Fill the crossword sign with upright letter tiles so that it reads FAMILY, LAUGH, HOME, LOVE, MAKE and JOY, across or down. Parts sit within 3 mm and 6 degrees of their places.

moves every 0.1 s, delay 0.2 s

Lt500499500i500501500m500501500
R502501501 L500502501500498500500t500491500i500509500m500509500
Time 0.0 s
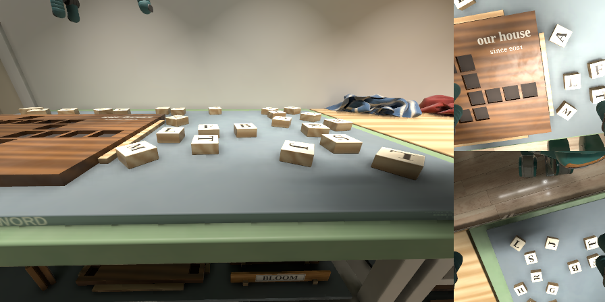C523 R537452272501600500402501519126t500425646i512574647m488574647e607414261 L451473334499600501598501481126t500575645i512426647m488426647e392428290

R505504502 L501504503500496500500t500488500i500512500m500512500
R514511505 L503512511500488500500t500489500i500511500m500511500
R527519509 L506522520500477500500t500491500i500511500m500511500
R541526513 L509530529500466500500t500493500i500511500m500511500
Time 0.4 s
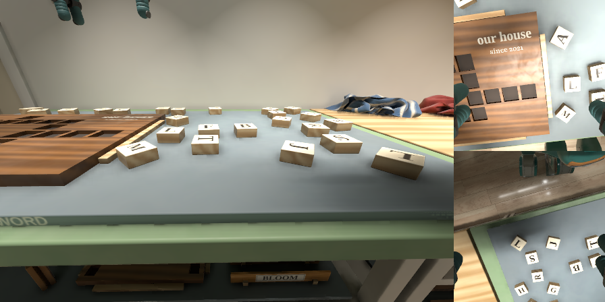C523 R540454273501600500402501519126t500425646i512574647m488574647e610416260 L452475336500600501599501490110t500564646i512437647m488437647e393428292

R551530516 L511533536500458500500t500494500i500511500m500511500
R557531515e537530462 L512535540500453500500t500494500i500511500m500511500e525504523
R559531511e533527455 L512536542500451500500t500494500i500511500m500511500e528505523
R560531506e529525450 L512536542501450500500t500493500i500511500m500511500e530509523
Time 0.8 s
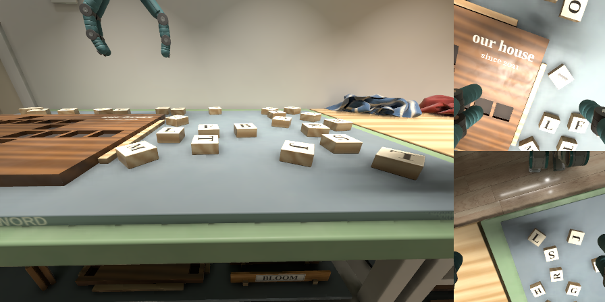C523 R560466279500600500402500519126t500425646i512574647m488574647e625428249 L456489351499600500589501546090t500556646i512449647m488449647e401430300

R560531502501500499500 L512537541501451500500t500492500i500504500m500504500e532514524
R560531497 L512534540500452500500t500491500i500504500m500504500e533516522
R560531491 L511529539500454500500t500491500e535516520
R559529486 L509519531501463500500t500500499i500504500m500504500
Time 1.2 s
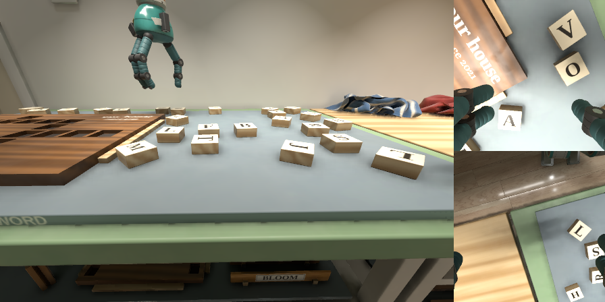C523 R586479280500600500402500520126t500425646i512574647m488574647e635438227 L461504368500600499535501594073t500548646i512458647m488458647e415436310

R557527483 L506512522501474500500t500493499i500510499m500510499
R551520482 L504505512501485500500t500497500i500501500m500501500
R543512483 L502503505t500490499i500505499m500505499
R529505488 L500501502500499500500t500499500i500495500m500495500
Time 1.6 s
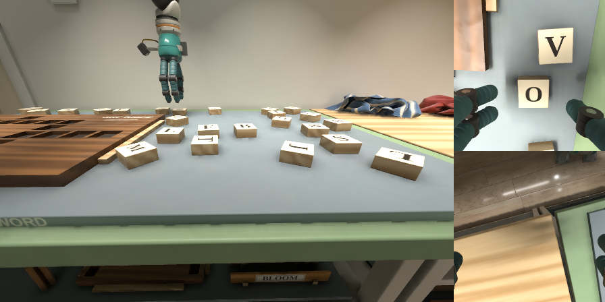C523 R610491273500600500402500519126t500425646i512574647m488574647e635442204 L464511378500600500494500600060t500542645i512464646m488464646e425441315

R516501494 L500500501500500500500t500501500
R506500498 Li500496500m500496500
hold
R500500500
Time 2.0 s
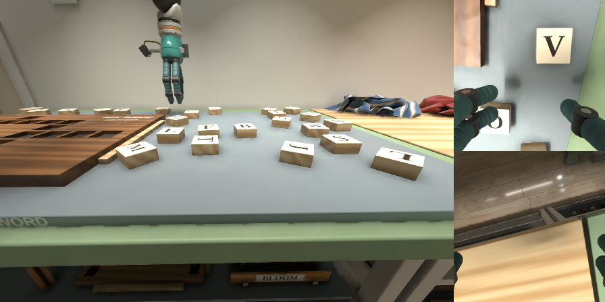C523 R618492269500600500402500519126t500425646i512574647m488574647e634442197 L464511379500600500493500600062t500540645i512461646m488461646e426441316

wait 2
L501500498
L505500495
L513500489
L522500481
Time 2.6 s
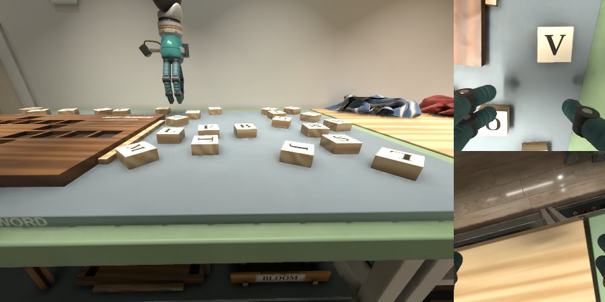C523 R618492269500600500402500519126t500425646i512574647m488574647e634442197 L465511378500600500493500600063t500541645i512460646m488460646e425441315

L525500478
L523500480
L516500487
L508500494
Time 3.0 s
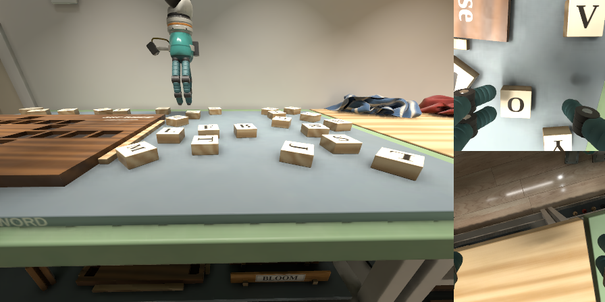C523 R618492269500600500402500519126t500425646i512574647m488574647e634442197 L475511369500600500493500600063t500541645i512460646m488460646e426438315

hold
hold
L500501500t500499500i500501500m500501500
L500506500t500495500i500505500m500505500
L500512500
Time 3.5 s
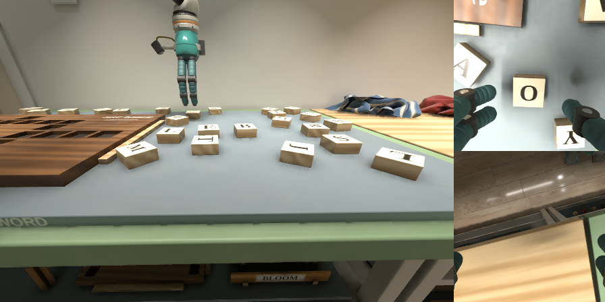C523 R618492269500600500402500519126t500425646i512574647m488574647e634442197 L476511368500600500493500600063t500541645i512460646m488460646e426438315

L500516500t500495500i500505500m500505500
L500516500t500495500i500505500m500505500
L500512500t500495500i500505500m500505500
L500508500t500495500i500505500m500505500
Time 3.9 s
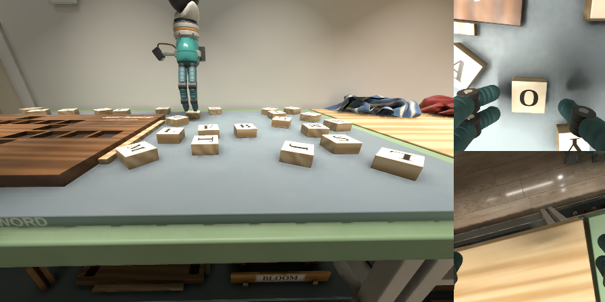C523 R618492269500600500402500519126t500425646i512574647m488574647e634442197 L477516368500600500493500600054t500536645i512465646m488465646e427440316

Lt500495500i500505500m500505500
Lt500495500i500505500m500505500
Lt500495500i500505500m500505500
Lt500495500i500505500m500505500
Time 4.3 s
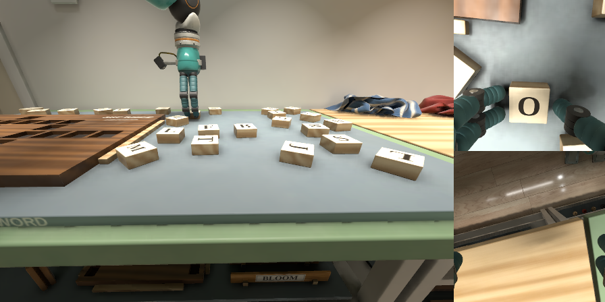C523 R618492269500600500402500519126t500425646i512574647m488574647e634442197 L477519368500600500493500600043t500530646i512470646m488470646e427441316

Lt500495500i500505500m500505500
Lt500499500i500500501m500501500
Lt500491497i500506498m500506498
L499496500t500482494i500513496m500513496
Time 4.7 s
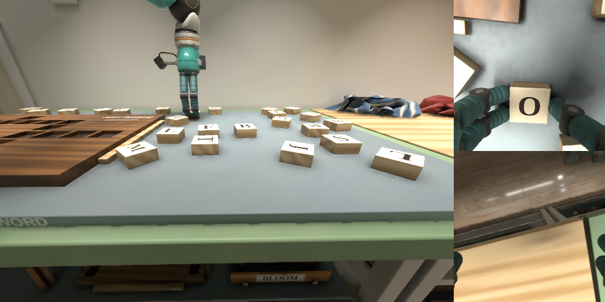C523 R618492269500600500402500519126t500425646i512574647m488574647e634442197 L477519368500600500493500600035t500527646i512474647m488474647e427441316

L499491500t500476490i500519493m500518494
L497482498500499500500i500518494
L493477494500496500500t500477491i500519494m500519494
L482475486500490500500
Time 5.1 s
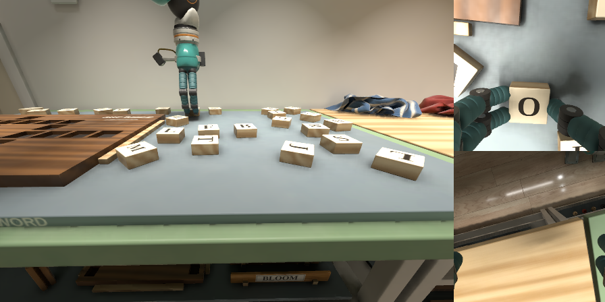C523 R618492269500600500402500519126t500425646i512574647m488574647e634442197 L476515368500600500493500600032t500524645i512475646m488475646e426439315

L469478476499483500500e464479479
L456486467499477500500
L449494460499473500500
L446499458499472500500
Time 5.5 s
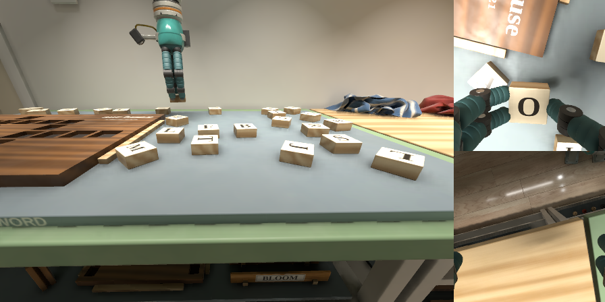C523 R618492269500600500402500519126t500425646i512574647m488574647e634442197 L464506359500600500470500595032t500524645i512475646m488475646e411432307

L445500458499471500500
L445501458499471501500
L446501457499471501500
L445501458499471501500
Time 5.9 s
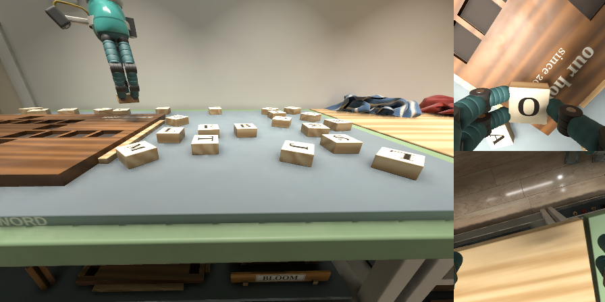C523 R618492269500600500402500519126t500425646i512574647m488574647e634442197 L440505340501600501433500574032t500524645i512475646m488475646e387433289

L445500459499470500500
L445500458499470500500
L445500458499471501500
L448503460499472501500
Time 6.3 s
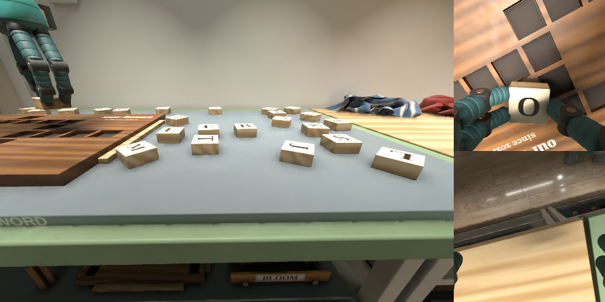C523 R618492269500600500402500519126t500425646i512574647m488574647e634442197 L414506320501600501406501533032t500524645i512475646m488475646e369446264

L453505464499475500500
L463509473499481500500
L475511482499487501500
L487512491499493501500
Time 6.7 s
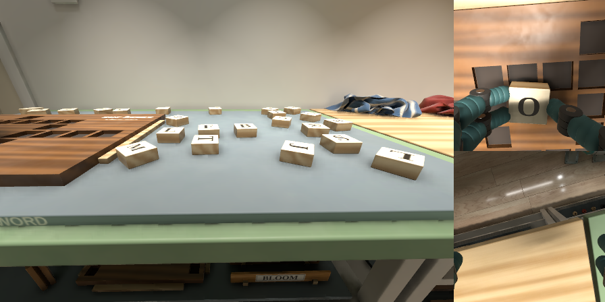C523 R618492269500600500402500519126t500425646i512574647m488574647e634442197 L397508307501600500400501503032t500524645i512475646m488475646e364457240

L496510497
L500507500
L500503501
hold
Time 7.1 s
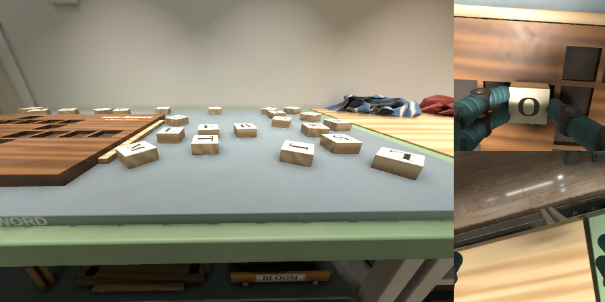C523 R618492269500600500402500519126t500425646i512574647m488574647e634442197 L394512304500600500400500497032t500524645i512475646m488475646e364458236

hold
hold
L495505503
L491509506
L493507504
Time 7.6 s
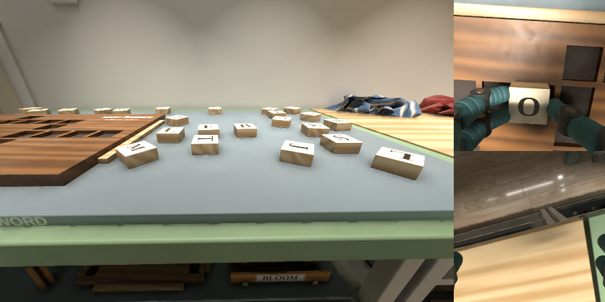C523 R618492269500600500402500519126t500425646i512574647m488574647e634442197 L393512304500600500400500497032t500524645i512475646m488475646e364458236

L497502502501500500500
hold
hold
L500500500500501500500
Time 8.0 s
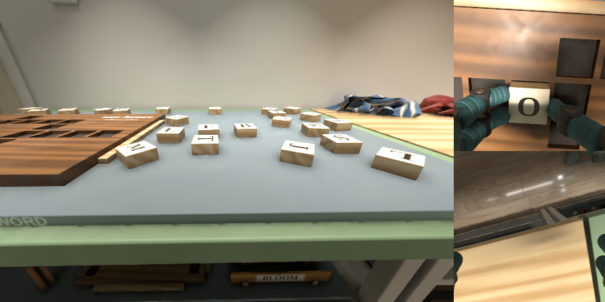C523 R618492269500600500402500519126t500425646i512574647m488574647e634442197 L391515306500600500400500497032t500524645i512475646m488475646e364458236

hold
L501503500
L501505500
L500504499
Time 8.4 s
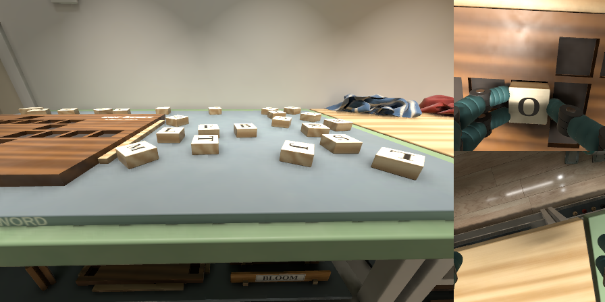C523 R618492269500600500402500519126t500425646i512574647m488574647e634442197 L391515306500600500400500498032t500524645i512475646m488475646e364458236

L500503499
L500501500
hold
hold
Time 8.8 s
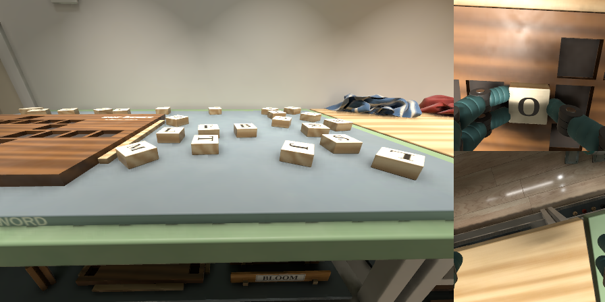C523 R618492269500600500402500519126t500425646i512574647m488574647e634442197 L391517306500600500400500498032t500524645i512475646m488475646e364458236

hold
Lt500488497i500510498m500510498
Lt500499500i500501500m500501500
Lt500501500i500499500m500499500
Lt500502500i500497500m500497500
Lt500503500i500496500m500496500
hold
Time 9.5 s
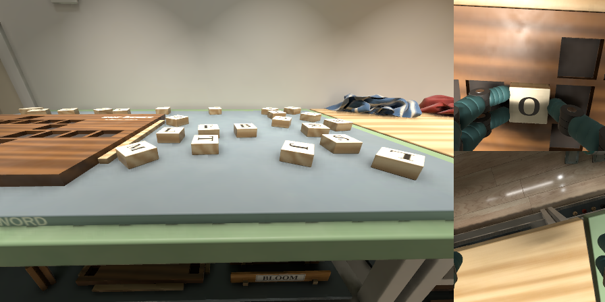C523 R618492269500600500402500519126t500425646i512574647m488574647e634442197 L391516306500600500400500498036t500526645i512473647m488474647e364457236

Lt500503500
Lt500503500
hold
hold
Lt500501500
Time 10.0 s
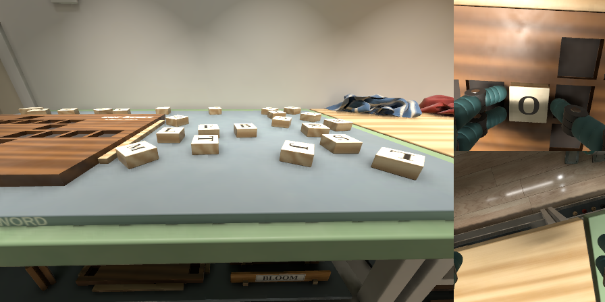C523 R618492269500600500402500519126t500425646i512574647m488574647e634442197 L391516306500600500400500498044t500531645i512470647m488470647e364458236

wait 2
L500498500t500508500i500492500m500492500
L500494500500501500500t500510500i500490500m500490500
L502488500500503500500
L507484501500507500500
L518484502500518500500
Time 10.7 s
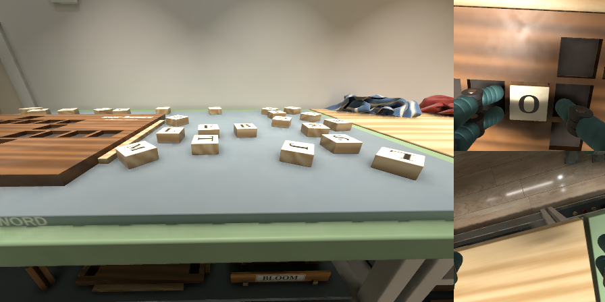C523 R618492269500600500402500519126t500425646i512574647m488574647e634442197 L391515306500600500400500499058t500538646i512463647m488464647e364457236

L530485503500530500500e500495518
L541491505500541500500e501492527
L548496506500549500500e504487536
L552499506500553500500e506484540
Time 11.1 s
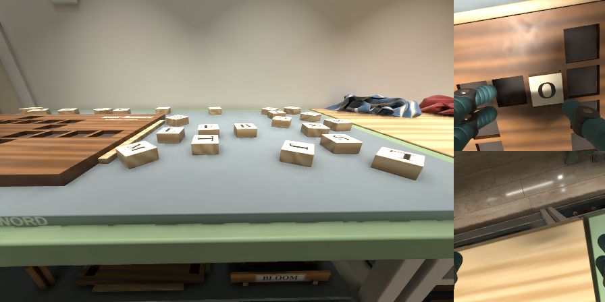C523 R618492269500600500402500519126t500425646i512574647m488574647e634442197 L401508307500600500405500532063t500541645i512461647m488461647e364455244

L553500505501553499500
L553500504500553499500
L552500503500553499500
L552500503500553499500
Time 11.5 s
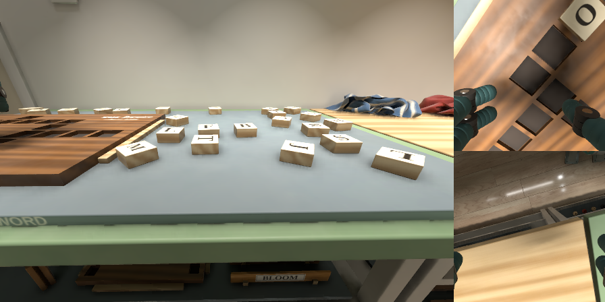C523 R618492269500600500402500519126t500425646i512574647m488574647e634442197 L423508310500600500455500589063t500541645i512460647m488461647e369446262

L553500502500553499500
L553500502501553499500e536476545
L552500501500553499500e539478542
L552499500500554499500e542481539
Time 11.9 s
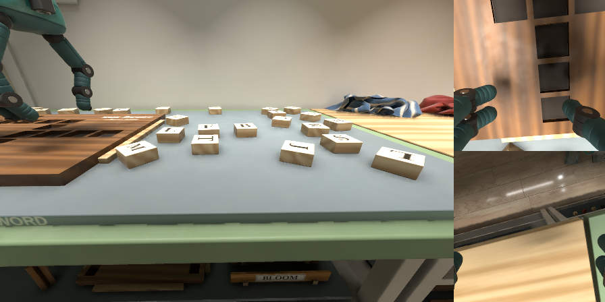C523 R618492269500600500402500519126t500425646i512574647m488574647e634442197 L446508311499600500532500595063t500541645i512460647m488461647e381435283

L552500498500554499500e545485536
L552500497500553499500e547489533
L553500496500553499500e548494531
L553500495500554499500e549498528
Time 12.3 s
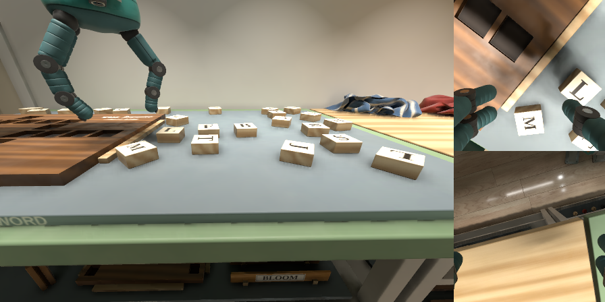C523 R618492269500600500402500519126t500425646i512574647m488574647e634442197 L469508311499600500590501543063t500541645i512460647m488461647e401428299

L553500495500554499500e550500524
L552500493500553499500e550500519
L552500492500554499500e550503516
L552499491500554499500e549506513
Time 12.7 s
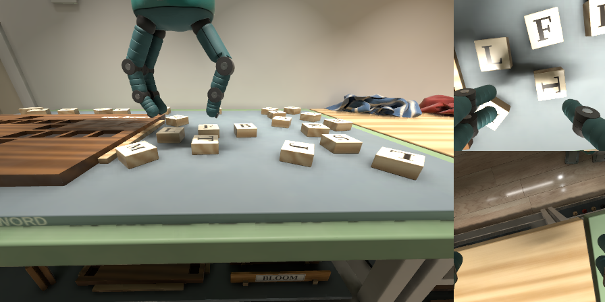C523 R618492269500600500402500519126t500425646i512574647m488574647e634442197 L492508309499600500594501465063t500541645i512460647m488461647e424428310

L552500490500554499500e550509510
L551500489500553499500e548511507
L551500489500553499500e550512503
L552501488500554499500e550514500
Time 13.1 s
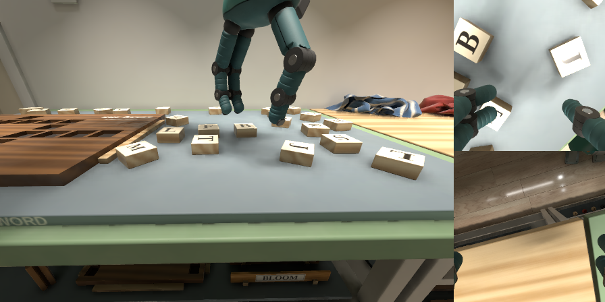C523 R618492269500600500402500519126t500425646i512574647m488574647e634442197 L518507304499600500531501405063t500541645i512460647m488461647e446432315

L552503487500554499500e548515497
L549504487500552499500e546516494
L544505489500547499500e542516492
Re501502500 L534506491500536499500e532513492
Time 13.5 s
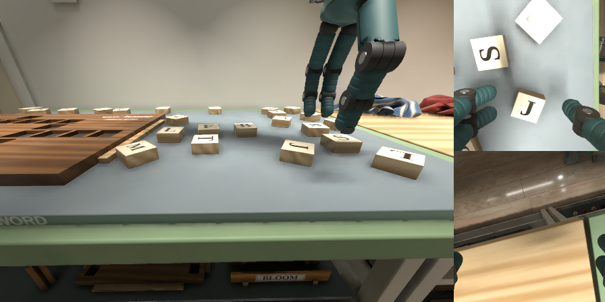C523 R618492269500600500402500519126t500425646i512574647m488574647e634442197 L537508299500600500463500407063t500541645i512460647m488460647e467438314

L523505494500524499500e520509494
L511504497500513500500e509505497
hold
L500500500
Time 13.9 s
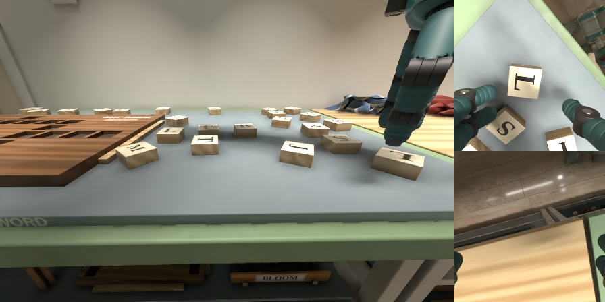C523 R618493269500600500402500519126t500425646i512574647m488574647e634443197 L550511296500600500425500434063t500541645i512460647m488460647e478443311

hold
hold
hold
L502506500t500495500i500505500m500505500
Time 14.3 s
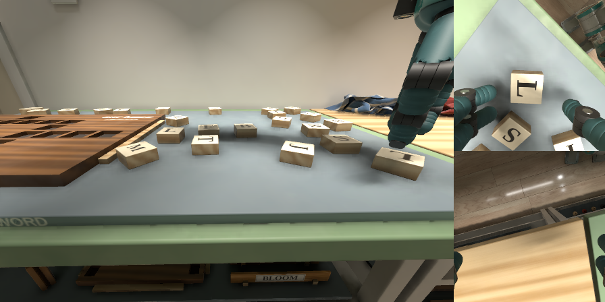C523 R618492269500600500402500519126t500425646i512574647m488574647e634443197 L550511296500600500424500435063t500541645i512460647m488460647e478442311

L504513499500501500500
L504516499t500495500i500505500m500505500
L502515500t500495500i500505500m500505500
L501512500t500495500i500505500m500505500
L500508500t500495500i500505500m500505500
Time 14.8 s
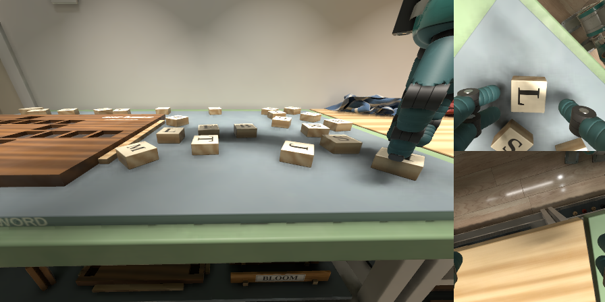C523 R618492269500600500402500519126t500425646i512574647m488574647e634443197 L552516295500600500423500436054t500536646i512465647m488465647e480446311

Lt500495500i500505500m500505500
Lt500495500i500505500m500505500
Lt500495500i500505500m500505500
Lt500495500i500505500m500505500
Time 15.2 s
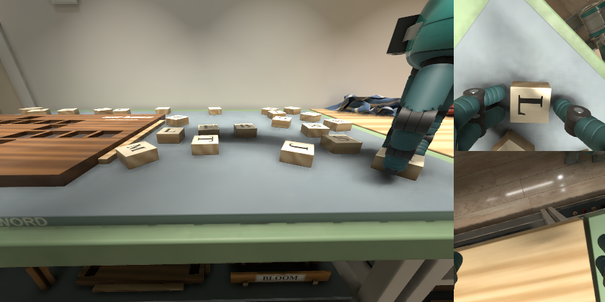C523 R618492269500600500402500519126t500425646i512574647m488574647e634443197 L552519296500600500423500436042t500530646i512471647m488471647e480447311

L500500500t500495500i500505500m500505500
Lt500499500i500506500m500505500
L500499500t500494498i500505499m500504499
L500496500t500485495i500511497m500511497
L499491500t500476490i500516494m500516494
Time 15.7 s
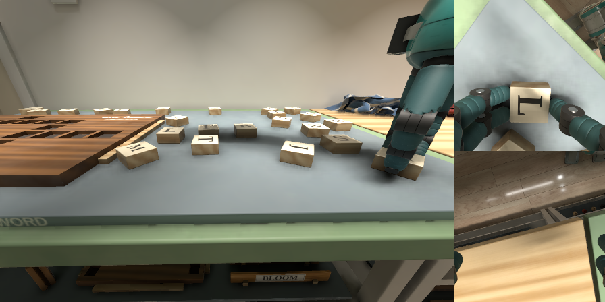C523 R618492269500600500402500519126t500425646i512574647m488574647e634443197 L552519296500600500423500436035t500527646i512475647m488475647e480447311

L497484501500498500500t500475491i500517494m500517494
L491479502500494500500t500475491i500519494m500518494
L478477505500485500500t500476491
L463479509500475500500m500519494
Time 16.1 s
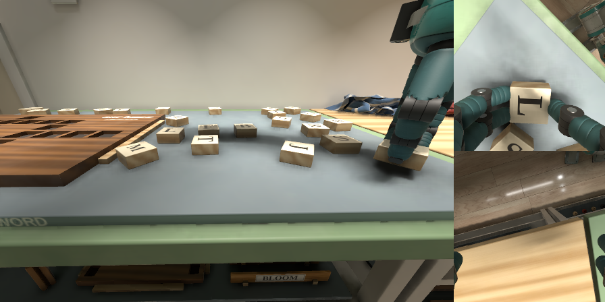C523 R618492269500600500402500519126t500425646i512574647m488574647e634443197 L551514296500600500425500434032t500525645i512476647m488476646e478443311

L449487513500465500500i500519493e449479510
L440495514499459500500
L436499514499456501500
L434501514499455501500
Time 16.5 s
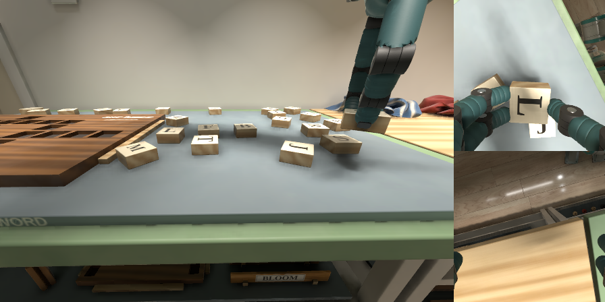C523 R618492269500600500402500519126t500425646i512574647m488574647e634443197 L530506301501600501465501406032t500525645i512476647m488476646e457435315

L434500513500454501500e434490494
L434500512500454501500e434489487
L434500511500455501500
L434500510500455501500
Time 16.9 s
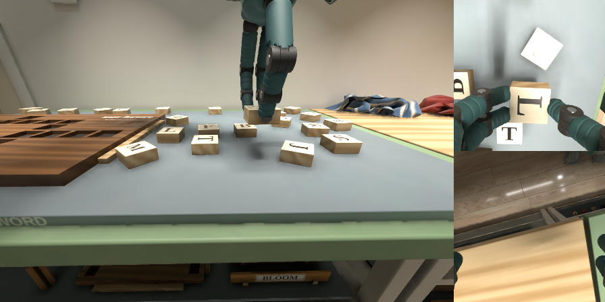C523 R618492269500600500402500519126t500425646i512574647m488574647e634443197 L505507306501600500523500403032t500525645i512476647m488476646e428432313

L434500508499455501500
L434500507499455501500
L434500505500455501500e440507458
L434500504500455501500e444509452
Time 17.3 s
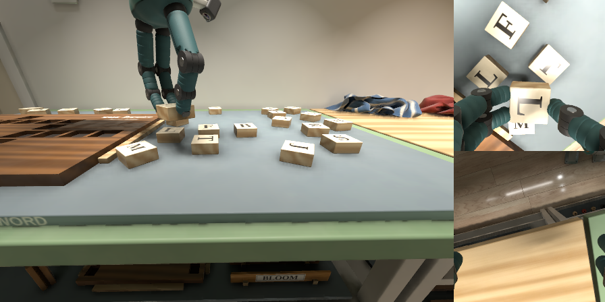C523 R618492269500600500402500519126t500425646i512574647m488574647e634443197 L473507310501600500583499445032t500525645i512476647m488476646e399433301

L434500503500455501500e448514447
L433500501500455501500e453519443
L434500499500455501500
L433500498499455501500
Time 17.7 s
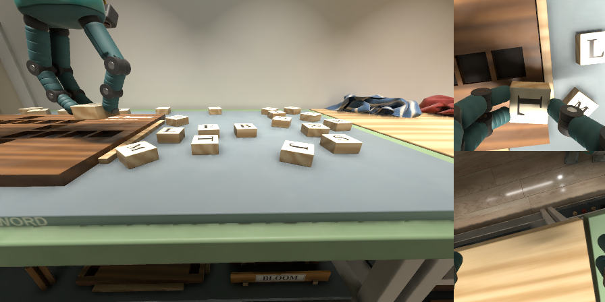C523 R618492269500600500402500519126t500425646i512574647m488574647e634443197 L447507311501600500600499501032t500525645i512476647m488476646e377439278

L434500498499455501500
L434500497500455501500e483519445
L434500495500456501500e488521449
L435500494500456501500
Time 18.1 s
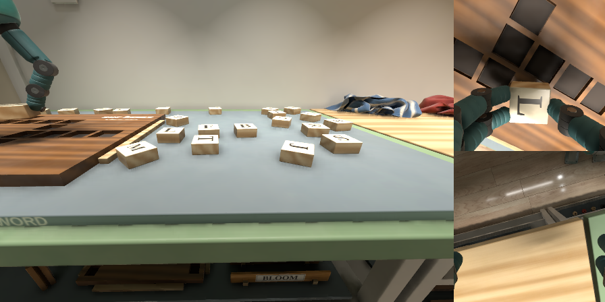C523 R618492269500600500402500519126t500425646i512574647m488574647e634443197 L415507309501600500571500570032t500525645i512476647m488476646e366448252

L437503495500458501500
L442506495500461501500e500506470
L456508496500470501500e500506479
L471511497500481501500
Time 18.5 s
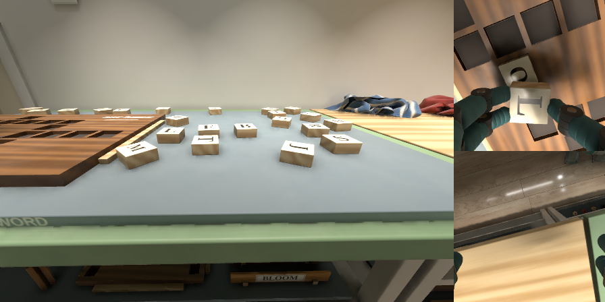C523 R618492269500600500402500519126t500425646i512574647m488574647e634443197 L391508307501600500524500597032t500525645i512476647m488476646e364453235

L486511499500490500500
L495511499
L499507500
hold
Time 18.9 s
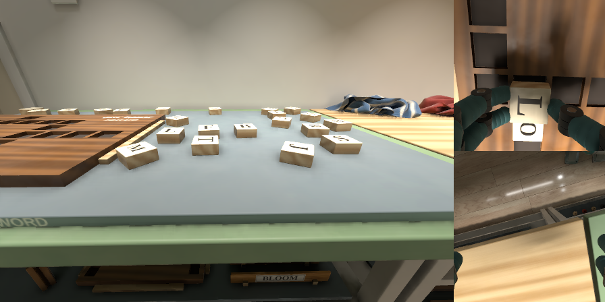C523 R618493269500600500402500519126t500425646i512574647m488574647e634443197 L380512305501600500498500600032t500525645i512476647m488476646e364454232

L501501501
hold
hold
hold
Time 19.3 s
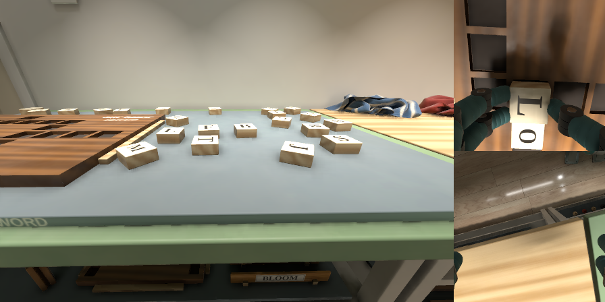C523 R618493269500600500402500519126t500425646i512574647m488574647e634443197 L379514305500600500498500600032t500525645i512476647m488476646e364454232

L500502500500499500500
L501504500
L501505500
L500505500
L500505499
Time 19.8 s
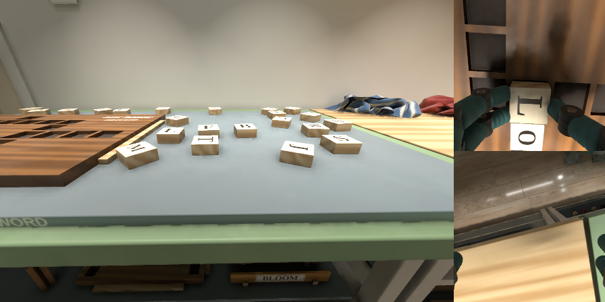C523 R618492269500600500402500519126t500425646i512574647m488574647e634443197 L380515305500600500497500600032t500525645i512476647m488476646e364453232

L500504499
hold
hold
hold
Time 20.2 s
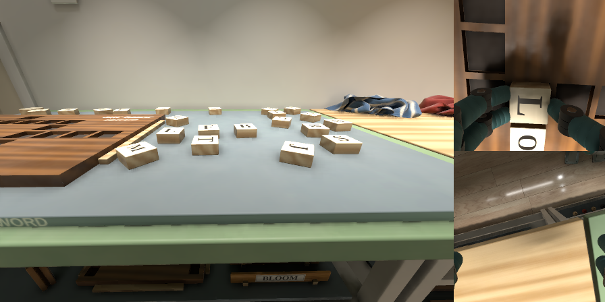C523 R618492269500600500402500519126t500425646i512574647m488574647e634443197 L380517305500600500497500600032t500525645i512476647m488476646e364453232

Lt500488496i500510497m500510497
Lt500499500i500501500m500501500
Lt500502500i500499500m500499500
Lt500502500i500497500m500497500
Lt500503500i500496500m500496500
Lt500504500i500495500m500495500
Lt500504500
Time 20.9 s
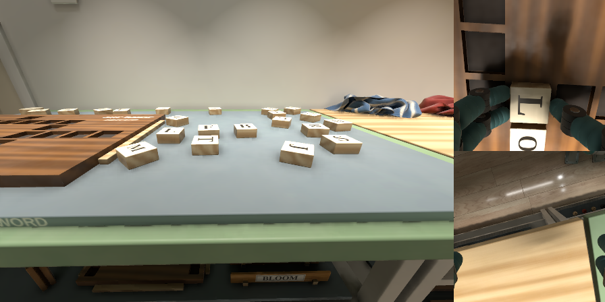C523 R618492269500600500402500519126t500425646i512574647m488574647e634443197 L380517305500600500497500600038t500528645i512473647m488473647e364453232

Lt500502500i500498500m500498500
Lt500501500
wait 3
L500498500t500508500i500492500m500492500
L500494501t500510500i500490500m500490500
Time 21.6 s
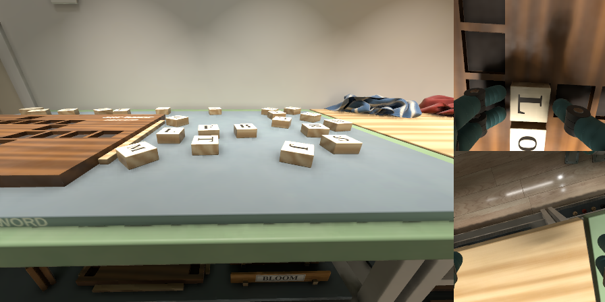C523 R618492269500600500402500519126t500425646i512574647m488574647e634443197 L380517305500600500497500600045t500531645i512470647m488470647e364453232

L501488503500498500500
L504484507500494500500e500500510
L511484518499486500500e499498521
L518486530499477500500
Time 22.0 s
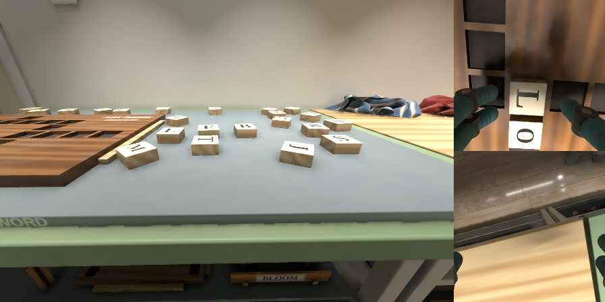C523 R618493269500600500402500519126t500425646i512574647m488574647e634443197 L381511307500600500491500600063t500541645i512460647m488460647e364453233

L524491543499468501500
L529496550499462501500
L531499553500459500500
L532500554500458500500
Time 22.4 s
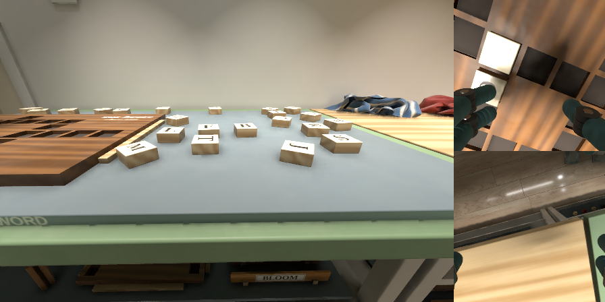C523 R618492269500600500402500519126t500425646i512574647m488574647e634443197 L390508324500600499452500588064t500541645i512460647m488460647e366447253

L532500554500458500500
L532500554500458500500
L531501554500458500500e534490553
L531502554500459501500
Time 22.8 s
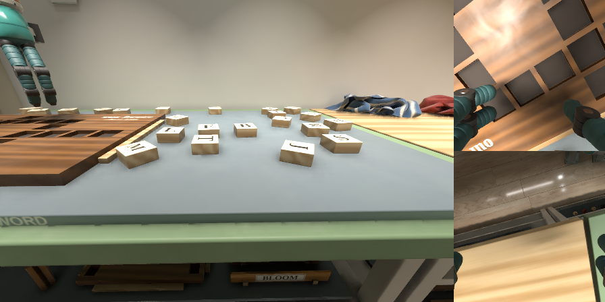C523 R618492269500600500402500519126t500425646i512574647m488574647e634443197 L404508347500600499410501543064t500541645i512460647m488460647e376442278

L530503552501461501500
L527507546501464501500
L521506536501472500500
L514505524500481500500
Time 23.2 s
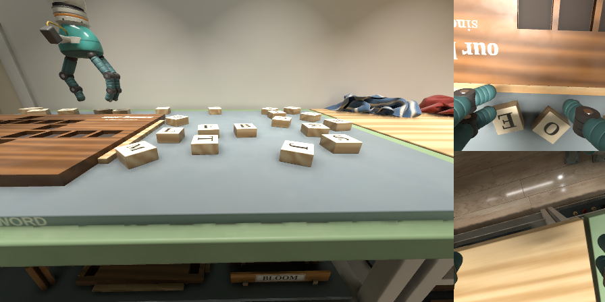C523 R618492269500600500402500519126t500425646i512574647m488574647e634443197 L418510371500600500402500482064t500541645i512460647m488460647e393441299

L506503512501490500500
L502501504501497500500
L500500501
hold
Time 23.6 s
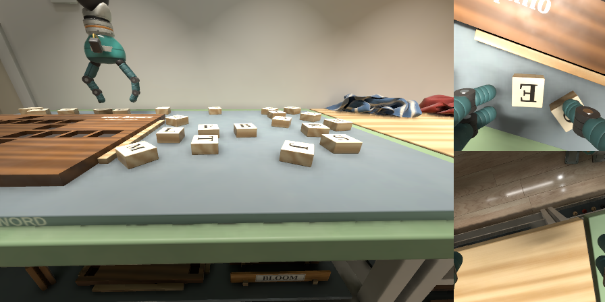C523 R618492269500600500402500519126t500425646i512574647m488574647e634443197 L420511376500600500405500469064t500541645i512460647m488460647e399443304

hold
hold
L500506499t500496500i500504500m500504500
L501512499500501500500t500495500i500505500m500505500
L501516499t500495500m500505500
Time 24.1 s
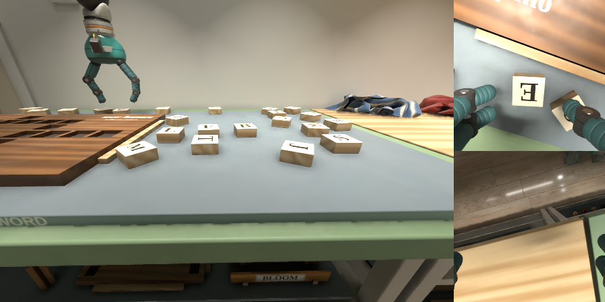C523 R618492269500600500402500519126t500425646i512574647m488574647e634443197 L421512376500600500405500469063t500541645i512460647m488460647e399443304

L501515500t500495500i500505500m500505500
L500511500t500495500i500505500m500505500
L500507500t500495500i500505500m500505500
L500504500t500495500i500505500m500505500
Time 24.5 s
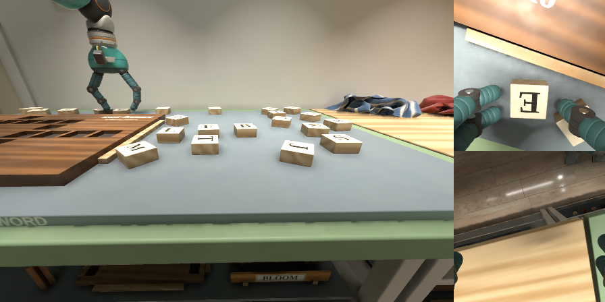C523 R618492269500600500402500519126t500425646i512574647m488574647e634443197 L421518376500600500405500470051t500535645i512466647m488466647e399445305

Lt500495500i500506500m500505500
L500500500t500495500i500506500m500505500
Lt500495500i500506500m500506500
Lt500495500i500506500m500506500
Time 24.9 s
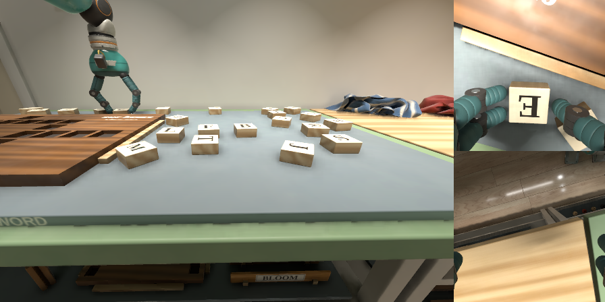C523 R618492269500600500402500519126t500425646i512574647m488574647e634443197 L421519376500600500405500470040t500529645i512472647m488472647e399446305

Lt500498500i500506500m500506500
L500499500t500495499i500504499m500504499
L500496500t500486495i500510496m500510496
L500491499t500477491i500516494m500516494
L499484497500501500500t500475490i500518494m500517494
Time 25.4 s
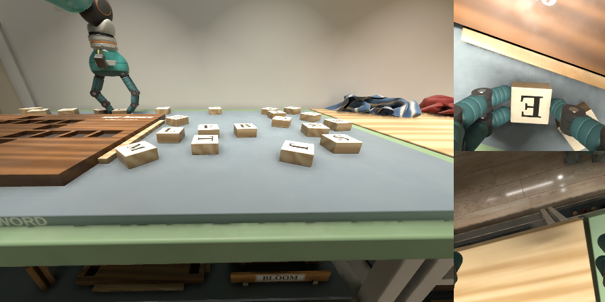C523 R618492269500600500402500519126t500425646i512574647m488574647e634443197 L421518376500600500405500470035t500527646i512476647m488476647e399445305

L499479491i500518494m500518494
L498477478500502500500
L496480464499504500500
L495487450499506500500e466489463
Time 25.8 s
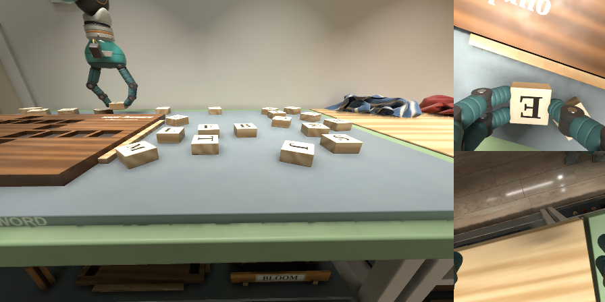C523 R618492269500600500402500519126t500425646i512574647m488574647e634443197 L421511373500600500404500471032t500525645i512476646m488476646e395442301

L494495440500507500500e463494457
L494499436500507500500
L494500435499507500500
L493500435499507500500
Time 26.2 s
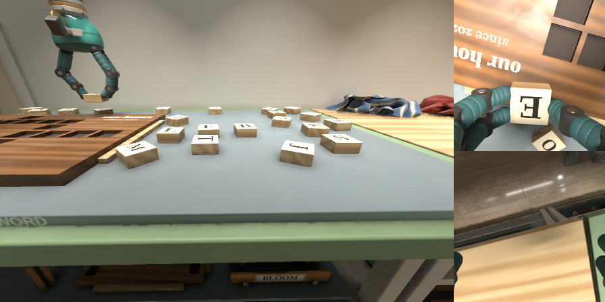C523 R618492269500600500402500519126t500425646i512574647m488574647e634443197 L419506351500600501402500480032t500525645i512476646m488476646e380440283

L493501436499507499500
L494503439499507499500
L495506443498506500500
L496509457499505500500
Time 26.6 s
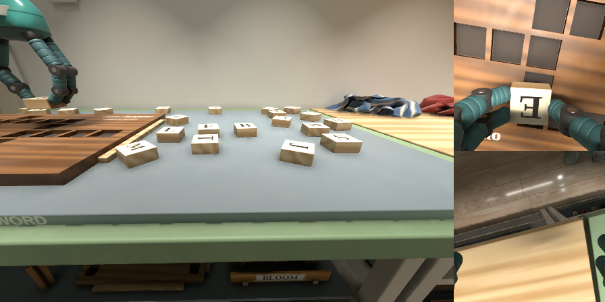C523 R618492269500600500402500519126t500425646i512574647m488574647e634443197 L416506323500600501400500490032t500525645i512476646m488476646e368445261

L497512472499503500500e494511477
L498512486
L499510495
L500507499
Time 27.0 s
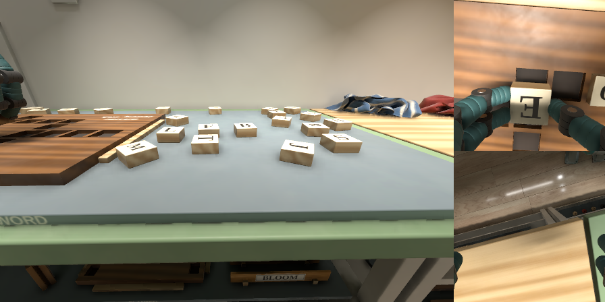C523 R618492269500600500402500519126t500425646i512574647m488574647e634443197 L414511307500600501400500496032t500525645i512476646m488476646e365450250

hold
L500501500
hold
hold
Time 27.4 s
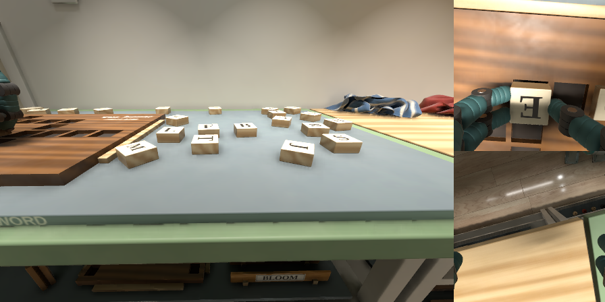C523 R618492269500600500402500519126t500425646i512574647m488574647e634443197 L414513306500600500400500496032t500525645i512476646m488476646e365450250

L500503501500501500500
L501506501
L500507501500501500500
L500505500
L500504500
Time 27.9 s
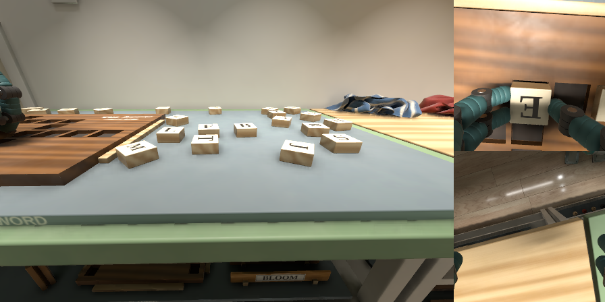C523 R618492269500600500402500519126t500425646i512574647m488574647e634443197 L414515307500600500400500497032t500525645i512476646m488476646e365449251

L500504500
hold
hold
hold
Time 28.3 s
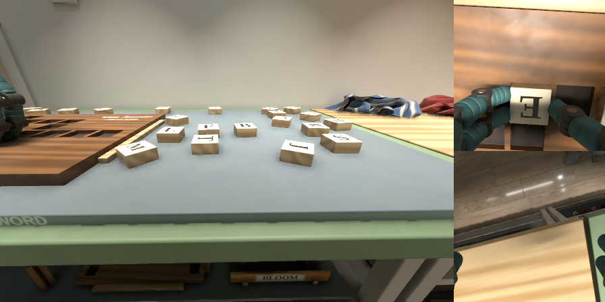C523 R618492269500600500402500519126t500425646i512574647m488574647e634443197 L414517307500600500400500498032t500525645i512476646m488476646e365449251

Lt500488497i500509498m500509498
Lt500501500i500501500m500501500
Lt500502500i500499500m500499500
Lt500502500i500497500m500497500
Lt500503500i500496500m500496500
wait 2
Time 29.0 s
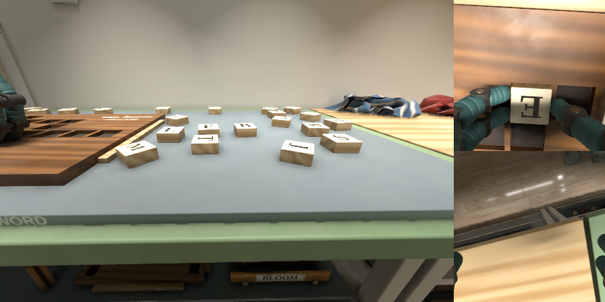C523 R618492269500600500402500519126t500425646i512574647m488574647e634443197 L414517307500600500400500498038t500529645i512474647m488473647e365449251

Lt500500499
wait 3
Lt500500501
hold
hold
L500494500
L500487500
L500480500t500501500i500498500m500498500
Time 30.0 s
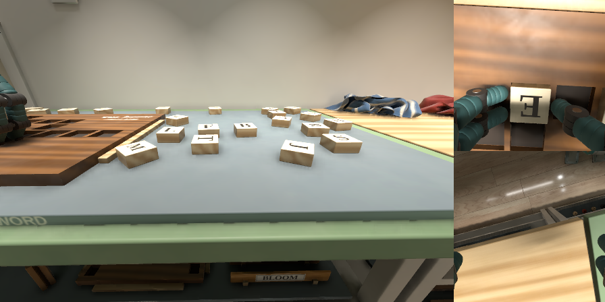C523 R618492269500600500402500519126t500425646i512574647m488574647e634443197 L414516307500600500400500498041t500530645i512472647m488471647e365449251

L500476500
L500477500t500502500
L500482500
L500490500
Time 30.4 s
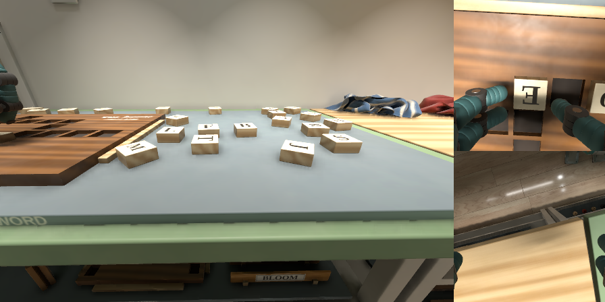C523 R618492269500600500402500519126t500425646i512574647m488574647e634443197 L414508307500600500400500498043t500530645i512470647m488470647e365449250

hold
hold
hold
B500501500
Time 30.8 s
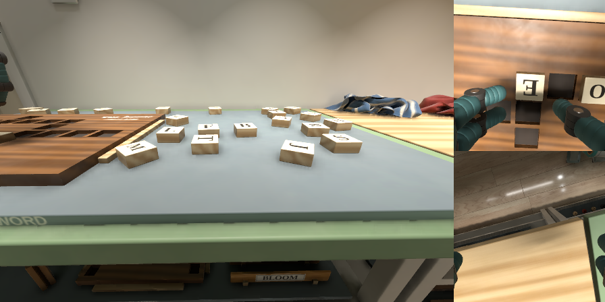C523 R618492269500600500402500519126t500425646i512574647m488574647e634443197 L414504307500600500400500497045t500531645i512470647m488470647e365449250

B500505500
L500500500 B499511500
B499516500
B498521500
B498526500
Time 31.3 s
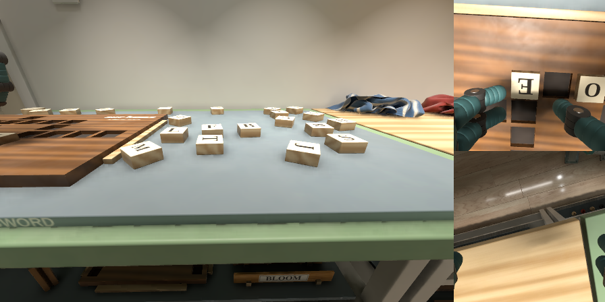C523 R611490265500600500402500520126t500425646i512574647m488574647e626441193 L408502304500600500400500498045t500531645i512470647m488470647e358447248

B498530500
B498533500
B498535500
B498536500
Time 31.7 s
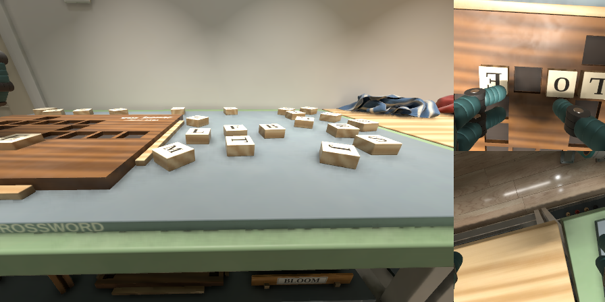C524 R613491267500600500402500519126t500425646i512574647m488574647e629442195 L409503305500600500400500498045t500531645i512470647m488470647e360448248

B497537501
B497536501
B498535500
B498533500
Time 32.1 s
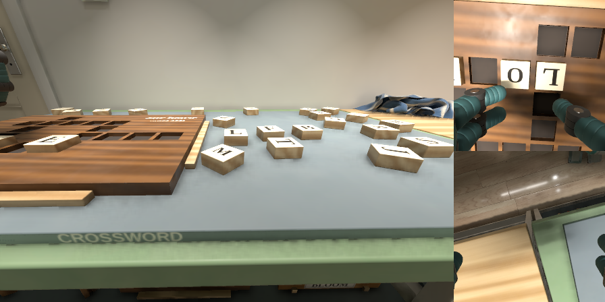C523 R613492267500600500402500521126t500425646i512574647m488574647e627442195 L409503308500600500400500499045t500531645i512470647m488470647e359448252

B498529500
B498525500
B498521500
B499517500
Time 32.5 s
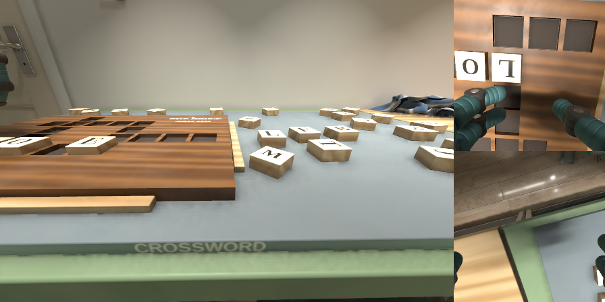C524 R610490270500600500402500521126t500425646i512574647m488574647e625441198 L407502310500600500400500499045t500531645i512470647m488470647e357447254

B499512500
hold
hold
hold
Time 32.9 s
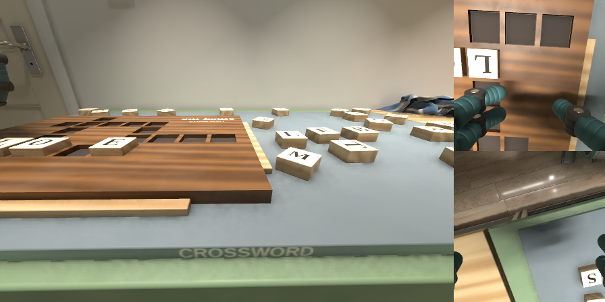C524 R617491266500600500402500520126t500425646i512574647m488574647e633442194 L413504305500600500400500498045t500531645i512470647m488470647e364448248

hold
hold
hold
hold
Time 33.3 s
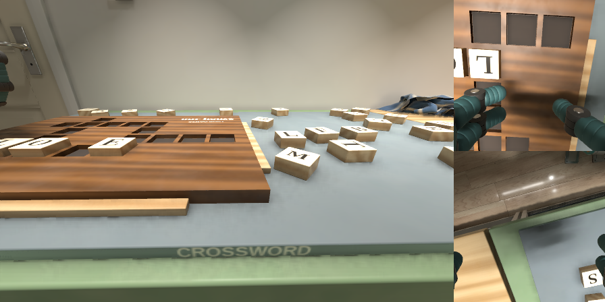C524 R617492267500600500402500520126t500425646i512574647m488574647e633442194 L413503305500600500400500498045t500531645i512470647m488470647e364448248

Lt500501500i500499500m500499500
L502500500500503500500t500509500i500491500m500491500
L507500501500507500500t500510500i500490500m500490500
L517501503500517500500
L529502505500529500500m500496500
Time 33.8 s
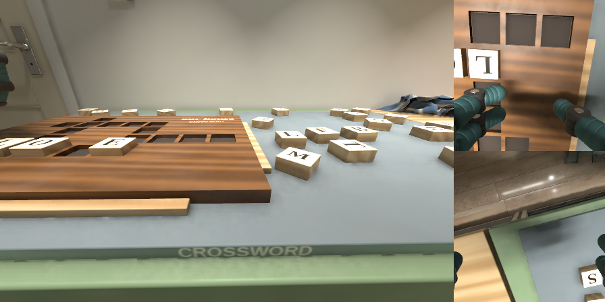C524 R617492266500600500402500520126t500425646i512574647m488574647e633442194 L414503305500600500400500501052t500535645i512466647m488466647e364448249

L539502506500540500500
L546502506500548500500
L550502505500552499500
L550502505500552499500
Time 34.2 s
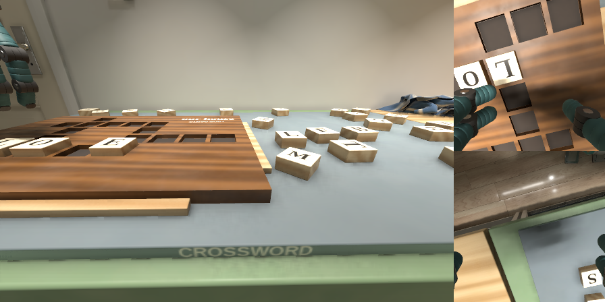C524 R617492266500600500402500520126t500425646i512574647m488574647e633442194 L431504307499600500417500555064t500541645i512460647m488460647e370442265

L551501504500552499500e531483546
L551501502500552499500e536484544
L550501500501552499500e538486540
L550503497500552499500e541490538
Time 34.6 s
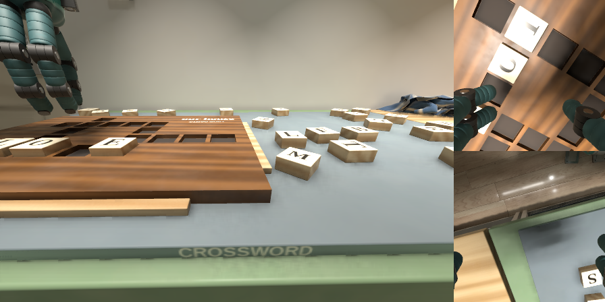C524 R617492267500600500402500520126t500425646i512574647m488574647e633442194 L453505309500600500479500598064t500541645i512460647m488460647e383436285

L550502496500552499500e544492535
L550502494500552499500e545495532
L550501491500552499500e547497529
L549502488500552499500e548500526
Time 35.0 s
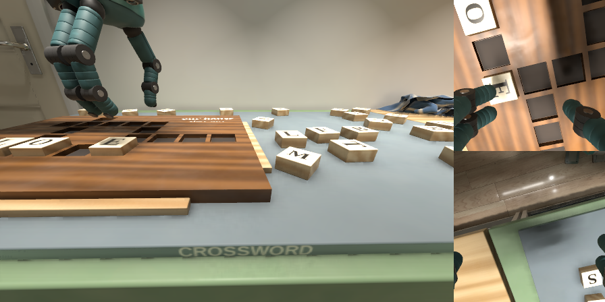C524 R617492267500600500402500520126t500425646i512574647m488574647e633442195 L472506308499600500546501589064t500541645i512460647m488460647e402432301

L549502487500553499500e549501522
L548502486500552499500e550503518
L548503484500552499500e550505515
L547504482500552499500e550508512
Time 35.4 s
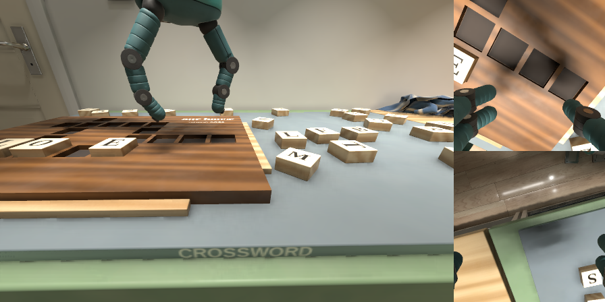C524 R617492266500600500402500520126t500425646i512574647m488574647e633443194 L496507302499600500598501521064t500541645i512460647m488460647e424432311

L545506482500550499500e549511509
L541507484499546499500e544510505
L530507487499535499500
L520505491500523499500
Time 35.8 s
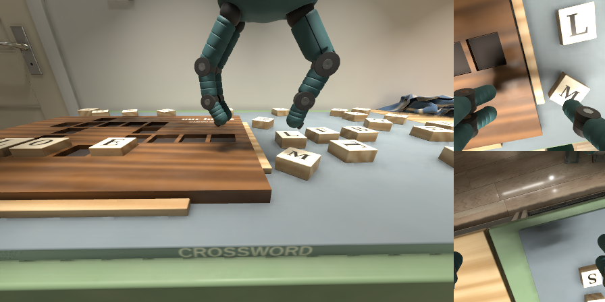C524 R617492266500600500402500520126t500425646i512574647m488574647e633442194 L514509295499600500590501457064t500541645i512460647m488460647e445436315

L510503496500512499500
hold
L500501500
L500500500500500500500
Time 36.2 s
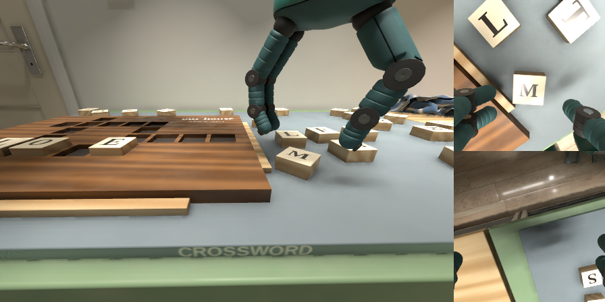C524 R617492266500600500402500520126t500425646i512574647m488574647e633442194 L521510292500600500573500432064t500541645i512460647m488460647e451438315

L500500500
hold
L500501500t500496500i500504500m500504500
L500506501t500495500i500505500m500505500
L499512502501501500500m500505500
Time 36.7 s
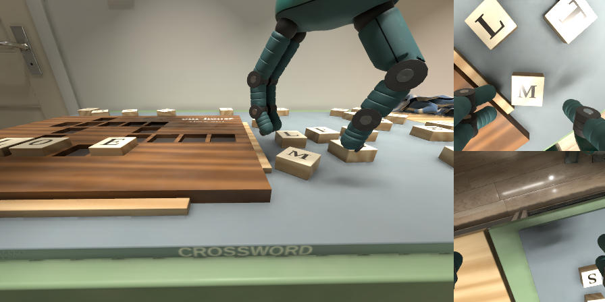C524 R617492266500600500402500520126t500425646i512574647m488574647e633442194 L521510292500600500573500432064t500541645i512460647m488460647e452438315

L499515502t500495500i500505500m500505500
L500514501t500495500i500505500m500505500
L500511501t500495500i500505500m500505500
L500507501t500495500i500505500m500505500
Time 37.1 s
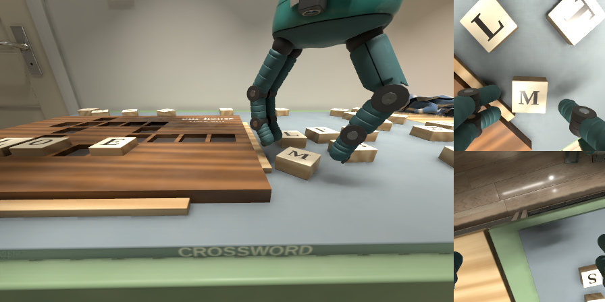C524 R617492266500600500402500520126t500425646i512574647m488574647e633442194 L521515292500600500573501431053t500536645i512465647m488466647e452441316

L500504500t500495500i500505500m500505500
Lt500495500i500505500m500505500
Lt500495500i500506500
Lt500495500i500506500m500505500
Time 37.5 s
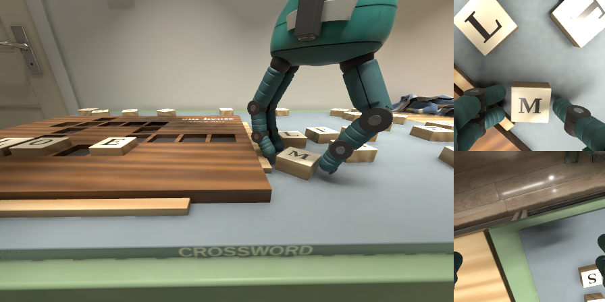C524 R617492266500600500402500520126t500425646i512574647m488574647e633442194 L521518293500600501573501431042t500529645i512472647m488469647e452442316

Lt500495500i500506500m500505500
Lt500501500i500501500
L501501499t500501500m500502500
L501498499t500491497i500508497m500507498
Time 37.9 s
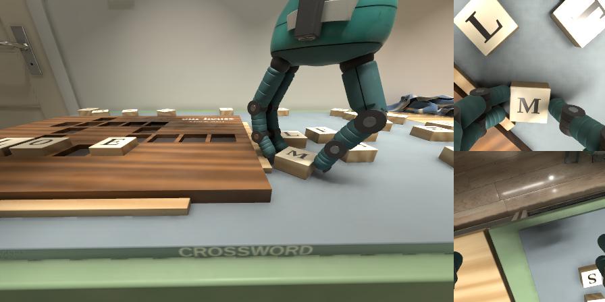C524 R617492266500600500402500520126t500425646i512574647m488574647e633442194 L521518293499600501573501431037t500526646i512474647m488469647e453442316

L500493499t500481494i500515495m500514497
L497484501499499499500t500474490i500520493m500518495
L491477503500497500500t500477491i500520493m500515496
L477476507500491500500t500477491i500521493m500515496
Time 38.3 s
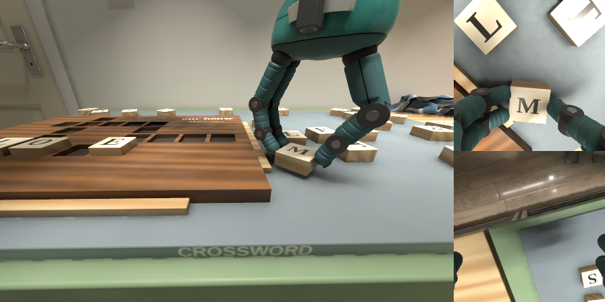C524 R617492266500600500402500520126t500425646i512574647m488574647e633442194 L521514293500600500573500432032t500524645i512475647m488474646e451441316

L463479511500485500500e458483495
L448487516500480500500
L439494519500476500500
L434499520499474500500
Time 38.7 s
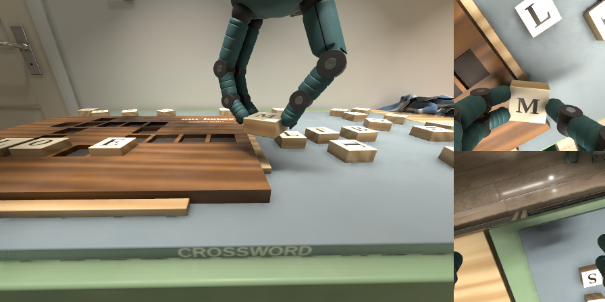C524 R617492266500600500402500520126t500425646i512574647m488574647e633442194 L506506297500600501585500448032t500524645i512475647m488474646e434435313

L434501520499474501500e430502475
L437503519500475501500e437503470
L443504518500477501500e445506469
L456508514500483501500e461506475
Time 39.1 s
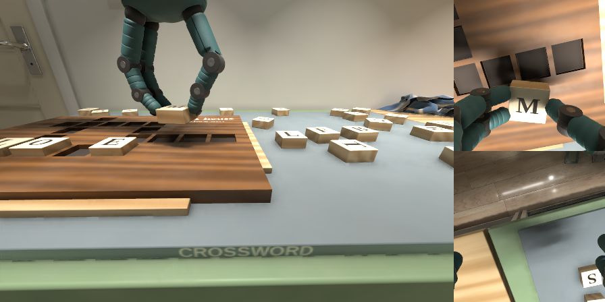C524 R617492266500600500402500520126t500425646i512574647m488574647e633443194 L475506307501600500599499488032t500524645i512475647m488474646e404436303

L471512509500489501500
L486512505500494500500
L495510502
L500507501
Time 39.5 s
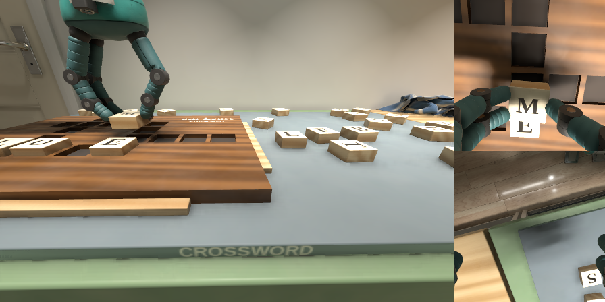C524 R617492266500600500402500520126t500425646i512574647m488574647e633442194 L464510310500600500600500503032t500524645i512475647m488474646e391439295

L501503500501500501500
L500501500
hold
hold
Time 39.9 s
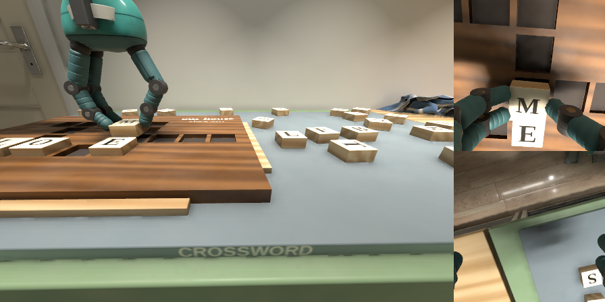C524 R617492266500600500402500520126t500425646i512574647m488574647e633442194 L464512310500600500600500503032t500524645i512475647m488474646e392439296

L502503500499499500500
L503505501498498501500
L502506501
L501506500499499500500
L500506500
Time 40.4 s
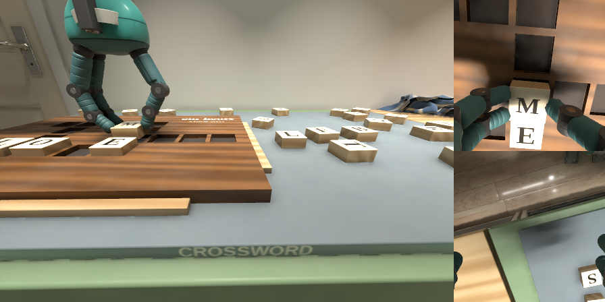C524 R617492266500600500402500520126t500425646i512574647m488574647e633442194 L464514310499600499600501505032t500524645i512475647m488474646e393440298

L500504500
L500502500
hold
hold
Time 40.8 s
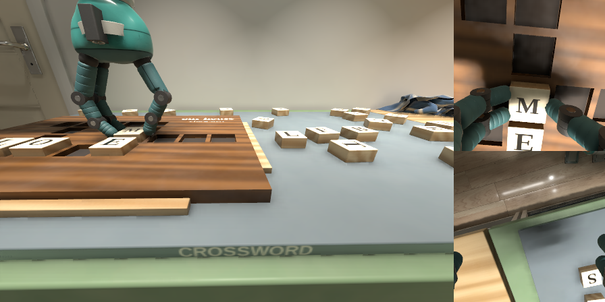C524 R617492266500600500402500520126t500425646i512574647m488574647e633442194 L464516310499600498600501505032t500524645i512475647m488474646e393441298

Lt500483494i500516495m500512497
Lt500494498i500506499m500504499
Lt500501500i500499500m500499500
Lt500502500i500498500m500498500
Lt500503500i500497500m500497500
Lt500503500i500497500m500496500
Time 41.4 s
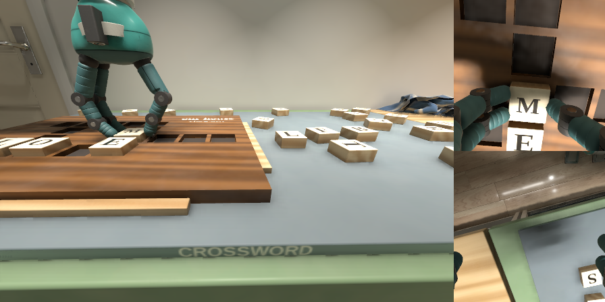C524 R617492266500600500402500520126t500425646i512574647m488574647e633442194 L464516310499600498600501505035t500526645i512474647m488473646e393441298

Li500497500
Lt500503500m500499500
hold
hold
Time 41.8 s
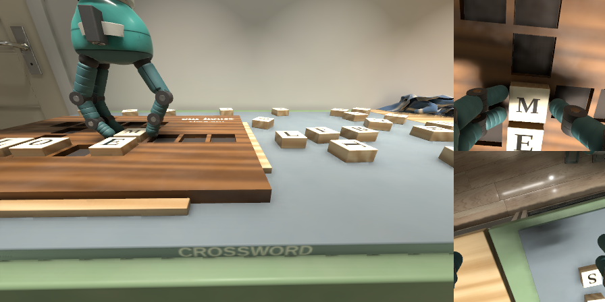C524 R617492266500600500402500520126t500425646i512574647m488574647e633442194 L464516310499600498600501505042t500529645i512470647m488469646e393441298

Lt500502501m500500501
hold
Lt500501500
Lt500504500i500496500m500496500
L500497500t500509500i500490500m500491500
L501494500t500509500m500491500
L504489500
L509485501500501500500
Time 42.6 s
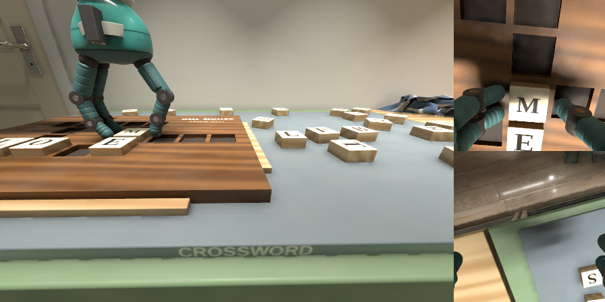C524 R617492266500600500402500520126t500425646i512574647m488574647e633442194 L464515310499600498600501505055t500537646i512465647m488465647e393441298

L524484501
L540486501500501500500
L556491502501502500500e552490528
L566496503501502500500e564493529
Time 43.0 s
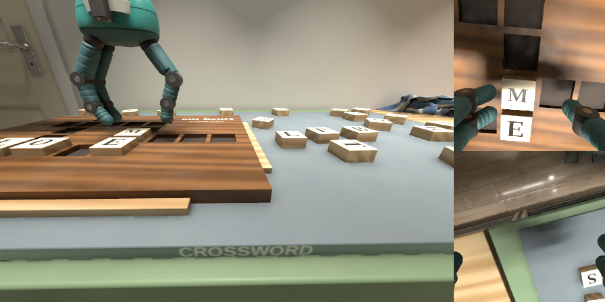C524 R617492266500600500402500520126t500425646i512574647m488574647e633442194 L472509311499600498600501504063t500541646i512460647m488460647e401438303

L571500503501502500500e570497525
L572503503e570501519
L568504502501502499500e566504512
L562506502501502499500e560507506
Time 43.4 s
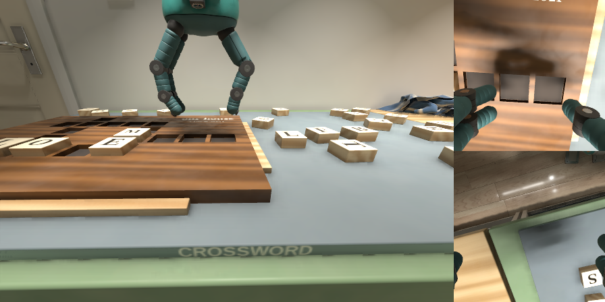C524 R617492267500600500402500520126t500425646i512574647m488574647e633442195 L500508312499600499600501501063t500541646i512460647m488460647e431436314

L548507502e547508502
L532505501501501499500e530506500
L516503501e514501499
Le505502500
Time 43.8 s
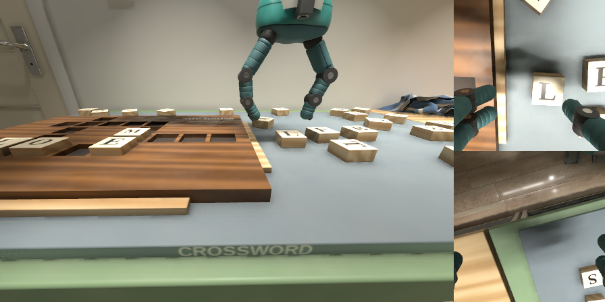C524 R617492267500600500402500520126t500425646i512574647m488574647e633442194 L524510312499600500600501500063t500541646i512460647m488460647e452439315

hold
hold
L500500500
hold
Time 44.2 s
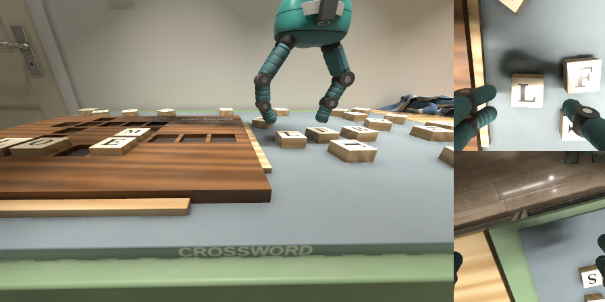C524 R617492267500600500402500520126t500425646i512574647m488574647e633442194 L527511313500600500600500499063t500541646i512460647m488460647e453440315

L500501500t500496500i500504500m500504500
L499506500t500495500i500505500m500505500
L498511500500501500500t500495500
L499514500t500495500i500505500m500505500
L499515500t500495500i500505500m500505500
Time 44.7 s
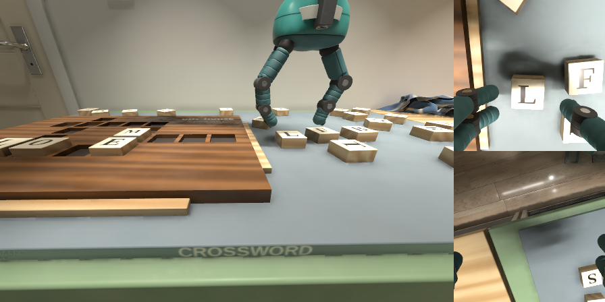C524 R617492266500600500402500520126t500425646i512574647m488574647e633442194 L526514313500600500600500498055t500536646i512464647m488465647e453441316

L499512500t500495500i500505500m500505500
L500507500t500495500i500506500m500505500
L501503500t500495500i500506500m500506500
Lt500495500i500506500m500506500
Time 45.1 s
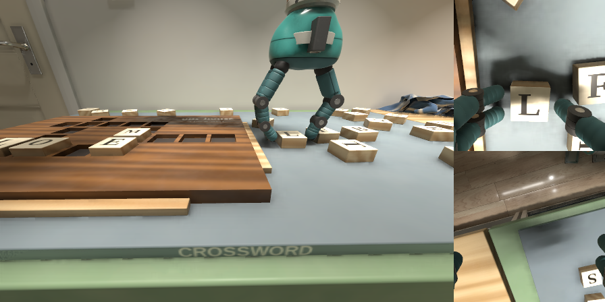C524 R617492266500600500402500520126t500425646i512574647m488574647e633442194 L526518313500600500600500498044t500531646i512470647m488470647e453444316

Lt500495500i500506500m500506500
Lt500495500i500506500m500506500
Lt500499500i500503500m500506500
Lt500491497i500507498m500507498
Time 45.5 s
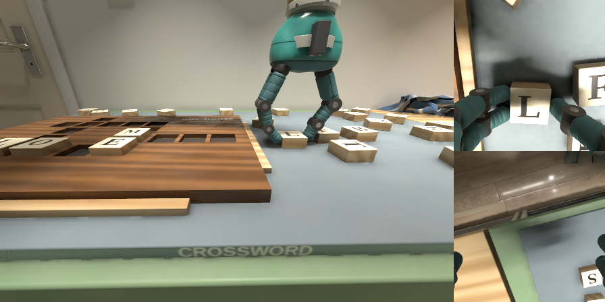C524 R617492266500600500402500520126t500425646i512574647m488574647e633442194 L526518313500600500600500498035t500527646i512475647m488475647e453444316

L500499500t500482493i500513495m500513495
L500496500t500474490i500519493m500518493
L499491500
L497484501m500518494
L492479502
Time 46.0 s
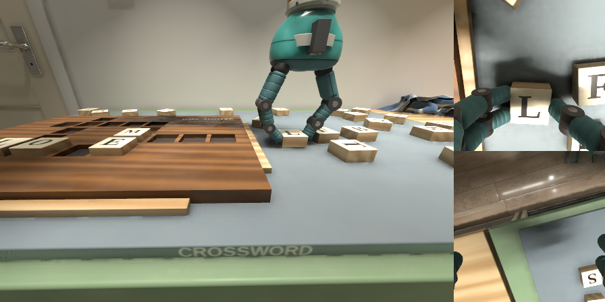C524 R617492266500600500402500520126t500425646i512574647m488574647e633442194 L526517313500600500600500498032t500526645i512476647m488476646e453443316

L478478504
L464480507e463486497
L450487509e451491496
L442495510499499500500e443496493
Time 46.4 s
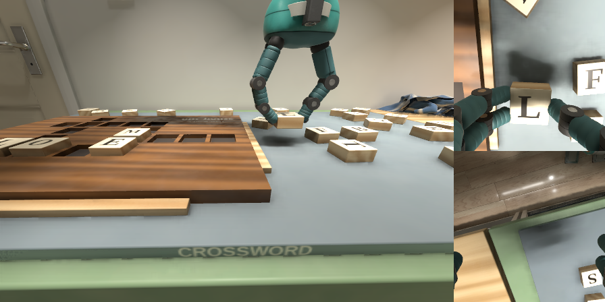C524 R617492266500600500402500520126t500425646i512574647m488574647e633442194 L520508314500600500600500498032t500525645i512476647m488476646e443438315

L438500511e439500489
L437501511e440501484
L438500511
L437500511
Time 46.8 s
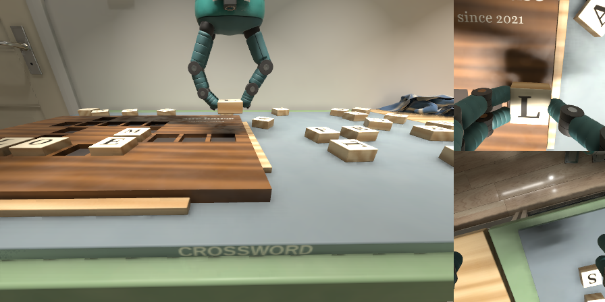C524 R617491267500600500402500520126t500425646i512574647m488574647e633442194 L495506318501600500600499499032t500525645i512476647m488476646e417437310

L437500512500499500500
L438500512
L438500512e457503465
L438500511e462501463
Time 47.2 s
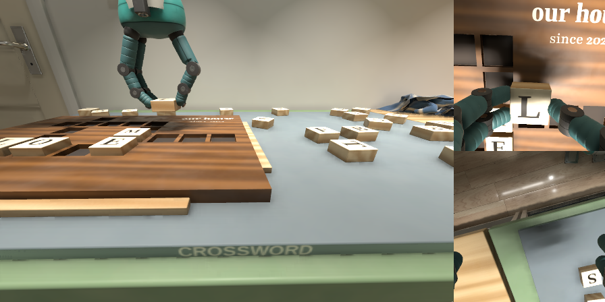C524 R617492267500600500402500520126t500425646i512574647m488574647e633442194 L467506323501600500600499500032t500525645i512476647m488476646e394440298

L438500512
L438501512500499501500
L440503512
L446505510
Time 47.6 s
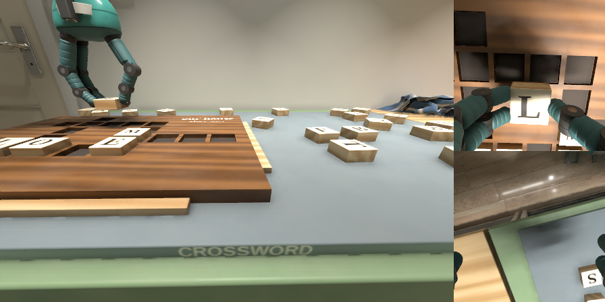C524 R617492266500600500402500520126t500425646i512574647m488574647e633442194 L440506328501600500600499500032t500525645i512476647m488476646e379441282

L459508507
L473511505
L487512503
L496510502501499500500
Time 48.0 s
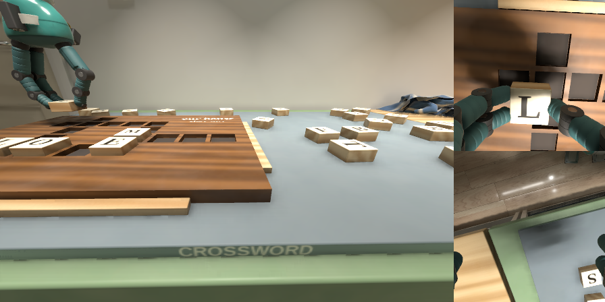C524 R617491266500600500402500520126t500425646i512574647m488574647e633442194 L419509332500600500600500501032t500525645i512476647m488476646e373443273

L500507501
L500504500500500500500
hold
hold
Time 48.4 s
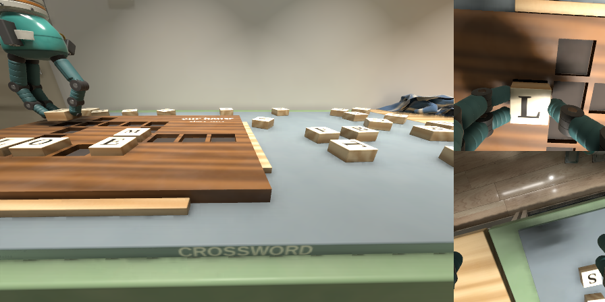C524 R617492266500600500402500520126t500425646i512574647m488574647e633442194 L417513332500600500600500502032t500525645i512476647m488476646e373443273

hold
L500502499
L500504499
L500505500
L500505500
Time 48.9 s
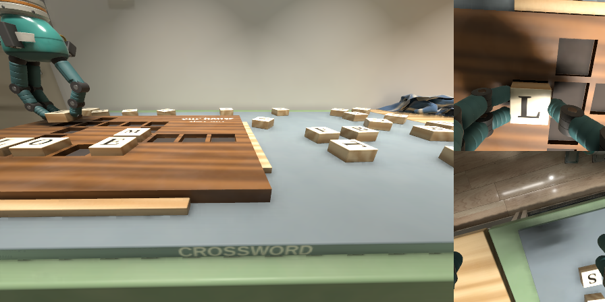C524 R617492266500600500402500520126t500425646i512574647m488574647e633442194 L417514332500600500600500501032t500525645i512476647m488476646e373443273

L500505500
L500504500
hold
hold
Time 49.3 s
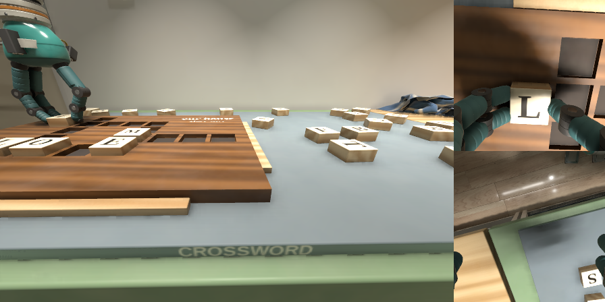C524 R617492266500600500402500520126t500425646i512574647m488574647e633442194 L417516332500600500600500501032t500525645i512476647m488476646e373444273

hold
Lt500488496i500510497m500509497
Lt500501500i500501500m500501500
Lt500501500i500498500m500499500
Lt500502500i500497500m500497500
Lt500503500i500496500m500496500
Lt500503500i500496500m500496500
Lt500503500
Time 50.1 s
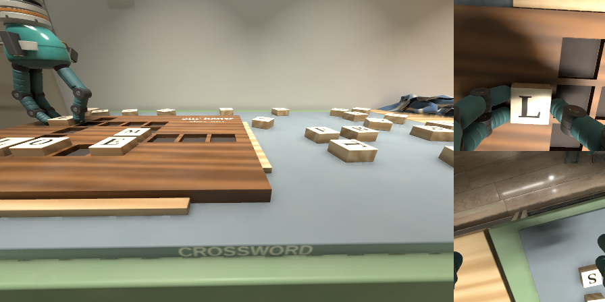C524 R617492266500600500402500520126t500425646i512574647m488574647e633442194 L417516332500600500600500501037t500528645i512474647m488474647e373444273

Lt500501500
hold
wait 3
L500497500t500508500i500491500m500491500
L499494500t500510500i500489500m500489500
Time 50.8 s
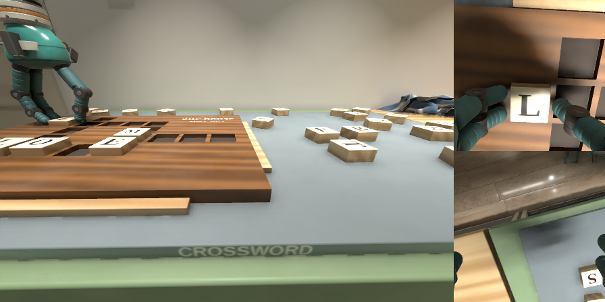C524 R617492266500600500402500520126t500425646i512574647m488574647e633442194 L417516332500600500600500501043t500531645i512471647m488471647e373444273

L498488503
L496484509
L489484523
L481487537500501500500
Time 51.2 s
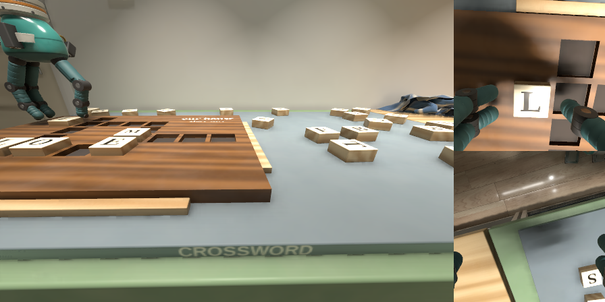C524 R617492266500600500402500520126t500425646i512574647m488574647e633442194 L416511334500600500600500501062t500540645i512461647m488461647e373443273

L474493551e516499527
L470499560500502500500e523501535
L470503560
L472505555501501501500
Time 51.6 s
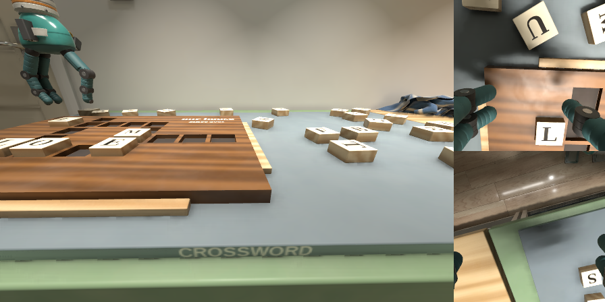C524 R617492266500600500402500520126t500425646i512574647m488574647e633442194 L406508354501600499600499500063t500541645i512460647m488460647e380443284

L478505543
L485506531
L491504518501501501500
L496502507
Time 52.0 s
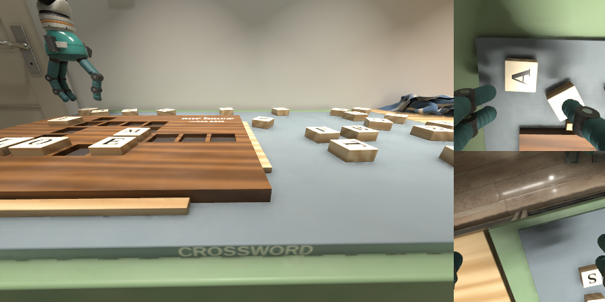C524 R617491266500600500402500520126t500425646i512574647m488574647e633442194 L396510374500600499600500499063t500541645i512460647m488460647e391448298

hold
hold
hold
L500506500t500497500i500503500m500503500
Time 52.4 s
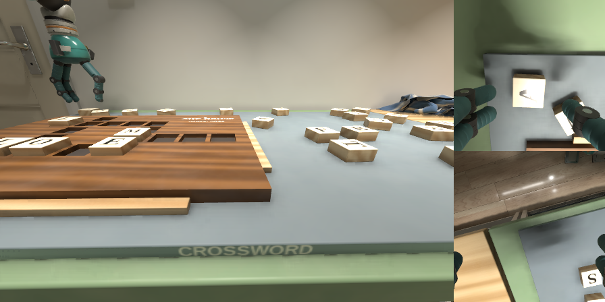C524 R617491266500600500402500520126t500425646i512574647m488574647e633442194 L395510374500600500600500498063t500541645i512460647m488460647e393449300

L499512500t500495500i500505500m500505500
L499516500
L500515500500501500500t500495500i500505500m500505500
L500511500t500495500i500505500m500505500
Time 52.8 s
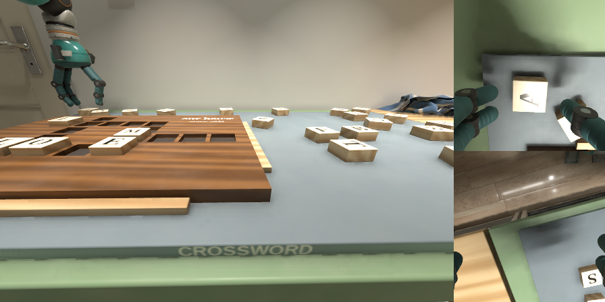C524 R617491267500600500402500520126t500425646i512574647m488574647e633442194 L395514374500600500600500498056t500537645i512464647m488464647e392450300

L500507500t500495500i500505500m500505500
L500504500t500495500i500505500m500505500
Lt500495500i500505500m500505500
Lt500495500i500505500m500505500
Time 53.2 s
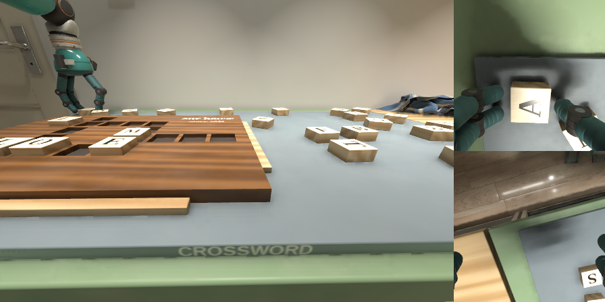C524 R617491266500600500402500520126t500425646i512574647m488574647e633442194 L395518374500600500600500497046t500532645i512469647m488469647e392452300

Lt500495500i500505500m500505500
Lt500495500i500505500m500505500
Lt500495500i500505500m500505500
L500499500t500499500i500501500m500501500
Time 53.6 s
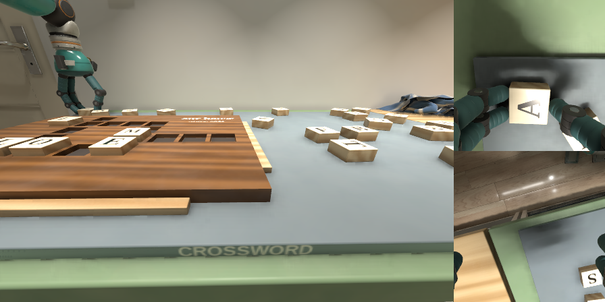C524 R617491266500600500402500520126t500425646i512574647m488574647e633442194 L395518374500600500600500497036t500526646i512474647m488474647e392452300

L500496500t500491497i500507498m500507498
L500491500t500482493i500514495m500514495
L502484498500502500500t500476490i500519493m500519493
L505479493500507500500i500518494m500518494
L514477483500518499500t500477491i500518494m500518494
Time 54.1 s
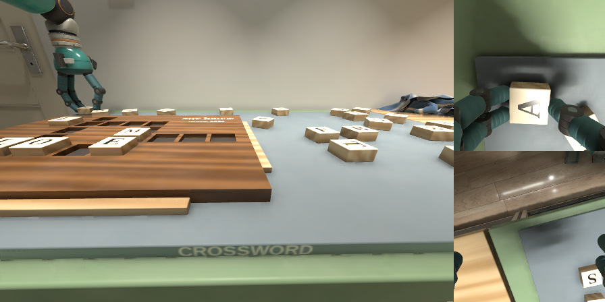C524 R617491266500600500402500520126t500425646i512574647m488574647e633442194 L395516374500600500600500497033t500525645i512475646m488475646e392450300

L522480472500529499500
L530487462500539500500e478487473
L536495454500547500500e479489473
L539500451500550500500e482494476
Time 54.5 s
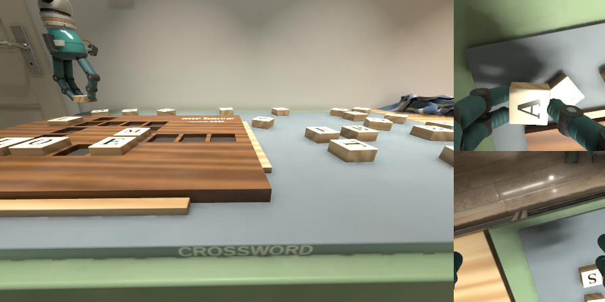C524 R617491266500600500402500520126t500425646i512574647m488574647e633442194 L404506363500600500590500457032t500524645i512475646m488475646e384445291

L539501451499551499500e486495479
L537503453499549499500
L534506457499545499500
L526509467499534499500
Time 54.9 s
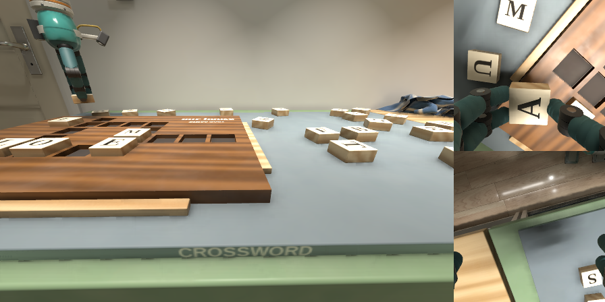C524 R617492266500600500402500520126t500425646i512574647m488574647e633442194 L418506345500600501546501411032t500524645i512475646m488475646e378442281

L518512478499523499500
L509512489499512500500
L504511496
L501507500
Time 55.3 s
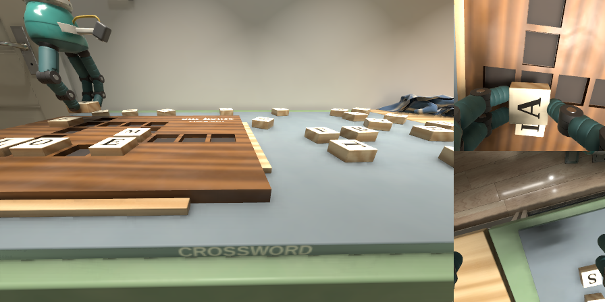C524 R617492267500600500402500520126t500425646i512574647m488574647e633442195 L428510333500600500502500400032t500524645i512475646m488475646e376443280

L500504500500500499500
hold
hold
hold
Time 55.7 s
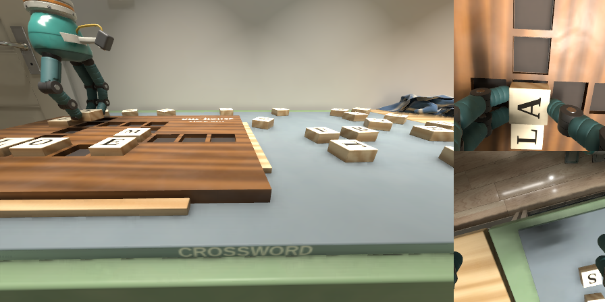C524 R617492266500600500402500520126t500425646i512574647m488574647e633442194 L429513332500600500501500400032t500524645i512475646m488475646e376443280

L500502500
L500505500
L500506500
L500505500
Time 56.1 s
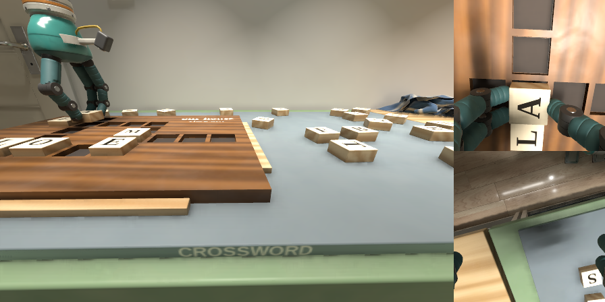C524 R617492266500600500402500520126t500425646i512574647m488574647e633442194 L429514332501600500501500400032t500524645i512475646m488475646e376444280

L499504500
L500503500
L500502500
hold
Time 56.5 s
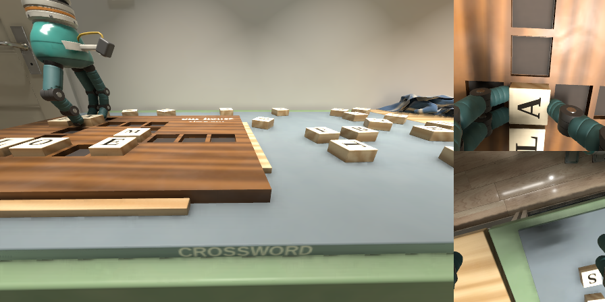C524 R617492266500600500402500520126t500425646i512574647m488574647e633442194 L429516332500600500501500400032t500524645i512475646m488475646e377444280

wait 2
Lt500488497i500510498m500510498
Lt500501500i500501500m500501500
Lt500502500i500499500m500499500
Lt500502500i500497500m500497500
Lt500503500i500496500m500496500
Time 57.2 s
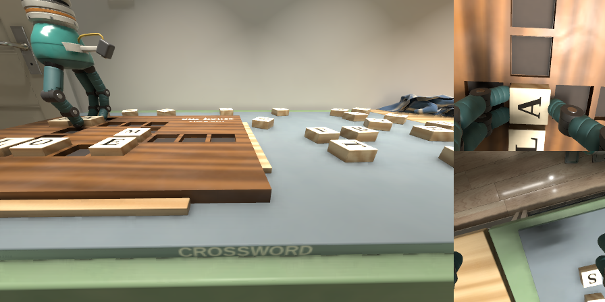C524 R617492266500600500402500520126t500425646i512574647m488574647e633442194 L429516332500600500501500400035t500527645i512474647m488475647e377444280

Li500496500m500496500
hold
Lt500502500
hold
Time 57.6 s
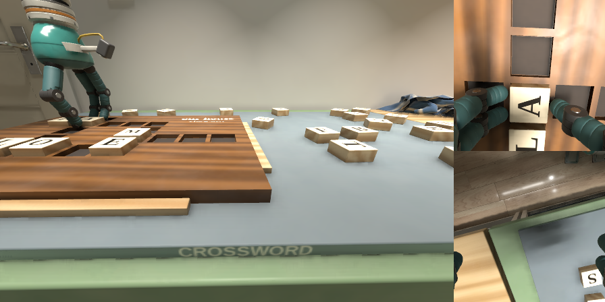C524 R617492266500600500402500520126t500425646i512574647m488574647e633442194 L429516332500600500501500400044t500531645i512470647m488470647e377444280

hold
Lt500501500
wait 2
L500497500t500508500i500492500m500492500
L500494501t500510500i500490500m500490500
L500488503500499500500
L500485507500497501500
L501484519500493501500
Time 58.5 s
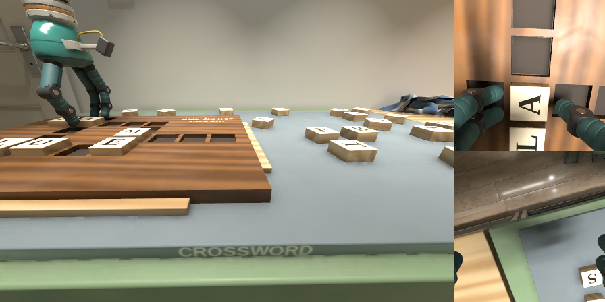C524 R617492266500600500402500520126t500425646i512574647m488574647e633442194 L429513333500600500501500400060t500539645i512462647m488462647e377444280

L501486532500489500500
L502492544500486500500
L502499551500483500500e525502531
L502504552500482500500e529502532
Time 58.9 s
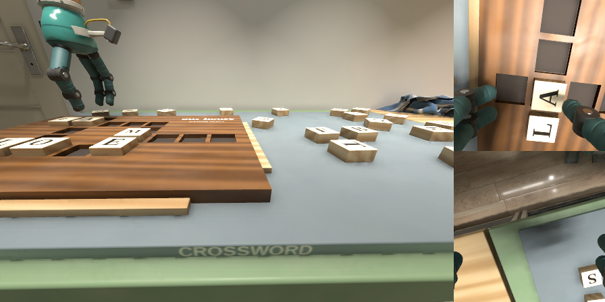C524 R617492267500600500402500520126t500425646i512574647m488574647e633442195 L429508343500600500513500401063t500541645i512460647m488460647e382444288

L502505548500483500500
L501506537501488501500
L500505525501492501500
L499504512
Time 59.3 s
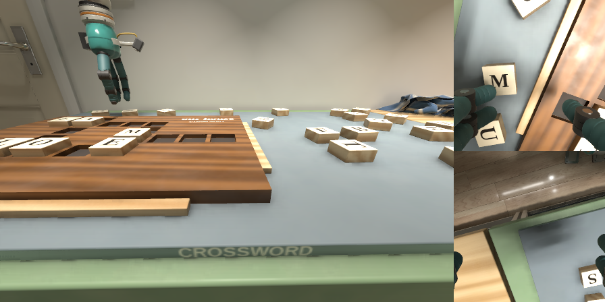C524 R617492266500600500402500520126t500425646i512574647m488574647e633442194 L430509363501600499537499407063t500541645i512460647m488460647e394446300

L500502504501498500500
hold
hold
hold
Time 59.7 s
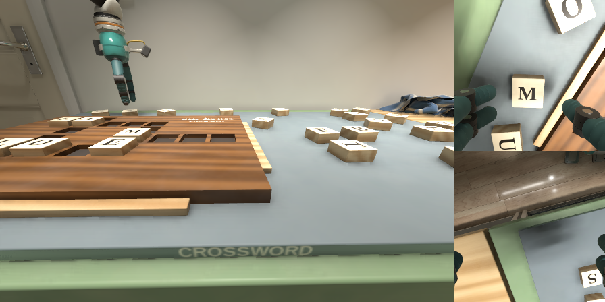C524 R617492266500600500402500520126t500425646i512574647m488574647e633442194 L430510368500600500543500410063t500541645i512460647m488460647e396446302

L499506501t500495500i500505500m500505500
L499512501
L499515501t500495500i500505500m500505500
L499514500t500495500i500505500m500505500
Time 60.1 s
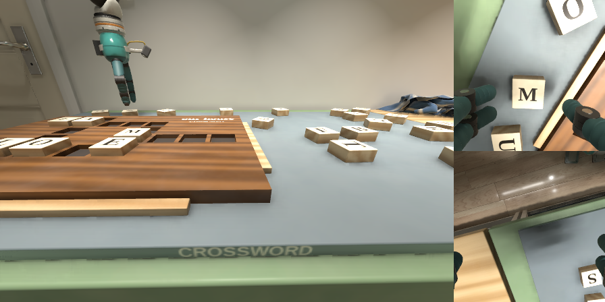C524 R617492266500600500402500520126t500425646i512574647m488574647e633442194 L430513369500600500543500410058t500538645i512463647m488463647e396447302

L499511500t500495500i500505500m500505500
L500508500t500495500i500505500m500505500
Lt500495500i500505500m500505500
Lt500495500i500505500m500505500
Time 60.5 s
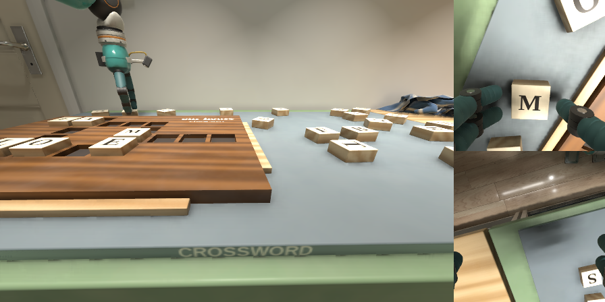C524 R617492266500600500402500520126t500425646i512574647m488574647e633442194 L429518369500600500542500409047t500533645i512468647m488468647e396449302

Lt500495500i500505500m500505500
Lt500495500i500505500m500505500
Lt500495500i500505500m500505500
L500500500t500500501i500505500m500505500
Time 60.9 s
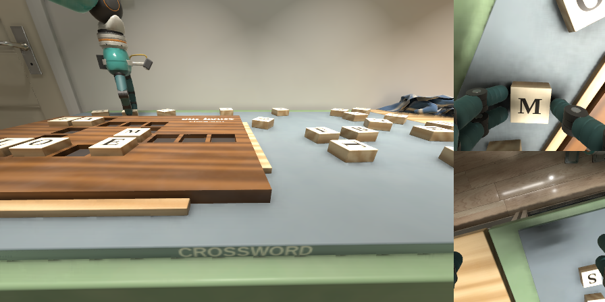C524 R617492266500600500402500520126t500425646i512574647m488574647e633442194 L429518369500600500542500409036t500527646i512474647m488474647e396449302

L500499500t500494499i500504499m500504499
L500496500t500485495i500511497m500511497
L500492499t500476490i500516494m500516494
L500484497500498500500t500475490i500517494m500517494
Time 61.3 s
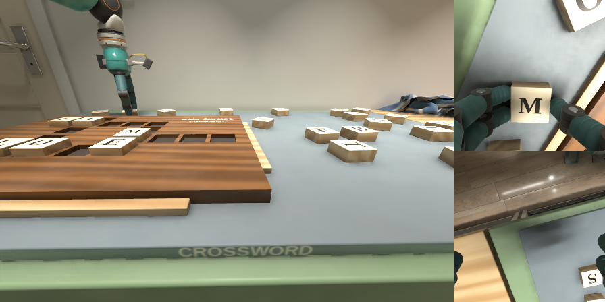C524 R617492266500600500402500520126t500425646i512574647m488574647e633442194 L429517369500600500542500409034t500526646i512475647m488475647e396449302

L500478493500495500500t500475490i500519493m500519493
L500477481500487500500t500476491
L500480469499479500500
L499487457499471500500i500519494e476488474
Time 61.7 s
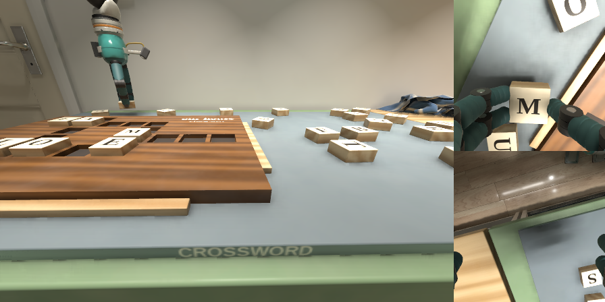C524 R617492267500600500402500520126t500425646i512574647m488574647e633442194 L429509365500600501551501414032t500525645i512476646m488476646e393446299

L499495449499465500500e473488468
L499499445499462500500
L499501445499462500500
L500503447499463500500
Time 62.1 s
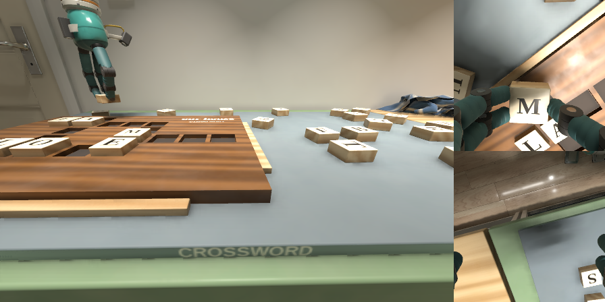C524 R617492266500600500402500520126t500425646i512574647m488574647e633442194 L429506341500600501588500453032t500525645i512476646m488476646e382441286

L500505452499466500500
L500509464499474500500
L500511476499483500500
L500512488499491500500
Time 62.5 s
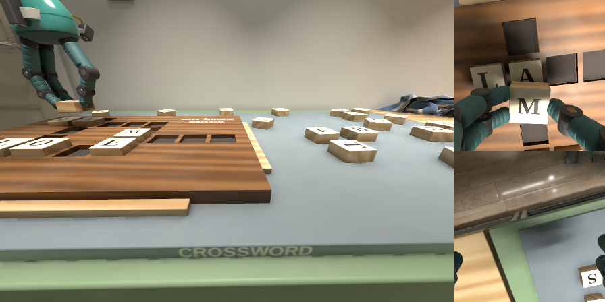C524 R617492266500600500402500520126t500425646i512574647m488574647e633442194 L429508324500600501600500492032t500525645i512476646m488476646e374442274

L499511496
L500507499
L500503500
hold
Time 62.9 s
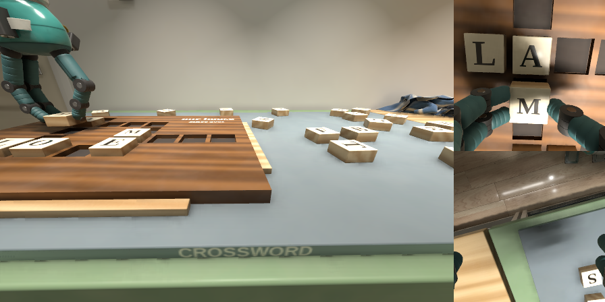C524 R617492266500600500402500520126t500425646i512574647m488574647e633442194 L429512321500600500600500500032t500525645i512476646m488476646e373443273

hold
hold
L500503500500499500500
L500506500
L500507500
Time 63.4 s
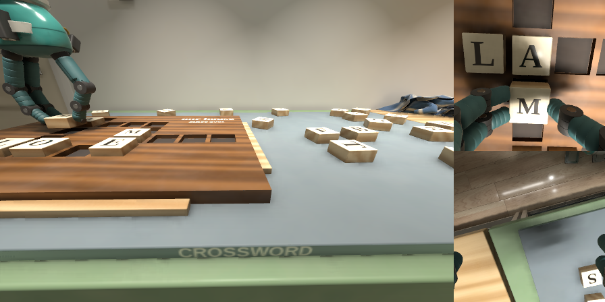C524 R617492266500600500402500520126t500425646i512574647m488574647e633442194 L429513321500600500600500501032t500525645i512476646m488476646e373443273

L500506500
L500504500
L500503500
L500502500
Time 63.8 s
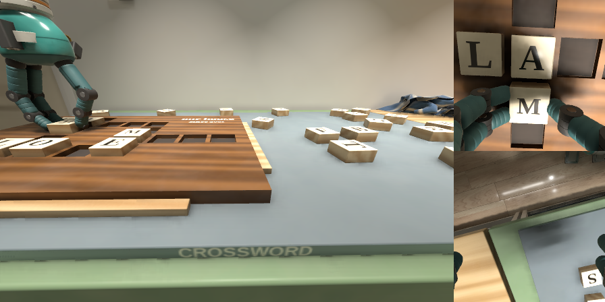C524 R617492266500600500402500520126t500425646i512574647m488574647e633442194 L429516321500600500600500501032t500525645i512476646m488476646e373443273

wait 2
Lt500488496i500510497m500510497
Lt500499500i500501500m500501500
Lt500501500i500498500m500499500
Lt500502500i500497500m500497500
Lt500503500i500496500m500496500
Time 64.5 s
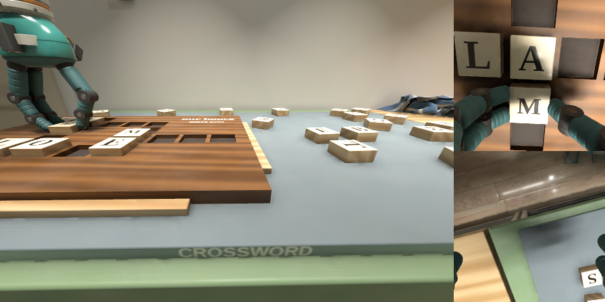C524 R617492266500600500402500520126t500425646i512574647m488574647e633442194 L429516321500600500600500501034t500526645i512475647m488475647e373443273

Lt500504500i500495500m500495500
Lt500504500
Li500496500
Li500497500m500498500
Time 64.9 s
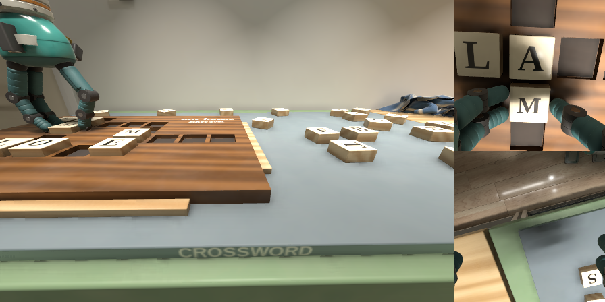C524 R617492266500600500402500520126t500425646i512574647m488574647e633442194 L429516321500600500600500501041t500530645i512471646m488471647e373443273

hold
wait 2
L500497500t500509500i500490500m500490500
L500494500i500487500m500487500
L503488500t500508500i500491500m500491500
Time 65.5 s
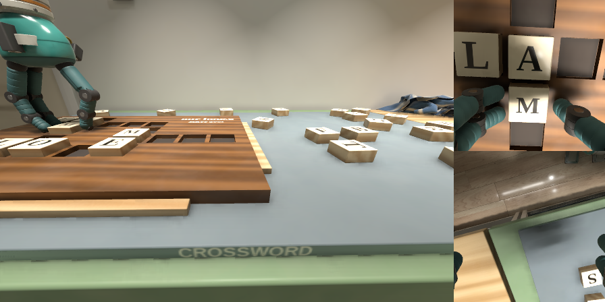C524 R617492266500600500402500520126t500425646i512574647m488574647e633442194 L429516321500600500600500501046t500532645i512468646m488469647e373443273

L509484500500499500500t500504500i500498500m500497500
L523484500
L537486499500499500500
L550491498499499500500e526492536
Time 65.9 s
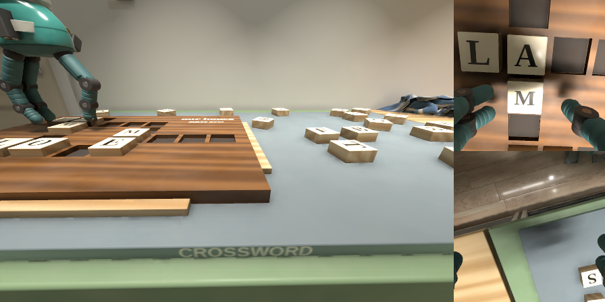C524 R617492266500600500402500520126t500425646i512574647m488574647e633442194 L432511321500600500600500502065t500541645i512458647m488459647e375442276

L560496499500498500500e535491543
L565499499500498500500e544492546
L565500498500498500500e549495544
L565499498500498500500e554495540
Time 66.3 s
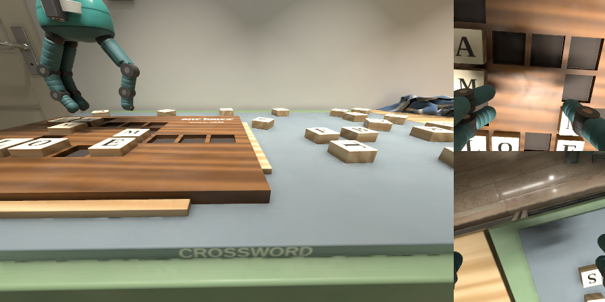C524 R617492266500600500402500520126t500425646i512574647m488574647e633443194 L454508321500600500600500504065t500541646i512459647m488459647e389439293

L565500498500498500500e556497535
L565501498500498500500e560498530
L565500499500498499500e562499524
L566500499500498499500e563498518
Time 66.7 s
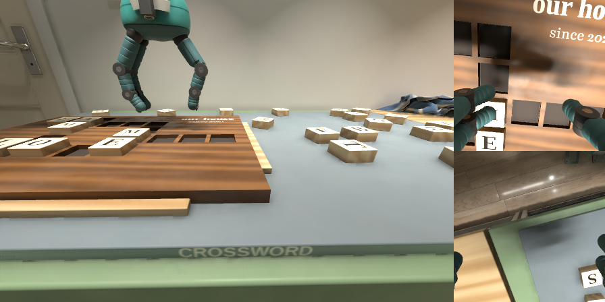C524 R617492266500600500402500520126t500425646i512574647m488574647e633442194 L483507320499600500600501507065t500541646i512459647m488459647e413437309

L566500498500498499500
L565501498
L565503499501498500500
L562505499
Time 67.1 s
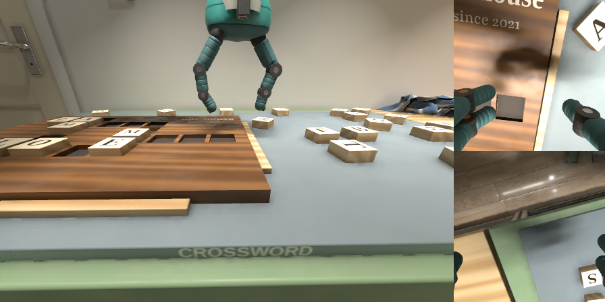C524 R617492266500600500402500520126t500425646i512574647m488574647e633442194 L511507319500600499599500510065t500541646i512459647m488459647e441438315

L557506498500498499500
L543506499
L528505499e528502493
L514503500501500499500e513500496
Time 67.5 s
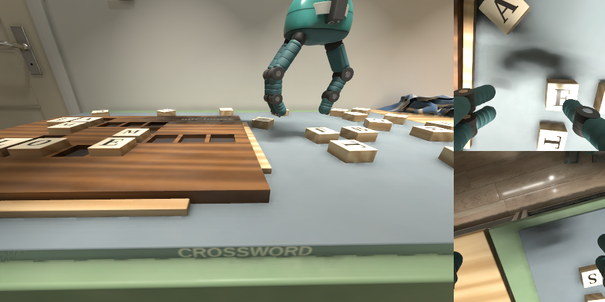C524 R617492266500600500402500520126t500425646i512574647m488574647e633442194 L538510318499600499599501513065t500541646i512459647m488459647e464442313

L505501500
hold
hold
L499506500t500495500i500505500m500505500
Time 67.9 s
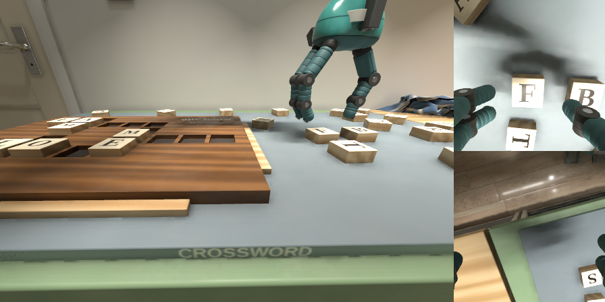C524 R617492266500600500402500520126t500425646i512574647m488574647e633442194 L542511318500600500599500513065t500541646i512459647m488459647e468442312

L499512500
L499515500t500495500i500505500m500505500
L499515500t500495500i500505500m500505500
L499512500t500495500i500505500m500505500
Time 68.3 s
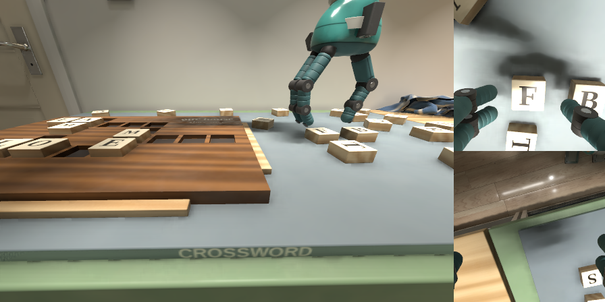C524 R617492266500600500402500520126t500425646i512574647m488574647e633442194 L542514318500600500599500513057t500537646i512463647m488463647e468444313

L500508500t500495500i500505500m500505500
L500503500t500495500i500505500m500505500
Lt500495500i500505500m500505500
Lt500495500i500505500m500506500
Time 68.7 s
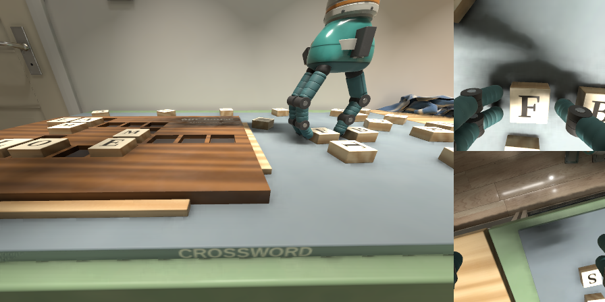C524 R617492266500600500402500520126t500425646i512574647m488574647e633442194 L542519318500600500599500513047t500532646i512468647m488468647e468446313

Lt500495500i500505500m500506500
Lt500495500i500505500m500506500
Lt500498500i500505500m500506500
Lt500496499i500503499m500504499
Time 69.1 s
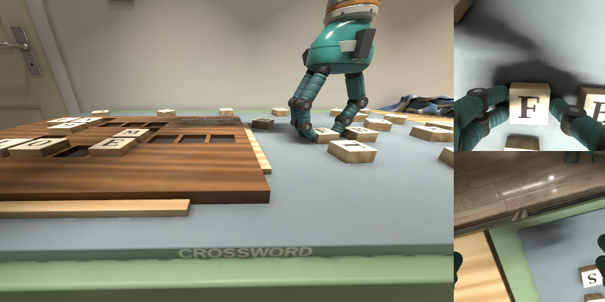C524 R617492266500600500402500520126t500425646i512574647m488574647e633442194 L542519318500600500599500513036t500527646i512473647m488474647e468446313

L500496500t500486496i500509497m500510497
L500491500t500477491i500515495m500516494
L497484501t500475490i500517495m500518494
L491479502t500475490i500518494m500519493
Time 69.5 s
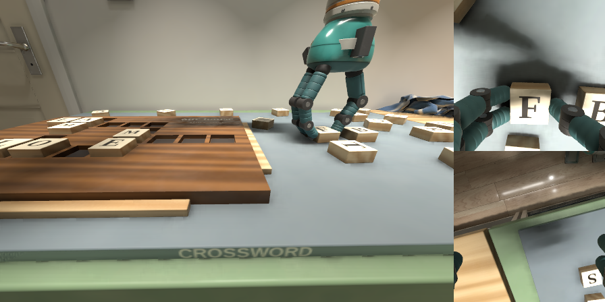C524 R617492266500600500402500520126t500425646i512574647m488574647e633442194 L542517318500600500599500513033t500525646i512475646m488476647e468445313

L478478505500501500500i500519494
L463480508
L449488512500502500500
L439495514e441491503
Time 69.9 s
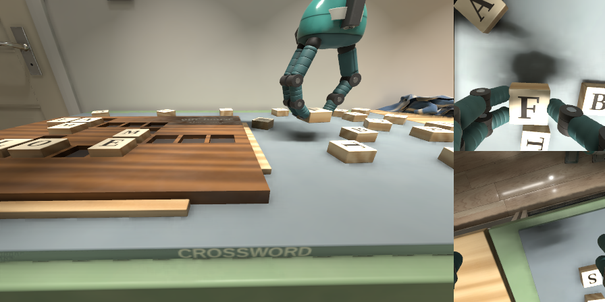C524 R617492266500600500402500520126t500425646i512574647m488574647e633442194 L533508320500600500599499512032t500525645i512475646m488476647e458440314

L435499515499502501500
L435499515499502501500
L435501515499502500500
L434500515500503500500
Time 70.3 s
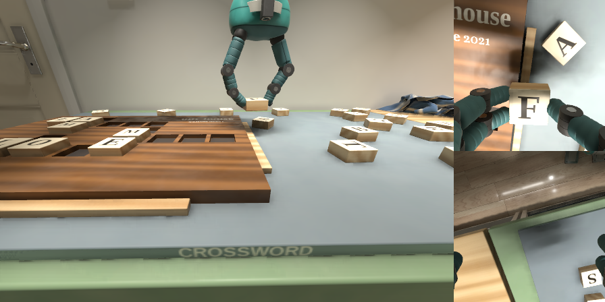C524 R617492266500600500402500520126t500425646i512574647m488574647e633442194 L502506328500600500600500509032t500525645i512475646m488476647e432438314

L435500515e444500481
L435500515500502501500e449500478
L435500515500502501500e451503475
L435500515500502500500e455505473
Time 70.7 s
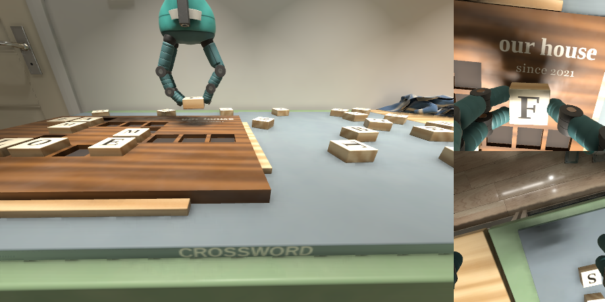C524 R617492266500600500402500520126t500425646i512574647m488574647e633442194 L477506333500600500600500506032t500525645i512475646m488476647e407439307

L435500515500502500500e460505472
L436501515500502500500e465502471
L439503515500502501500
L444505514500502501500
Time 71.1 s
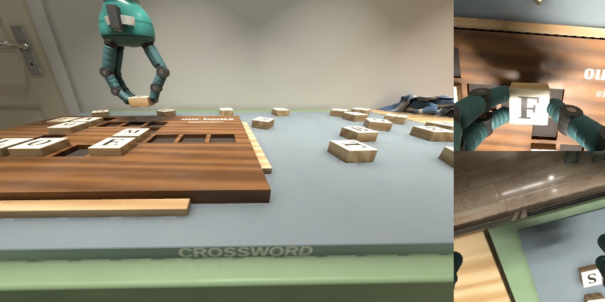C524 R617492266500600500402500520126t500425646i512574647m488574647e633442194 L449507339501600500600499503032t500525645i512475646m488476647e389441294

L457509510500502500500
L471511507
L485511504
L495510501
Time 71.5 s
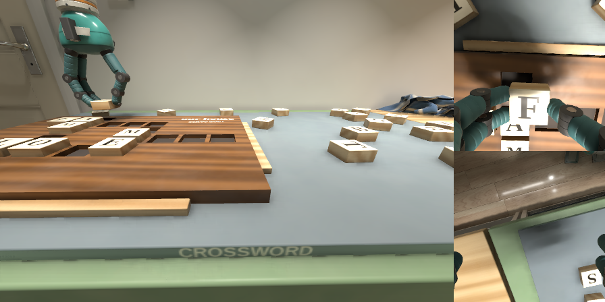C524 R617492266500600500402500520126t500425646i512574647m488574647e633442194 L430510344501600500600499500032t500525645i512475646m488476647e382443287

L500507500
hold
L501501500
hold
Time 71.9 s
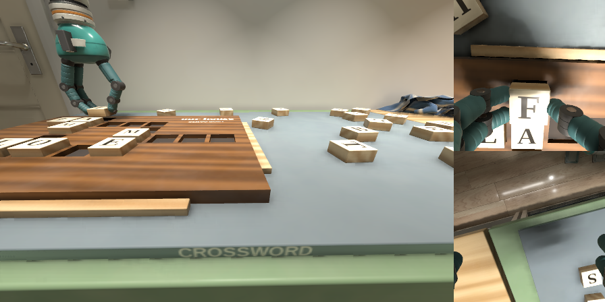C524 R617492266500600500402500520126t500425646i512574647m488574647e633442194 L428513344500600500600500500032t500525645i512475646m488476647e381444287

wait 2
L499503500
L499505500
L499506500
L500505500
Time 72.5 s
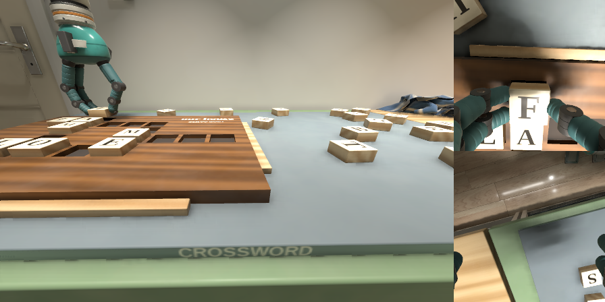C524 R617492266500600500402500520126t500425646i512574647m488574647e633442194 L428514344500600500600500500032t500525645i512475646m488476647e381444287

L500504499
L500503500
L500502500
hold
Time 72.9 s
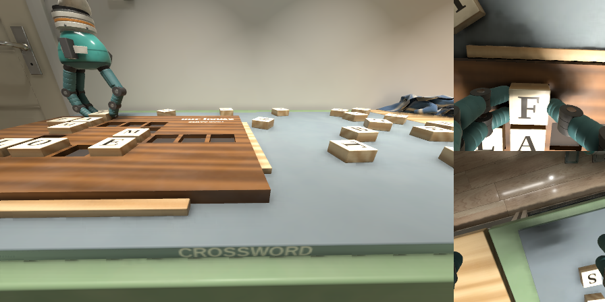C524 R617492266500600500402500520126t500425646i512574647m488574647e633442194 L428516344500600500600500500032t500525645i512475646m488476647e381444287

hold
Lt500488496i500510497m500510497
Lt500499500i500501500m500501500
Lt500502500i500499500m500499500
Lt500502500i500497500m500497500
Lt500503500i500496500m500496500
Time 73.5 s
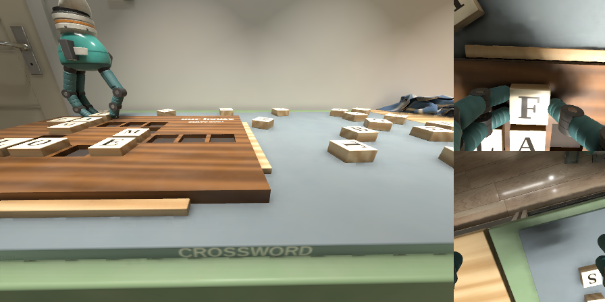C524 R617492266500600500402500520126t500425646i512574647m488574647e633442194 L428516344500600500600500500035t500527646i512474647m488475647e381445287

Lt500504500i500495500m500495500
Lm500495500
Lm500495500
Lm500497500
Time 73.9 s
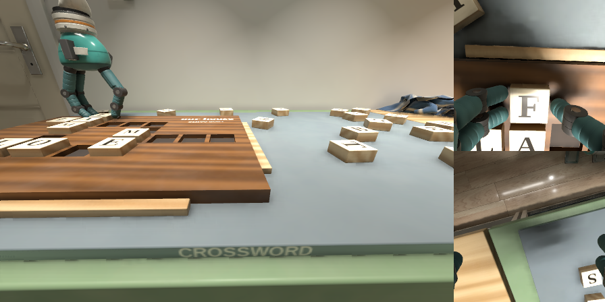C524 R617492266500600500402500520126t500425646i512574647m488574647e633442194 L428516344500600500600500500043t500530646i512470646m488471647e381445287

Lm500499500
Lm500501500
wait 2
L500498500t500509500i500490500m500492500
L500494500500501500500t500510500i500488500m500489500
L499488502500502500500i500491500m500491500
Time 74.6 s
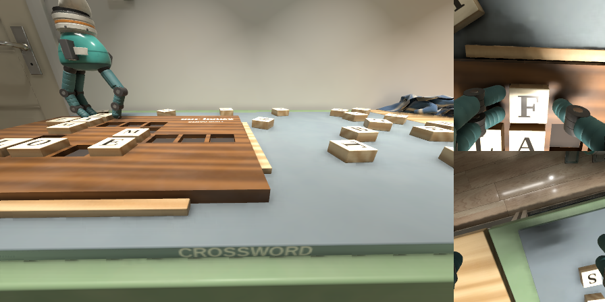C524 R617492266500600500402500520126t500425646i512574647m488574647e633442194 L428516344500600500600500500047t500532646i512468647m488468647e381444287

L497484504500504500500i500497500m500496500
L493483509500511500500
L488485514500519500500
L484491519500526500500
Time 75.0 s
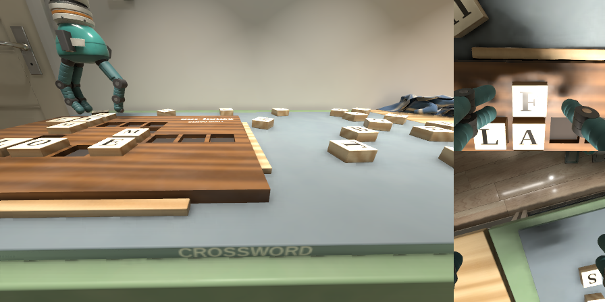C524 R617492266500600500402500520126t500425646i512574647m488574647e633442194 L427511345500600500600500495064t500541646i512460647m488460647e381443287

L481497523501531500500
L480501525501534500500e507501509
L479503526501534500500e508500509
L480504525501533500500
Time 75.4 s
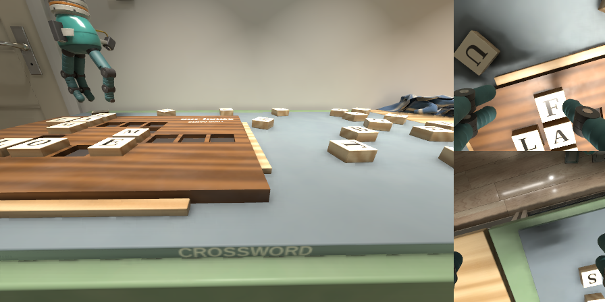C524 R617492266500600500402500520126t500425646i512574647m488574647e633442194 L419508355500600500587500451064t500541645i512460647m488460647e383444289

L481506522501530500500
L486506516500523500500
L491505511500515500500
L496503506501508500500
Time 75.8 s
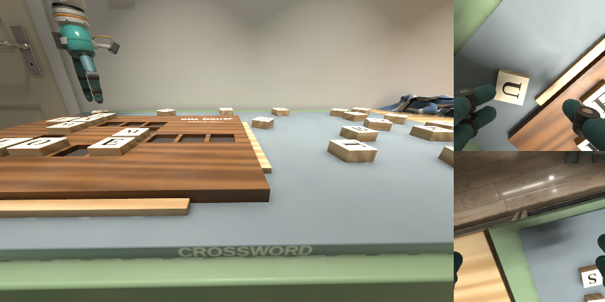C524 R617492267500600500402500520126t500425646i512574647m488574647e633442194 L412509364500600500561500421064t500541645i512460647m488460647e387446294

hold
hold
L500501500500500501500
hold
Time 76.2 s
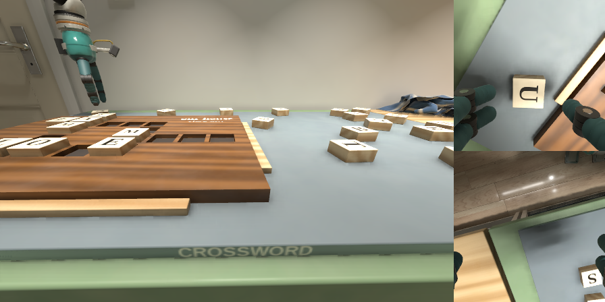C524 R617492266500600500402500520126t500425646i512574647m488574647e633442194 L410510366500600500553500415064t500541645i512460647m488460647e387446294

L500500500500500500500
L500500500t500496500i500504500m500504500
L500505500t500495500i500505500m500505500
L499511500500499500500t500495500i500505500m500505500
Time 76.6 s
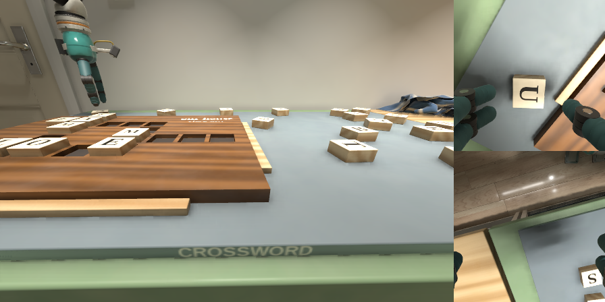C524 R617492266500600500402500520126t500425646i512574647m488574647e633442194 L410511366500600500553500415064t500541645i512460647m488460647e387447294

L499515500t500495500i500505500m500505500
L500514500t500495500i500505500m500505500
L500511500t500495500i500505500m500505500
L500507500t500495500i500505500m500505500
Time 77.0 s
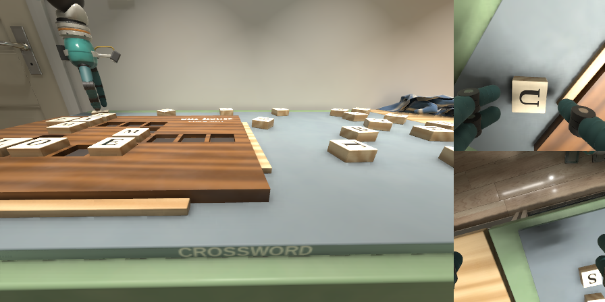C524 R617492266500600500402500520126t500425646i512574647m488574647e633442194 L410515366500600500554500416053t500535646i512465647m488465647e387448295

L500503500t500495500i500505500m500505500
Lt500495500i500505500m500505500
Lt500495500i500505500m500506500
Lt500495500i500505500m500506500
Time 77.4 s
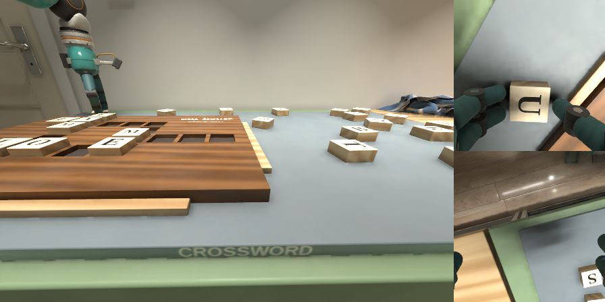C524 R617492266500600500402500520126t500425646i512574647m488574647e633442194 L410518366500600500553500416042t500530646i512471647m488471647e387449295

Lt500495500i500505500m500505500
Lt500496499i500503499m500503499
Lt500487496i500509497m500510497
L500497500t500478491i500516494m500517494
L500491500t500476490i500518494m500519494
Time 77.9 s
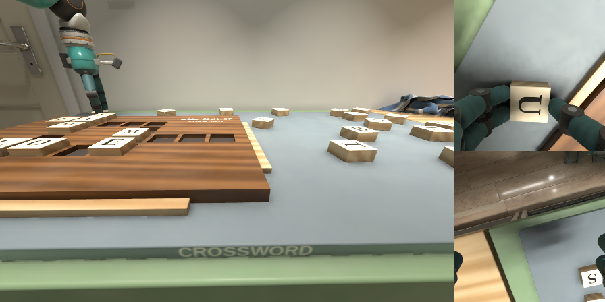C524 R617492266500600500402500520126t500425646i512574647m488574647e633442194 L410518366500600500553500415035t500526646i512474647m488475647e387449295

L501483500500498500500t500476490i500519494
L502478498500495500500m500519494
L505477494500487500500t500477491
L509480490499478500500
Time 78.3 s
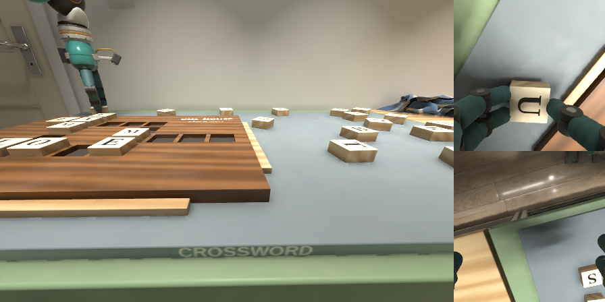C524 R617492266500600500402500520126t500425646i512574647m488574647e633442194 L410511366500600500556500417032t500524645i512475646m488475647e387447294

L512488486499470500500
L515495484499465500500e496492493
L515499483499463500500
L516500483500461500500
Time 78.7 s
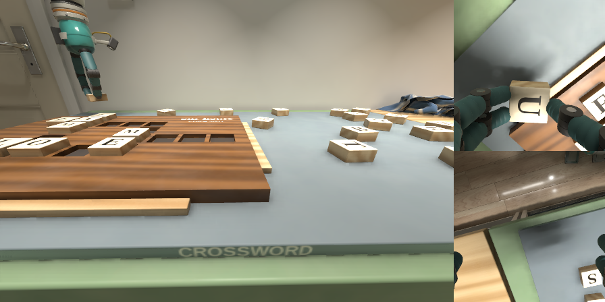C524 R617492267500600500402500520126t500425646i512574647m488574647e633442194 L414506361500600500581500441032t500524645i512475646m488475647e385444291

L515500483500461500500
L515500483499461500500
L516500483499461500500
L516500483499461500500
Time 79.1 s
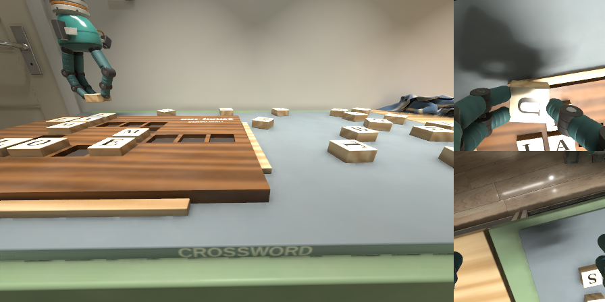C524 R617492266500600500402500520126t500425646i512574647m488574647e633442194 L421506354500600501600500494032t500524645i512475646m488475647e383443289

L516500483499461500500
L515500482499461500500e499496497
L515500483499461500500e499494496
L516500483499461500500
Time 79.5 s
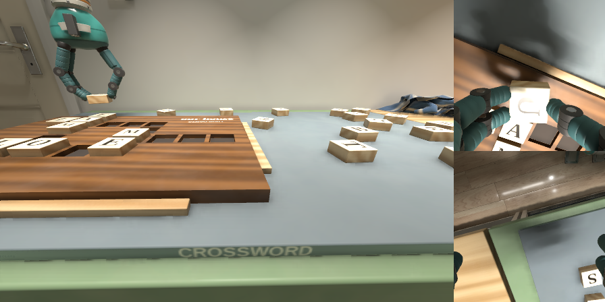C524 R617492266500600500402500520126t500425646i512574647m488574647e633442194 L429506345500600500583500555032t500524645i512475646m488475647e382442287

L516500483499461500500
L515500483500461501500
L514503484500463501500
L514505485499466500500
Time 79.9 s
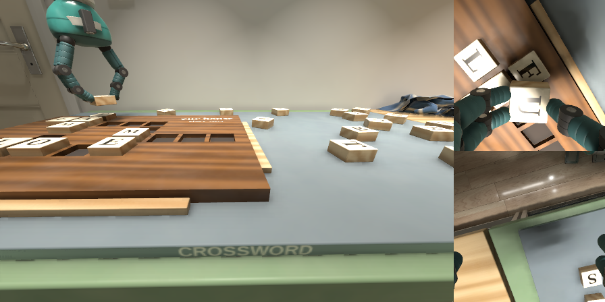C524 R617492267500600500402500520126t500425646i512574647m488574647e633442194 L435506339500600500546500589032t500524645i512475646m488475647e382440286

L511509488499474500500
L507511493499483500500
L503512496500491500500
L501510499500496500500
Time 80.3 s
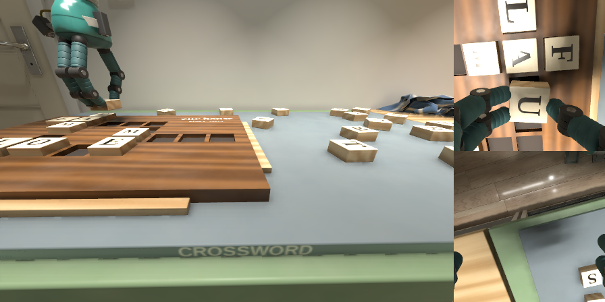C524 R617492266500600500402500520126t500425646i512574647m488574647e633442194 L440508333500600500505500600032t500524645i512475646m488475647e382441287

L500507500
L500504500
hold
hold
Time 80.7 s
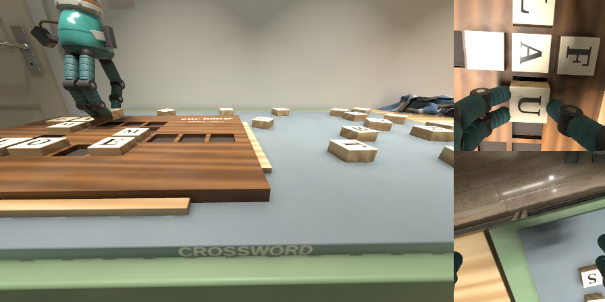C524 R617492266500600500402500520126t500425646i512574647m488574647e633442194 L440512333500600500499500600032t500524645i512475646m488475647e382442287

hold
L499502500
L499505500501499500500
L499507500
L500507500
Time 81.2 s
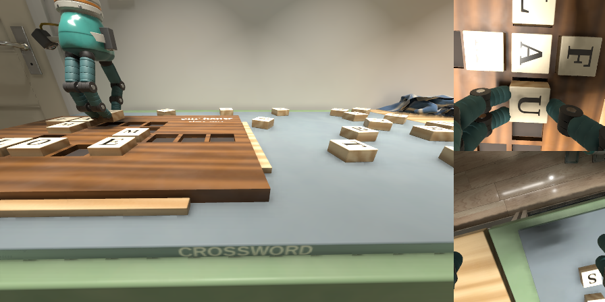C524 R617492266500600500402500520126t500425646i512574647m488574647e633442194 L440513333500600500499500600032t500524645i512475646m488475647e382442287

L500505500
L500504500
hold
hold
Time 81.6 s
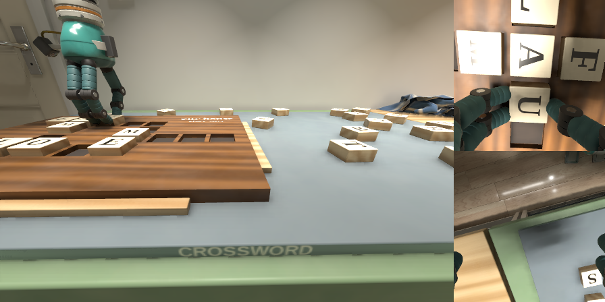C524 R617492267500600500402500520126t500425646i512574647m488574647e633442194 L440516333500600501498499600032t500524645i512475646m488475647e382443287

hold
Lt500488496i500510497m500510497
Lt500499500i500501500m500501500
Lt500502500i500499500m500499500
Lt500502500i500497500m500497500
Lt500503500i500496500m500496500
Lt500503500i500496500m500496500
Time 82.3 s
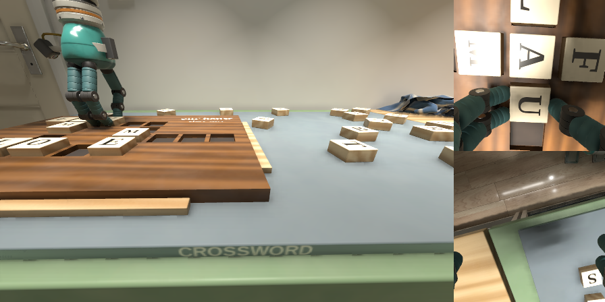C524 R617492266500600500402500520126t500425646i512574647m488574647e633442194 L440516333500600501498499600037t500527645i512474646m488474647e382443287

Lt500503500i500498500
Li500499500
Lt500502500i500499500
hold
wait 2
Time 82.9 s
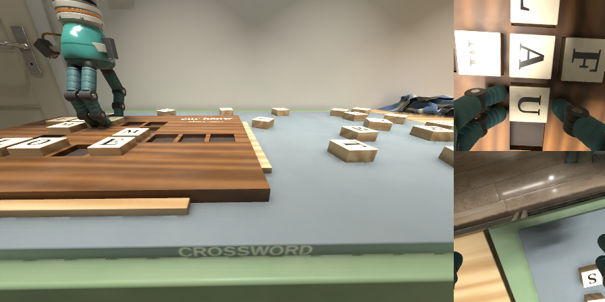C524 R617492266500600500402500520126t500425646i512574647m488574647e633442194 L440516333500600501498499600044t500531645i512470646m488470647e382443287

L500497500t500508500i500492500m500492500
L500493501500499500500t500510500i500490500m500490500
L501488503500498500500e502494500
L503485508500495500500e505493503
L509484520500486500500e512495512
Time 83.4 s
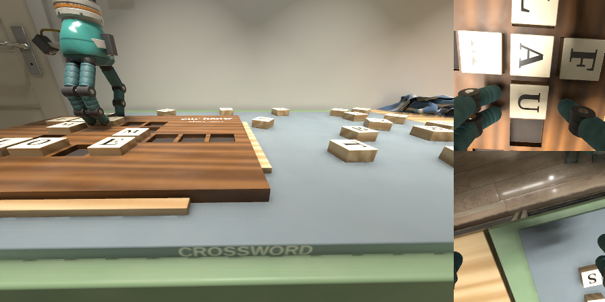C524 R617491266500600500402500520126t500425646i512574647m488574647e633442194 L440513333500600501496499600060t500539645i512462647m488462647e382442287

L513487532499477500500e521495521
L519492545499468500500
L522499552500463500500
L522504553500462501500
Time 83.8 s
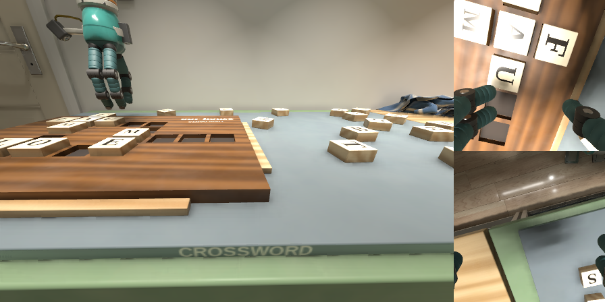C524 R617492267500600500402500520126t500425646i512574647m488574647e633442194 L445508346500600500465500594064t500541645i512460646m488460647e391440296

L520506550500465501500
L515506538501473500500
L510505526501482500500
L505503513501490500500
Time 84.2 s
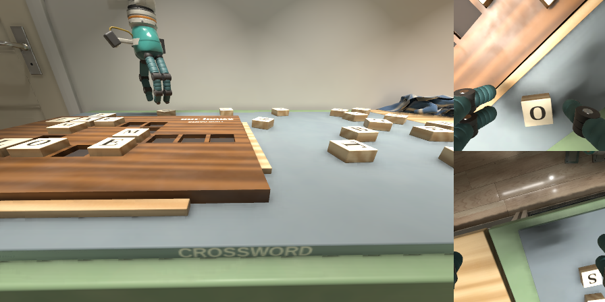C524 R617492267500600500402500520126t500425646i512574647m488574647e633442194 L454510368500600499423501563064t500541645i512460646m488460647e408443308

L502502505
hold
hold
hold
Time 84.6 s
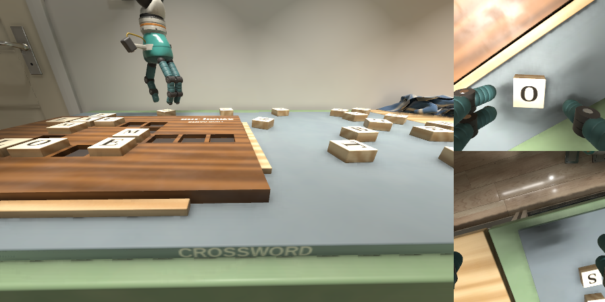C524 R617492266500600500402500520126t500425646i512574647m488574647e633442194 L455511370500600500419500559064t500541645i512460646m488460647e411444310

L500500500500502500500
L500500500500506500500
L500500500500516500500
L500500499500526500500
L500500499501536500500
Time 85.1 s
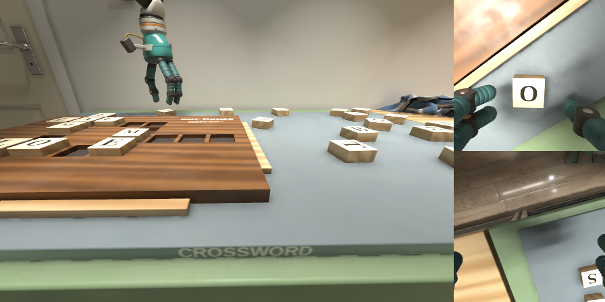C524 R617492266500600500402500520126t500425646i512574647m488574647e633442194 L455511370500600500426500568064t500541645i512460646m488460647e411444310

L500500500501543500500e499501500
L500501500500546500500
L500500500500547500500
L500500500500547500500
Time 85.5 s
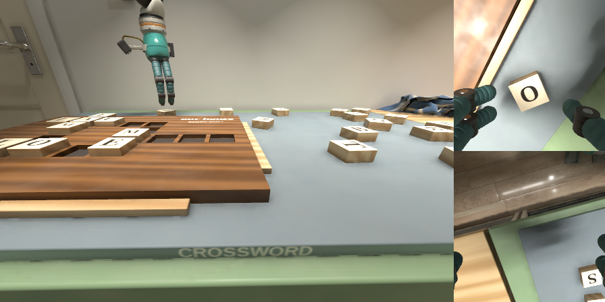C524 R617492266500600500402500520126t500425646i512574647m488574647e633442194 L455511370500600500477500597064t500541645i512460646m488460647e411445310

L500500500500547499500e500502501
L501500500500547499500
L501500500501547500500
L500500500501547500500
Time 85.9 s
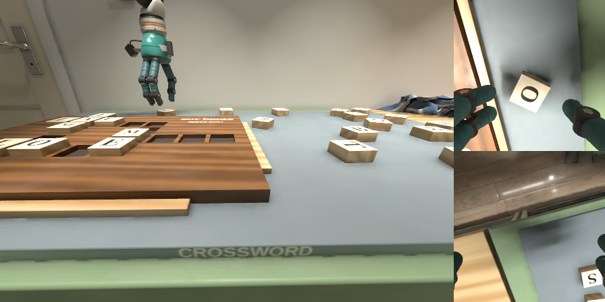C524 R617492266500600500402500520126t500425646i512574647m488574647e633442194 L455511370500600500537500593064t500541645i512460646m488460647e410446310

L500500500500547500500
L500500500500547500500e500501500
L501501500500547500500
L500500500500547499500
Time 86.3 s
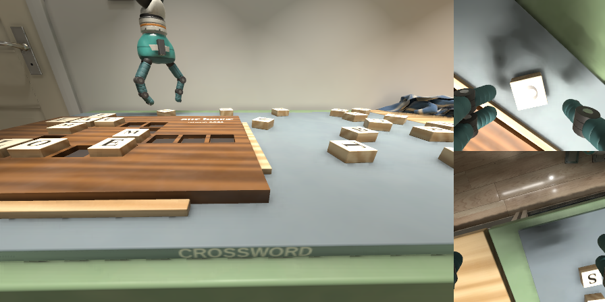C524 R617492266500600500402500520126t500425646i512574647m488574647e633442194 L455511370500600500592500540064t500541645i512460646m488460647e410448310

L500500500500547499500
L500500500501545500500
L501500500501541500500e501498500
L500500500500532500500
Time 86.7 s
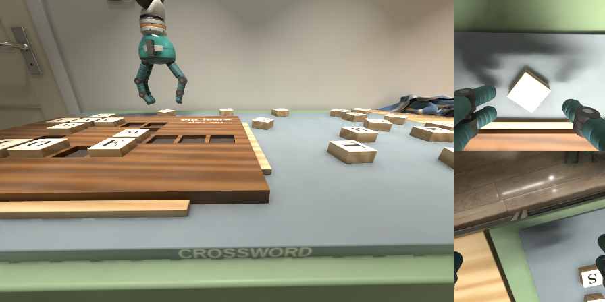C524 R617492266500600500402500520126t500425646i512574647m488574647e633442194 L455511370500600500598500481064t500541645i512460646m488460647e410449310

L500499500500521500500
L500500500500511500500
hold
L500500500
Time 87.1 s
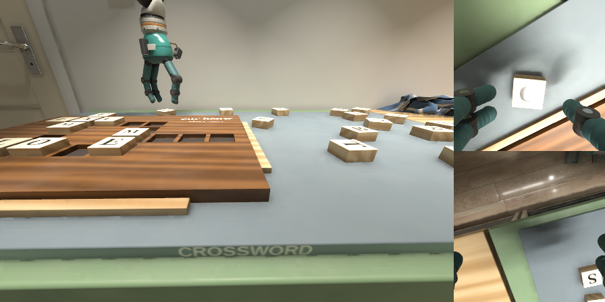C524 R617492266500600500402500520126t500425646i512574647m488574647e633442194 L456510370500600500582500443064t500541645i512460646m488460647e410448311

hold
hold
L499506500t500495500i500505500m500505500
L499511500
L499515500t500495500i500505500m500505500
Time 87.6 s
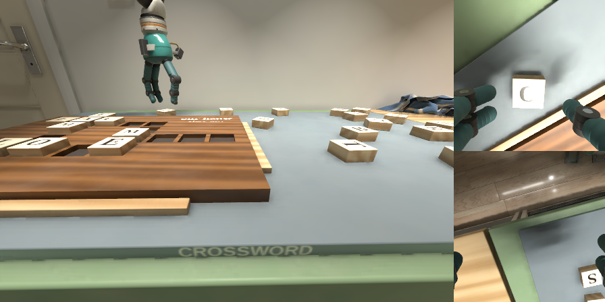C524 R617492266500600500402500520126t500425646i512574647m488574647e633442194 L456511370500600500581500442064t500541645i512460646m488460647e410449311

L500514500500499500500t500495500i500505500m500505500
L500511499t500495500i500505500m500505500
L500507500t500495500i500505500m500505500
L499504500t500495500i500505500m500505500
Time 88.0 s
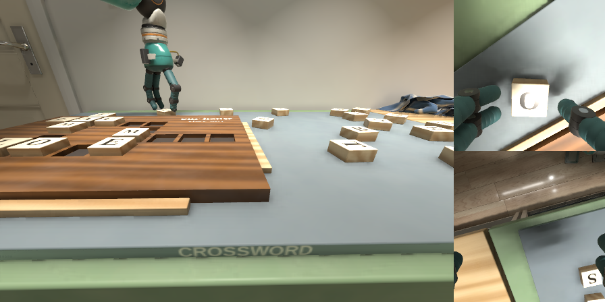C524 R617492266500600500402500520126t500425646i512574647m488574647e633442194 L455517370500600500582500442052t500535645i512466647m488466647e409451311

Lt500495500i500505500m500505500
Lt500495500i500505500m500505500
L500500500t500495500i500505500m500506500
Lt500495500i500505500m500506500
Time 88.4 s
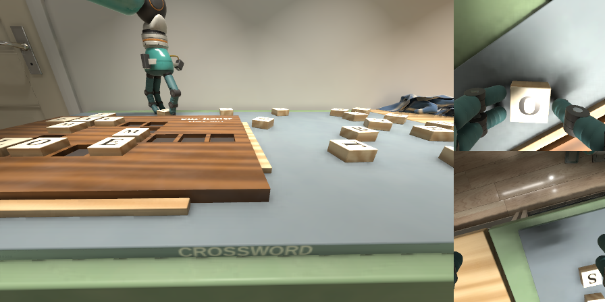C524 R617492266500600500402500520126t500425646i512574647m488574647e633442194 L455518370500600500582500442041t500529645i512471647m488471647e409452311

Lt500499500i500505500m500506500
Lt500495499i500503499m500504499
L500496500t500486495i500510497m500511496
L501491499t500476491i500515495m500516494
L501484496500499500500t500475490i500517494m500518493
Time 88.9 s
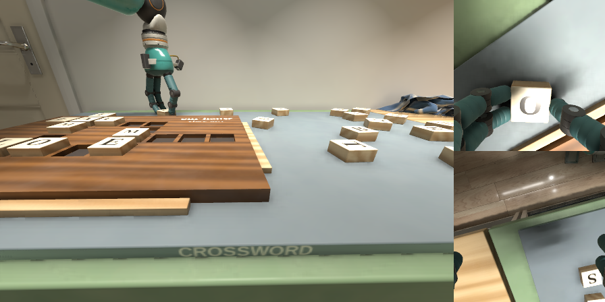C524 R617492266500600500402500520126t500425646i512574647m488574647e633442194 L455517370500600500582500442034t500527646i512475646m488476647e409452311

L502478490500496500500i500518494m500518494
L504476475500491500500m500519494
L507480458500485500500
L509488442499478500500
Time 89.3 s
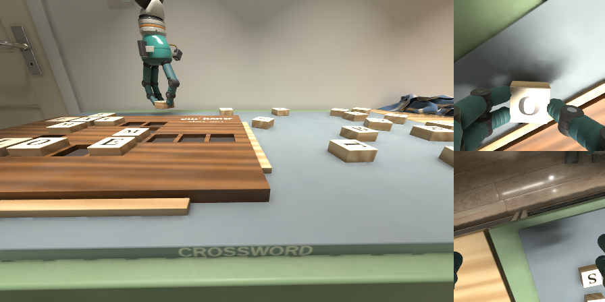C524 R617492267500600500402500520126t500425646i512574647m488574647e633442194 L456509364500600500585500448032t500525645i512476646m488476646e406447308

L511496433499474500500e476488481
L512501431499474500500e479489482
L511505435499476500500e485492486
L508509449499481500500
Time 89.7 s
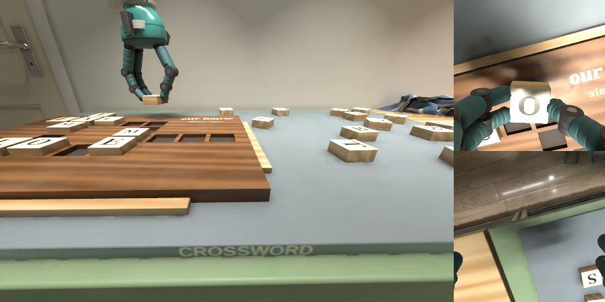C524 R617491266500600500402500520126t500425646i512574647m488574647e633442194 L461506334500600501599500484032t500525645i512476646m488476646e396442301

L505512467499487500500
L503513483499493500500
L502511494
L500507499
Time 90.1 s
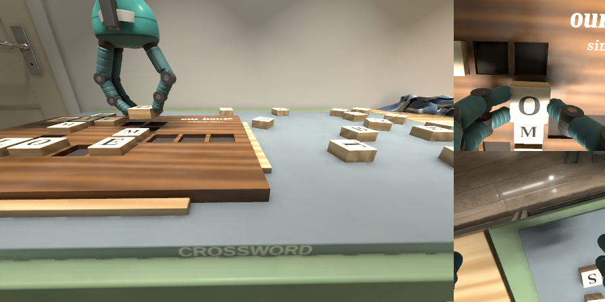C524 R617492267500600500402500520126t500425646i512574647m488574647e633442195 L463510322500600501600500501032t500525645i512476646m488476646e393442298

L500504500499500500500
hold
hold
hold
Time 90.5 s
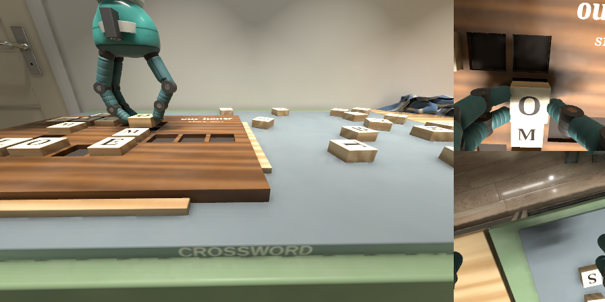C524 R617492266500600500402500520126t500425646i512574647m488574647e633442194 L464513322500600500600500501032t500525645i512476646m488476646e393443299

L500502501
L499504501
L499506500
L500506499
L500505499
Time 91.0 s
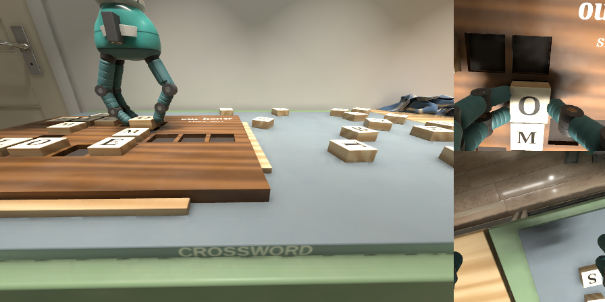C524 R617492266500600500402500520126t500425646i512574647m488574647e633442194 L463514322500600500600500501032t500525645i512476646m488476646e393443299

L500504500
hold
hold
hold
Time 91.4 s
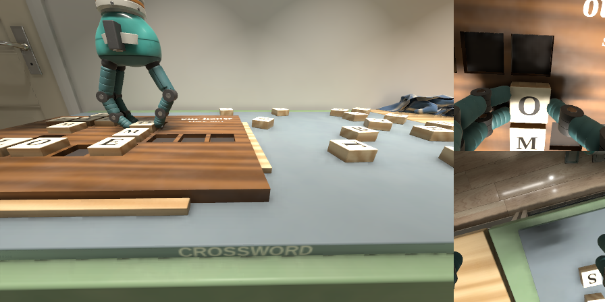C524 R617492266500600500402500520126t500425646i512574647m488574647e633442194 L463516322500600500600500501032t500525645i512476646m488476646e393444299

Lt500488497i500509498m500510498
Lt500499500i500501500m500501500
Lt500502500i500499500m500499500
Lt500503500i500497500m500497500
Lt500503500i500496500m500496500
Lt500503500
Li500497500m500497500
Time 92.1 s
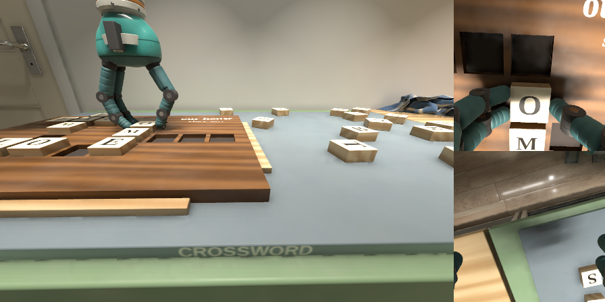C524 R617492266500600500402500520126t500425646i512574647m488574647e633442194 L463516322500600500600500501038t500528645i512473647m488474647e393444299

hold
Lt500501500
Lt500501500
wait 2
L500497500t500508500i500492500m500492500
L500494500500499500500t500510500i500490500m500490500
L502489501500497500500
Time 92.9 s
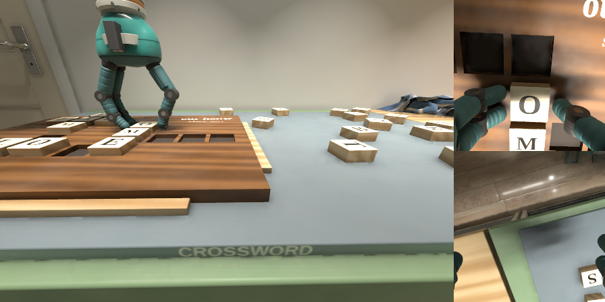C524 R617492266500600500402500520126t500425646i512574647m488574647e633442194 L463515322500600500600500501046t500532645i512469647m488469647e393444299

L505485502500493500500
L513484504500484500500
L521486507500473500500
L530491510500463501500e528492517
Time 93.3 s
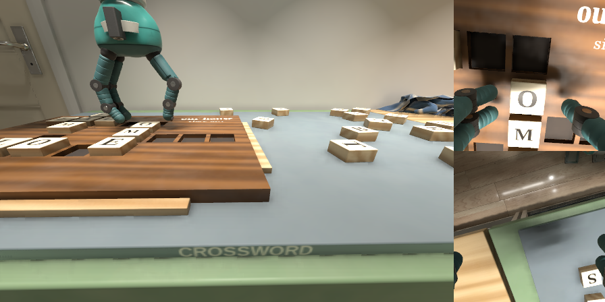C524 R617492266500600500402500520126t500425646i512574647m488574647e633442194 L465511322500600500600500509063t500541645i512461647m488461647e395442300

L535496512500456501500e534492519
L537499512500452501500e535494518
L537500512500451500500e535497516
L538500512500451500500e537496514
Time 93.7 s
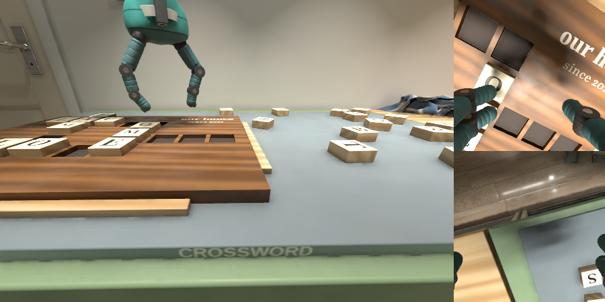C524 R617492266500600500402500520126t500425646i512574647m488574647e633442194 L478507327500600500579500561063t500541645i512460647m488461647e409439307

L538500513500451500500
L538500513500450500500
L537500513501451501500
L537501512501451501500
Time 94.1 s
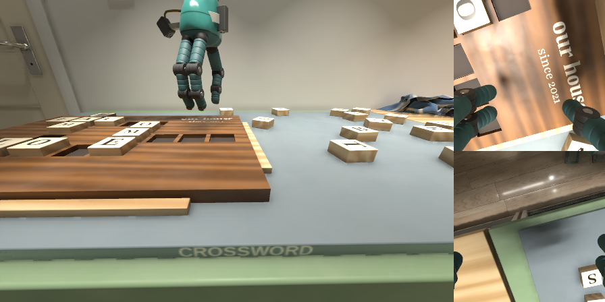C524 R617492266500600500402500520126t500425646i512574647m488574647e633442194 L494507332500600499518501598063t500541645i512460647m488461647e425438313

L538503512500452500500
L536505512500453500500
L532506511501457500500e535499500
L525505508501468500500
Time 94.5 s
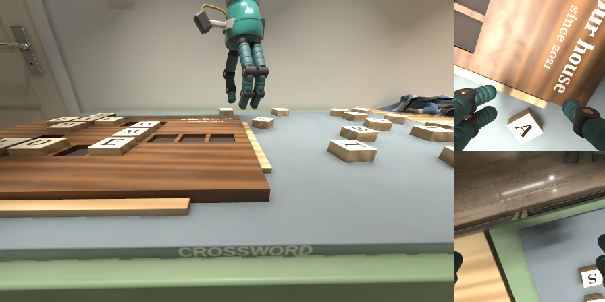C524 R617492266500600500402500520126t500425646i512574647m488574647e633442194 L511508337500600499449500586063t500541645i512460647m488460647e442439315

L516504506501478500500
L508504503500488499500
hold
L500501500500500500500
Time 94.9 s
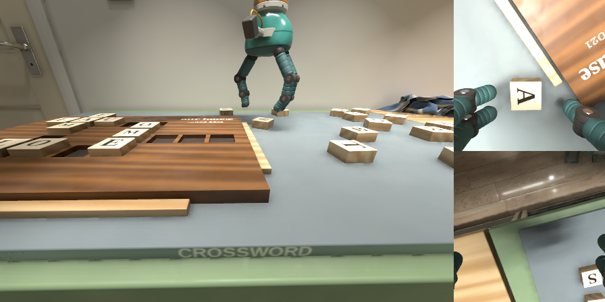C524 R617492266500600500402500520126t500425646i512574647m488574647e633442194 L520511341500600500417500555063t500541645i512460647m488460647e451439315

L500500500
hold
hold
L500506500t500496500i500504500m500504500
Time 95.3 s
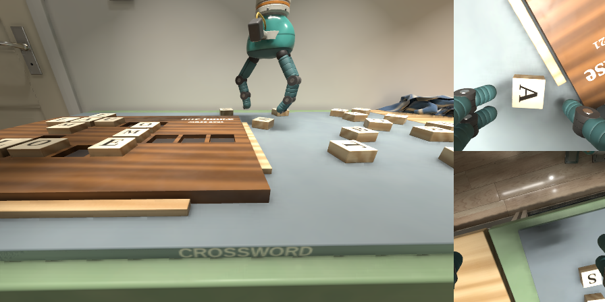C524 R617492266500600500402500520126t500425646i512574647m488574647e633442194 L520511341500600500417500555063t500541645i512460647m488460647e451439315

L500511500500501500500t500495500i500505500m500505500
L500515499t500495500
L501514500t500495500i500505500m500505500
L501511500t500495500i500505500m500505500
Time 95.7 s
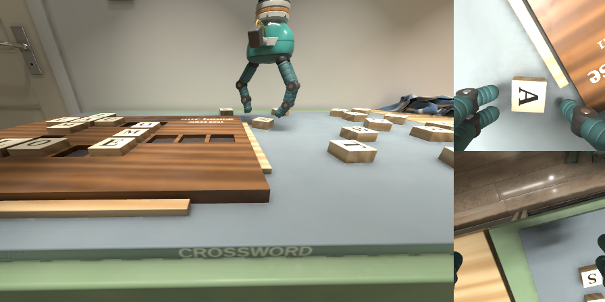C524 R617492266500600500402500520126t500425646i512574647m488574647e633442194 L520515341500600500417500556056t500537645i512464647m488464647e451441316

L500507500t500495500i500505500m500505500
Lt500495500i500505500m500506500
Lt500495500i500505500m500506500
Lt500495500i500505500m500506500
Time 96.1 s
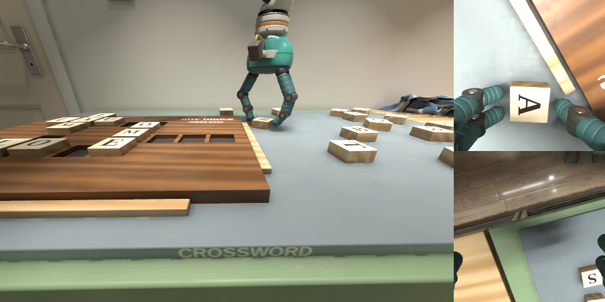C524 R617492266500600500402500520126t500425646i512574647m488574647e633442194 L520518341500600500417500556045t500532645i512469647m488469647e452443316

Lt500495500i500505500m500506500
Lt500495500i500505500m500506500
Lt500499500i500505500m500501500
Lt500495499i500504499m500505499
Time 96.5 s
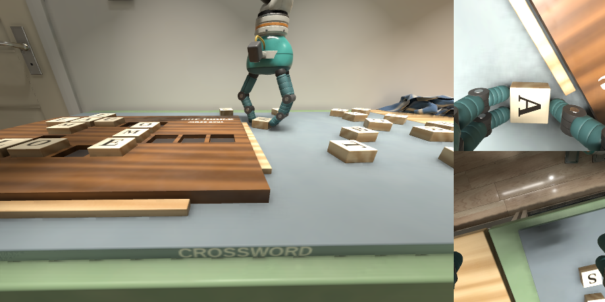C524 R617492266500600500402500520126t500425646i512574647m488574647e633442194 L520518341500600500417500556036t500527646i512474647m488475647e452443316

L500497501t500486495i500510497m500512496
L499492500t500477491i500516494m500518493
L497483498500502500500t500475490i500517494m500519493
L493478495500505500500i500518494m500519493
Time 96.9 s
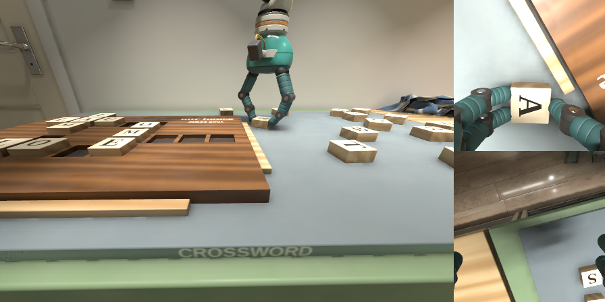C524 R617492266500600500402500520126t500425646i512574647m488574647e633442194 L520517341500600500417500556033t500526645i512476646m488476647e451442316

L483476488500511500500
L470480480500518500500
L459487473500525500500
L451495468499530500500
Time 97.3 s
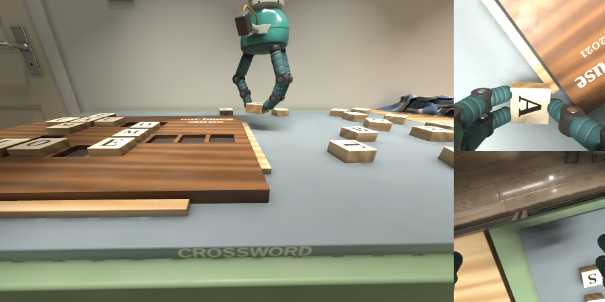C524 R617492266500600500402500520126t500425646i512574647m488574647e633442194 L513507336500600500427500568032t500525645i512476646m488477646e442436315

L448499466499532500500
L448501465499533500500e445496484
L450503466499531500500
L454506469499529500500
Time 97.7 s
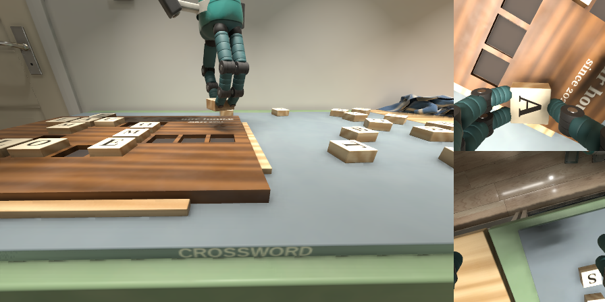C524 R617492266500600500402500520126t500425646i512574647m488574647e633442194 L492506322500600501466500594032t500525645i512476646m488477646e419434310

L465509477500522500500
L477511485500514501500
L489512492499507501500
L496511497
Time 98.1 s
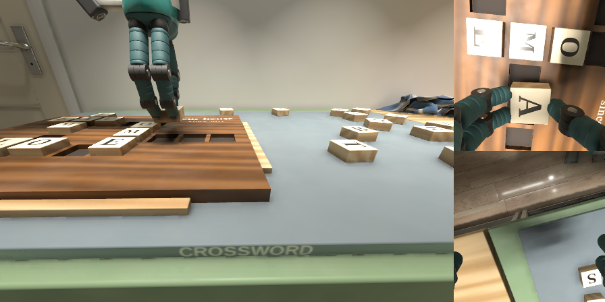C524 R617492266500600500402500520126t500425646i512574647m488574647e633442194 L476509311500600501498499600032t500525645i512476646m488477646e403436303

L500507500
L500504500500500500500
hold
L500500500
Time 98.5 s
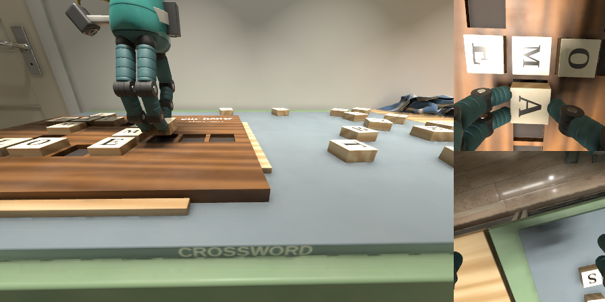C524 R617492266500600500402500520126t500425646i512574647m488574647e633442194 L475513310500600500501500600032t500525645i512476646m488477646e402437303

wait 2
L500502500
L500505500
L500506500
L500506500
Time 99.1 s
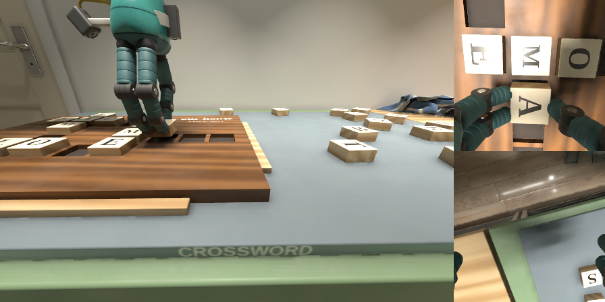C524 R617492266500600500402500520126t500425646i512574647m488574647e633442194 L475513311500600500500500600032t500525645i512476646m488477646e403438304

L500505500
L500504500
hold
L500501500
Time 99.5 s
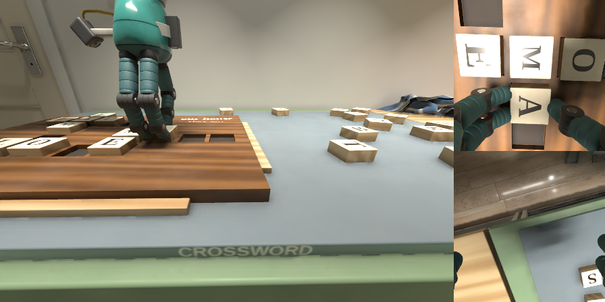C524 R617492266500600500402500520126t500425646i512574647m488574647e633442194 L475516311500600500500500600032t500525645i512476646m488477646e403439304

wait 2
Lt500482494i500513496m500514496
Lt500494499i500505499m500505499
Lt500501500i500499500m500499500
Lt500502500i500498500m500498500
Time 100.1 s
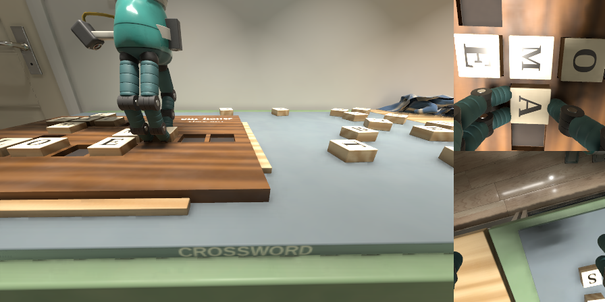C524 R617492266500600500402500520126t500425646i512574647m488574647e633442194 L475516311500600500500500600033t500526645i512476646m488476647e403439304

Lt500503500i500497500m500497500
Lt500503500i500496500m500496500
Lt500503500
Lt500502500i500497500m500496500
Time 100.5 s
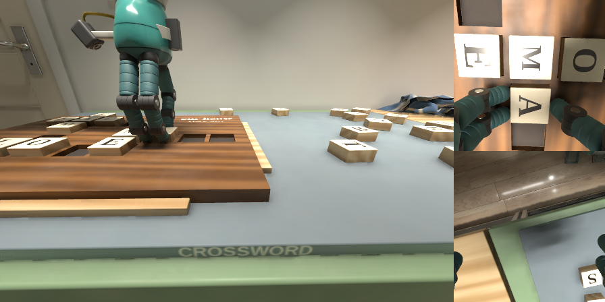C524 R617492266500600500402500520126t500425646i512574647m488574647e633442194 L475516311500600500500500600040t500530645i512472647m488472647e403439304

hold
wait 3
L500497500t500509500i500492500m500492500
L501494500t500510500i500490500m500491500
L503489499
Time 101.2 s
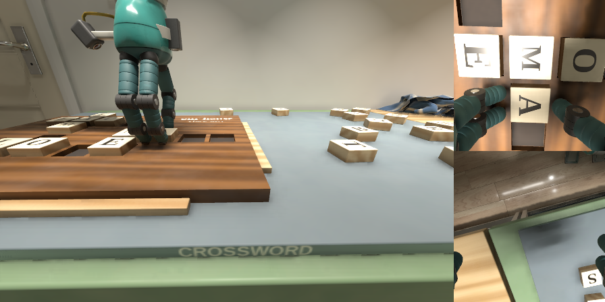C524 R617492266500600500402500520126t500425646i512574647m488574647e633442194 L475515311500600500500500600046t500532645i512469647m488468647e403439304

L509485498500501500500
L522483496500503500500e521488507
L537486494500505500500e536489514
L551491492500507500500e551490518
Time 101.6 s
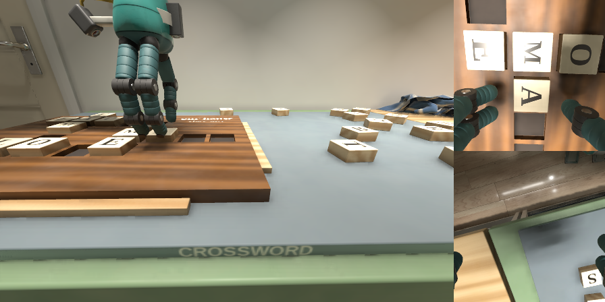C524 R617491266500600500402500520126t500425646i512574647m488574647e633442194 L480510310500600500502500600063t500541645i512461647m488461647e407436305

L560497491500508500500
L565499489500509500500
L565500489500509500500
L565500489500509499500
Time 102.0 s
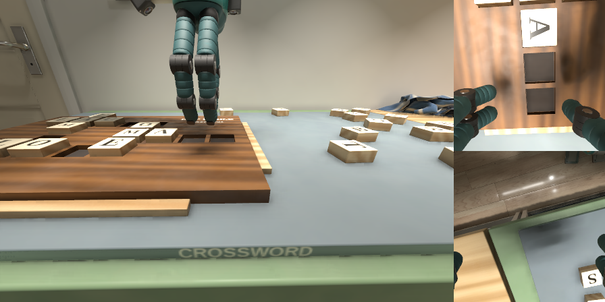C524 R617492266500600500402500520126t500425646i512574647m488574647e633442194 L501507306500600500512500599063t500541645i512460647m488461647e432433313

L565500489500509499500e565504498
L566500489501509499500e565504492
L566500489501509499500e563506487
L565501489500509499500e562509482
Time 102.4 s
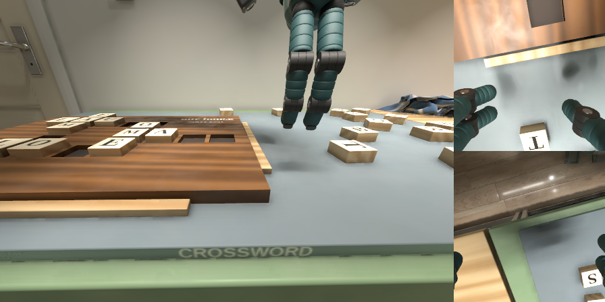C524 R617492266500600500402500520126t500425646i512574647m488574647e633442194 L529507301499600499525501597063t500541645i512460647m488461647e460435312

L565502489500509499500
L562505489501509499500
L557506491501508499500
L543506493501506499500
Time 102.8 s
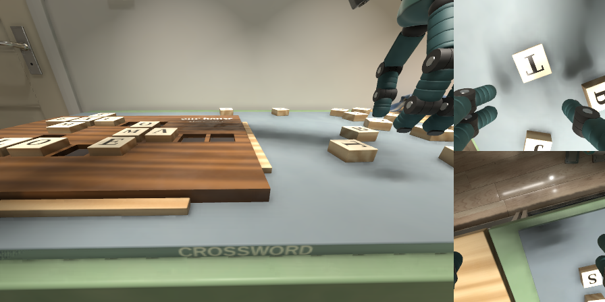C524 R617492266500600500402500520126t500425646i512574647m488574647e633442195 L557508296499600499538501592063t500541645i512460647m488461647e487440303

L529505496500504499500
L515503499
hold
hold
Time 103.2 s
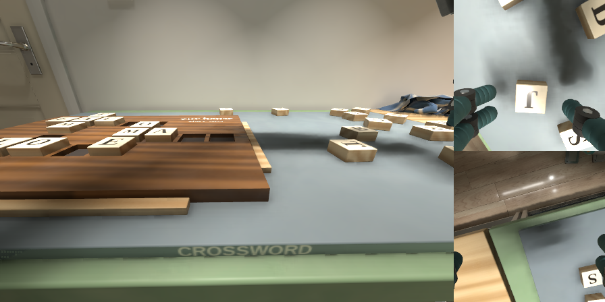C524 R617492267500600500402500520126t500425646i512574647m488574647e633442195 L574510294499600499545501589063t500541645i512460647m488461647e500446294

L500500501
hold
hold
L499506499t500496500i500504500m500504500
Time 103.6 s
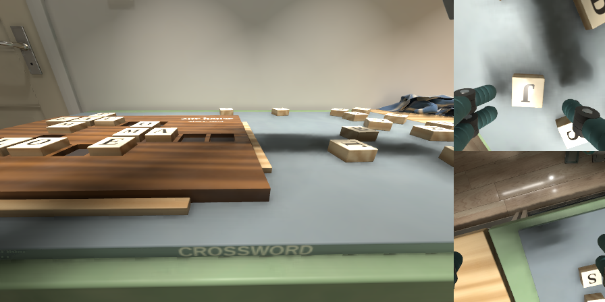C524 R617492266500600500402500520126t500425646i512574647m488574647e633442194 L574510294500600500545500589063t500541645i512460647m488461647e500446294

L499512499t500495500i500505500m500505500
L499516499t500495500
L499515499t500495500i500505500m500505500
L500511499t500495500i500505500m500505500
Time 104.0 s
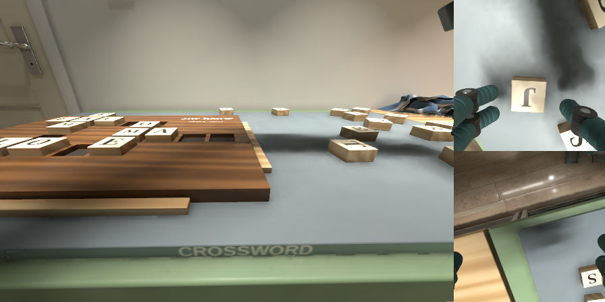C524 R617492267500600500402500520126t500425646i512574647m488574647e633442194 L574515293500600500545500589055t500537645i512464647m488464647e500448294

L500507500t500495500i500505500m500505500
L500504500t500495500i500505500m500506500
Lt500495500i500505500m500506500
L500500500t500495500i500505500m500506500
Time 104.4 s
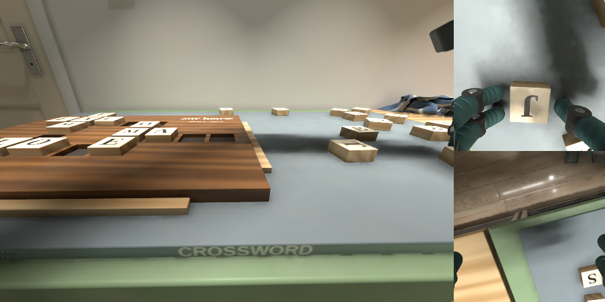C524 R617492266500600500402500520126t500425646i512574647m488574647e633442194 L574518293500600500545500589045t500531645i512469647m488470647e500450295

Lt500495500i500505500m500506500
Lt500495500i500505500m500506500
Lt500501500i500505500m500501500
L500499500t500495499i500504499m500505499
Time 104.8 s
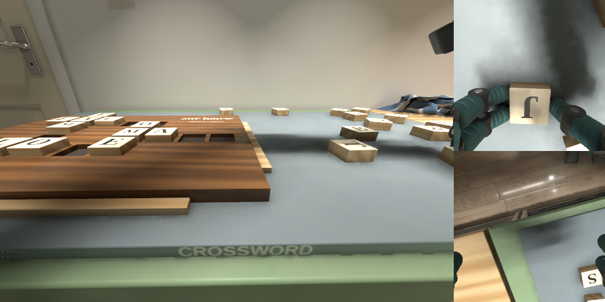C524 R617492266500600500402500520126t500425646i512574647m488574647e633442194 L574518293500600500545500589035t500527646i512474647m488475647e500450295

L500493500t500486495i500510497m500512496
L500485500t500476491i500515495m500518494
L500476500t500475490i500517494m500519493
L500472500i500517494
L500473500m500519493
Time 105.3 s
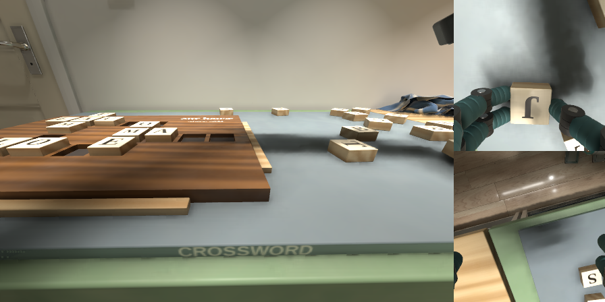C524 R617492266500600500402500520126t500425646i512574647m488574647e633442194 L574514293500600500545500589032t500526645i512476646m488476647e499446294

L500479500
L500487500
hold
hold
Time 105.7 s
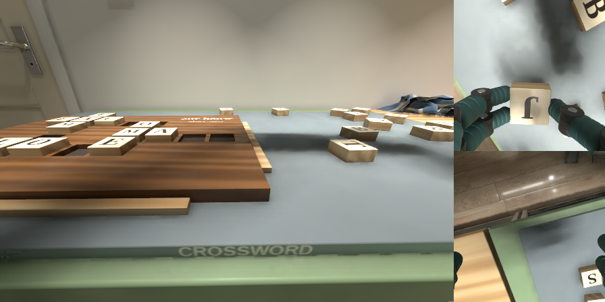C524 R617492266500600500402500520126t500425646i512574647m488574647e633442194 L574503293500600500545500589032t500525645i512476646m488477647e499442293

hold
B500500504
B500499515
B501499531
B501499546
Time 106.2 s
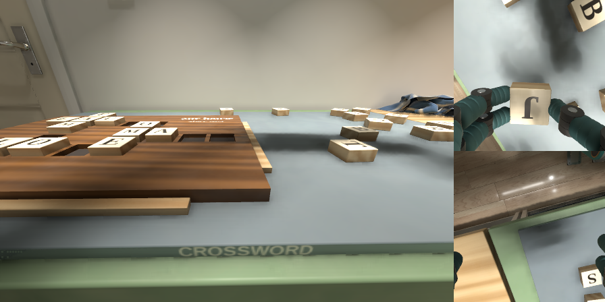C524 R617491267500600500402500519126t500425646i512574647m488574647e633442197 L573503294500600500544500590032t500525645i512476646m488477647e498442293

B501499558
B501498566
B501498570
B502498568
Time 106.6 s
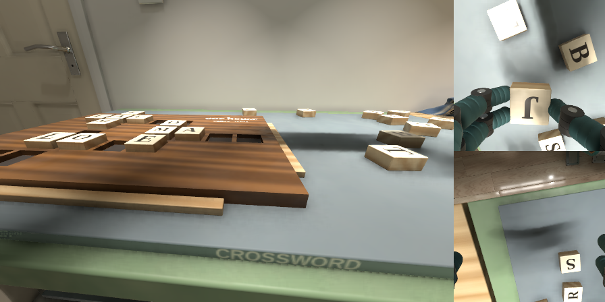C523 R613491273500600500401500515126t500425646i512574647m488574647e632441206 L568502298500600500541500591032t500525645i512476646m488477647e491441294

B502498563
B501498553
B500499540
L500500499501500500500 B500500524
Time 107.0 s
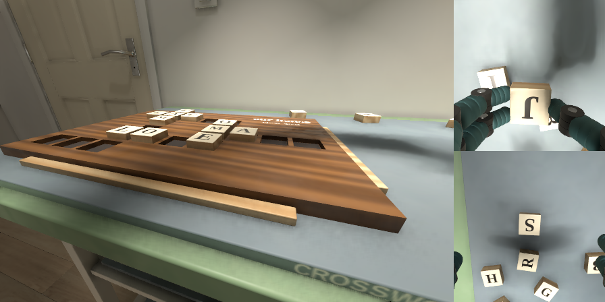C523 R614492275500600500401500514126t500425646i512574647m488574647e633442204 L569503299500600499540500592032t500525645i512476646m488477647e494442295

hold
hold
hold
hold
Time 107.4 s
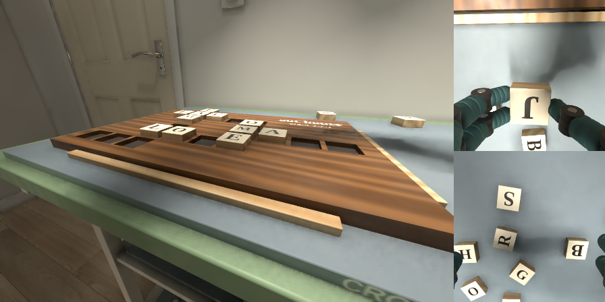C523 R621493266500600500402500520126t500425646i512574647m488574647e637444194 L578505293500600500545500589032t500525645i512476646m488477647e503443293

hold
L496500501500499500500
L491500501500497500500
L477501504500492500500
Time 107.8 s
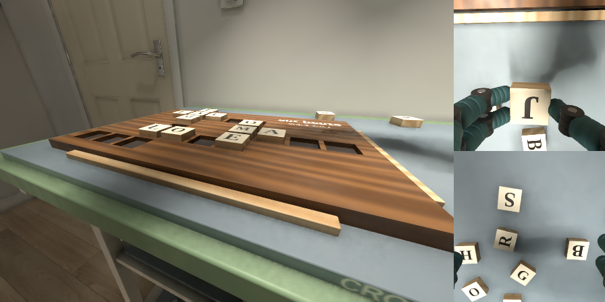C523 R621493267500600500402500519126t500425646i512574647m488574647e637444195 L577505293500600500544500590032t500525645i512476646m488477647e502443293

L462502506500486500500
L447501509500481500500
L438501510499478501500
L434502511499476501500
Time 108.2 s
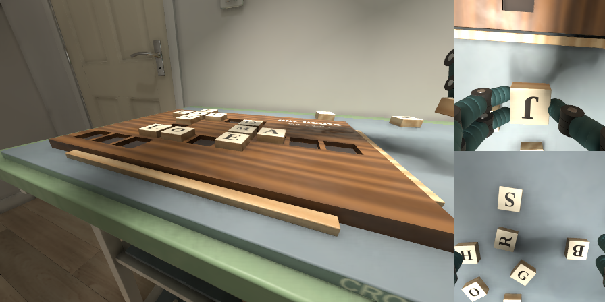C523 R621493267500600500402500519126t500425646i512574647m488574647e637444195 L565505295501600501531499595032t500525645i512476646m488477647e488439303

L433502511499475501500
L433501511499475501500
L433501511500476501500
L433501511500476501500e435490501
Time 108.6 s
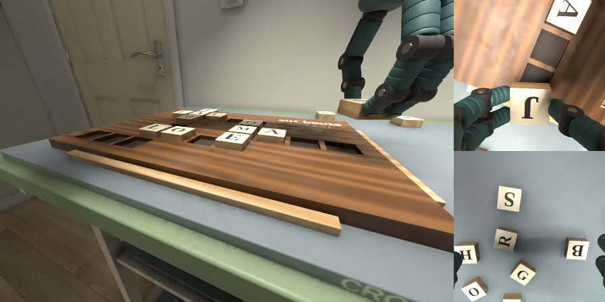C523 R621493267500600500402500519126t500425646i512574647m488574647e637444194 L537506300501600500496500600032t500525645i512476646m488477647e461434311

L433501511499476501500e434491495
L433501510499476501500
L434502510500476501500
L434502511500476501500
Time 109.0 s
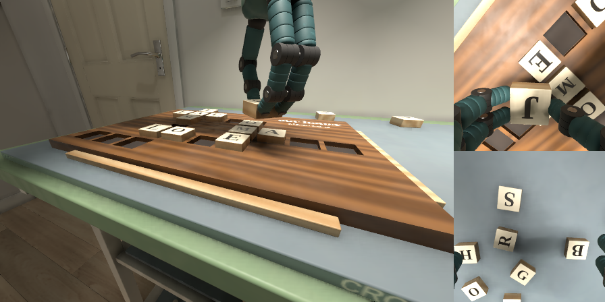C523 R621493267500600500402500519126t500425646i512574647m488574647e637444194 L508507304501600500461500592032t500525645i512476646m488477647e432431310

L434501511500476501500
L434501511500476500500
L434502511499476501500e441509462
L437504511499477501500
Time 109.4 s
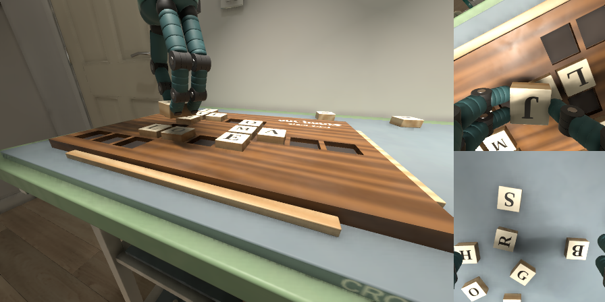C523 R621493267500600500402500519126t500425646i512574647m488574647e637444194 L480507309501600501431500572032t500525645i512476646m488477647e403434298

L444506510500479501500
L456510507500484501500
L471511505500489500500
L486511503
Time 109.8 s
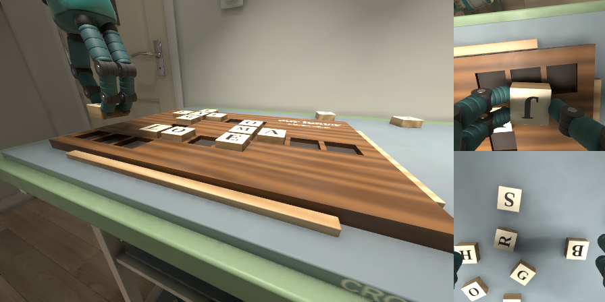C523 R621493267500600500402500519126t500425646i512574647m488574647e637444195 L454509313500600500411500546032t500525645i512476646m488477647e385439283

L496510501500498501500
L500507500
L500503500
L500501500
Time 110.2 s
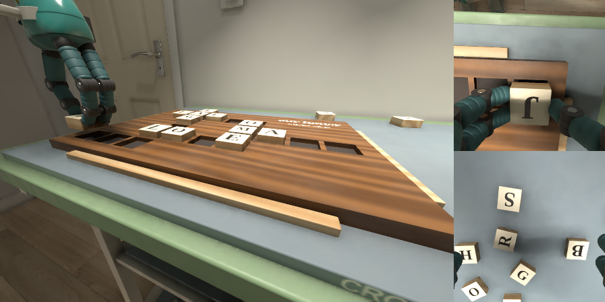C523 R621493267500600500402500519126t500425646i512574647m488574647e637444195 L448514314500600499408500539032t500525645i512476646m488477647e383441281

hold
hold
L501503501
L501506502501501500500
L500506502
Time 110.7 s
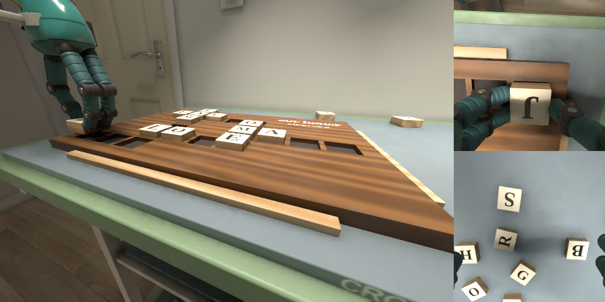C523 R621493267500600500402500519126t500425646i512574647m488574647e637444195 L448515314500600500408500539032t500525645i512476646m488477647e383441281

L500504501
L500503500
L500503500
L500502500
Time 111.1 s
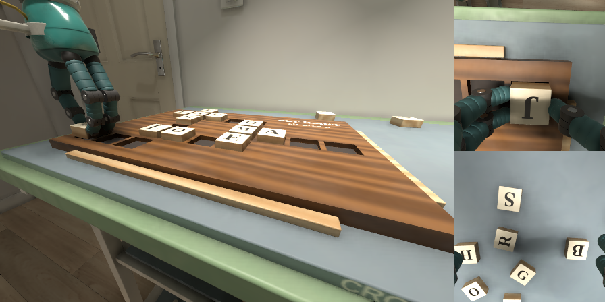C523 R621493267500600500402500519126t500425646i512574647m488574647e637444195 L448517314500600500408500540032t500525645i512476646m488477647e383441282

L500501500
hold
hold
Lt500488496i500509497m500510497
Lt500499500i500501500m500501500
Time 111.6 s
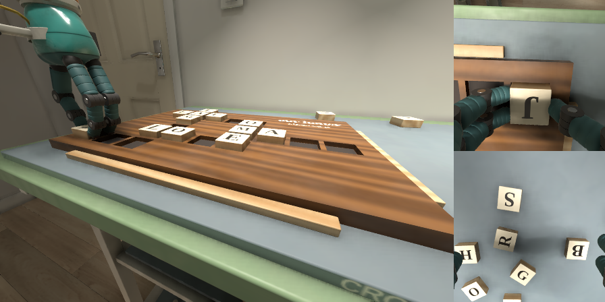C523 R621493267500600500402500519126t500425646i512574647m488574647e637444195 L448518314500600500408500540033t500526645i512476646m488476647e383442282

Lt500502500i500499500m500499500
Lt500503500i500497500m500497500
Lt500503500i500496500m500496500
Lt500503500i500496500m500496500
Lt500502500m500496500
Li500498500
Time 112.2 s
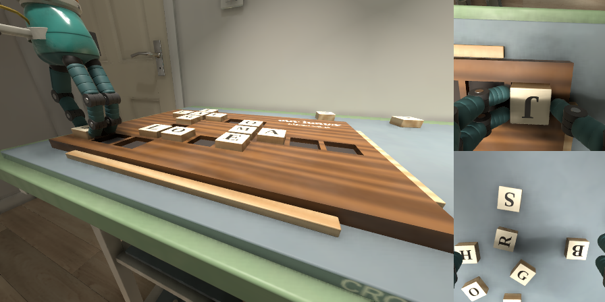C523 R621493267500600500402500519126t500425646i512574647m488574647e637444195 L448518314500600500408500540039t500529645i512472646m488473647e383442282

hold
Lt500501500
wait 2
R503502501t500508500i500492500m500492500 L500496500
R507506501t500512500i500488500m500488500 L500490500
R517513503t500511500i500489500m500489500 L500481500
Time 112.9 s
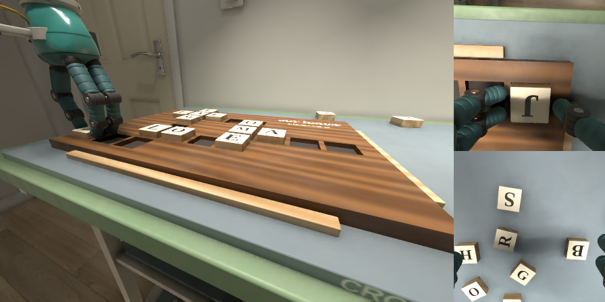C523 R621493267500600500402500519126t500425646i512574647m488574647e637444195 L448518314500600500408500540044t500531645i512470647m488470647e383442282

R528520506t500509499i500490499m500490499 L498474499
R540526509500501500500t500507500i500489500m500489500 L491471498
R546529511t500506500i500489500m500489500 L482472497
R548527511t500506500i500488500m500488500 L468477495
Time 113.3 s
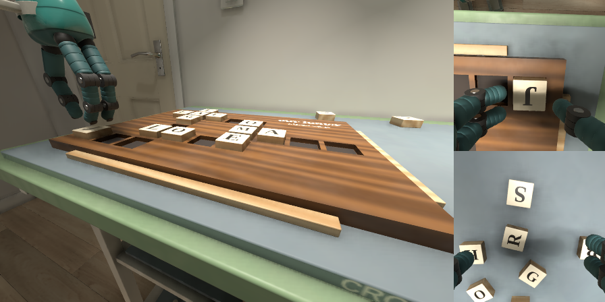C523 R633502269499600500402500520101t500440646i512557647m488557647e637444195 L447507314500600501408500540044t500531645i512470647m488470647e381440278

R544522510t500507500i500489500m500489500 L455483492
R533514507t500507500i500489500m500489500 L447486491
R522508505t500508500i500495500m500495500 L445486490500500500500e480521454
R512503503t500508500i500496500m500496500 L452488491e486520462
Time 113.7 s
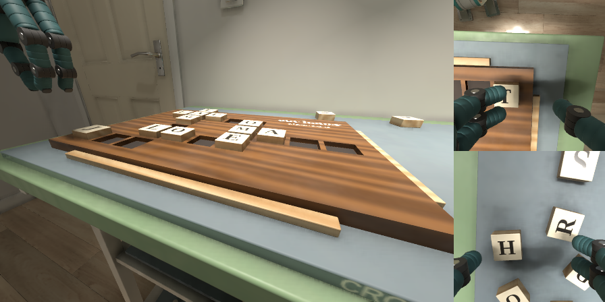C523 R649510273499600500402499520082t500446646i512546647m488546647e638444201 L432499311500600501408500540044t500531645i512470647m488470647e372444261

R504501502t500509500 L462490493
R500501501500501499500t500499500i500497500m500497500 L475494496
Rt500507499i500490499m500490499 L487497498
R500500500t500503500i500499500m500499500
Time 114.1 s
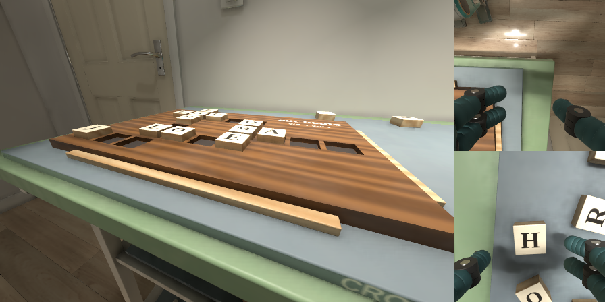C523 R654512274500600500402500521068t500456646i512541647m488541647e639444202 L412494307500600500408500540045t500531645i512470647m488470647e368451248

Rt500509499i500495499m500495499
Rt500501500i500504500m500504500
hold
R500501500t500504500i500496500m500496500
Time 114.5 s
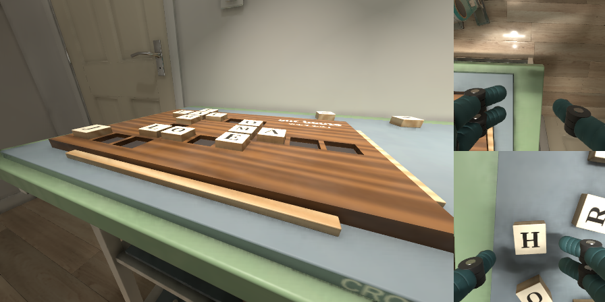C523 R654512274500600500402500521059t500460645i512536646m488536646e639444202 L411494307500600500408500540045t500531645i512470647m488470647e368451248

R499506498500499500500i500495500m500495500
R499511496 L500499500
R499514496500499500500t500505500i500495500m500495500
R499515497t500505500i500495500m500495500
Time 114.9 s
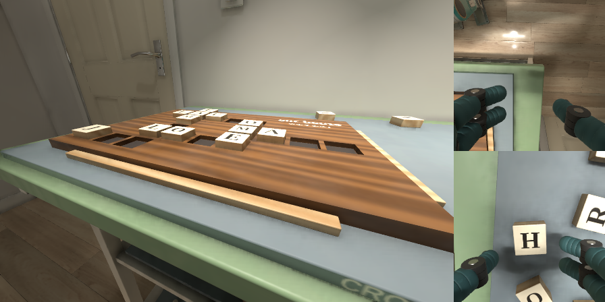C523 R654514273500600500402500520053t500464645i512534646m488534646e638444202 L411494307500600500408500540045t500531645i512470647m488470647e368451248

R500511499t500505500
R500507500t500505500i500495500m500495500
R500504500t500505500i500495500m500495500
Rt500505500
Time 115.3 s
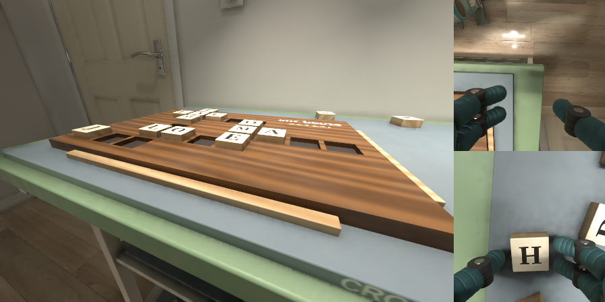C523 R654519273500600500402500520044t500469645i512530646m488530646e638444202 L411494307500600500408500540045t500531645i512470647m488470647e368451248

Rt500505500i500495500m500495500
Rt500500501i500495500m500495500
Rt500504499i500497499m500497499
Rt500513496i500491498m500491498
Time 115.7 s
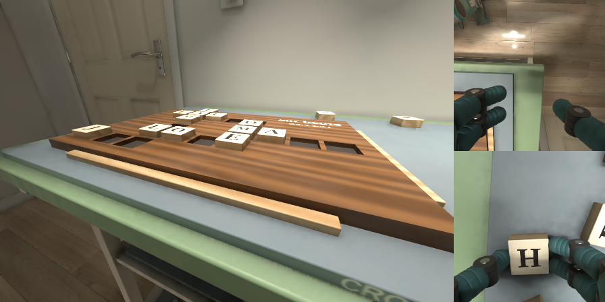C523 R653519272500600500402500520035t500473646i512525647m488525647e639444202 L411494307500600500408500540045t500531645i512470647m488470647e368451248

R500499500t500523491i500486495m500486495
R500496500t500525490i500483494m500483494
R499491500i500482494m500482494
R497483502
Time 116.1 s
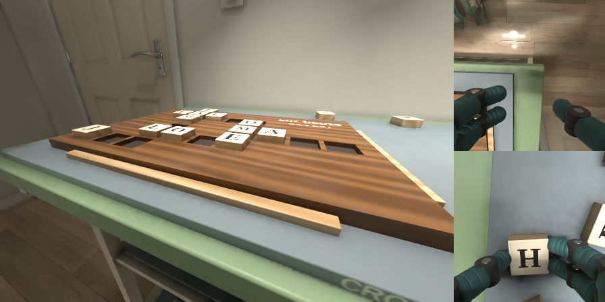C523 R653519272500600500402500520032t500475645i512524646m488524646e638444202 L411494307500600500408500540045t500531645i512470647m488470647e368451248

R492478504
R479477510500501500500e501502502
R464479516e502502507
R451487522500502501500e503501518
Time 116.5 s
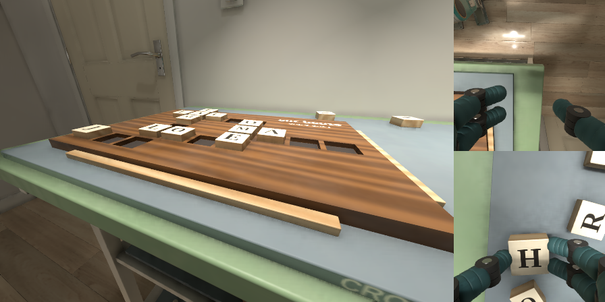C523 R649510274500600500402500520032t500475645i512524646m488524646e638444201 L411493307500600500408500540045t500531645i512470647m488470647e368451248

R442495526500503501500
R438499528500503501500
R437500528500503501500
R437500528500503501500
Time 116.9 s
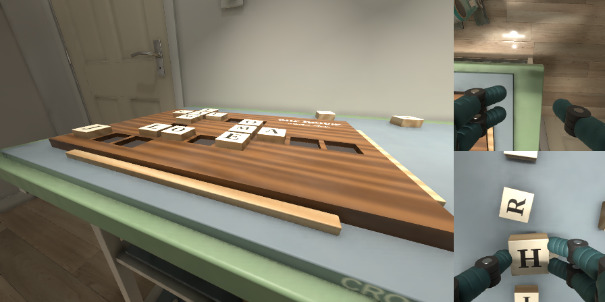C523 R626507285500600500403500524032t500475645i512524646m488524646e640444212 L411493307500600500408500540045t500531645i512470647m488470647e368451248

R437500529500503501500e495498551
R438500528
R438500528500503500500
R437501528500503501500
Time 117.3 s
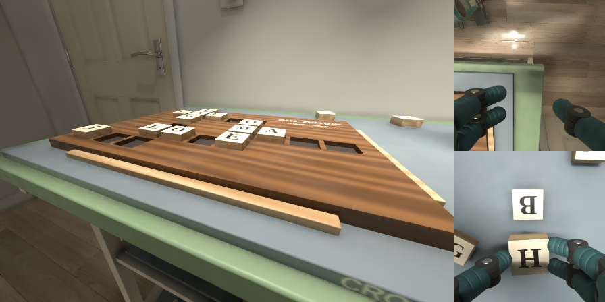C523 R599506297500600500404500527032t500475645i512524646m488524646e637444234 L411493307500600500408500540045t500531645i512470647m488470647e368451248

R437500528500503501500
R438500528500503501500e468498556
R437500528501503501500e463497553
R437500528501503500500e458498550
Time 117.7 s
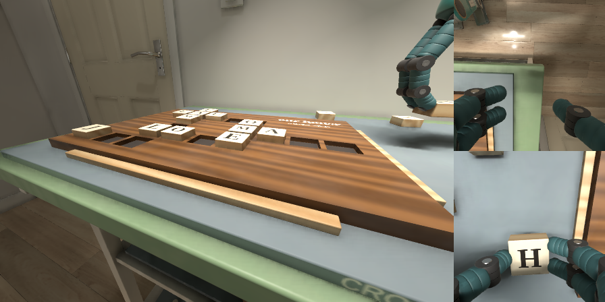C523 R569507311500600500405500532032t500475645i512524646m488524646e626444259 L411493307500600500408499540045t500531645i512470647m488470647e368451248

R438500527500503500500e453500547
R438500527e450502542
R438500528500502501500e447503537
R440503527501503501500e446505532
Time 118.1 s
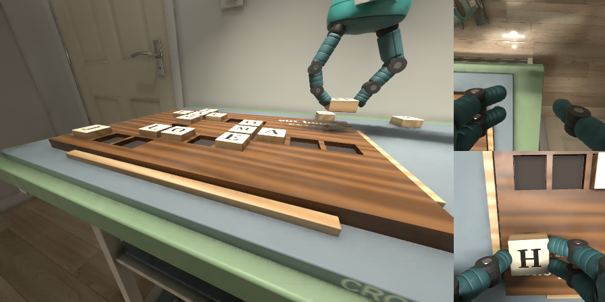C523 R545507321501600499406501535032t500475645i512524646m488524646e606444280 L411494307500600500408499540045t500531645i512470647m488470647e368451248

R446505524e449505525
R459509518501502500500e461506516 L500501500
R473512512e473507510
R487512506
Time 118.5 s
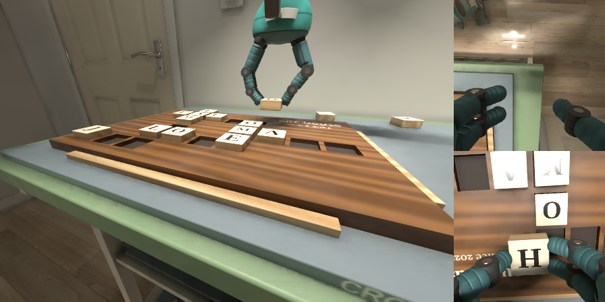C523 R521510332501600500408501539032t500475645i512524646m488524646e584446291 L411494307500600500408500540045t500531645i512470647m488470647e368451248

R496509502
R500507500500500501500
R500504500
hold
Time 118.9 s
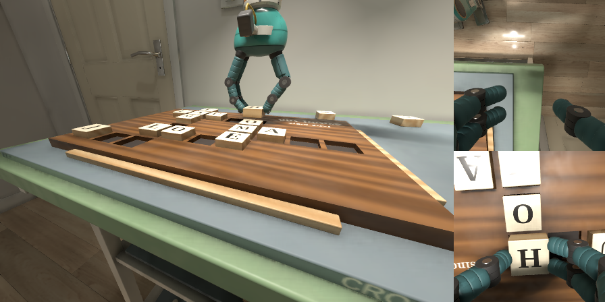C523 R519513333500600500408500539032t500475645i512524646m488524646e581448293 L411493307500600500408500540045t500531645i512470647m488470647e368451248

hold
hold
R503503502500499500500
R506506504
R505506503
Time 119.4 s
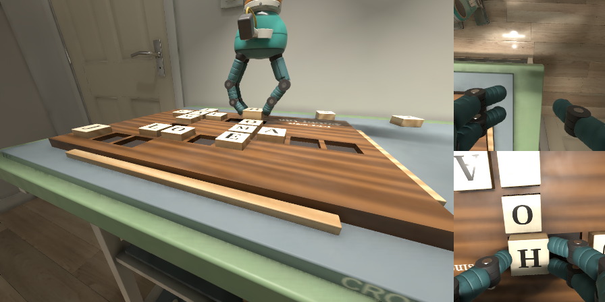C523 R519514333500600500408500539032t500475645i512524646m488524646e581449293 L411493307500600500408500540045t500531645i512470647m488470647e368451248

hold
R500500500
hold
hold
hold
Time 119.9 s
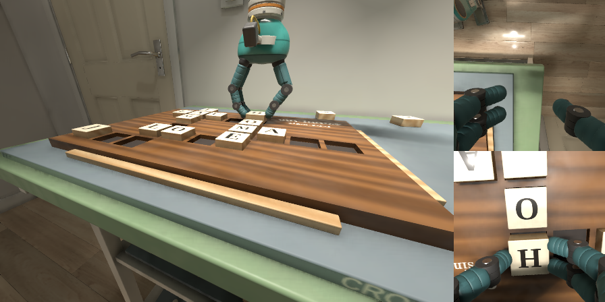C523 R520515334500600500408500538032t500475645i512524646m488524646e582450293 L411493307500600500408500540045t500531645i512470647m488470647e368451248

R499501500500499500500
R499503500
R500505500
R500504499
R500502499
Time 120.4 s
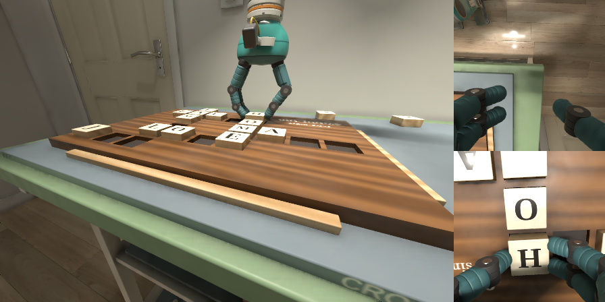C523 R520516334500600500407500537032t500475645i512524646m488524646e582450293 L411493307500600500408500540045t500531645i512470647m488470647e368451248

R500501500
hold
hold
hold
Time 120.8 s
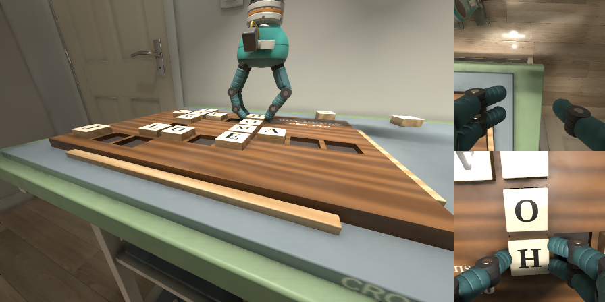C523 R520517334500600500407500537033t500475645i512525646m488525646e582451293 L411493307500600500408500540045t500531645i512470647m488470647e368451248

Rt500512497i500490498m500490498
Rt500501500i500499500m500499500
Rt500498500i500501500m500501500
Rt500497500i500503500m500503500
Rt500497500i500504500m500504500
hold
Rt500498500i500503500m500503500
Rt500498500
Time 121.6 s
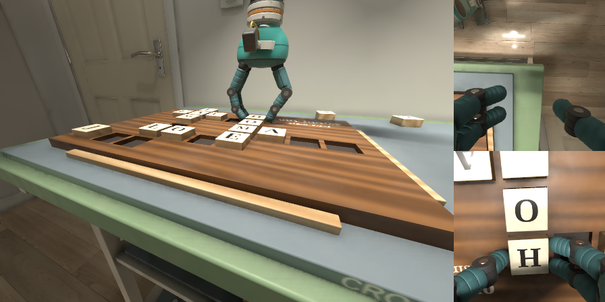C523 R520517334500600500407500537040t500471645i512528647m488528647e582451293 L411493307500600500408500540045t500531645i512470647m488470647e368451248

hold
hold
Rt500499500
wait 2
R500497500t500492500i500508500m500508500
R501494500t500490500i500510500m500510500
R503488502
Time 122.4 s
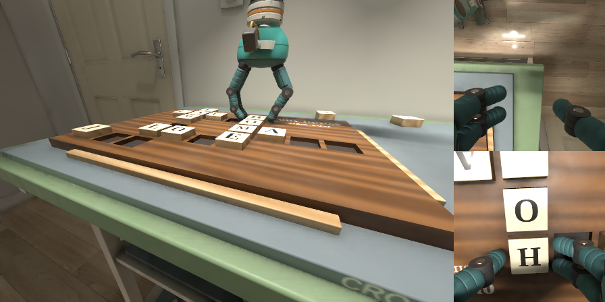C523 R520516334500600500407500537046t500468645i512531647m488531647e582451293 L411493307500600500408500540045t500531645i512470647m488470647e368451248

R508484504
R519483510500499500500
R533486516500498500500e515493494
R546492522500497500500e520497493
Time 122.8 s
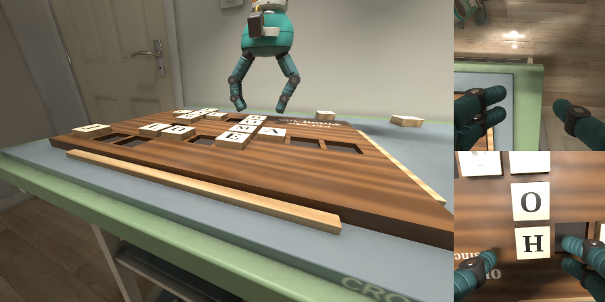C523 R524510336500600500407500537063t500459645i512539647m488539647e584448292 L411493307500600500408500540045t500531645i512470647m488470647e368451248

R554497526500496500500e521502493
R557501528500496499500
R558503528501497499500
R556505527501497500500
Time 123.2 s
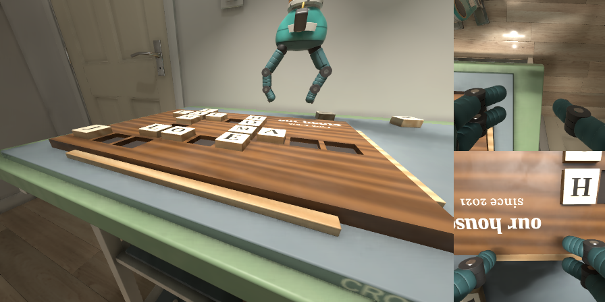C523 R546509347500600499405500532064t500459645i512540647m488540647e592449289 L411494307500600500408500540045t500531645i512470647m488470647e368451248

R551506525500497500500
R538506519500497499500
R524505512
R512504506501499499500
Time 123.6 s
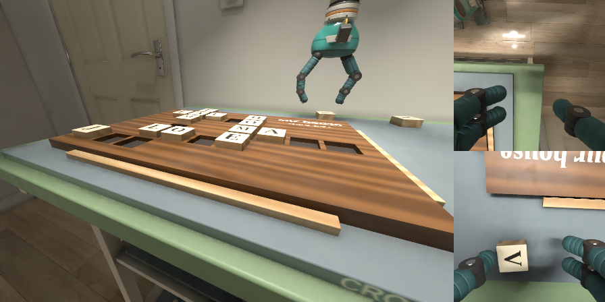C523 R567511357499600499404500528064t500459645i512540647m488540647e595453288 L411494307500600500408500540045t500531645i512470647m488470647e368451248

R505502502
R501500501
hold
hold
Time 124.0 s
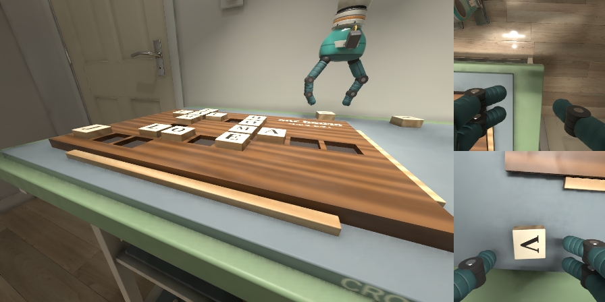C523 R571512359500600500404500527064t500459645i512540647m488540647e596454288 L411494307500600500408500540045t500531645i512470647m488470647e368451248

hold
R500506500t500505500i500495500m500495500e500499500
R500511499
R500514499t500505500i500495500m500495500
R500514500t500505500i500495500m500495500
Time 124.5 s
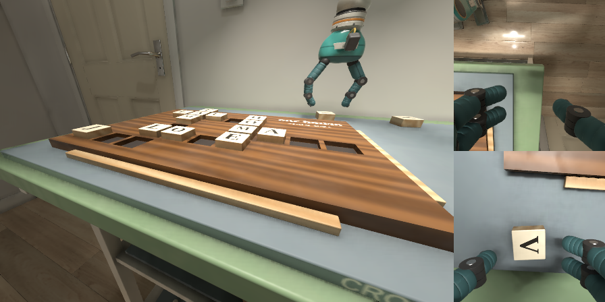C523 R570514359500600500404500527058t500462645i512537647m488537647e596454288 L411494307500600500408500540045t500531645i512470647m488470647e368451248

R500511500t500505500i500495500m500495500
R500507500t500505500i500495500m500495500
R500504500t500505500i500495500m500495500
Rt500505500i500495500m500495500
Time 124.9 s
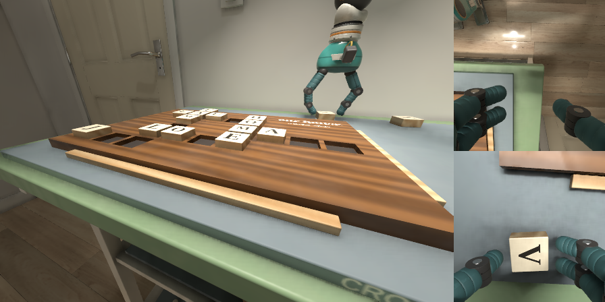C523 R570519358500600500404500527046t500468645i512531647m488531647e596456289 L411493307500600500408500540045t500531645i512470647m488470647e368451248

Rt500505500i500495500m500495500
Rt500505500i500495500m500495500
Rt500505500i500495500m500495500
Rt500500501i500495500m500495500
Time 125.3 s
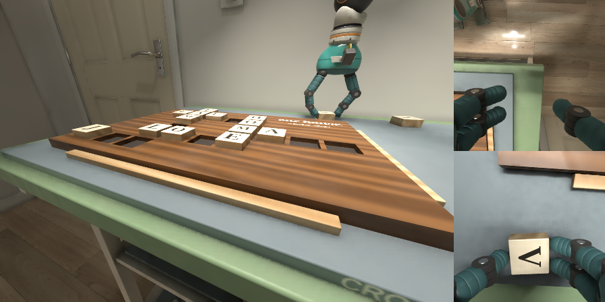C523 R570519359500600500404500527036t500473646i512526647m488526647e596457289 L411494307500600500408500540045t500531645i512470647m488470647e368451248

R500499500t500505499i500496499m500496499
R500496500t500515495i500489497m500490497
R500492499t500524490i500484494m500484494
R498485498500501500500t500525490i500483494m500483494
R493479495500504500500i500481494m500481494
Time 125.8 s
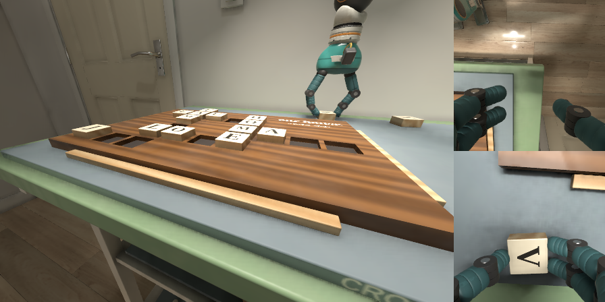C523 R570518359500600500404500527033t500474646i512524647m488524647e596456288 L411494307500600500408500540045t500531645i512470647m488470647e368451248

R483477489500511500500
R472480481499518500500
R462487473499525501500e502484496 Le500500500
R455494469500529501500e500485497
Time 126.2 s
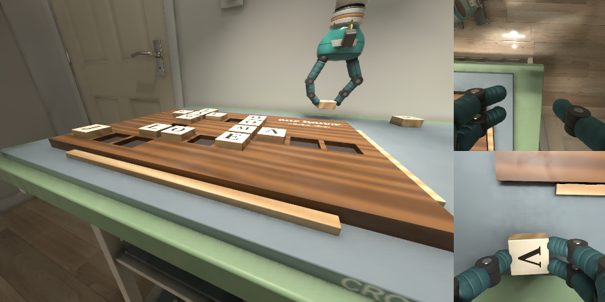C523 R563508354500600500409500542032t500475645i512524647m488524647e597451287 L411494307500600500408500540045t500531645i512470647m488470647e368451248

R452499466499532500500e496489499
R451500465499533501500e491492503
R450500466499533501500e487489503
R450500466499533501500
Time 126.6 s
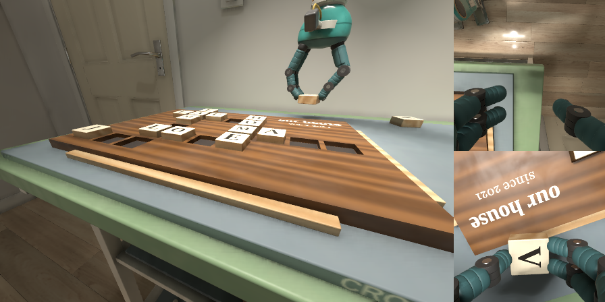C523 R543507340500600500436500577032t500475645i512524647m488524647e596445287 L411494307500600500408500540045t500531645i512470647m488470647e368451248

R451500465499533500500
R451500466499532500500
R451500466499532501500
R452500466499533501500e470488505
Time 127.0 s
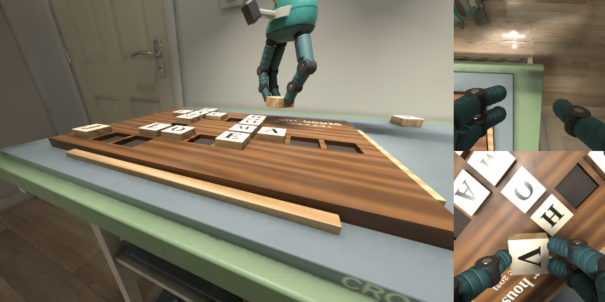C523 R525507327501600500473500596032t500475645i512524647m488524647e586440289 L411493307500600500408500540045t500531645i512470647m488470647e368451248

R454502467499531500500e466487504
R458505470500528500500
R468509477500522500500
R479511485500515501500
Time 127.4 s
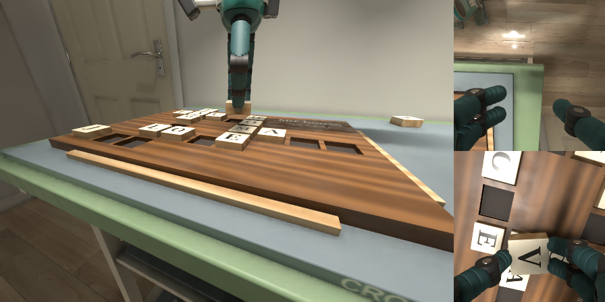C523 R503508311501600500523500597032t500475645i512524647m488524647e572436291 L411494307500600500408500540045t500531645i512470647m488470647e368451248

R489512493499508501500
R496511498
R500507500
R500503500
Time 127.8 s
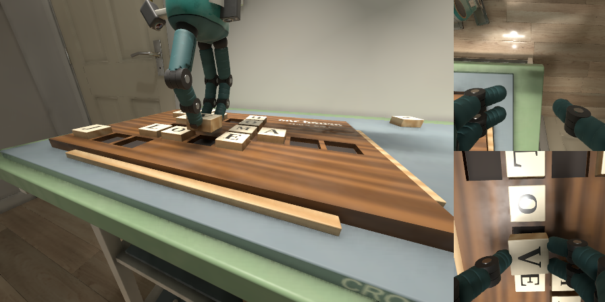C523 R497513307500600500537500593032t500475645i512524647m488524647e567437292 L411494307500600500408500540045t500531645i512470647m488470647e368451248

hold
hold
R500503501501501500500
R500505502
R500506501
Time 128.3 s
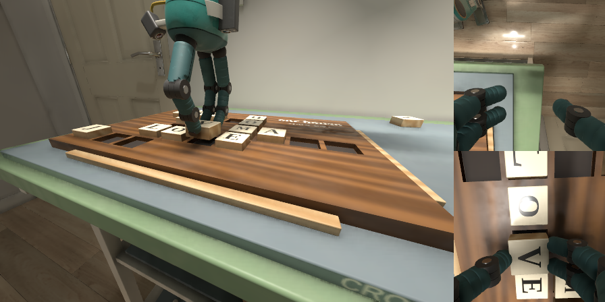C523 R497514307500600500538500593032t500475645i512524647m488524647e567438292 L411494307500600500408500540045t500531645i512470647m488470647e368451248

R500506500
R500505500
R500504500
hold
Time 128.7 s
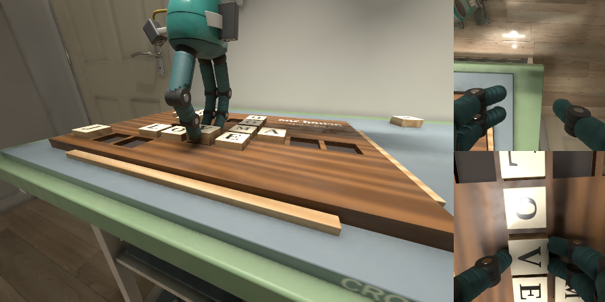C523 R497517307500600500538500593032t500475645i512524647m488524647e567439293 L411494307500600500408500540045t500531645i512470647m488470647e368451248

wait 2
Rt500512496i500490497m500490497
Rt500499500i500499500m500499500
Rt500498500i500501500m500501500
Rt500498500i500503500m500503500
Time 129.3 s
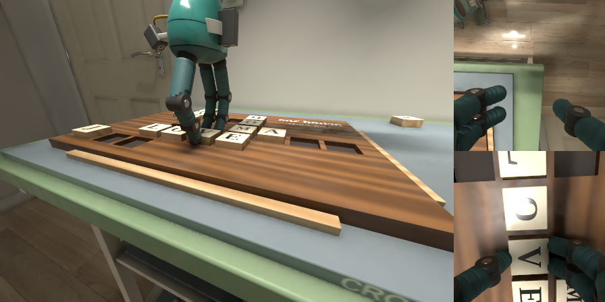C523 R497517307500600500538500593033t500475645i512524647m488524647e567440293 L411494307500600500408500540045t500531645i512470647m488470647e368451248

Rt500498500i500504500m500504500
Rt500497500i500504500m500504500
Ri500504500m500504500
hold
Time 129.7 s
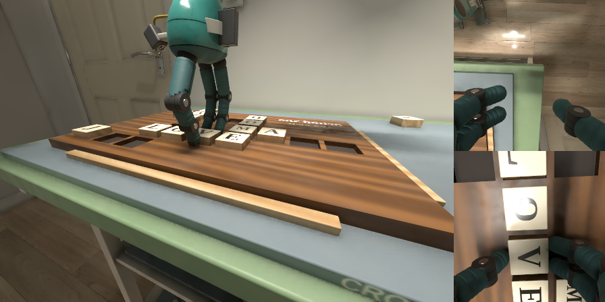C523 R497517307500600501538500593039t500471645i512528647m488527647e567440293 L411494307500600500408500540045t500531645i512470647m488470647e368451248

hold
Rt500499500
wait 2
R500497500t500491500i500508500m500508500
R500494500t500490500i500509500m500509500
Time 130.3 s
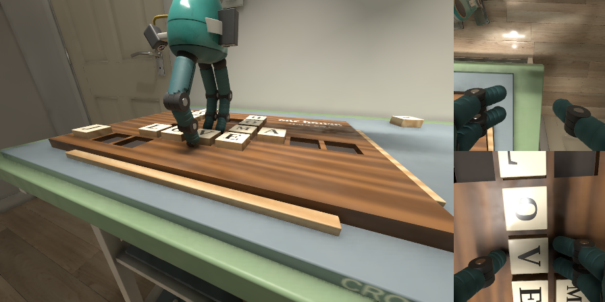C523 R497517307500600500538500593045t500469645i512531647m488531647e567440293 L411494307500600500408500540045t500531645i512470647m488470647e368451248

R503488500500501500500
R509484501500502499500
R522483502500503500500m500502500e520487493
R535485504500505500500
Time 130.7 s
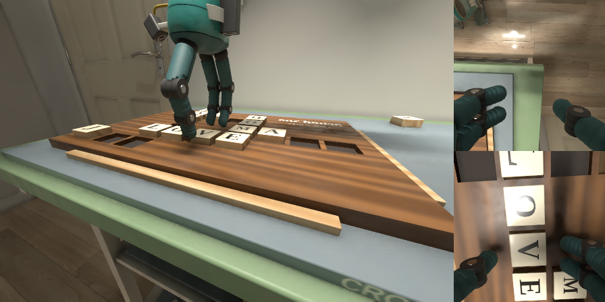C523 R499512308501600501540499592063t500459645i512539647m488539647e569437292 L411494307500600500408500540045t500531645i512470647m488470647e368451248

R550491505500508500500
R559497506500509500500
R563500507500509500500e552499480
R563500507499509499500e549498476
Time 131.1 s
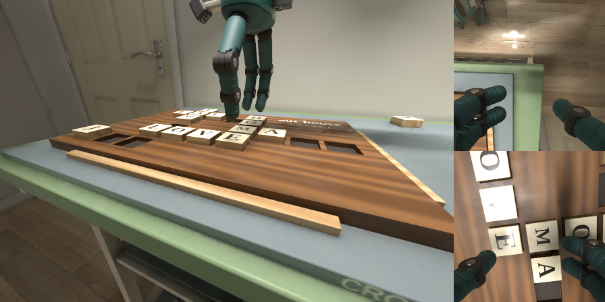C523 R518508309500600501548499587063t500459645i512539647m488539647e587434286 L411494307500600500408500540045t500531645i512470647m488470647e368451248

R563499506499510499500
R563500506500510500500
R563500507500510500500
R564500507500509499500e536503468
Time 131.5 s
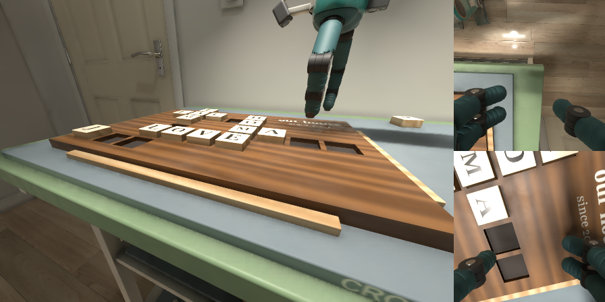C523 R545508312500600500560500580063t500459645i512539647m488539647e608435275 L411494307500600500408500540045t500531645i512470647m488470647e368451248

R563500507500509499500e531502468
R563500507500510499500
R563500506500510499500
R563500507500509500500
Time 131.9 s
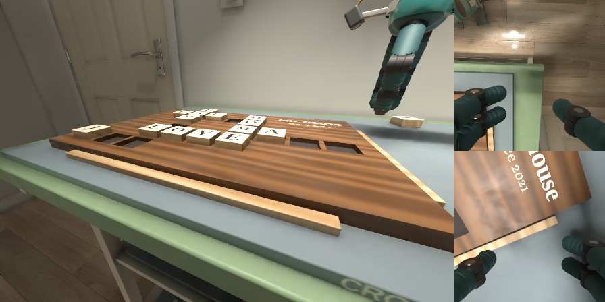C523 R572508315500600500571500570063t500459645i512539647m488539647e622437261 L411494307500600500408500540045t500531645i512470647m488470647e368451248

R563500507500509500500
R563500507500510499500e513503478
R564500506500510499500e510503482
R563500506500510499500e508504485
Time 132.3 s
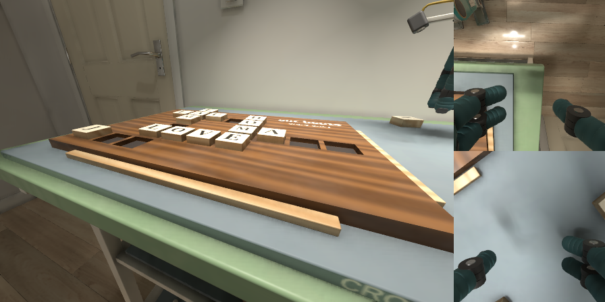C523 R603508318500600500582500558063t500459645i512539647m488539647e630440251 L411494307500600500408500540045t500531645i512470647m488470647e368451248

R564502506500509499500e506506491
R563502507500509499500e503505496
R560504506501509500500
R554506505500509500500
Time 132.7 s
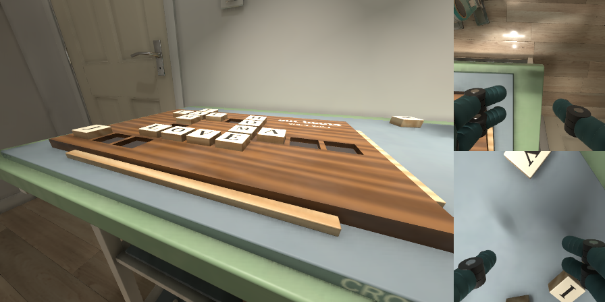C523 R627509320500600500588500547063t500459645i512539647m488539647e633442247 L411494307500600500408500540045t500531645i512470647m488470647e368451248

R542506504500507499500
R528505503500504499500
R513503502
R504502501
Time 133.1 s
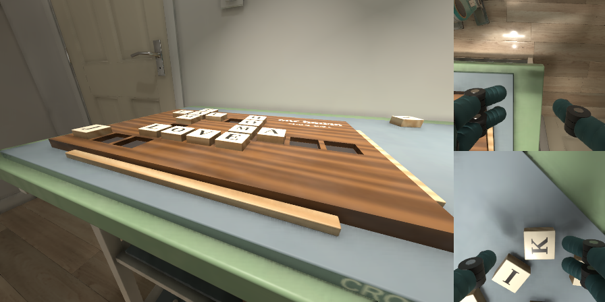C523 R645511322499600500592501538063t500459645i512539647m488540647e633446249 L411494307500600500408500540045t500531645i512470647m488470647e368451248

hold
hold
hold
R499505500t500505500i500495500m500495500
R499511499
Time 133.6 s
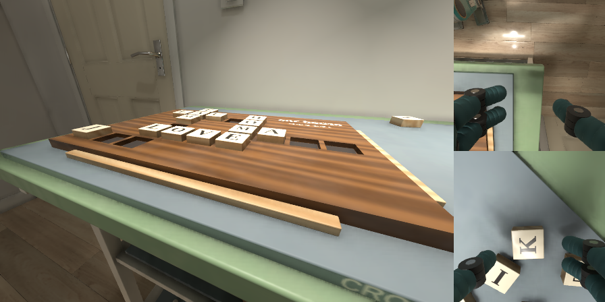C523 R646512322500600500592500538063t500459645i512539647m488540647e633446249 L411494307500600500408500540045t500531645i512470647m488470647e368451248

R499515499t500505500i500495500m500495500
R500515500t500505500i500495500m500495500
R500511500t500505500i500495500m500495500
R500507500t500505500i500495500m500495500
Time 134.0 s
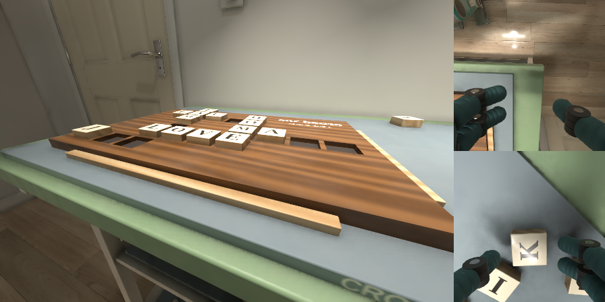C523 R646518322500600500592500538052t500465645i512534647m488534647e633448249 L411494307500600500408500540045t500531645i512470647m488470647e368451248

R500504500t500505500i500495500m500495500
Rt500505501i500494500m500494500
Rt500505501i500494500m500494500
Rt500505500i500494500m500494500
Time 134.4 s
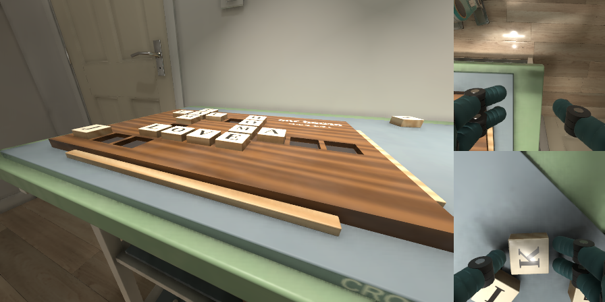C523 R646519322500600500592500538042t500470645i512529647m488529647e633449250 L411494307500600500408500540045t500531645i512470647m488470647e368451248

Rt500506500i500494500m500494500
Rt500502499i500499499m500499499
R500499500t500511497i500493498m500493498
R500496500t500519493i500486495m500486495
R499491500t500525490i500481494m500481494
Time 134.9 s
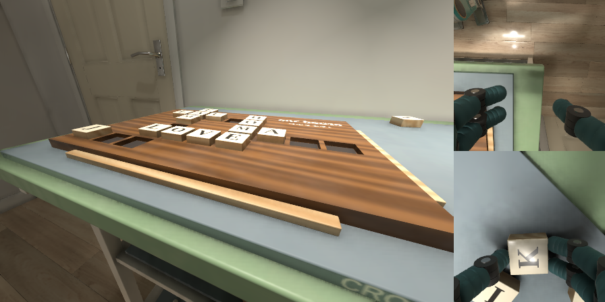C523 R646519322500600500592500538035t500473646i512525647m488525647e633448250 L411494307500600500408500540045t500531645i512470647m488470647e368451248

R497484499500497500500e499491497
R493478499500493500500i500481494m500481494
R482477498500483500500
R470481495500471500500
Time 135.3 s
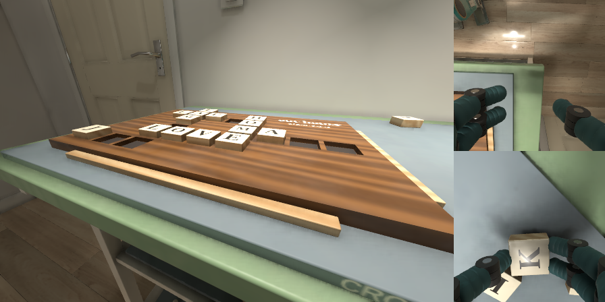C523 R645513322500600500591500542032t500475645i512525646m488524646e633446249 L411494307500600500408500540045t500531645i512470647m488470647e368451248

R459487493500459499500
R452495492500452499500
R448499492500448500500e499495499
R448500492499448501500e498495500
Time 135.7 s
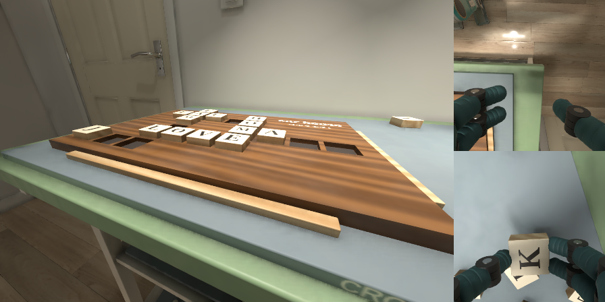C523 R628508319501600500554499584032t500475645i512525646m488524646e634444245 L411494307500600500408500540045t500531645i512470647m488470647e368451248

R447500492500448500500e497497505
R447500492500447500500e496497508
R447500492500447500500e494497512
R447500492499447500500e492498516
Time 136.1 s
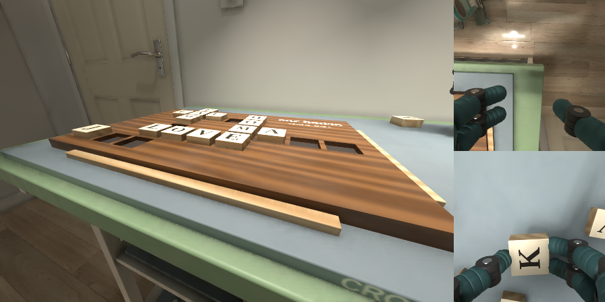C523 R606507315501600501478500598032t500475645i512525646m488524646e633441246 L411493307500600500408500540045t500531645i512470647m488470647e368451248

R447500492499447500500e491499518
R448500492500448501500e488497520
R447500491500447501500
R448500491500447500500
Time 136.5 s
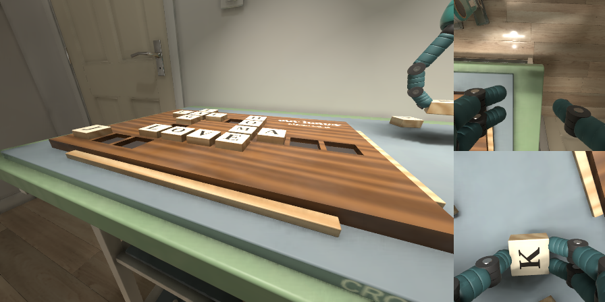C523 R583507312500600500416500554032t500475645i512525646m488524646e629440254 L411494307500600500408500540045t500531645i512470647m488470647e368451248

R448500492500448500500
R448501492500448500500e478498528
R447501491500447500500e475498529
R448500492500448501500e471501530
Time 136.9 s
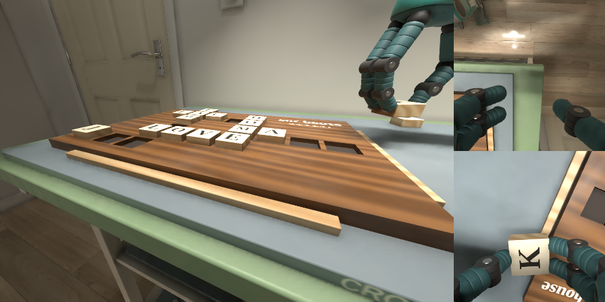C523 R561507308501600500402501478032t500475645i512525646m488524646e620440266 L411494307500600500408500540045t500531645i512470647m488470647e368451248

R450502492500450501500e470503529
R454505493500454500500e469503527
R465509494500465500500
R477512496500477501500
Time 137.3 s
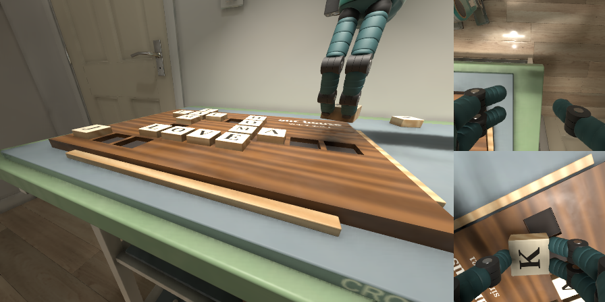C523 R539508305501600500443500418032t500475645i512525646m488524646e608441278 L411494307500600500408500540045t500531645i512470647m488470647e368451248

R489511498500488501500
R496510499
R500507500
R500504500
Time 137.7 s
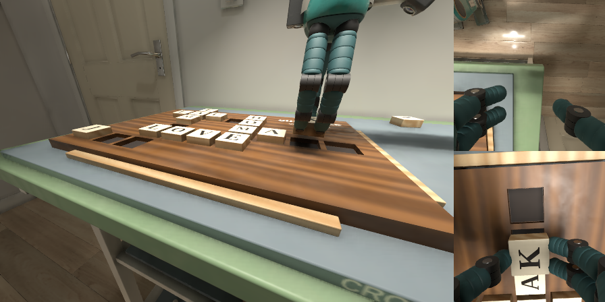C523 R533514304500600500462500407032t500475645i512525646m488524646e603444282 L411494307500600500408500540045t500531645i512470647m488470647e368451248

hold
hold
hold
R501503501
R501505502
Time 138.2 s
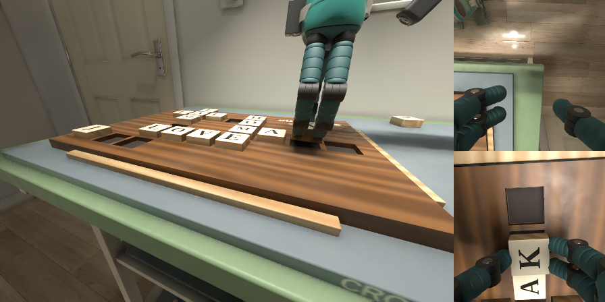C523 R533514304500600500462500407032t500475645i512525646m488524646e603444282 L411494307500600500408500540045t500531645i512470647m488470647e368451248

R501506501
R500505500
R500504500
R500503500
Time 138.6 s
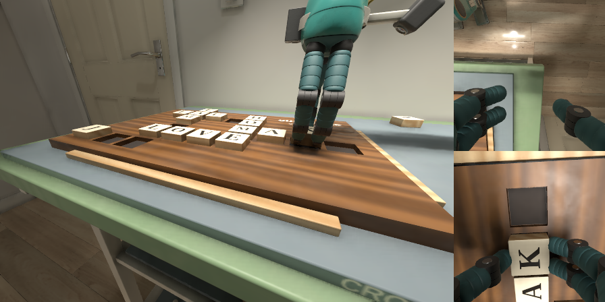C523 R533516304500600500462500408032t500475645i512525646m488524646e603446283 L411494307500600500408500540045t500531645i512470647m488470647e368451248

R500502500
hold
hold
hold
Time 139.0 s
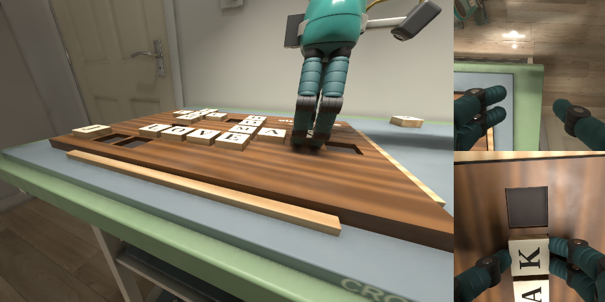C523 R533517304500600500462500408033t500475645i512525647m488525647e603446283 L411494307500600500408500540045t500531645i512470647m488470647e368451248

Rt500512496i500490497m500490497
Rt500501500i500499500m500499500
Rt500498500i500501500m500501500
Rt500497500i500503500m500503500
Rt500497500i500504500m500504500
Rt500497500i500504500m500504500
hold
Rt500498500
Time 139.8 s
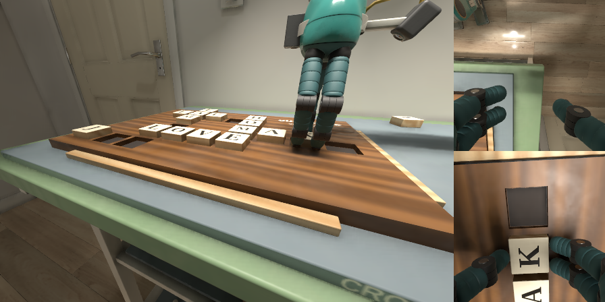C523 R533517304500600500462500408040t500471645i512529647m488529647e603446283 L411494307500600500408500540045t500531645i512470647m488470647e368451248

hold
Rt500499500
Rt500499500
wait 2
R500497500t500492500i500508500m500508500
R501494500t500490500i500510500m500510500
R503489500
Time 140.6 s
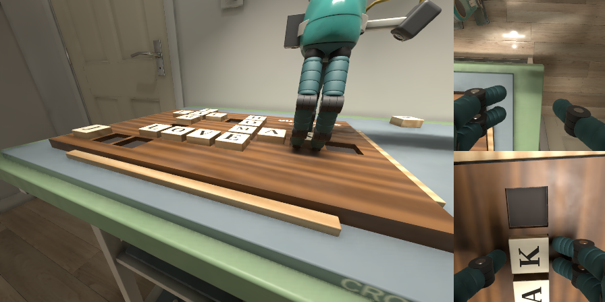C523 R533517304500600500462500408046t500468645i512531647m488531647e603446283 L411494307500600500408500540045t500531645i512470647m488470647e368451248

R508484499500501500500
R522483497500503500500
R537485495500505500500e530491474
R551491492500507500500e540493463
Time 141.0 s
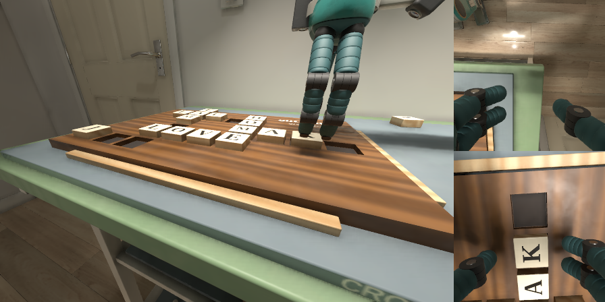C523 R540510303500600500459500409063t500459645i512540647m488540647e607443279 L411494307500600500408500540045t500531645i512470647m488470647e368451248

R560496491500509500500e542497456
R564500491500509500500
R564501491500509499500
R565500491500509499500
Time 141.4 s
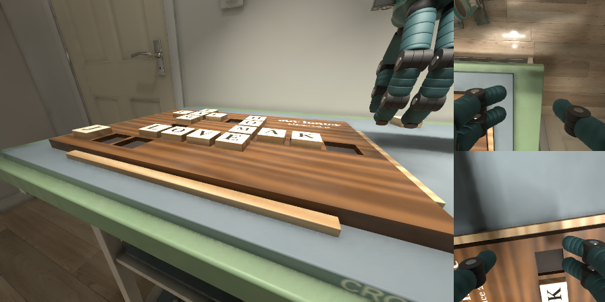C523 R562509300499600500450500414064t500459645i512540647m488540647e625442261 L411494307500600500408500540045t500531645i512470647m488470647e368451248

R565500491500509499500
R565500491500510499500
R565500491500510499500
R565501491500509500500
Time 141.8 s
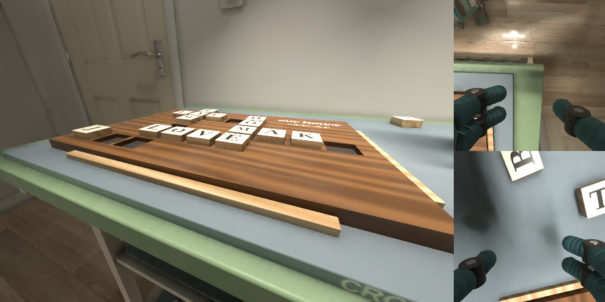C523 R590509296500600500438500422064t500459645i512540647m488540647e636444238 L411494307500600500408500540045t500531645i512470647m488470647e368451248

R564502491500509500500
R562504492500509499500
R556506492500508499500
R543506494500506499500
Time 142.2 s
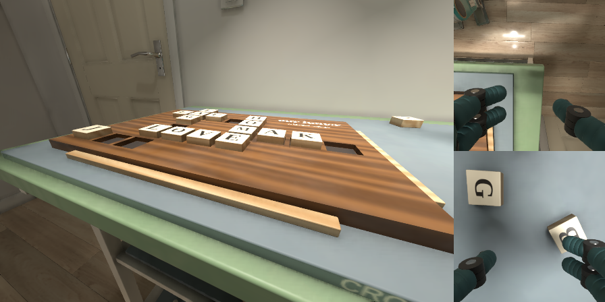C523 R617510292499600500428500431064t500459645i512540647m488540647e640445221 L411494307500600500408500540045t500531645i512470647m488470647e368451248

R528505496500504499500
R514503498
R505502500
hold
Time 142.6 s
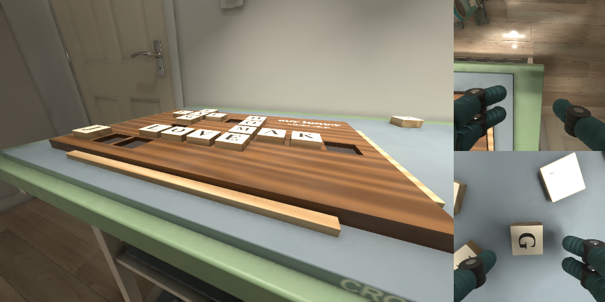C523 R631512290500600500424500436064t500459645i512540647m488540647e640445217 L411494307500600500408500540045t500531645i512470647m488470647e368451248

hold
hold
R499505499t500505500i500495500m500495500
R499511499
R499515499t500505500i500495500m500495500
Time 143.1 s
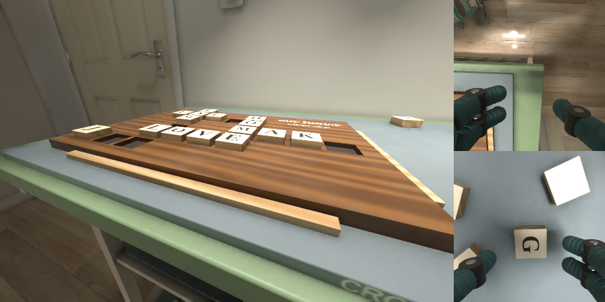C523 R631512290500600501424500436064t500459645i512540647m488540647e640445217 L411494307500600500408500540045t500531645i512470647m488470647e368451248

R499514500t500505500i500495500m500495500
R499511500t500505500i500495500m500495500
R500508500t500505500i500495500m500495500
Rt500505500i500495500m500495500
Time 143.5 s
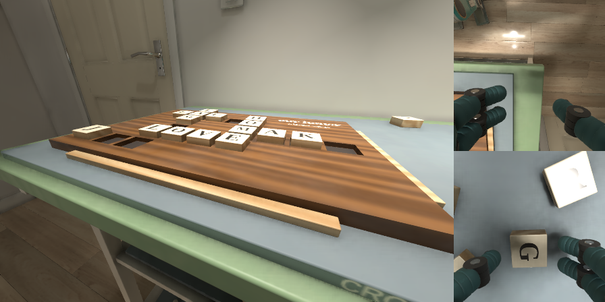C523 R630518290500600500424500436050t500466645i512533647m488533647e640446217 L411494307500600500408500540045t500531645i512470647m488470647e368451248

Rt500505500i500495500m500495500
Rt500505500i500495500m500495500
Rt500505500i500494500m500495500
Rt500505500i500494500m500495500
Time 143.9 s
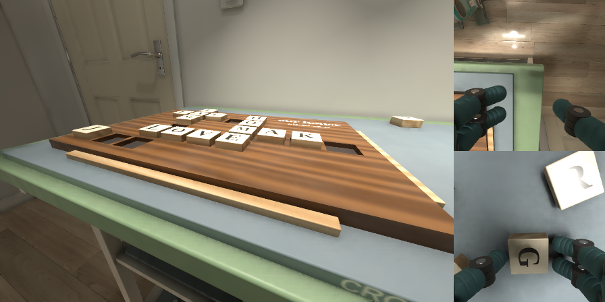C523 R630519290500600500424500436041t500471645i512528647m488528647e640446218 L411494307500600500408500540045t500531645i512470647m488470647e368451248

Rt500500501i500498500m500495500
Rt500505499i500496499m500496499
R500496500t500515495i500489497m500490497
R499491500t500524490i500483494m500484494
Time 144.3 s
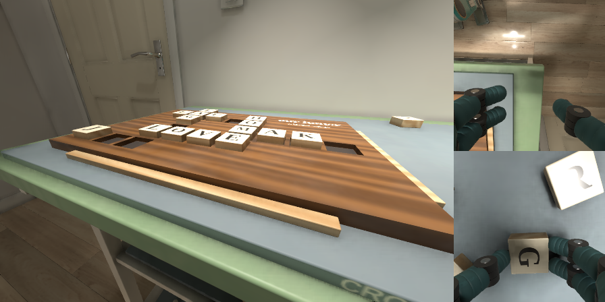C523 R630519290500600500424500436036t500472646i512525647m488525647e640446218 L411494307500600500408500540045t500531645i512470647m488470647e368451248

R497484501500502500500t500525490i500482494m500483494
R492478503500506500500i500480494m500481494
R478477509499514500500
R464480515499522501500
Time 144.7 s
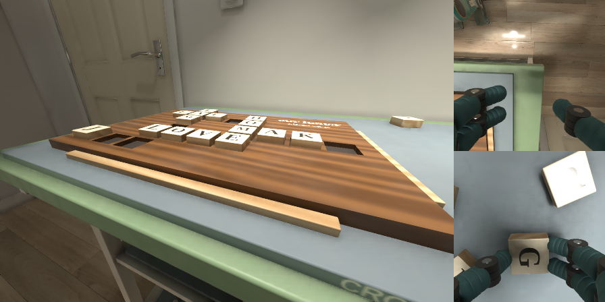C523 R629514290500600501422501437032t500475645i512525647m488524647e640445217 L411494307500600500408500540045t500531645i512470647m488470647e368451248

R451487520500530501500
R443495523500536500500
R438499525500539500500e491501548
R438500525500540501500e486500551
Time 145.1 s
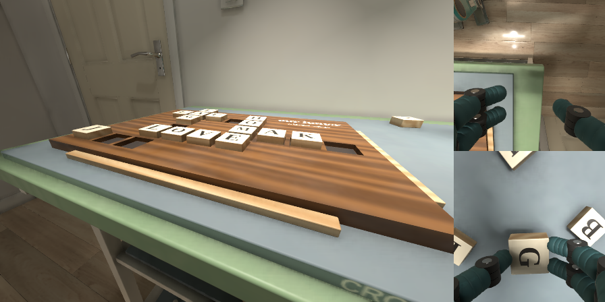C523 R613507297500600500405500469032t500475645i512524647m488524647e639446230 L411494307500600500408500540045t500531645i512470647m488470647e368451248

R437500525500540501500e481500553
R438501525499540501500e476501554
R437500526500541501500e471500553
R437500525500541501500e466497550
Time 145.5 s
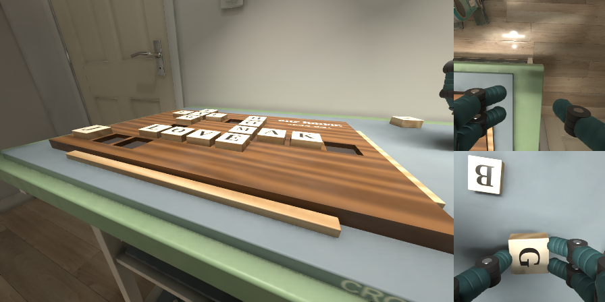C523 R583507309501600500406501533032t500475645i512524647m488524647e631446253 L411494307500600500408499540045t500531645i512470647m488470647e368451248

R438500525500540501500
R438500525500540501500
R438501525500540501500
R438500525500540500500e448497537
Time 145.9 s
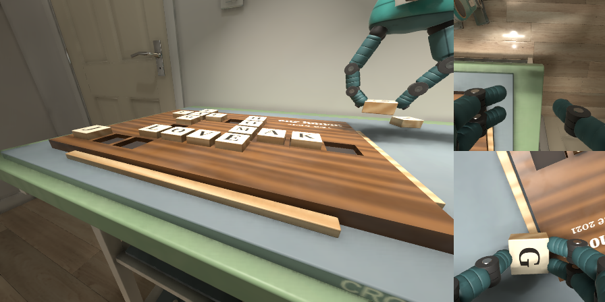C523 R559507319500600500434501576032t500475645i512524647m488524647e614445274 L411494307500600500408499540045t500531645i512470647m488470647e368451248

R438500525500540500500e444494532
R438501524500540500500
R441503523501539501500
R446505522501535501500
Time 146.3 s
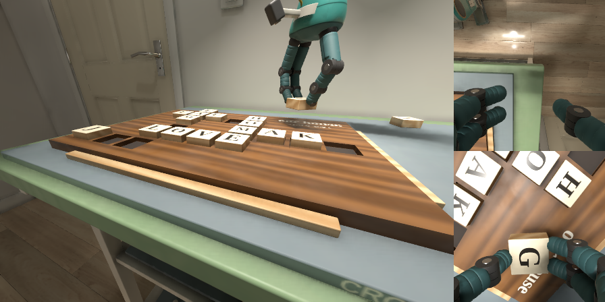C523 R533507330501600499488501599032t500475645i512524647m488524647e589444289 L411494307500600500408499540045t500531645i512470647m488470647e368451248

R459509517500526500500
R473512511500517500500
R487512505501509500500
R496510502
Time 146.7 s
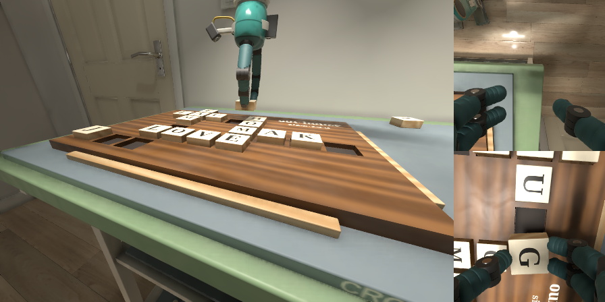C523 R512510338501600499532501595032t500475645i512524647m488524647e570448294 L411494307500600500408500540045t500531645i512470647m488470647e368451248

R500507500501501501500
R501504500
hold
hold
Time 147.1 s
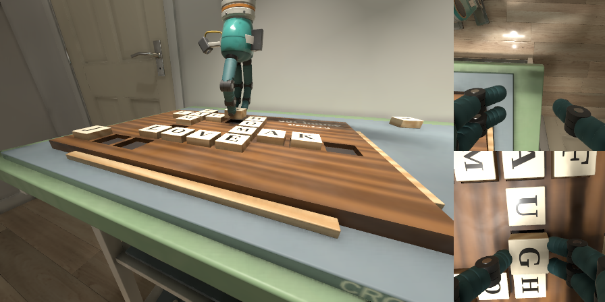C523 R510514339500600500538500592032t500475645i512524647m488524647e570450295 L411494307500600500408500540045t500531645i512470647m488470647e368451248

hold
R499502499500499500500
R499504499
R499506499e499499500
R500506500
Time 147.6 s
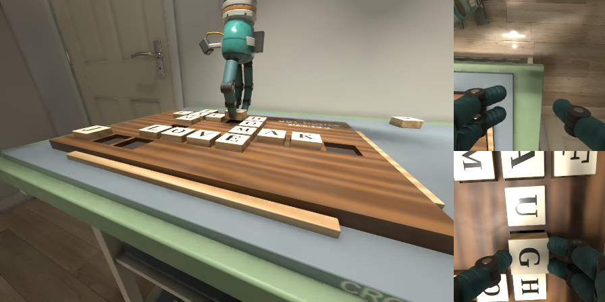C523 R510515339500600500537500593032t500475645i512524647m488524647e570450295 L411494307500600500408500540045t500531645i512470647m488470647e368451248

R500505500
R500504500
hold
hold
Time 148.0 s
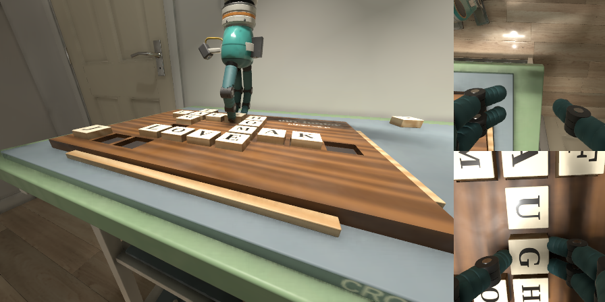C523 R510517339500600500537500593032t500475645i512524647m488524647e569450295 L411494307500600500408500540045t500531645i512470647m488470647e368451248

hold
Rt500512496i500490497m500490497
Rt500499500i500499500m500499500
Rt500498500i500501500m500501500
Rt500498500i500503500m500503500
R500500500t500497500i500504500m500504500
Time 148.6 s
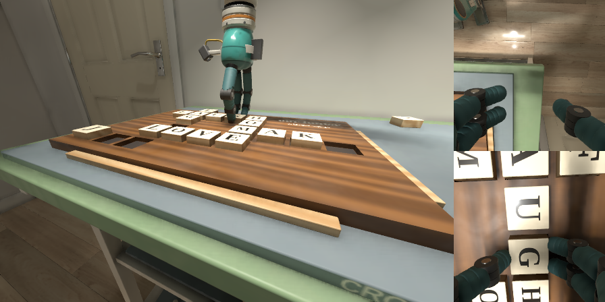C523 R510517339500600500537500593035t500473645i512525647m488525647e569450295 L411494307500600500408500540045t500531645i512470647m488470647e368451248

Rt500496500i500505500m500505500
hold
Rm500502500
hold
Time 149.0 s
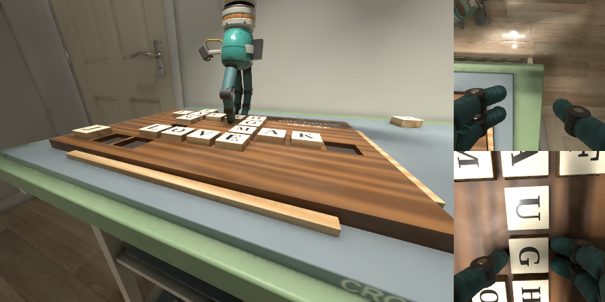C523 R510517339500600500537500593043t500469645i512530647m488530647e569450295 L411494307500600500408500540045t500531645i512470647m488470647e368451248

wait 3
R500497500t500492501i500508500m500508500
R501494500t500490501i500509500m500510500
R504488500t500491500
R509484500500499500500
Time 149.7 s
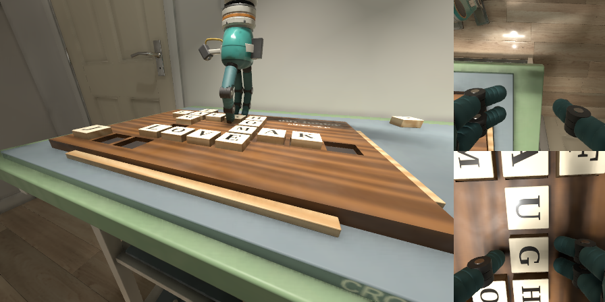C523 R510515339500600500537500593058t500462646i512537647m488537647e570450295 L411494307500600500408500540045t500531645i512470647m488470647e368451248

R522484501
R537486502500498500500
R551491502500497500500e539493490
R560496502500497499500e544495486
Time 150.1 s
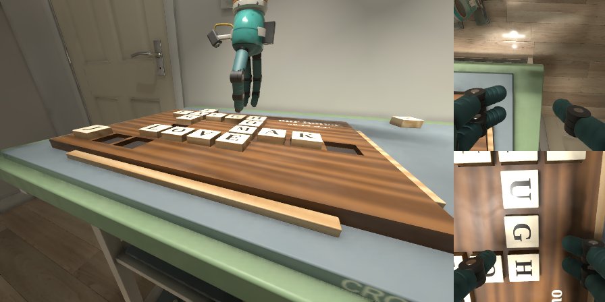C523 R519509339500600501535500594064t500459645i512539647m488540647e578446293 L411494307500600500408500540045t500531645i512470647m488470647e368451248

R564499502500497499500e545500484
R565500502499496500500e544502481
R565500502499496500500e540500479
R566501502500496500500e537500478
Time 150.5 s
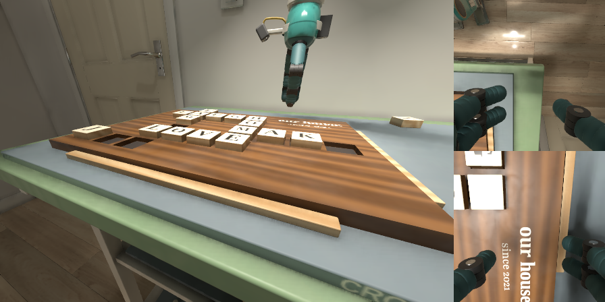C523 R549508340500600500530500595064t500459645i512540647m488540647e597446286 L411494307500600500408500540045t500531645i512470647m488470647e368451248

R565500502500496499500
R565500502500497499500
R565501503500497500500
R565502503500497500500
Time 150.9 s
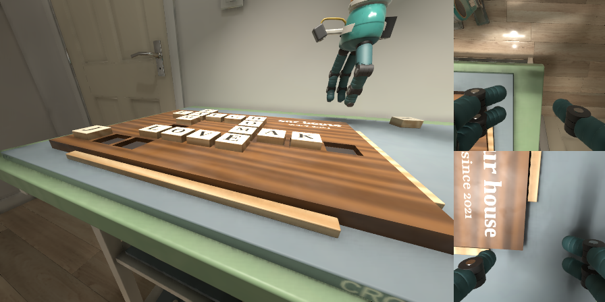C523 R577509341500600500525500597064t500459645i512540647m488540647e612447277 L411494307500600500408500540045t500531645i512470647m488470647e368451248

R561505502500496499500e517502483
R556506501
R543505501500498499500
R529505501500498500500
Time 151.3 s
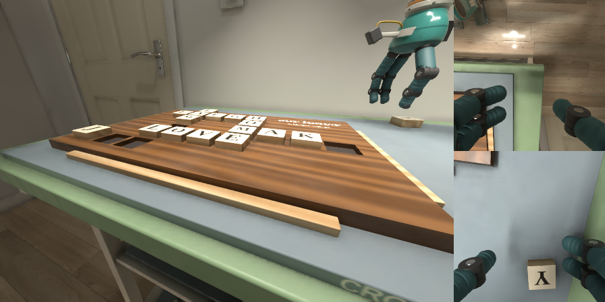C523 R600510341500600500521500598064t500459645i512540647m488540647e619448270 L411494307500600500408500540045t500531645i512470647m488470647e368451248

R514503501
R504502501
hold
R500500500
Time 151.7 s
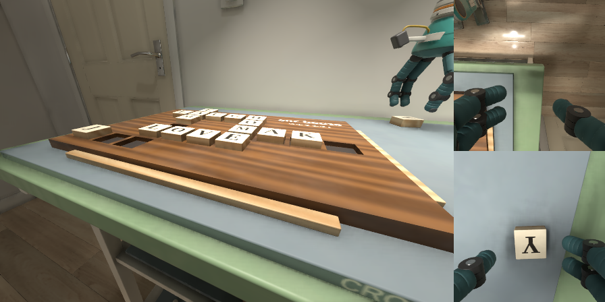C523 R608512342500600500519500598064t500459645i512540647m488540647e621450269 L411494307500600500408500540045t500531645i512470647m488470647e368451248

hold
hold
R499506500t500504500i500496500m500496500
R500512500t500505500i500495500m500495500
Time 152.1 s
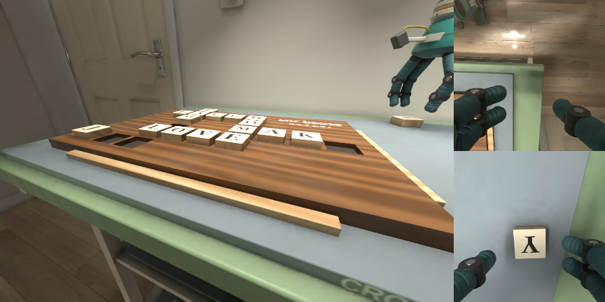C523 R608512342500600500519500598064t500459645i512540647m488540647e621450269 L411494307500600500408500540045t500531645i512470647m488470647e368451248

R500515501t500505500
R500514501t500505500i500495500m500495500
R500511500t500505500i500494500m500495500
R500507500t500505500m500495500
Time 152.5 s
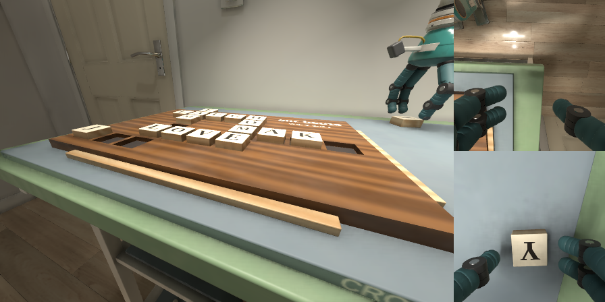C523 R608517342500600500519500598054t500464645i512535647m488535647e621452269 L411494307500600500408500540045t500531645i512470647m488470647e368451248

R500504500t500505500i500494500m500495500
Rt500505500i500494500m500494500
Rt500505500i500494500m500494500
Rt500505500i500494500m500494500
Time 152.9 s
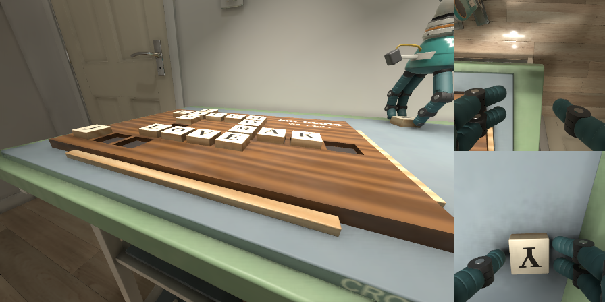C523 R608519342500600500519500598043t500469645i512529647m488530647e621453269 L411494307500600500408500540045t500531645i512470647m488470647e368451248

Rt500505500i500494500m500494500
Rt500501500i500498499m500494500
R500499500t500505499i500495499m500496499
R500496500t500515495i500488496m500490496
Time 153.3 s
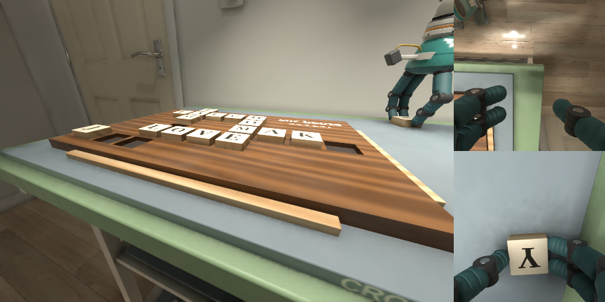C523 R608519342500600500519500598035t500472646i512524647m488524647e621453269 L411494307500600500408500540045t500531645i512470647m488470647e368451248

R499491500t500524491i500482494m500484494
R497484499t500525490i500481493m500483494
R492479498500498500500m500482494
R478477494500494500500i500481493e498487499
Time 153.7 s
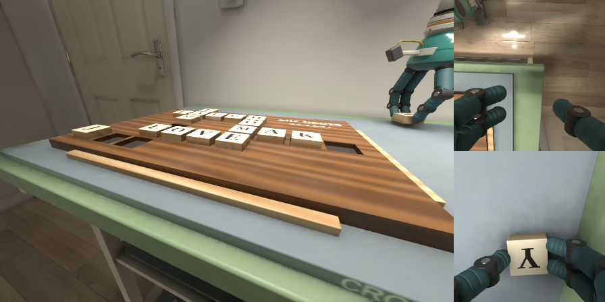C523 R607514342500600500519500598032t500474645i512523647m488524646e621452269 L411494307500600500408500540045t500531645i512470647m488470647e368451248

R463480490500490500500e497487500
R450487487500486500500e495489502
R441495485500483500500e492492506
R437499483500482500500
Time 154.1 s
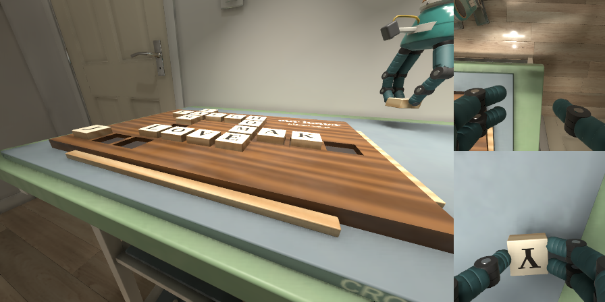C523 R593507338500600500505500600032t500474645i512523647m488524646e620447269 L411494307500600500408500540045t500531645i512470647m488470647e368451248

R436500482500482500500
R436500483499482500500
R436500483499482501500e476496520
R436500483500482501500
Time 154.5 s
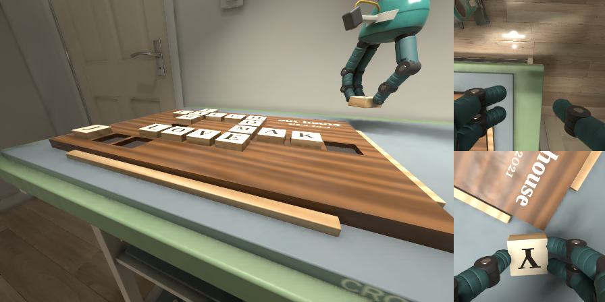C523 R562507330501600500475500597032t500474645i512523647m488523646e614446274 L411494307500600500408500540045t500531645i512470647m488470647e368451248

R436500483500482501500
R436500483500481501500
R436500483500482500500e460497522
R436500483500482500500e457496520
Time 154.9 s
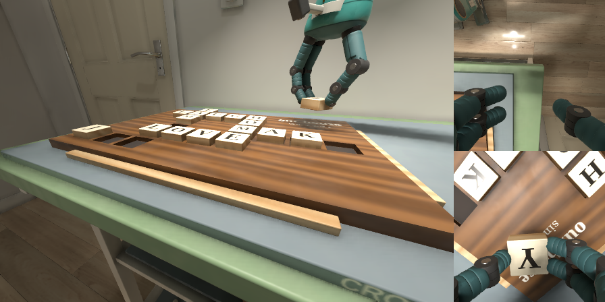C523 R538507323500600500452500588032t500474645i512523647m488523646e601445284 L411494307500600500408500540045t500531645i512470647m488470647e368451248

R436500482500482501500e452498519
R437500482499482501500e451500516
R437500483500482500500
R437500483500482500500
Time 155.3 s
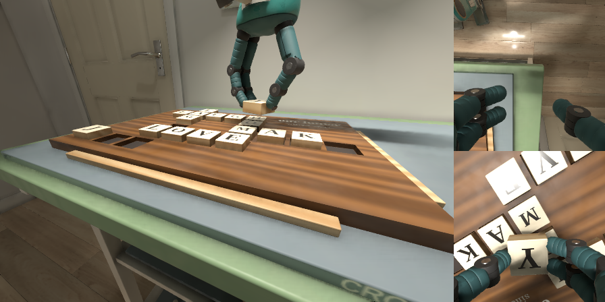C523 R511507316500600500431500572032t500474645i512523647m488523646e581444291 L411494307500600500408500540045t500531645i512470647m488470647e368451248

R437501483500482501500
R439502484500483501500
R445505485500484501500e447504498
R458509488500488501500
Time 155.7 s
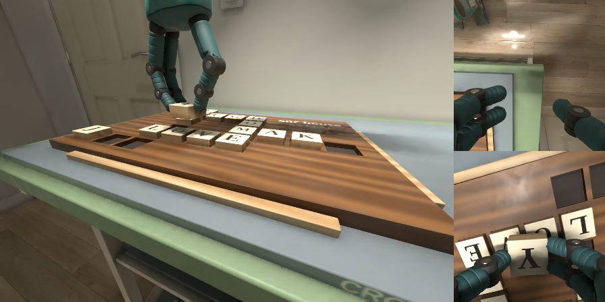C523 R481508308501600500413501549032t500474645i512523647m488523646e557446294 L411494307500600500408500540045t500531645i512470647m488470647e368451248

R473512492501492501500
R486512496
R495510499
R500507501500500500500
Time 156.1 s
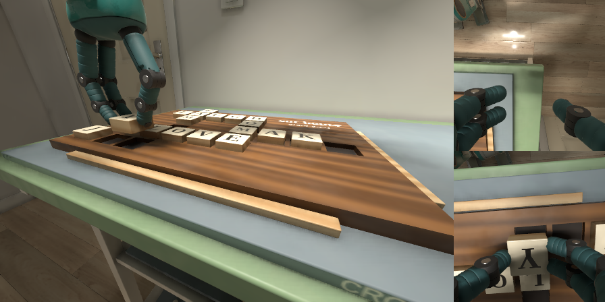C523 R471512305500600500408500539032t500474645i512523647m488523646e544449293 L411494307500600500408500540045t500531645i512470647m488470647e368451248

hold
R500501500
hold
hold
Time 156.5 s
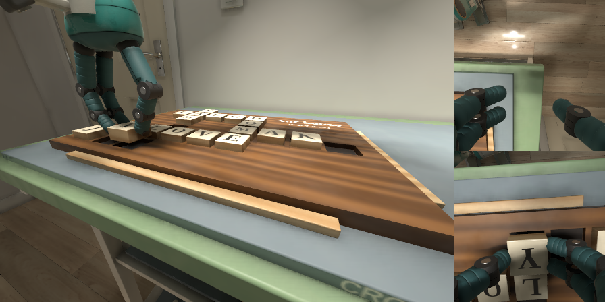C523 R470514305500600500408500539032t500474645i512523647m488523646e544450293 L411494307500600500408500540045t500531645i512470647m488470647e368451248

R501503500
R501506500500499500500
R501506501
R500505500
R500504500
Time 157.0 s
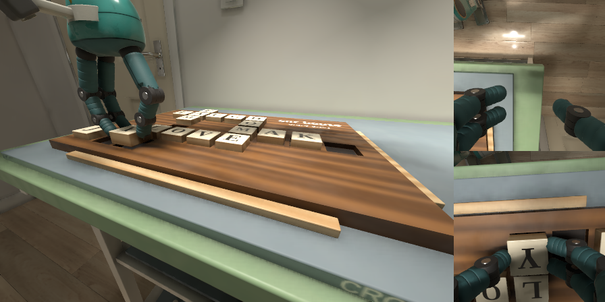C523 R471516305500600500408500538032t500474645i512523647m488523646e544451293 L411494307500600500408500540045t500531645i512470647m488470647e368451248

R500504500
hold
hold
hold
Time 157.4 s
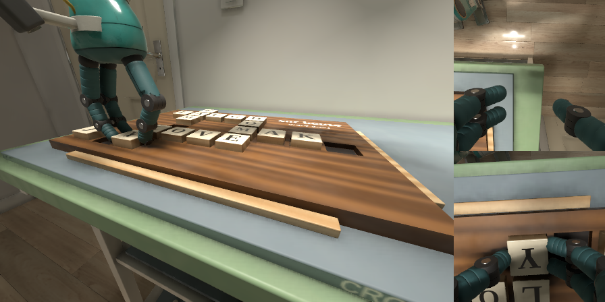C523 R471518305500600500408500538033t500474645i512524647m488524646e544452294 L411494307500600500408500540045t500531645i512470647m488470647e368451248

Rt500512496i500490497m500491497
Rt500501500i500499500m500499500
Rt500498500i500501500m500501500
Rt500497500i500503500m500503500
Rt500497500i500504500m500504500
Rt500497500i500504500m500504500
Rt500498500i500504500m500504500
Ri500503500
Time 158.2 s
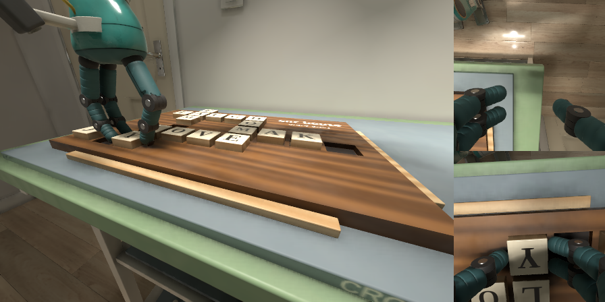C523 R471518305500600500408500539039t500470645i512527647m488527647e544452294 L411494307500600500408500540045t500531645i512470647m488470647e368451248

hold
hold
hold
R500497500t500492500i500508500m500508500
R500493500t500490500i500510500m500510500
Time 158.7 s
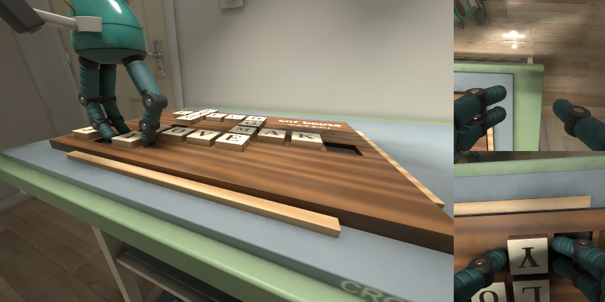C523 R471518305500600500408500539044t500469645i512530647m488530647e544452294 L411494307500600500408500540045t500531645i512470647m488470647e368451248

R503488500
R509485500
R522484500e524487501
R537485501500499500500e538486502
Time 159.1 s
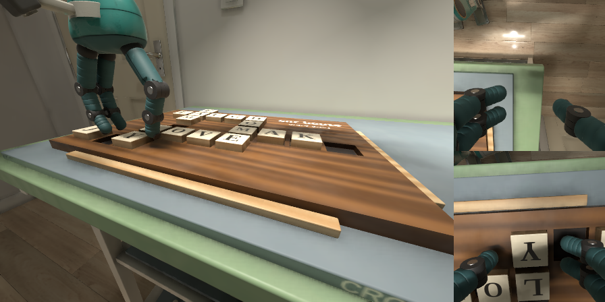C523 R472513305500600500408500538063t500460645i512539647m488539647e546449294 L411494307500600500408500540045t500531645i512470647m488470647e368451248

R552491501
R561496501500499500500
R565500501
R566499502500498499500e562499489
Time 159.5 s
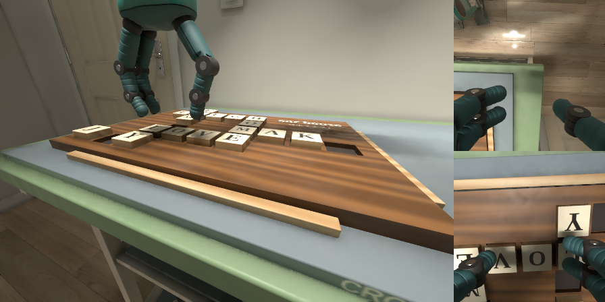C523 R493509306500600501407499537064t500459645i512540647m488540647e567446294 L411494307500600500408500540045t500531645i512470647m488470647e368451248

R566500501e561497483
R566500501499498499500e560498478
R566500501
R566499502500499500500
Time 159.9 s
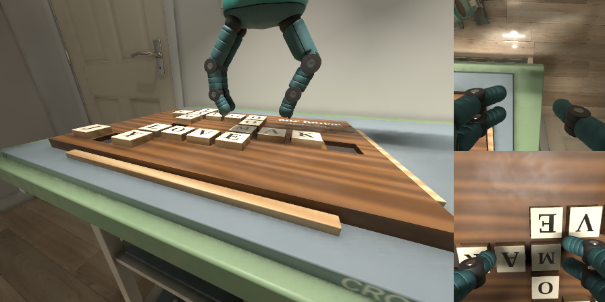C523 R521509306500600500406500535064t500459645i512540647m488540647e593445287 L411493307500600500408500540045t500531645i512470647m488470647e368451248

R566501501500498500500
R566500502500498499500e545500462
R566500502e541499459
R566500502500499499500e537500457
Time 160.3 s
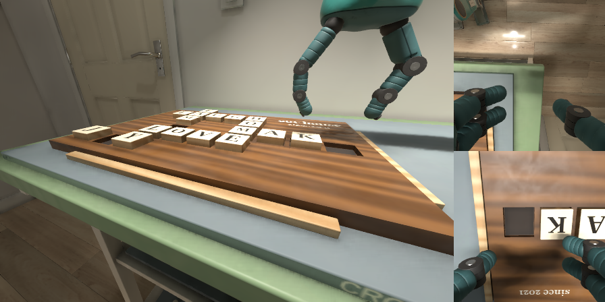C523 R550509306500600500405499533064t500459645i512540647m488540647e616447272 L411494307500600500408500540045t500531645i512470647m488470647e368451248

R566500501500498499500e532501457
R566500501e527501458
R566499502500499499500e522500460
R566500502500498499500
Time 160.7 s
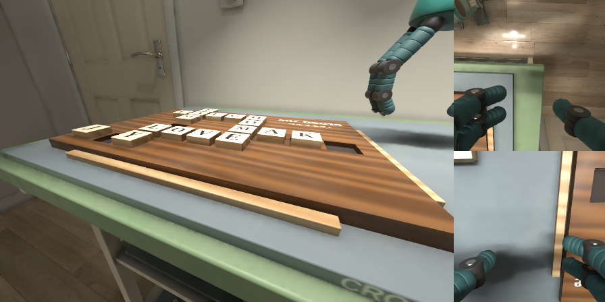C523 R578509307500600500405500531064t500459645i512540647m488540647e631446254 L411494307500600500408500540045t500531645i512470647m488470647e368451248

R565501501
R566500501
R567501501501498499500
R565502501
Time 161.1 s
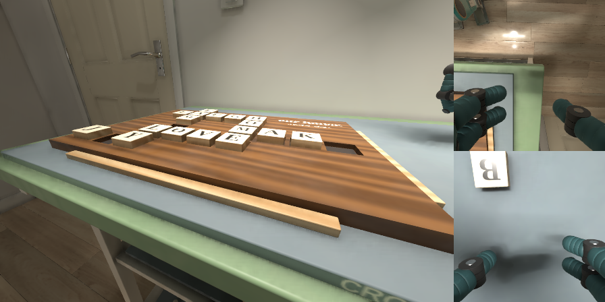C523 R607509307500600500404500529064t500459645i512540647m488540647e637447239 L411494307500600500408500540045t500531645i512470647m488470647e368451248

R562504501500498499500
R557506501
R544506501e500499499
R529505501
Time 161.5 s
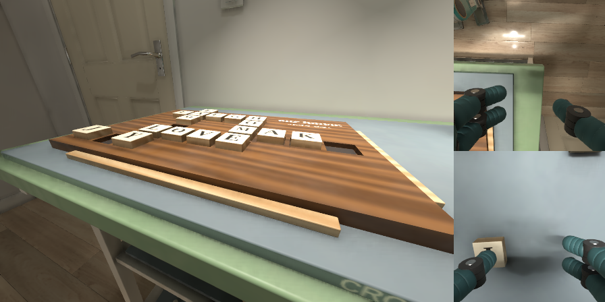C523 R636511308500600500404500527064t500459645i512540647m488540647e639449234 L411494307500600500408500540045t500531645i512470647m488470647e368451248

R514503501501499499500
R505502500
hold
hold
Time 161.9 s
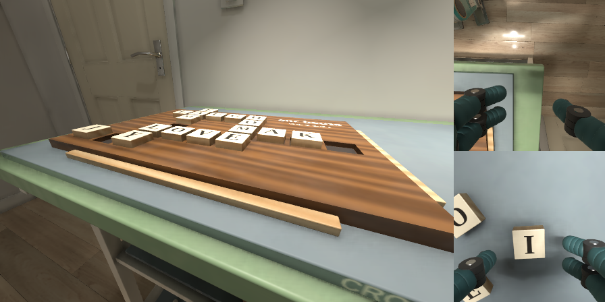C523 R641512308500600500403500526064t500459645i512540647m488540647e639448233 L411494307500600500408500540045t500531645i512470647m488470647e368451248

hold
R499506500t500505500i500495500m500495500
R499513500500499500500
R499516500t500505500m500495500
R499514500500499500500t500505500i500495500m500495500
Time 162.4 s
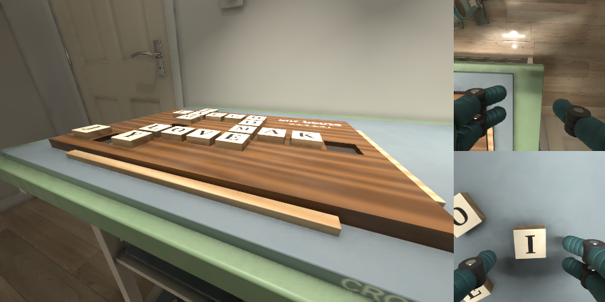C523 R641514308500600500403500525058t500462645i512537647m488537647e639449234 L411494307500600500408500540045t500531645i512470647m488470647e368451248

R499511500t500505500i500495500m500495500
R499508500t500505500i500495500m500495500
R500504500t500505500i500494500m500495500
Rt500505500i500494500m500495500
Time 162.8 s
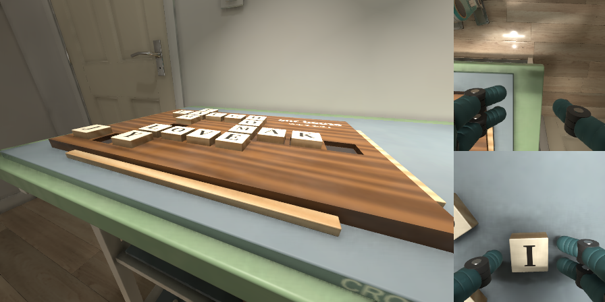C523 R641519308501600500403500525049t500467645i512533647m488533647e639450234 L411494307500600500408500540045t500531645i512470647m488470647e368451248

Rt500505500i500494500m500495500
Rt500505500i500494500m500495500
Rt500504500i500494500m500495500
Rt500499500i500499499m500495500
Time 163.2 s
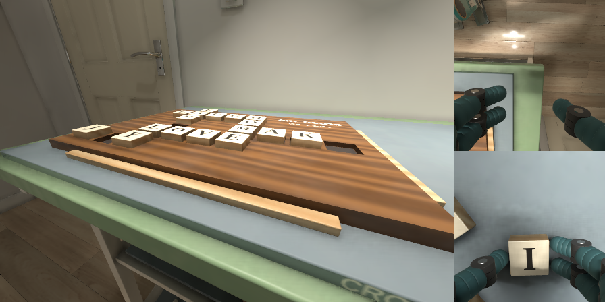C523 R641519308500600500403500525038t500472645i512526647m488527647e639450234 L411494307500600500408500540045t500531645i512470647m488470647e368451248

R500499500t500505499i500495499m500496499
R500496500t500514495i500489496m500491497
R499491500t500524492i500483495m500485495
R497484501t500525490i500481493m500483494
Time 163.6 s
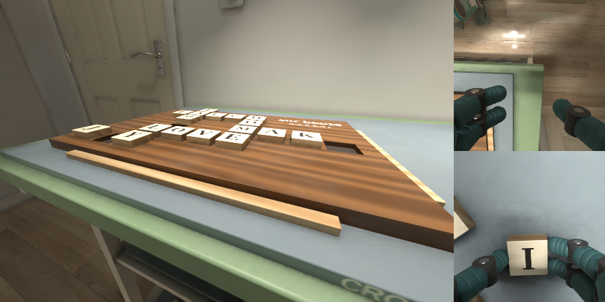C523 R641519308500600500403500525034t500473645i512524647m488524647e639450234 L411494307500600500408500540045t500531645i512470647m488470647e368451248

R492479501t500524491i500481494
R479477503m500482494
R464480504499501501500
R451487506
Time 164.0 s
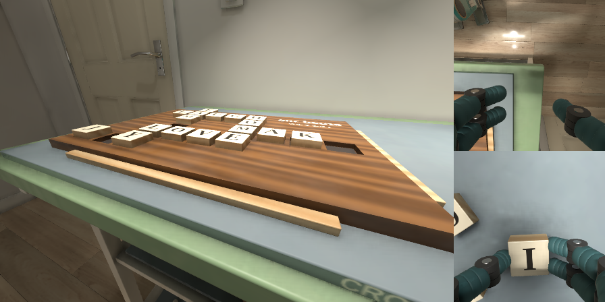C523 R637511308500600501403500525032t500475645i512524647m488524646e639448234 L411494307500600500408500540045t500531645i512470647m488470647e368451248

R442495507500501500500
R438499507500502500500e493497521
R437500507e491497525
R438500507500502501500e489500529
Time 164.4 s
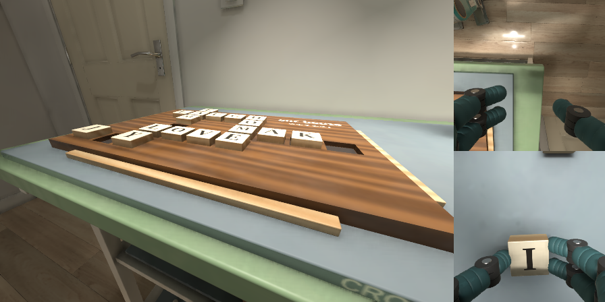C523 R613507311501600500404501527032t500475645i512524647m488524646e637447241 L411494307500600500408500540045t500531645i512470647m488470647e368451248

R437500507e486500532
R437500507500502501500e482498535
R437500507
R438500507500502501500
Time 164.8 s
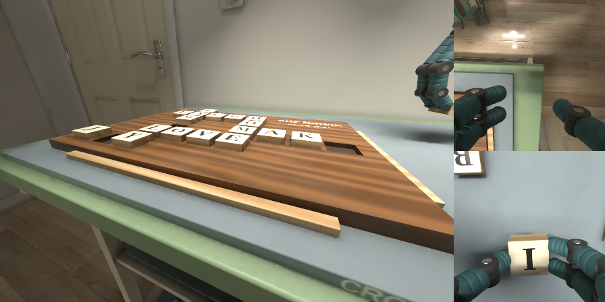C523 R586508314500600500404500529032t500475645i512524647m488524646e630447254 L411494307500600500408500540045t500531645i512470647m488470647e368451248

R437500507
R437500507500501500500
R437500507499502500500e461497538
R438500507e458496535
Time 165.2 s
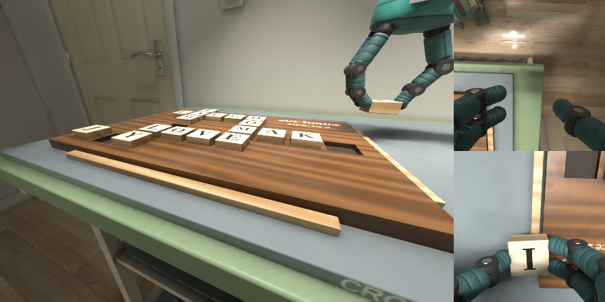C523 R559508317501600500405500531032t500475645i512524647m488524646e618448271 L411494307500600500408499540045t500531645i512470647m488470647e368451248

R438500507500501501500e457498531
R437500507500501501500e453500529
R437501506500502501500e450501526
R438500507e448501522
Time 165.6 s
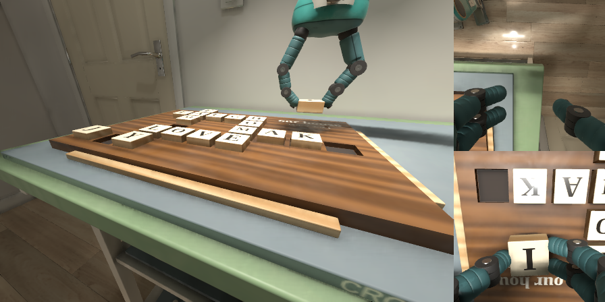C523 R529508321500600499406501533032t500475645i512524647m488524646e598447286 L411494307500600500408499540045t500531645i512470647m488470647e368451248

R438500507501502500500e444500518
R438500507e443503514
R439501507500501500500e442504509
R441502507500501501500e442504505
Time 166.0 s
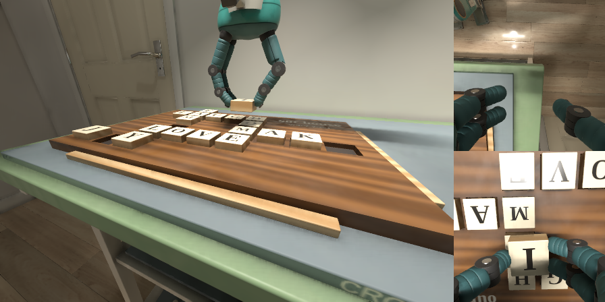C523 R506508323501600500407501536032t500475645i512524647m488524646e573447294 L411494307500600500408500540045t500531645i512470647m488470647e368451248

R446506506500502501500e445505501
R459509504
R473512503
R486511502
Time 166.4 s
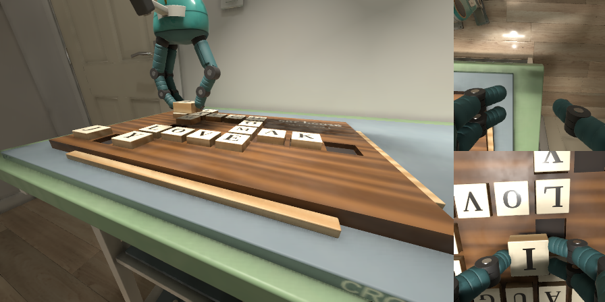C523 R483510326500600499407501538032t500475645i512524647m488524646e550450294 L411494307500600500408500540045t500531645i512470647m488470647e368451248

R496510501501500500500
R500507500
R500504500
hold
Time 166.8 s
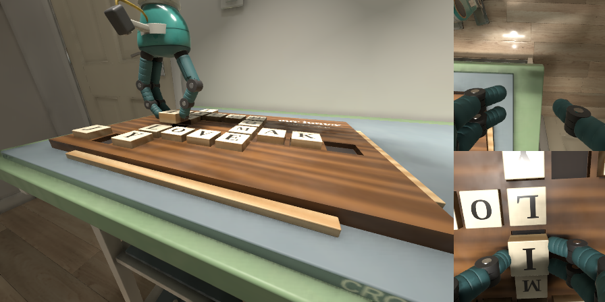C523 R480514326500600500407500538032t500475645i512524647m488524646e546452294 L411494307500600500408500540045t500531645i512470647m488470647e368451248

R500500500
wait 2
R500502500
R500504500501500500500
R500506500
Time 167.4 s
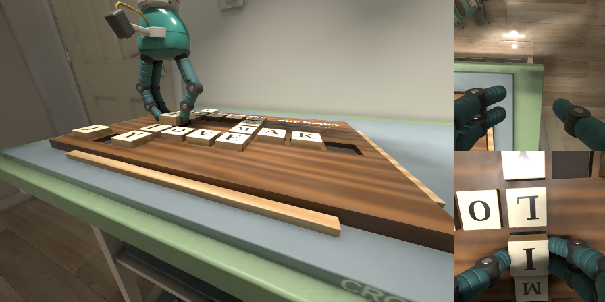C523 R479514326500600500407500538032t500475645i512524647m488524646e547453294 L411494307500600500408500540045t500531645i512470647m488470647e368451248

R500505500
R499504500
R499503500
R500502500
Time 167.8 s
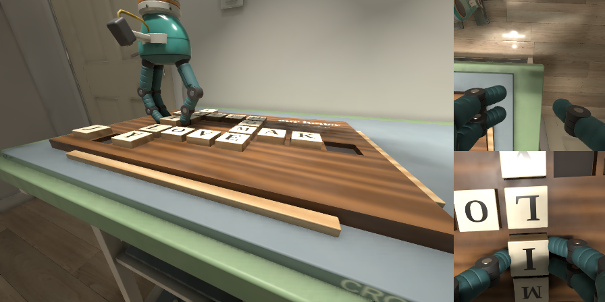C523 R479517326500600501407500538032t500475645i512524647m488524646e547454295 L411494307500600500408500540045t500531645i512470647m488470647e368451248

hold
hold
hold
Rt500518494i500486496m500487496
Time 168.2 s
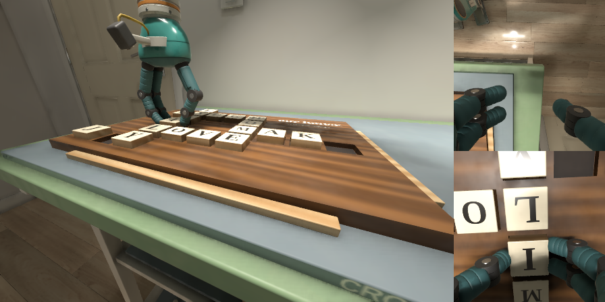C523 R479517326500600501407500538032t500475645i512524647m488524646e547454295 L411494307500600500408500540045t500531645i512470647m488470647e368451248

Rt500506499i500495499m500495499
Rt500499500i500501500m500501500
Rt500498500i500502500m500502500
Rt500497500i500503500m500503500
Rt500497500i500504500m500504500
Rt500497500
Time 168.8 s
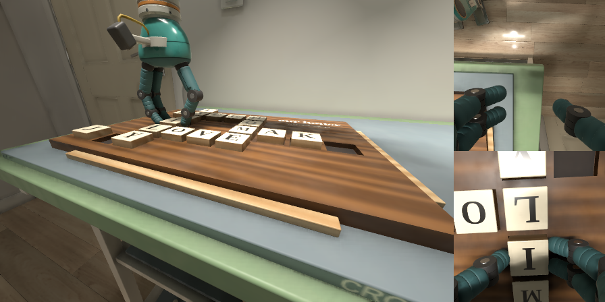C523 R479517326500600501407500538037t500472645i512526647m488526647e547454295 L411494307500600500408500540045t500531645i512470647m488470647e368451248

Rt500498500i500503500m500503500
hold
Rt500499500
hold
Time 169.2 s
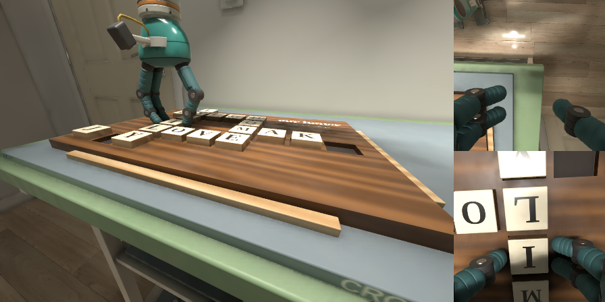C523 R479517326500600501407500538044t500469645i512530647m488530647e547454295 L411494307500600500408500540045t500531645i512470647m488470647e368451248

hold
R500497500t500492500i500508500m500508500
R501494500t500490500i500510500m500510500
R503489500500501500500
R509485499
R522483499500503500500
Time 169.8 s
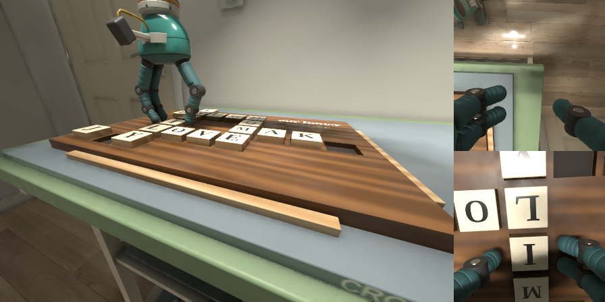C523 R480514326500600501408500538062t500460645i512539647m488539647e547453295 L411494307500600500408500540045t500531645i512470647m488470647e368451248

R537485499500505500500e538487502
R552491498500508500500e551490500
R562496497499509500500e560492496
R566500497499509500500e562497492
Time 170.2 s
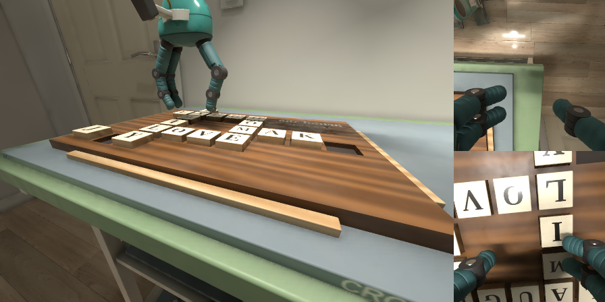C523 R498509325500600501411499547064t500459645i512540647m488540647e563448295 L411494307500600500408500540045t500531645i512470647m488470647e368451248

R566500497499509500500e559496487
R566501497499510500500
R566499498500510500500
R566500497500509499500
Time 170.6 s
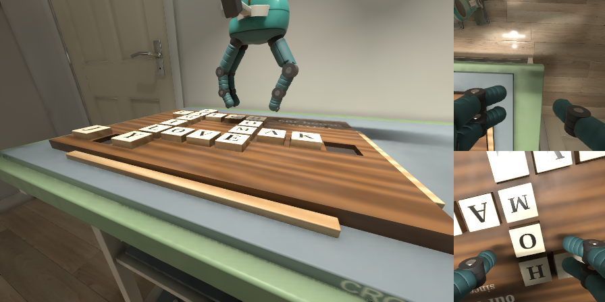C523 R527509324499600501419499559064t500459645i512540647m488540647e589447290 L411494307500600500408500540045t500531645i512470647m488470647e368451248

R566500497500509499500e548498471
R566500497499509499500e544496468
R566500498499510500500
R566500497500510500500
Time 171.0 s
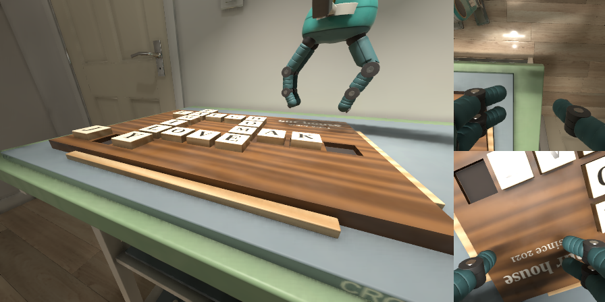C523 R555509323500600501428500569064t500459645i512540647m488540647e611446277 L411494307500600500408500540045t500531645i512470647m488470647e368451248

R567500497500509499500
R566500497500509499500
R566500498500510500500e523498467
R567500498500510500500
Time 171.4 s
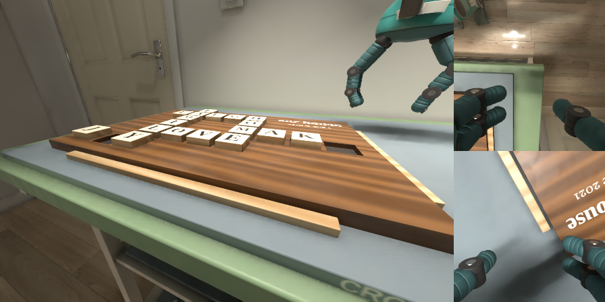C523 R584509321500600501438499579064t500459645i512540647m488540647e625448262 L411494307500600500408500540045t500531645i512470647m488470647e368451248

R567499497500509499500
R566500497499509499500
R566500497500509499500
R566500497500510500500
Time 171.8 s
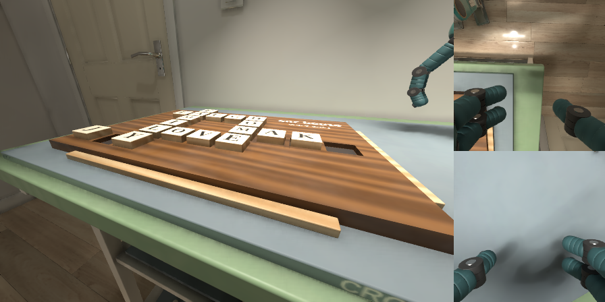C523 R609509320500600500449500586064t500459645i512540647m488540647e633448250 L411494307500600500408500540045t500531645i512470647m488470647e368451248

R566501497500510500500e505501488
R566502497500509499500e502499495
R566502498500509499500
R563504497500509499500
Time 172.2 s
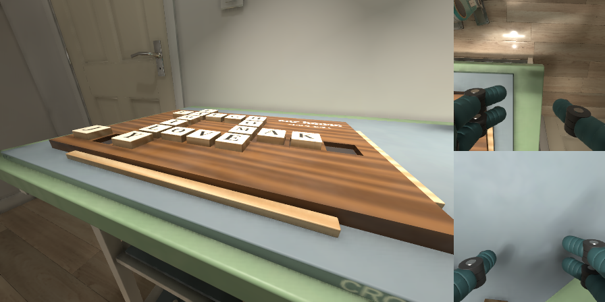C523 R637509319499600500461500592064t500459645i512540647m488540647e635448245 L411494307500600500408500540045t500531645i512470647m488470647e368451248

R557506497500508499500
R544506498500506499500
R529506499500504499500
R514504500
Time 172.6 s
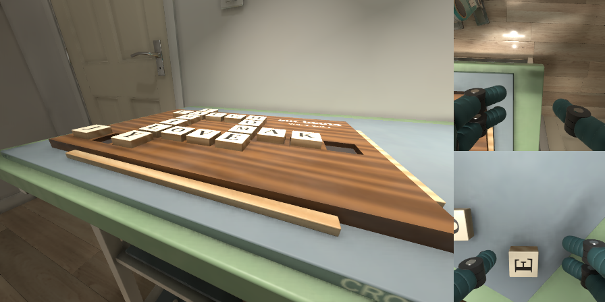C523 R661511318499600500472500596064t500459645i512540647m488540647e635452248 L411494307500600500408500540045t500531645i512470647m488470647e368451248

R505502500500501499500
hold
hold
hold
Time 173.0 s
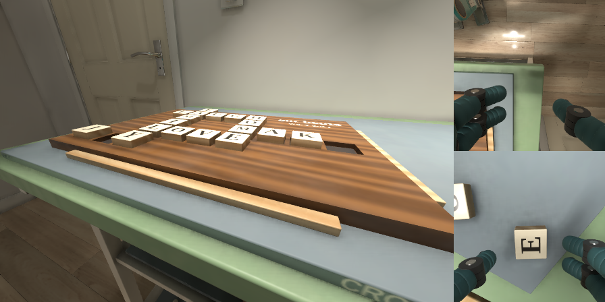C523 R665512317500600500474500597064t500459645i512540647m488540647e634453250 L411494307500600500408500540045t500531645i512470647m488470647e368451248

R499505501t500505500i500495500m500495500
R499511501500501500500
R499515502t500505500i500495500m500495500
R500515501t500505500i500495500m500495500
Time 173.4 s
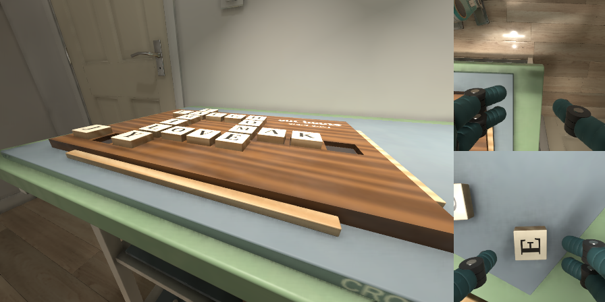C523 R665514318500600500475500597058t500462645i512537647m488537647e634454250 L411494307500600500408500540045t500531645i512470647m488470647e368451248

R500511500t500505500i500495500m500495500
R500507500t500505500i500495500m500495500
Rt500505500i500494500m500495500
Rt500505500i500494500m500495500
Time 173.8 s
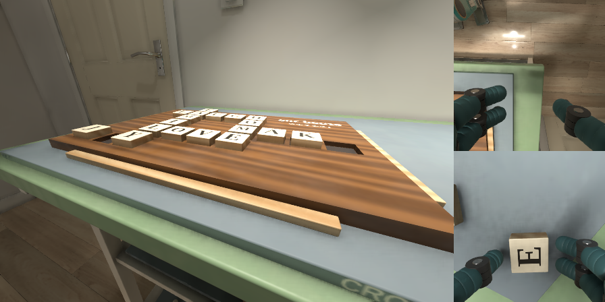C523 R665519318500600500475500597047t500467645i512532647m488532647e634456250 L411494307500600500408500540045t500531645i512470647m488470647e368451248

R500500500t500505500i500494500m500495500
Rt500505500i500494500m500495500
Rt500505500i500494500m500495500
Rt500499500i500499500m500495500
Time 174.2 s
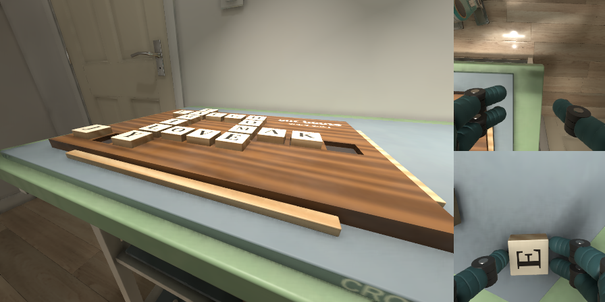C523 R665519318500600500475500597037t500473645i512526647m488526647e634456250 L411494307500600500408500540045t500531645i512470647m488470647e368451248

R500499500t500505499i500495499m500496499
R500496500t500515495i500488496m500490497
R500491500t500524491i500482494m500485495
R497484500500498500500t500525490i500481493m500483494
R492479499500495500500m500482494
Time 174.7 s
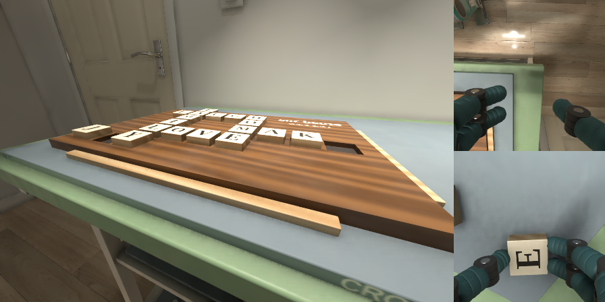C523 R665517318500600500475500597033t500474645i512524647m488524647e634455250 L411494307500600500408500540045t500531645i512470647m488470647e368451248

R478478497500487500500i500481493e503486487
R464480495500479500500e505485482
R451487492500471500500e506488480
R443494491500466500500e505491481
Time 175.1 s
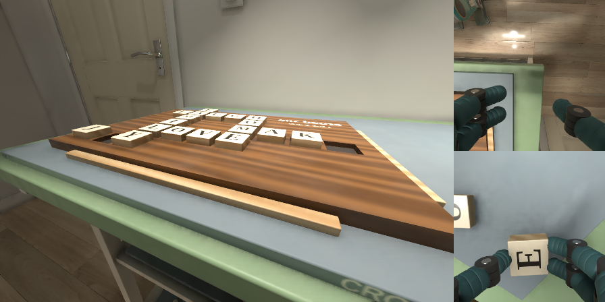C523 R656509317501600500458500591032t500475645i512524647m488524646e636450245 L411494307500600500408500540045t500531645i512470647m488470647e368451248

R438499491500464501500e503494486
R437500491500463501500
R437501490499462501500
R437500491500463500500
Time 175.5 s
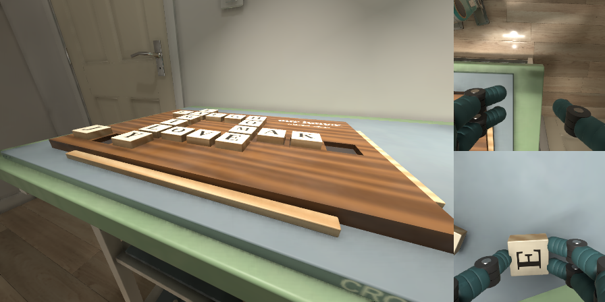C523 R627507312501600500414500551032t500475645i512524647m488524646e637447239 L411494307500600500408500540045t500531645i512470647m488470647e368451248

R436500491500463501500
R436500491499463501500e495497514
R437500490499463501500e492495519
R437500490500463500500e490499524
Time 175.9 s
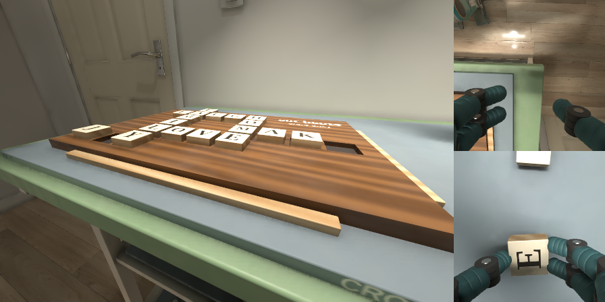C523 R604507309500600500400500505032t500475645i512524647m488524646e636446242 L411494307500600500408500540045t500531645i512470647m488470647e368451248

R438500490500463500500e487501529
R437500491500463501500e484499532
R437500491500463501500
R438501490500463501500
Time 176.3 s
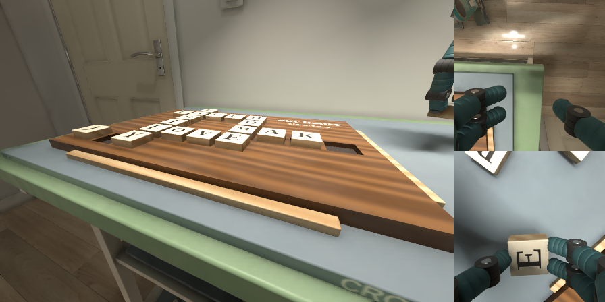C523 R576507305501600500413501452032t500475645i512524647m488524646e630446254 L411494307500600500408500540045t500531645i512470647m488470647e368451248

R441503491500465500500
R446505492500468500500
R459508493500476501500e475503527
R473511495500484501500
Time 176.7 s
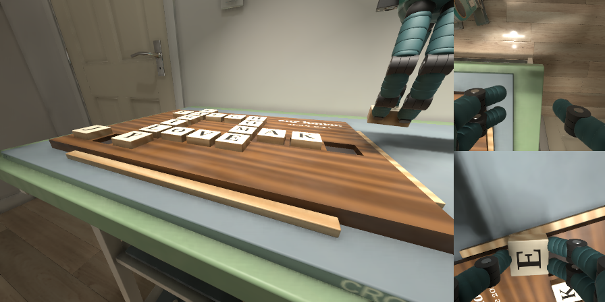C523 R549509300501600500453501412032t500475645i512524647m488524646e619447270 L411494307500600500408500540045t500531645i512470647m488470647e368451248

R487512498500492501500
R495510500
R499507500
R500504500500500500500
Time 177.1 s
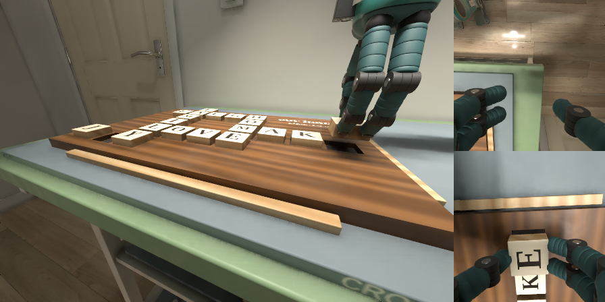C523 R544513300500600500462500407032t500475645i512524647m488524646e614449275 L411493307500600500408500540045t500531645i512470647m488470647e368451248

hold
hold
hold
R501502500
R501505500500501500500
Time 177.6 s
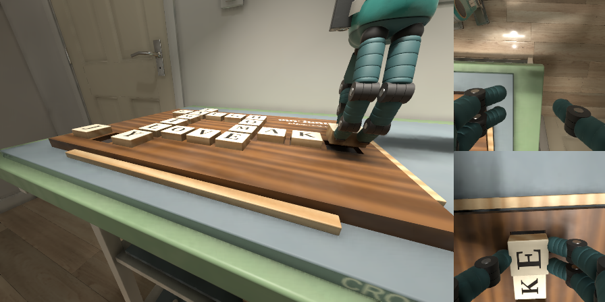C523 R544514300500600500462500407032t500475645i512524647m488524646e614450276 L411493307500600500408500540045t500531645i512470647m488470647e368451248

R500506500
R500506500
R500505500
R500503500
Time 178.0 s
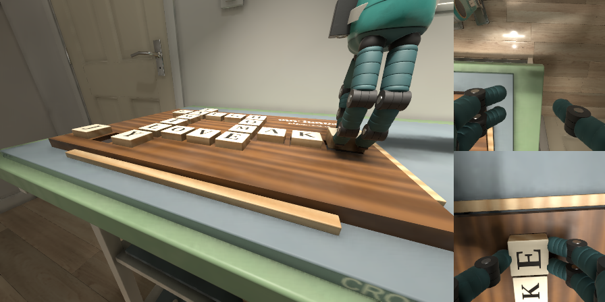C523 R544517300500600500462500408032t500475645i512524647m488524646e614451276 L411493307500600500408500540045t500531645i512470647m488470647e368451248

R500502500
hold
hold
hold
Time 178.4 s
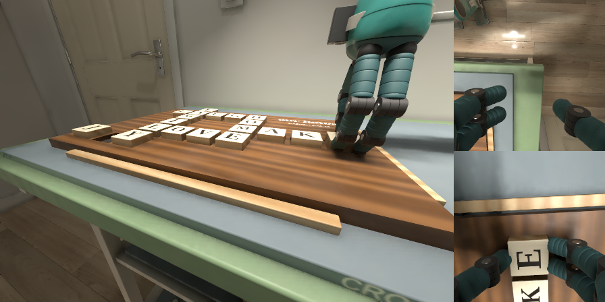C523 R544517300500600500462500408033t500474645i512524647m488524647e614451276 L411493307500600500408500540045t500531645i512470647m488470647e368451248

Rt500512496i500490497m500491497
Rt500501500i500499500m500499500
Rt500498500i500501500m500501500
Rt500497500i500503500m500503500
Rt500497500i500504500m500504500
Rt500497500i500504500m500504500
Rt500498500i500504500m500504500
hold
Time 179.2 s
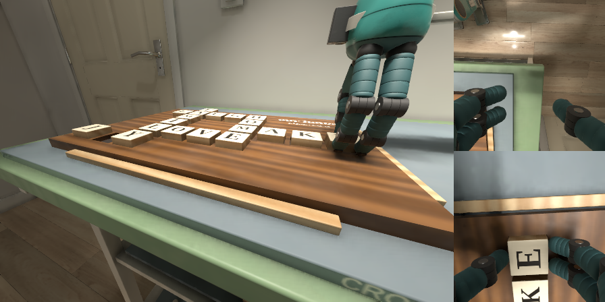C523 R544517300500600500462500408041t500470645i512528647m488528647e614451276 L411493307500600500408500540045t500531645i512470647m488470647e368451248

Rt500499500
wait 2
R500497500t500491500i500508500m500508500
R501494500t500490500i500510500m500510500
R503488500500502500500
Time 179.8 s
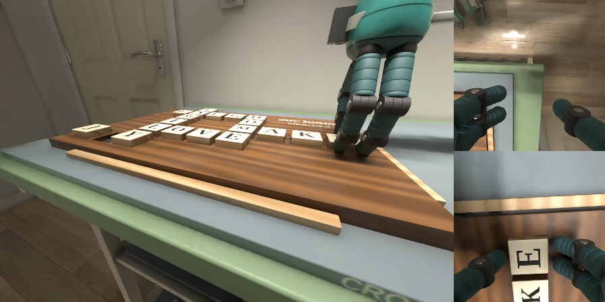C523 R544517300500600500462500408045t500469645i512531647m488531647e614451276 L411493307500600500408500540045t500531645i512470647m488470647e368451248

R508484500500506500500
R522484499500514500500i500502500m500502500
R538486498500523500500e525489470
R552491497499532500500e532491459
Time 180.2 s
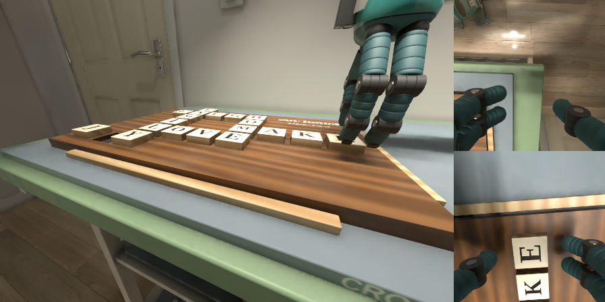C523 R546512300500600500456500410063t500459645i512540647m488540647e618448272 L411493307500600500408500540045t500531645i512470647m488470647e368451248

R561496497499538500500e533495452
R566500497499541500500e531498448
R567500497500542499500e526498448
R566500497500541499500e520498451
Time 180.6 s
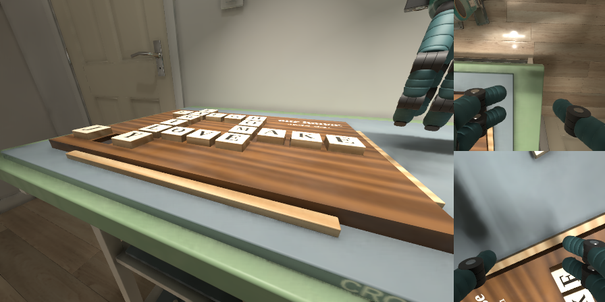C523 R573509298499600500414499449064t500459645i512540647m488540647e631446252 L411494307500600500408500540045t500531645i512470647m488470647e368451248

R566500497500541499500
R567500497500542500500
R567500496500541500500
R566500496500541500500
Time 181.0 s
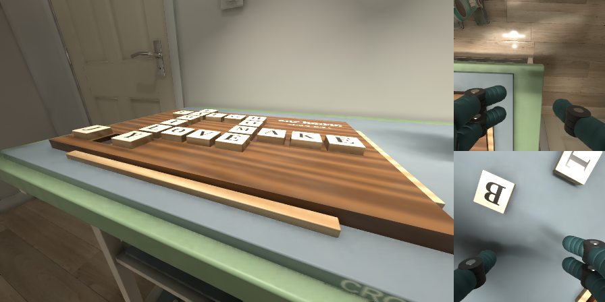C523 R598509297500600500400500501064t500459645i512540647m488540647e638446232 L411494307500600500408500540045t500531645i512470647m488470647e368451248

R566500497499541499500
R566501497499541499500
R566503497500541499500
R563505496500539500500
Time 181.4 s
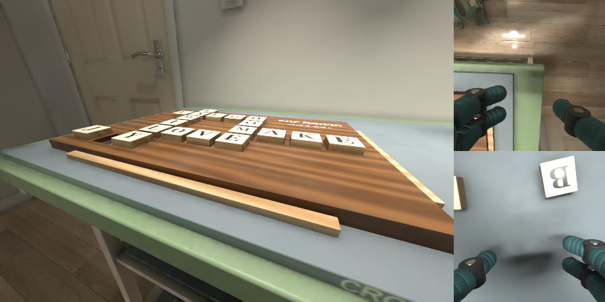C523 R626509295500600500419500559064t500459645i512540647m488540647e640446222 L411494307500600500408500540045t500531645i512470647m488470647e368451248

R557506497500536500500
R543505498500527499500
R529505499500518499500
R514504499500509499500
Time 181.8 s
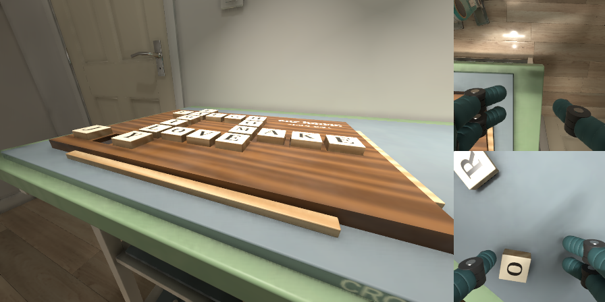C523 R652511294499600500463500593064t500459645i512540647m488540647e640447221 L411494307500600500408500540045t500531645i512470647m488470647e368451248

R504502500
hold
hold
R500506501t500505501i500495500m500495500
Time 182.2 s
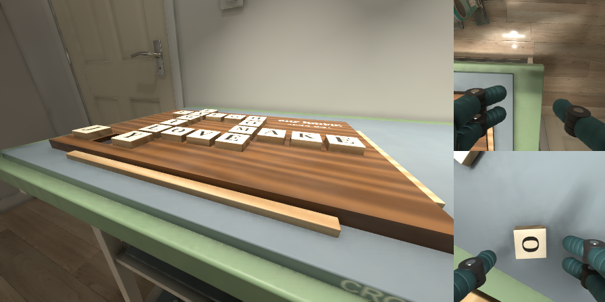C523 R658512293500600500474500597064t500459645i512540647m488540647e640447222 L411494307500600500408500540045t500531645i512470647m488470647e368451248

R500511501
R499515501500499500500t500505500i500495500m500495500
R499514500t500505500i500495500m500495500
R500511500t500505500i500495500m500495500
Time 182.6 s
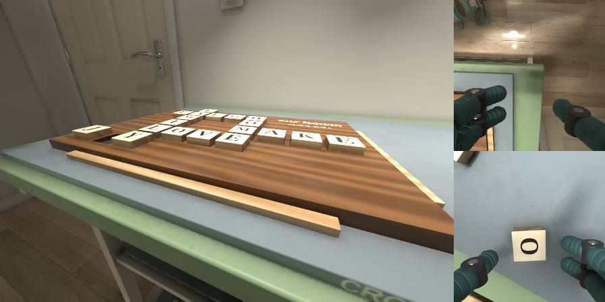C523 R658515294500600500474500596057t500463646i512537647m488536647e640448222 L411494307500600500408500540045t500531645i512470647m488470647e368451248

R500507500t500505500i500495500m500495500
R500504500t500505500i500494500m500495500
Rt500506500i500494500m500495500
Rt500506500i500494500m500495500
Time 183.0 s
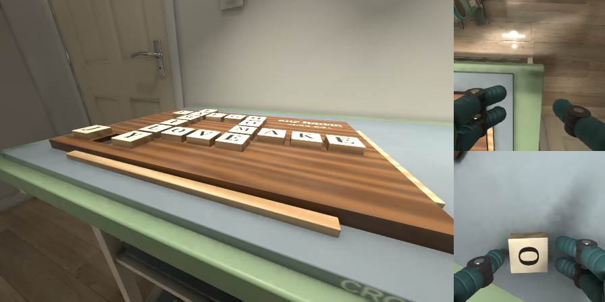C523 R657519294500600500473500596046t500468646i512532647m488532647e641448223 L411494307500600500408500540045t500531645i512470647m488470647e368451248

Rt500506500i500494500m500494500
Rt500506500i500494500m500494500
Rt500501500i500499500m500498500
R500499500t500510497i500493498m500494498
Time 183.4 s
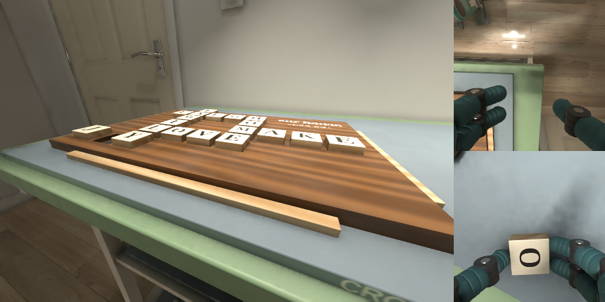C523 R657520294500600500473500596035t500474646i512526647m488526647e641448223 L411494307500600500408500540045t500531645i512470647m488470647e368451248

R500496500t500519493i500486495m500487496
R500491500t500526489i500480493m500481493
R497484500t500524490m500482494
R492478501500501500500t500524490i500480493m500481494
R478477502500502500500
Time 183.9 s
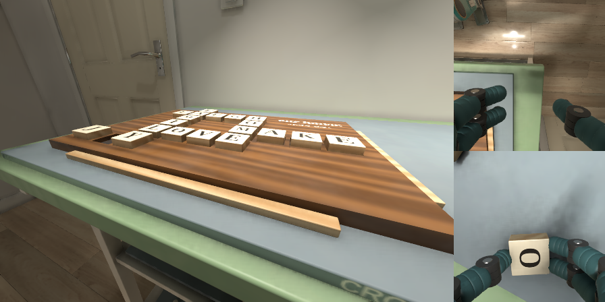C523 R657517294500600500473500596032t500476645i512525647m488525646e640448222 L411494307500600500408500540045t500531645i512470647m488470647e368451248

R463480503500503500500
R448488504500505500500
R439495505500506501500
R435499505500506501500e498497511
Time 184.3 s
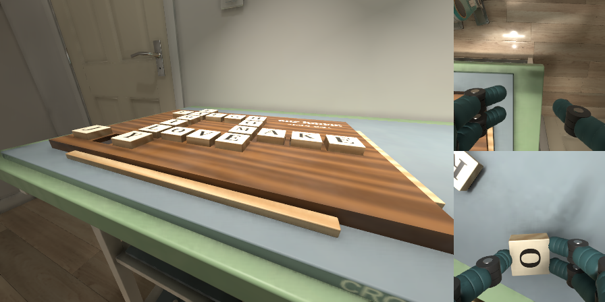C523 R646508295501600500477500597032t500476645i512525647m488525646e640446221 L411494307500600500408500540045t500531645i512470647m488470647e368451248

R434500505500506501500e497496517
R434499506500507501500
R434500505499507501500
R434500505499507501500
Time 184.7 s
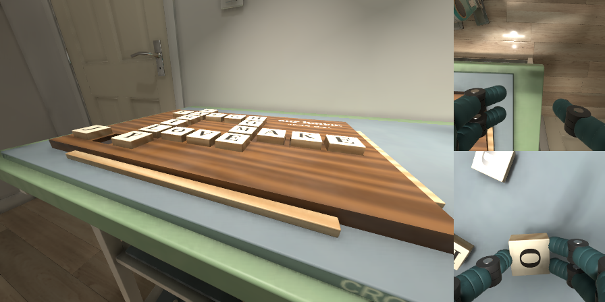C523 R618507297501600500485500599032t500476645i512525647m488525646e639445227 L411494307500600500408500540045t500531645i512470647m488470647e368451248

R434500506500506501500
R435500505500506501500
R435500505500507501500e481498546
R434500505500507501500e476496548
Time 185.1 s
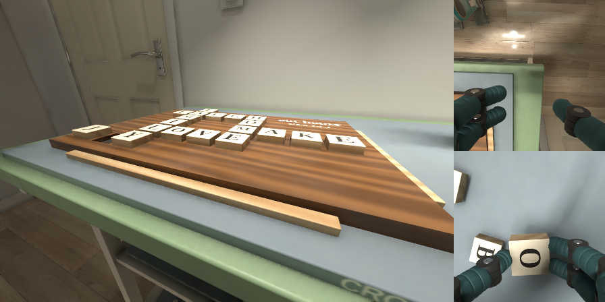C523 R590507299501600500495500600032t500476645i512525647m488525646e635445244 L411494307500600500408500540045t500531645i512470647m488470647e368451248

R434500505500507501500e470495549
R434501505500507501500e465497549
R434500505500506501500e458496548
R434500505500506501500
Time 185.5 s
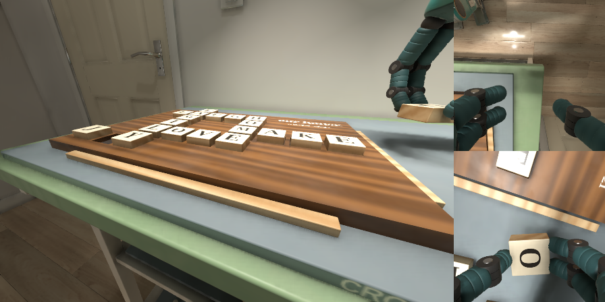C523 R562507302501600500505500600032t500476645i512525647m488525646e622444265 L411494307500600500408500540045t500531645i512470647m488470647e368451248

R435500505500507501500
R435500505500507501500
R435500505500506500500
R434500505500506500500e440495526
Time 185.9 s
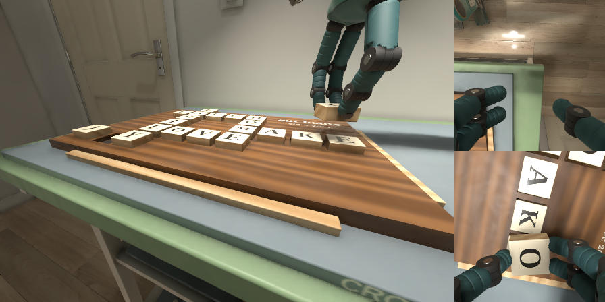C523 R533507304500600500514500599032t500476645i512525647m488525646e601443283 L411494307500600500408499540045t500531645i512470647m488470647e368451248

R434500505500506501500
R435500505500506501500
R435500505500506501500
R435500505500506501500
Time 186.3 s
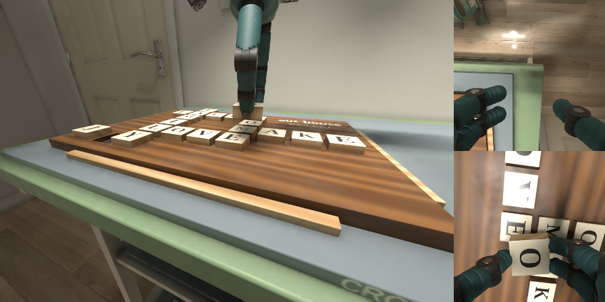C523 R505507306500600500523500597032t500476645i512525647m488525646e574442293 L411494307500600500408499540045t500531645i512470647m488470647e368451248

R435501505500507500500e435503499
R439503505501506500500e437504494
R444505504501505501500e442508491
R458509503501504501500e457510491
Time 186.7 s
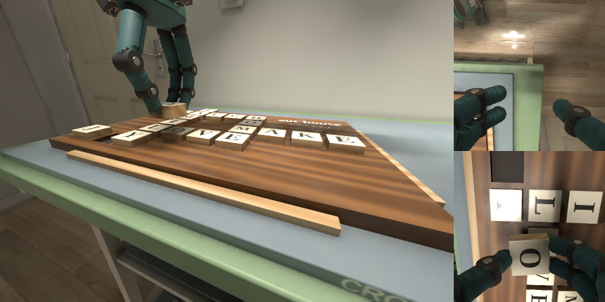C523 R477508308501600499533500594032t500476645i512525647m488525646e546444293 L411494307500600500408499540045t500531645i512470647m488470647e368451248

R472511503501503501500e469509493
R486511503
R495510501
R500507501500500500500
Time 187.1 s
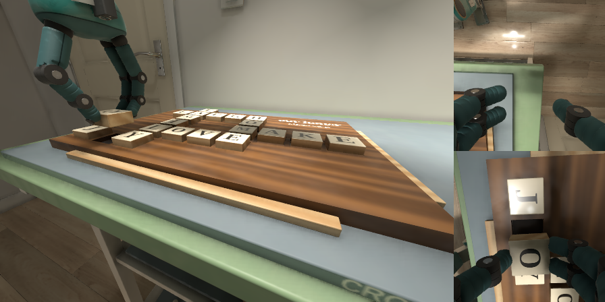C523 R461511310500600500538500593032t500476645i512525647m488525646e532448289 L411494307500600500408500540045t500531645i512470647m488470647e368450248

R500504500
hold
hold
hold
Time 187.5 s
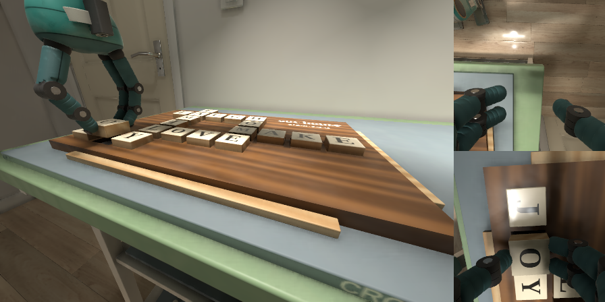C523 R460514310500600500538500593032t500476645i512525647m488525646e531450289 L411494307500600500408500540045t500531645i512470647m488470647e368451248

R501503500
R500505500
R500506500
R500505500
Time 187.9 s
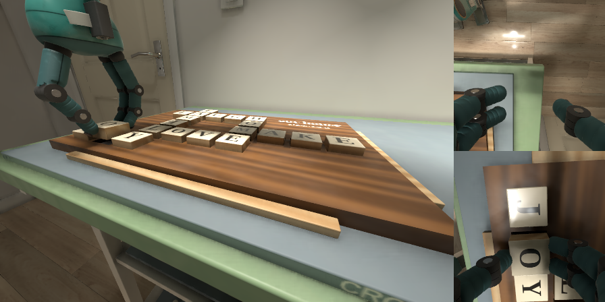C523 R460516310500600500538500593032t500476645i512525647m488525646e531450289 L411494307500600500408500540045t500531645i512470647m488470647e368451248

R500505500
R500504500
hold
hold
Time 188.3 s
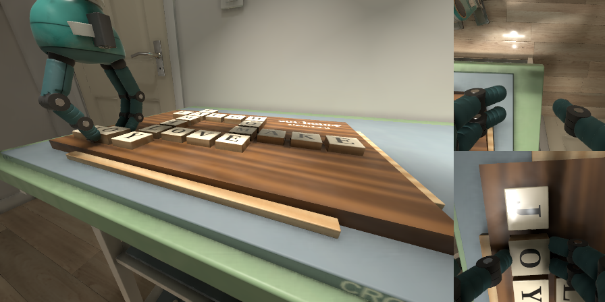C523 R460518310500600500538500593032t500476645i512525647m488525646e531452290 L411494307500600500408500540045t500531645i512470647m488470647e368451248

hold
Rt500512496i500490497m500490497
Rt500501500i500499500m500499500
Rt500498500i500501500m500501500
Rt500498500i500503500m500503500
Rt500497500i500504500m500504500
Rt500496500i500505500m500505500
Rt500496500i500503500m500503500
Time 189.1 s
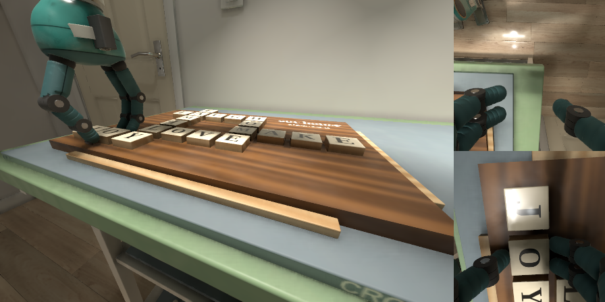C523 R460518310500600500538500593038t500473645i512528647m488528647e531452290 L411494307500600500408500540045t500531645i512470647m488470647e368451248

hold
hold
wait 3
R500496500t500492500i500508500m500508500
R500490500t500485500i500514500m500514500
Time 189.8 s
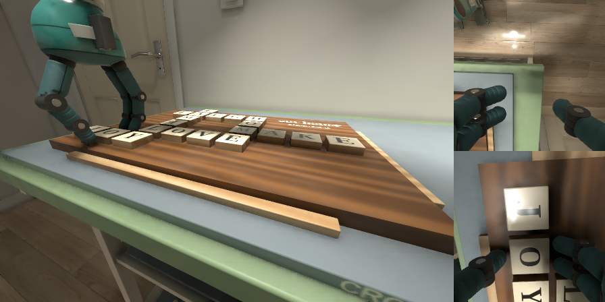C523 R460518310500600500538500593045t500469646i512531647m488531647e531452290 L411494307500600500408500540045t500531645i512470647m488470647e368451248

R500481500
R502475499m500509500
R510472497
R520473495e522480503
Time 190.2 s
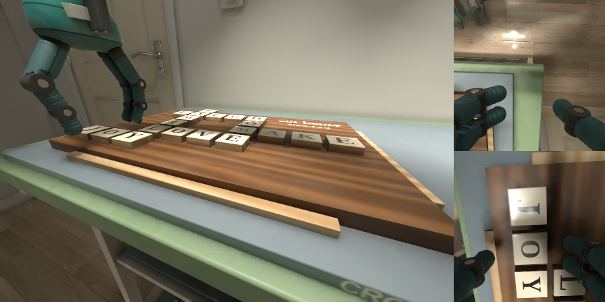C523 R460510310500600500538500593071t500455646i512543647m488543647e532448289 L411494307500600500408500540045t500531645i512470647m488470647e368451248

R536480491e539479506
R549487487
R557490485
R561490484
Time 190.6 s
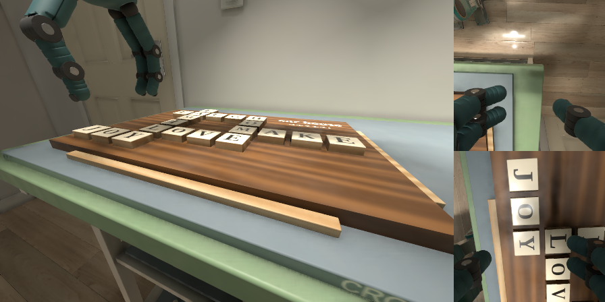C523 R475501306500600501538499593073t500454646i512544647m488545647e548440292 L411494307500600500408500540045t500531645i512470647m488470647e368451248

R563491483e564489495
R563492484
R562492484
R561492484
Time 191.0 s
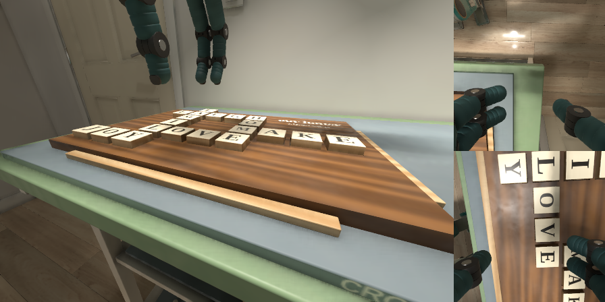C523 R501497299500600501538499593073t500454646i512544647m488545647e575435290 L411494307500600500408500540045t500531645i512470647m488470647e368451248

R553492486
R543494489e540495479
R527496493e525496485
R513498496e511499493
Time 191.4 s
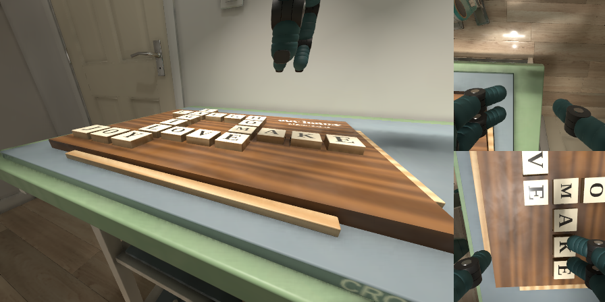C523 R524494293500600500538500593073t500454646i512544647m488545647e597434282 L411494307500600500408500540045t500531645i512470647m488470647e368451248

R504499499
hold
hold
R500500500
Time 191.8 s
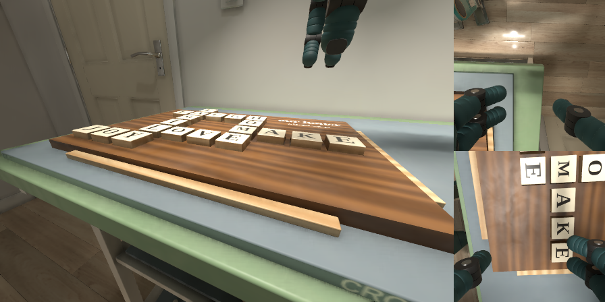C523 R527493292500600500538500593073t500454646i512544647m488545647e600434280 L411494307500600500408500540045t500531645i512470647m488470647e368451248

hold
hold
hold
hold
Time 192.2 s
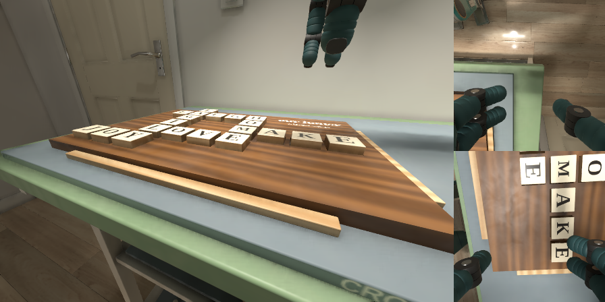C523 R527493292500600500538500593073t500454646i512544647m488545647e600434280 L411494307500600500408500540045t500531645i512470647m488470647e368451248

hold
hold
hold
hold
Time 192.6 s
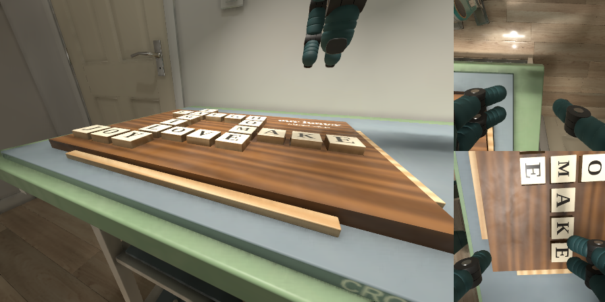C523 R527493292500600500538500593073t500454646i512544647m488545647e600434280 L411494307500600500408500540045t500531645i512470647m488470647e368451248

done
